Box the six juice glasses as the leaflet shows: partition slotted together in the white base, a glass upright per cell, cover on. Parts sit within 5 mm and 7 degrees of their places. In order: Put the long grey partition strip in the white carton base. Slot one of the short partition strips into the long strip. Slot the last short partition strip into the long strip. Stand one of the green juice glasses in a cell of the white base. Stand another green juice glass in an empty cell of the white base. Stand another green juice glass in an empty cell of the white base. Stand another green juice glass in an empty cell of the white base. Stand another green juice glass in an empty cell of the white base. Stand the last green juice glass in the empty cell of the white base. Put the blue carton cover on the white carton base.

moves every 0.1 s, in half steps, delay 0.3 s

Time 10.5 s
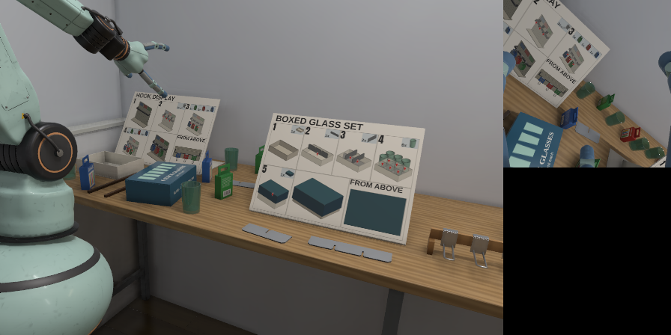C517 R429516531530538588595486473142t500418647i571541647m429541647e380464400

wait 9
R502502501t500501500i499500500m501500500
R514508505493504500500t500512500i490494500m510494500
R530516509485510497500
R551530512473516496500t500511500i491495500m509495500
R567540513463520493500t500507499i491495499m509495499
R580546508454524492500t500506500i491495500m509495500
R589548500451526490500t500505500i491495500m509495500
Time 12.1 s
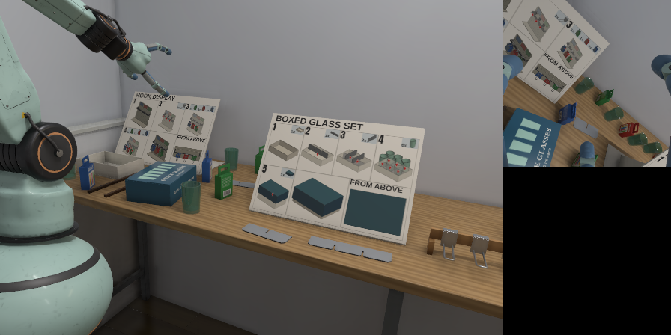C517 R434518532535544583594483470126t500429647i562535647m438535647e382462406

R593548487448524487500t500506500i490494500m510494500
R592546477445522488500t500507500i490494500m510494500
R590544466445520490500t500508500i490494500m510494500
R593542456444518492500t500508500i490494499m510494499
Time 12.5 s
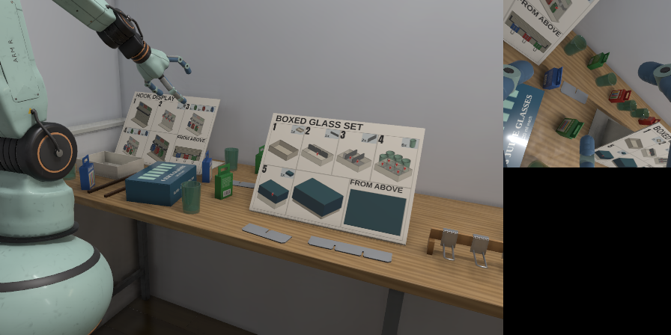C517 R452529533551565557586465463106t500436647i552530647m448530647e389459425

R592534447445512495500t500508500i490494495m510494495
R590532439445508498500t500508500i490494491m510494491
R590528432450504501500t500508500i495497494m505497494
R588526428452502505500t500511495i497498495m503498495
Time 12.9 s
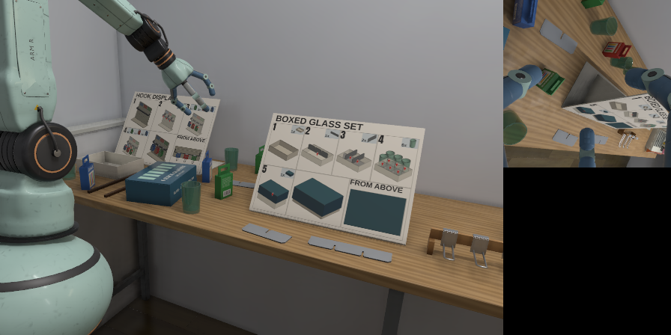C517 R471539524560577520579446471082t500446647i540523646m460523646e396459442

R585524426457498509500t500512491
R583524424462494512500t500505497i496498497m504498497
R583524422467492516500t500503502i493497497m507497497
R582524423470492518500t500501499i500501500m500501500
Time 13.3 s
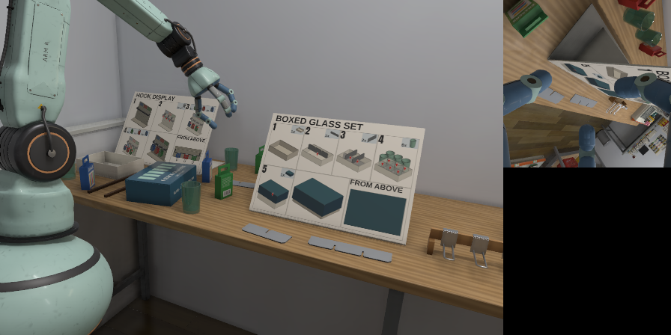C517 R490545509558581490580441490061t500457645i532518639m468518639e404462454

R583524422474490519500t500503498i499500500m501500500
R583526422479488519500t500505496i498498499m502498499
R582528423483486520500t500501497i502501501m498501501
R581530425485486521500t500500497i503501501m497501501
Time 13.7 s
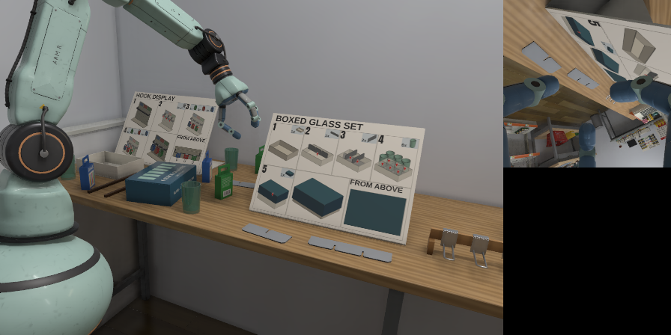C517 R508551492549583474587452509052t500463642i528517636m472517636e416466459

R582534423489486522500
R582536426494486523500
R581538428498484520500
R581542428500482520500
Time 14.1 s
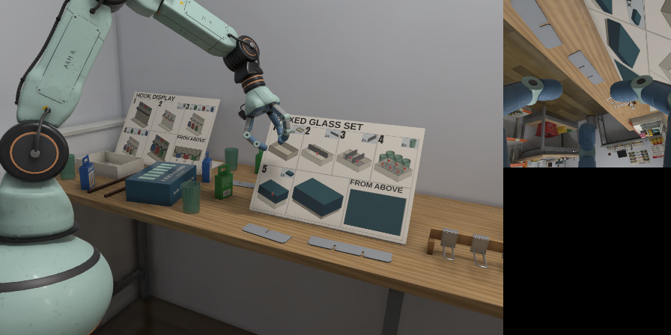C517 R526557475538587468592468523053t500465638i530517637m470517637e432472461

R579546431503482520500
R579552431506482519500
R578556433509482519500
R575560436512480518500
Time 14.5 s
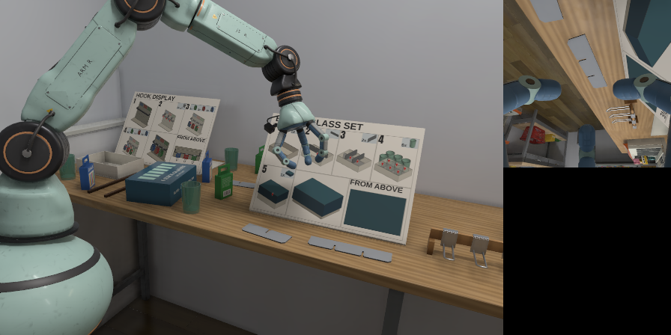C517 R543566460526592471593484535055t500464637i531518637m469518637e450482457

R574568437516476516500
R570572444520476514500
R557574455519478511500
R540570467517482507500
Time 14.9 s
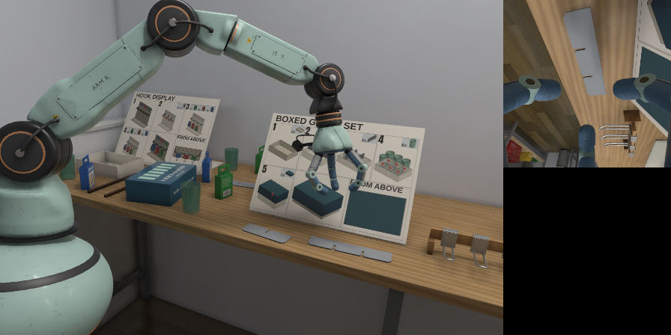C517 R560578446516597481588495547055t500464637i531518637m469518637e469498448

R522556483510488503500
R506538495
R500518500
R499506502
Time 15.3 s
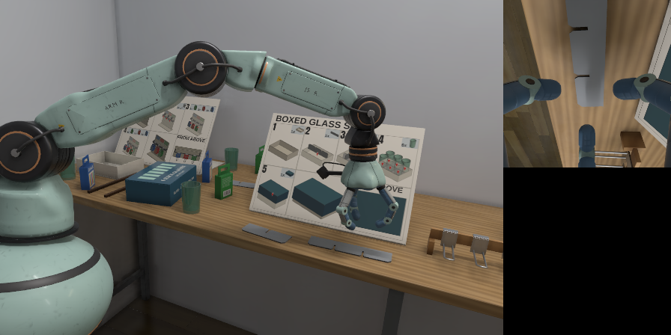C517 R571594438509600495581496559055t500464637i531518637m469518637e480515439

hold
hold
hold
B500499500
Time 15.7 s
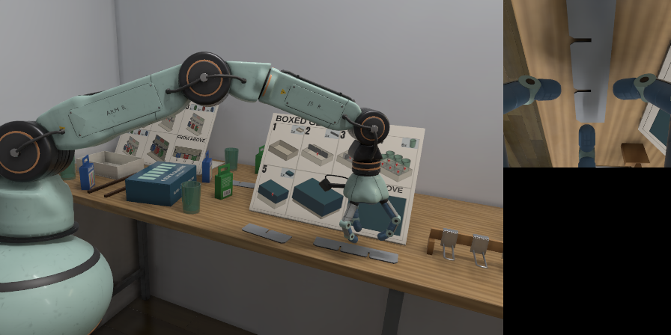C517 R571597438509599496580495560055t500464637i531518637m469518637e481516439

B501494500
B502486500
B503479500
B504476500
B504478500
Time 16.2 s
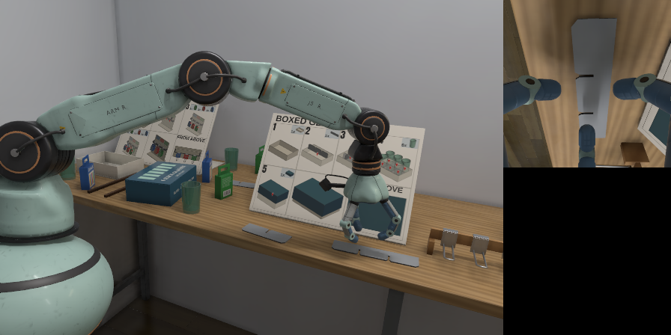C517 R572597438510599496580495560055t500464637i531518637m469518637e483516439

B503485500
hold
hold
hold
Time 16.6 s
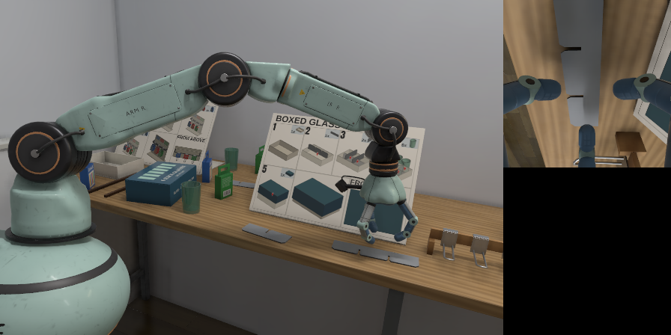C517 R583598438509599496580495560055t500464637i531518637m469518637e492516439

hold
hold
hold
hold
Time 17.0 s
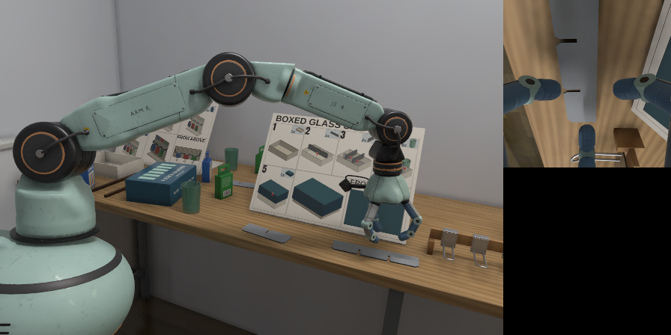C517 R583597438510599496580495560055t500464637i531518637m469518637e492516439

R487496493500498500500
R478494487500496500500
R483494490
hold
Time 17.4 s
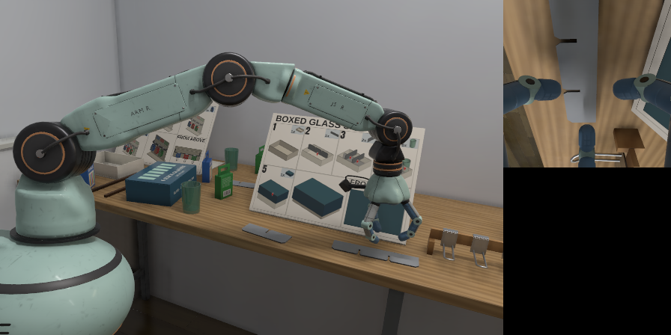C517 R582597438509599496580495560055t500464637i531518637m469518637e492514439

hold
hold
R513510495
R526522491
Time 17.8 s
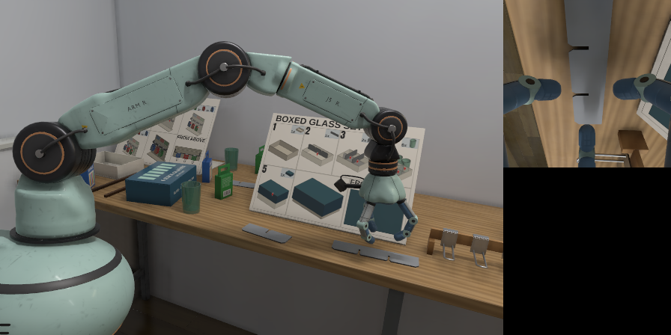C517 R580597436510599496579495561055t500464637i531518637m469518637e490511439

R521538491
R511546495
R503536500
R502524501
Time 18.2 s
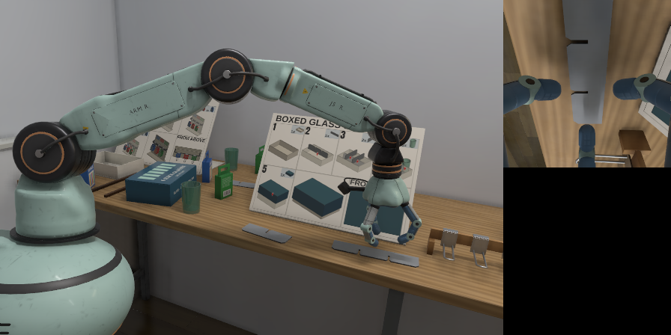C517 R583600435509599496579495561055t500464637i531518637m469518637e493518438

R500514500
R500510500
R500508500
hold
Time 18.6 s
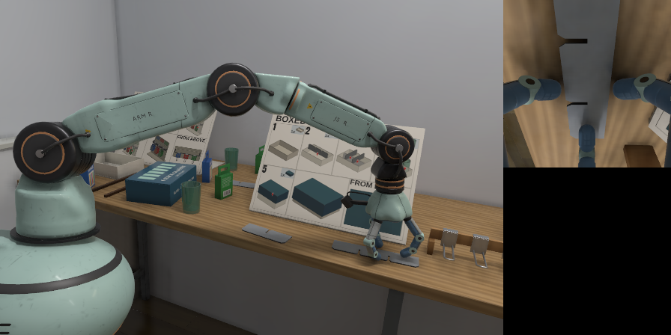C517 R584607435509599496579495561055t500464637i531518637m469518637e495521438

hold
R500510500t500505496i496498496m508495495
hold
R500510500i496497497m503498496
Ri496498499m503499499
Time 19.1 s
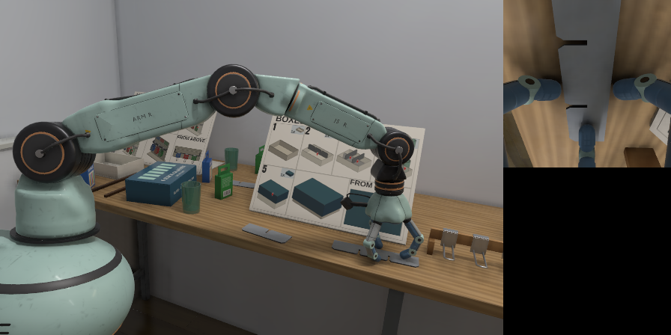C517 R584607435509599496579495561054t500465636i531518636m470517637e495521438

Rt500499503i499499500m503499499
Rt500500502i496497498m506497497
Rt500504501i493495497m508496496
Rm507496496
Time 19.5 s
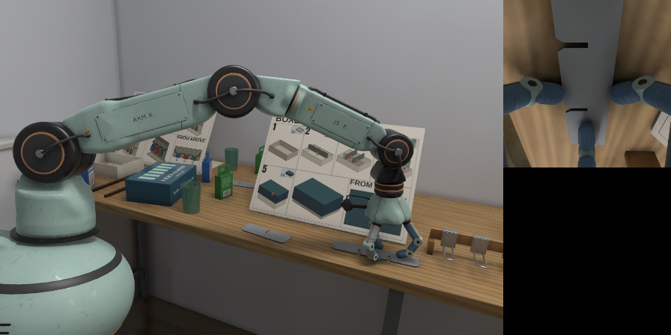C517 R584608435509599496579495561045t500468633i527516633m476514633e495521438

Rt500505499i492494496m506497498
Rt500506496i493492496m504498499
hold
hold
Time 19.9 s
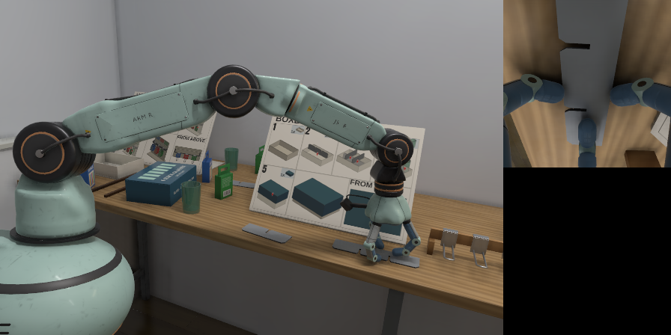C517 R584608435509599496579495561038t500468635i526517633m484509629e495521438

R500482500
R494460501501502498500
R466444510500510500500i495491496
R433440521500520500500
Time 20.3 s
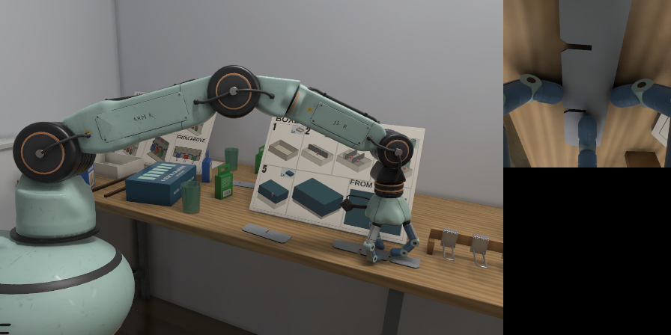C517 R584607435509599496579495561037t500468633i525518633m486508628e494521438

R406446531500524500500
R392458534500526500500
R388466536499528502500i495490496
R386468536500528503500
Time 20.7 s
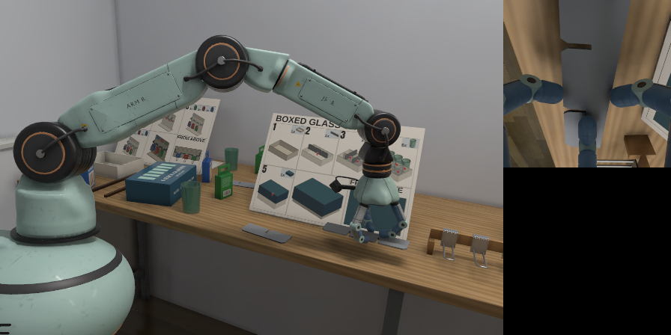C517 R571595438510599495586494551037t500468633i525518633m486508628e484501442

R384470538500526503500
R384472538500528503500
R385476541500528503500
R388478540500528503500t500507497i496490497
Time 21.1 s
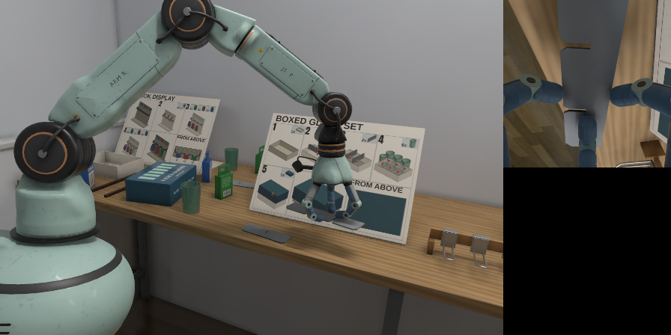C517 R547589446509599494594493533037t500467634i526517633m486508628e466483448

R385480543500528503500
R385482543500528503500
R387486545500526503500
R386490549500526503500
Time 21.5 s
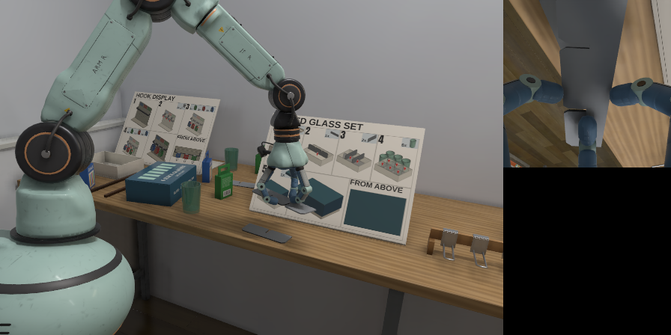C517 R522584454508599492599493512037t500467634i527516634m486508628e447471452

R385494551500528503500
R387496552500528503500
R393498554500528503500
R392498558500528503500
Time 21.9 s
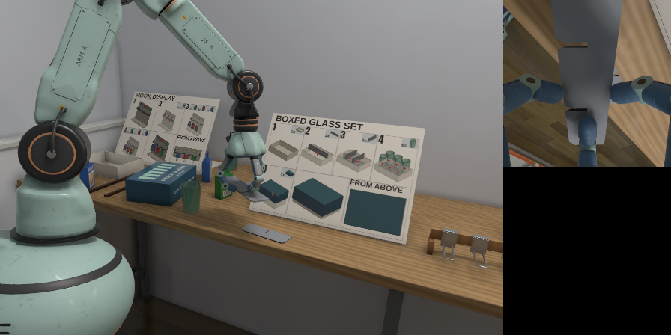C517 R497582464506599491599493492038t500467634i527516634m486508628e429464452

R396498563500526503500
R400498568500526503500
R406496573500528503500
R411496576502528501500
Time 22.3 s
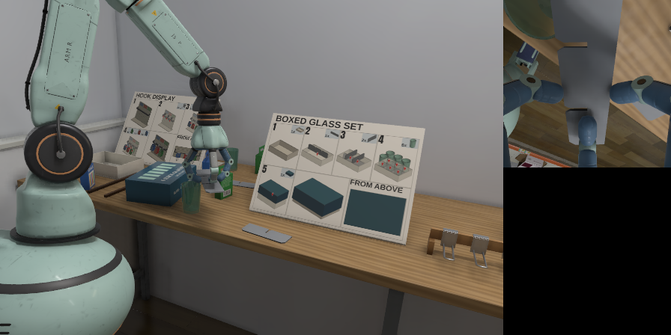C517 R474581476504599490596494472038t500467634i528516634m486508628e416461450

R414496583502526501500
R419494590503526502500
R421494596502528504500
R423496597500528503500
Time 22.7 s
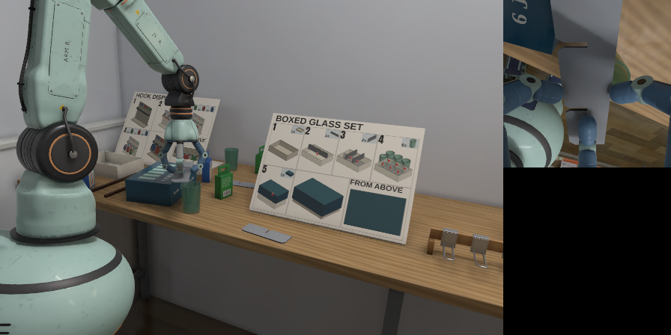C517 R454581492502599489588493454038t500467634i528516634m486508628e412461448

R429502592502526501500
R440512580503522502500
R463524552503514502500
R484528523502508501500
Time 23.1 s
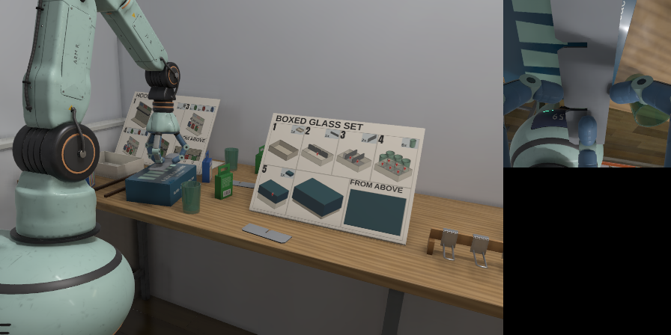C517 R437580511500599489577493437038t500467634i528516634m486508628e413463456

R495518507
hold
hold
R500500503
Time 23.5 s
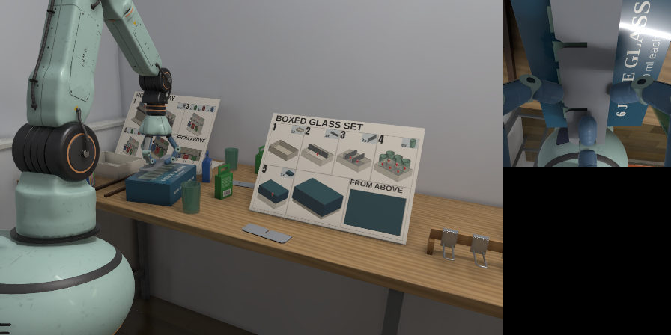C517 R432585518499599490573494432038t500467634i528516634m486508628e414465462

R499502502
R488504503499498502500
R474508506
R460512508500498500500
R451514510500498500500
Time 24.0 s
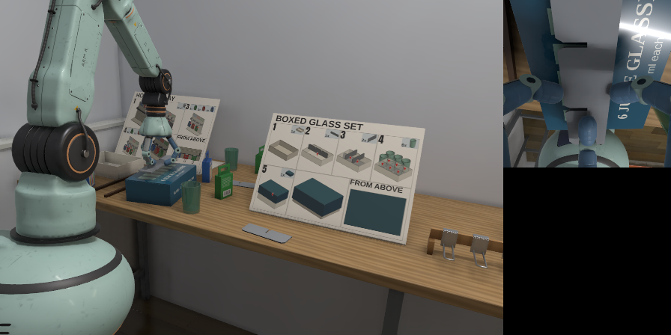C517 R432585518498600490573495432038t500467634i528516634m486508628e414465463

R454516509
R463518508499498502500
R479516505
R493514503
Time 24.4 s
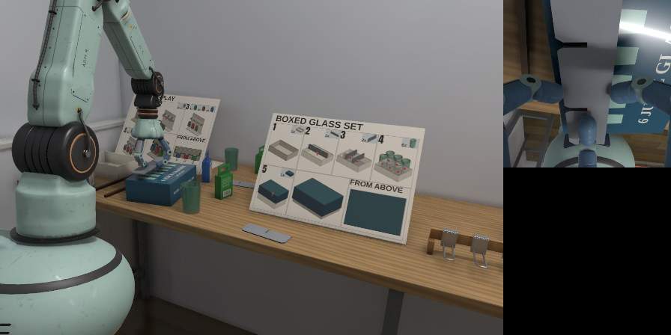C517 R423587520498599490574494433038t500467634i528516634m486508628e413466465

hold
hold
hold
Rt500505498i495494497
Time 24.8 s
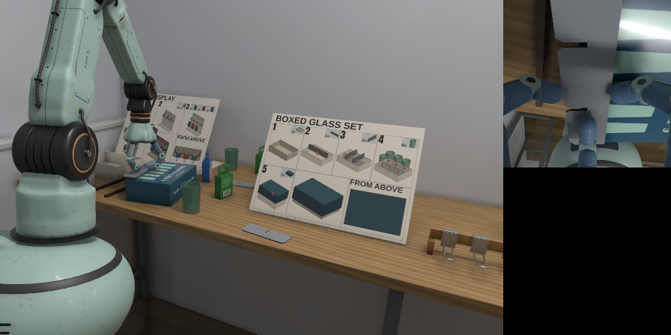C517 R419591521498599489574494433038t500467634i528516634m486508628e412467467

R500498500t500502499i498498499
Rt500499501i501501501m499501500
R500498500t500496504i503502504m497502500
R500496500t500494507i505503507m495503500
R500492500t500494506i505503506m485508509
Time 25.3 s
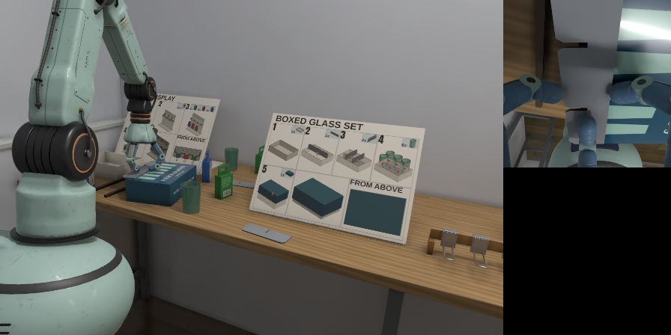C517 R419591521498599489574495433038t500467634i527516634m486508628e412467467

R500492500i506503506m485508511
R500490500t500500501i507503504m487507509
R500482500t500501499i506503503m493504504
R500472500t500501499i501501499
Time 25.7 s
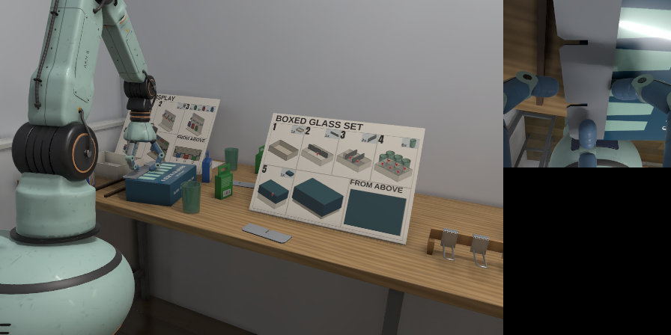C517 R419589521498599489574495433054t500460640i531518640m475515635e412466466

R500462500i498499497
R500458500t500501499
R500472500i498499498m499500500
hold
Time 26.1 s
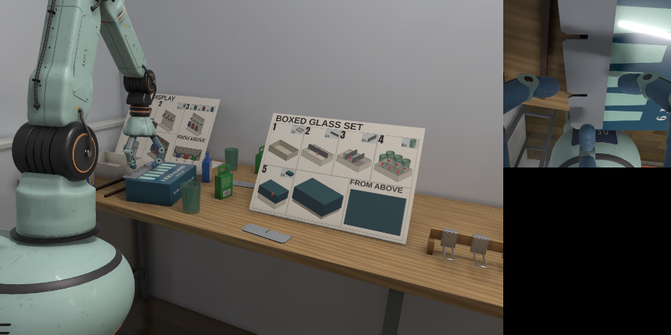C517 R419583521498599489574495433061t500462640i535520641m468519639e412465462

hold
hold
Rt500497502i502501502m498501502
Rt500487507i510506506m489506506
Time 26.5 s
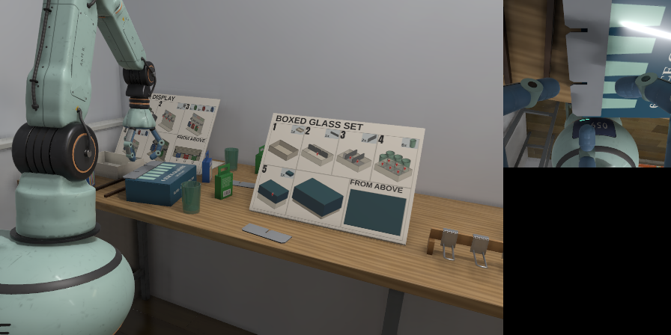C517 R419580521498599489574495433059t500463639i533519639m467519639e411464460

Rt500471510i521512509m478513509
Rt500464506i529517506m471517506
Rt500470501i526515502m474515502
Rt500483498i519511498m481511498
Ri510506498
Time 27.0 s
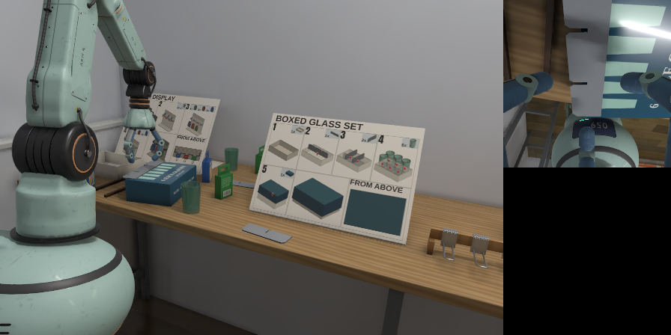C517 R419580521498599489574495433094t500443648i547527647m453527647e411464460

Rt500496499
hold
Rt500499500
R499500502500498497500t500506500i494497500m506497500
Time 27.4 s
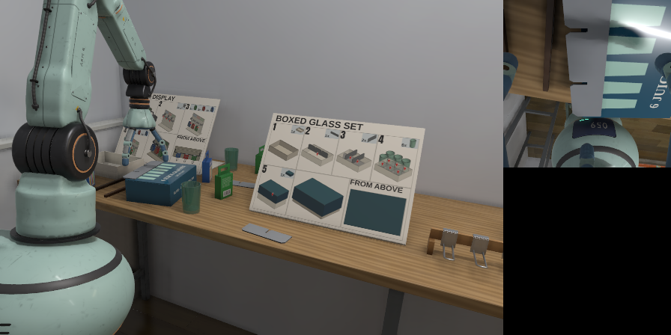C517 R419580521498599489574495433142t500419647i570540647m430540647e411464460

R494500505495492487500t500513500i489494500m511494500
R485500511490484476500t500512500i490494500m511494500
R476500517486476465500t500510500i490494500m510494500
R470498521481470457500t500506500i490494500m510494500
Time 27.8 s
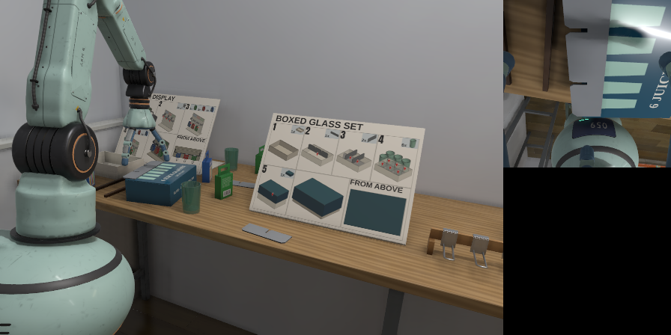C517 R419580521500599489575493434141t500421647i568539647m432539647e411464461

R469498522482468453500t500505500i490494500m510494500
R469500522482468453500t500505500i490494500m510494500
R470506521482470453500t500507500i490494500m510494500
R474510519480470452500t500508500i490494500m510494500
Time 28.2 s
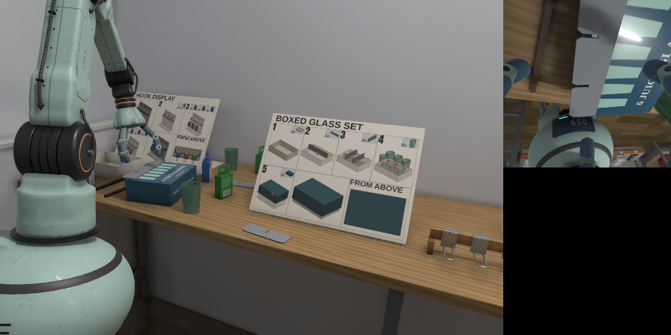C517 R414579524530593481580464452112t500434647i554532647m446531647e405468470

R488520513481470454500t500509500i490494500m510494500
R503528507483472458500t500509500i490494500m510494500
R514532500490482473500t500509500i490494500m511494500
R520528497t500508500i489494500m511494500
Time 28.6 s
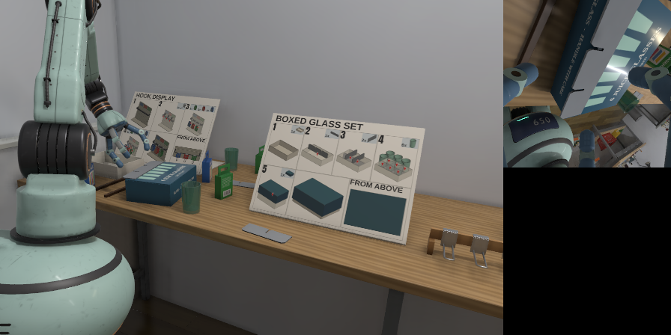C517 R410580529565574480570432476089t500442647i543525647m457524647e394477484

R515516496t500511500i489494500m511494500
R505506496t500512500i489494500m511494500
Rt500512500i490494500m509495500
R500500500t500513500i495497500m505497500
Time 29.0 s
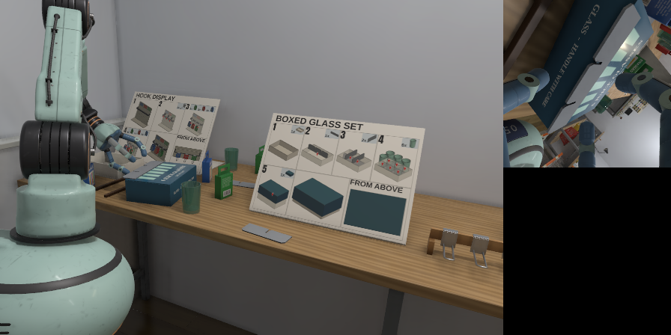C517 R413586529578561483560421487063t500453647i531518647m469518647e390482489

Rt500513500i496498500m504498500
Rt500502499i497498499m503498499
Rt500504498i493496497m507496497
R500502500t500502500i499500500m501500500
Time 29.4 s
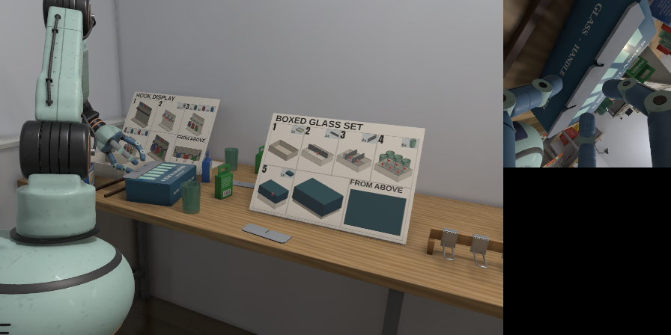C517 R413586529577561483560421487038t500468647i521512647m479512647e391482489

R507506497t500506499i497498499m503498499
R513512495500502500500t500508499i494497498m505497498
R517514493t500509497i491494496m509495496
R519512494t500500501i501501500m499501500
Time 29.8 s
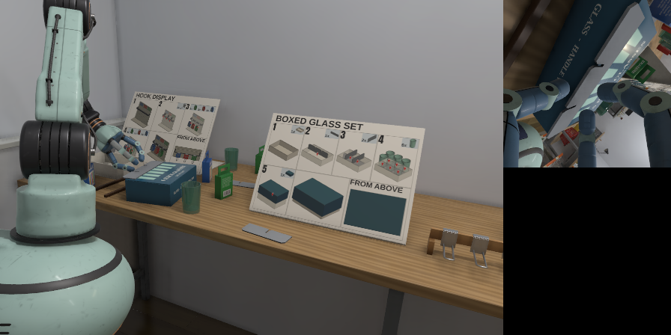C517 R413586529577561483560421487029t500473646i517510646m483510645e391482489

R518506496i507504503m493504503
R512502497t500496502
R507500497i505503502
hold
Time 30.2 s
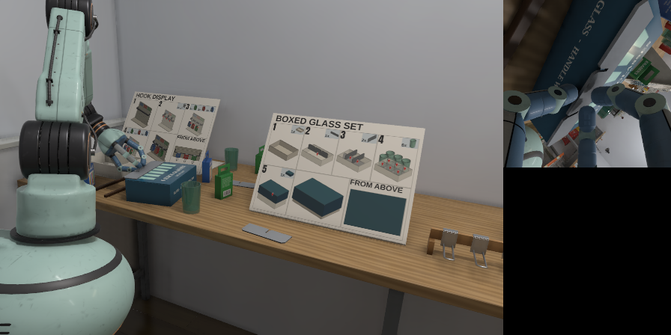C517 R417589527577561483560421486018t500480645i513507644m487508644e392482490

hold
Rt500501500i499499500m501499500
R500494500t500505500i496497500m504497500
R500488500
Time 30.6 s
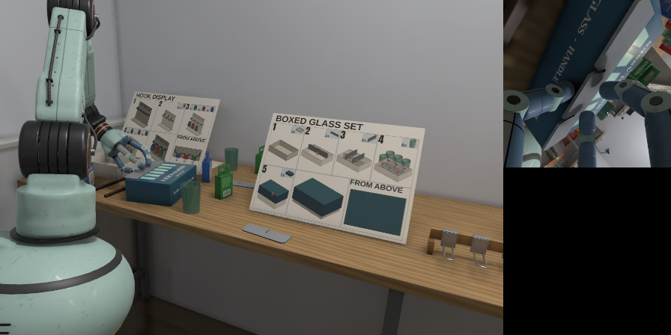C517 R419589527577561483560421486030t500477646i520511647m480512647e393482490

R500484500t500505500i495497500m505497500
R500484500t500505500i495498500m505498500
R500486500t500505500i495498500m505498500
R500488500t500505500i495497500m505497500
R500492500t500505500i495497500m505497500
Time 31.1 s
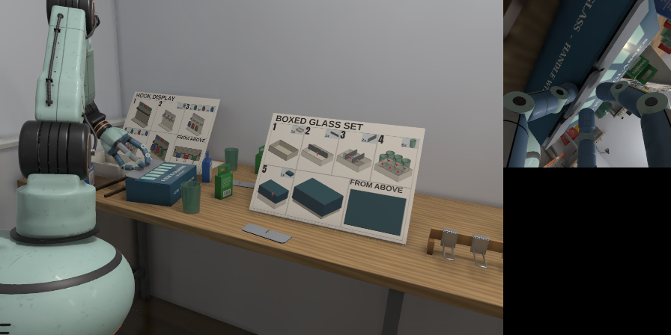C517 R419586527577561483560421486019t500482647i515508647m484509647e393481488

Rt500505500i495497500m505497500
Rt500505500i495497500m505497500
Rt500500499i499499499m506497499
Rt500502499i497498498m503498498
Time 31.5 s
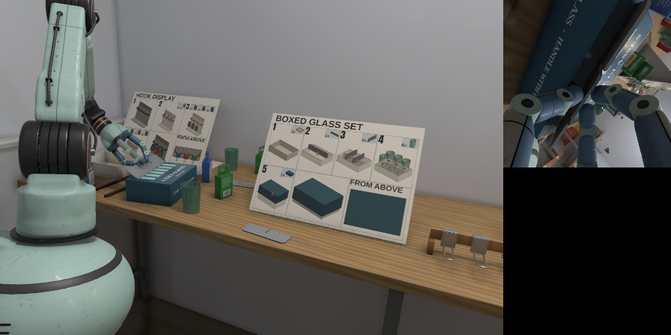C517 R419584527577561483560421486007t500488647i510506647m490506647e394480487

Rt500506497i493495496m506496496
Rt500510495i490494494m508494494
Rt500511495i489493494m509493494
Rm509493494
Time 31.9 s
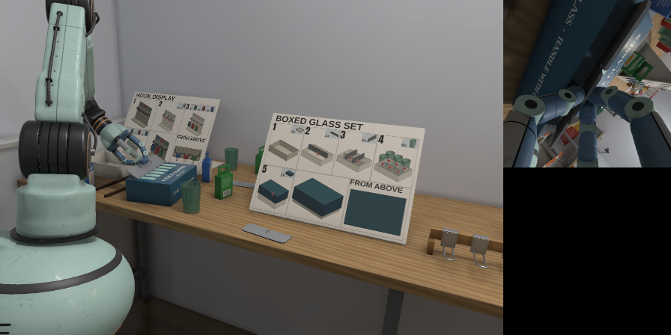C517 R419584527577561483560421486004t500488647i508505647m493505647e394480487

hold
R500498500i491493494
R500480500
R497462505499498504500
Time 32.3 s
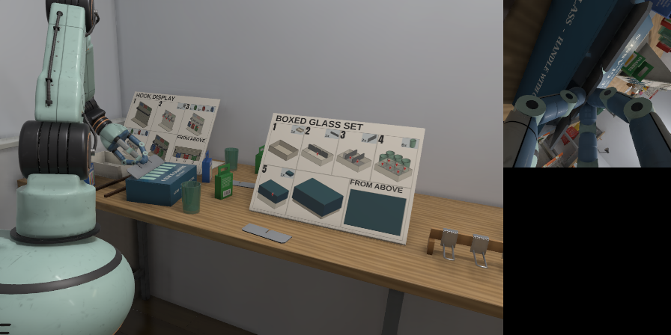C517 R419584527577561483560421486001t500490647i506505646m494505646e394480487

R480456520495484514500
R462460539488466523500
R450476553486458530500
R444488558485456531500
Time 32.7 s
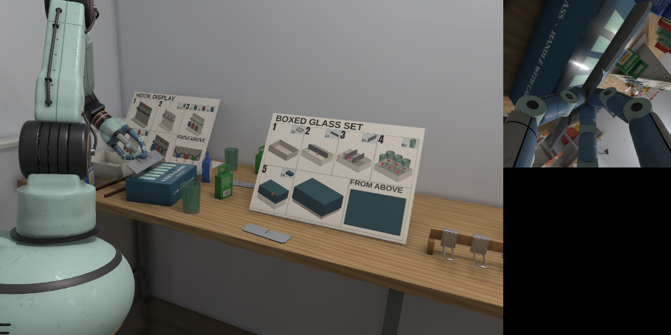C517 R417578529575565486564424491001t500490647i506504646m494505646e395476482

R444496561485458531500i492492494m508492494
R442498564487456532500
R443500563487458532500
R444502561487458532500
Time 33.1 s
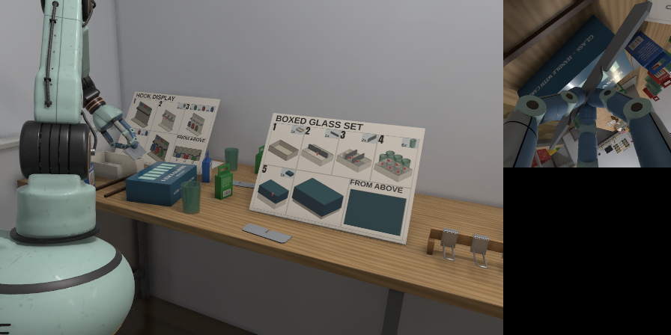C517 R405575541561579499577440522001t500490647i506504646m494505646e395473479

R447502560488458531500
R448502559488460531500
R449502557486460530500
R449502557487460528500
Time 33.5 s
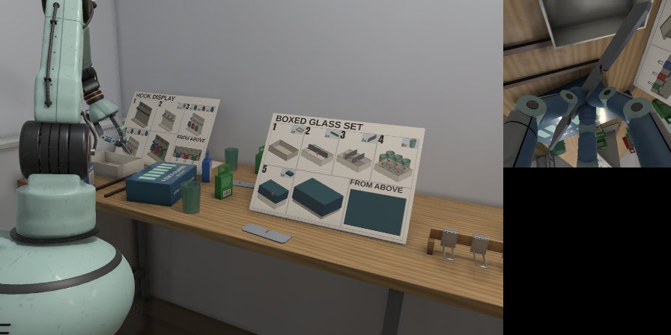C517 R392575555541591507577462552001t500490647i506504646m494504646e395475481

R448504559489460529500
R452508557488462531500
R453518555486462530500
R457528550487464528500
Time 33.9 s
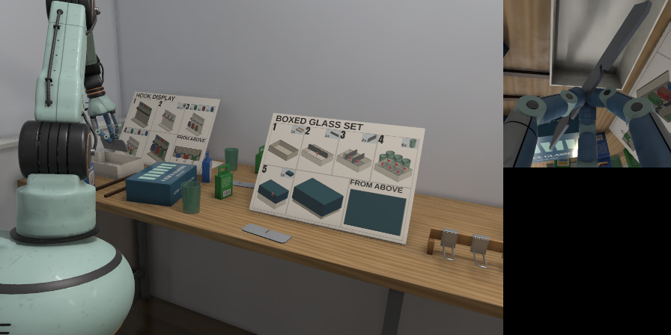C517 R380575567519598506563483576001t500490647i506504646m494504646e394480488

R475536531493476520500
R493534510
R500520500
R501508498i493491495m507492495
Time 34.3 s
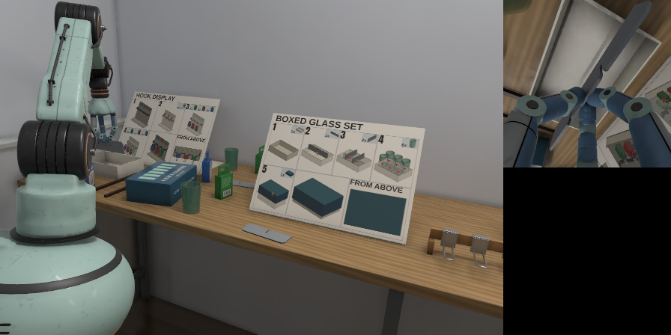C517 R370580577500600500544500590001t500490647i506504646m494504646e393490498

hold
hold
R524496490500498510500
R544494483499498519500
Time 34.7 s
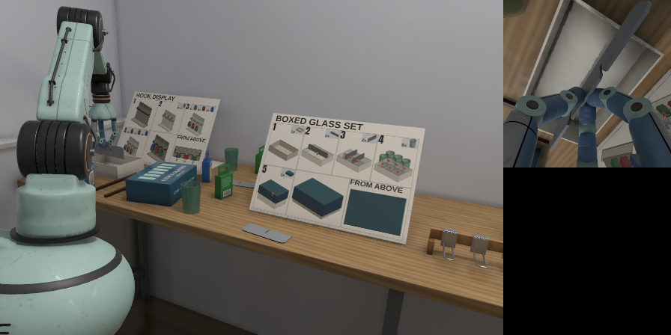C517 R370583577499600500544500590001t500490647i507504647m493504646e394490498

R537502487498498516500
R513514495
R503514500
R505508496
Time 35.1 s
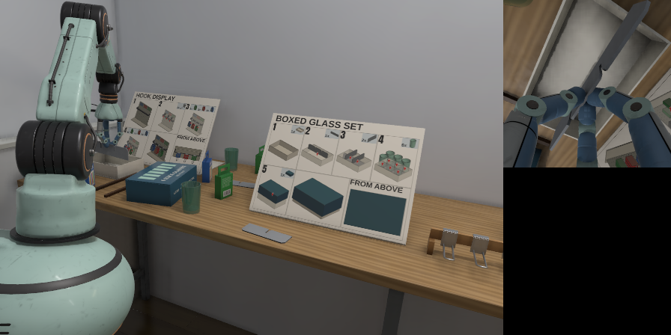C517 R377583574490599500542505591001t500490647i506504647m493504646e399487496

R508504496
R504504498500500497500
R496510502495500489500
R492518504493500483500t500511494m506492495
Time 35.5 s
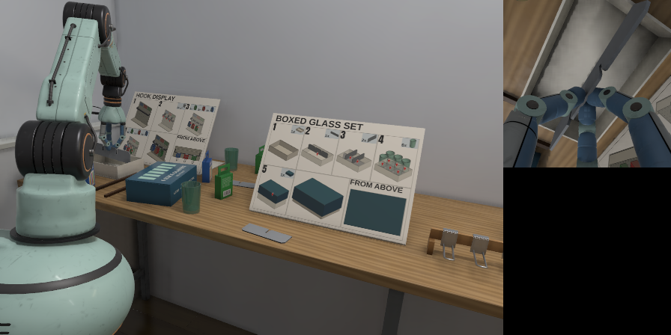C517 R378585574490599499542505591001t500490647i507504647m493504646e399488496

R493522503494500488500
R496524502
R500526500
R500530500
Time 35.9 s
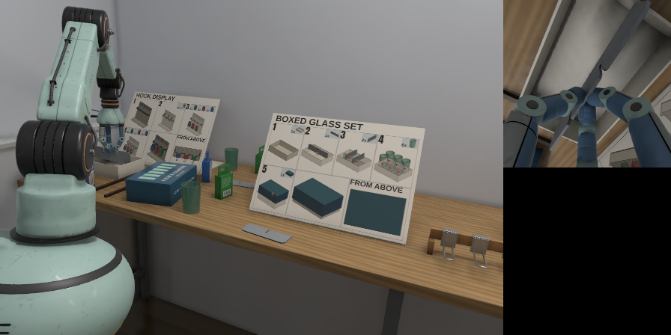C517 R377588574498600495542505590001t500490647i506504647m493504646e396491499

R500528500
R500522500
R500516500
R500512500
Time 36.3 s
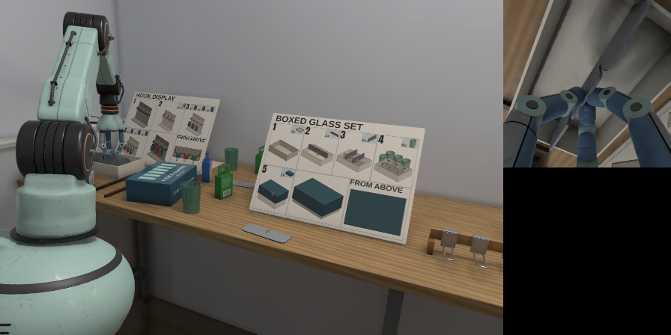C517 R377594574498600495542505590001t500490647i506504647m493504646e396494501

hold
Ri494491495m505492496
hold
hold
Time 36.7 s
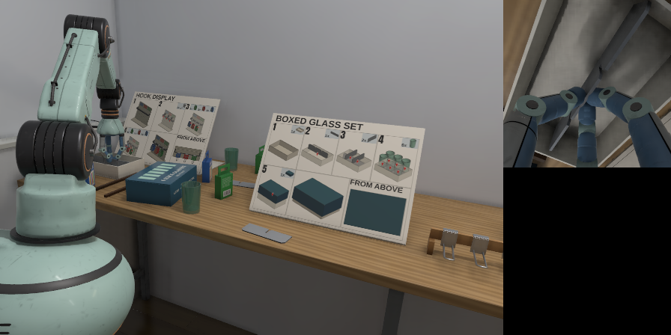C517 R377596574498600495542505590001t500490647i506503646m493504646e396495502

Rt500509495i496493496m503494497
Rt500508496i497495497m503495498
Rt500507497i498496498m502496498
Rt500506497m501497498
Rt500505498i498497499m501497499
Ri499497499
Rm501498499
Rt500505498i499497499
Rt500503498i499498499m501498499
Rt500501500i500499500m500499500
Rt500499500i501500500m499500500
Rt500497500i503502500m497501500
Rt500495500i505503500m495503500
Rt500492499i510505500m491505500
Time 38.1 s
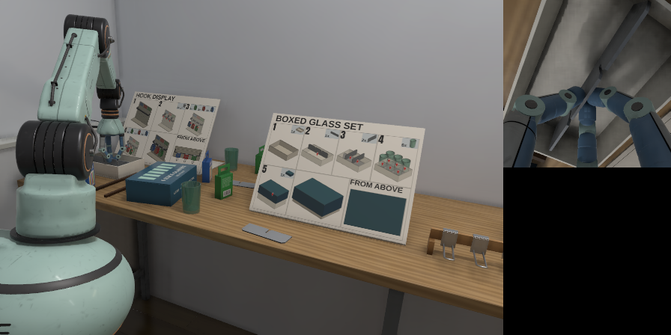C517 R377597574498600495542505590003t500488647i507504647m493505646e396495502

Rt500495499i507504500m493504500
Rt500498499m496502500
Rt500501500i501501500
hold
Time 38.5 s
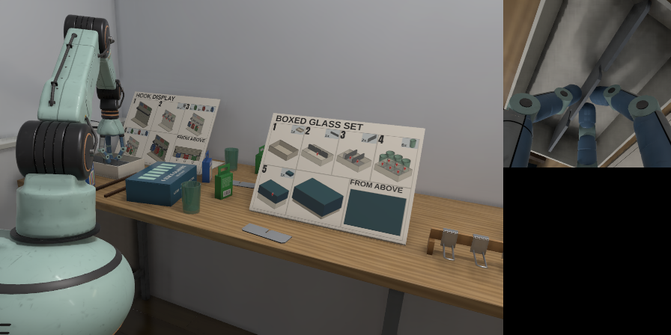C517 R377597574498600495542505590016t500482647i513508646m487508646e396495502

hold
R500456500
R500420500
R500440500
R500478500
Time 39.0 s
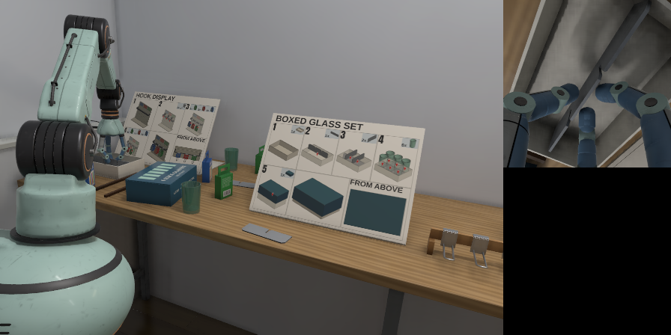C517 R377593574498600495542505590020t500482646i516509646m485509646e396493501

hold
hold
hold
Rt500491503i508504503m492505503
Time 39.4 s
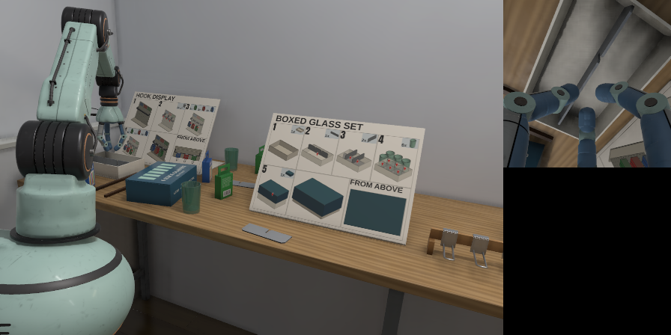C517 R377585574498600495542505590020t500482646i516509646m484509646e396490499

Rt500470506i526515506m474515506
Rt500452504i544525503m456525503
Rt500451499i547527497m455526498
Rt500463494i534520494m466520494
Rt500480495
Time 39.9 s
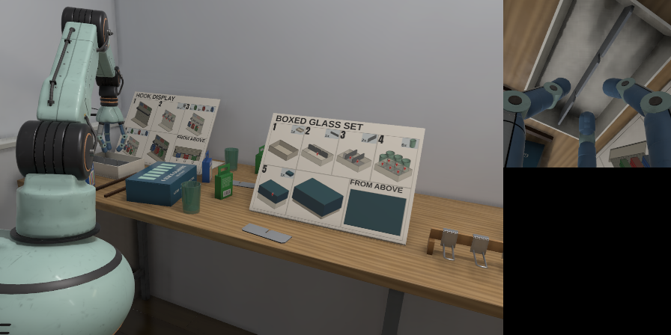C517 R377586574498600495542505590070t500456652i537521652m463521652e396491499

Rt500491497
Rm497502499
hold
Ri501500500
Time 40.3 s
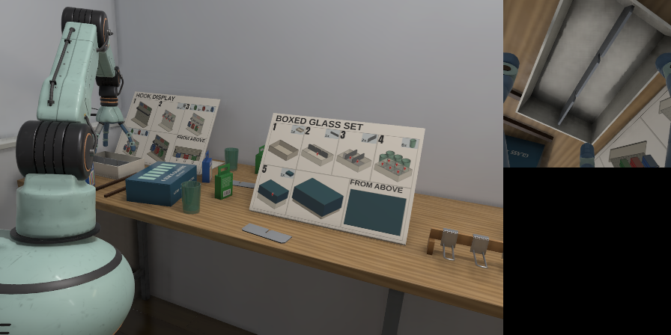C517 R377586574498600495542505590142t500419647i570541647m430540647e396491499

R503498500t500506500i495497500m506496500
R518488496501502498500t500513500i490494500m511494500
R540474492501504498500i490494500m510494500
R570456484500506497500t500509500i491494500m510494500
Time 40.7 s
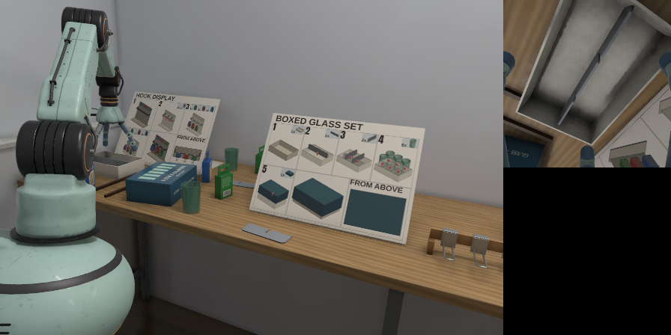C517 R377585574498600495542505590142t500419647i570541647m430540647e397490499

R595442477500510497500t500506500i491494500m510494500
R606436475501512496500t500505500i490494500m510494500
R612438474501512496500t500505500i490495500m510494500
R615448474500510497500t500506500i490495500m510494500
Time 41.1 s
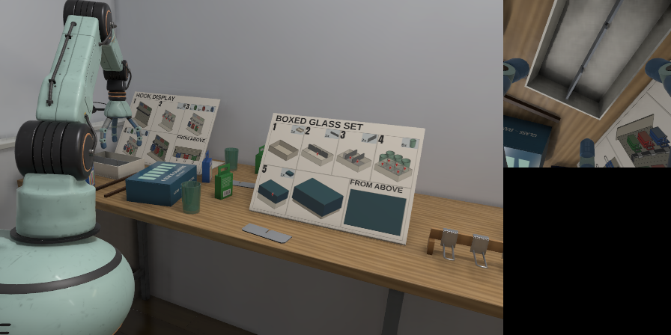C517 R391577571499600496547504588116t500433647i557533647m444533647e403484493

R619456472498510496500t500508500i490494500m510494500
R621468471499510494500t500508500i490494500m510494499
R623478472501510496500t500509499i490494496m510494494
R623488472501512496500t500509500i490494492m510494491
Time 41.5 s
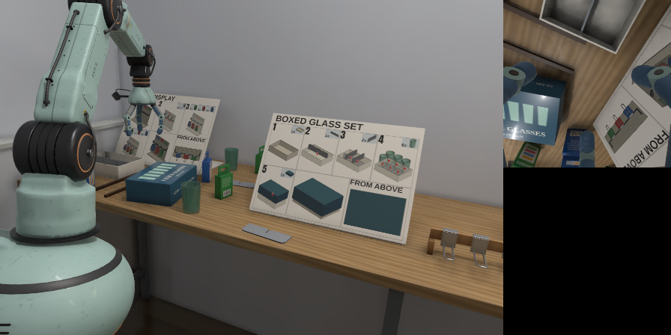C517 R416565565501600496554502584093t500440647i546526647m456526647e411477485

R623496472499512494500t500509500i493496493m505497494
R627506470499510494500t500511496i496498494m503498495
R626516472501510496500t500512492i498499497
R620528473501510496500t500507496i498499499m503499499
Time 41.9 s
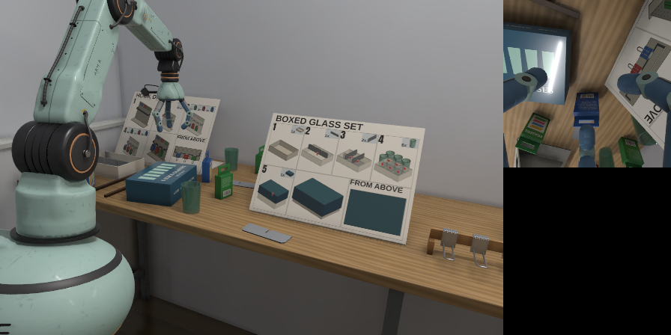C517 R443562559504600497561500579067t500451647i533519641m468519639e419475481

R617538473500510493500t500503502i494497497m506497498
R615550474500512493500t500501498i500500499m500501500
R612560474501512496500t500503498i499499499m501499499
R606568475501510496500t500505496i497498499m503498499
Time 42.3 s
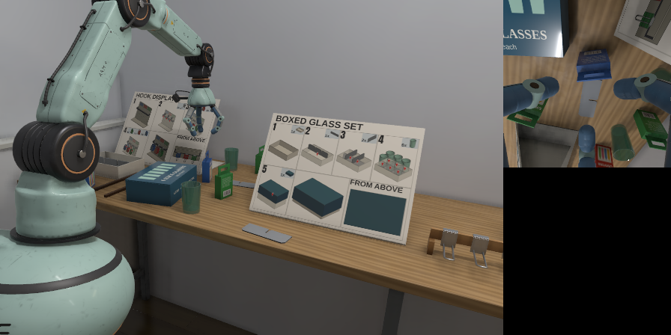C517 R470567553506600497567498575056t500461642i530518638m470517637e429478482

R601574476502510494500t500501497i501501500m498501500
R588578480502510494500i502501501
R573578483501508496500
R543566491m498501501
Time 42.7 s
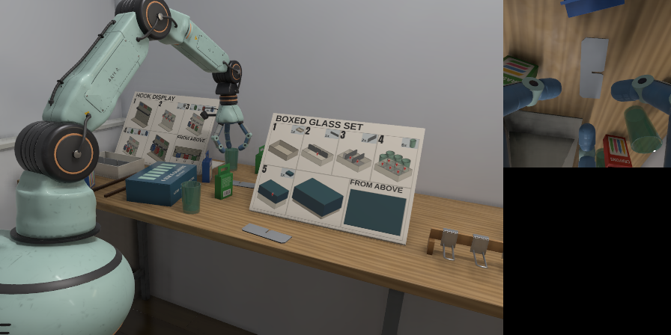C517 R494582548508600496573496569049t500466639i528516636m472516636e440486486

R517548497501502498500
R500524500
hold
hold
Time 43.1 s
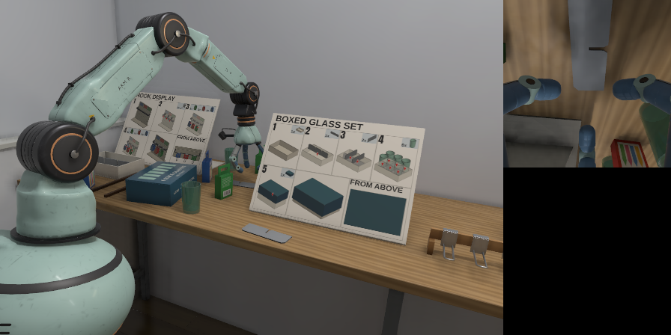C517 R504595546509599496575495566055t500464638i531518637m469518637e448494489

hold
R498516503
R497532505
R498542503
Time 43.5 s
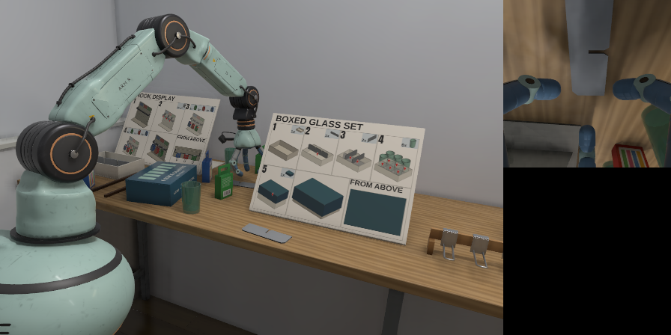C517 R504596546510599497575495566056t500464638i531518637m469518637e448494489

R499542502
R500532500
R500520500
R500512500
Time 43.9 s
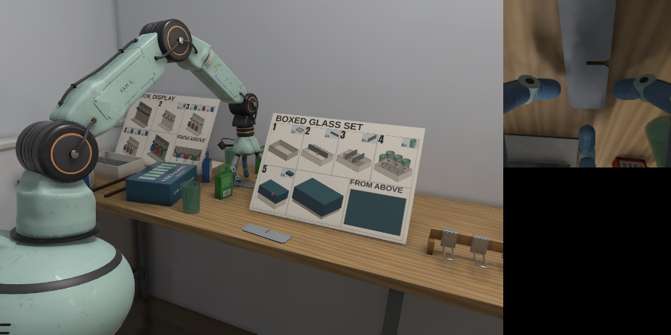C517 R503604547510599497575495566056t500464638i531518637m469518637e449498492

R500508500
hold
Ri501500500
hold
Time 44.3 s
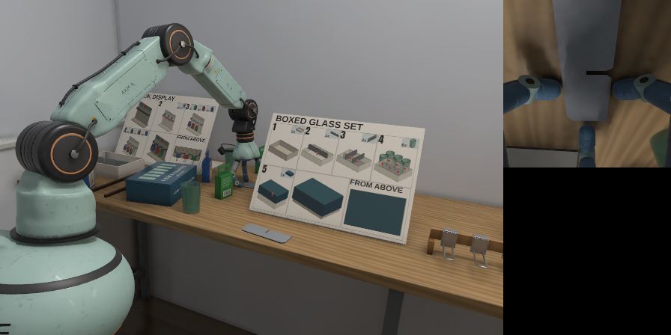C517 R503607547510599497575495566055t500464637i531518637m469518637e450499493

hold
R500508500t500505496i496497496m509495495
R500510500
Rm504498496
Ri496498499m502499499
Rt500498503i498499499m503498498
Rt500501502i495497498m506496497
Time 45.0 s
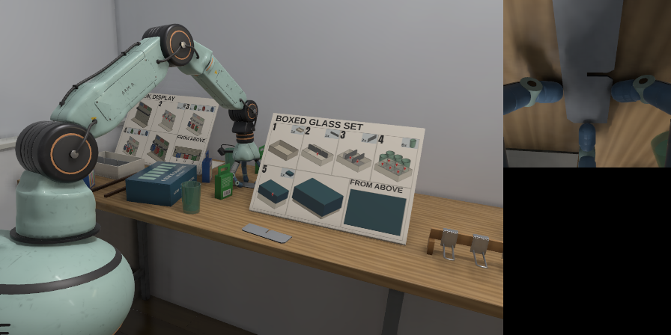C517 R503608547510599497575495566045t500469633i528516633m476514633e450499493

Rt500504501i493495497m508495496
Ri494495497
Rt500506497i493493496m506497498
Rt500507495m504498499
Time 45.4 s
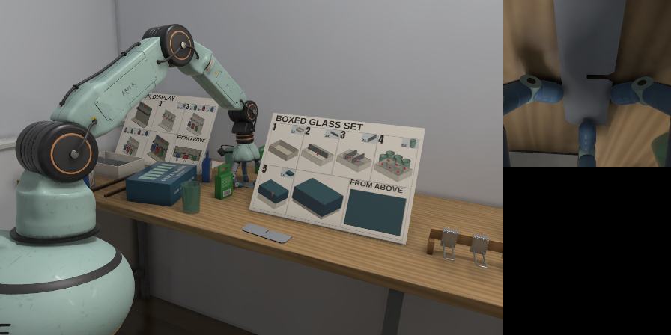C517 R503608547510599497575495566042t500467634i526517633m479512631e450499493

hold
Rt500507496i494491496
R501498498
R500480500498502499500
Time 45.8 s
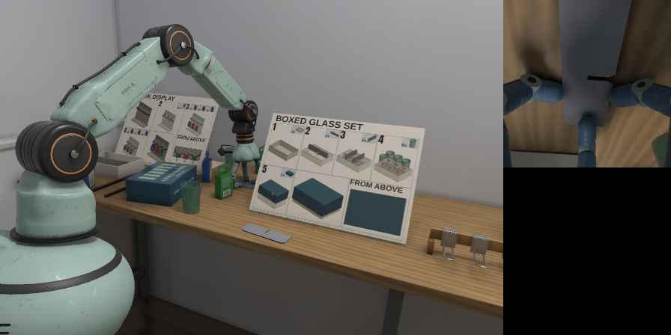C517 R503608547510599497575495566037t500468634i525518633m486508629e450499493

R502454501498506499500i495490496
R500418503500520500500
R497390500500538500500
R486380495500546500500
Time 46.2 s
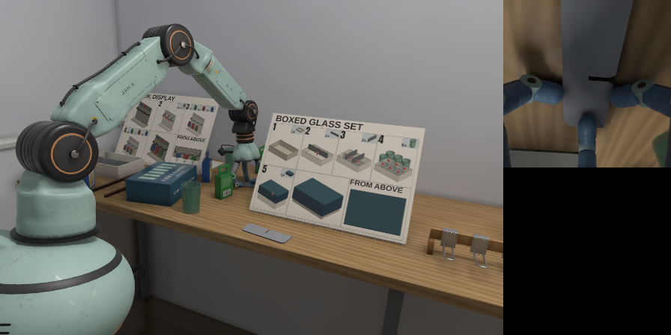C517 R503605547510599496576495565036t500468633i525518633m486508628e449497492

R468388490500548500500i495489496
R436416479500548500500
R406442467500548500500
R389468460500548500500
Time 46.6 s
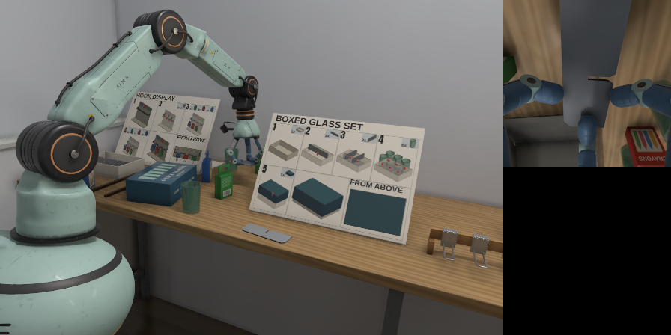C517 R501582546509599494591494542036t500468633i525518633m486508628e443488486

R384486456499548502500
R379498456499548502500
R379502456499550502500
R381506457499548502500
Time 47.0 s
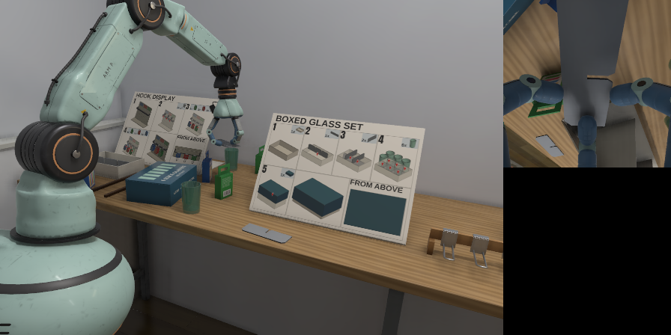C517 R481571538507599492600493507037t500467633i526517633m486508628e430475476

R381508457499548502500
R379514456499548502500
R385520457500548503500
R395532462500546503500
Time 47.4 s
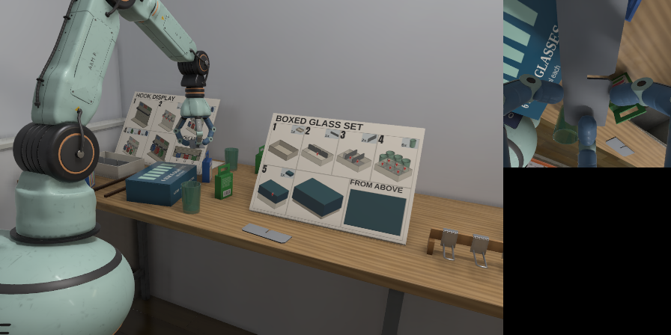C517 R455572528504599490595493471037t500467633i526517633m486508628e418467465

R411540466499540502500
R444542479499526502500
R477538491500512503500
R494522498
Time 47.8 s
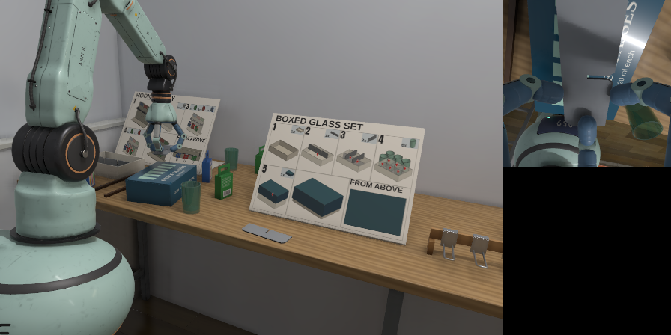C517 R432577520500600490580494440037t500467633i526517633m486508628e412463458

hold
R500500500i495490496
hold
R499502502
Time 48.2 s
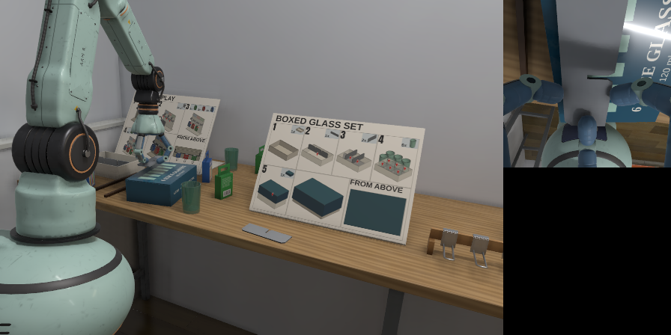C517 R427583518498599490574495433037t500467633i526517633m486508628e413464460

R488510503500498500500
R475518507500496500500
R469526510503496500500
R467530511503496500500
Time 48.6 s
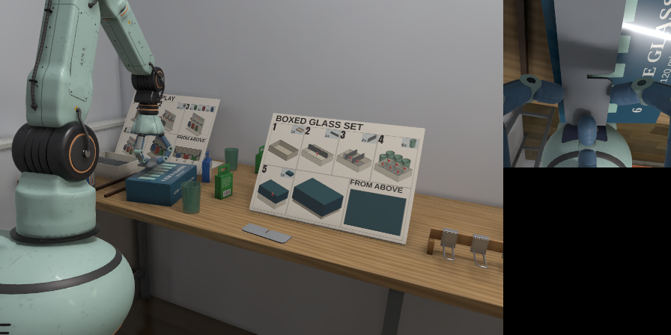C517 R426584518498600490574495433037t500467633i527516634m486508628e413464461

R479524505
R492518501500498500500
R500510500
hold
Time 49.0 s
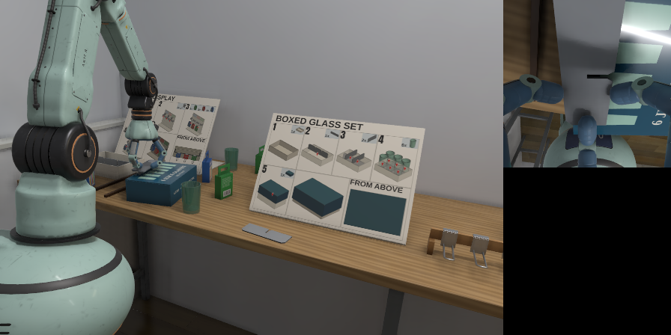C517 R420589520499600491576495436037t500467633i527516634m486508628e412466465

hold
hold
R500498500t500504498i497495498
Rt500499500i499500500
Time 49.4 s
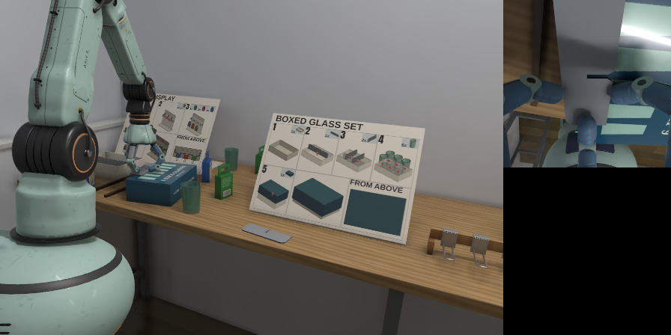C517 R420591520499600491577495436037t500467633i527516634m486508628e412466466

R500498500t500498503i502501503m498501500
R500496500t500494506i504502505m496502500
R500496500t500494508i507504508m487507505
R500494500t500497504i505502505m484509510
R500492500t500499501i505502504m486508510
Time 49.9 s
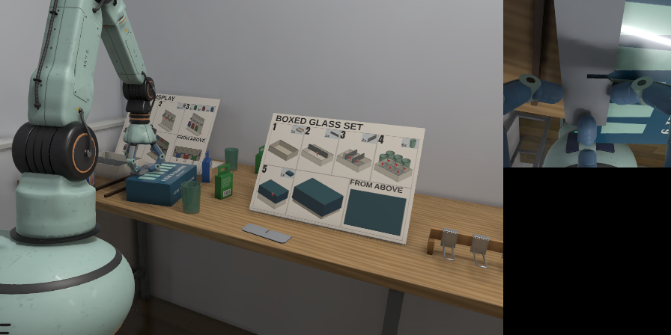C517 R420591520499600491577495436039t500466635i528517635m486508628e412466465

R500490500i505502502m491505506
R500482500i503501500
R500472500i500500499m498501501
R500462500t500501499
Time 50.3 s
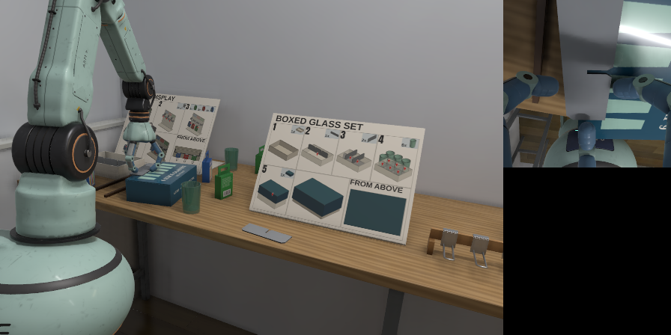C517 R420589520499600491577495436057t500462640i533519641m470517638e412465464

R500458500t500502499
R500472500t500500499
R500490500t500499500
hold
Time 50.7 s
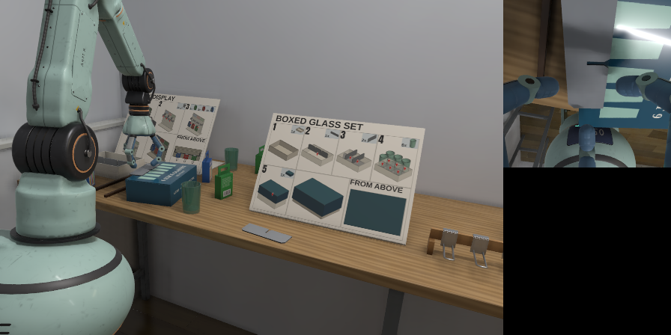C517 R420582520499600491577495436060t500462640i533519640m468518639e411463459

hold
hold
Rt500494504i505503503m494503504
Rt500480508i517510507m486509507
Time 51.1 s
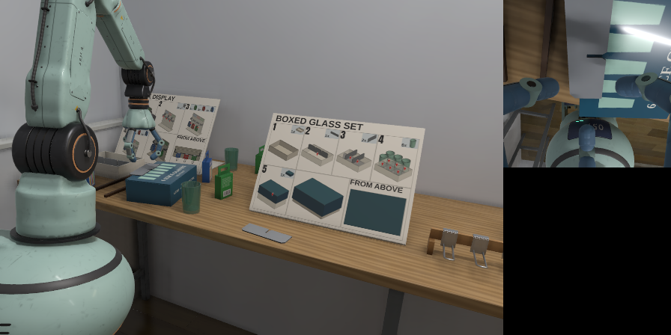C517 R420580520499600491577495436060t500462639i533519640m468519639e411463458

Rt500468508i527516508m470517508
Rt500466504i528516504m471517504
Ri523513500m475514500
hold
Rt500494499
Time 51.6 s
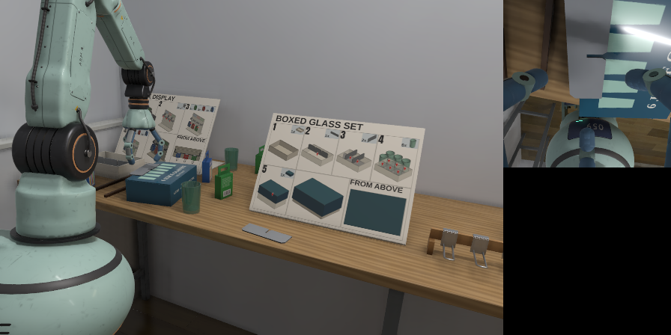C517 R420580520499600491577495436107t500437648i553531648m448530648e411463458

hold
hold
R493500510495492489500t500505500i495497500m505497500
R487500522490484476500t500513500i490494500m511494500
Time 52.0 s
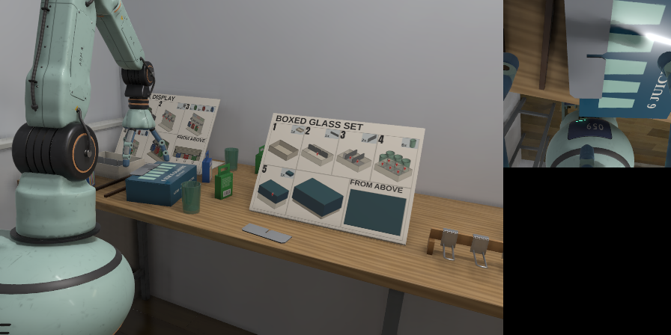C517 R420580520499600491577495436142t500419647i571541647m429541647e411463458

R478500534485478462500i490495500
R475500539483474456500t500510499i491495499m509495499
R473500542482470453500t500506500i491495500m510495500
R473502542482470453500t500505500i491495500m510494500
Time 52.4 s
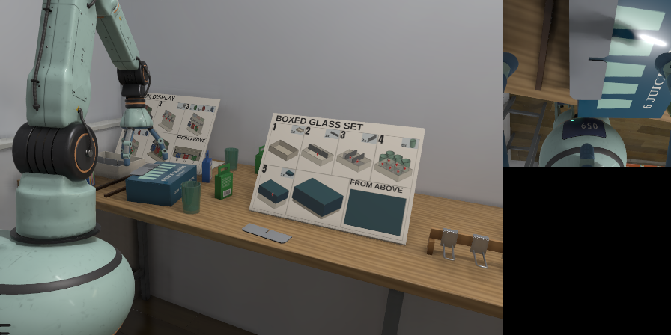C517 R418580522512598487580482443131t500426647i564536647m437536647e409465464

R474504540482470453500t500505500i490494500m511494500
R478508538480470452500t500506500i491494500m510494500
R490520532482472453500t500508500i491494500m510494500
R504530522484474457500t500508500i490494500m510494500
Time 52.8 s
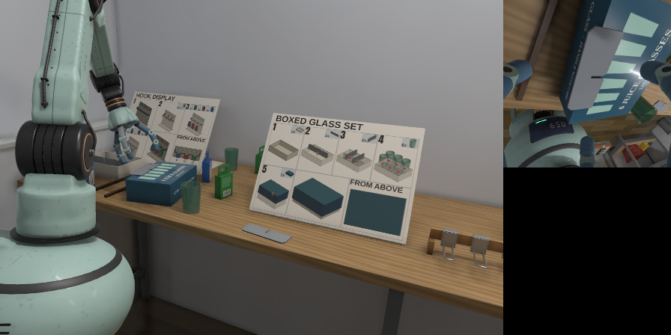C517 R413579531548585481578448464108t500435647i553531647m448530647e400474480

R516532509491484474500t500509500i490495500m510494500
R521528498t500508500i490495500m510494500
R516518494500498500500t500509500i489494500m510494500
Rt500509500i489494500m510494500
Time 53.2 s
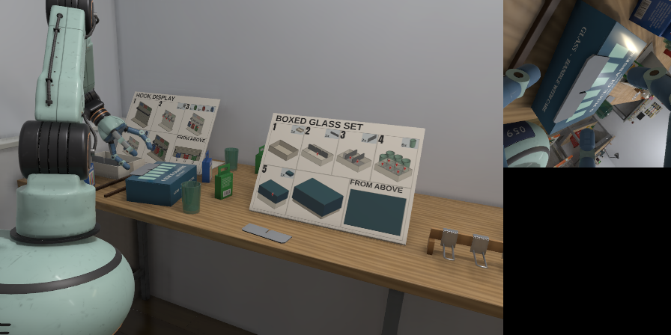C517 R412583537576562484561422486085t500444647i542524647m459523647e391484491

Rt500512500i489494500m511494500
Rt500512500i489493500m511494500
Rt500512500i495497500m505497500
Rt500513500i495497500m504497500
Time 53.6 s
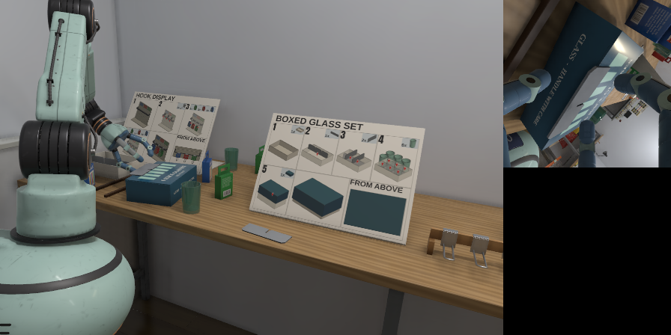C517 R415586537577561485560421487060t500455647i530517647m471517647e391485492

Rt500513500
Rt500502499i494496498m506497498
Rt500504500i498499500m501500500
Rt500503499i496498499m504498499
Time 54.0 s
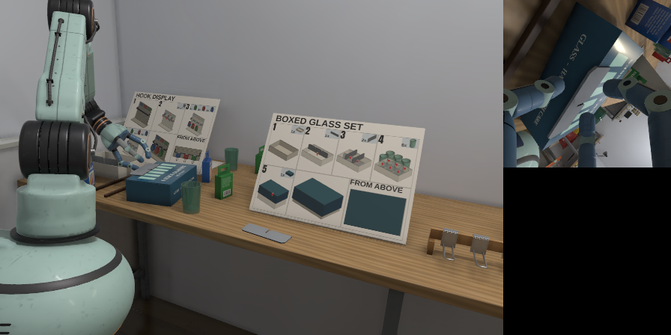C517 R415586537577562485560421487037t500470647i522513647m478512647e391485492

Rt500508498i493496497m506496497
Rt500501500i499500500m501500500
Rt500500501i503502501m497502501
R506506499498502499500i505503502m495503502
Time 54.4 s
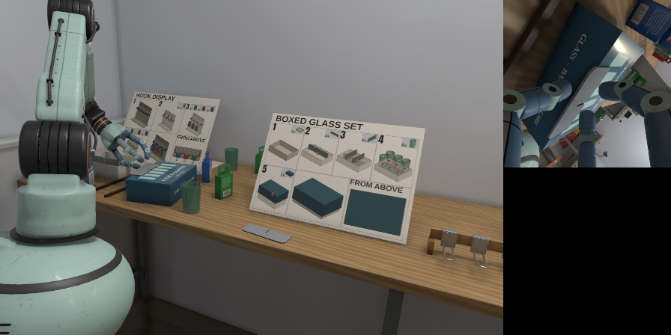C517 R415586537577562485560421487028t500476646i518511646m482511646e391485492

R512512497
R520514497500502500500
R522510493500502500500
R519506494
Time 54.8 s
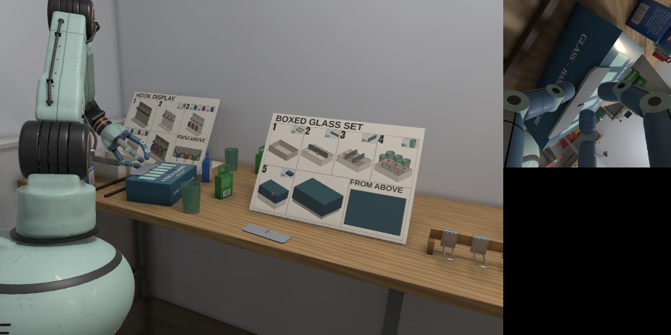C517 R416587536577561484560421487029t500477647i519511647m481511646e391485493

R512502497
R506500499
R503500500
hold
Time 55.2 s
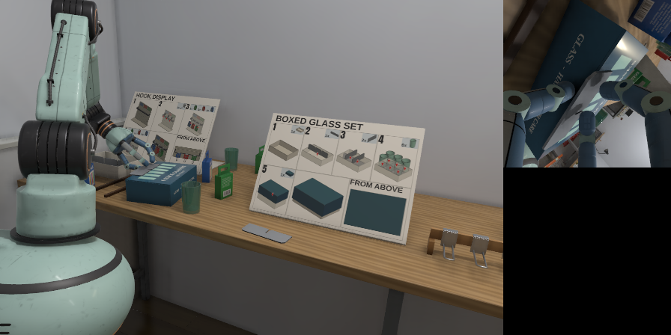C517 R420589535577561483560421487029t500477647i520512647m480512646e393485493

hold
R500494500t500506500i496497500m504498500
R500486500
R500484500t500506500i495497500m504498500
R500484500t500506500i495497500m504497500
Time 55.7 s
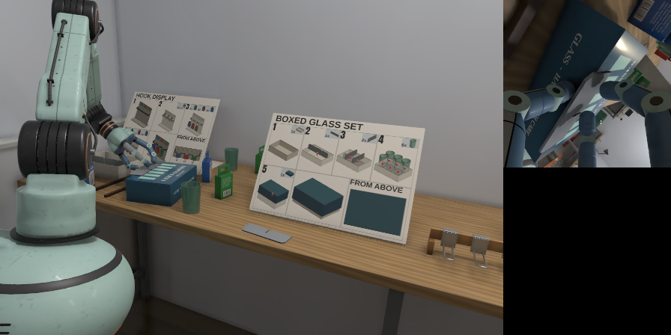C517 R421589535577561483560421487029t500477647i520512647m480512646e393485493

R500486500t500506500i495497500m504497500
R500488500t500506500i495497500m504497500
Rt500506500i495497500m504498500
Rt500506500i495497500m504498500
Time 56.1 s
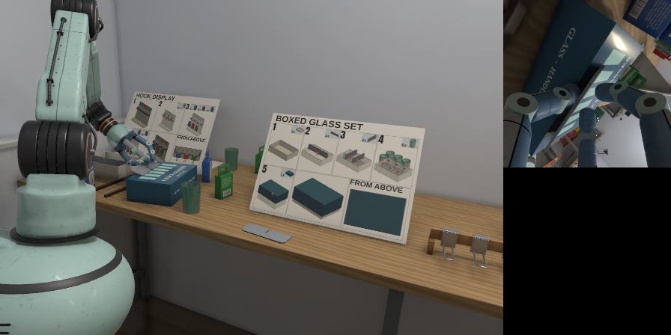C517 R421585535577561483560421487016t500485647i514508647m485509647e394483491

Rt500501499i499499499m505497500
hold
R500498500m506496500
Rm506496499
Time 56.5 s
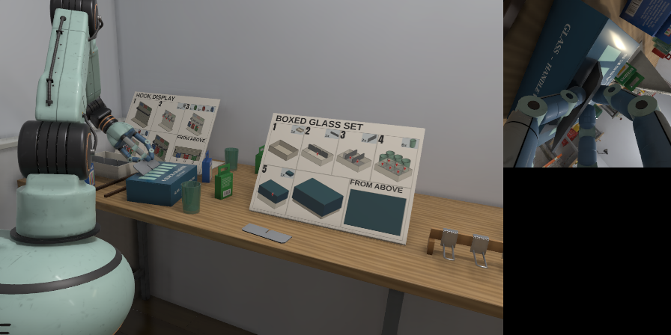C517 R421584535577561483560421487007t500490648i510506648m488507647e394483491

Rt500503499i498499499m503498498
Rt500506497i494497497m506496495
Rt500509496i490494495m509494493
Rt500510495i490494494m510493493
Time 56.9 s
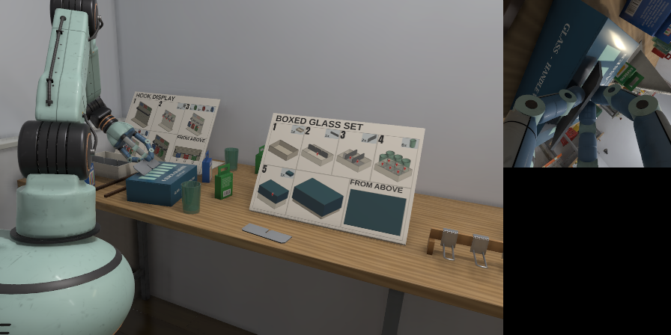C517 R421584535577561483560421487005t500488647i510506646m493505648e394483491

hold
hold
hold
hold
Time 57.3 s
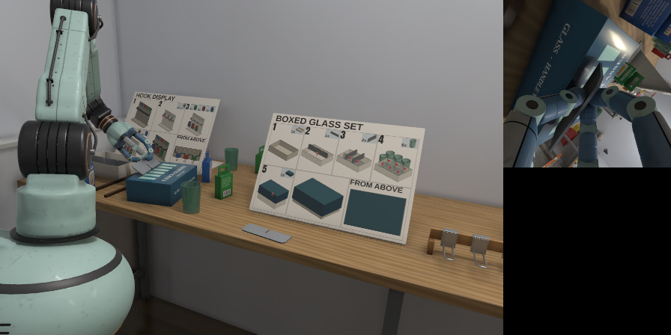C517 R421584535577561483560421487001t500490646i507505645m494505646e394483491

R500482500
R497464505500502503500
R479454529508506520500
R459458557513508537500
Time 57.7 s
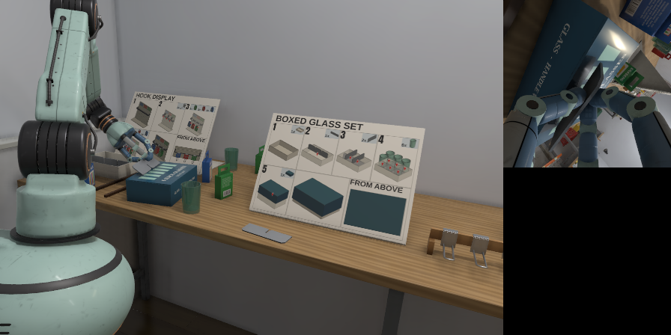C517 R421583535577561483560421487001t500490646i507505645m494505646e394482490

R448472576515510545500i493494495m508493494
R442490584515512548500
R438498586517512549500
R438502586518512550500i492495495m509493494
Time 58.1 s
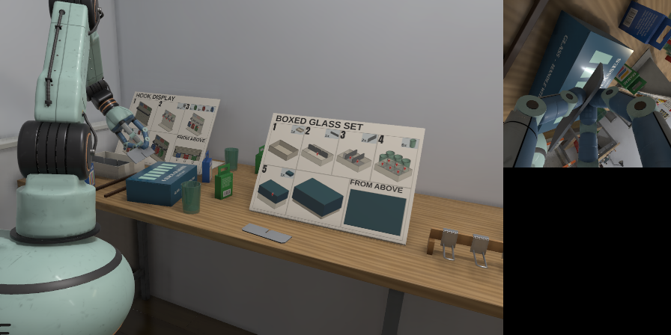C517 R413575546560578484575438478001t500490646i507505645m494505646e397479486

R438504586518512550500
R441508583518512547500
R447520575517512544500
R457530563515510540500
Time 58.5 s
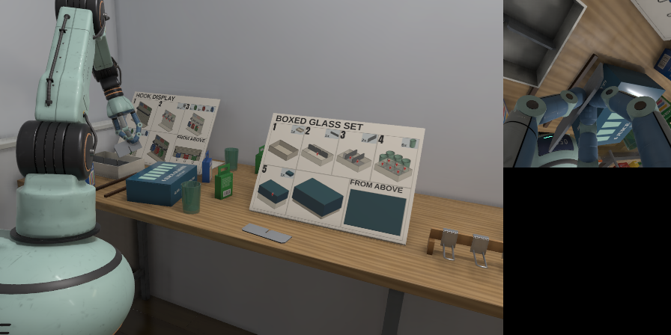C517 R398575564527596491589471465001t500490646i507505645m494505646e399483492

R474534536509506526500
R492534511
R497522500
R498510499502500501500
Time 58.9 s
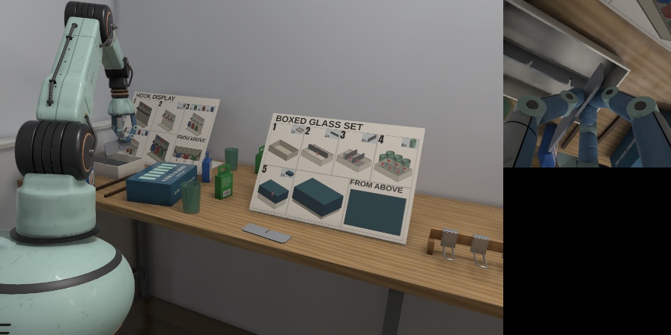C517 R388580577501600499590499457001t500490646i507505645m494505646e401488497

hold
hold
R500498497510498500500
R499496494519496501500
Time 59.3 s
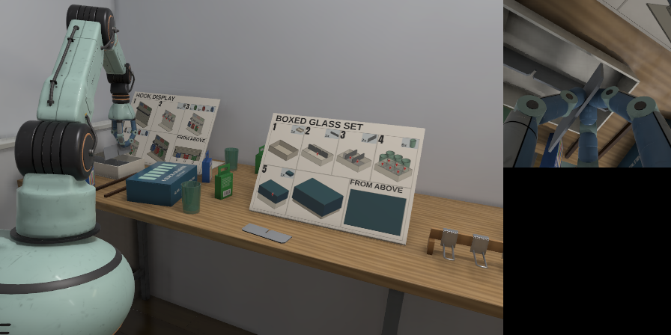C517 R388583577500600500590500457001t500490646i507505645m494505646e401489498

R497494490522496501500
R496496492520496500500
R498506496
R500514497504500501500
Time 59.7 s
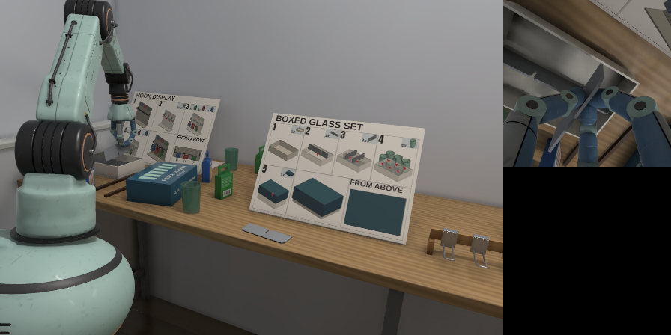C517 R387582577499599511591505459001t500490646i507505645m494505646e401484493

R498514496
R497508493500500500500
R497504493497500500500
R500506497494500501500
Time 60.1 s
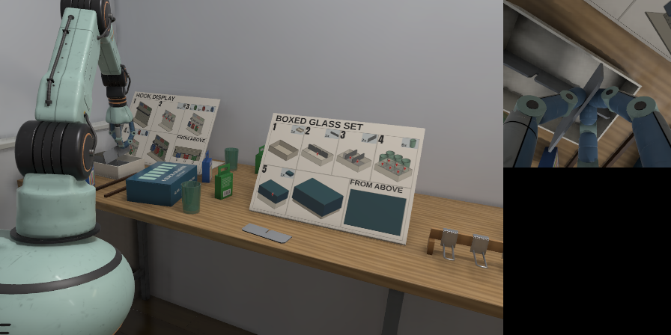C517 R387584576499599516592507461001t500490646i507505645m494505646e401482491

R504516505485500507500
R505524511477500511500
R505526511484500508500
R503526507
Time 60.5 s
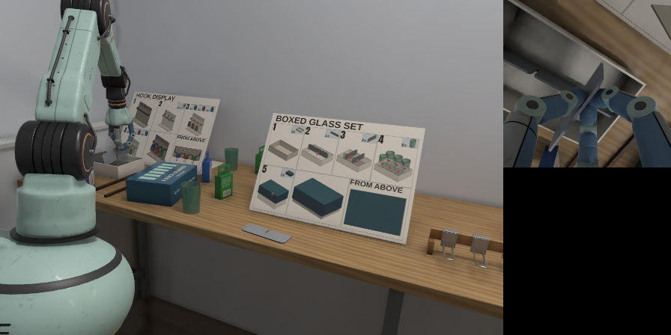C517 R387586575497599511591507460001t500490646i507505645m495505646e401484493

R500526500499500502500
R500530500
R500528500
R500522500
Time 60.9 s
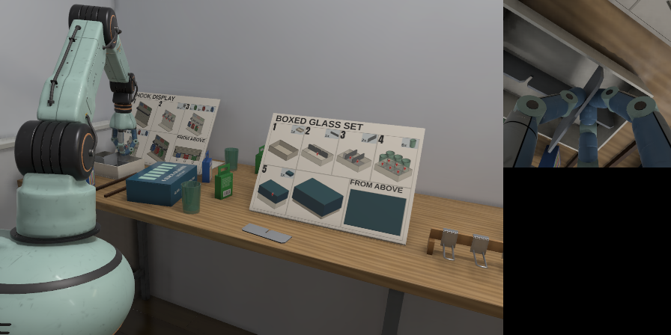C517 R387592577493600503591507460001t500490646i507505645m494505646e402489498

R500514500
R500508500
hold
hold
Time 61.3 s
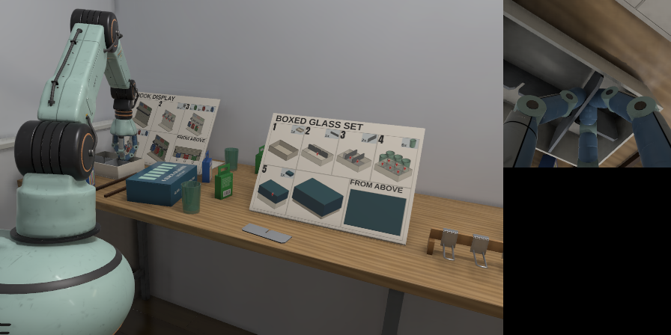C517 R387597577493600503591508460001t500490646i507505645m494505646e402491500

hold
Rt500504498i496497498m505497497
R500498500t500501500i499500500m501500500
R500496500t500498500i502501500m498501500
R500496500t500497500i502501500m497501500
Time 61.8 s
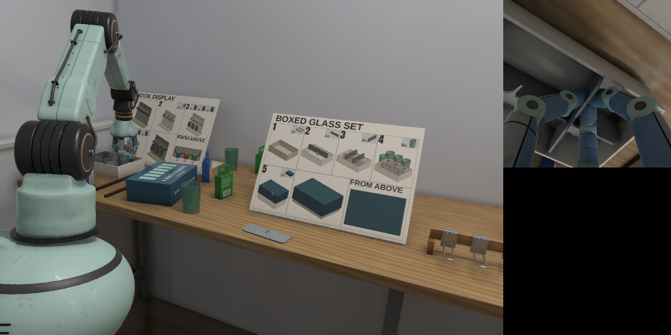C517 R387597577493600503591508460001t500490646i507505645m494505646e402492500

R500494500i501500499
R500486500
R500458500i501500500m498501500
R500436500i502500501m497501500
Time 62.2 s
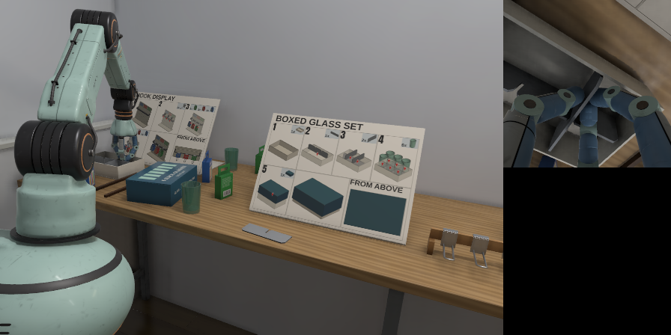C517 R387596577493600503591508460006t500487647i509506645m492506646e402491500

R500450500
Ri502501502
Ri502501501m499500501
hold
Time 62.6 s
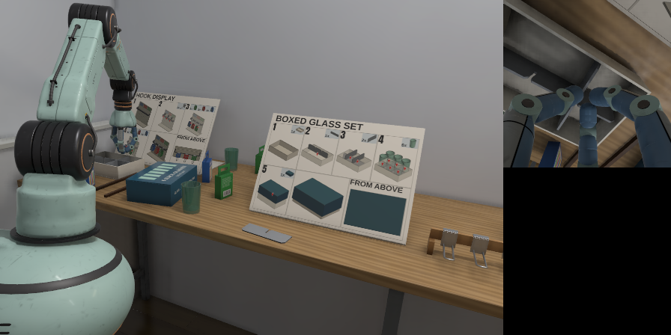C517 R387586576493600503591508460009t500487647i510506646m490507646e402487497

Rt500499500m499500501
Rt500490503i509505503m491505503
Rt500468507i528516507m472516507
Rt500450505i546527504m453527504
Rt500446498i550529497m450529497
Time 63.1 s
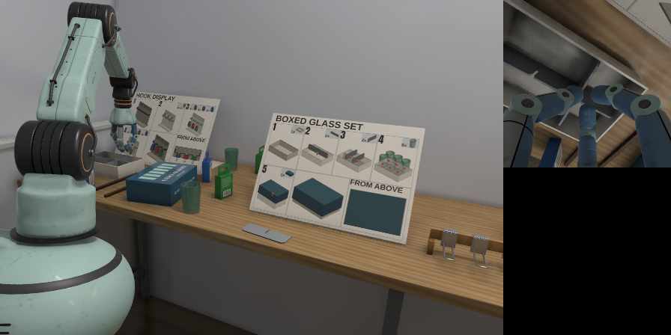C517 R387586577493600503591508460014t500485647i513508647m487508647e402487497

Rt500462494i537521493m463521493
Rt500478494
hold
hold
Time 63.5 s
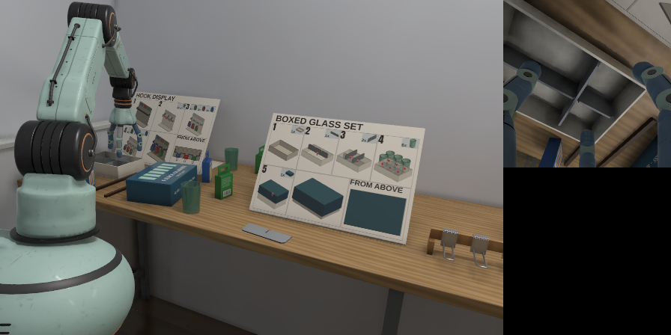C517 R387586577493600503591508460129t500427650i563536650m437537650e402488497

hold
R515494486500496500500t500505500i495497500m505497500
R532486469498494499500t500512500i489494500m510494500
R557478447500490497500
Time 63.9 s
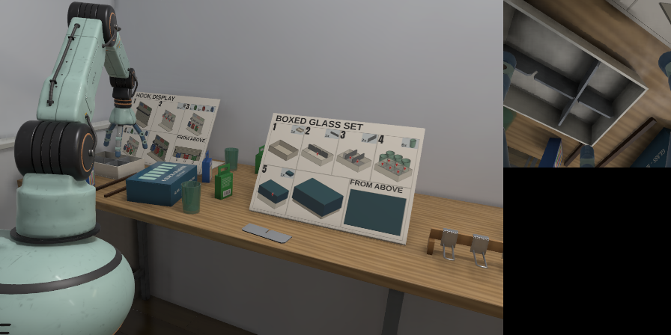C517 R387586577493600503591508460142t500418647i571541646m429541647e402488497

R577472430500486497500t500509499i490495500m509495499
R584468420497484498500t500506499i490494500m509495499
R585470418497484498500t500506500i490494500m509495500
R587472420497484498500t500506500i490494500m510494500
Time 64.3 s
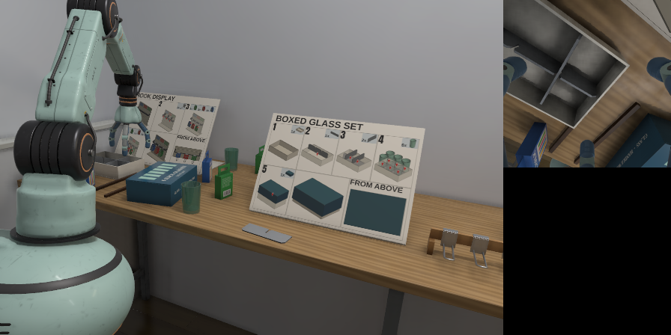C517 R399582566494600503594506467123t500430647i559535647m440535647e407479488

R589474416497482498500t500507500i490494500m511494500
R589478416495482497500t500507500i490494500m510494500
R589480416495484497500t500508500i490494499m510494500
R590484419496484495500t500508500i490494495m510494496
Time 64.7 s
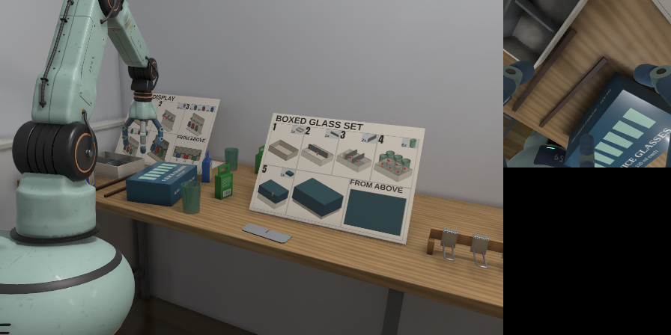C517 R418576549495600501598505479100t500438647i548528647m451528647e412470473

R592488416498482496500t500509500i490494491m510494493
R589492416497482498500t500509500i494497494m509495491
R589492416495484497500t500510498i496498495
R591496417496484495500t500512493
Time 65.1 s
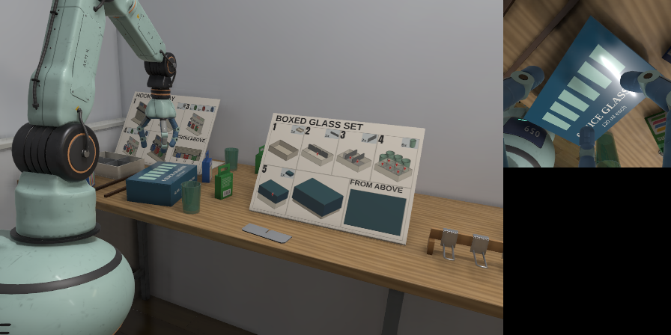C517 R437572531497600499600502491073t500448647i535520642m464521643e415465461

R591498417496484495500t500508495
R590502415495484497500t500503501i495497497m505497498
R589504416497484498500t500501498i500500499m499500500
R591508417498482496500t500503498i499499500m501499500
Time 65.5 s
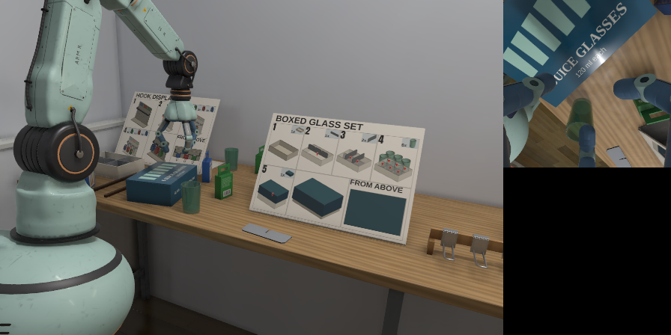C517 R457571513500600498600500504057t500461642i531518638m469518637e415462454

R591510417496482495500t500506495i497498499m503498499
R592514416496484495500t500501496i502501500m499501500
R591518417496484495500i502501501
R588522418496482495500m497502501
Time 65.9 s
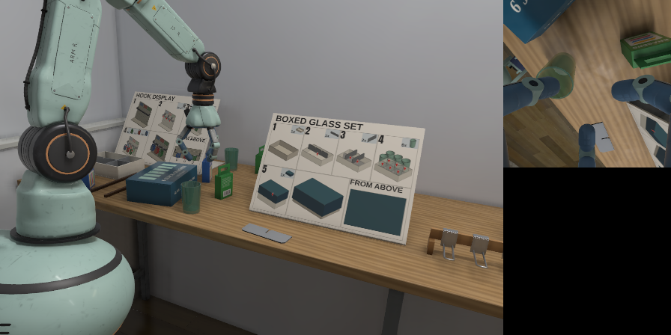C517 R476573495502600497599499516052t500464640i529517637m471517637e418462453

R589526416495482497500
R588532418497484498500
R589534421498484496500t500501500
R589536421496484495500
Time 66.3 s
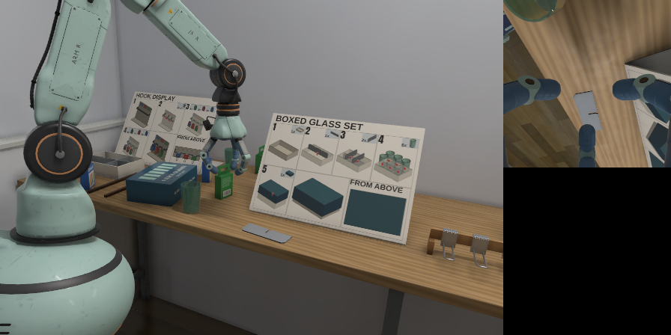C517 R496577477504600495596497529055t500463637i531518637m469518637e428464454

R585540423496484495500
R577548430498484496500
R565554440498486496500
R538550463498492496500
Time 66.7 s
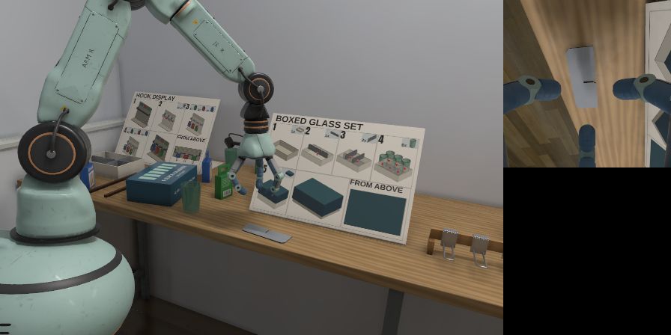C517 R514585461507600495592496540055t500465637i531518638m469518637e443469453

R515540486
R503524500
hold
R500500500
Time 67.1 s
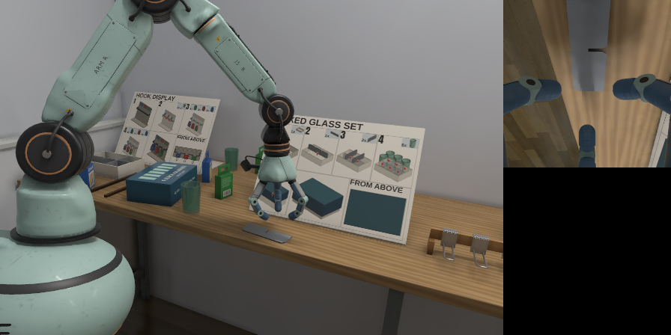C517 R523595452508599495589495546055t500465637i531518638m469518637e454475452

R500500500500498500500
R500500500
R500500500500500500500
R500502500
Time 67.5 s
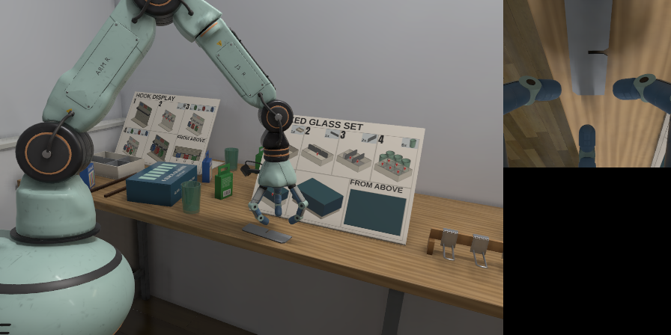C517 R523596453509599494588495547055t500465637i531518638m469518637e454475452

R500516503
R499532504
R500542503
R500542500
R498534499
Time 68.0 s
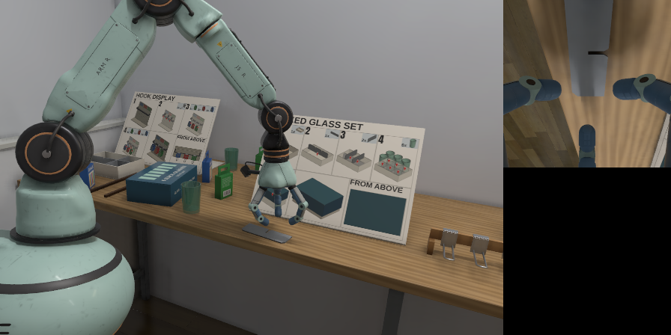C517 R523599453509599494588495547055t500465637i531518638m469518637e456477453

R498520499
R500512500
R500508500
R500508500t500499500
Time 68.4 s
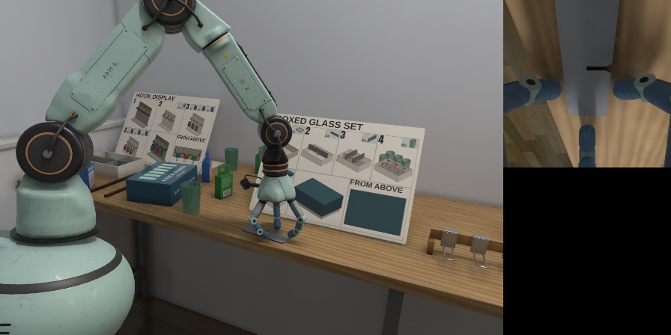C517 R523607453509599494588495547055t500465637i531518638m469518637e460480454

hold
Rt500499501
Ri501501501
Rt500502499i496498496m504498495
R500508500t500505496
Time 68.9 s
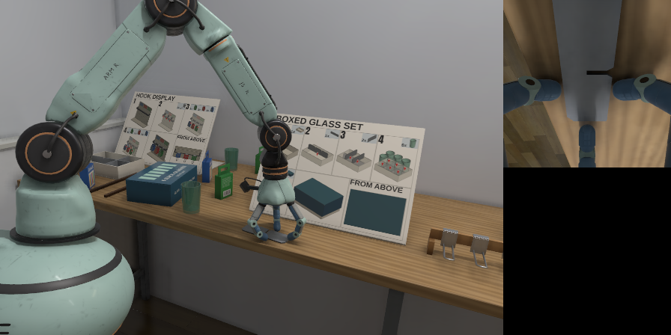C517 R523607453509599495588495547055t500464636i530518637m469518637e461480454

R500508500m504498496
Ri497498499m504498499
Rt500500501i501500500m500499500
Rt500500503i497498499m503498499
Rt500503501i495496497m505497497
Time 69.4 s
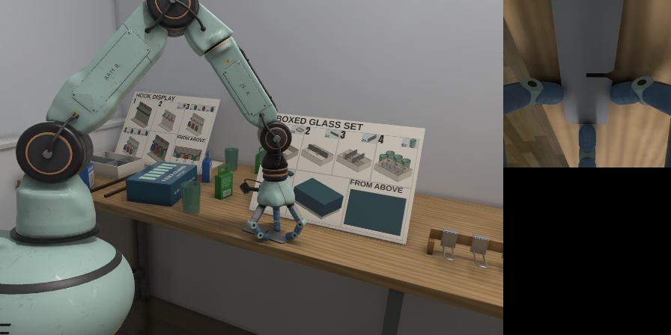C517 R523608453509599494588495547047t500468633i527516633m474515632e461480454

Rt500504500i493495496m507496496
hold
Rt500506496i493493496m505497498
Rt500507496i493492497m503498500
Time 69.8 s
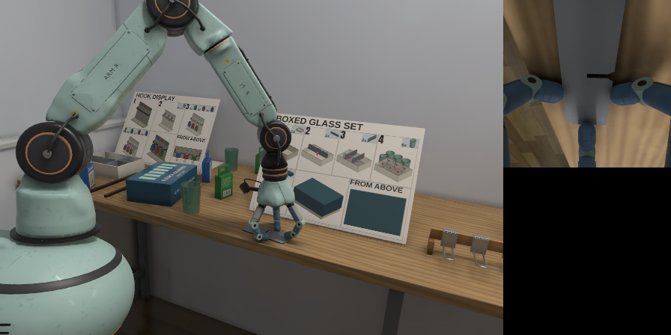C517 R523608453509599494588495547043t500468635i526517633m478512630e461480454

Ri494492497
Ri494491497
R500498500
R500478500
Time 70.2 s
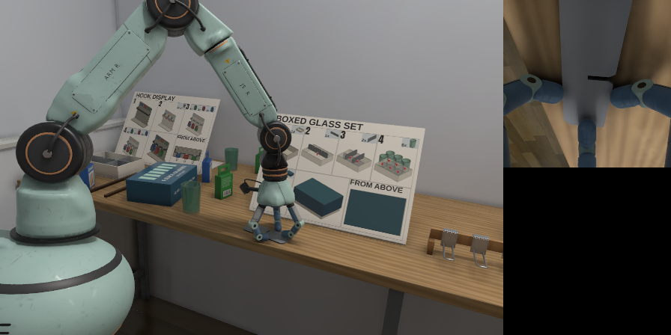C517 R523608453509599494588495547039t500468634i525518633m483510629e461480454

R494456505500504500500
R467434523500516500500
R437422543500530500500i495490496
R417426558500538500500
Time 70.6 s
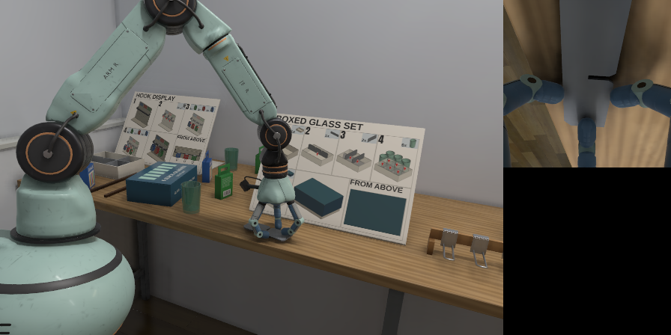C517 R523604454509599494589495545039t500468634i525518633m483509629e458478454

R406438566499538502500
R401452570499538502500
R398462570499538502500
R398470570500538503500
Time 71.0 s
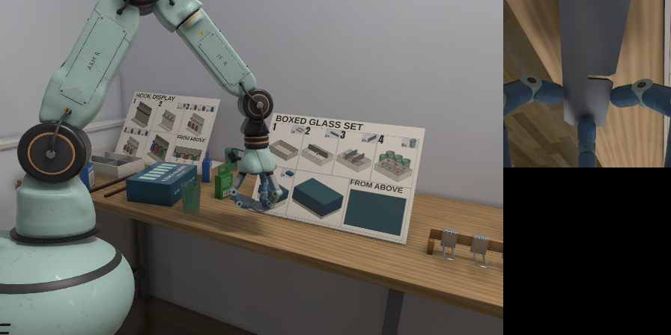C517 R506588465508599492597494522039t500468634i525518633m483509629e439468455

R398476570502536501500
R398482570502536501500i495489496
R400486568500536503500
R401490570500536503500
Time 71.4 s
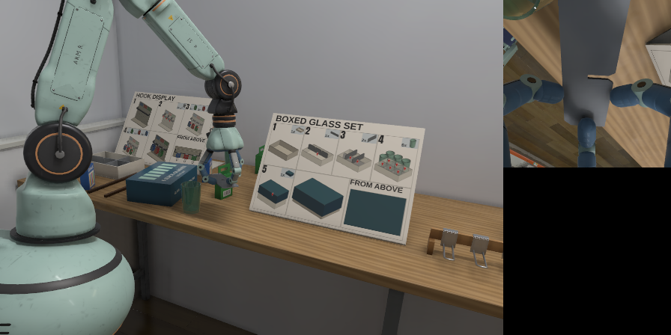C517 R484581479506599490600494495039t500468634i525517633m483509629e422463454

R402494568502534501500
R401494567502534501500
R400494568500536503500
R398498570502536504500
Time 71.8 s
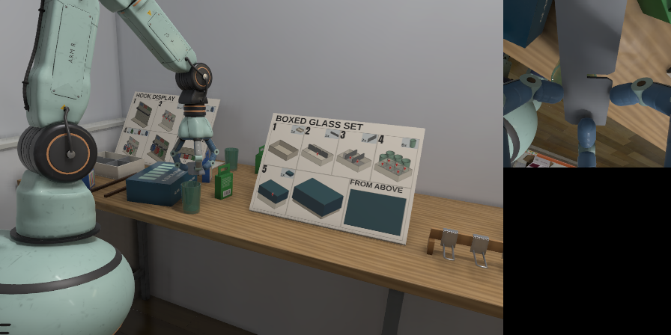C517 R463579494503599489595493469039t500467634i526517633m483509629e415462452

R399500573503536502500
R402504568502534501500
R409512563500532503500
R442522540500522503500
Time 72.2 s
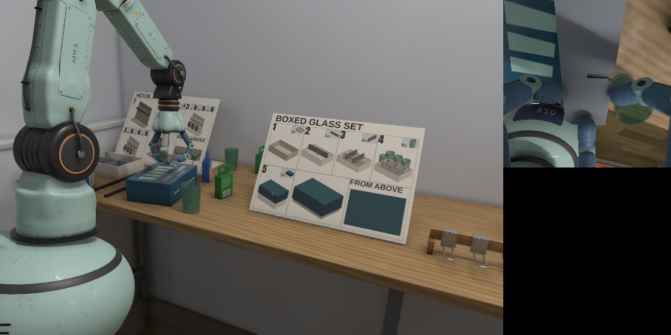C517 R441578508500599489584494445039t500467634i526517633m483509629e413462453

R473530520
R493520507502504501500
R497508500
R498500499502500501500
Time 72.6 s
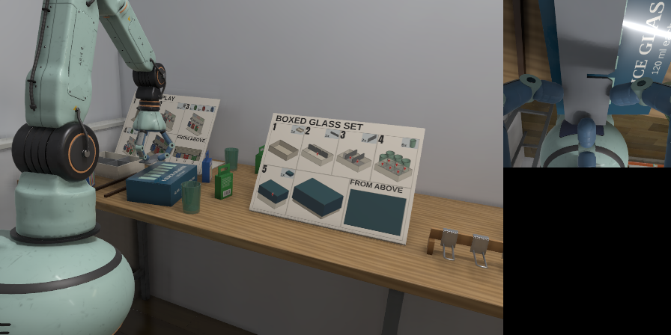C517 R428582517498599489574494433039t500467634i526517633m483509629e413464460

R500500500
hold
R499502502
R487508505502498501500
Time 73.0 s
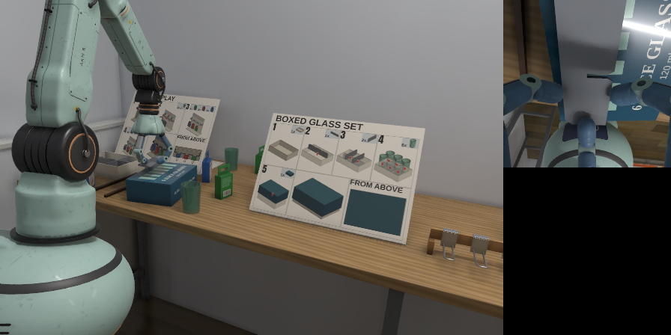C517 R427583517498599490573495432039t500467634i526517633m483509629e413464460

R474518509502496501500
R467526511502496501500
R467530511502496501500
R478526507502496501500
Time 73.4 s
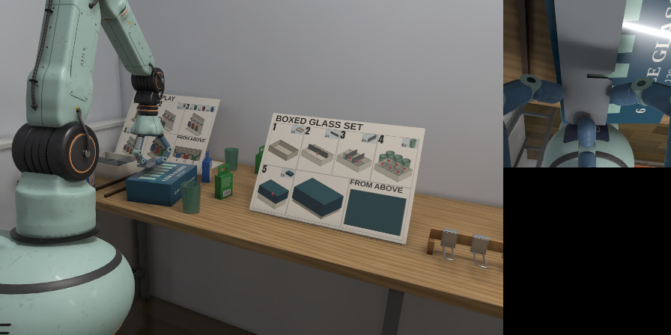C517 R424585518497599490574495433039t500467634i526517633m483509629e413464461

R492518501
R500508500
hold
R500500500
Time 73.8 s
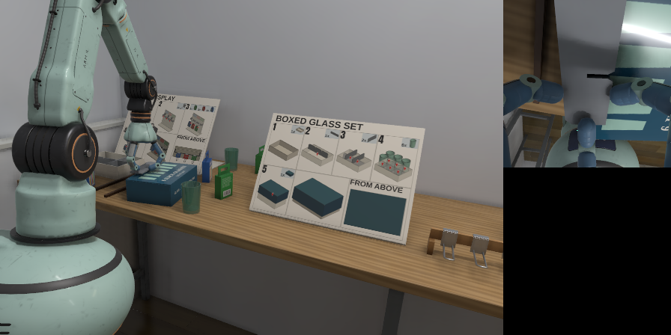C517 R420590520497600491576496435039t500467634i526517633m483509629e412466465

Ri495490496
Rt500505497i495494497
Rt500502499i499497499
R500498500t500499501i501501500m499501500
Rt500496504i503502501m497502500
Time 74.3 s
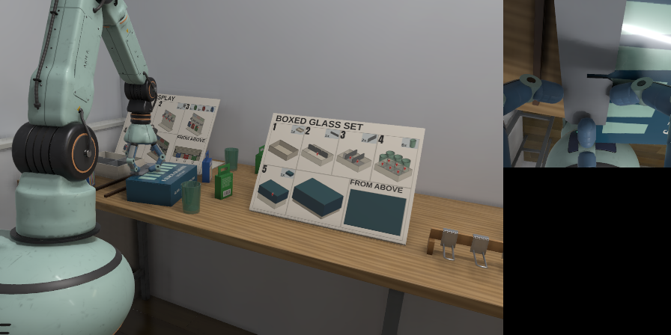C517 R420591520497600491576496435039t500467634i527516633m483509629e412466466

R500496500t500494507i505503504m495503500
R500496500t500494506i506503506m487507509
R500494500t500497503m488507510
R500492500t500501500i502500503m490506508
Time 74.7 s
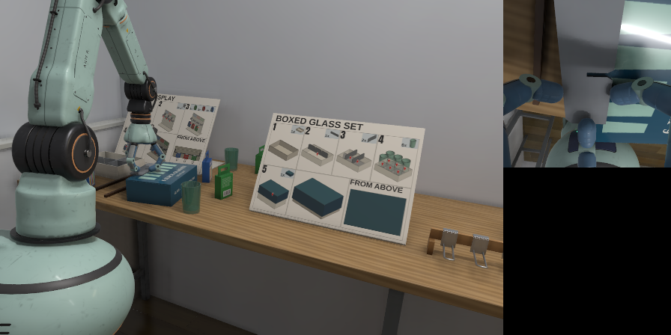C517 R420590520497600491576496435043t500465636i528517634m482510629e412466465

R500488500t500501499i502500502m495503503
R500480500m497502501
R500472500t500500499
R500462500t500501499i499500500m499501501
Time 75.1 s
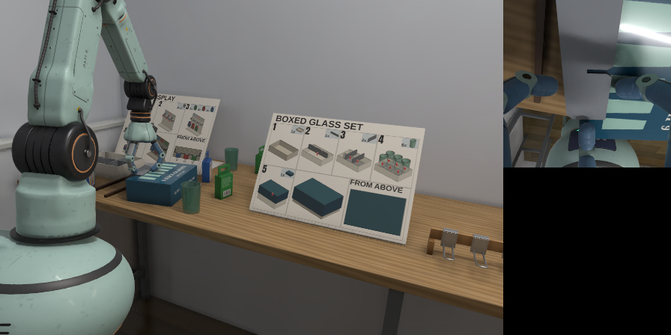C517 R420589520497600491576496435058t500462640i533520639m469518638e412465464

R500458500t500501500
R500472500t500500501
hold
Rt500499500
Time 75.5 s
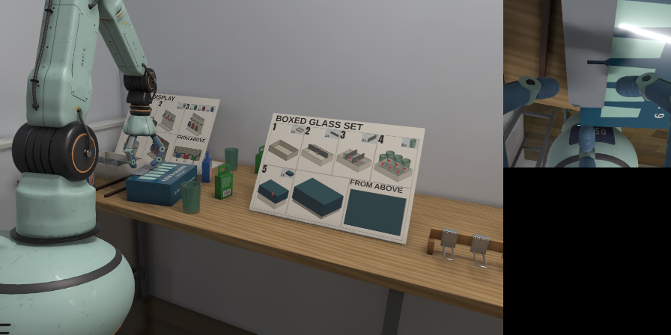C517 R420582520497600491576497435060t500463639i533520640m467519639e411463459

hold
R500500500
Rt500494503i505502503m495503503
Rt500480508i517509507m486508507
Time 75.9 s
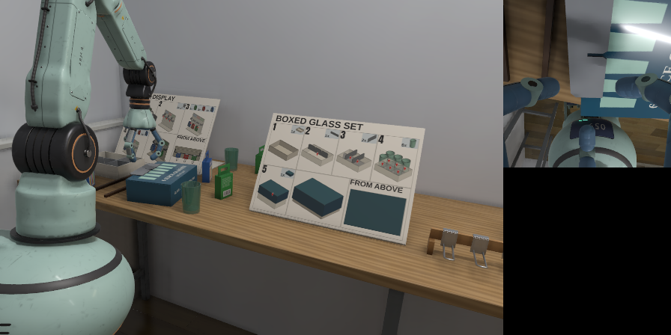C517 R420580520497600491576496435060t500462640i533520640m467519640e411463458

Rt500468508i528515508m470517508
Rt500466504i529516504m469518504
Ri524514500m479512501
Rt500489499m487507498
Rt500493499m494503499
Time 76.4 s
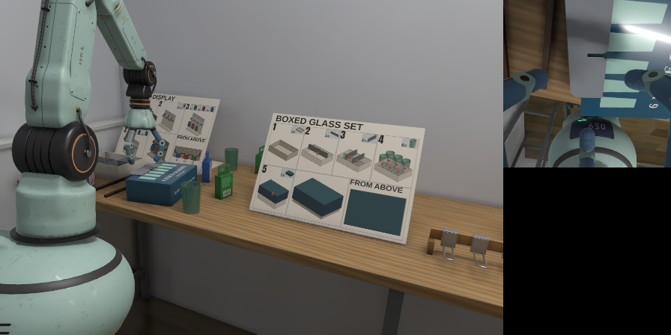C517 R420579520497600491576496435107t500437648i553530648m447531648e411463458

Rt500495499
hold
R499500502500500497500t500506500i494497500m505497500
R495500511495492487500t500514500i489494500m511494500
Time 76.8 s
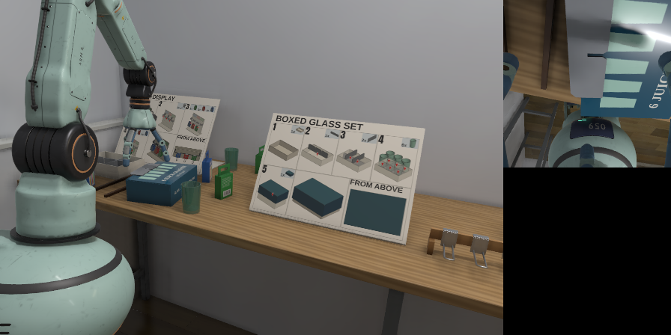C517 R420580520497600491576496435142t500419647i571541647m429541647e411463458

R487500522490484476500
R478500534486478465500t500510500i492495499m509495499
R474500540483472456500t500506500i491495499m509495499
R473500542482470450500t500505500i491494500m510494500
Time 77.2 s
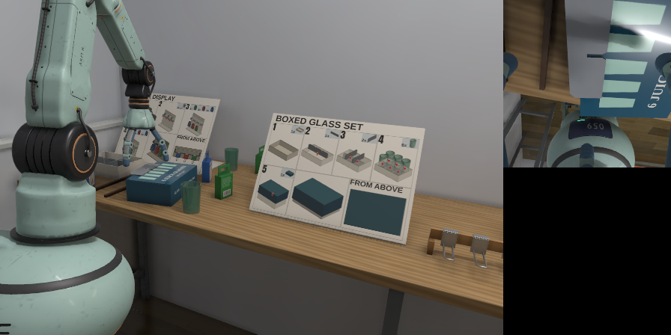C517 R419579521504599489578490438131t500427647i563537647m436537647e410464461

R473502542480470452500t500505500i490494500m510494500
R475506541480470452500t500506500i489494500m511494500
R479510539480470452500t500507500i490494500m510494500
R490520532482470453500t500508500i490494500m511494500
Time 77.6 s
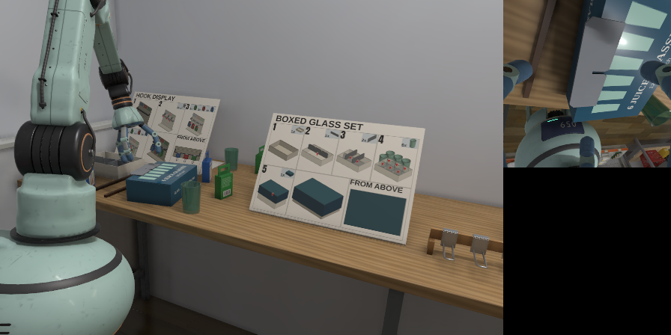C517 R415579529539590481579457457108t500435647i553531647m447530646e403471476

R502530521484472457500t500508500i490494500m510494500
R514532508491484474500t500509500i490494500m510494500
R520530500497494490500t500509500i490494500m510494500
R516518494t500510500i489494500m510494500
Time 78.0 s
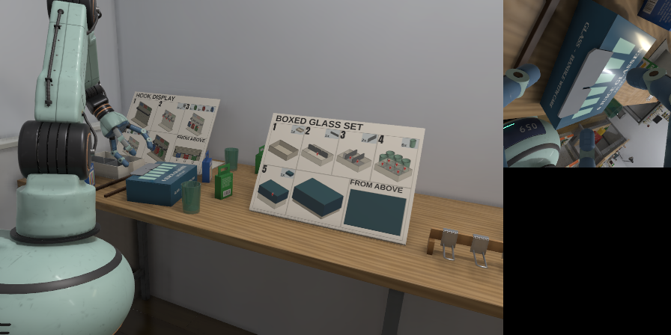C517 R412582537571568482565426482085t500444647i542524647m459523647e392483490

R507506497t500512500i489494500m510494500
Rt500512500i489494500m510494500
Rt500512500i495497500m504498500
Rt500513500i495497500m505498500
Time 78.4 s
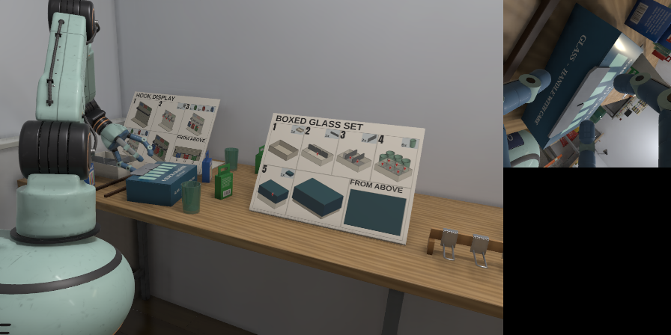C517 R415586537577561484560421487059t500455647i530517647m471517647e391485493

Rt500512500m503498500
Rt500502499i494497498m506497498
Rt500504500i499499500m502499500
Rt500503499i496498499m504498499
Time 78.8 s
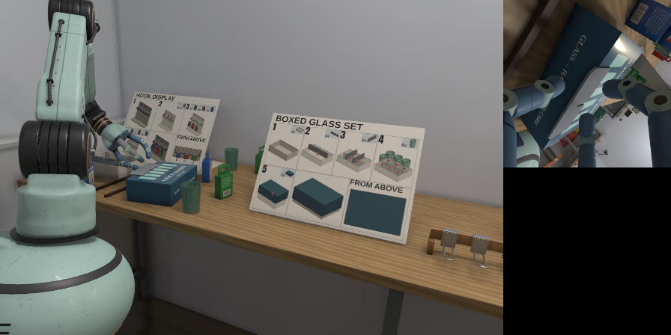C517 R415586537577561484560421487038t500470647i522513647m478513647e391485493

Rt500504500i501501501m499501501
Rt500502499i497498499m503498499
Rt500501501i502501501m498501501
Ri502501500
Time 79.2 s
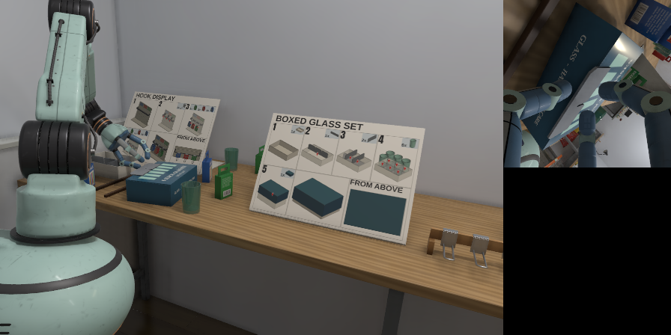C517 R415586537577561484560421487028t500476646i518511646m482511646e391485493

R507506497500502500500
R513512495
R519512494499502502500
R522510493499502502500
R518506496t500500499
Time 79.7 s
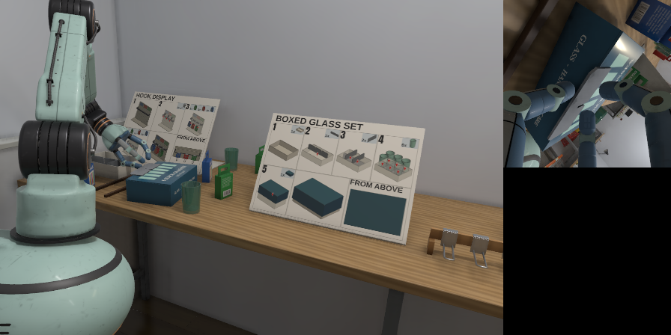C517 R417588537577561483560421486029t500477647i520511646m481511647e392486493

R512502497
R507500497
hold
hold
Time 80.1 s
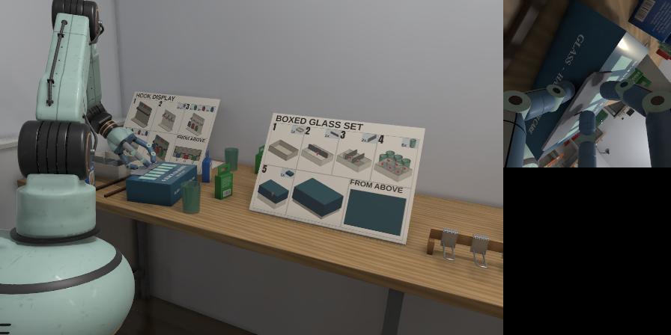C517 R420589536577562482560421486030t500477646i520512646m480512647e393485493

hold
R500494500t500504500i496498500m505497499
R500488500m505497499
R500484500t500504500m505497500
R500484500t500504500i496498500m504498500
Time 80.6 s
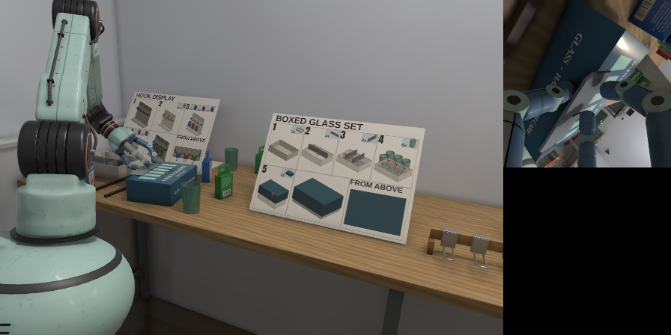C517 R421589535577562482560421486029t500478646i520511646m481511647e394485493

R500486500t500504500i496498500m503498500
R500488500t500504500i496498500m504497500
R500492500t500504500i496497500m504498500
Rt500504500i496497500m504498500
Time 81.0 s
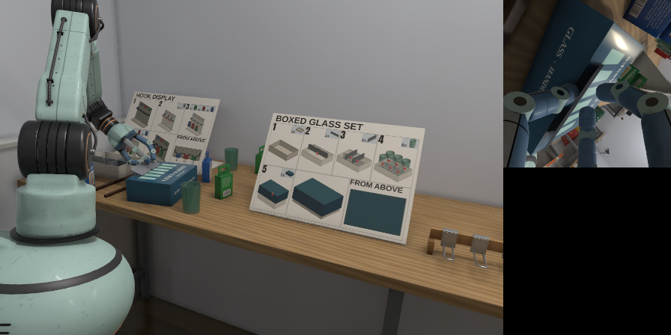C517 R421585535577562482560421486017t500483646i515509646m486508646e394483491

Rt500504500i496497500m504498500
Rt500504500i496498500m504497500
Rt500502500i495498500m504497500
Rt500499500i495497500m500499500
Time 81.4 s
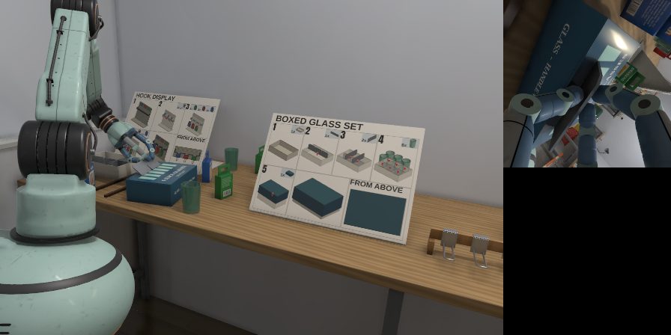C517 R421584535577562482560421486008t500488646i511506647m491506647e394483491

Ri495497499
Rt500504498i498498498m504497497
Rt500508497i494496495m509495495
Rt500511495i490494493m513493493
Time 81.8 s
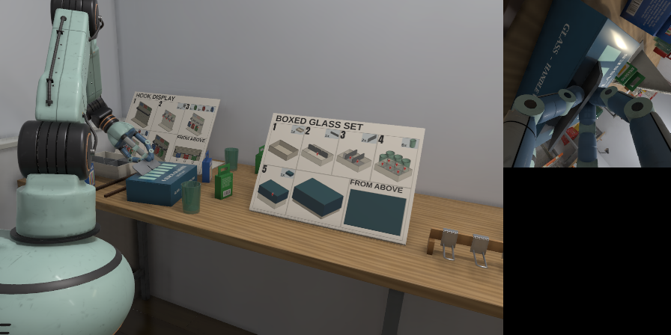C517 R421584535577562482560421486004t500487647i507504647m491505647e394483491

hold
hold
hold
hold
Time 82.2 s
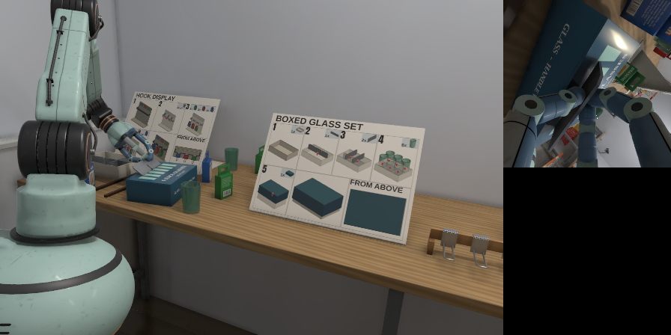C517 R421584535577562482560421486001t500489646i506504646m494504646e394483491

R500482500
R495462507500500503500
R473454527506504516500
R450458553511508530500
R433472570513508537500
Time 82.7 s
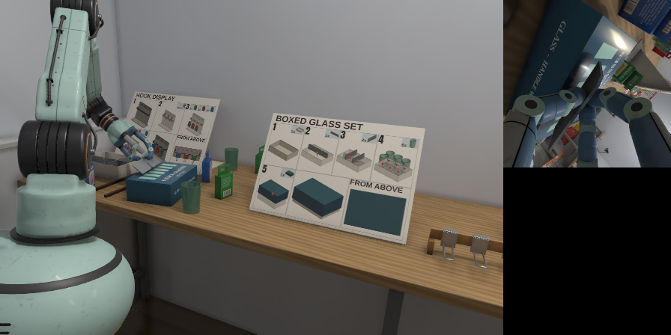C517 R420580536576562482561422486001t500489646i506504646m494504646e395481489

R427488578515508538500
R423498580514510539500
R423502580514510539500
R425502581515510540500
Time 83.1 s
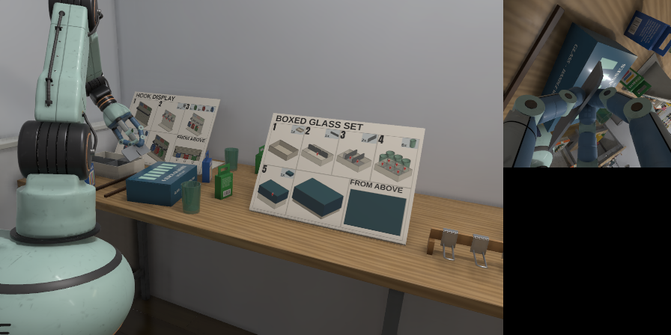C517 R407574549557581485577441476001t500489646i506504646m494504646e395480488

R426502580515508540500
R426504580515508540500m510492494
R424508579515508540500
R433520570515508538500
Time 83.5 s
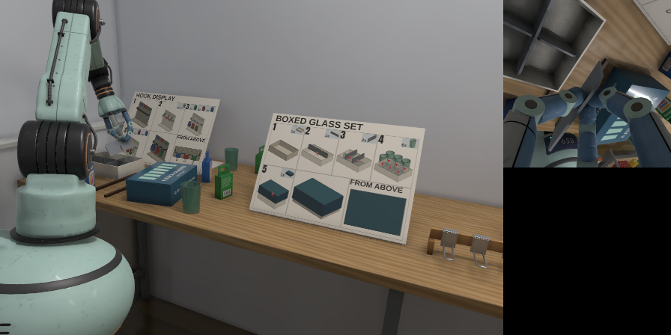C517 R389574566531595490588468466001t500489646i506504646m494504646e394486494

R445530559513508534500
R467536536509506521500
R489534512
R498522499
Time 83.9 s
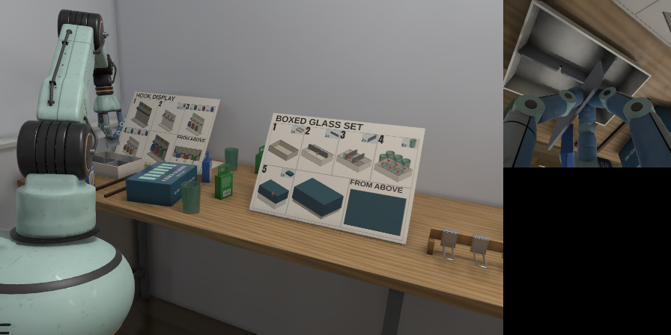C517 R374578582504600498591496459001t500489646i506504646m494504647e393494501

R500508500
hold
hold
R500496497514496498500
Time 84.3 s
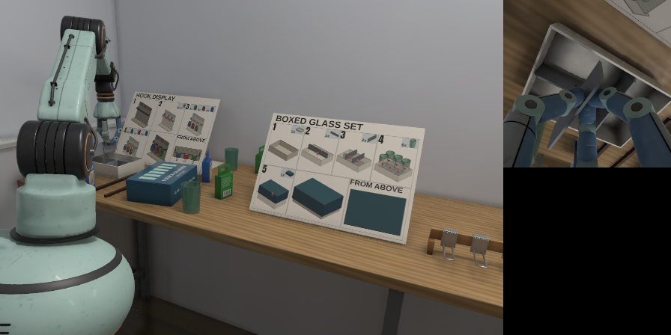C517 R372583583500600500591500458001t500489646i506504646m494504647e393496502

R499494494525494493500
R499502492519496494500
R500514497
R498514499
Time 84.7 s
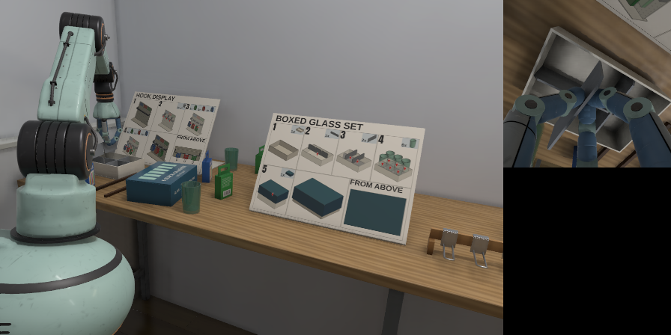C517 R372582583503600510592501460001t500489646i506504646m494504647e393491498

R497508493
R496504492
R500504497496500502500
R503516507485500507500
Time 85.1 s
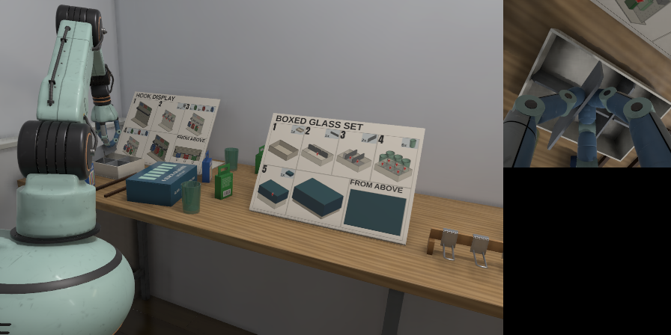C517 R372584582504599513592502460001t500489646i506504646m494504647e393489497

R506526512477500511500
R505528511481500509500
R502524504
R500526500
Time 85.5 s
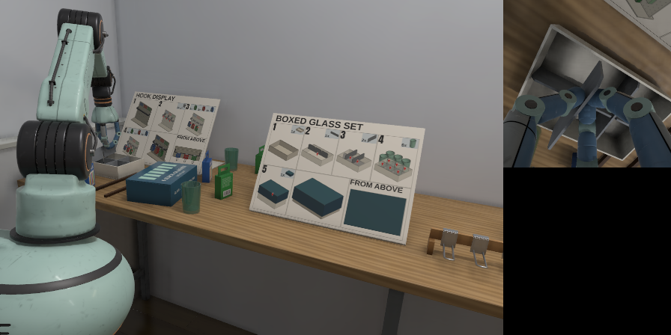C517 R372588583499600503592502460001t500489646i506504646m494504647e394495502

R501530498
R500528500
R500522500
R500514500m510491493
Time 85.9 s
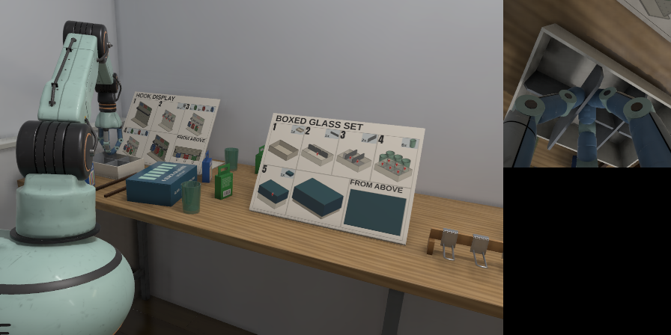C517 R372593583498600500592502460001t500489646i506504646m494504647e394499505

R500508500
R500504500
hold
hold
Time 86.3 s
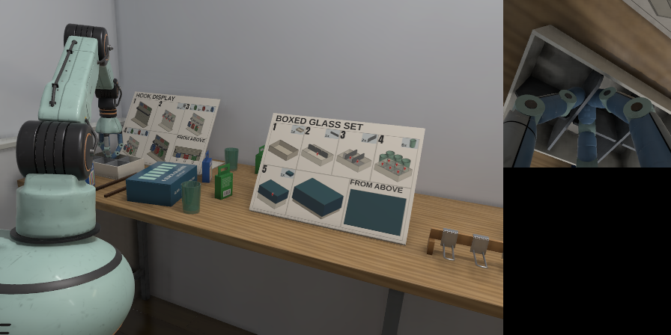C517 R372597583498600500592502460001t500489646i506504646m494503647e393500506

R500498500t500507497i493495495m507494495
Rt500502499i498498498m503498498
R500496500t500499500i501501500m499501500
R500496500t500497500i503502500m497502500
R500494500t500497500
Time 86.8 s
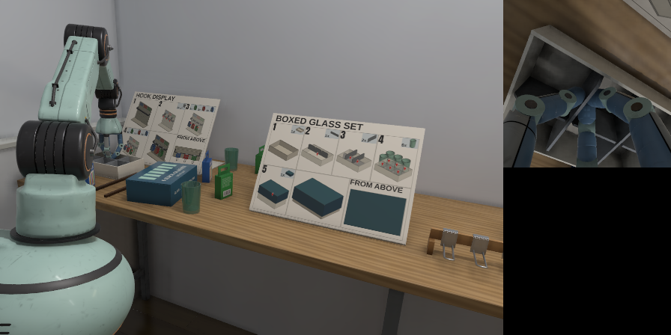C517 R372597583498600500592502460001t500489647i506504646m493504647e393500506

R500486500
R500458500t500499500i503501500m496502500
R500434500t500501500
R500450500
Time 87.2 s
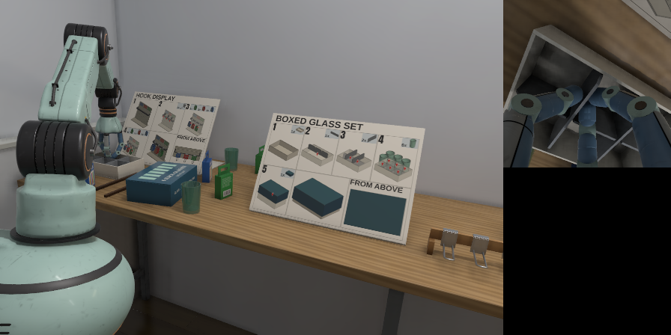C517 R372595583498600500592502460007t500486647i509506646m491505647e393499505

Ri502501501
hold
hold
R517490490505496496500t500494500i505503500m495503500
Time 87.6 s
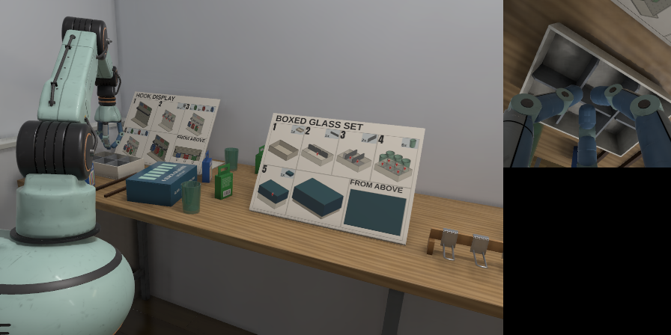C517 R372586583498600500592502460011t500486647i511507646m488507647e394496503

R537480475511490491500t500482500i515509500m485509500
R563466457520484485500t500474500i525514500m475514500
R585456443530478479500t500477500i523513500m477513500
R597452439532476479500t500484500
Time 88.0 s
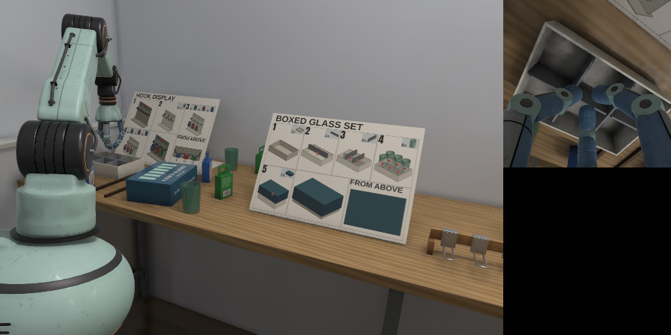C517 R376584581501600504593501463022t500480647i516509647m484509647e395491499

R602454443532474479500
R610464453531476480500
R613472463530480482500
R613480473527482483500
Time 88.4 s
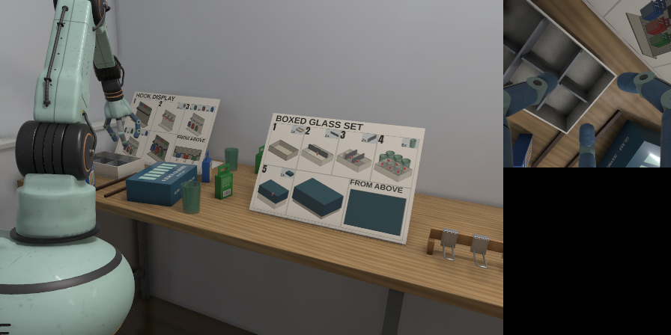C517 R397574570512595529598494480071t500456647i538522647m462522647e404472478

R613486480524484483500
R604492486522486483500
R595496491518488486500
R587498496515488489500
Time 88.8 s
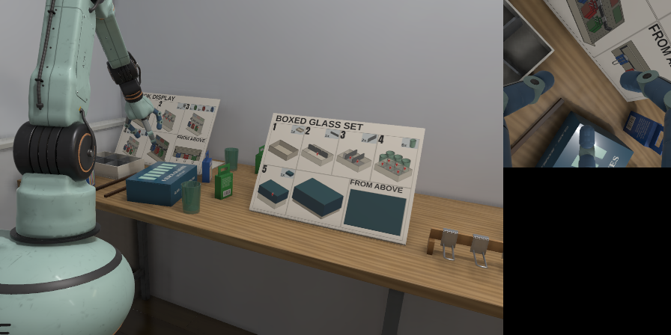C517 R422569564518585550598485491073t500455647i539522647m461522647e410465463

R582498499513490489500
R579498500513492489500
R579498500511492491500
R582498502511490491500
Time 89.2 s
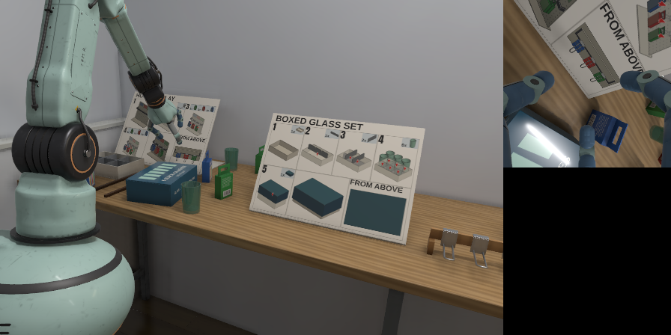C517 R441569563519576562597477498073t500455647i539522647m461522647e413464461

R589498507513486492500
R595500511513484492500
R603504517514482490500
R609510533517476490500
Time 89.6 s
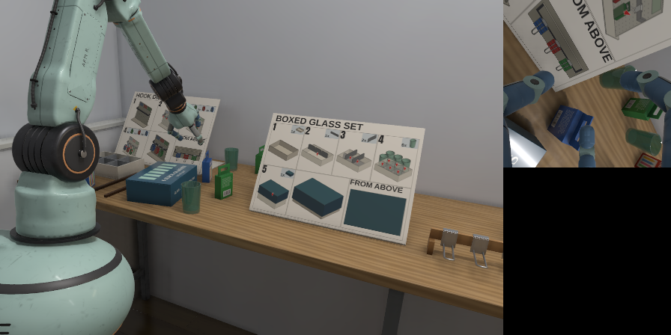C517 R458569564518569570595470504073t500455647i539522647m461522647e418466464

R603516552520468490500
R582526571520460492500
R556534580519460494500
R527532561513472495500
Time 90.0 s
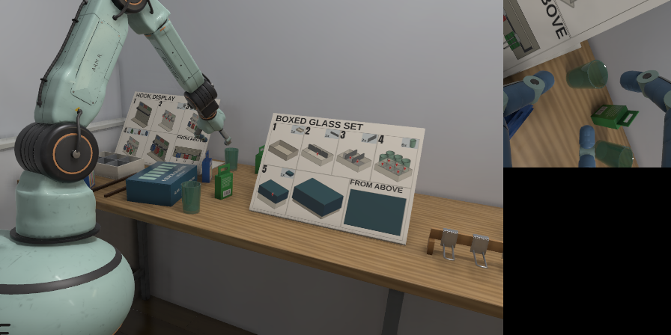C517 R480571572509559580591463518074t500455647i539522647m461523647e433474474

R507524539508486496500
R499512519
R498506506
R499500502
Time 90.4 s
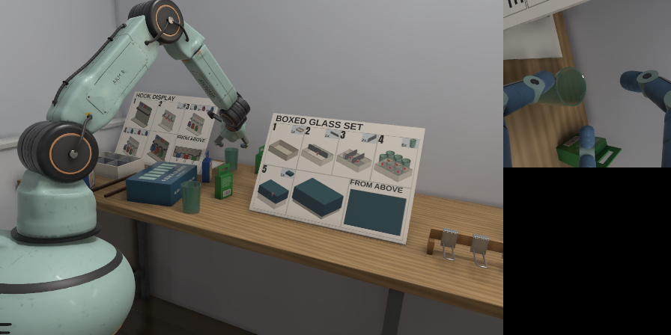C517 R487577585493552585584457533074t500455647i539522647m461523647e446488484

hold
hold
hold
R501512513t500496499i504502500m497502500
R503524524
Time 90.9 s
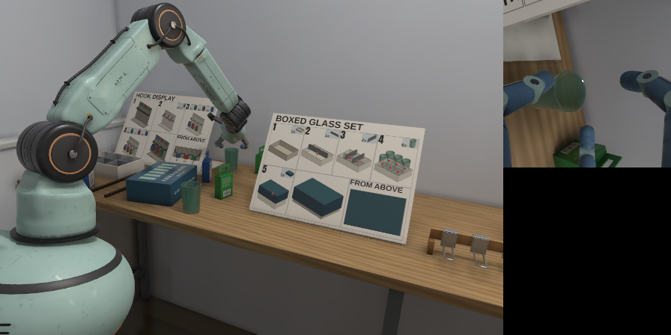C517 R487577586493551585584457533074t500455647i539522647m461523647e446488485

R500534532
R498536530
R498530523
R498522516
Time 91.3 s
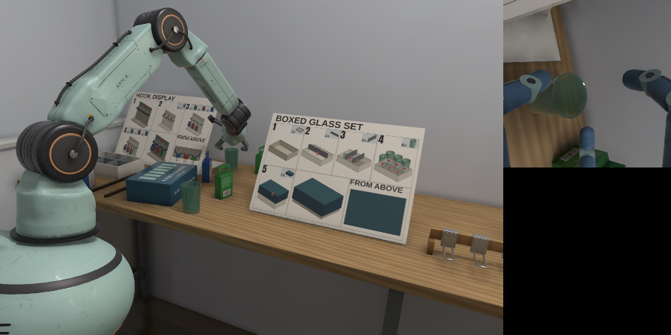C517 R487582590493551585584457533080t500452646i542524647m458524647e448493488

R500512507
hold
hold
R500500500
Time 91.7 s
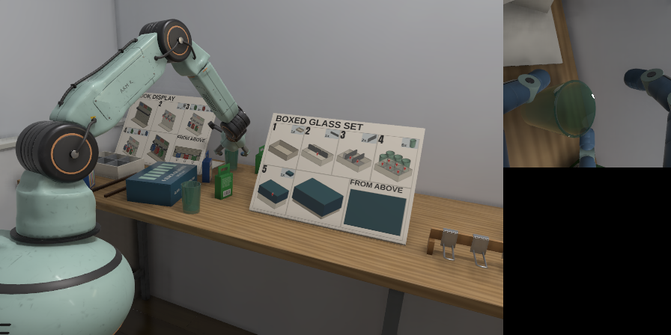C517 R487587594493551585584457533081t500451646i542524647m458524647e449497492

Rt500506500i495497500m505497500
Rt500512500i490494500m510494500
Rt500512500i490494500m510494500
Rt500512500i490494500m510494500
Rt500501500i498499499m502499499
Rt500503499i495497498m507496498
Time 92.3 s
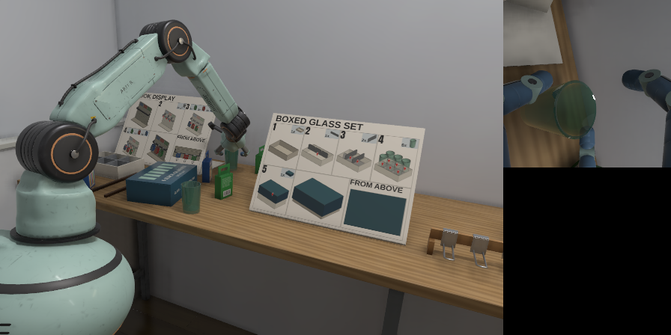C517 R487587594493551585584457533067t500459646i537521647m464521647e449497492

Rt500507498i491495497m512492496
Rt500509497i490494497
Rt500513497i489494497m513490496
Rt500514497m511489496
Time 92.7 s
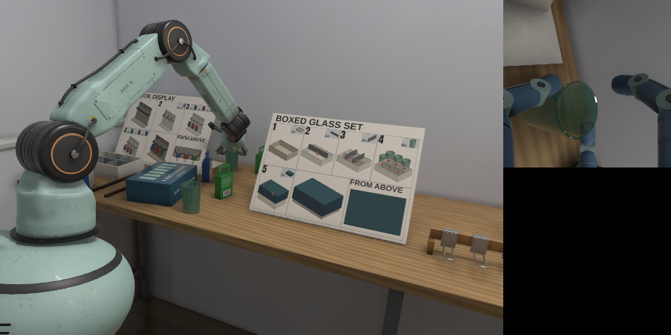C517 R487587594493551585584457533057t500462646i530517645m468520646e449497492

Rm511487496
Rm511486496
Rm510485496
hold
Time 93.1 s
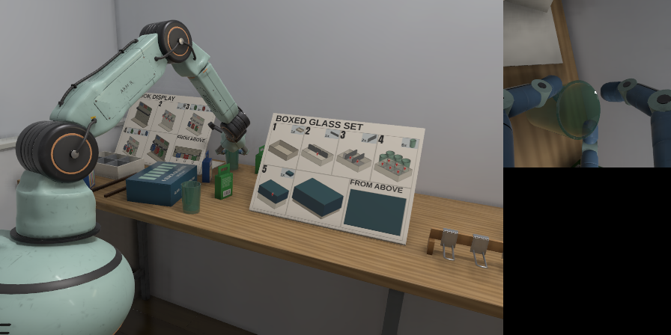C517 R487587594493551585584457533046t500464646i519511642m471521646e449497492

hold
R500478500
R500452497m511484496
R493418483
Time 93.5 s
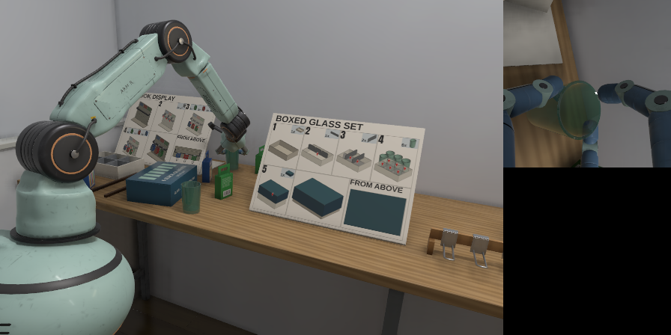C517 R487587594493551585584457533045t500465646i518510642m470521646e449497492

R485392470499498502500
R477382459499496502500
R472384453
R458392453500496500500
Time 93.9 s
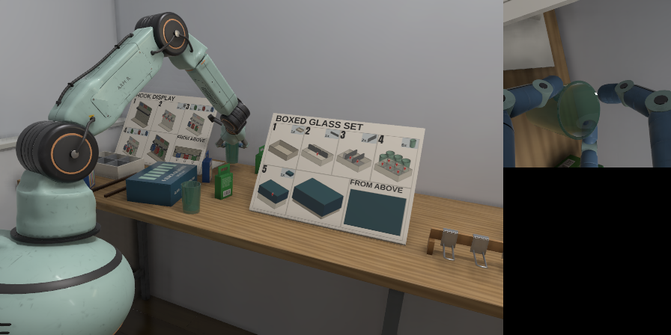C517 R486574591493551586584457533046t500464646i518510642m470521647e444487485

R441402455m511484495
R416418460499496502500
R396440467499496502500
R381458477500496500500
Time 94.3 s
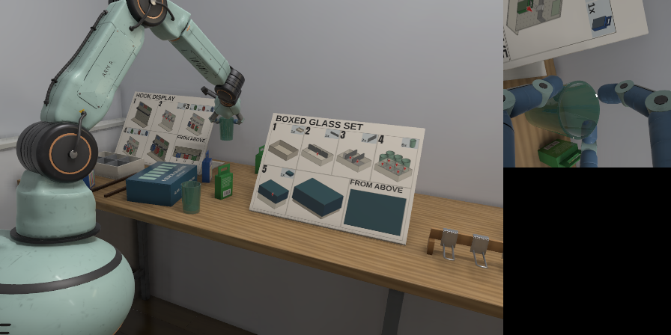C517 R478550581491551585583457535046t500464646i518510642m470520647e432472471

R375474482498496499500
R373486485497496500500
R372494490499494502500
R374500494
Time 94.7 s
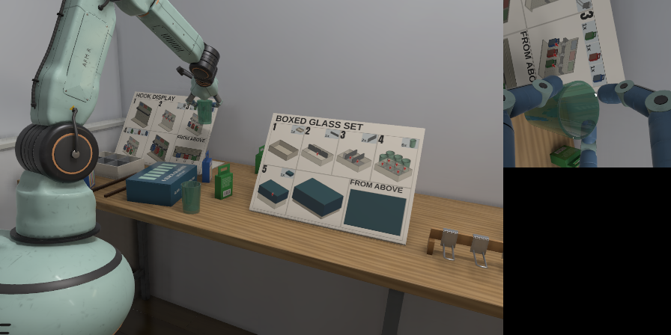C517 R456538575489551585583457536046t500464647i518510642m469520647e417464458

R375504497500496500500
R374508501500496500500m510484495
R380512506500496500500
R401514508500496500500
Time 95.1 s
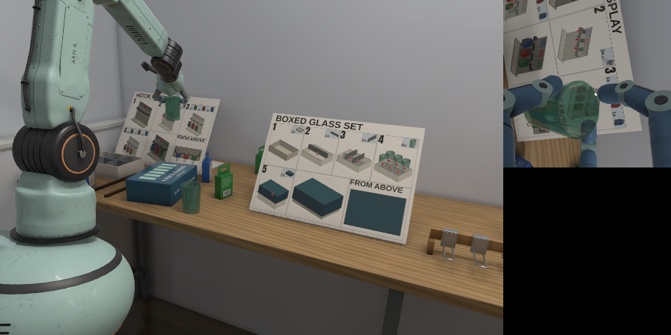C517 R428537573487551585582457538046t500464647i518510642m469520647e410461448

R420516509
R436516511
R442516513500496500500
R448516514
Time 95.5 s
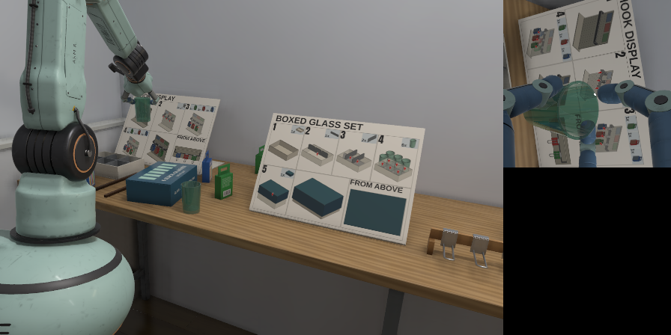C517 R404540574486552584581457540046t500464647i518510642m468519647e409460448

R451520514
R448522517
R443526521
R432536530500498500500
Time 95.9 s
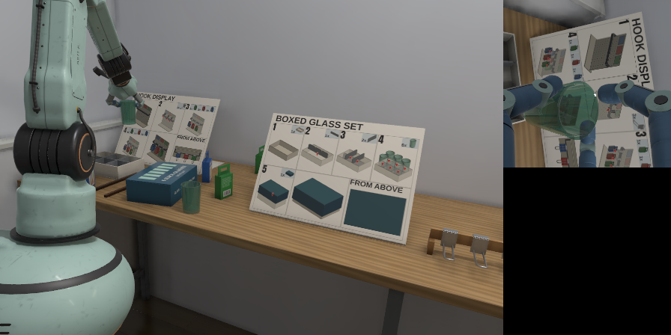C517 R392543576484552584580457542046t500464647i518510642m468519647e408462453

R422546537500496500500
R418554542
R424556537
R448550524502498501500
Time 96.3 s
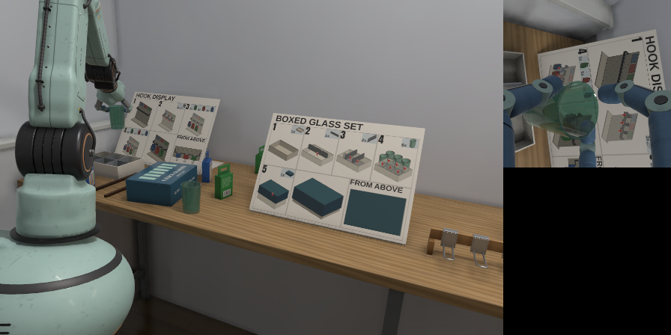C517 R378550582483552584580458543046t500464647i518510642m468519647e405466465

R479536509
R494518501
hold
hold
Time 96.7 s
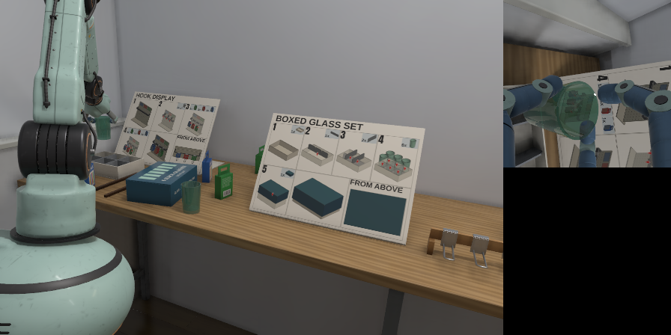C517 R364562589482552584579458544046t500464647i518510642m468519647e399472476

hold
R500514500498500499500
R499530502497500498500
R498544503
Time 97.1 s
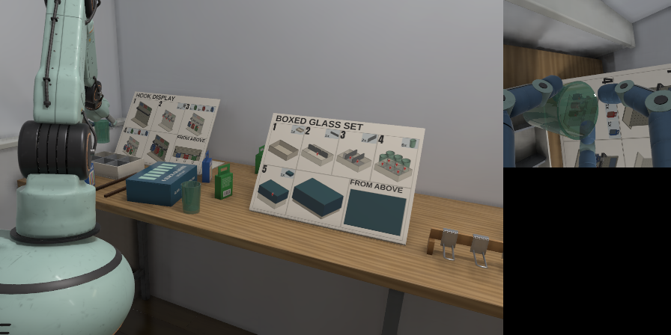C517 R364563589481551584579458544046t500464647i518510642m468519647e399472477

R497554500498500499500
R500560500
R501562498
R501558498
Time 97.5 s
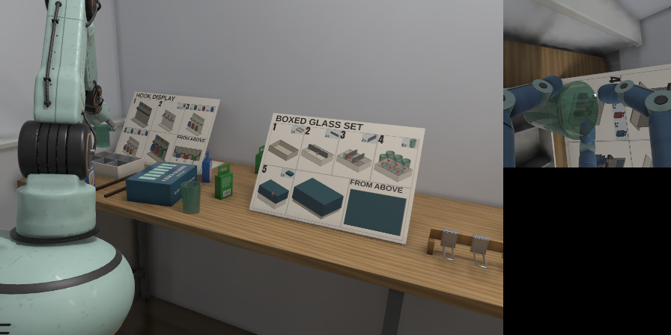C517 R364570589482553583579457544046t500464647i518510642m468519647e397475482

R501548498
R501530498
R501514498
R500506497
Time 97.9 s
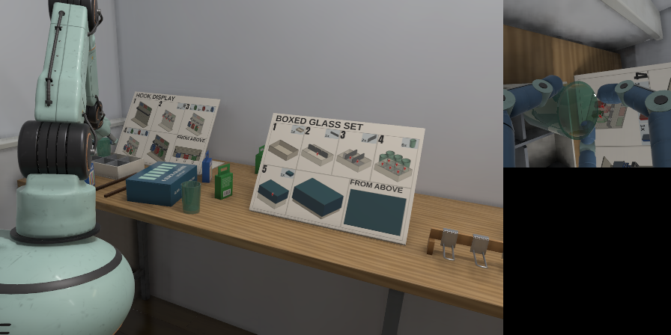C517 R364583589482553583579457544046t500464647i518510642m468519647e395481489

R500502500
hold
hold
Rt500509498m509488497
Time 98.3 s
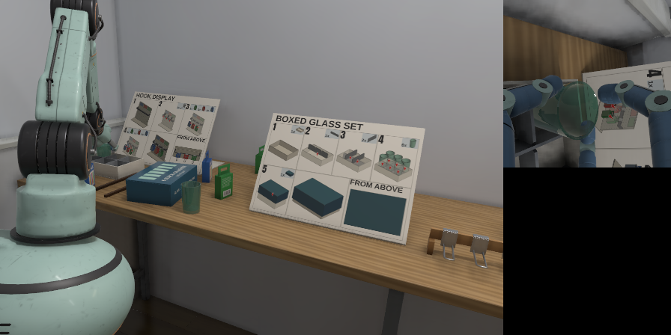C517 R364586589482553583579457544046t500464647i518510642m468519647e394482490

Rt500503499m503496499
Rt500499500i501501500m499501500
Rt500497500i503502500m497502500
Rt500495500i505503501m496502500
Rt500490500i516509503m491504500
Rt500492500i517509504m494503500
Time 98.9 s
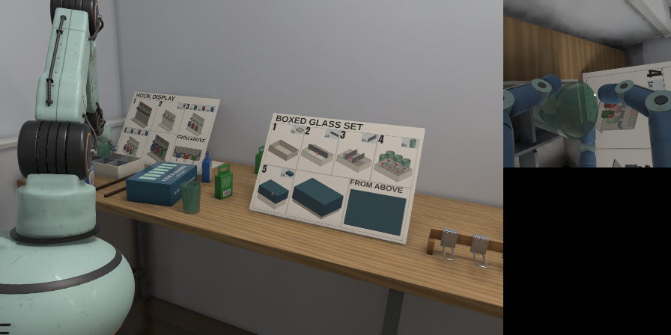C517 R364586589482553583579457544050t500462647i518511642m466521647e394482490

Rt500496500i515508503m497501500
Rm501499500
Rt500501500i504503501
hold
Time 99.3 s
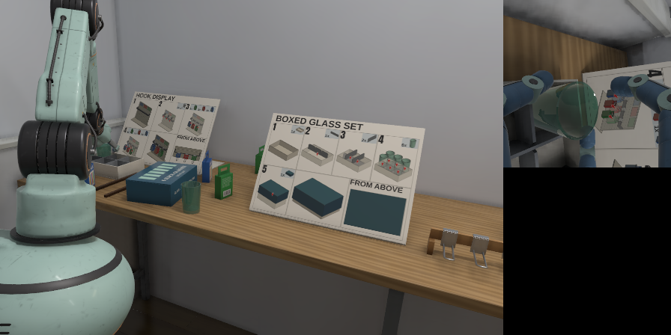C517 R364586589482553583579457544072t500454647i534520646m460524647e394482490

hold
R500480493
R500456483i501500500
R497434459497502500500
R489428436494506498500
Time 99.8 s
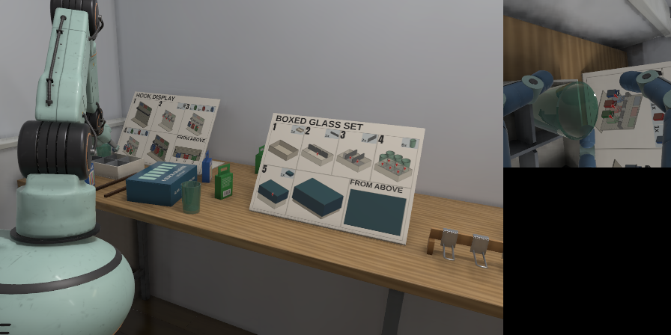C517 R364586589482553583579457544074t500454647i538522647m461523647e395481489

R475450411492508497500
R463480393491508499500
R457502385491510499500
R455510384491510499500
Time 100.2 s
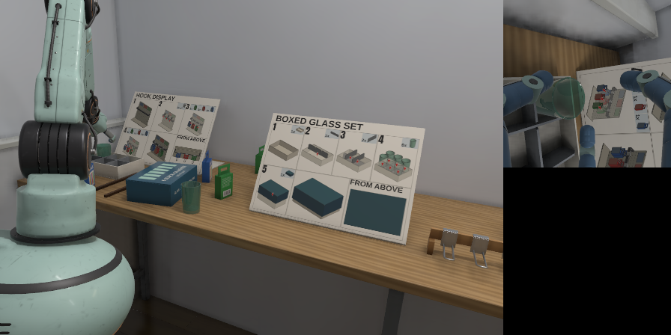C517 R362572578485555582580458543074t500454647i539522647m461523647e397471474

R456516393491508499500
R460520408491508499500
R473524449494506498500
R487526488
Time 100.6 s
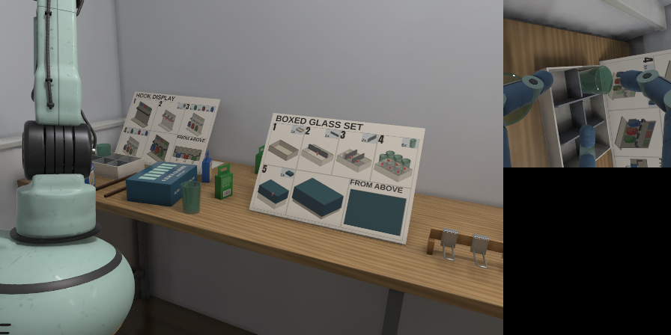C517 R354573554490560579582460540074t500454647i539522647m461523647e395466464

R495518504
hold
hold
R494512508497500500500t500497500i503502500m496502500
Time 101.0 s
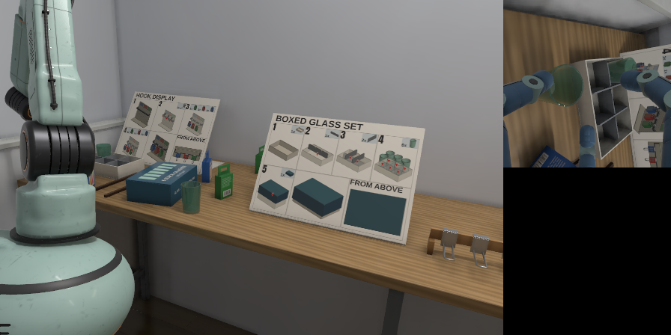C517 R349578545493563578583461539074t500454647i539522647m461523647e391467465

R489526519
R490536527t500497500i503502500
R496536529
R499530522
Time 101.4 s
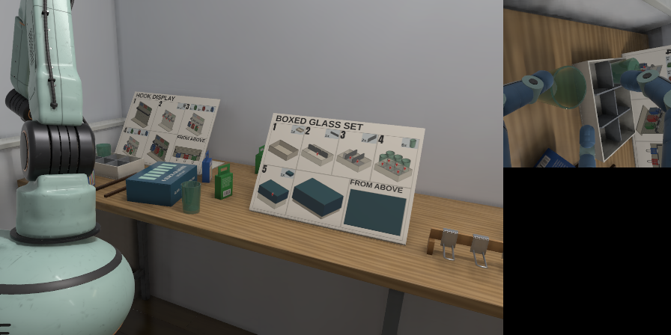C517 R348580546493563577583461539077t500453647i540523647m460523647e389469468

R498522513
R498512506
hold
hold
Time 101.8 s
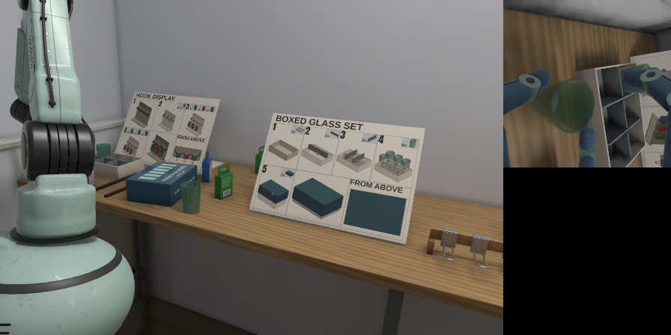C517 R347587551493564577583461539081t500451647i542524647m458524647e385473474

hold
Rt500512500i490494500m510494500
hold
Rt500512500i490494500m511494500
Rt500501499i499499499m502499499
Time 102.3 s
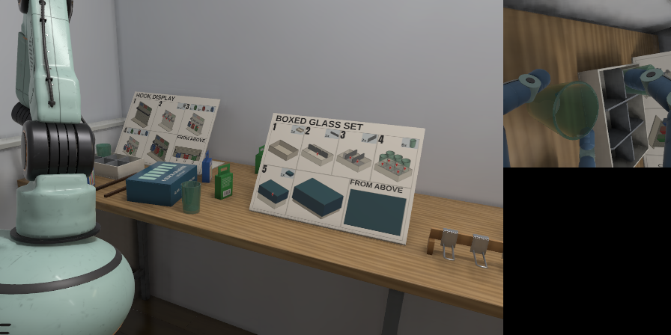C517 R347588552493564577583461539081t500452647i542524647m458524647e385473475

Rt500503499i496498499m505497499
Rt500507498i492495497m510494497
Rt500511497i488493496m513492496
hold
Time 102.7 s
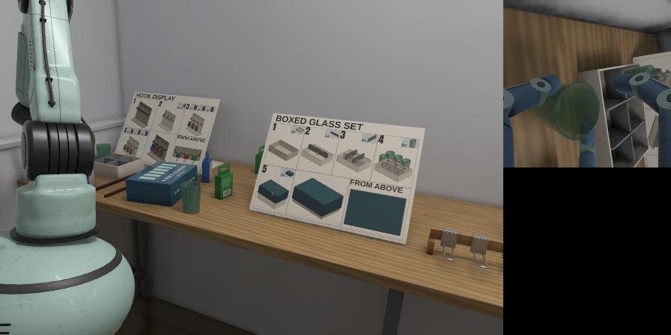C517 R347588552493564577583461539062t500461647i533519647m466520647e385473475

Rt500514497i491495498m512489496
Ri495497499m511487496
hold
Rm511485496
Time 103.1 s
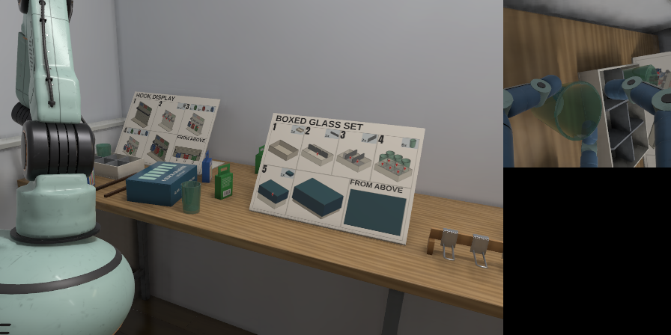C517 R347588552493564577583461539050t500463646i522513643m470521646e385473475

hold
hold
R500480500
R502458504
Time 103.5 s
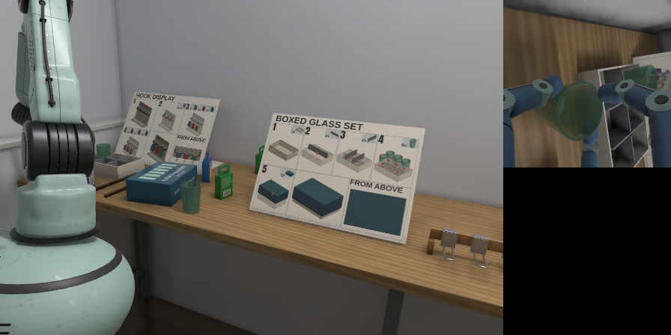C517 R347588552493564577583461539046t500465646i518510642m470522646e385473475

R510430517m511484496
R518414537
R527416559
R533428575
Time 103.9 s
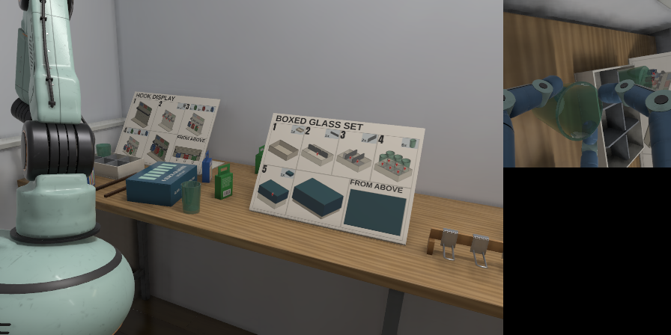C517 R347582552493564577583461539046t500465646i518510642m469521646e389470470

R533446580
R531464574
R522492548
R510512520502500501500
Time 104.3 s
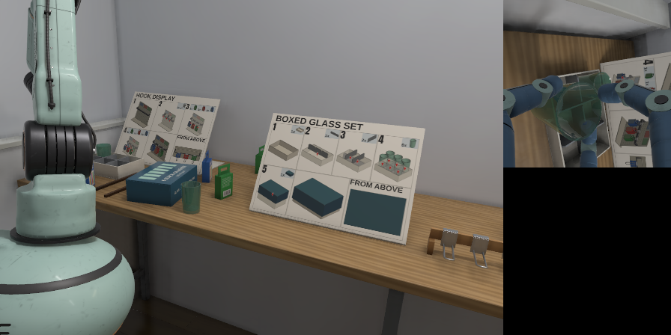C517 R353565566493563577583461539047t500464646i518510642m468521647e396467467

R502512504
hold
Rm511484495
hold
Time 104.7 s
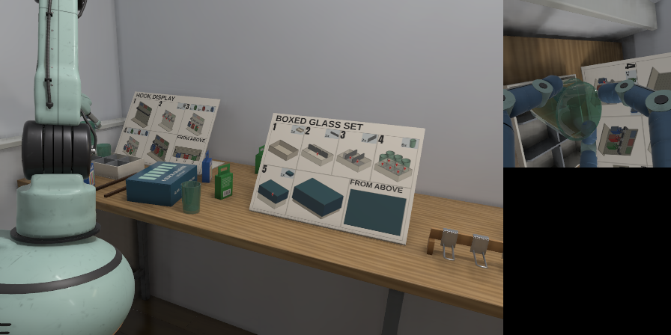C517 R357564575493563577583462540047t500464646i518510642m468521647e396468470

R500502500
R500514500498500499500
R500528500
R499544502498500499500
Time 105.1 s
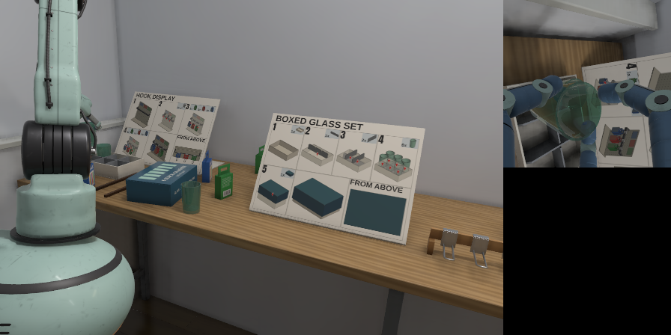C517 R357564575493563577584462539047t500464646i518510642m468520647e396468470

R499556502498500499500
R500562500
R500560500
R500556500
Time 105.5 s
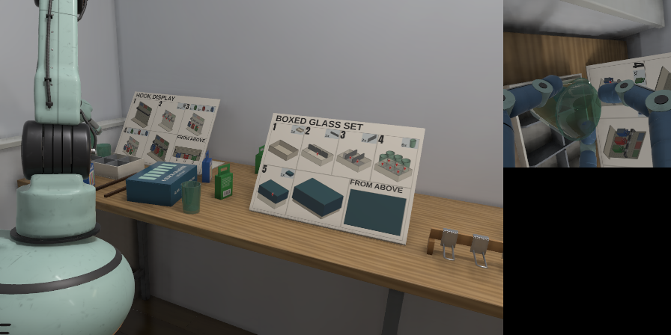C517 R357571575493564576583461540047t500464647i518510642m468520647e393472475

R500548500
R501532498
R501514498
R501506498
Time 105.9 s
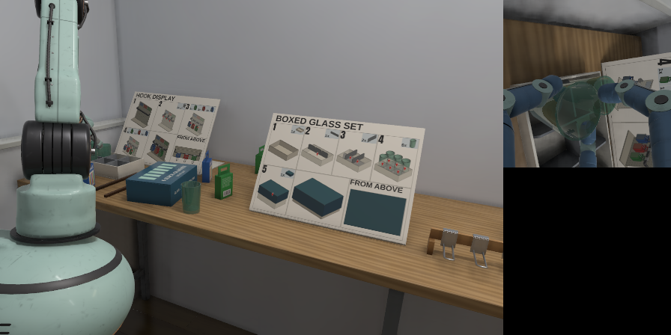C517 R357584575493564576583461540047t500464647i518510642m468520647e390477482

hold
hold
R500500500
hold
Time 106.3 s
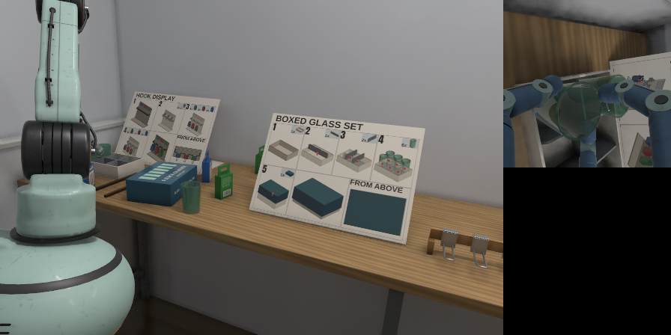C517 R357587575493564576583461540047t500464646i518510642m468520647e389478483

hold
Rm510484495
R500500500
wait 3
Rt500512497m512487496
Rt500506499m505493499
R500502500t500499500m499500500
Rt500497500i502501500m498501500
Rt500496500i504502501m496502500
Rt500490500i515509503m491503500
Rt500492500i516510503
R498500499t500496500i515509503m497501500
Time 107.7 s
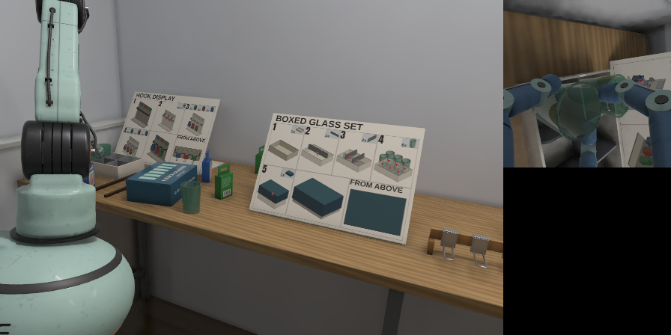C517 R357587575493564576583461540052t500461647i519511642m466522647e389478483

Ri509505502m501499500
R500500500i505503501
hold
Ri502501500
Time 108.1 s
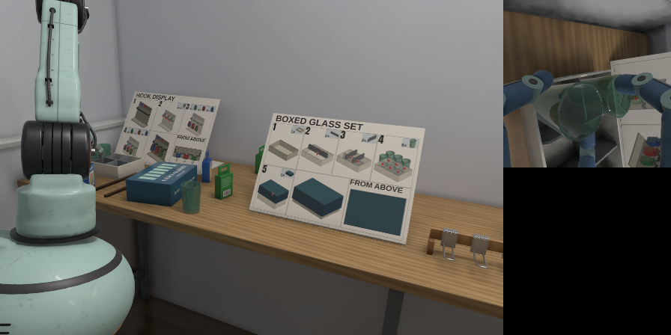C517 R356587575494564576583461540073t500455647i536521646m460523647e389478483

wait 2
R500480493
R505456486
R522430479501504498500
R547418475501510498500
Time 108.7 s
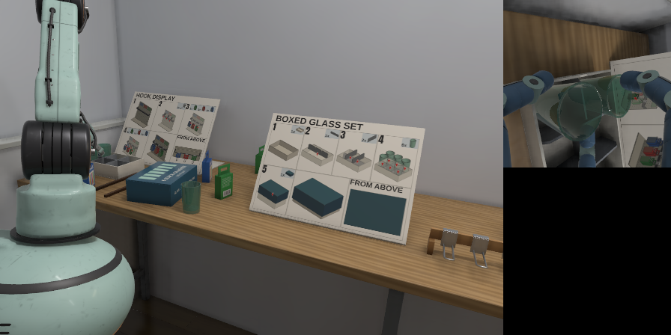C517 R357586574494564576583461540074t500455647i539522646m461523647e390477482

R581434477503514500500
R608460483503516500500
R620478490503518500500
R625486491503518500500
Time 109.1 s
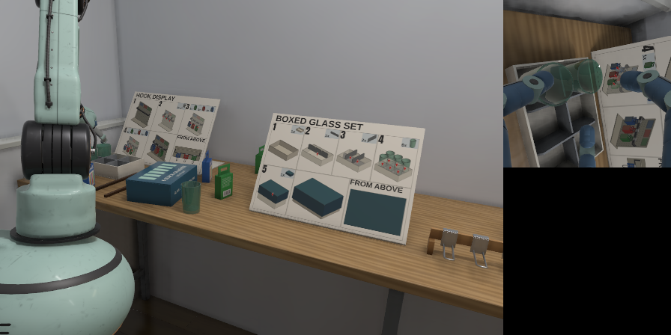C517 R367571569498563578585460534074t500455647i539522646m461523647e398468470

R623490490504518498500
R624490488504518498500
R625492491504518498500
R625494491502518497500
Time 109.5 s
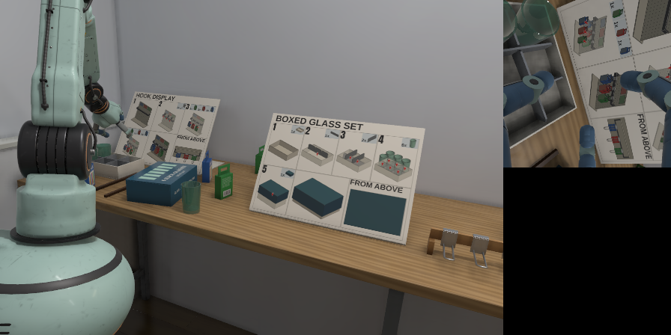C517 R394567568508561579589460523074t500455647i539522646m461523647e405465462

R623498490501518498500
R625498491503518500500
R625500491504518498500
R623502490504518498500
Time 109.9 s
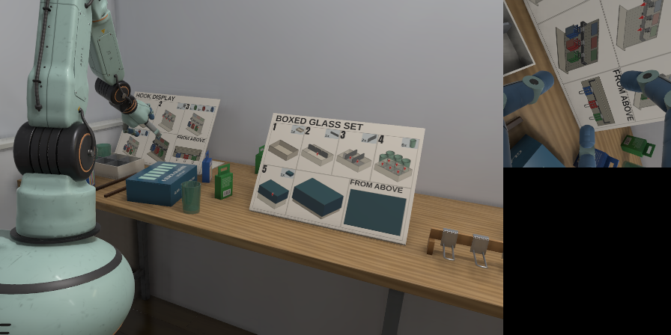C517 R421565565518560578590459511074t500455647i539522646m461523647e410463459

R622502491504518498500
R625504491504518498500
R626506492504518498500
R626508492503518500500
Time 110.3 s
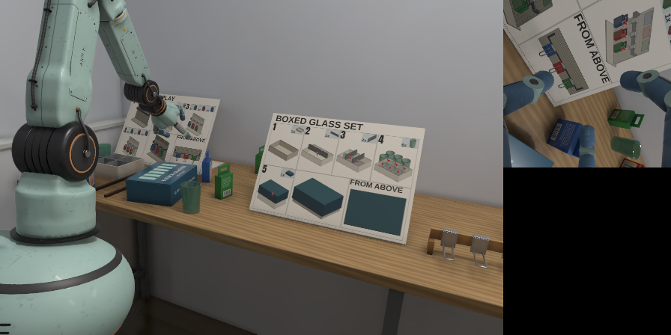C517 R448565564528557577591458498074t500455647i539522646m461523647e414464460

R625510491504518498500
R626512489504518498500
R625514491504518498500
R625518491504518498500
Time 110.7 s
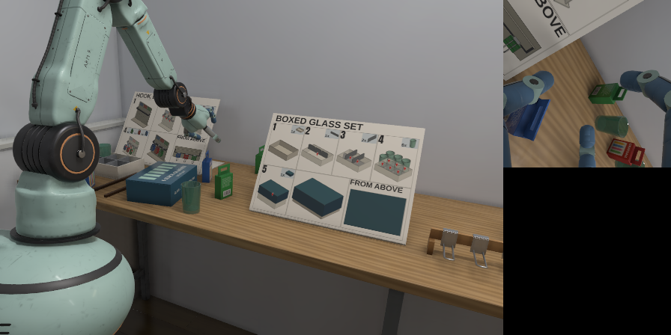C517 R475567562538555574589457486074t500455647i539522646m461523647e421467466

R622520491504516498500
R621522493504516498500
R613526497504516498500
R599528502501516498500
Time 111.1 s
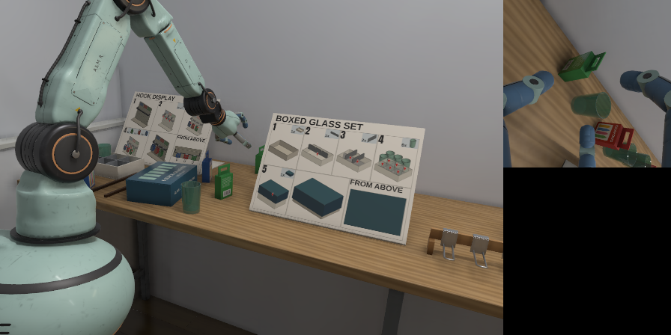C517 R502570560547553570587457474074t500455647i539522646m461523647e432473473

R569526510501510498500
R534522514501504498500
R512514511501502498500
hold
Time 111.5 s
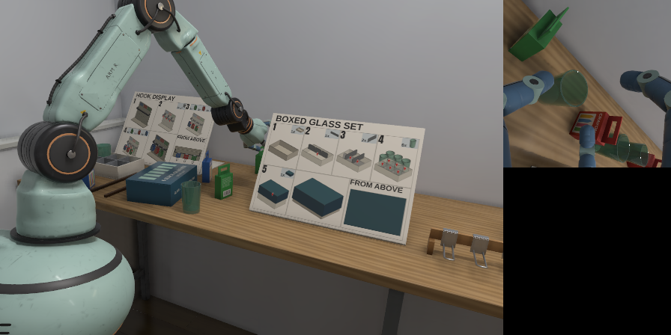C517 R523576560554552566583457465074t500455647i539522646m461523647e443482478

hold
hold
R506512509t500496500i504502500m497502500
R514526518
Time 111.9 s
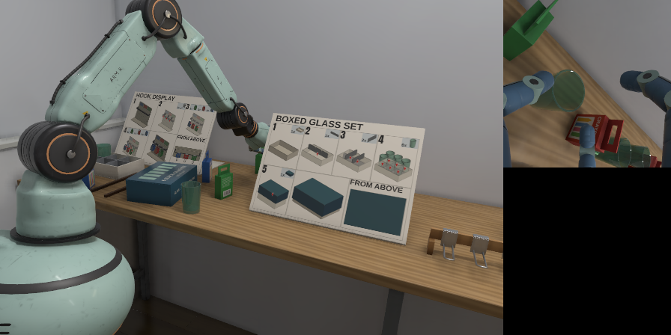C517 R525578561555552566583457464074t500455647i539522646m461523647e445484480

R521534522m497502500
R521536522
R516532519
R509522511
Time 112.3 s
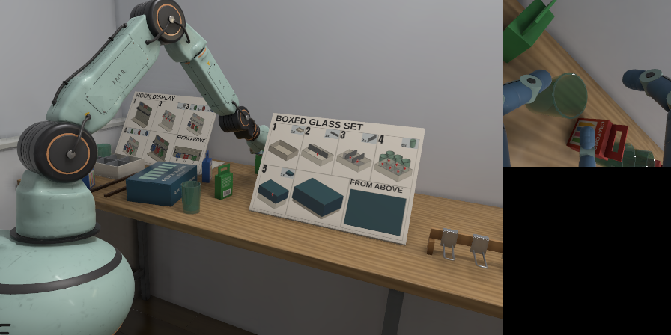C517 R528582564555552566583457464080t500452647i542524646m459524647e448488483

R504510505
hold
hold
R500500500
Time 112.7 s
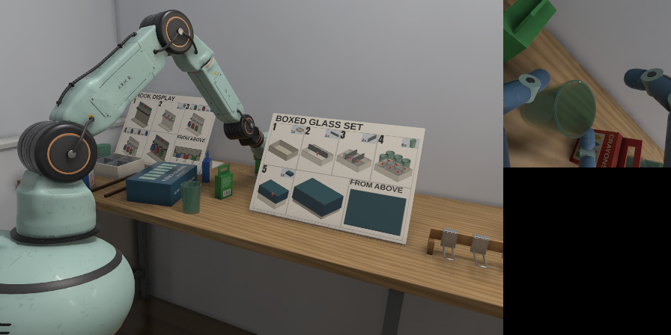C517 R530587567555552566583457464081t500451647i542524646m458524647e451492486

Rt500506500i495497500m505497500
Rt500512500i489494500m510494500
Rt500512500m510494500
Rt500512500i490494500m511494500
Rt500501499i498499499m502498499
Rt500504498i495497498m507495497
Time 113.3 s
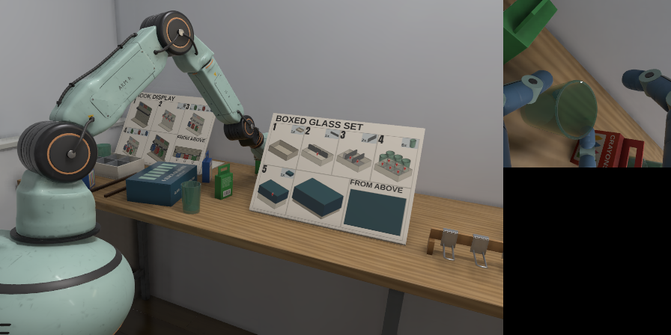C517 R530587567555551566583457464067t500459647i536521647m464521647e451492486

Rt500508497i491495497m512491495
Rt500510497i490495497
Rt500513497i490495497m512491496
Rt500514497i494496498m511489497
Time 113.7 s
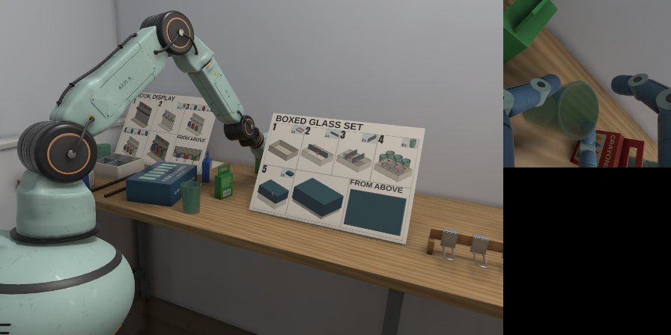C517 R530587567555551566583457464057t500462646i530517645m468519646e451493486

hold
Rt500512497m510486496
hold
hold
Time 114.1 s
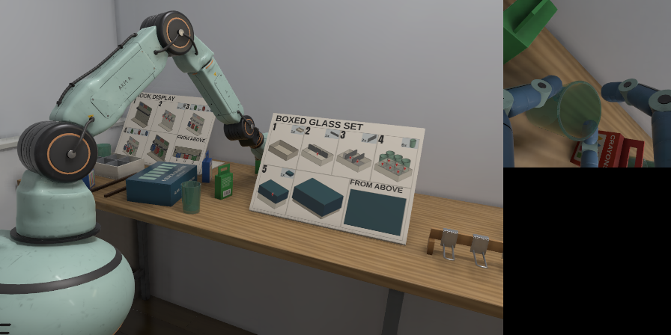C517 R530587567555551566583457464047t500465646i519511642m470521646e451493486

R500478500
R492454497
R463432490500490500500t500511497m511485495
R428422483500480500500
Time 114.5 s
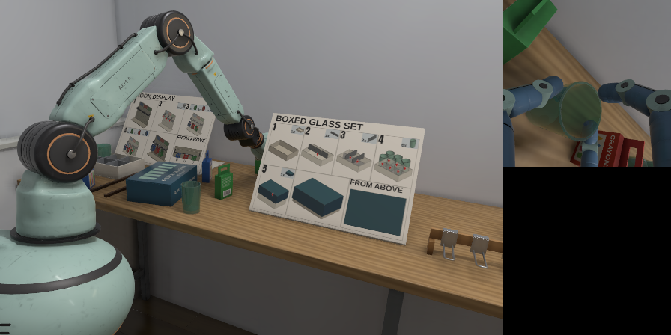C517 R530587567555552566583457464046t500465646i519510642m470521646e450492485

R404426476502478501500
R393436475500476503500m510484495
R387444476499476502500
R385446475500476500500
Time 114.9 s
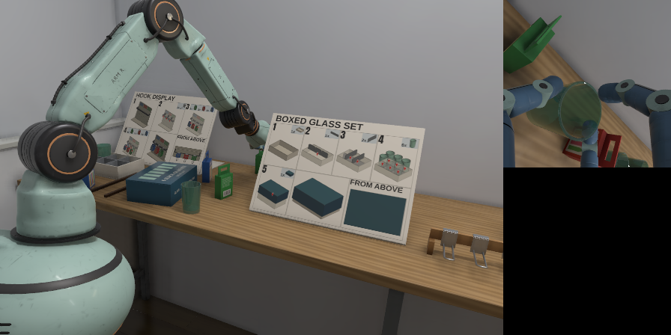C517 R520572565549551571585457471046t500465646i519510642m470521646e440479477

R381448477500476500500
R381454481499474502500
R379462487499474502500
R377466490499476502500
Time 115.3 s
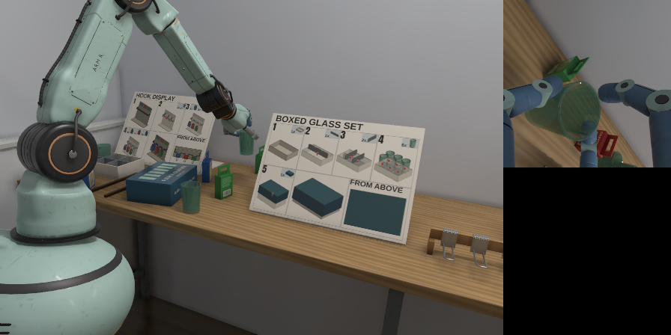C517 R495560559537551578589457486046t500464646i519510642m469520646e426467464

R374474494499476502500
R371482499499474502500
R372490504500474500500
R371496511500474500500
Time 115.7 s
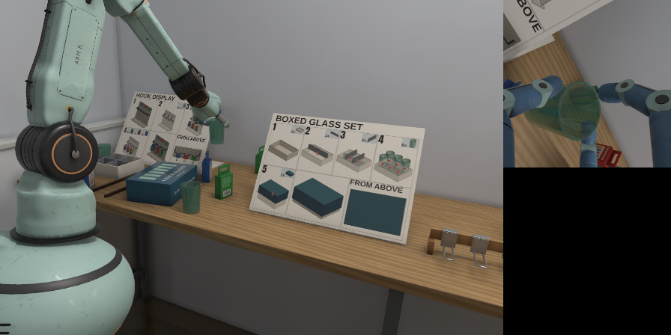C517 R469551556523551583590457501046t500464646i519510642m469520646e413461451

R370502517500474503500
R373506523500474503500
R375510531500474500500
R379514539500476500500
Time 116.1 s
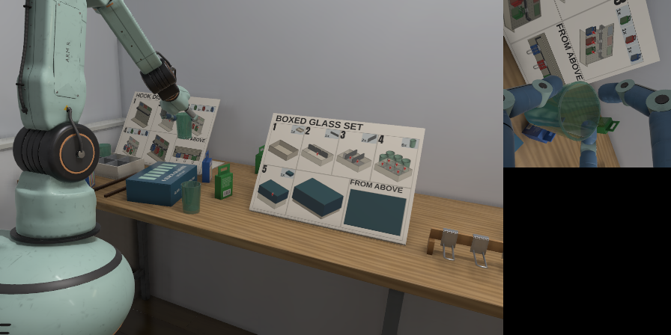C517 R441549557508551586588457517046t500464646i519510642m469520646e409460444

R380516547499476502500i500500501m510484496
R382518556499474502500
R387522559500474500500
R390524561502474501500
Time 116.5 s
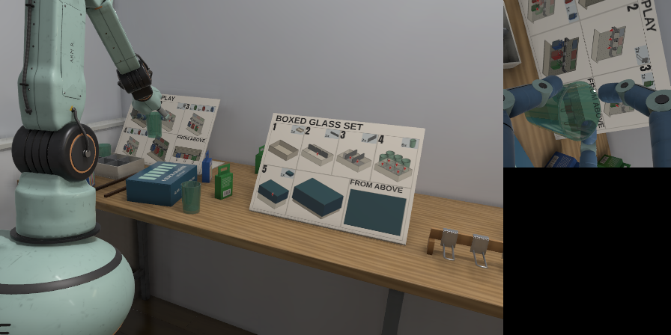C517 R414552564493551586584457532046t500464646i519510642m469520646e410461449

R395528560502476501500
R407532554502478501500
R438534535500484500500
R472532515
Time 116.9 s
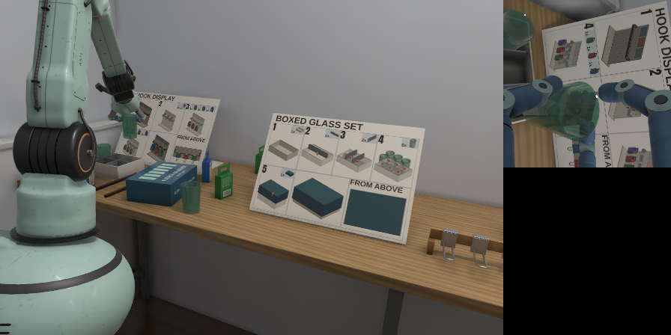C517 R390556576478551583577457547047t500464646i519510643m467519647e408465463

R492520504
hold
hold
hold
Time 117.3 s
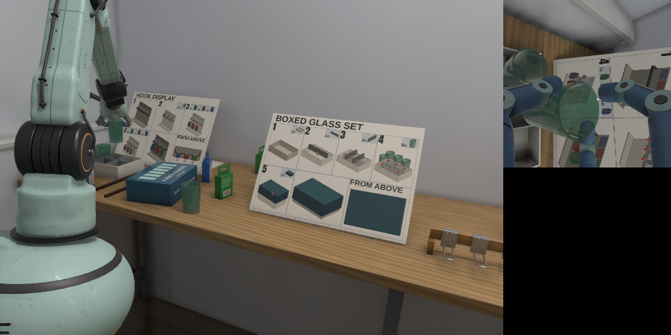C517 R379563583471552581573457553047t500464646i519510643m467519647e406469472

R498514499
R500530497498500499500
R500546497497500498500m513486495
R498554499497500498500
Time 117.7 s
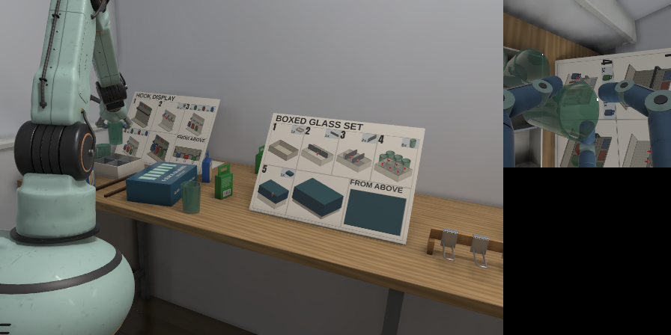C517 R379563583471551581573457553047t500464646i519510643m467519647e406469473

R498562499
R498562499
R501556498
R501548498
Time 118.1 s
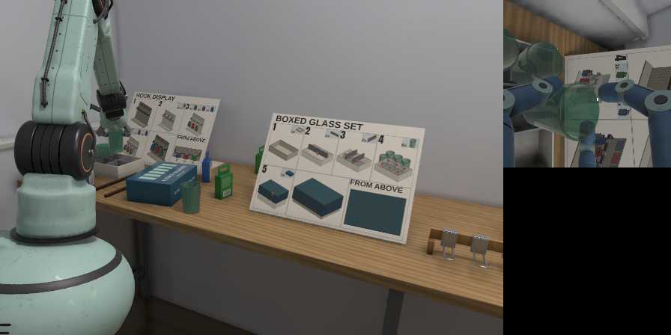C517 R378574582472553580572457554047t500464646i519510643m468519647e405474480

R500532500
R500516500
R501506498
hold
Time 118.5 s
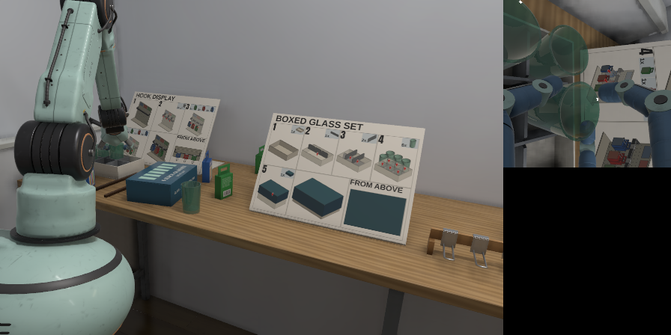C517 R378586582472553580572457554047t500464646i519510643m468519647e404479487

R500500500
hold
Rt500509498m510490497
Rt500503499m503496499
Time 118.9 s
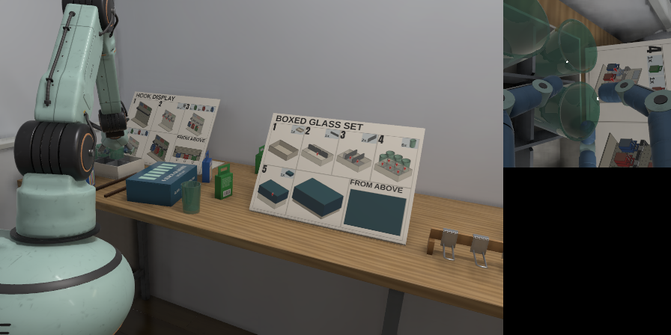C517 R379587582472553580572457554047t500464646i519510643m468519647e404479488

Rt500499500i501501500m499500500
Rt500497500i503502500m497501500
Rt500495500i505503500m495502500
Rt500490500i516509503m491504500
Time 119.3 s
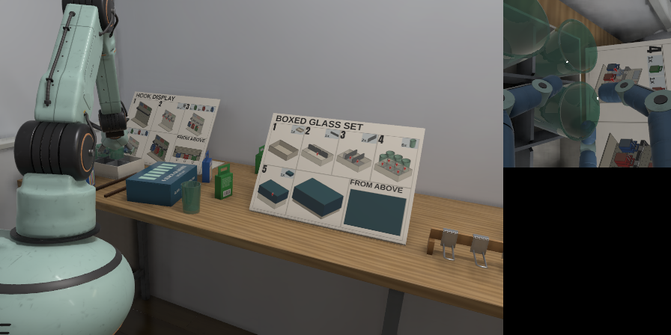C517 R378587582472553580572457554048t500463646i519510643m468520647e404479488

Ri516510503m493503500
Rt500496500i514508503m497501500
Rt500501500i508505501m501499500
hold
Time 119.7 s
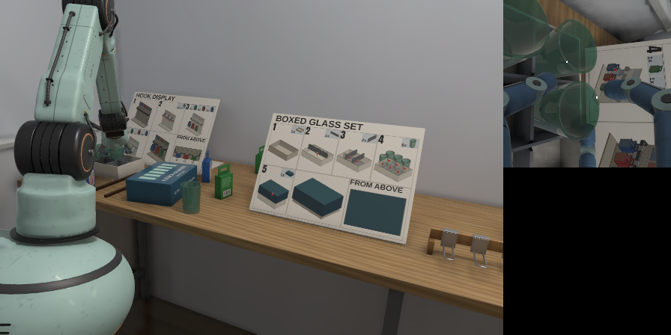C517 R378587582472553580572457554069t500454647i531517645m460523647e404479488

hold
hold
R502480494
R508458486
R524436473
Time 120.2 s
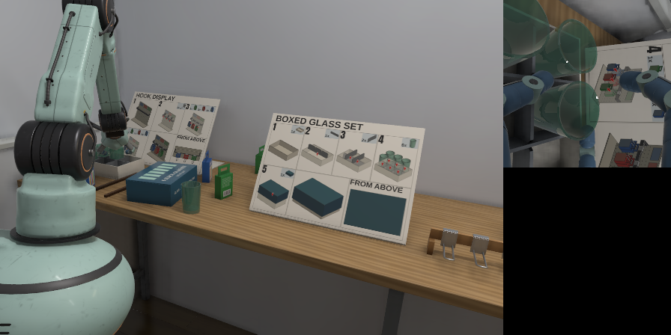C517 R378587582472553580572457554073t500455647i538522646m461523647e404479488

R545424461
R572446451
R594476447497500500500
R602494443
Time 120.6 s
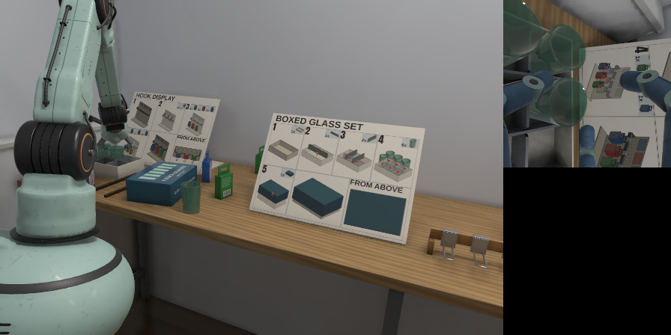C517 R382576578472553580572457554073t500455647i538522646m461523647e407471476

R603502436
R598504428
R593506424497500500500
R589504424
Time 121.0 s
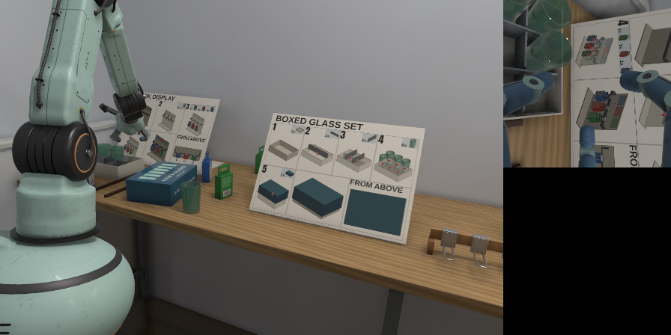C517 R402571566472554579572457555073t500455647i538522646m461523647e413466466

R590504419
R586504417
R584504413498500499500
R580504409
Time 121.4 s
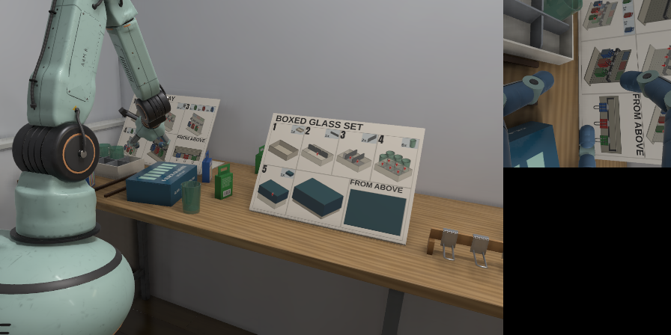C517 R423572550471555579572458555073t500455647i538522646m461523647e417464460

R576504407497500500500
R573504405
R568504401
R562504397
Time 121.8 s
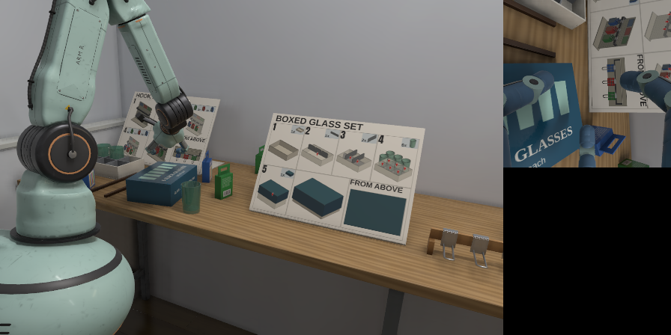C517 R441573530472555578572458556073t500455647i538522646m461523647e422464456

R557504396
R552504392
R550504393498500499500
R545508399
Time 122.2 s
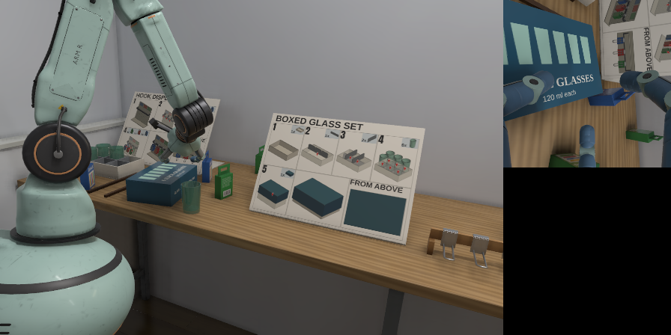C517 R455573509472556578572458556073t500455647i538522646m461523647e429464452

R539514415497500500500
R522520452
R507520490
R499514504
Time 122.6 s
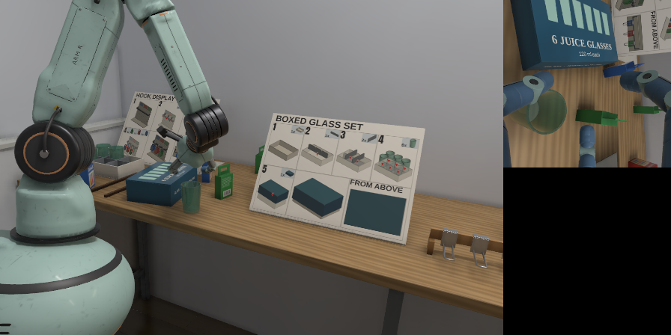C517 R465575486472557578572458556073t500455647i538522646m461523647e439466446

hold
hold
hold
R499514509t500496500i504502500m496502500
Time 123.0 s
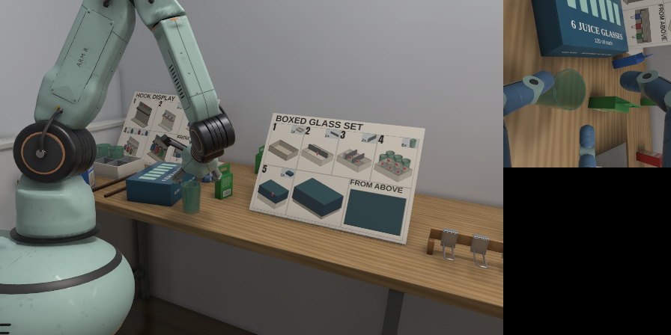C517 R467578483472557577572459556073t500455647i538522646m461523647e442467446

R495528521
R492536529m497502500
R491538530
R492532521
R495522514
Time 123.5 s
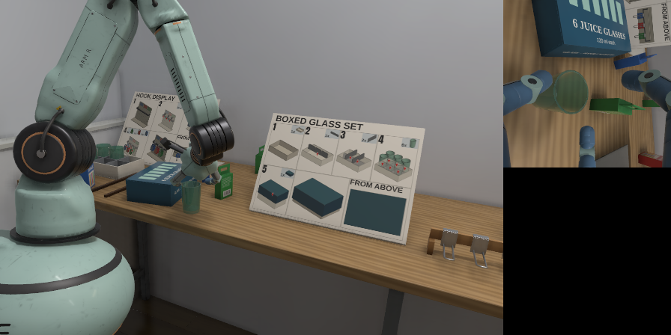C517 R466582486472557577572459556080t500452647i541524646m458524647e446469448

R498512506500500497500
R499504502
hold
hold
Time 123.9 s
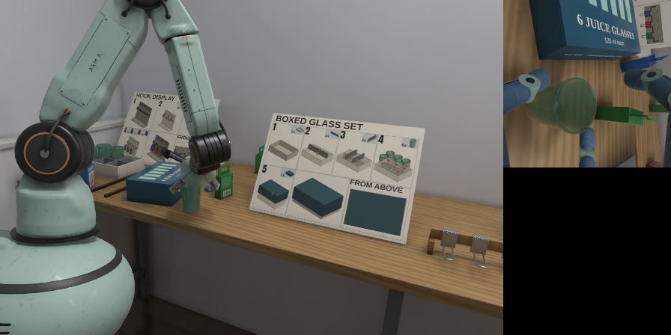C517 R465588490472557577572459556081t500451647i542524646m458524647e450472450

Rt500506500i495497500m505497500
Rt500512500i489494500m510494500
Rt500512500m510494500
Rt500512500i490494500m510494500
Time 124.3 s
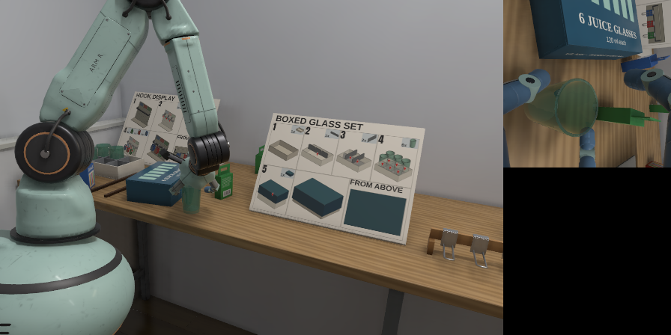C517 R465588490472558577571459557080t500452647i542524646m458524647e450472450

Rt500501499i499499499m502499499
Rt500503498i496497498m506496497
Rt500507497i492495497m512492496
Rt500509497i490495497
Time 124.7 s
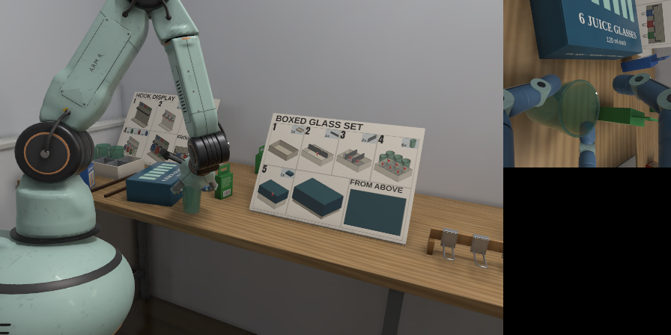C517 R465588490472558577571459557058t500463647i531517646m467520647e450472450

Rt500513498i490495498m512491497
Rm511489497
Rt500513497i496497499m510488496
Rt500512497m510486496
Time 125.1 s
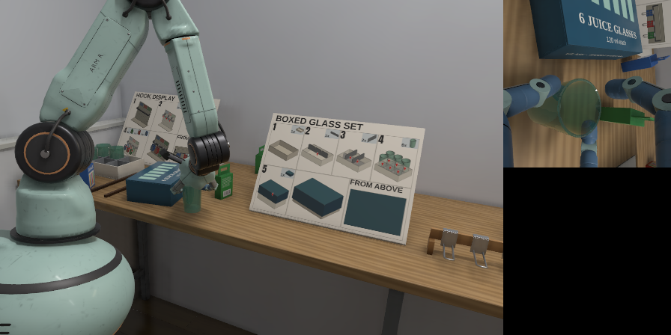C517 R465588490472558577571459557049t500463646i522513643m471521646e450472450

Ri499499500
hold
hold
R500478500t500511497m510485496
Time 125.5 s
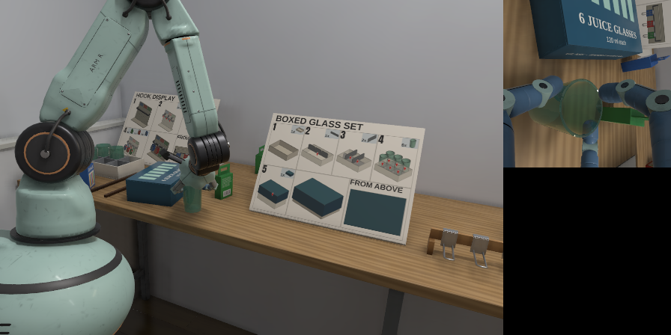C517 R465588490472558577571459557046t500465646i519510642m471521646e450472450

R505454503
R518428520
R531410539
R523412563m510484496
R502428580
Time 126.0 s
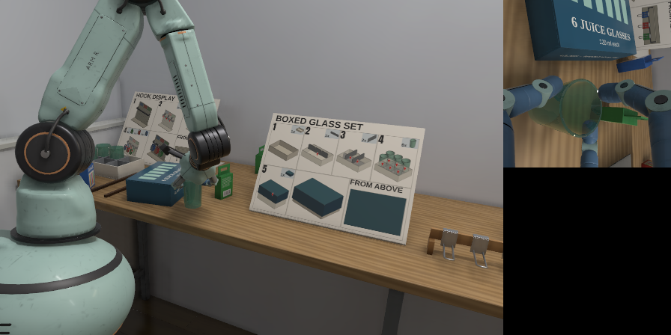C517 R466582491473558577571459556046t500464646i518510643m470521646e441468449

R465448590502500501500
R433470590
R414484586
R409492580
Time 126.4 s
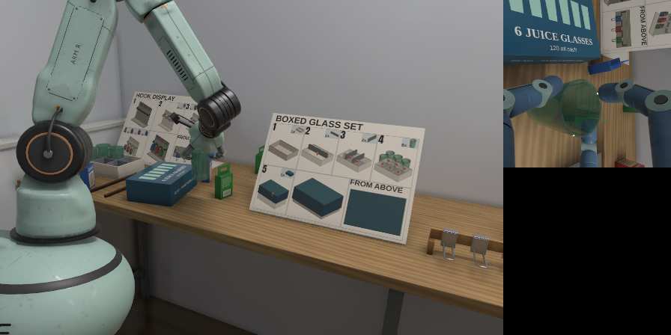C517 R468564506472558577571459557046t500464646i518510643m469520647e426463450

R403498578500500500500
R402500575
R399500576
R400502574
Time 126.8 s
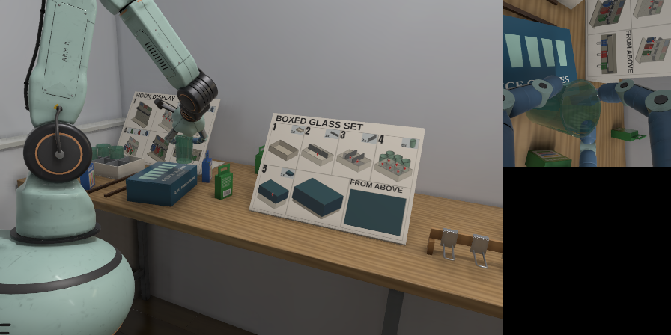C517 R449561524472557577572459556046t500464646i518510643m468520647e413461448

R400502574
R402502572
R397502572500498500500
R394500569
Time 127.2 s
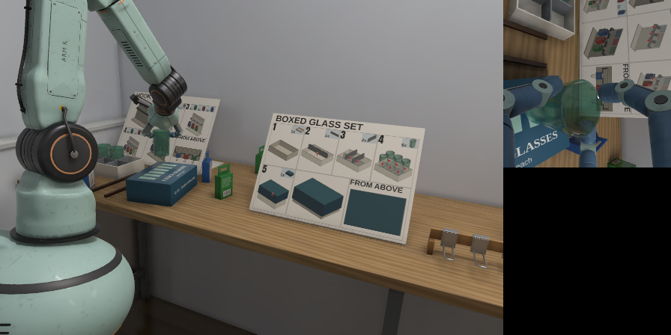C517 R427560541472557577572459556047t500464646i518510643m468520647e410460446

R395500565
R392500558
R392500548
R396500536
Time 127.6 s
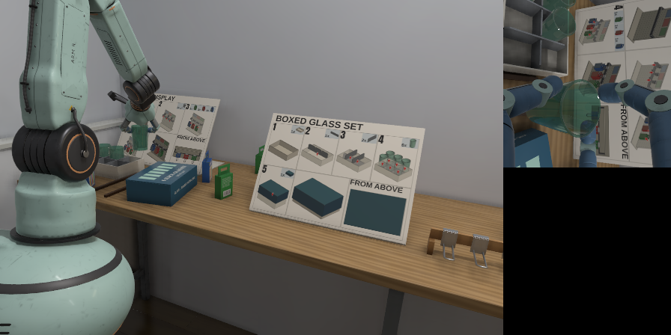C517 R405560557472557577572459557047t500464646i518510643m468520647e410461451

R407504524
R424512517
R451522510
R477526505
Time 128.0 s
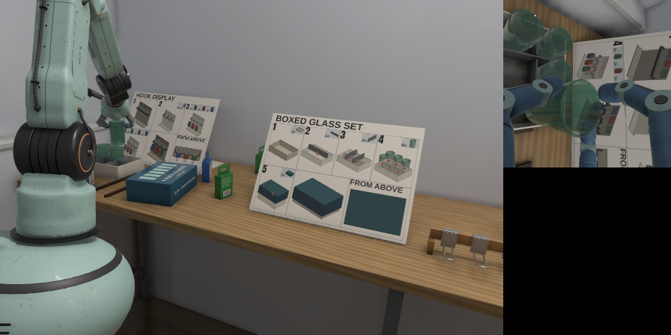C517 R382559566472557577572459557047t500464646i518510643m468520647e408463457

R490518500
hold
hold
hold
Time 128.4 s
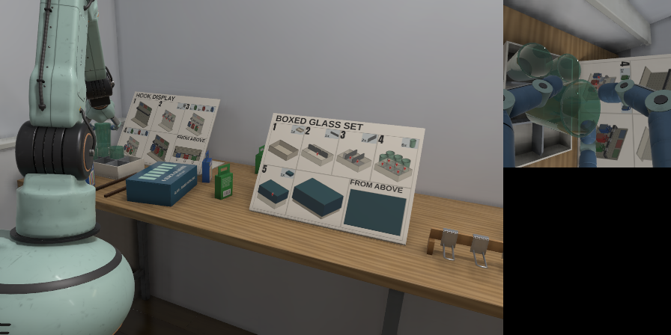C517 R373563568471557577572460557047t500464646i518510643m468520647e406465462

R501514496503500500500
R500528493504500498500
R499544494504500498500
R499556494503500500500
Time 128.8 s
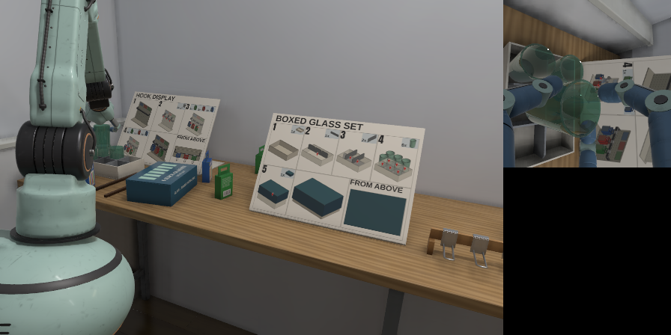C517 R373564568471557577572459557047t500464646i518510643m468520647e406465463

R500562497503500500500
R501562498
R501556498
R500544500
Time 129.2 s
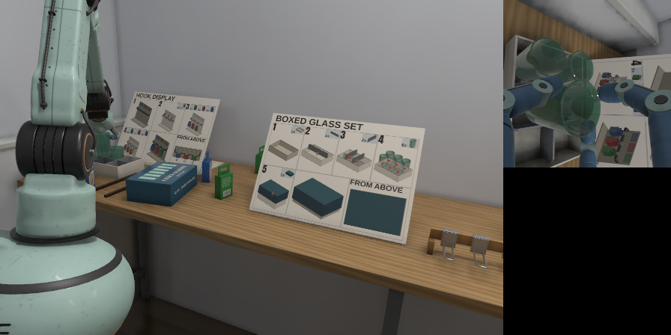C517 R372574567472555578571457556047t500464646i518510643m468520647e404469472

R500530500
R500516500
hold
hold
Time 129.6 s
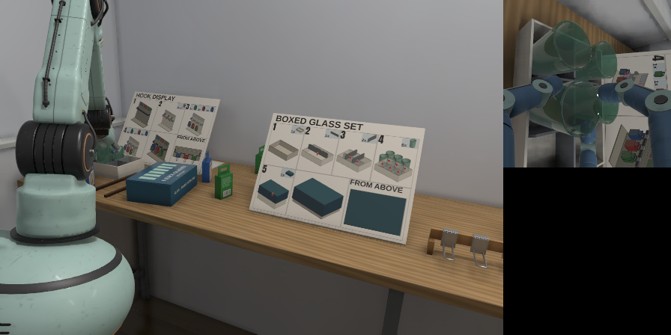C517 R372585567472555579571457556047t500464646i518510643m468520647e402474481

Rm511484495
hold
R500500500t500508498m509488497
Rt500503499m503496499
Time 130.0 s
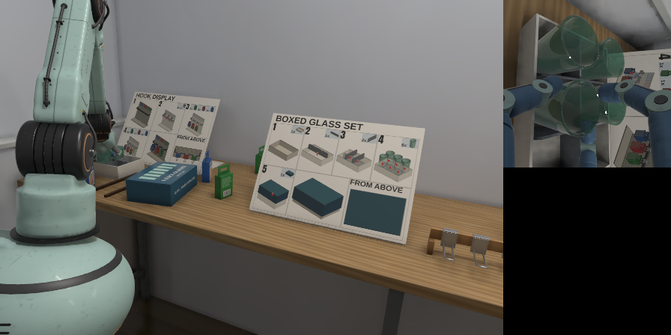C517 R372587567472555579571457556047t500464646i518510643m468520647e402475481

Rt500499500i501501500m499501500
Rt500497500i503502500m497502500
Rt500496500i505503501m496503500
Rt500490500i516509503m491504500
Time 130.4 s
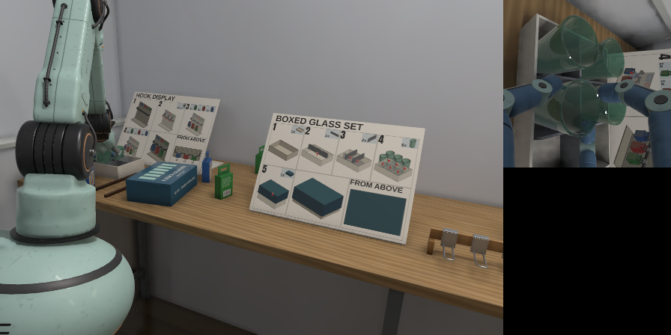C517 R372587567472555579571457556048t500463646i518510643m468519647e402475481

Rt500492500i516509503m494503500
Rt500496500i514508503m497501500
Ri508505501
Rm501499500
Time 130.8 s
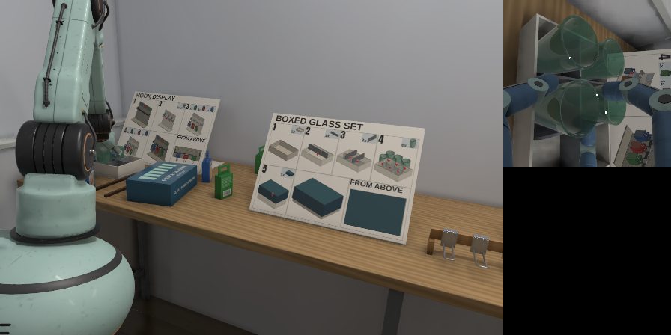C517 R372587567472555579571457556064t500456647i527515645m462523647e402475481

Rt500501500
Ri501501500
hold
hold
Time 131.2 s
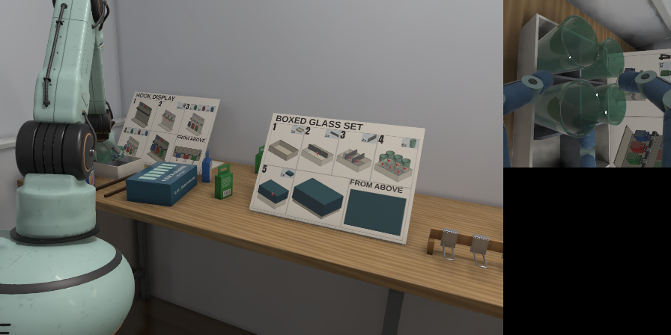C517 R372587567472555579571457556074t500455647i538522646m461523647e402475481

R502480494
R508456486499502502500
R528432478495510504500
R550424474491518506500
R577438479486526510500
R598464484481534509500
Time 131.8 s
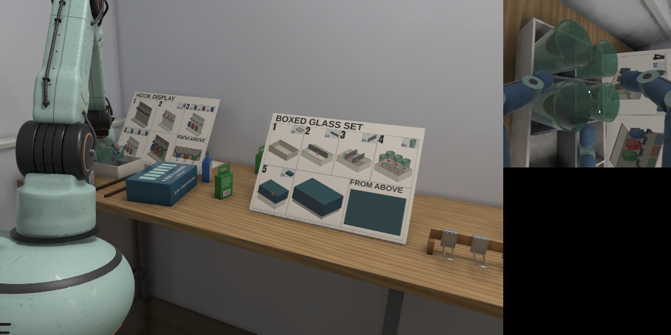C517 R374581565472555579572458555074t500455647i538522646m461523647e404469472

R601484489480536508500
R596492493480536508500
R591494493481534506500
R585496494484534506500
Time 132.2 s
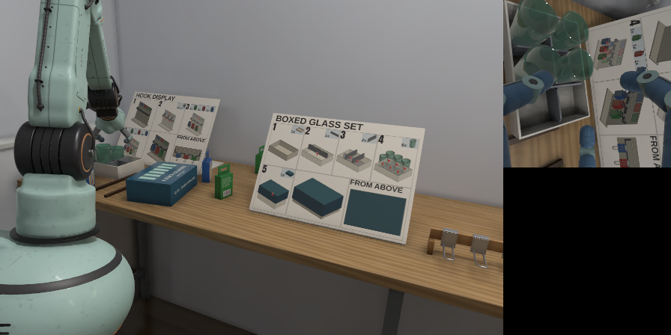C517 R392569561485562577585468542074t500455647i538522646m461523647e408463457

R580496495487532505500
R577496496487530505500
R578496494487530505500
R578494494487530505500
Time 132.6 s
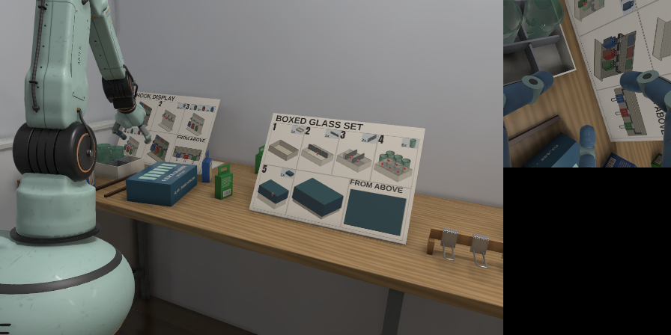C517 R411569559499571570595478524074t500455647i538522646m461523647e410462454

R581494494487532505500
R585494494487534505500
R593494493487538505500
R598494494487540505500
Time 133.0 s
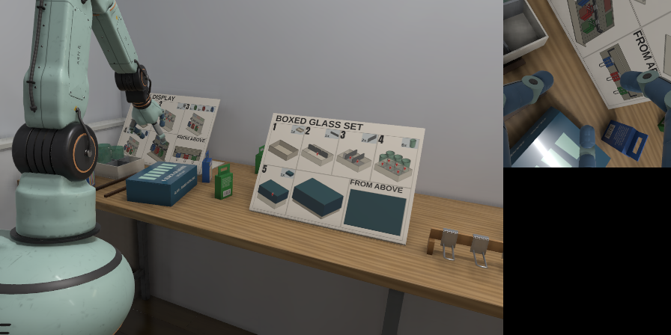C517 R426568558510578562599484505074t500455647i538522646m461523647e411462454

R606494492485544507500
R611494493485548507500
R611494493485548507500
R599494492487544505500
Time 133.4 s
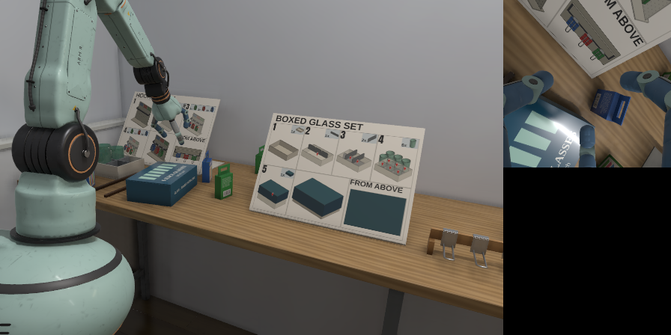C517 R446567556522585549597488478074t500455647i538522646m461523647e413464459

R575496495490534503500
R548498498494522501500
R523498499
hold
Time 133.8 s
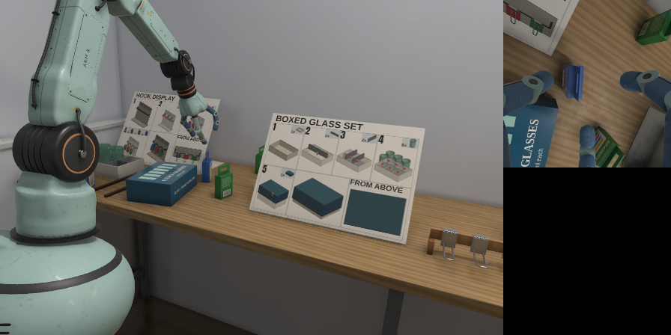C517 R469565554530590531585490449074t500455647i538522646m461523647e419467466

hold
hold
hold
B500497500
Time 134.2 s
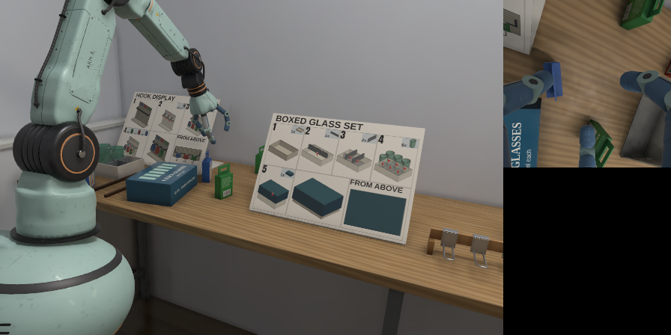C517 R473565553531591528582489444074t500455647i538522646m461523647e420468467

B500491500
B499484500
B499478500
B499474500
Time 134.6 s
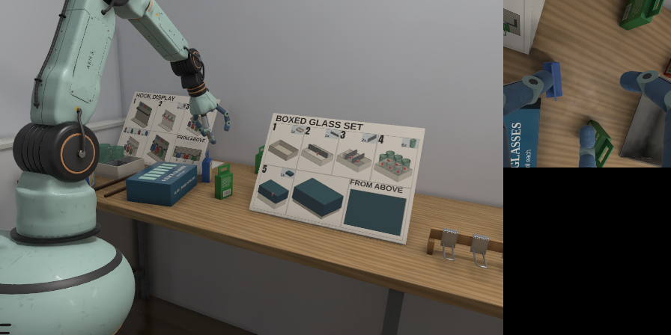C517 R474565553532591528582489444074t500455647i538522646m461523647e421468467

B499470500
B498467500
B498466500
B499466500
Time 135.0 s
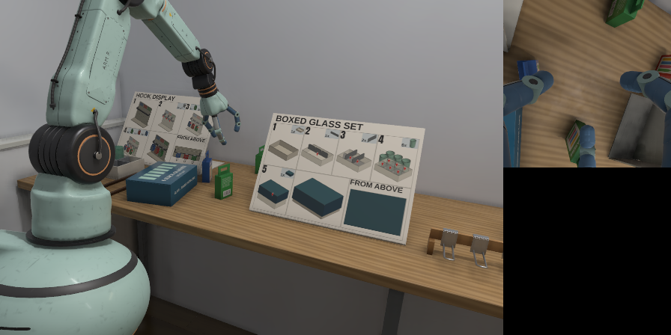C517 R485565551532591528582489444074t500455647i538522646m461523647e432468465

B499466500
B499468499
B499472499
B499477500
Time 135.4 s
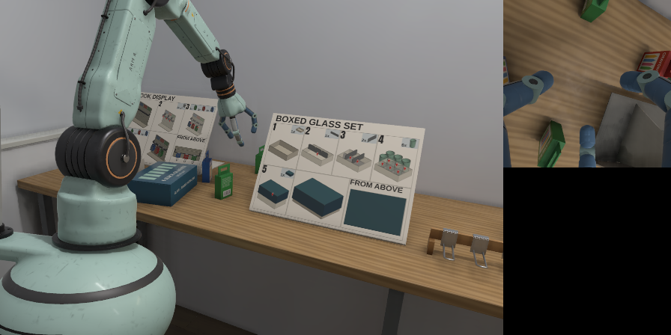C517 R500565548532591528582489444074t500455647i538522646m461523647e447468462

B499482500
B499487500
hold
hold
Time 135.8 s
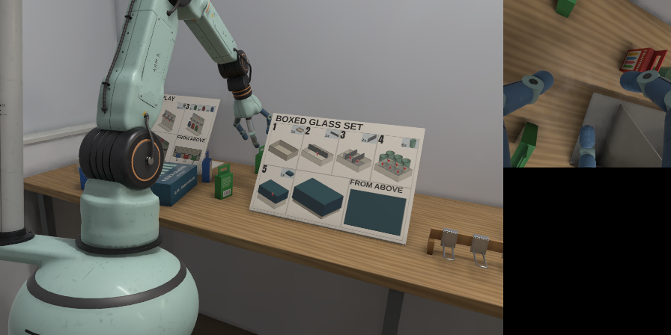C517 R511565546532591528582489444074t500455647i538522646m461523647e457468459

hold
hold
hold
hold
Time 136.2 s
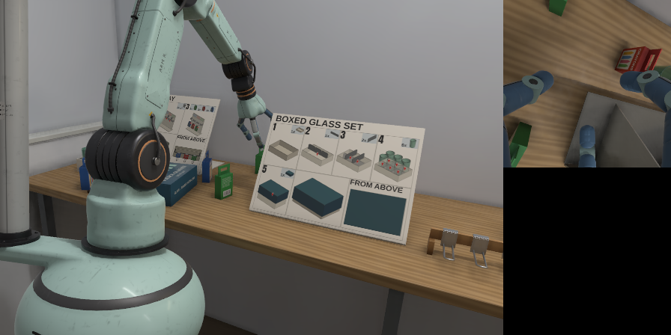C517 R512565545532591528582489444074t500455647i538522646m461523647e458468459

hold
R509490519498508499500
R524478539498518499500
R550468560497530498500
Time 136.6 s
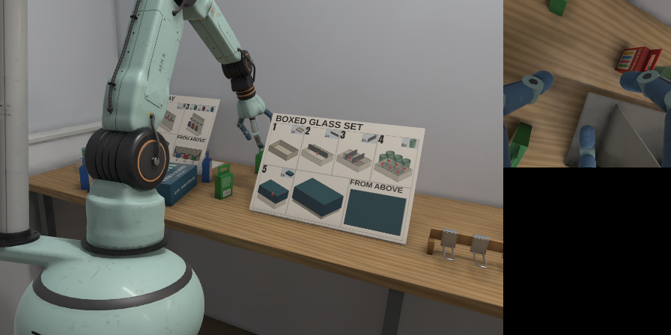C517 R512565545532591528582489444074t500455647i538522646m461523647e458468459

R576462566495538497500
R603470549495544497500
R623484521495546497500
R630498497495546497500
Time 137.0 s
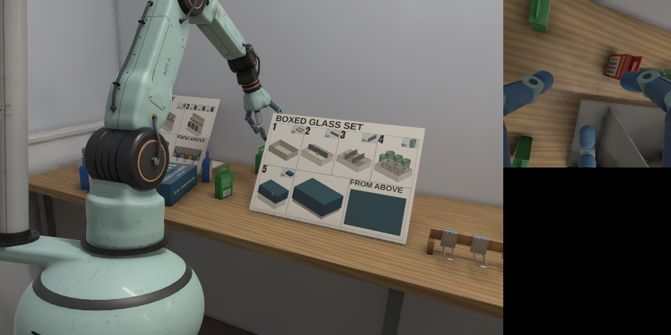C517 R522559556537591518569486429074t500455647i538522646m461523647e464475470

R627512480496546495500
R611534461495546494500
R595556445493546495500
R563572439495542497500
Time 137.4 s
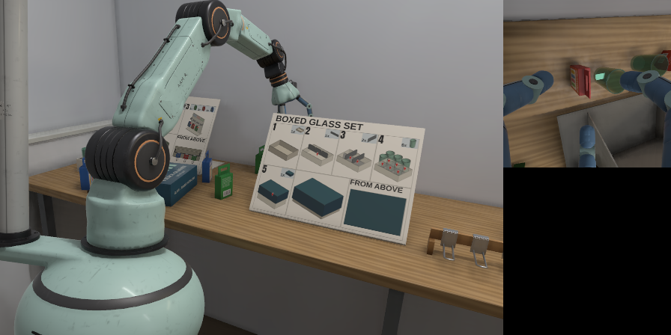C517 R549558557542591501540482410074t500455647i538522646m461523647e478490482

R536578439496538495500
R519562457498524496500
R515544476498512499500
R509522491
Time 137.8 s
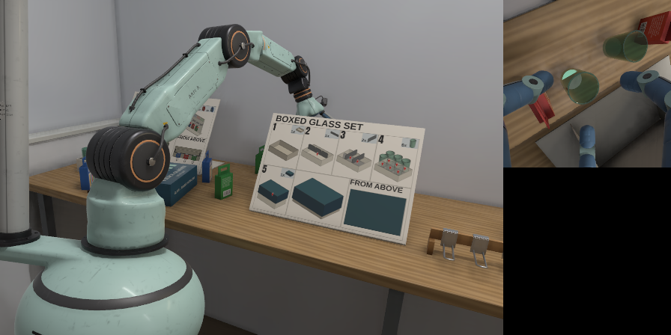C517 R564572544541590484509478403074t500455647i538522646m461523647e487499486

R502506497498502499500
hold
hold
R498514496t500496500i504502500m497502499
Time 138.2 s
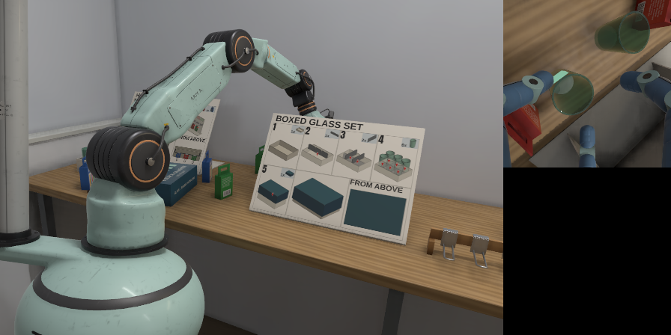C517 R566578541541589481503477403074t500455647i538522646m461523647e489501486

R497530490
R505540489502500501500m497501500
R514542490
R513534492
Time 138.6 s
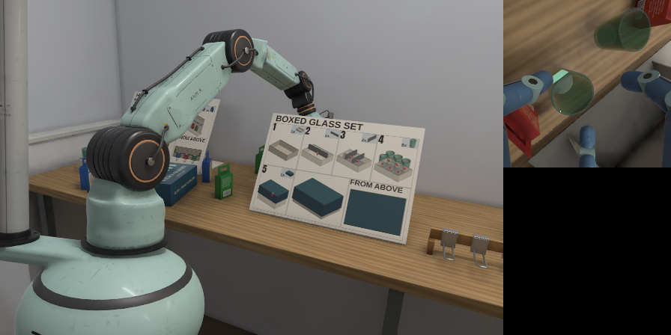C517 R565581539541589480503477403079t500452647i541524646m459524646e489501486

R508524496
R503512500
R500504500
hold
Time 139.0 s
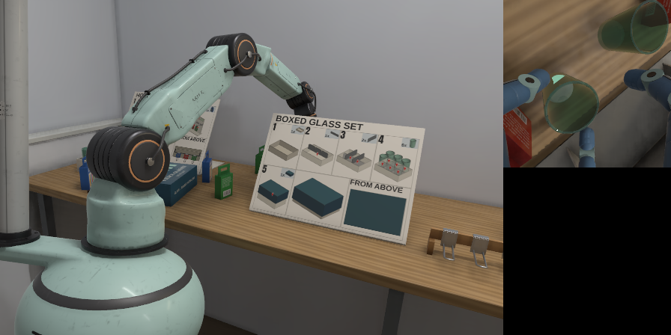C517 R568588538541589481503478403081t500451647i542524646m458524647e491504486

hold
Rt500506500i495497500m505497500
Rt500512500i490494500m510494500
Rt500512500i490494500m510494500
Rt500512500i490494500m511494500
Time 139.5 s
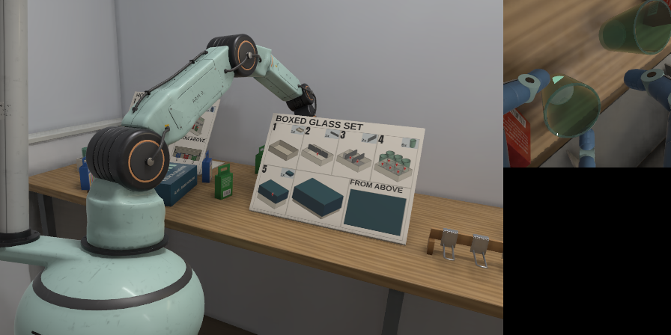C517 R568589538541589481503478403080t500452647i542524646m458524647e491504487

Rt500500499i499499499m502499499
Rt500503499i496498499m506496498
Rt500507497i492496497m510492496
Rt500509497i491495497
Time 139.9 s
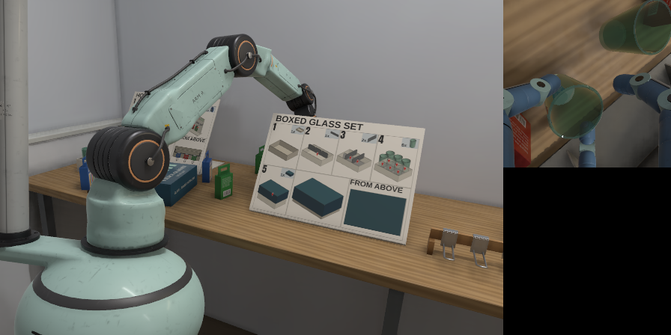C517 R568589538541589481503478403058t500463647i531518646m467520647e491504487

Rt500513497i489494497m513491496
Rt500513497m512489496
Ri495497499
Rm510486496
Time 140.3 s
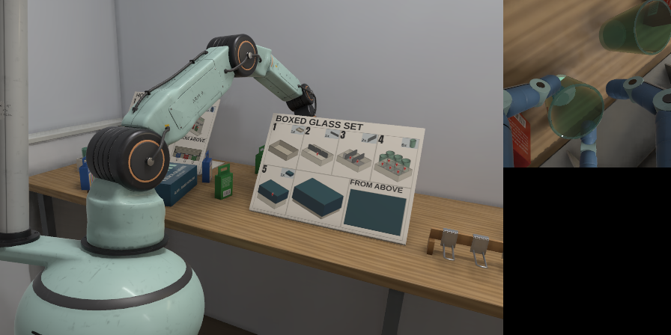C517 R568589538541589481503478403050t500463646i523513643m470520646e491504487

Ri499499500m510485496
hold
hold
R500478500
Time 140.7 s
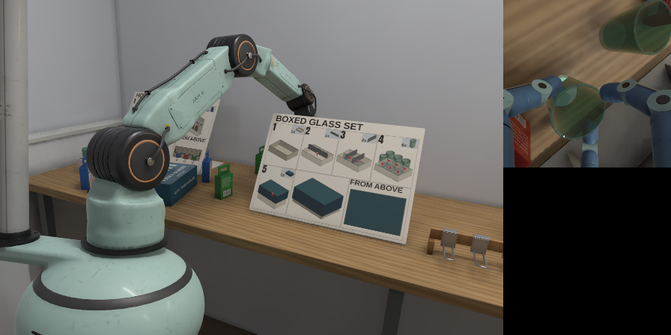C517 R568589538541589481503478403047t500464646i519511643m470521646e491504487

R503452502501498498500
R515422513506490495500m510484496
R526400526511482491500
R528388540515478489500
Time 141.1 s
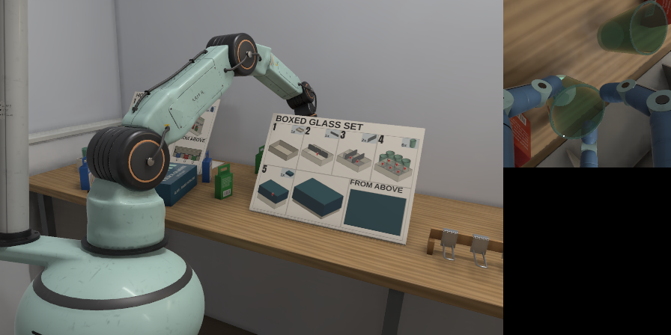C517 R568584538541589482504478403047t500464646i519511643m470520646e490502486

R516396546515476489500
R476414551510470493500
R430434553502464497500
R398458547497462500500
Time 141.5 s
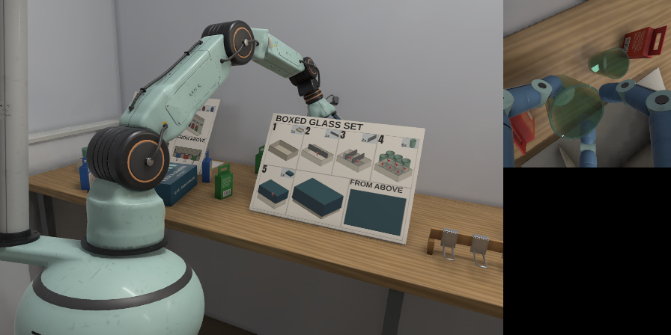C517 R573562546549587497517487402047t500464646i519511643m468519646e488495482

R385476538494460505500
R381490533493460507500
R379496532491460506500
R379498529491458506500
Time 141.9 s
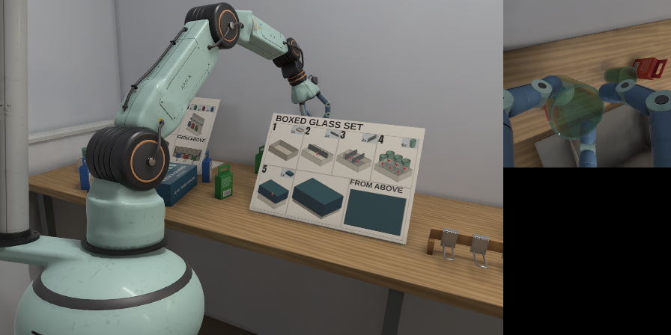C517 R554552557548587510544486411047t500464646i519511643m468519647e476485478

R379500529494458505500
R377500528494458505500
R380500527495458504500
R379500529497456505500
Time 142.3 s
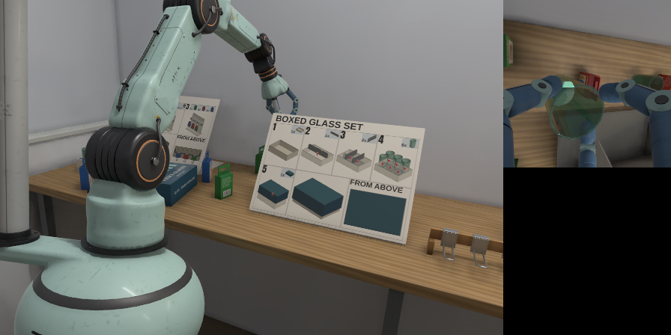C517 R527551563541589519569483430047t500464646i519511643m468519647e466478474

R379500529497456505500
R379500529498456503500
R380500527499456502500
R377500528499456502500
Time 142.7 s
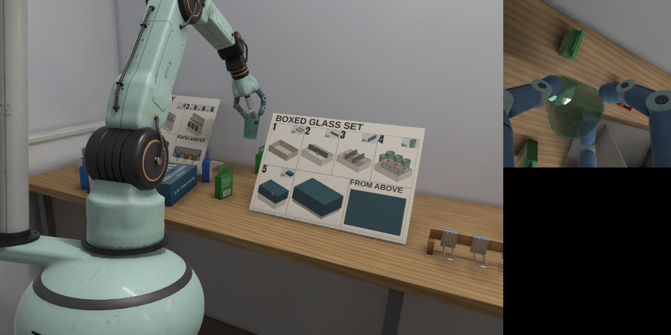C517 R500551569532590528588482457047t500464646i519511643m468519647e457474471

R377500528502456501500
R379502525502456501500
R380504520502458501500
R378506519502458501500
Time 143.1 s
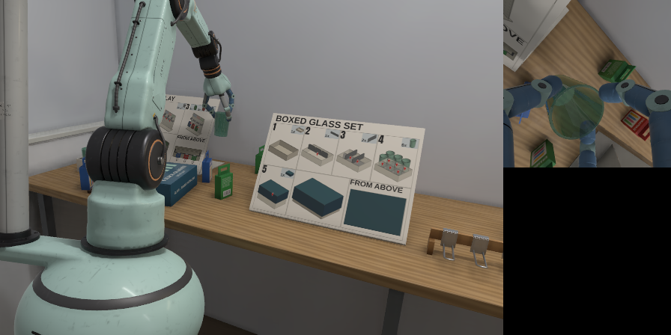C517 R474551576522590537598482488047t500464646i519511643m468519647e451472469

R376508515502456501500
R377510511502456501500
R378512506500458500500
R380514500501458498500
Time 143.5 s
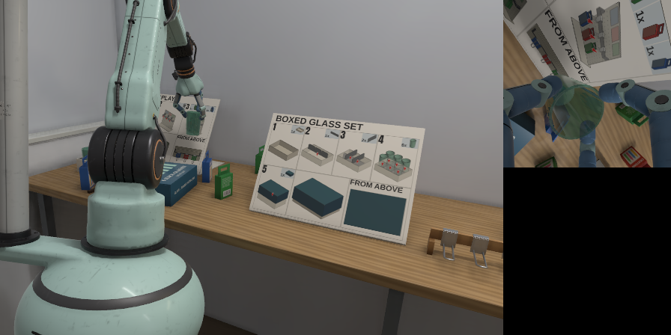C517 R447552579509590543596481519047t500464646i519511643m468519647e446472469

R377516496503458500500
R377518491503458500500
R379520487503460500500
R390526488500464500500
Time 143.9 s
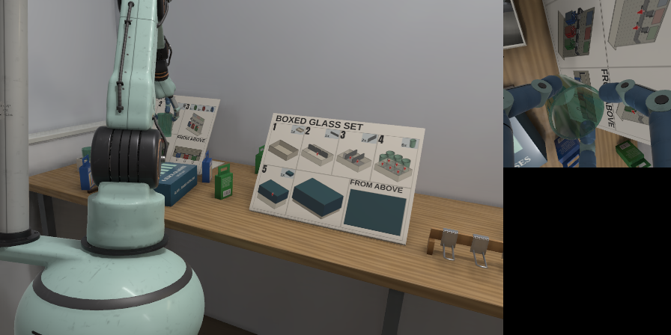C517 R420555580497589545585479548047t500464646i519511643m468519647e440473471

R407530490500468500500
R440532494500478500500
R473528496500490500500
R494518498
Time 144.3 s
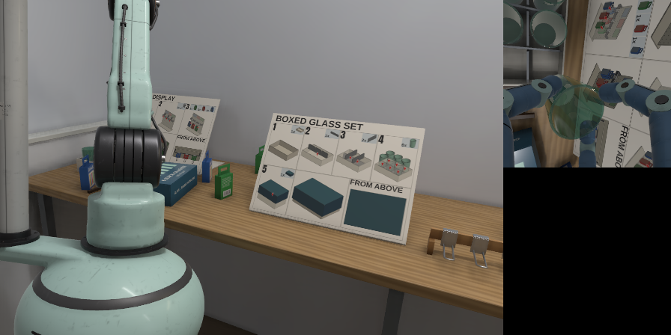C517 R395561577486589543569478569047t500464646i519511643m468519647e434476474

hold
hold
hold
R503512500503500500500
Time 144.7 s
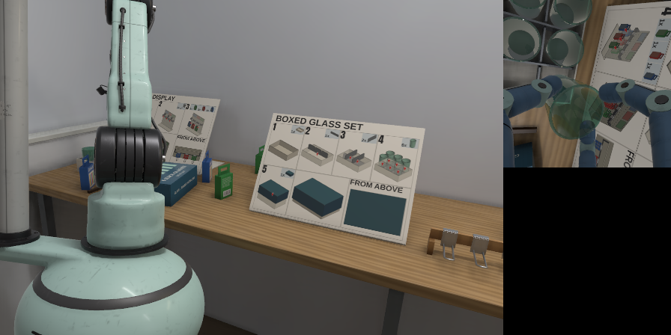C517 R392565576484589542566477572047t500464646i519511643m468519647e432477475

R506528499504500501500
R504544498504500501500
R504554498
R503560500
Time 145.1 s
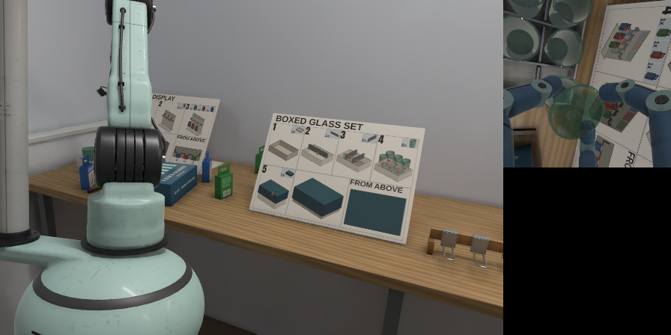C517 R392568576484588544566476572047t500464646i519511643m468519647e432477476

R501560498
R501554498
R501546498
R500530500
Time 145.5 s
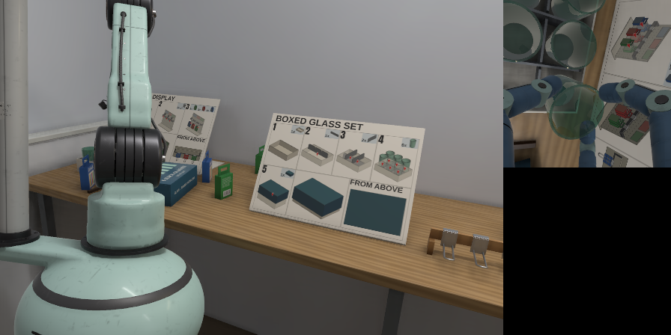C517 R393580576484588545566475571047t500464646i519511643m468519647e431481480

R500514500
R500504500
hold
hold
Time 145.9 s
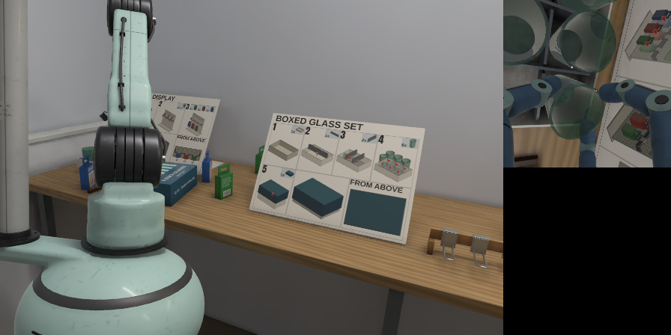C517 R393588576484588545566475571047t500464646i519511643m468519647e430483482

hold
Rt500506499m506493498
Rt500499500m501500500
Rt500498500i502501500m498501500
Rt500496500i504502500m496502500
Rt500492500i515508502m492504500
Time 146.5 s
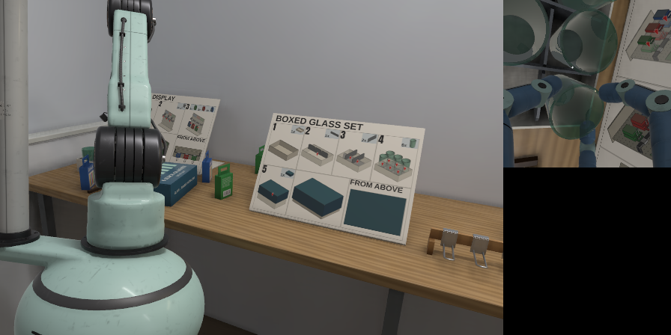C517 R393588576484588545566475571048t500463646i519511643m468519647e430483482

Rt500490500i516509503m492503500
Rt500495500i514509503m496501500
Rt500500501i509505502
Rt500502500i505503501m501499500
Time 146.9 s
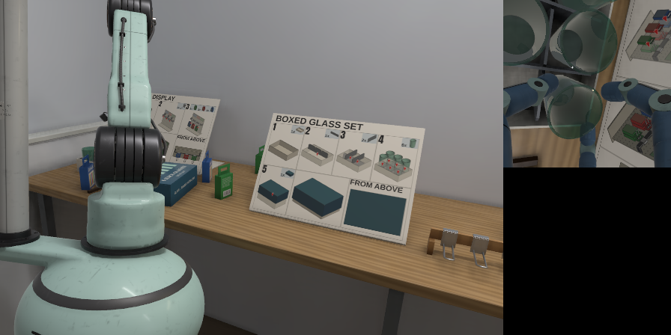C517 R393588576484588545566475571061t500457646i526515644m463522647e430483482

hold
Rm501500500
hold
hold
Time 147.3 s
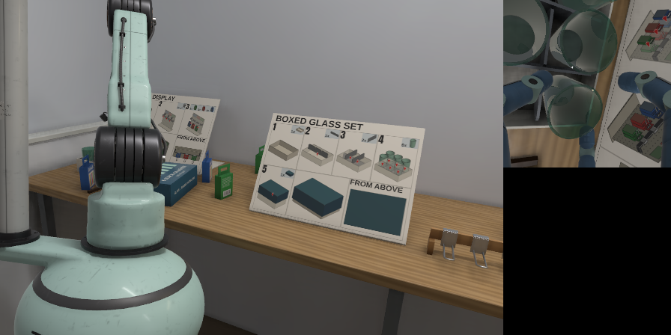C517 R393588576484588545566475571074t500455646i538522646m461523647e430483482

R501480496
R506454492
R527430490
R555420492
R586438497
R608462503500500500500
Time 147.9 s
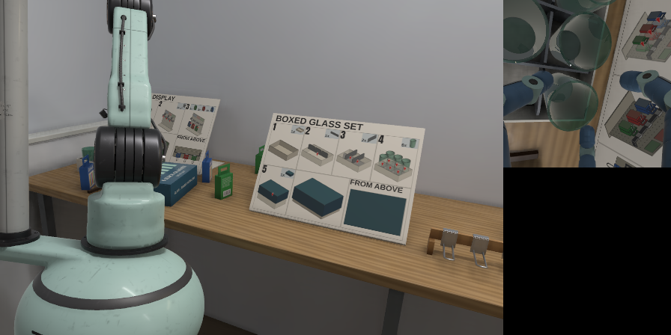C517 R394581575484588545566475571074t500455646i538522646m461523647e433479478

R622478508
R625486508
R624490505
R621490503
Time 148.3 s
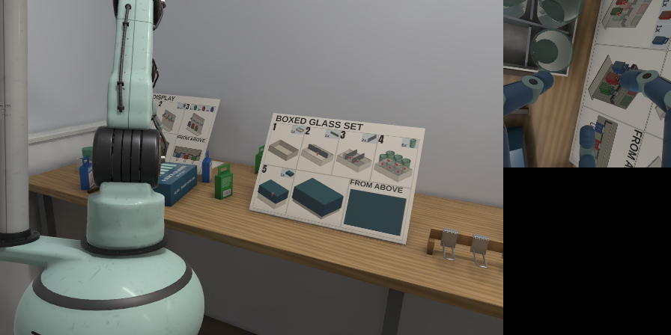C517 R413569575484588545566475571074t500455646i538522646m461523647e442474472

R626490499
R624492495
R623494489
R623496487501502498500
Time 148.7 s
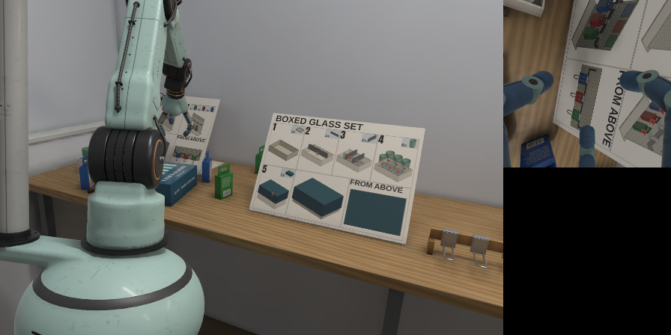C517 R440567576483588545566476571074t500455646i539522646m461523647e450473470

R623496482501510498500
R620498480498522499500
R619500477498536499500
R619500474498546499500
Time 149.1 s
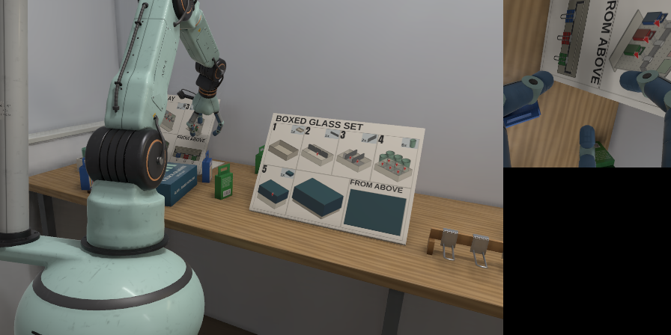C517 R467565574484587546566475570074t500455646i538522646m461523647e458473470

R617498473500552500500
R617500470500552500500
R618502469498552499500
R617502470498552499500
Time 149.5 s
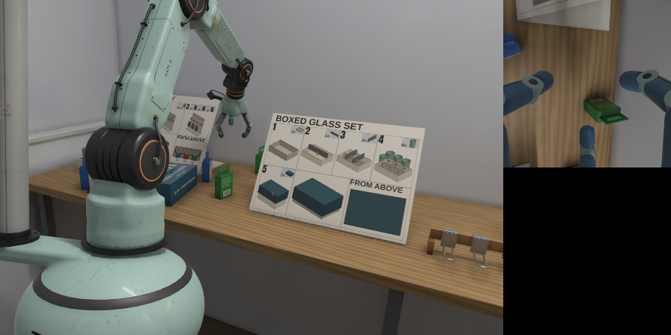C517 R494565569497588548583476550074t500455646i539522646m461523647e463473468

R618502469498554499500
R618504466500554500500
R615506462500554500500
R615508459500554497500
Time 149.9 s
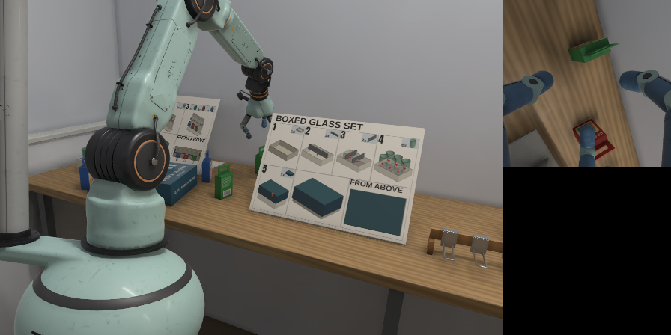C517 R520565563514588545596477515074t500455646i539522646m461523647e469475468

R612512457498552499500
R610512456498552499500
R608514452498552499500
R606516448500552497500
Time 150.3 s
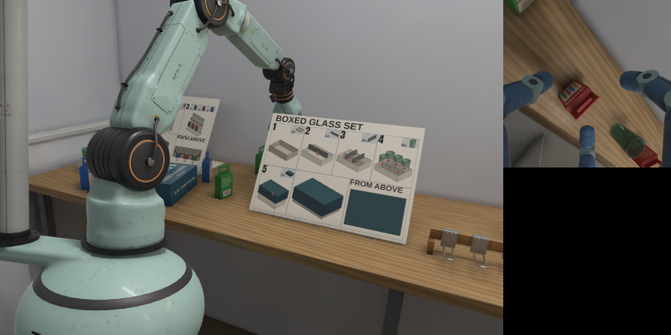C517 R546567554530588536595478477074t500455646i539522646m461523647e477479470

R608518445498552499500
R607520443498552499500
R602524447500550500500
R591524455501544498500
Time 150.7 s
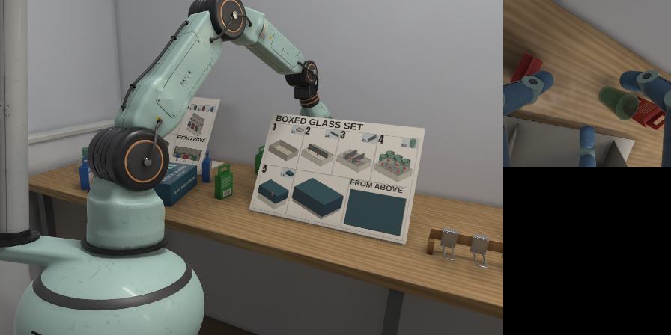C517 R570570543540589522579478443074t500455646i538522646m461523647e487486473

R565526470500532497500
R535526488498516499500
R513516499
hold
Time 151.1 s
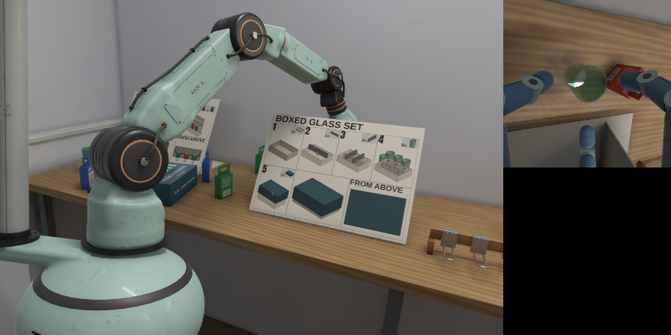C517 R591575532545589507555478420074t500455646i539522646m461523647e498497475

R500500500
hold
R502502501t500496500i504502500m497502500
R504516501498502499500
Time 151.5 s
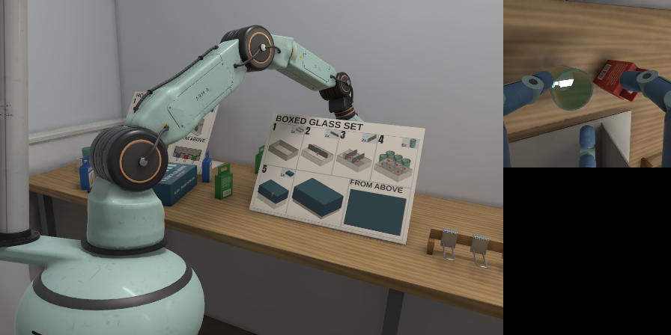C517 R594577531545589505552478418074t500455646i539522646m461523647e500500475

R507532500
R512542501
R516542502i501501500
R514534500
R509522501
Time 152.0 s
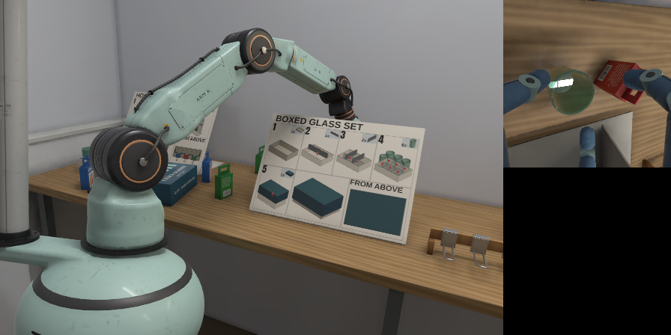C517 R595582531545589503551477417081t500451646i542524646m458524647e502503477

R504512501
hold
hold
hold
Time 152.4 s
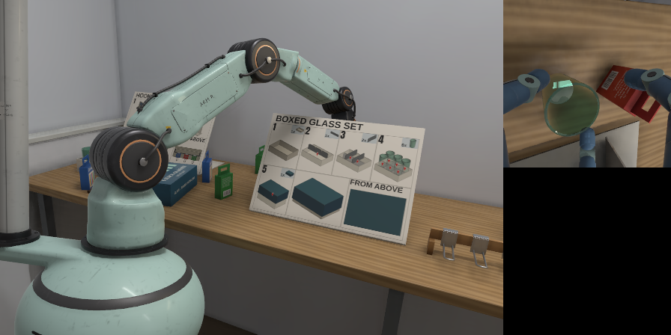C517 R597589531545589503551477417082t500451646i542524646m458525647e504507478

Rt500512500i490494500m510494500
hold
Rt500512500i490494500m510494500
Rt500501500i499500500m501499500
Rt500502499i497498499m504497498
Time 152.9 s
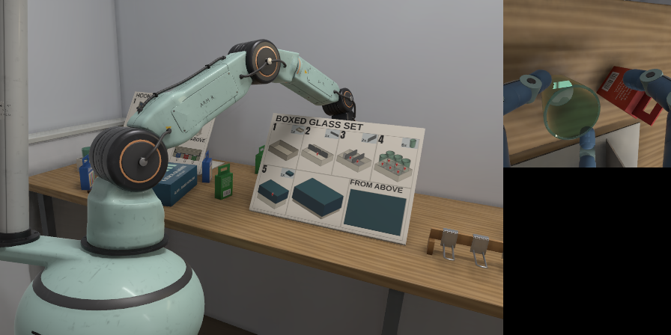C517 R598589531546589503551477417067t500459647i536521647m464521647e504507478

Rt500506498i492496498m509494497
Rt500510497i488493496m513492496
Rm511493497
Rt500513497i491495497m512490496
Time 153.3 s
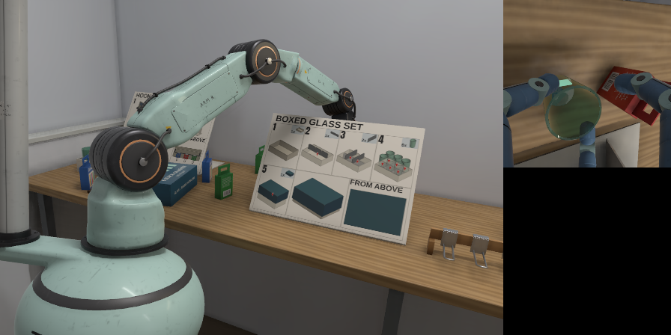C517 R598589531546589503551477417059t500461646i531518646m467519646e504507478

Ri495497499m511488496
Rt500513498
Rm510486496
hold
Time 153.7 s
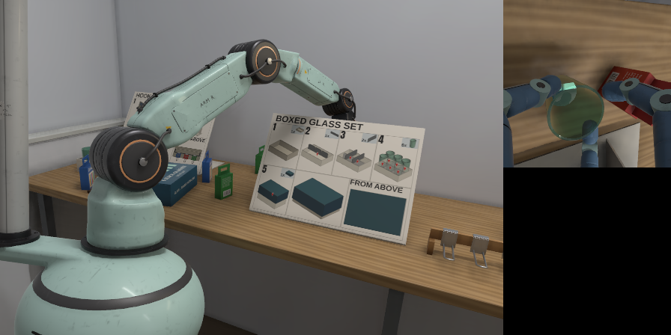C517 R598589531546589503551477417048t500464646i520512642m471521646e504507478

hold
R498478499m510485496
R493454503500498500500
R468428514500488500500
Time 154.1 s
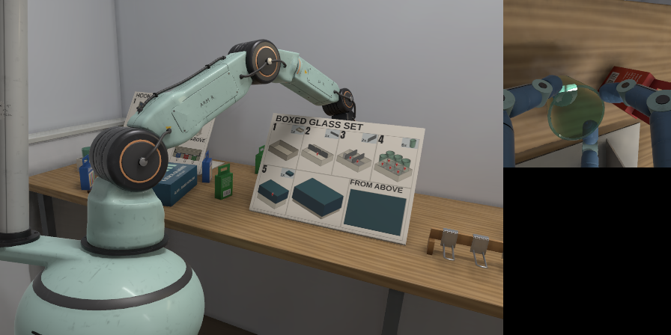C517 R598589531546589503551477417047t500464647i519511643m471521646e504507478

R441414527500478500500
R420412536500474500500m510484496
R409422541500474500500
R407428542499474502500
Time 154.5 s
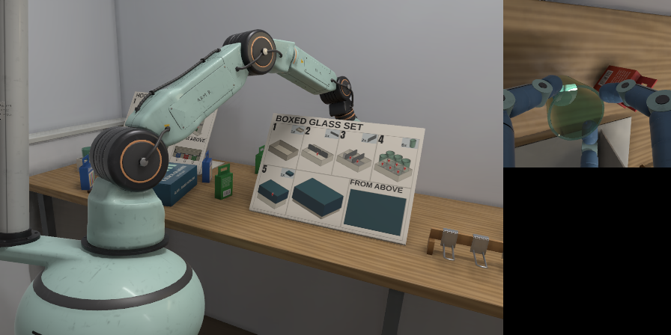C517 R591575534545589508558477422047t500464647i519511642m470521646e498498475

R404428542499474502500
R402432541500474503500
R397434542500472503500
R393442539499472502500
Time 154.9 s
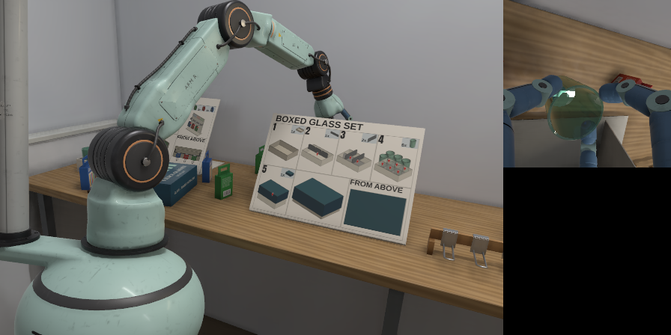C517 R571559543544589516572476435047t500464647i519511642m468520646e484485472

R392450538500474500500
R390458534500474500500
R382464534499472502500
R382472531500474503500
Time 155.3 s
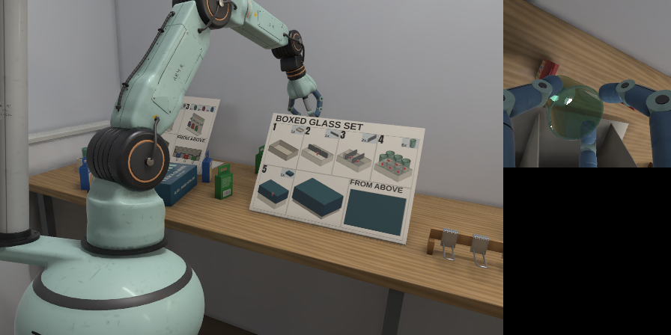C517 R548546552540589524584476451047t500464647i519511642m468520646e472476468

R380480530500474503500
R379488525499474502500
R378494523499474502500
R375496524500472503500
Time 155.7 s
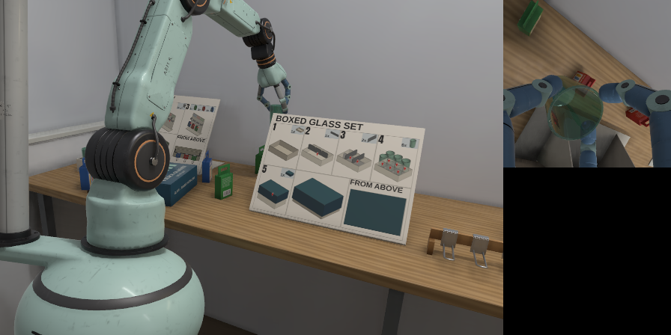C517 R522540558534589532592476469047t500464647i519511642m468520647e461470462

R375498524500472503500
R374500521499472502500
R377502521499474502500
R374506518499474502500
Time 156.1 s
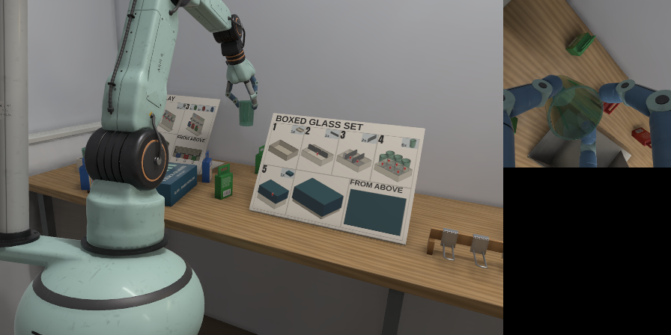C517 R494539563527589538596476488047t500464647i519511642m468520647e454467458

R374508516500472503500
R376512512500472503500
R377516508499472502500
R378520506499474502500
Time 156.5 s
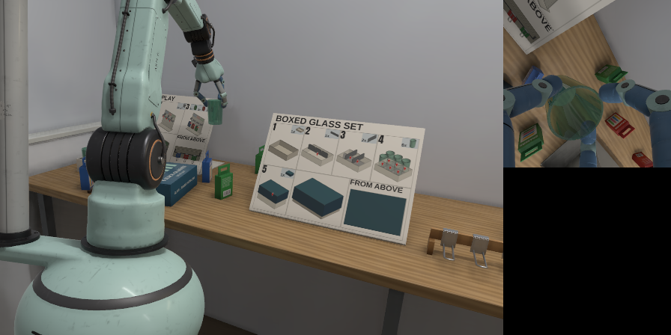C517 R467540567519589542597476507047t500464647i519511642m468520647e449466456

R376524502500474503500
R376528498500472503500
R377530493500472500500
R379534490500472500500
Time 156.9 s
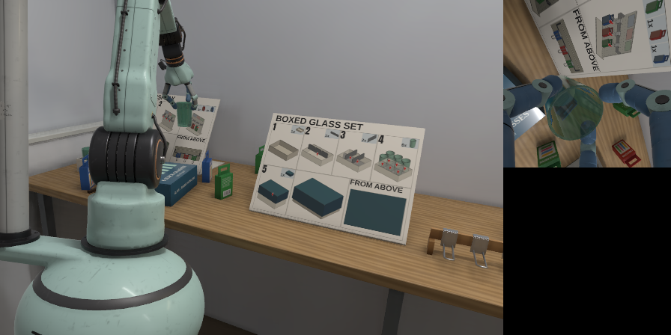C517 R440544568510589545594477526047t500464647i519511642m468520647e445466457

R380538489500472503500t500512496m511484495
R382540487499472502500
R384540486499474502500
R390544488499474502500
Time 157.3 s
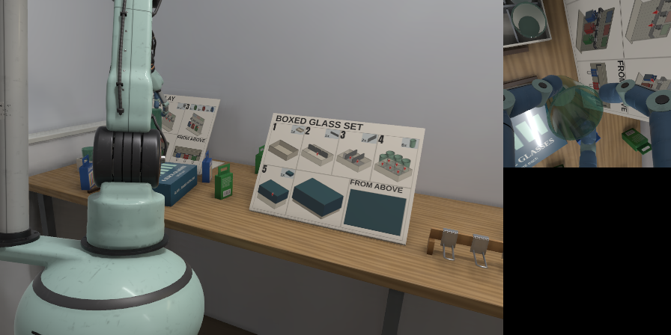C517 R413551566501589546586476545047t500464647i519511642m468520647e440467460

R407546490500478503500
R443540494500486503500
R476532495499492502500
R494518498
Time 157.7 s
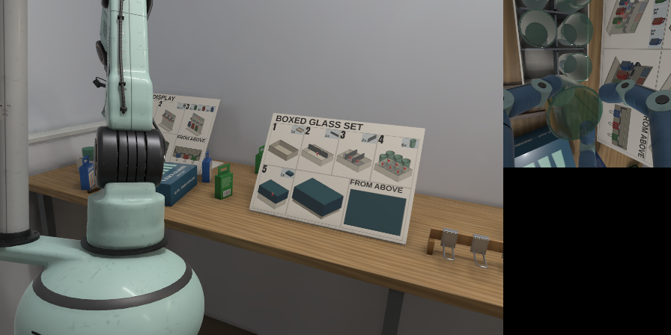C517 R390560563492589545577476560048t500463646i519511642m468519647e433470465

R500506500
R500500500
hold
R500502500
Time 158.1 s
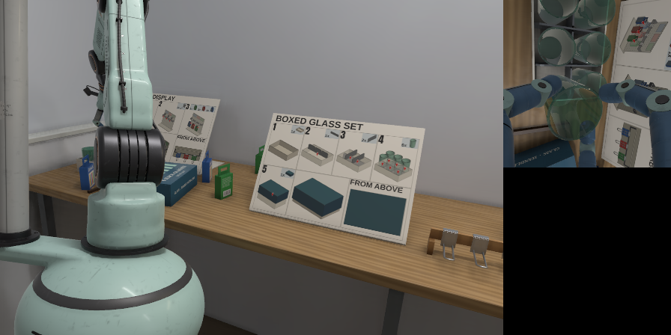C517 R387565563490589544575477562048t500463646i519511642m468519647e431472467

R500512500503500500500
R500528497
R500544497
R500554497501500498500
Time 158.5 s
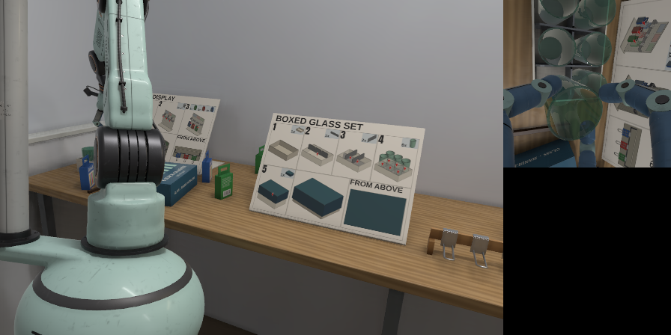C517 R387566563490589545575477562048t500463646i519511642m468519647e431472467

R500560500
R500560497
R501554498
R501546498
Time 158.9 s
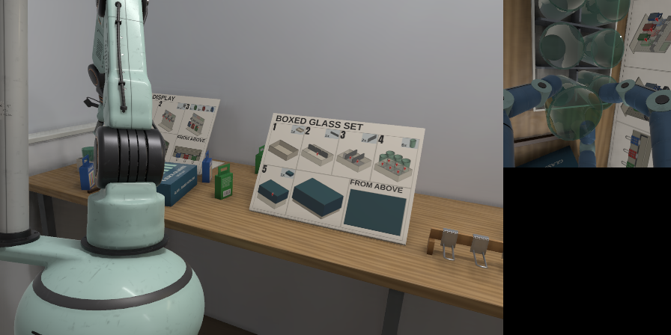C517 R386577563491588546575475562048t500463646i519511642m468519647e429475471

R500528500
R500516500
hold
hold
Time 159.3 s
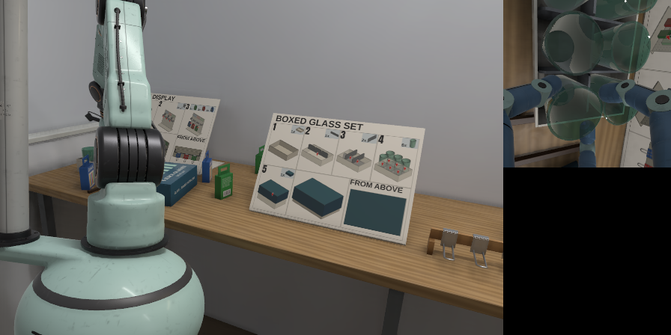C517 R386587562491588546575475562048t500463646i519511642m468519647e427478475

hold
R498500499t500506498m506493498
Rt500499500m501500500
Rt500498500i502501500m498501500
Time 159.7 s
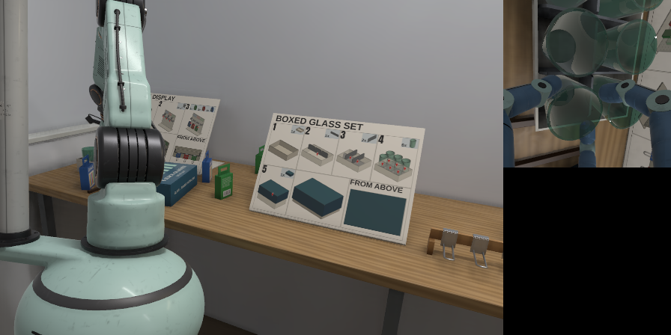C517 R387588563491588546575475562048t500463646i519511642m468519647e427478476

Rt500496500i504502500m496502500
Rt500492500i514508502m492504500
Rt500491500i516509503m492503500
Rt500496500i514508503m496501500
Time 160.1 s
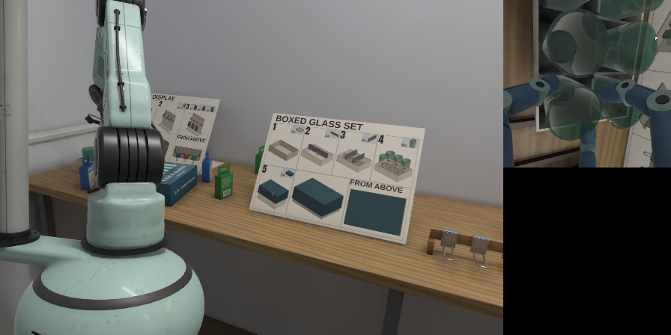C517 R386588562491588546575475562052t500461646i520512642m466521647e427478476

Ri509505502m500499500
Ri505503501
Rt500501500i503502501
hold
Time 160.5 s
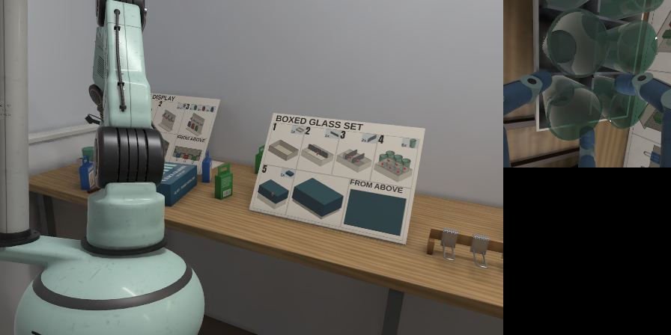C517 R386588562491588546575475562073t500454646i536521646m460523647e427478476

hold
R501478498
R503456492
R512440484497494498500
R520436475491488496500
R541450460486482492500
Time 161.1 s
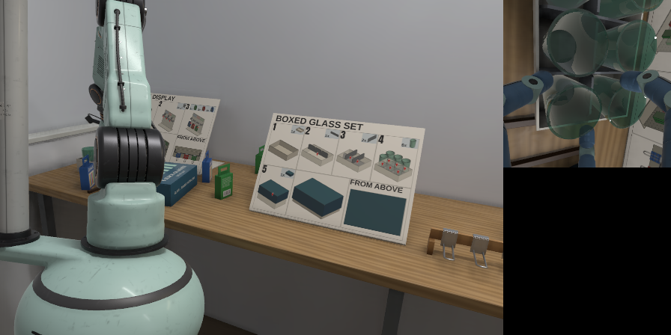C517 R387585562491588546575475562074t500455646i539522647m461522647e428476473

R561472445483478490500
R576490434480474490500
R583502429478472489500
R591508425476470488500
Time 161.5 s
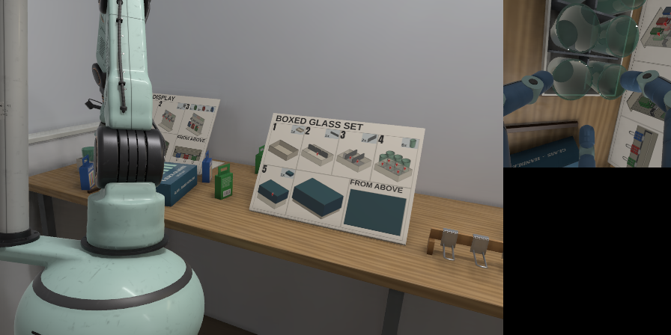C517 R393573555491592539567477571074t500455646i539522647m461522647e435470464

R592510423476470488500
R594510420475470487500
R593512421475470487500
R588516425475472487500
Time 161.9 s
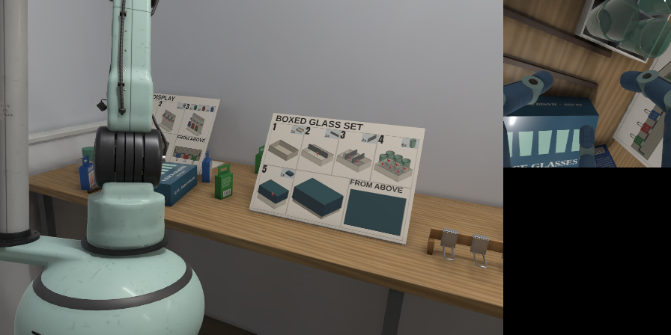C517 R412574539491597522548484586074t500455646i539522647m461522647e442465455

R574522437479476488500
R548528460486484492500
R523528482492492494500
R509518494
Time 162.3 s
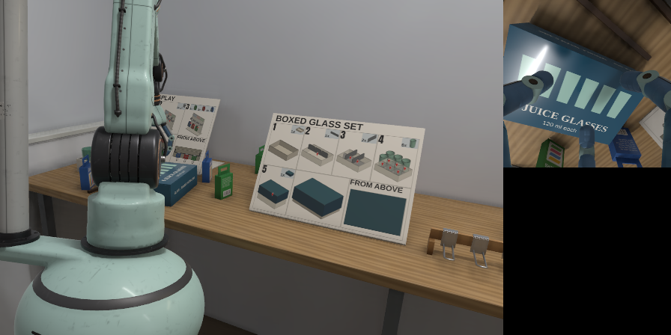C517 R431577522497600505528496596074t500455646i539522647m461522647e446463450

R501508498
hold
R500500500
Ri501500500
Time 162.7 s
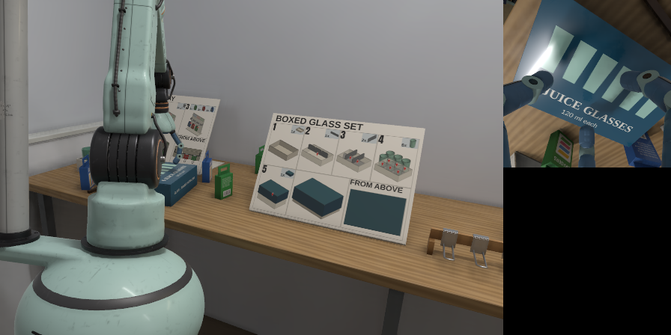C517 R435581519500600500522500598074t500455646i539522647m461522647e446464452

Rt500490501i509505501m491505501
Rt500468499i528516499m472516499
Rt500449489i542524491m454527489
Rt500448480i547527481m454527482
Rt500465481i534519482m467519481
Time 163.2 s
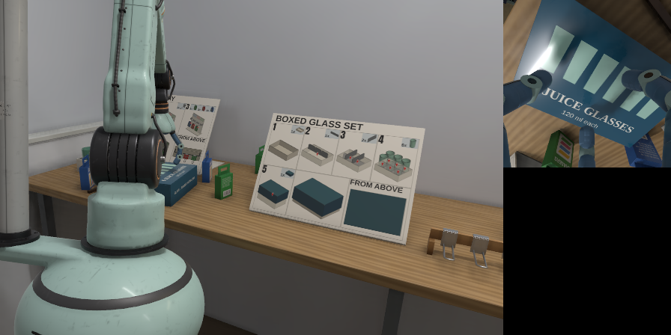C517 R435581519500600500522500598094t500444648i547527648m452527648e446464452

Ri519511487
hold
hold
hold
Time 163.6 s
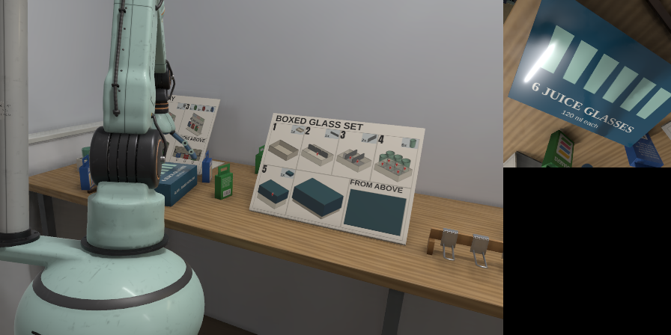C517 R435581519500600500522500598142t500399634i593554631m407554630e446464452

R502520501t500504503i495497503m505497503
R502540504t500505504
R502554504t500505504i495497503
R502556501t500501501i498499501m502499501
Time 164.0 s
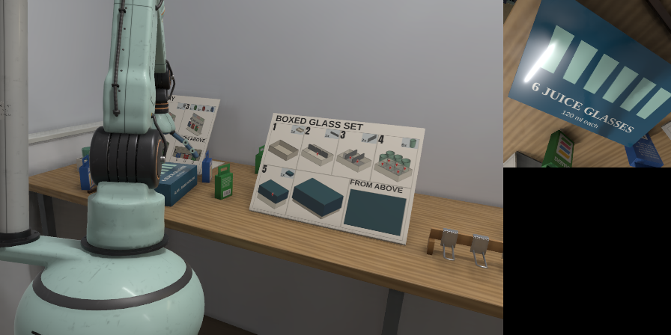C517 R436583519500600500522500598142t500392628i594554630m407553631e446464453

R500546500t500504503i495497504m505498504
R498532499t500502502i500501500m499501500
R500516497
hold
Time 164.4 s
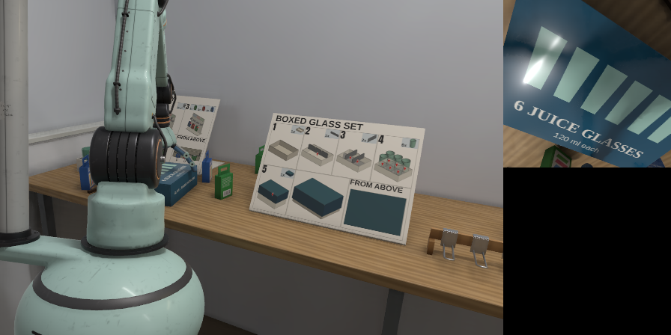C517 R436594519500600500522500598142t500396631i588550634m413550634e445468461

hold
Ri501500499
Rt500506505i496497504m503498502
Rt500512509i490494508m509495506
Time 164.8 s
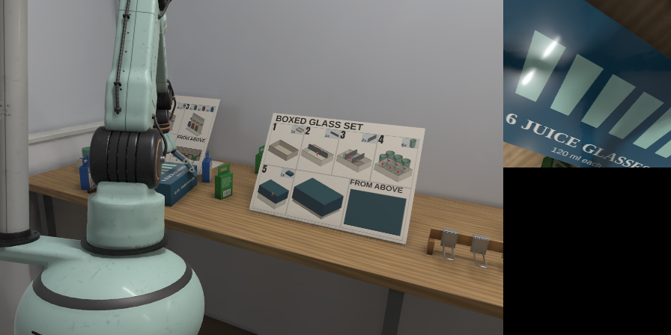C517 R436596519500600500522500598142t500398633i588551634m412551634e445468462

Rt500513509i490494508
Rt500512508i489494508m509494507
Rt500503502i500499500m507496506
R500502503t500501500i494497503m504498502
Rt500504501i489494505m508496504
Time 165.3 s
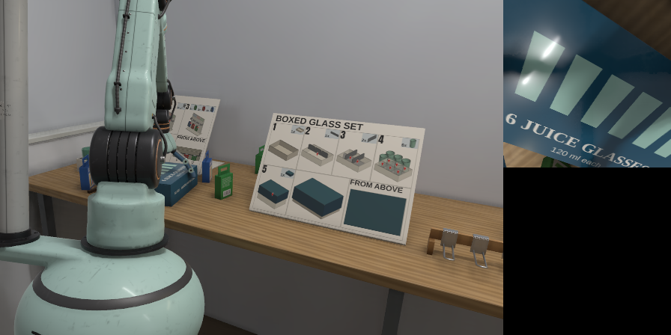C517 R436596519500600500522500598142t500408641i581547640m418547639e445468462

Rt500508503i484492507m512494505
Rt500508503i486493506
Rt500508503
R500502500
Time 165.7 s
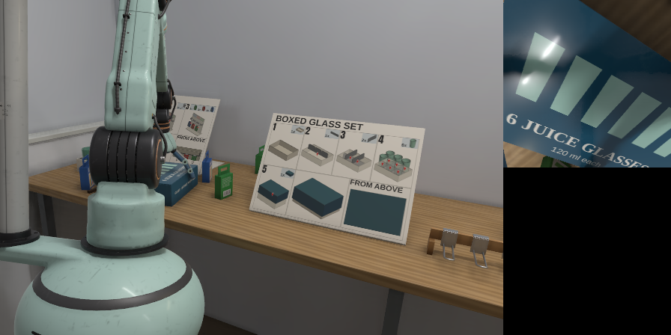C517 R436596519500600500522500598142t500410641i578545641m420545640e445468462

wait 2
R500480500
R498456503499496502500
R484428516499478502500
R468408534498458499500
R455402546498450499500
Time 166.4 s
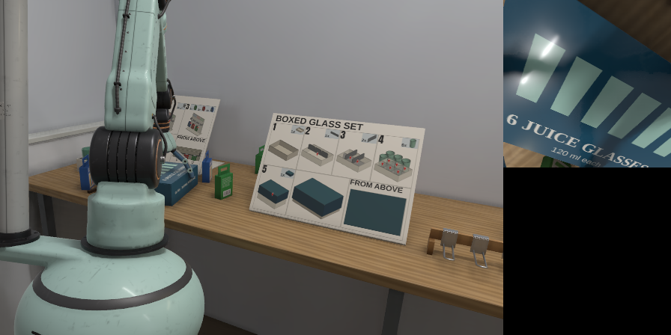C517 R436593519500600500522500598142t500411642i578544641m420545640e445467459

R446406555499446502500
R439416562499446502500
R431430569500448500500
R421450576500448500500
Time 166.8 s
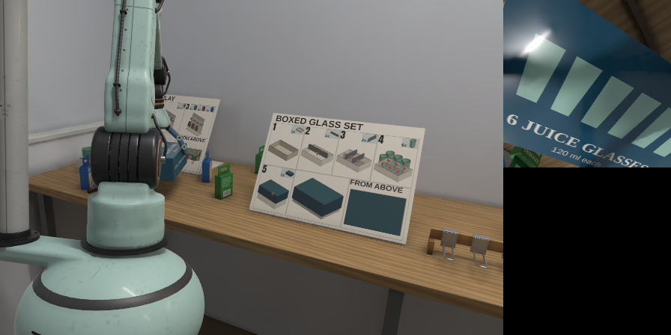C517 R428573527500600500491500600142t500411642i578544641m420545640e444465455

R415470582499448502500
R411488587500446503500
R411502587502448501500
R411512587502448501500
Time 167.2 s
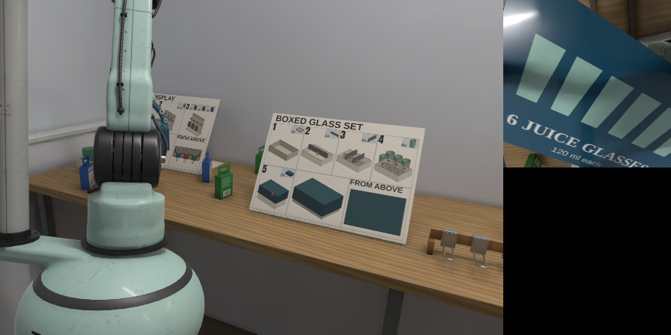C517 R413559541500600499454501589142t500411642i578544641m420545640e438471466

R412516585502448501500
R421524576502452501500
R432530565500458503500
R457534540500472503500
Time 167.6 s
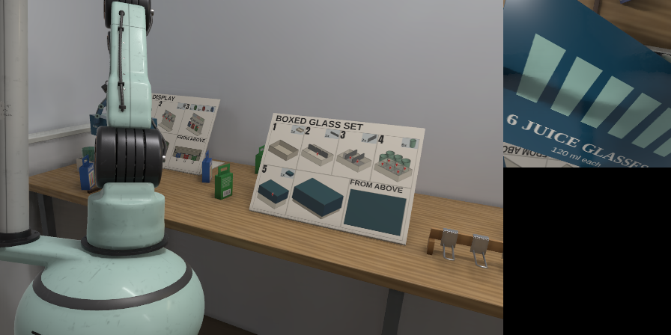C517 R393559560500600499423501564142t500411642i578544641m420545640e425486484

R480534518502488501500t499507503i488495505m511497504
R497518505
hold
R500500500502500501500
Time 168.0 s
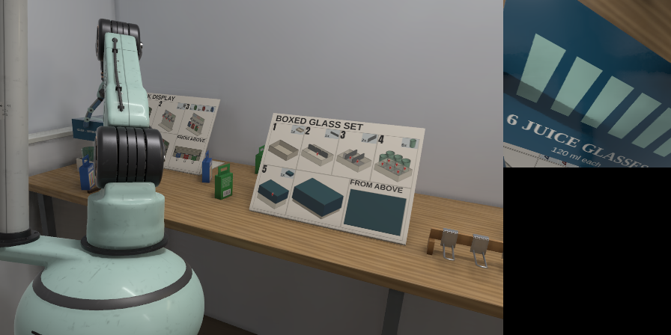C517 R381566571500600498409501541142t500411642i578544641m420545640e418499493

R500502500
hold
R500502500
R501510498
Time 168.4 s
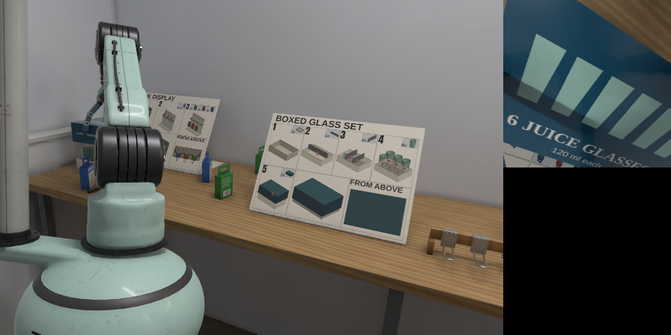C517 R381567571499600499409500541142t500412642i578545641m421546640e418499493

R500520497
R501532496
R499540494
R500540493503500500500
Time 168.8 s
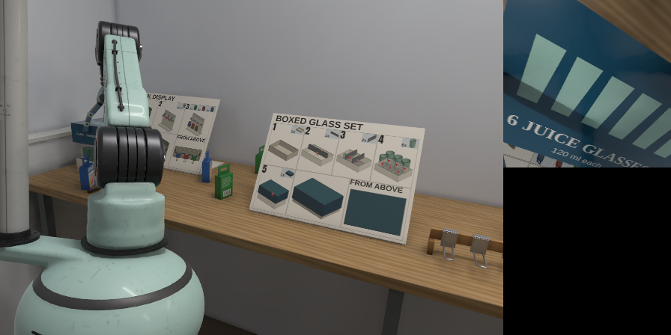C517 R381569571499600500409500541142t500412642i578545641m421546640e418499493

R501538491506500502500
R504528488510500503500
R506522485516500502500
R504518488512500501500
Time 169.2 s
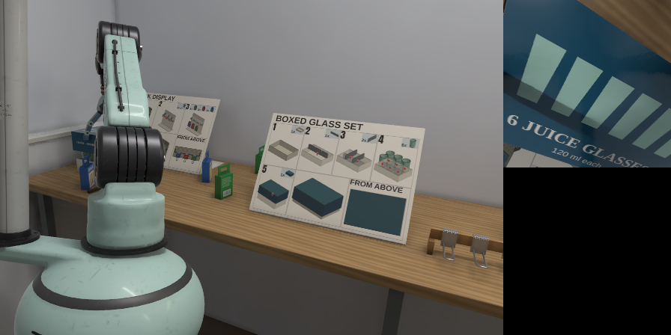C517 R381577570499600501409499541142t500412642i578545641m421546640e419498492

R501514496
R498510506
R497506510t499506503i488495506m511496506
R496504509498500499500t499506503
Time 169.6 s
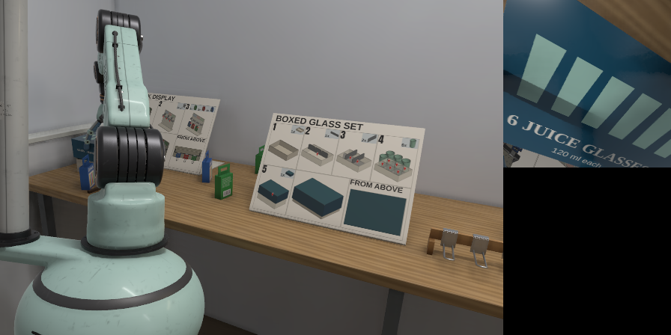C517 R382582567498600509409495541142t500412642i578545641m421546640e420493489

R496504509497500498500t499506503
R494508508493500495500t499506502
R497510508491500496500t499506502
R500512507490500500500t499506502
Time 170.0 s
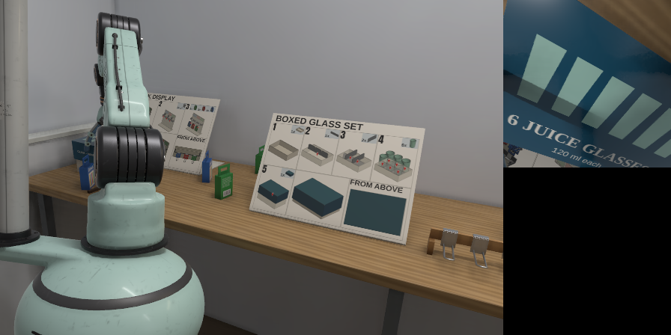C517 R381584569499600508409496541142t500412642i578545641m420546640e419496491

R502512504490500503500t499506503
R502510501t499506503
R501510498t499506503
Rt499506502m512496505
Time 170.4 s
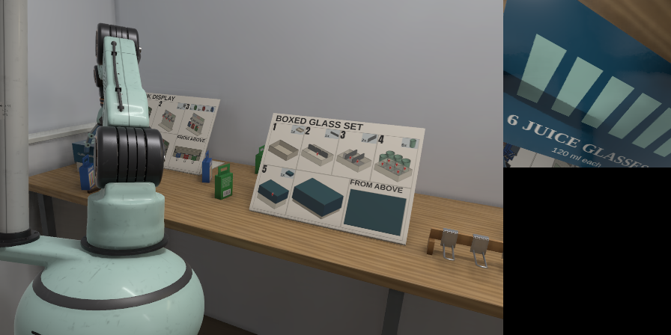C517 R381586571500600501409500541142t500412642i578545641m420546640e417502495

Rt498506502
Rt498506502
Rt498506503
R500500500t498506503
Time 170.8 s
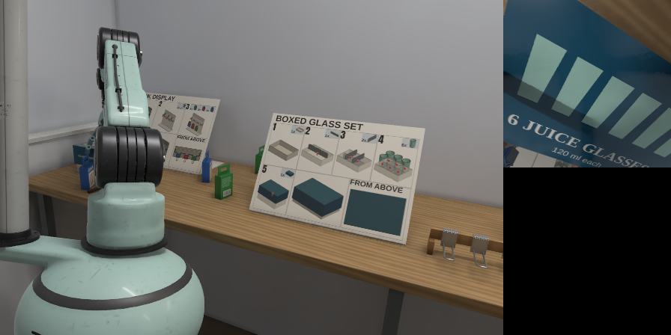C517 R381587571500600500409500541142t500412642i578545641m420546640e417502495

R500506500t498506503
R500512500t498506502
R500514500t498506502
R500512500t498506502
R500510500t498506502
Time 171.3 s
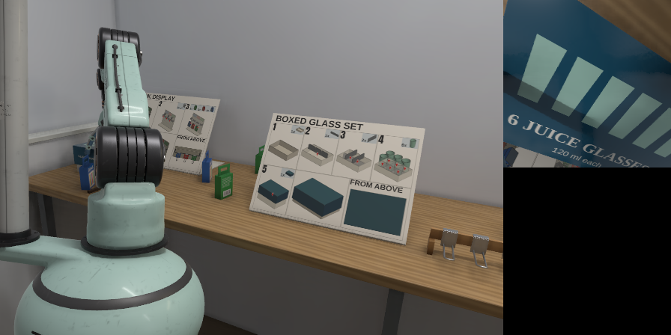C517 R381589571500600500409500541142t500412642i578545641m421546640e417503495

R500510500t498506502
R500510500t498506503
Rt498506503i488495506
R500508500t498506503
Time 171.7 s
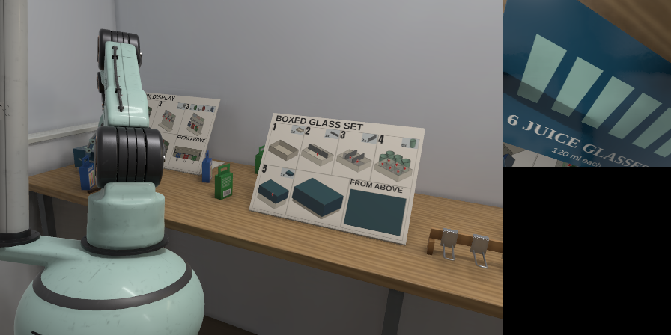C517 R381591571500600500409500541142t500412642i578545641m421546640e417503496

Rt498506503
Rt498506503
Rt498506503i487495506
R499500502500500500500t498506503
Rt498506503
R500502500t498506503
Rt498506503
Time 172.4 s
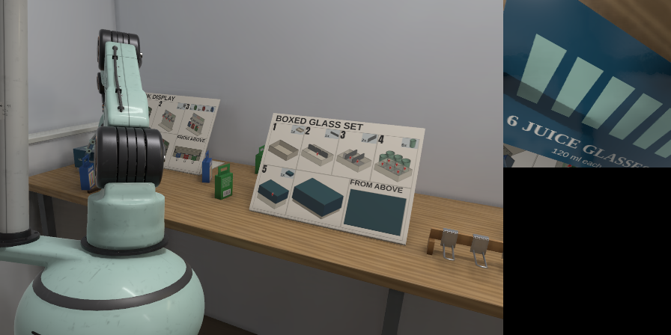C517 R381591571499600500409499541142t500412642i579546641m421546640e417503496

R500500500t498506502
Rt498506502
Rt499506502
Rt499505502
Rt499505502m511497505
R500504500t499502501i494498503m505498503
R501508498t500499500i501500500m499500500
R500508497t500498498i502501498m498501498
Rt500496497i503502497m497502497
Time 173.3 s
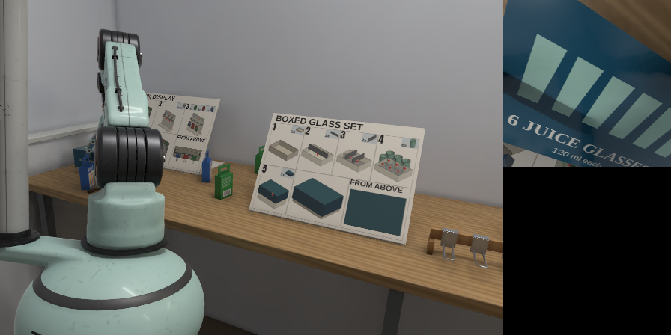C517 R381591571499600500409499541142t500412642i579546641m421546640e417503496

Rt500489492i508504493m492505494
Rt500489493i509505493m490506494
Ri506503495m492505494
Ri502501498m499500499
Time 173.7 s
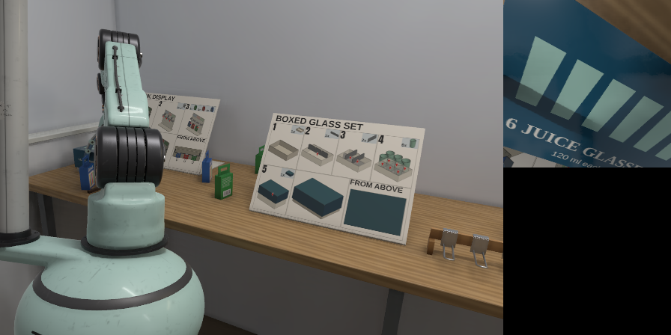C517 R381592571499600500409499541142t500407638i583548638m416549636e417503496

Rm503498501
hold
Ri502501499
hold
R500498500m498501499
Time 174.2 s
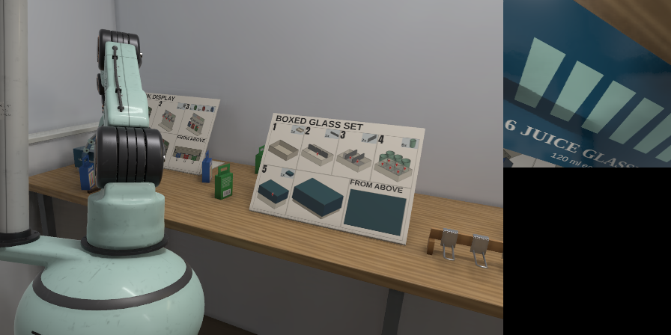C517 R381592570499600500409499541142t500398633i587550634m413550634e417503496

R500494500
R502486501
R500478500
R500464500
R499448502
R499438502
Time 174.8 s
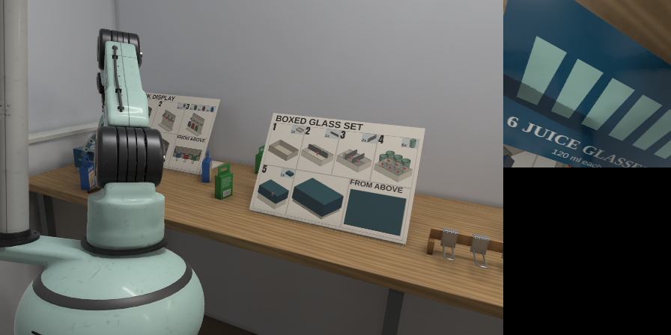C517 R381590571499600500409499541142t500398633i588551633m411551633e417503495

R500440500
R500456500
R500480500
hold
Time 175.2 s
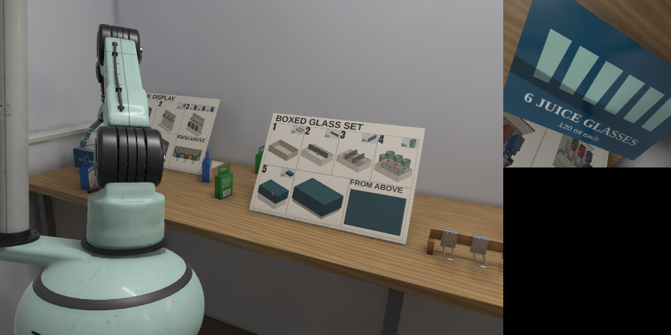C517 R381579571499600500409499541142t500398633i588551633m411551633e418499493

hold
R501500498
R505496489503500502500
R510490475509500504500
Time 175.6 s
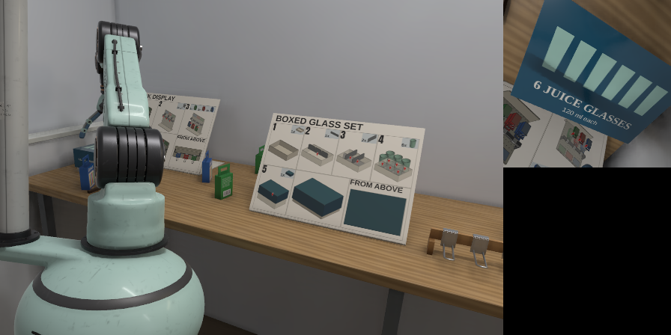C517 R381574571499600500409499541142t500398633i588551633m411551633e418499493

R517482458517500507500
R522476445521500508500
R526472433525500510500
R527472428526500511500
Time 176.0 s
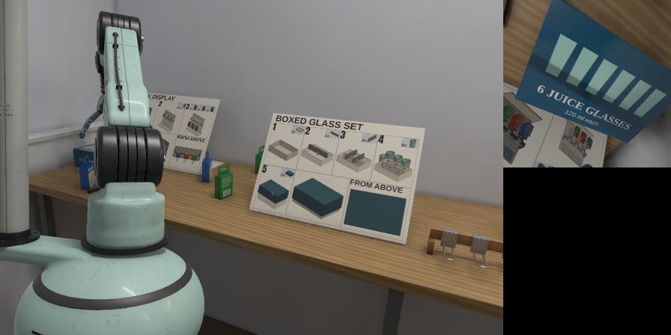C517 R383573566496600507409494541142t500398633i588551633m411551633e422489486

R530472423529500511500
R531472426529500511500
R523478440523500509500
R513486460513500506500
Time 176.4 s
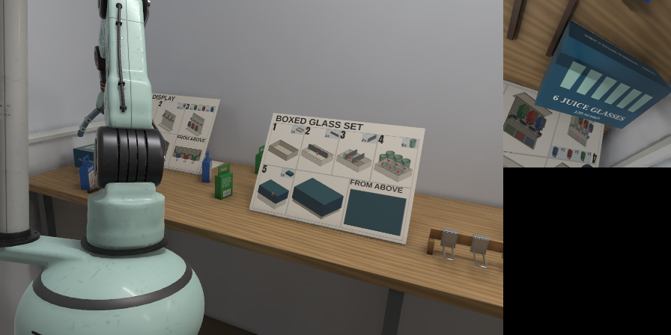C517 R388567552488595528410478538142t500398633i588551633m411551633e433471465

R506496482505500503500
hold
R500500500
hold
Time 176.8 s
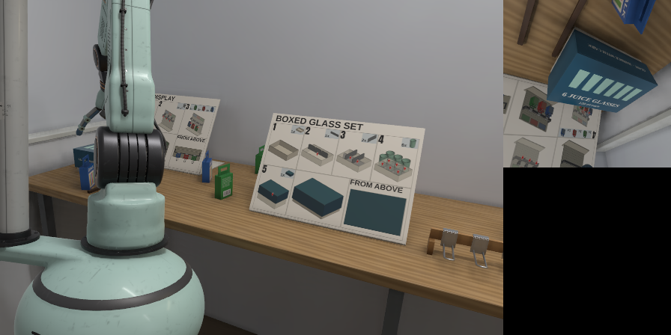C517 R392563543483591539412469535142t500398633i588551633m411551633e440464453

hold
hold
hold
hold
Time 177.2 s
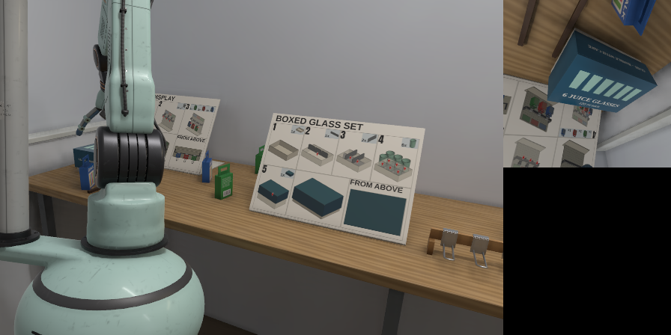C517 R392563543483591539412469535142t500398633i588551633m411551633e440464452

hold
hold
hold
hold
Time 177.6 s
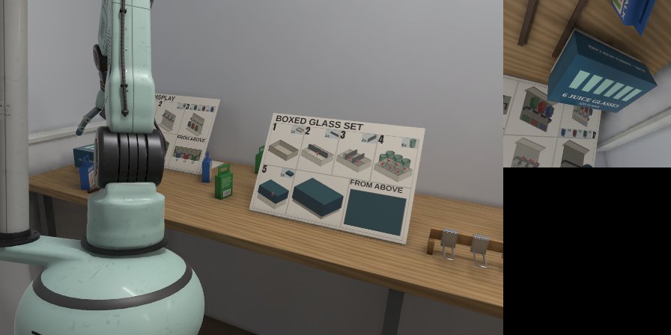C517 R392563543483591539412469535142t500398633i588551633m411551633e440464453

done
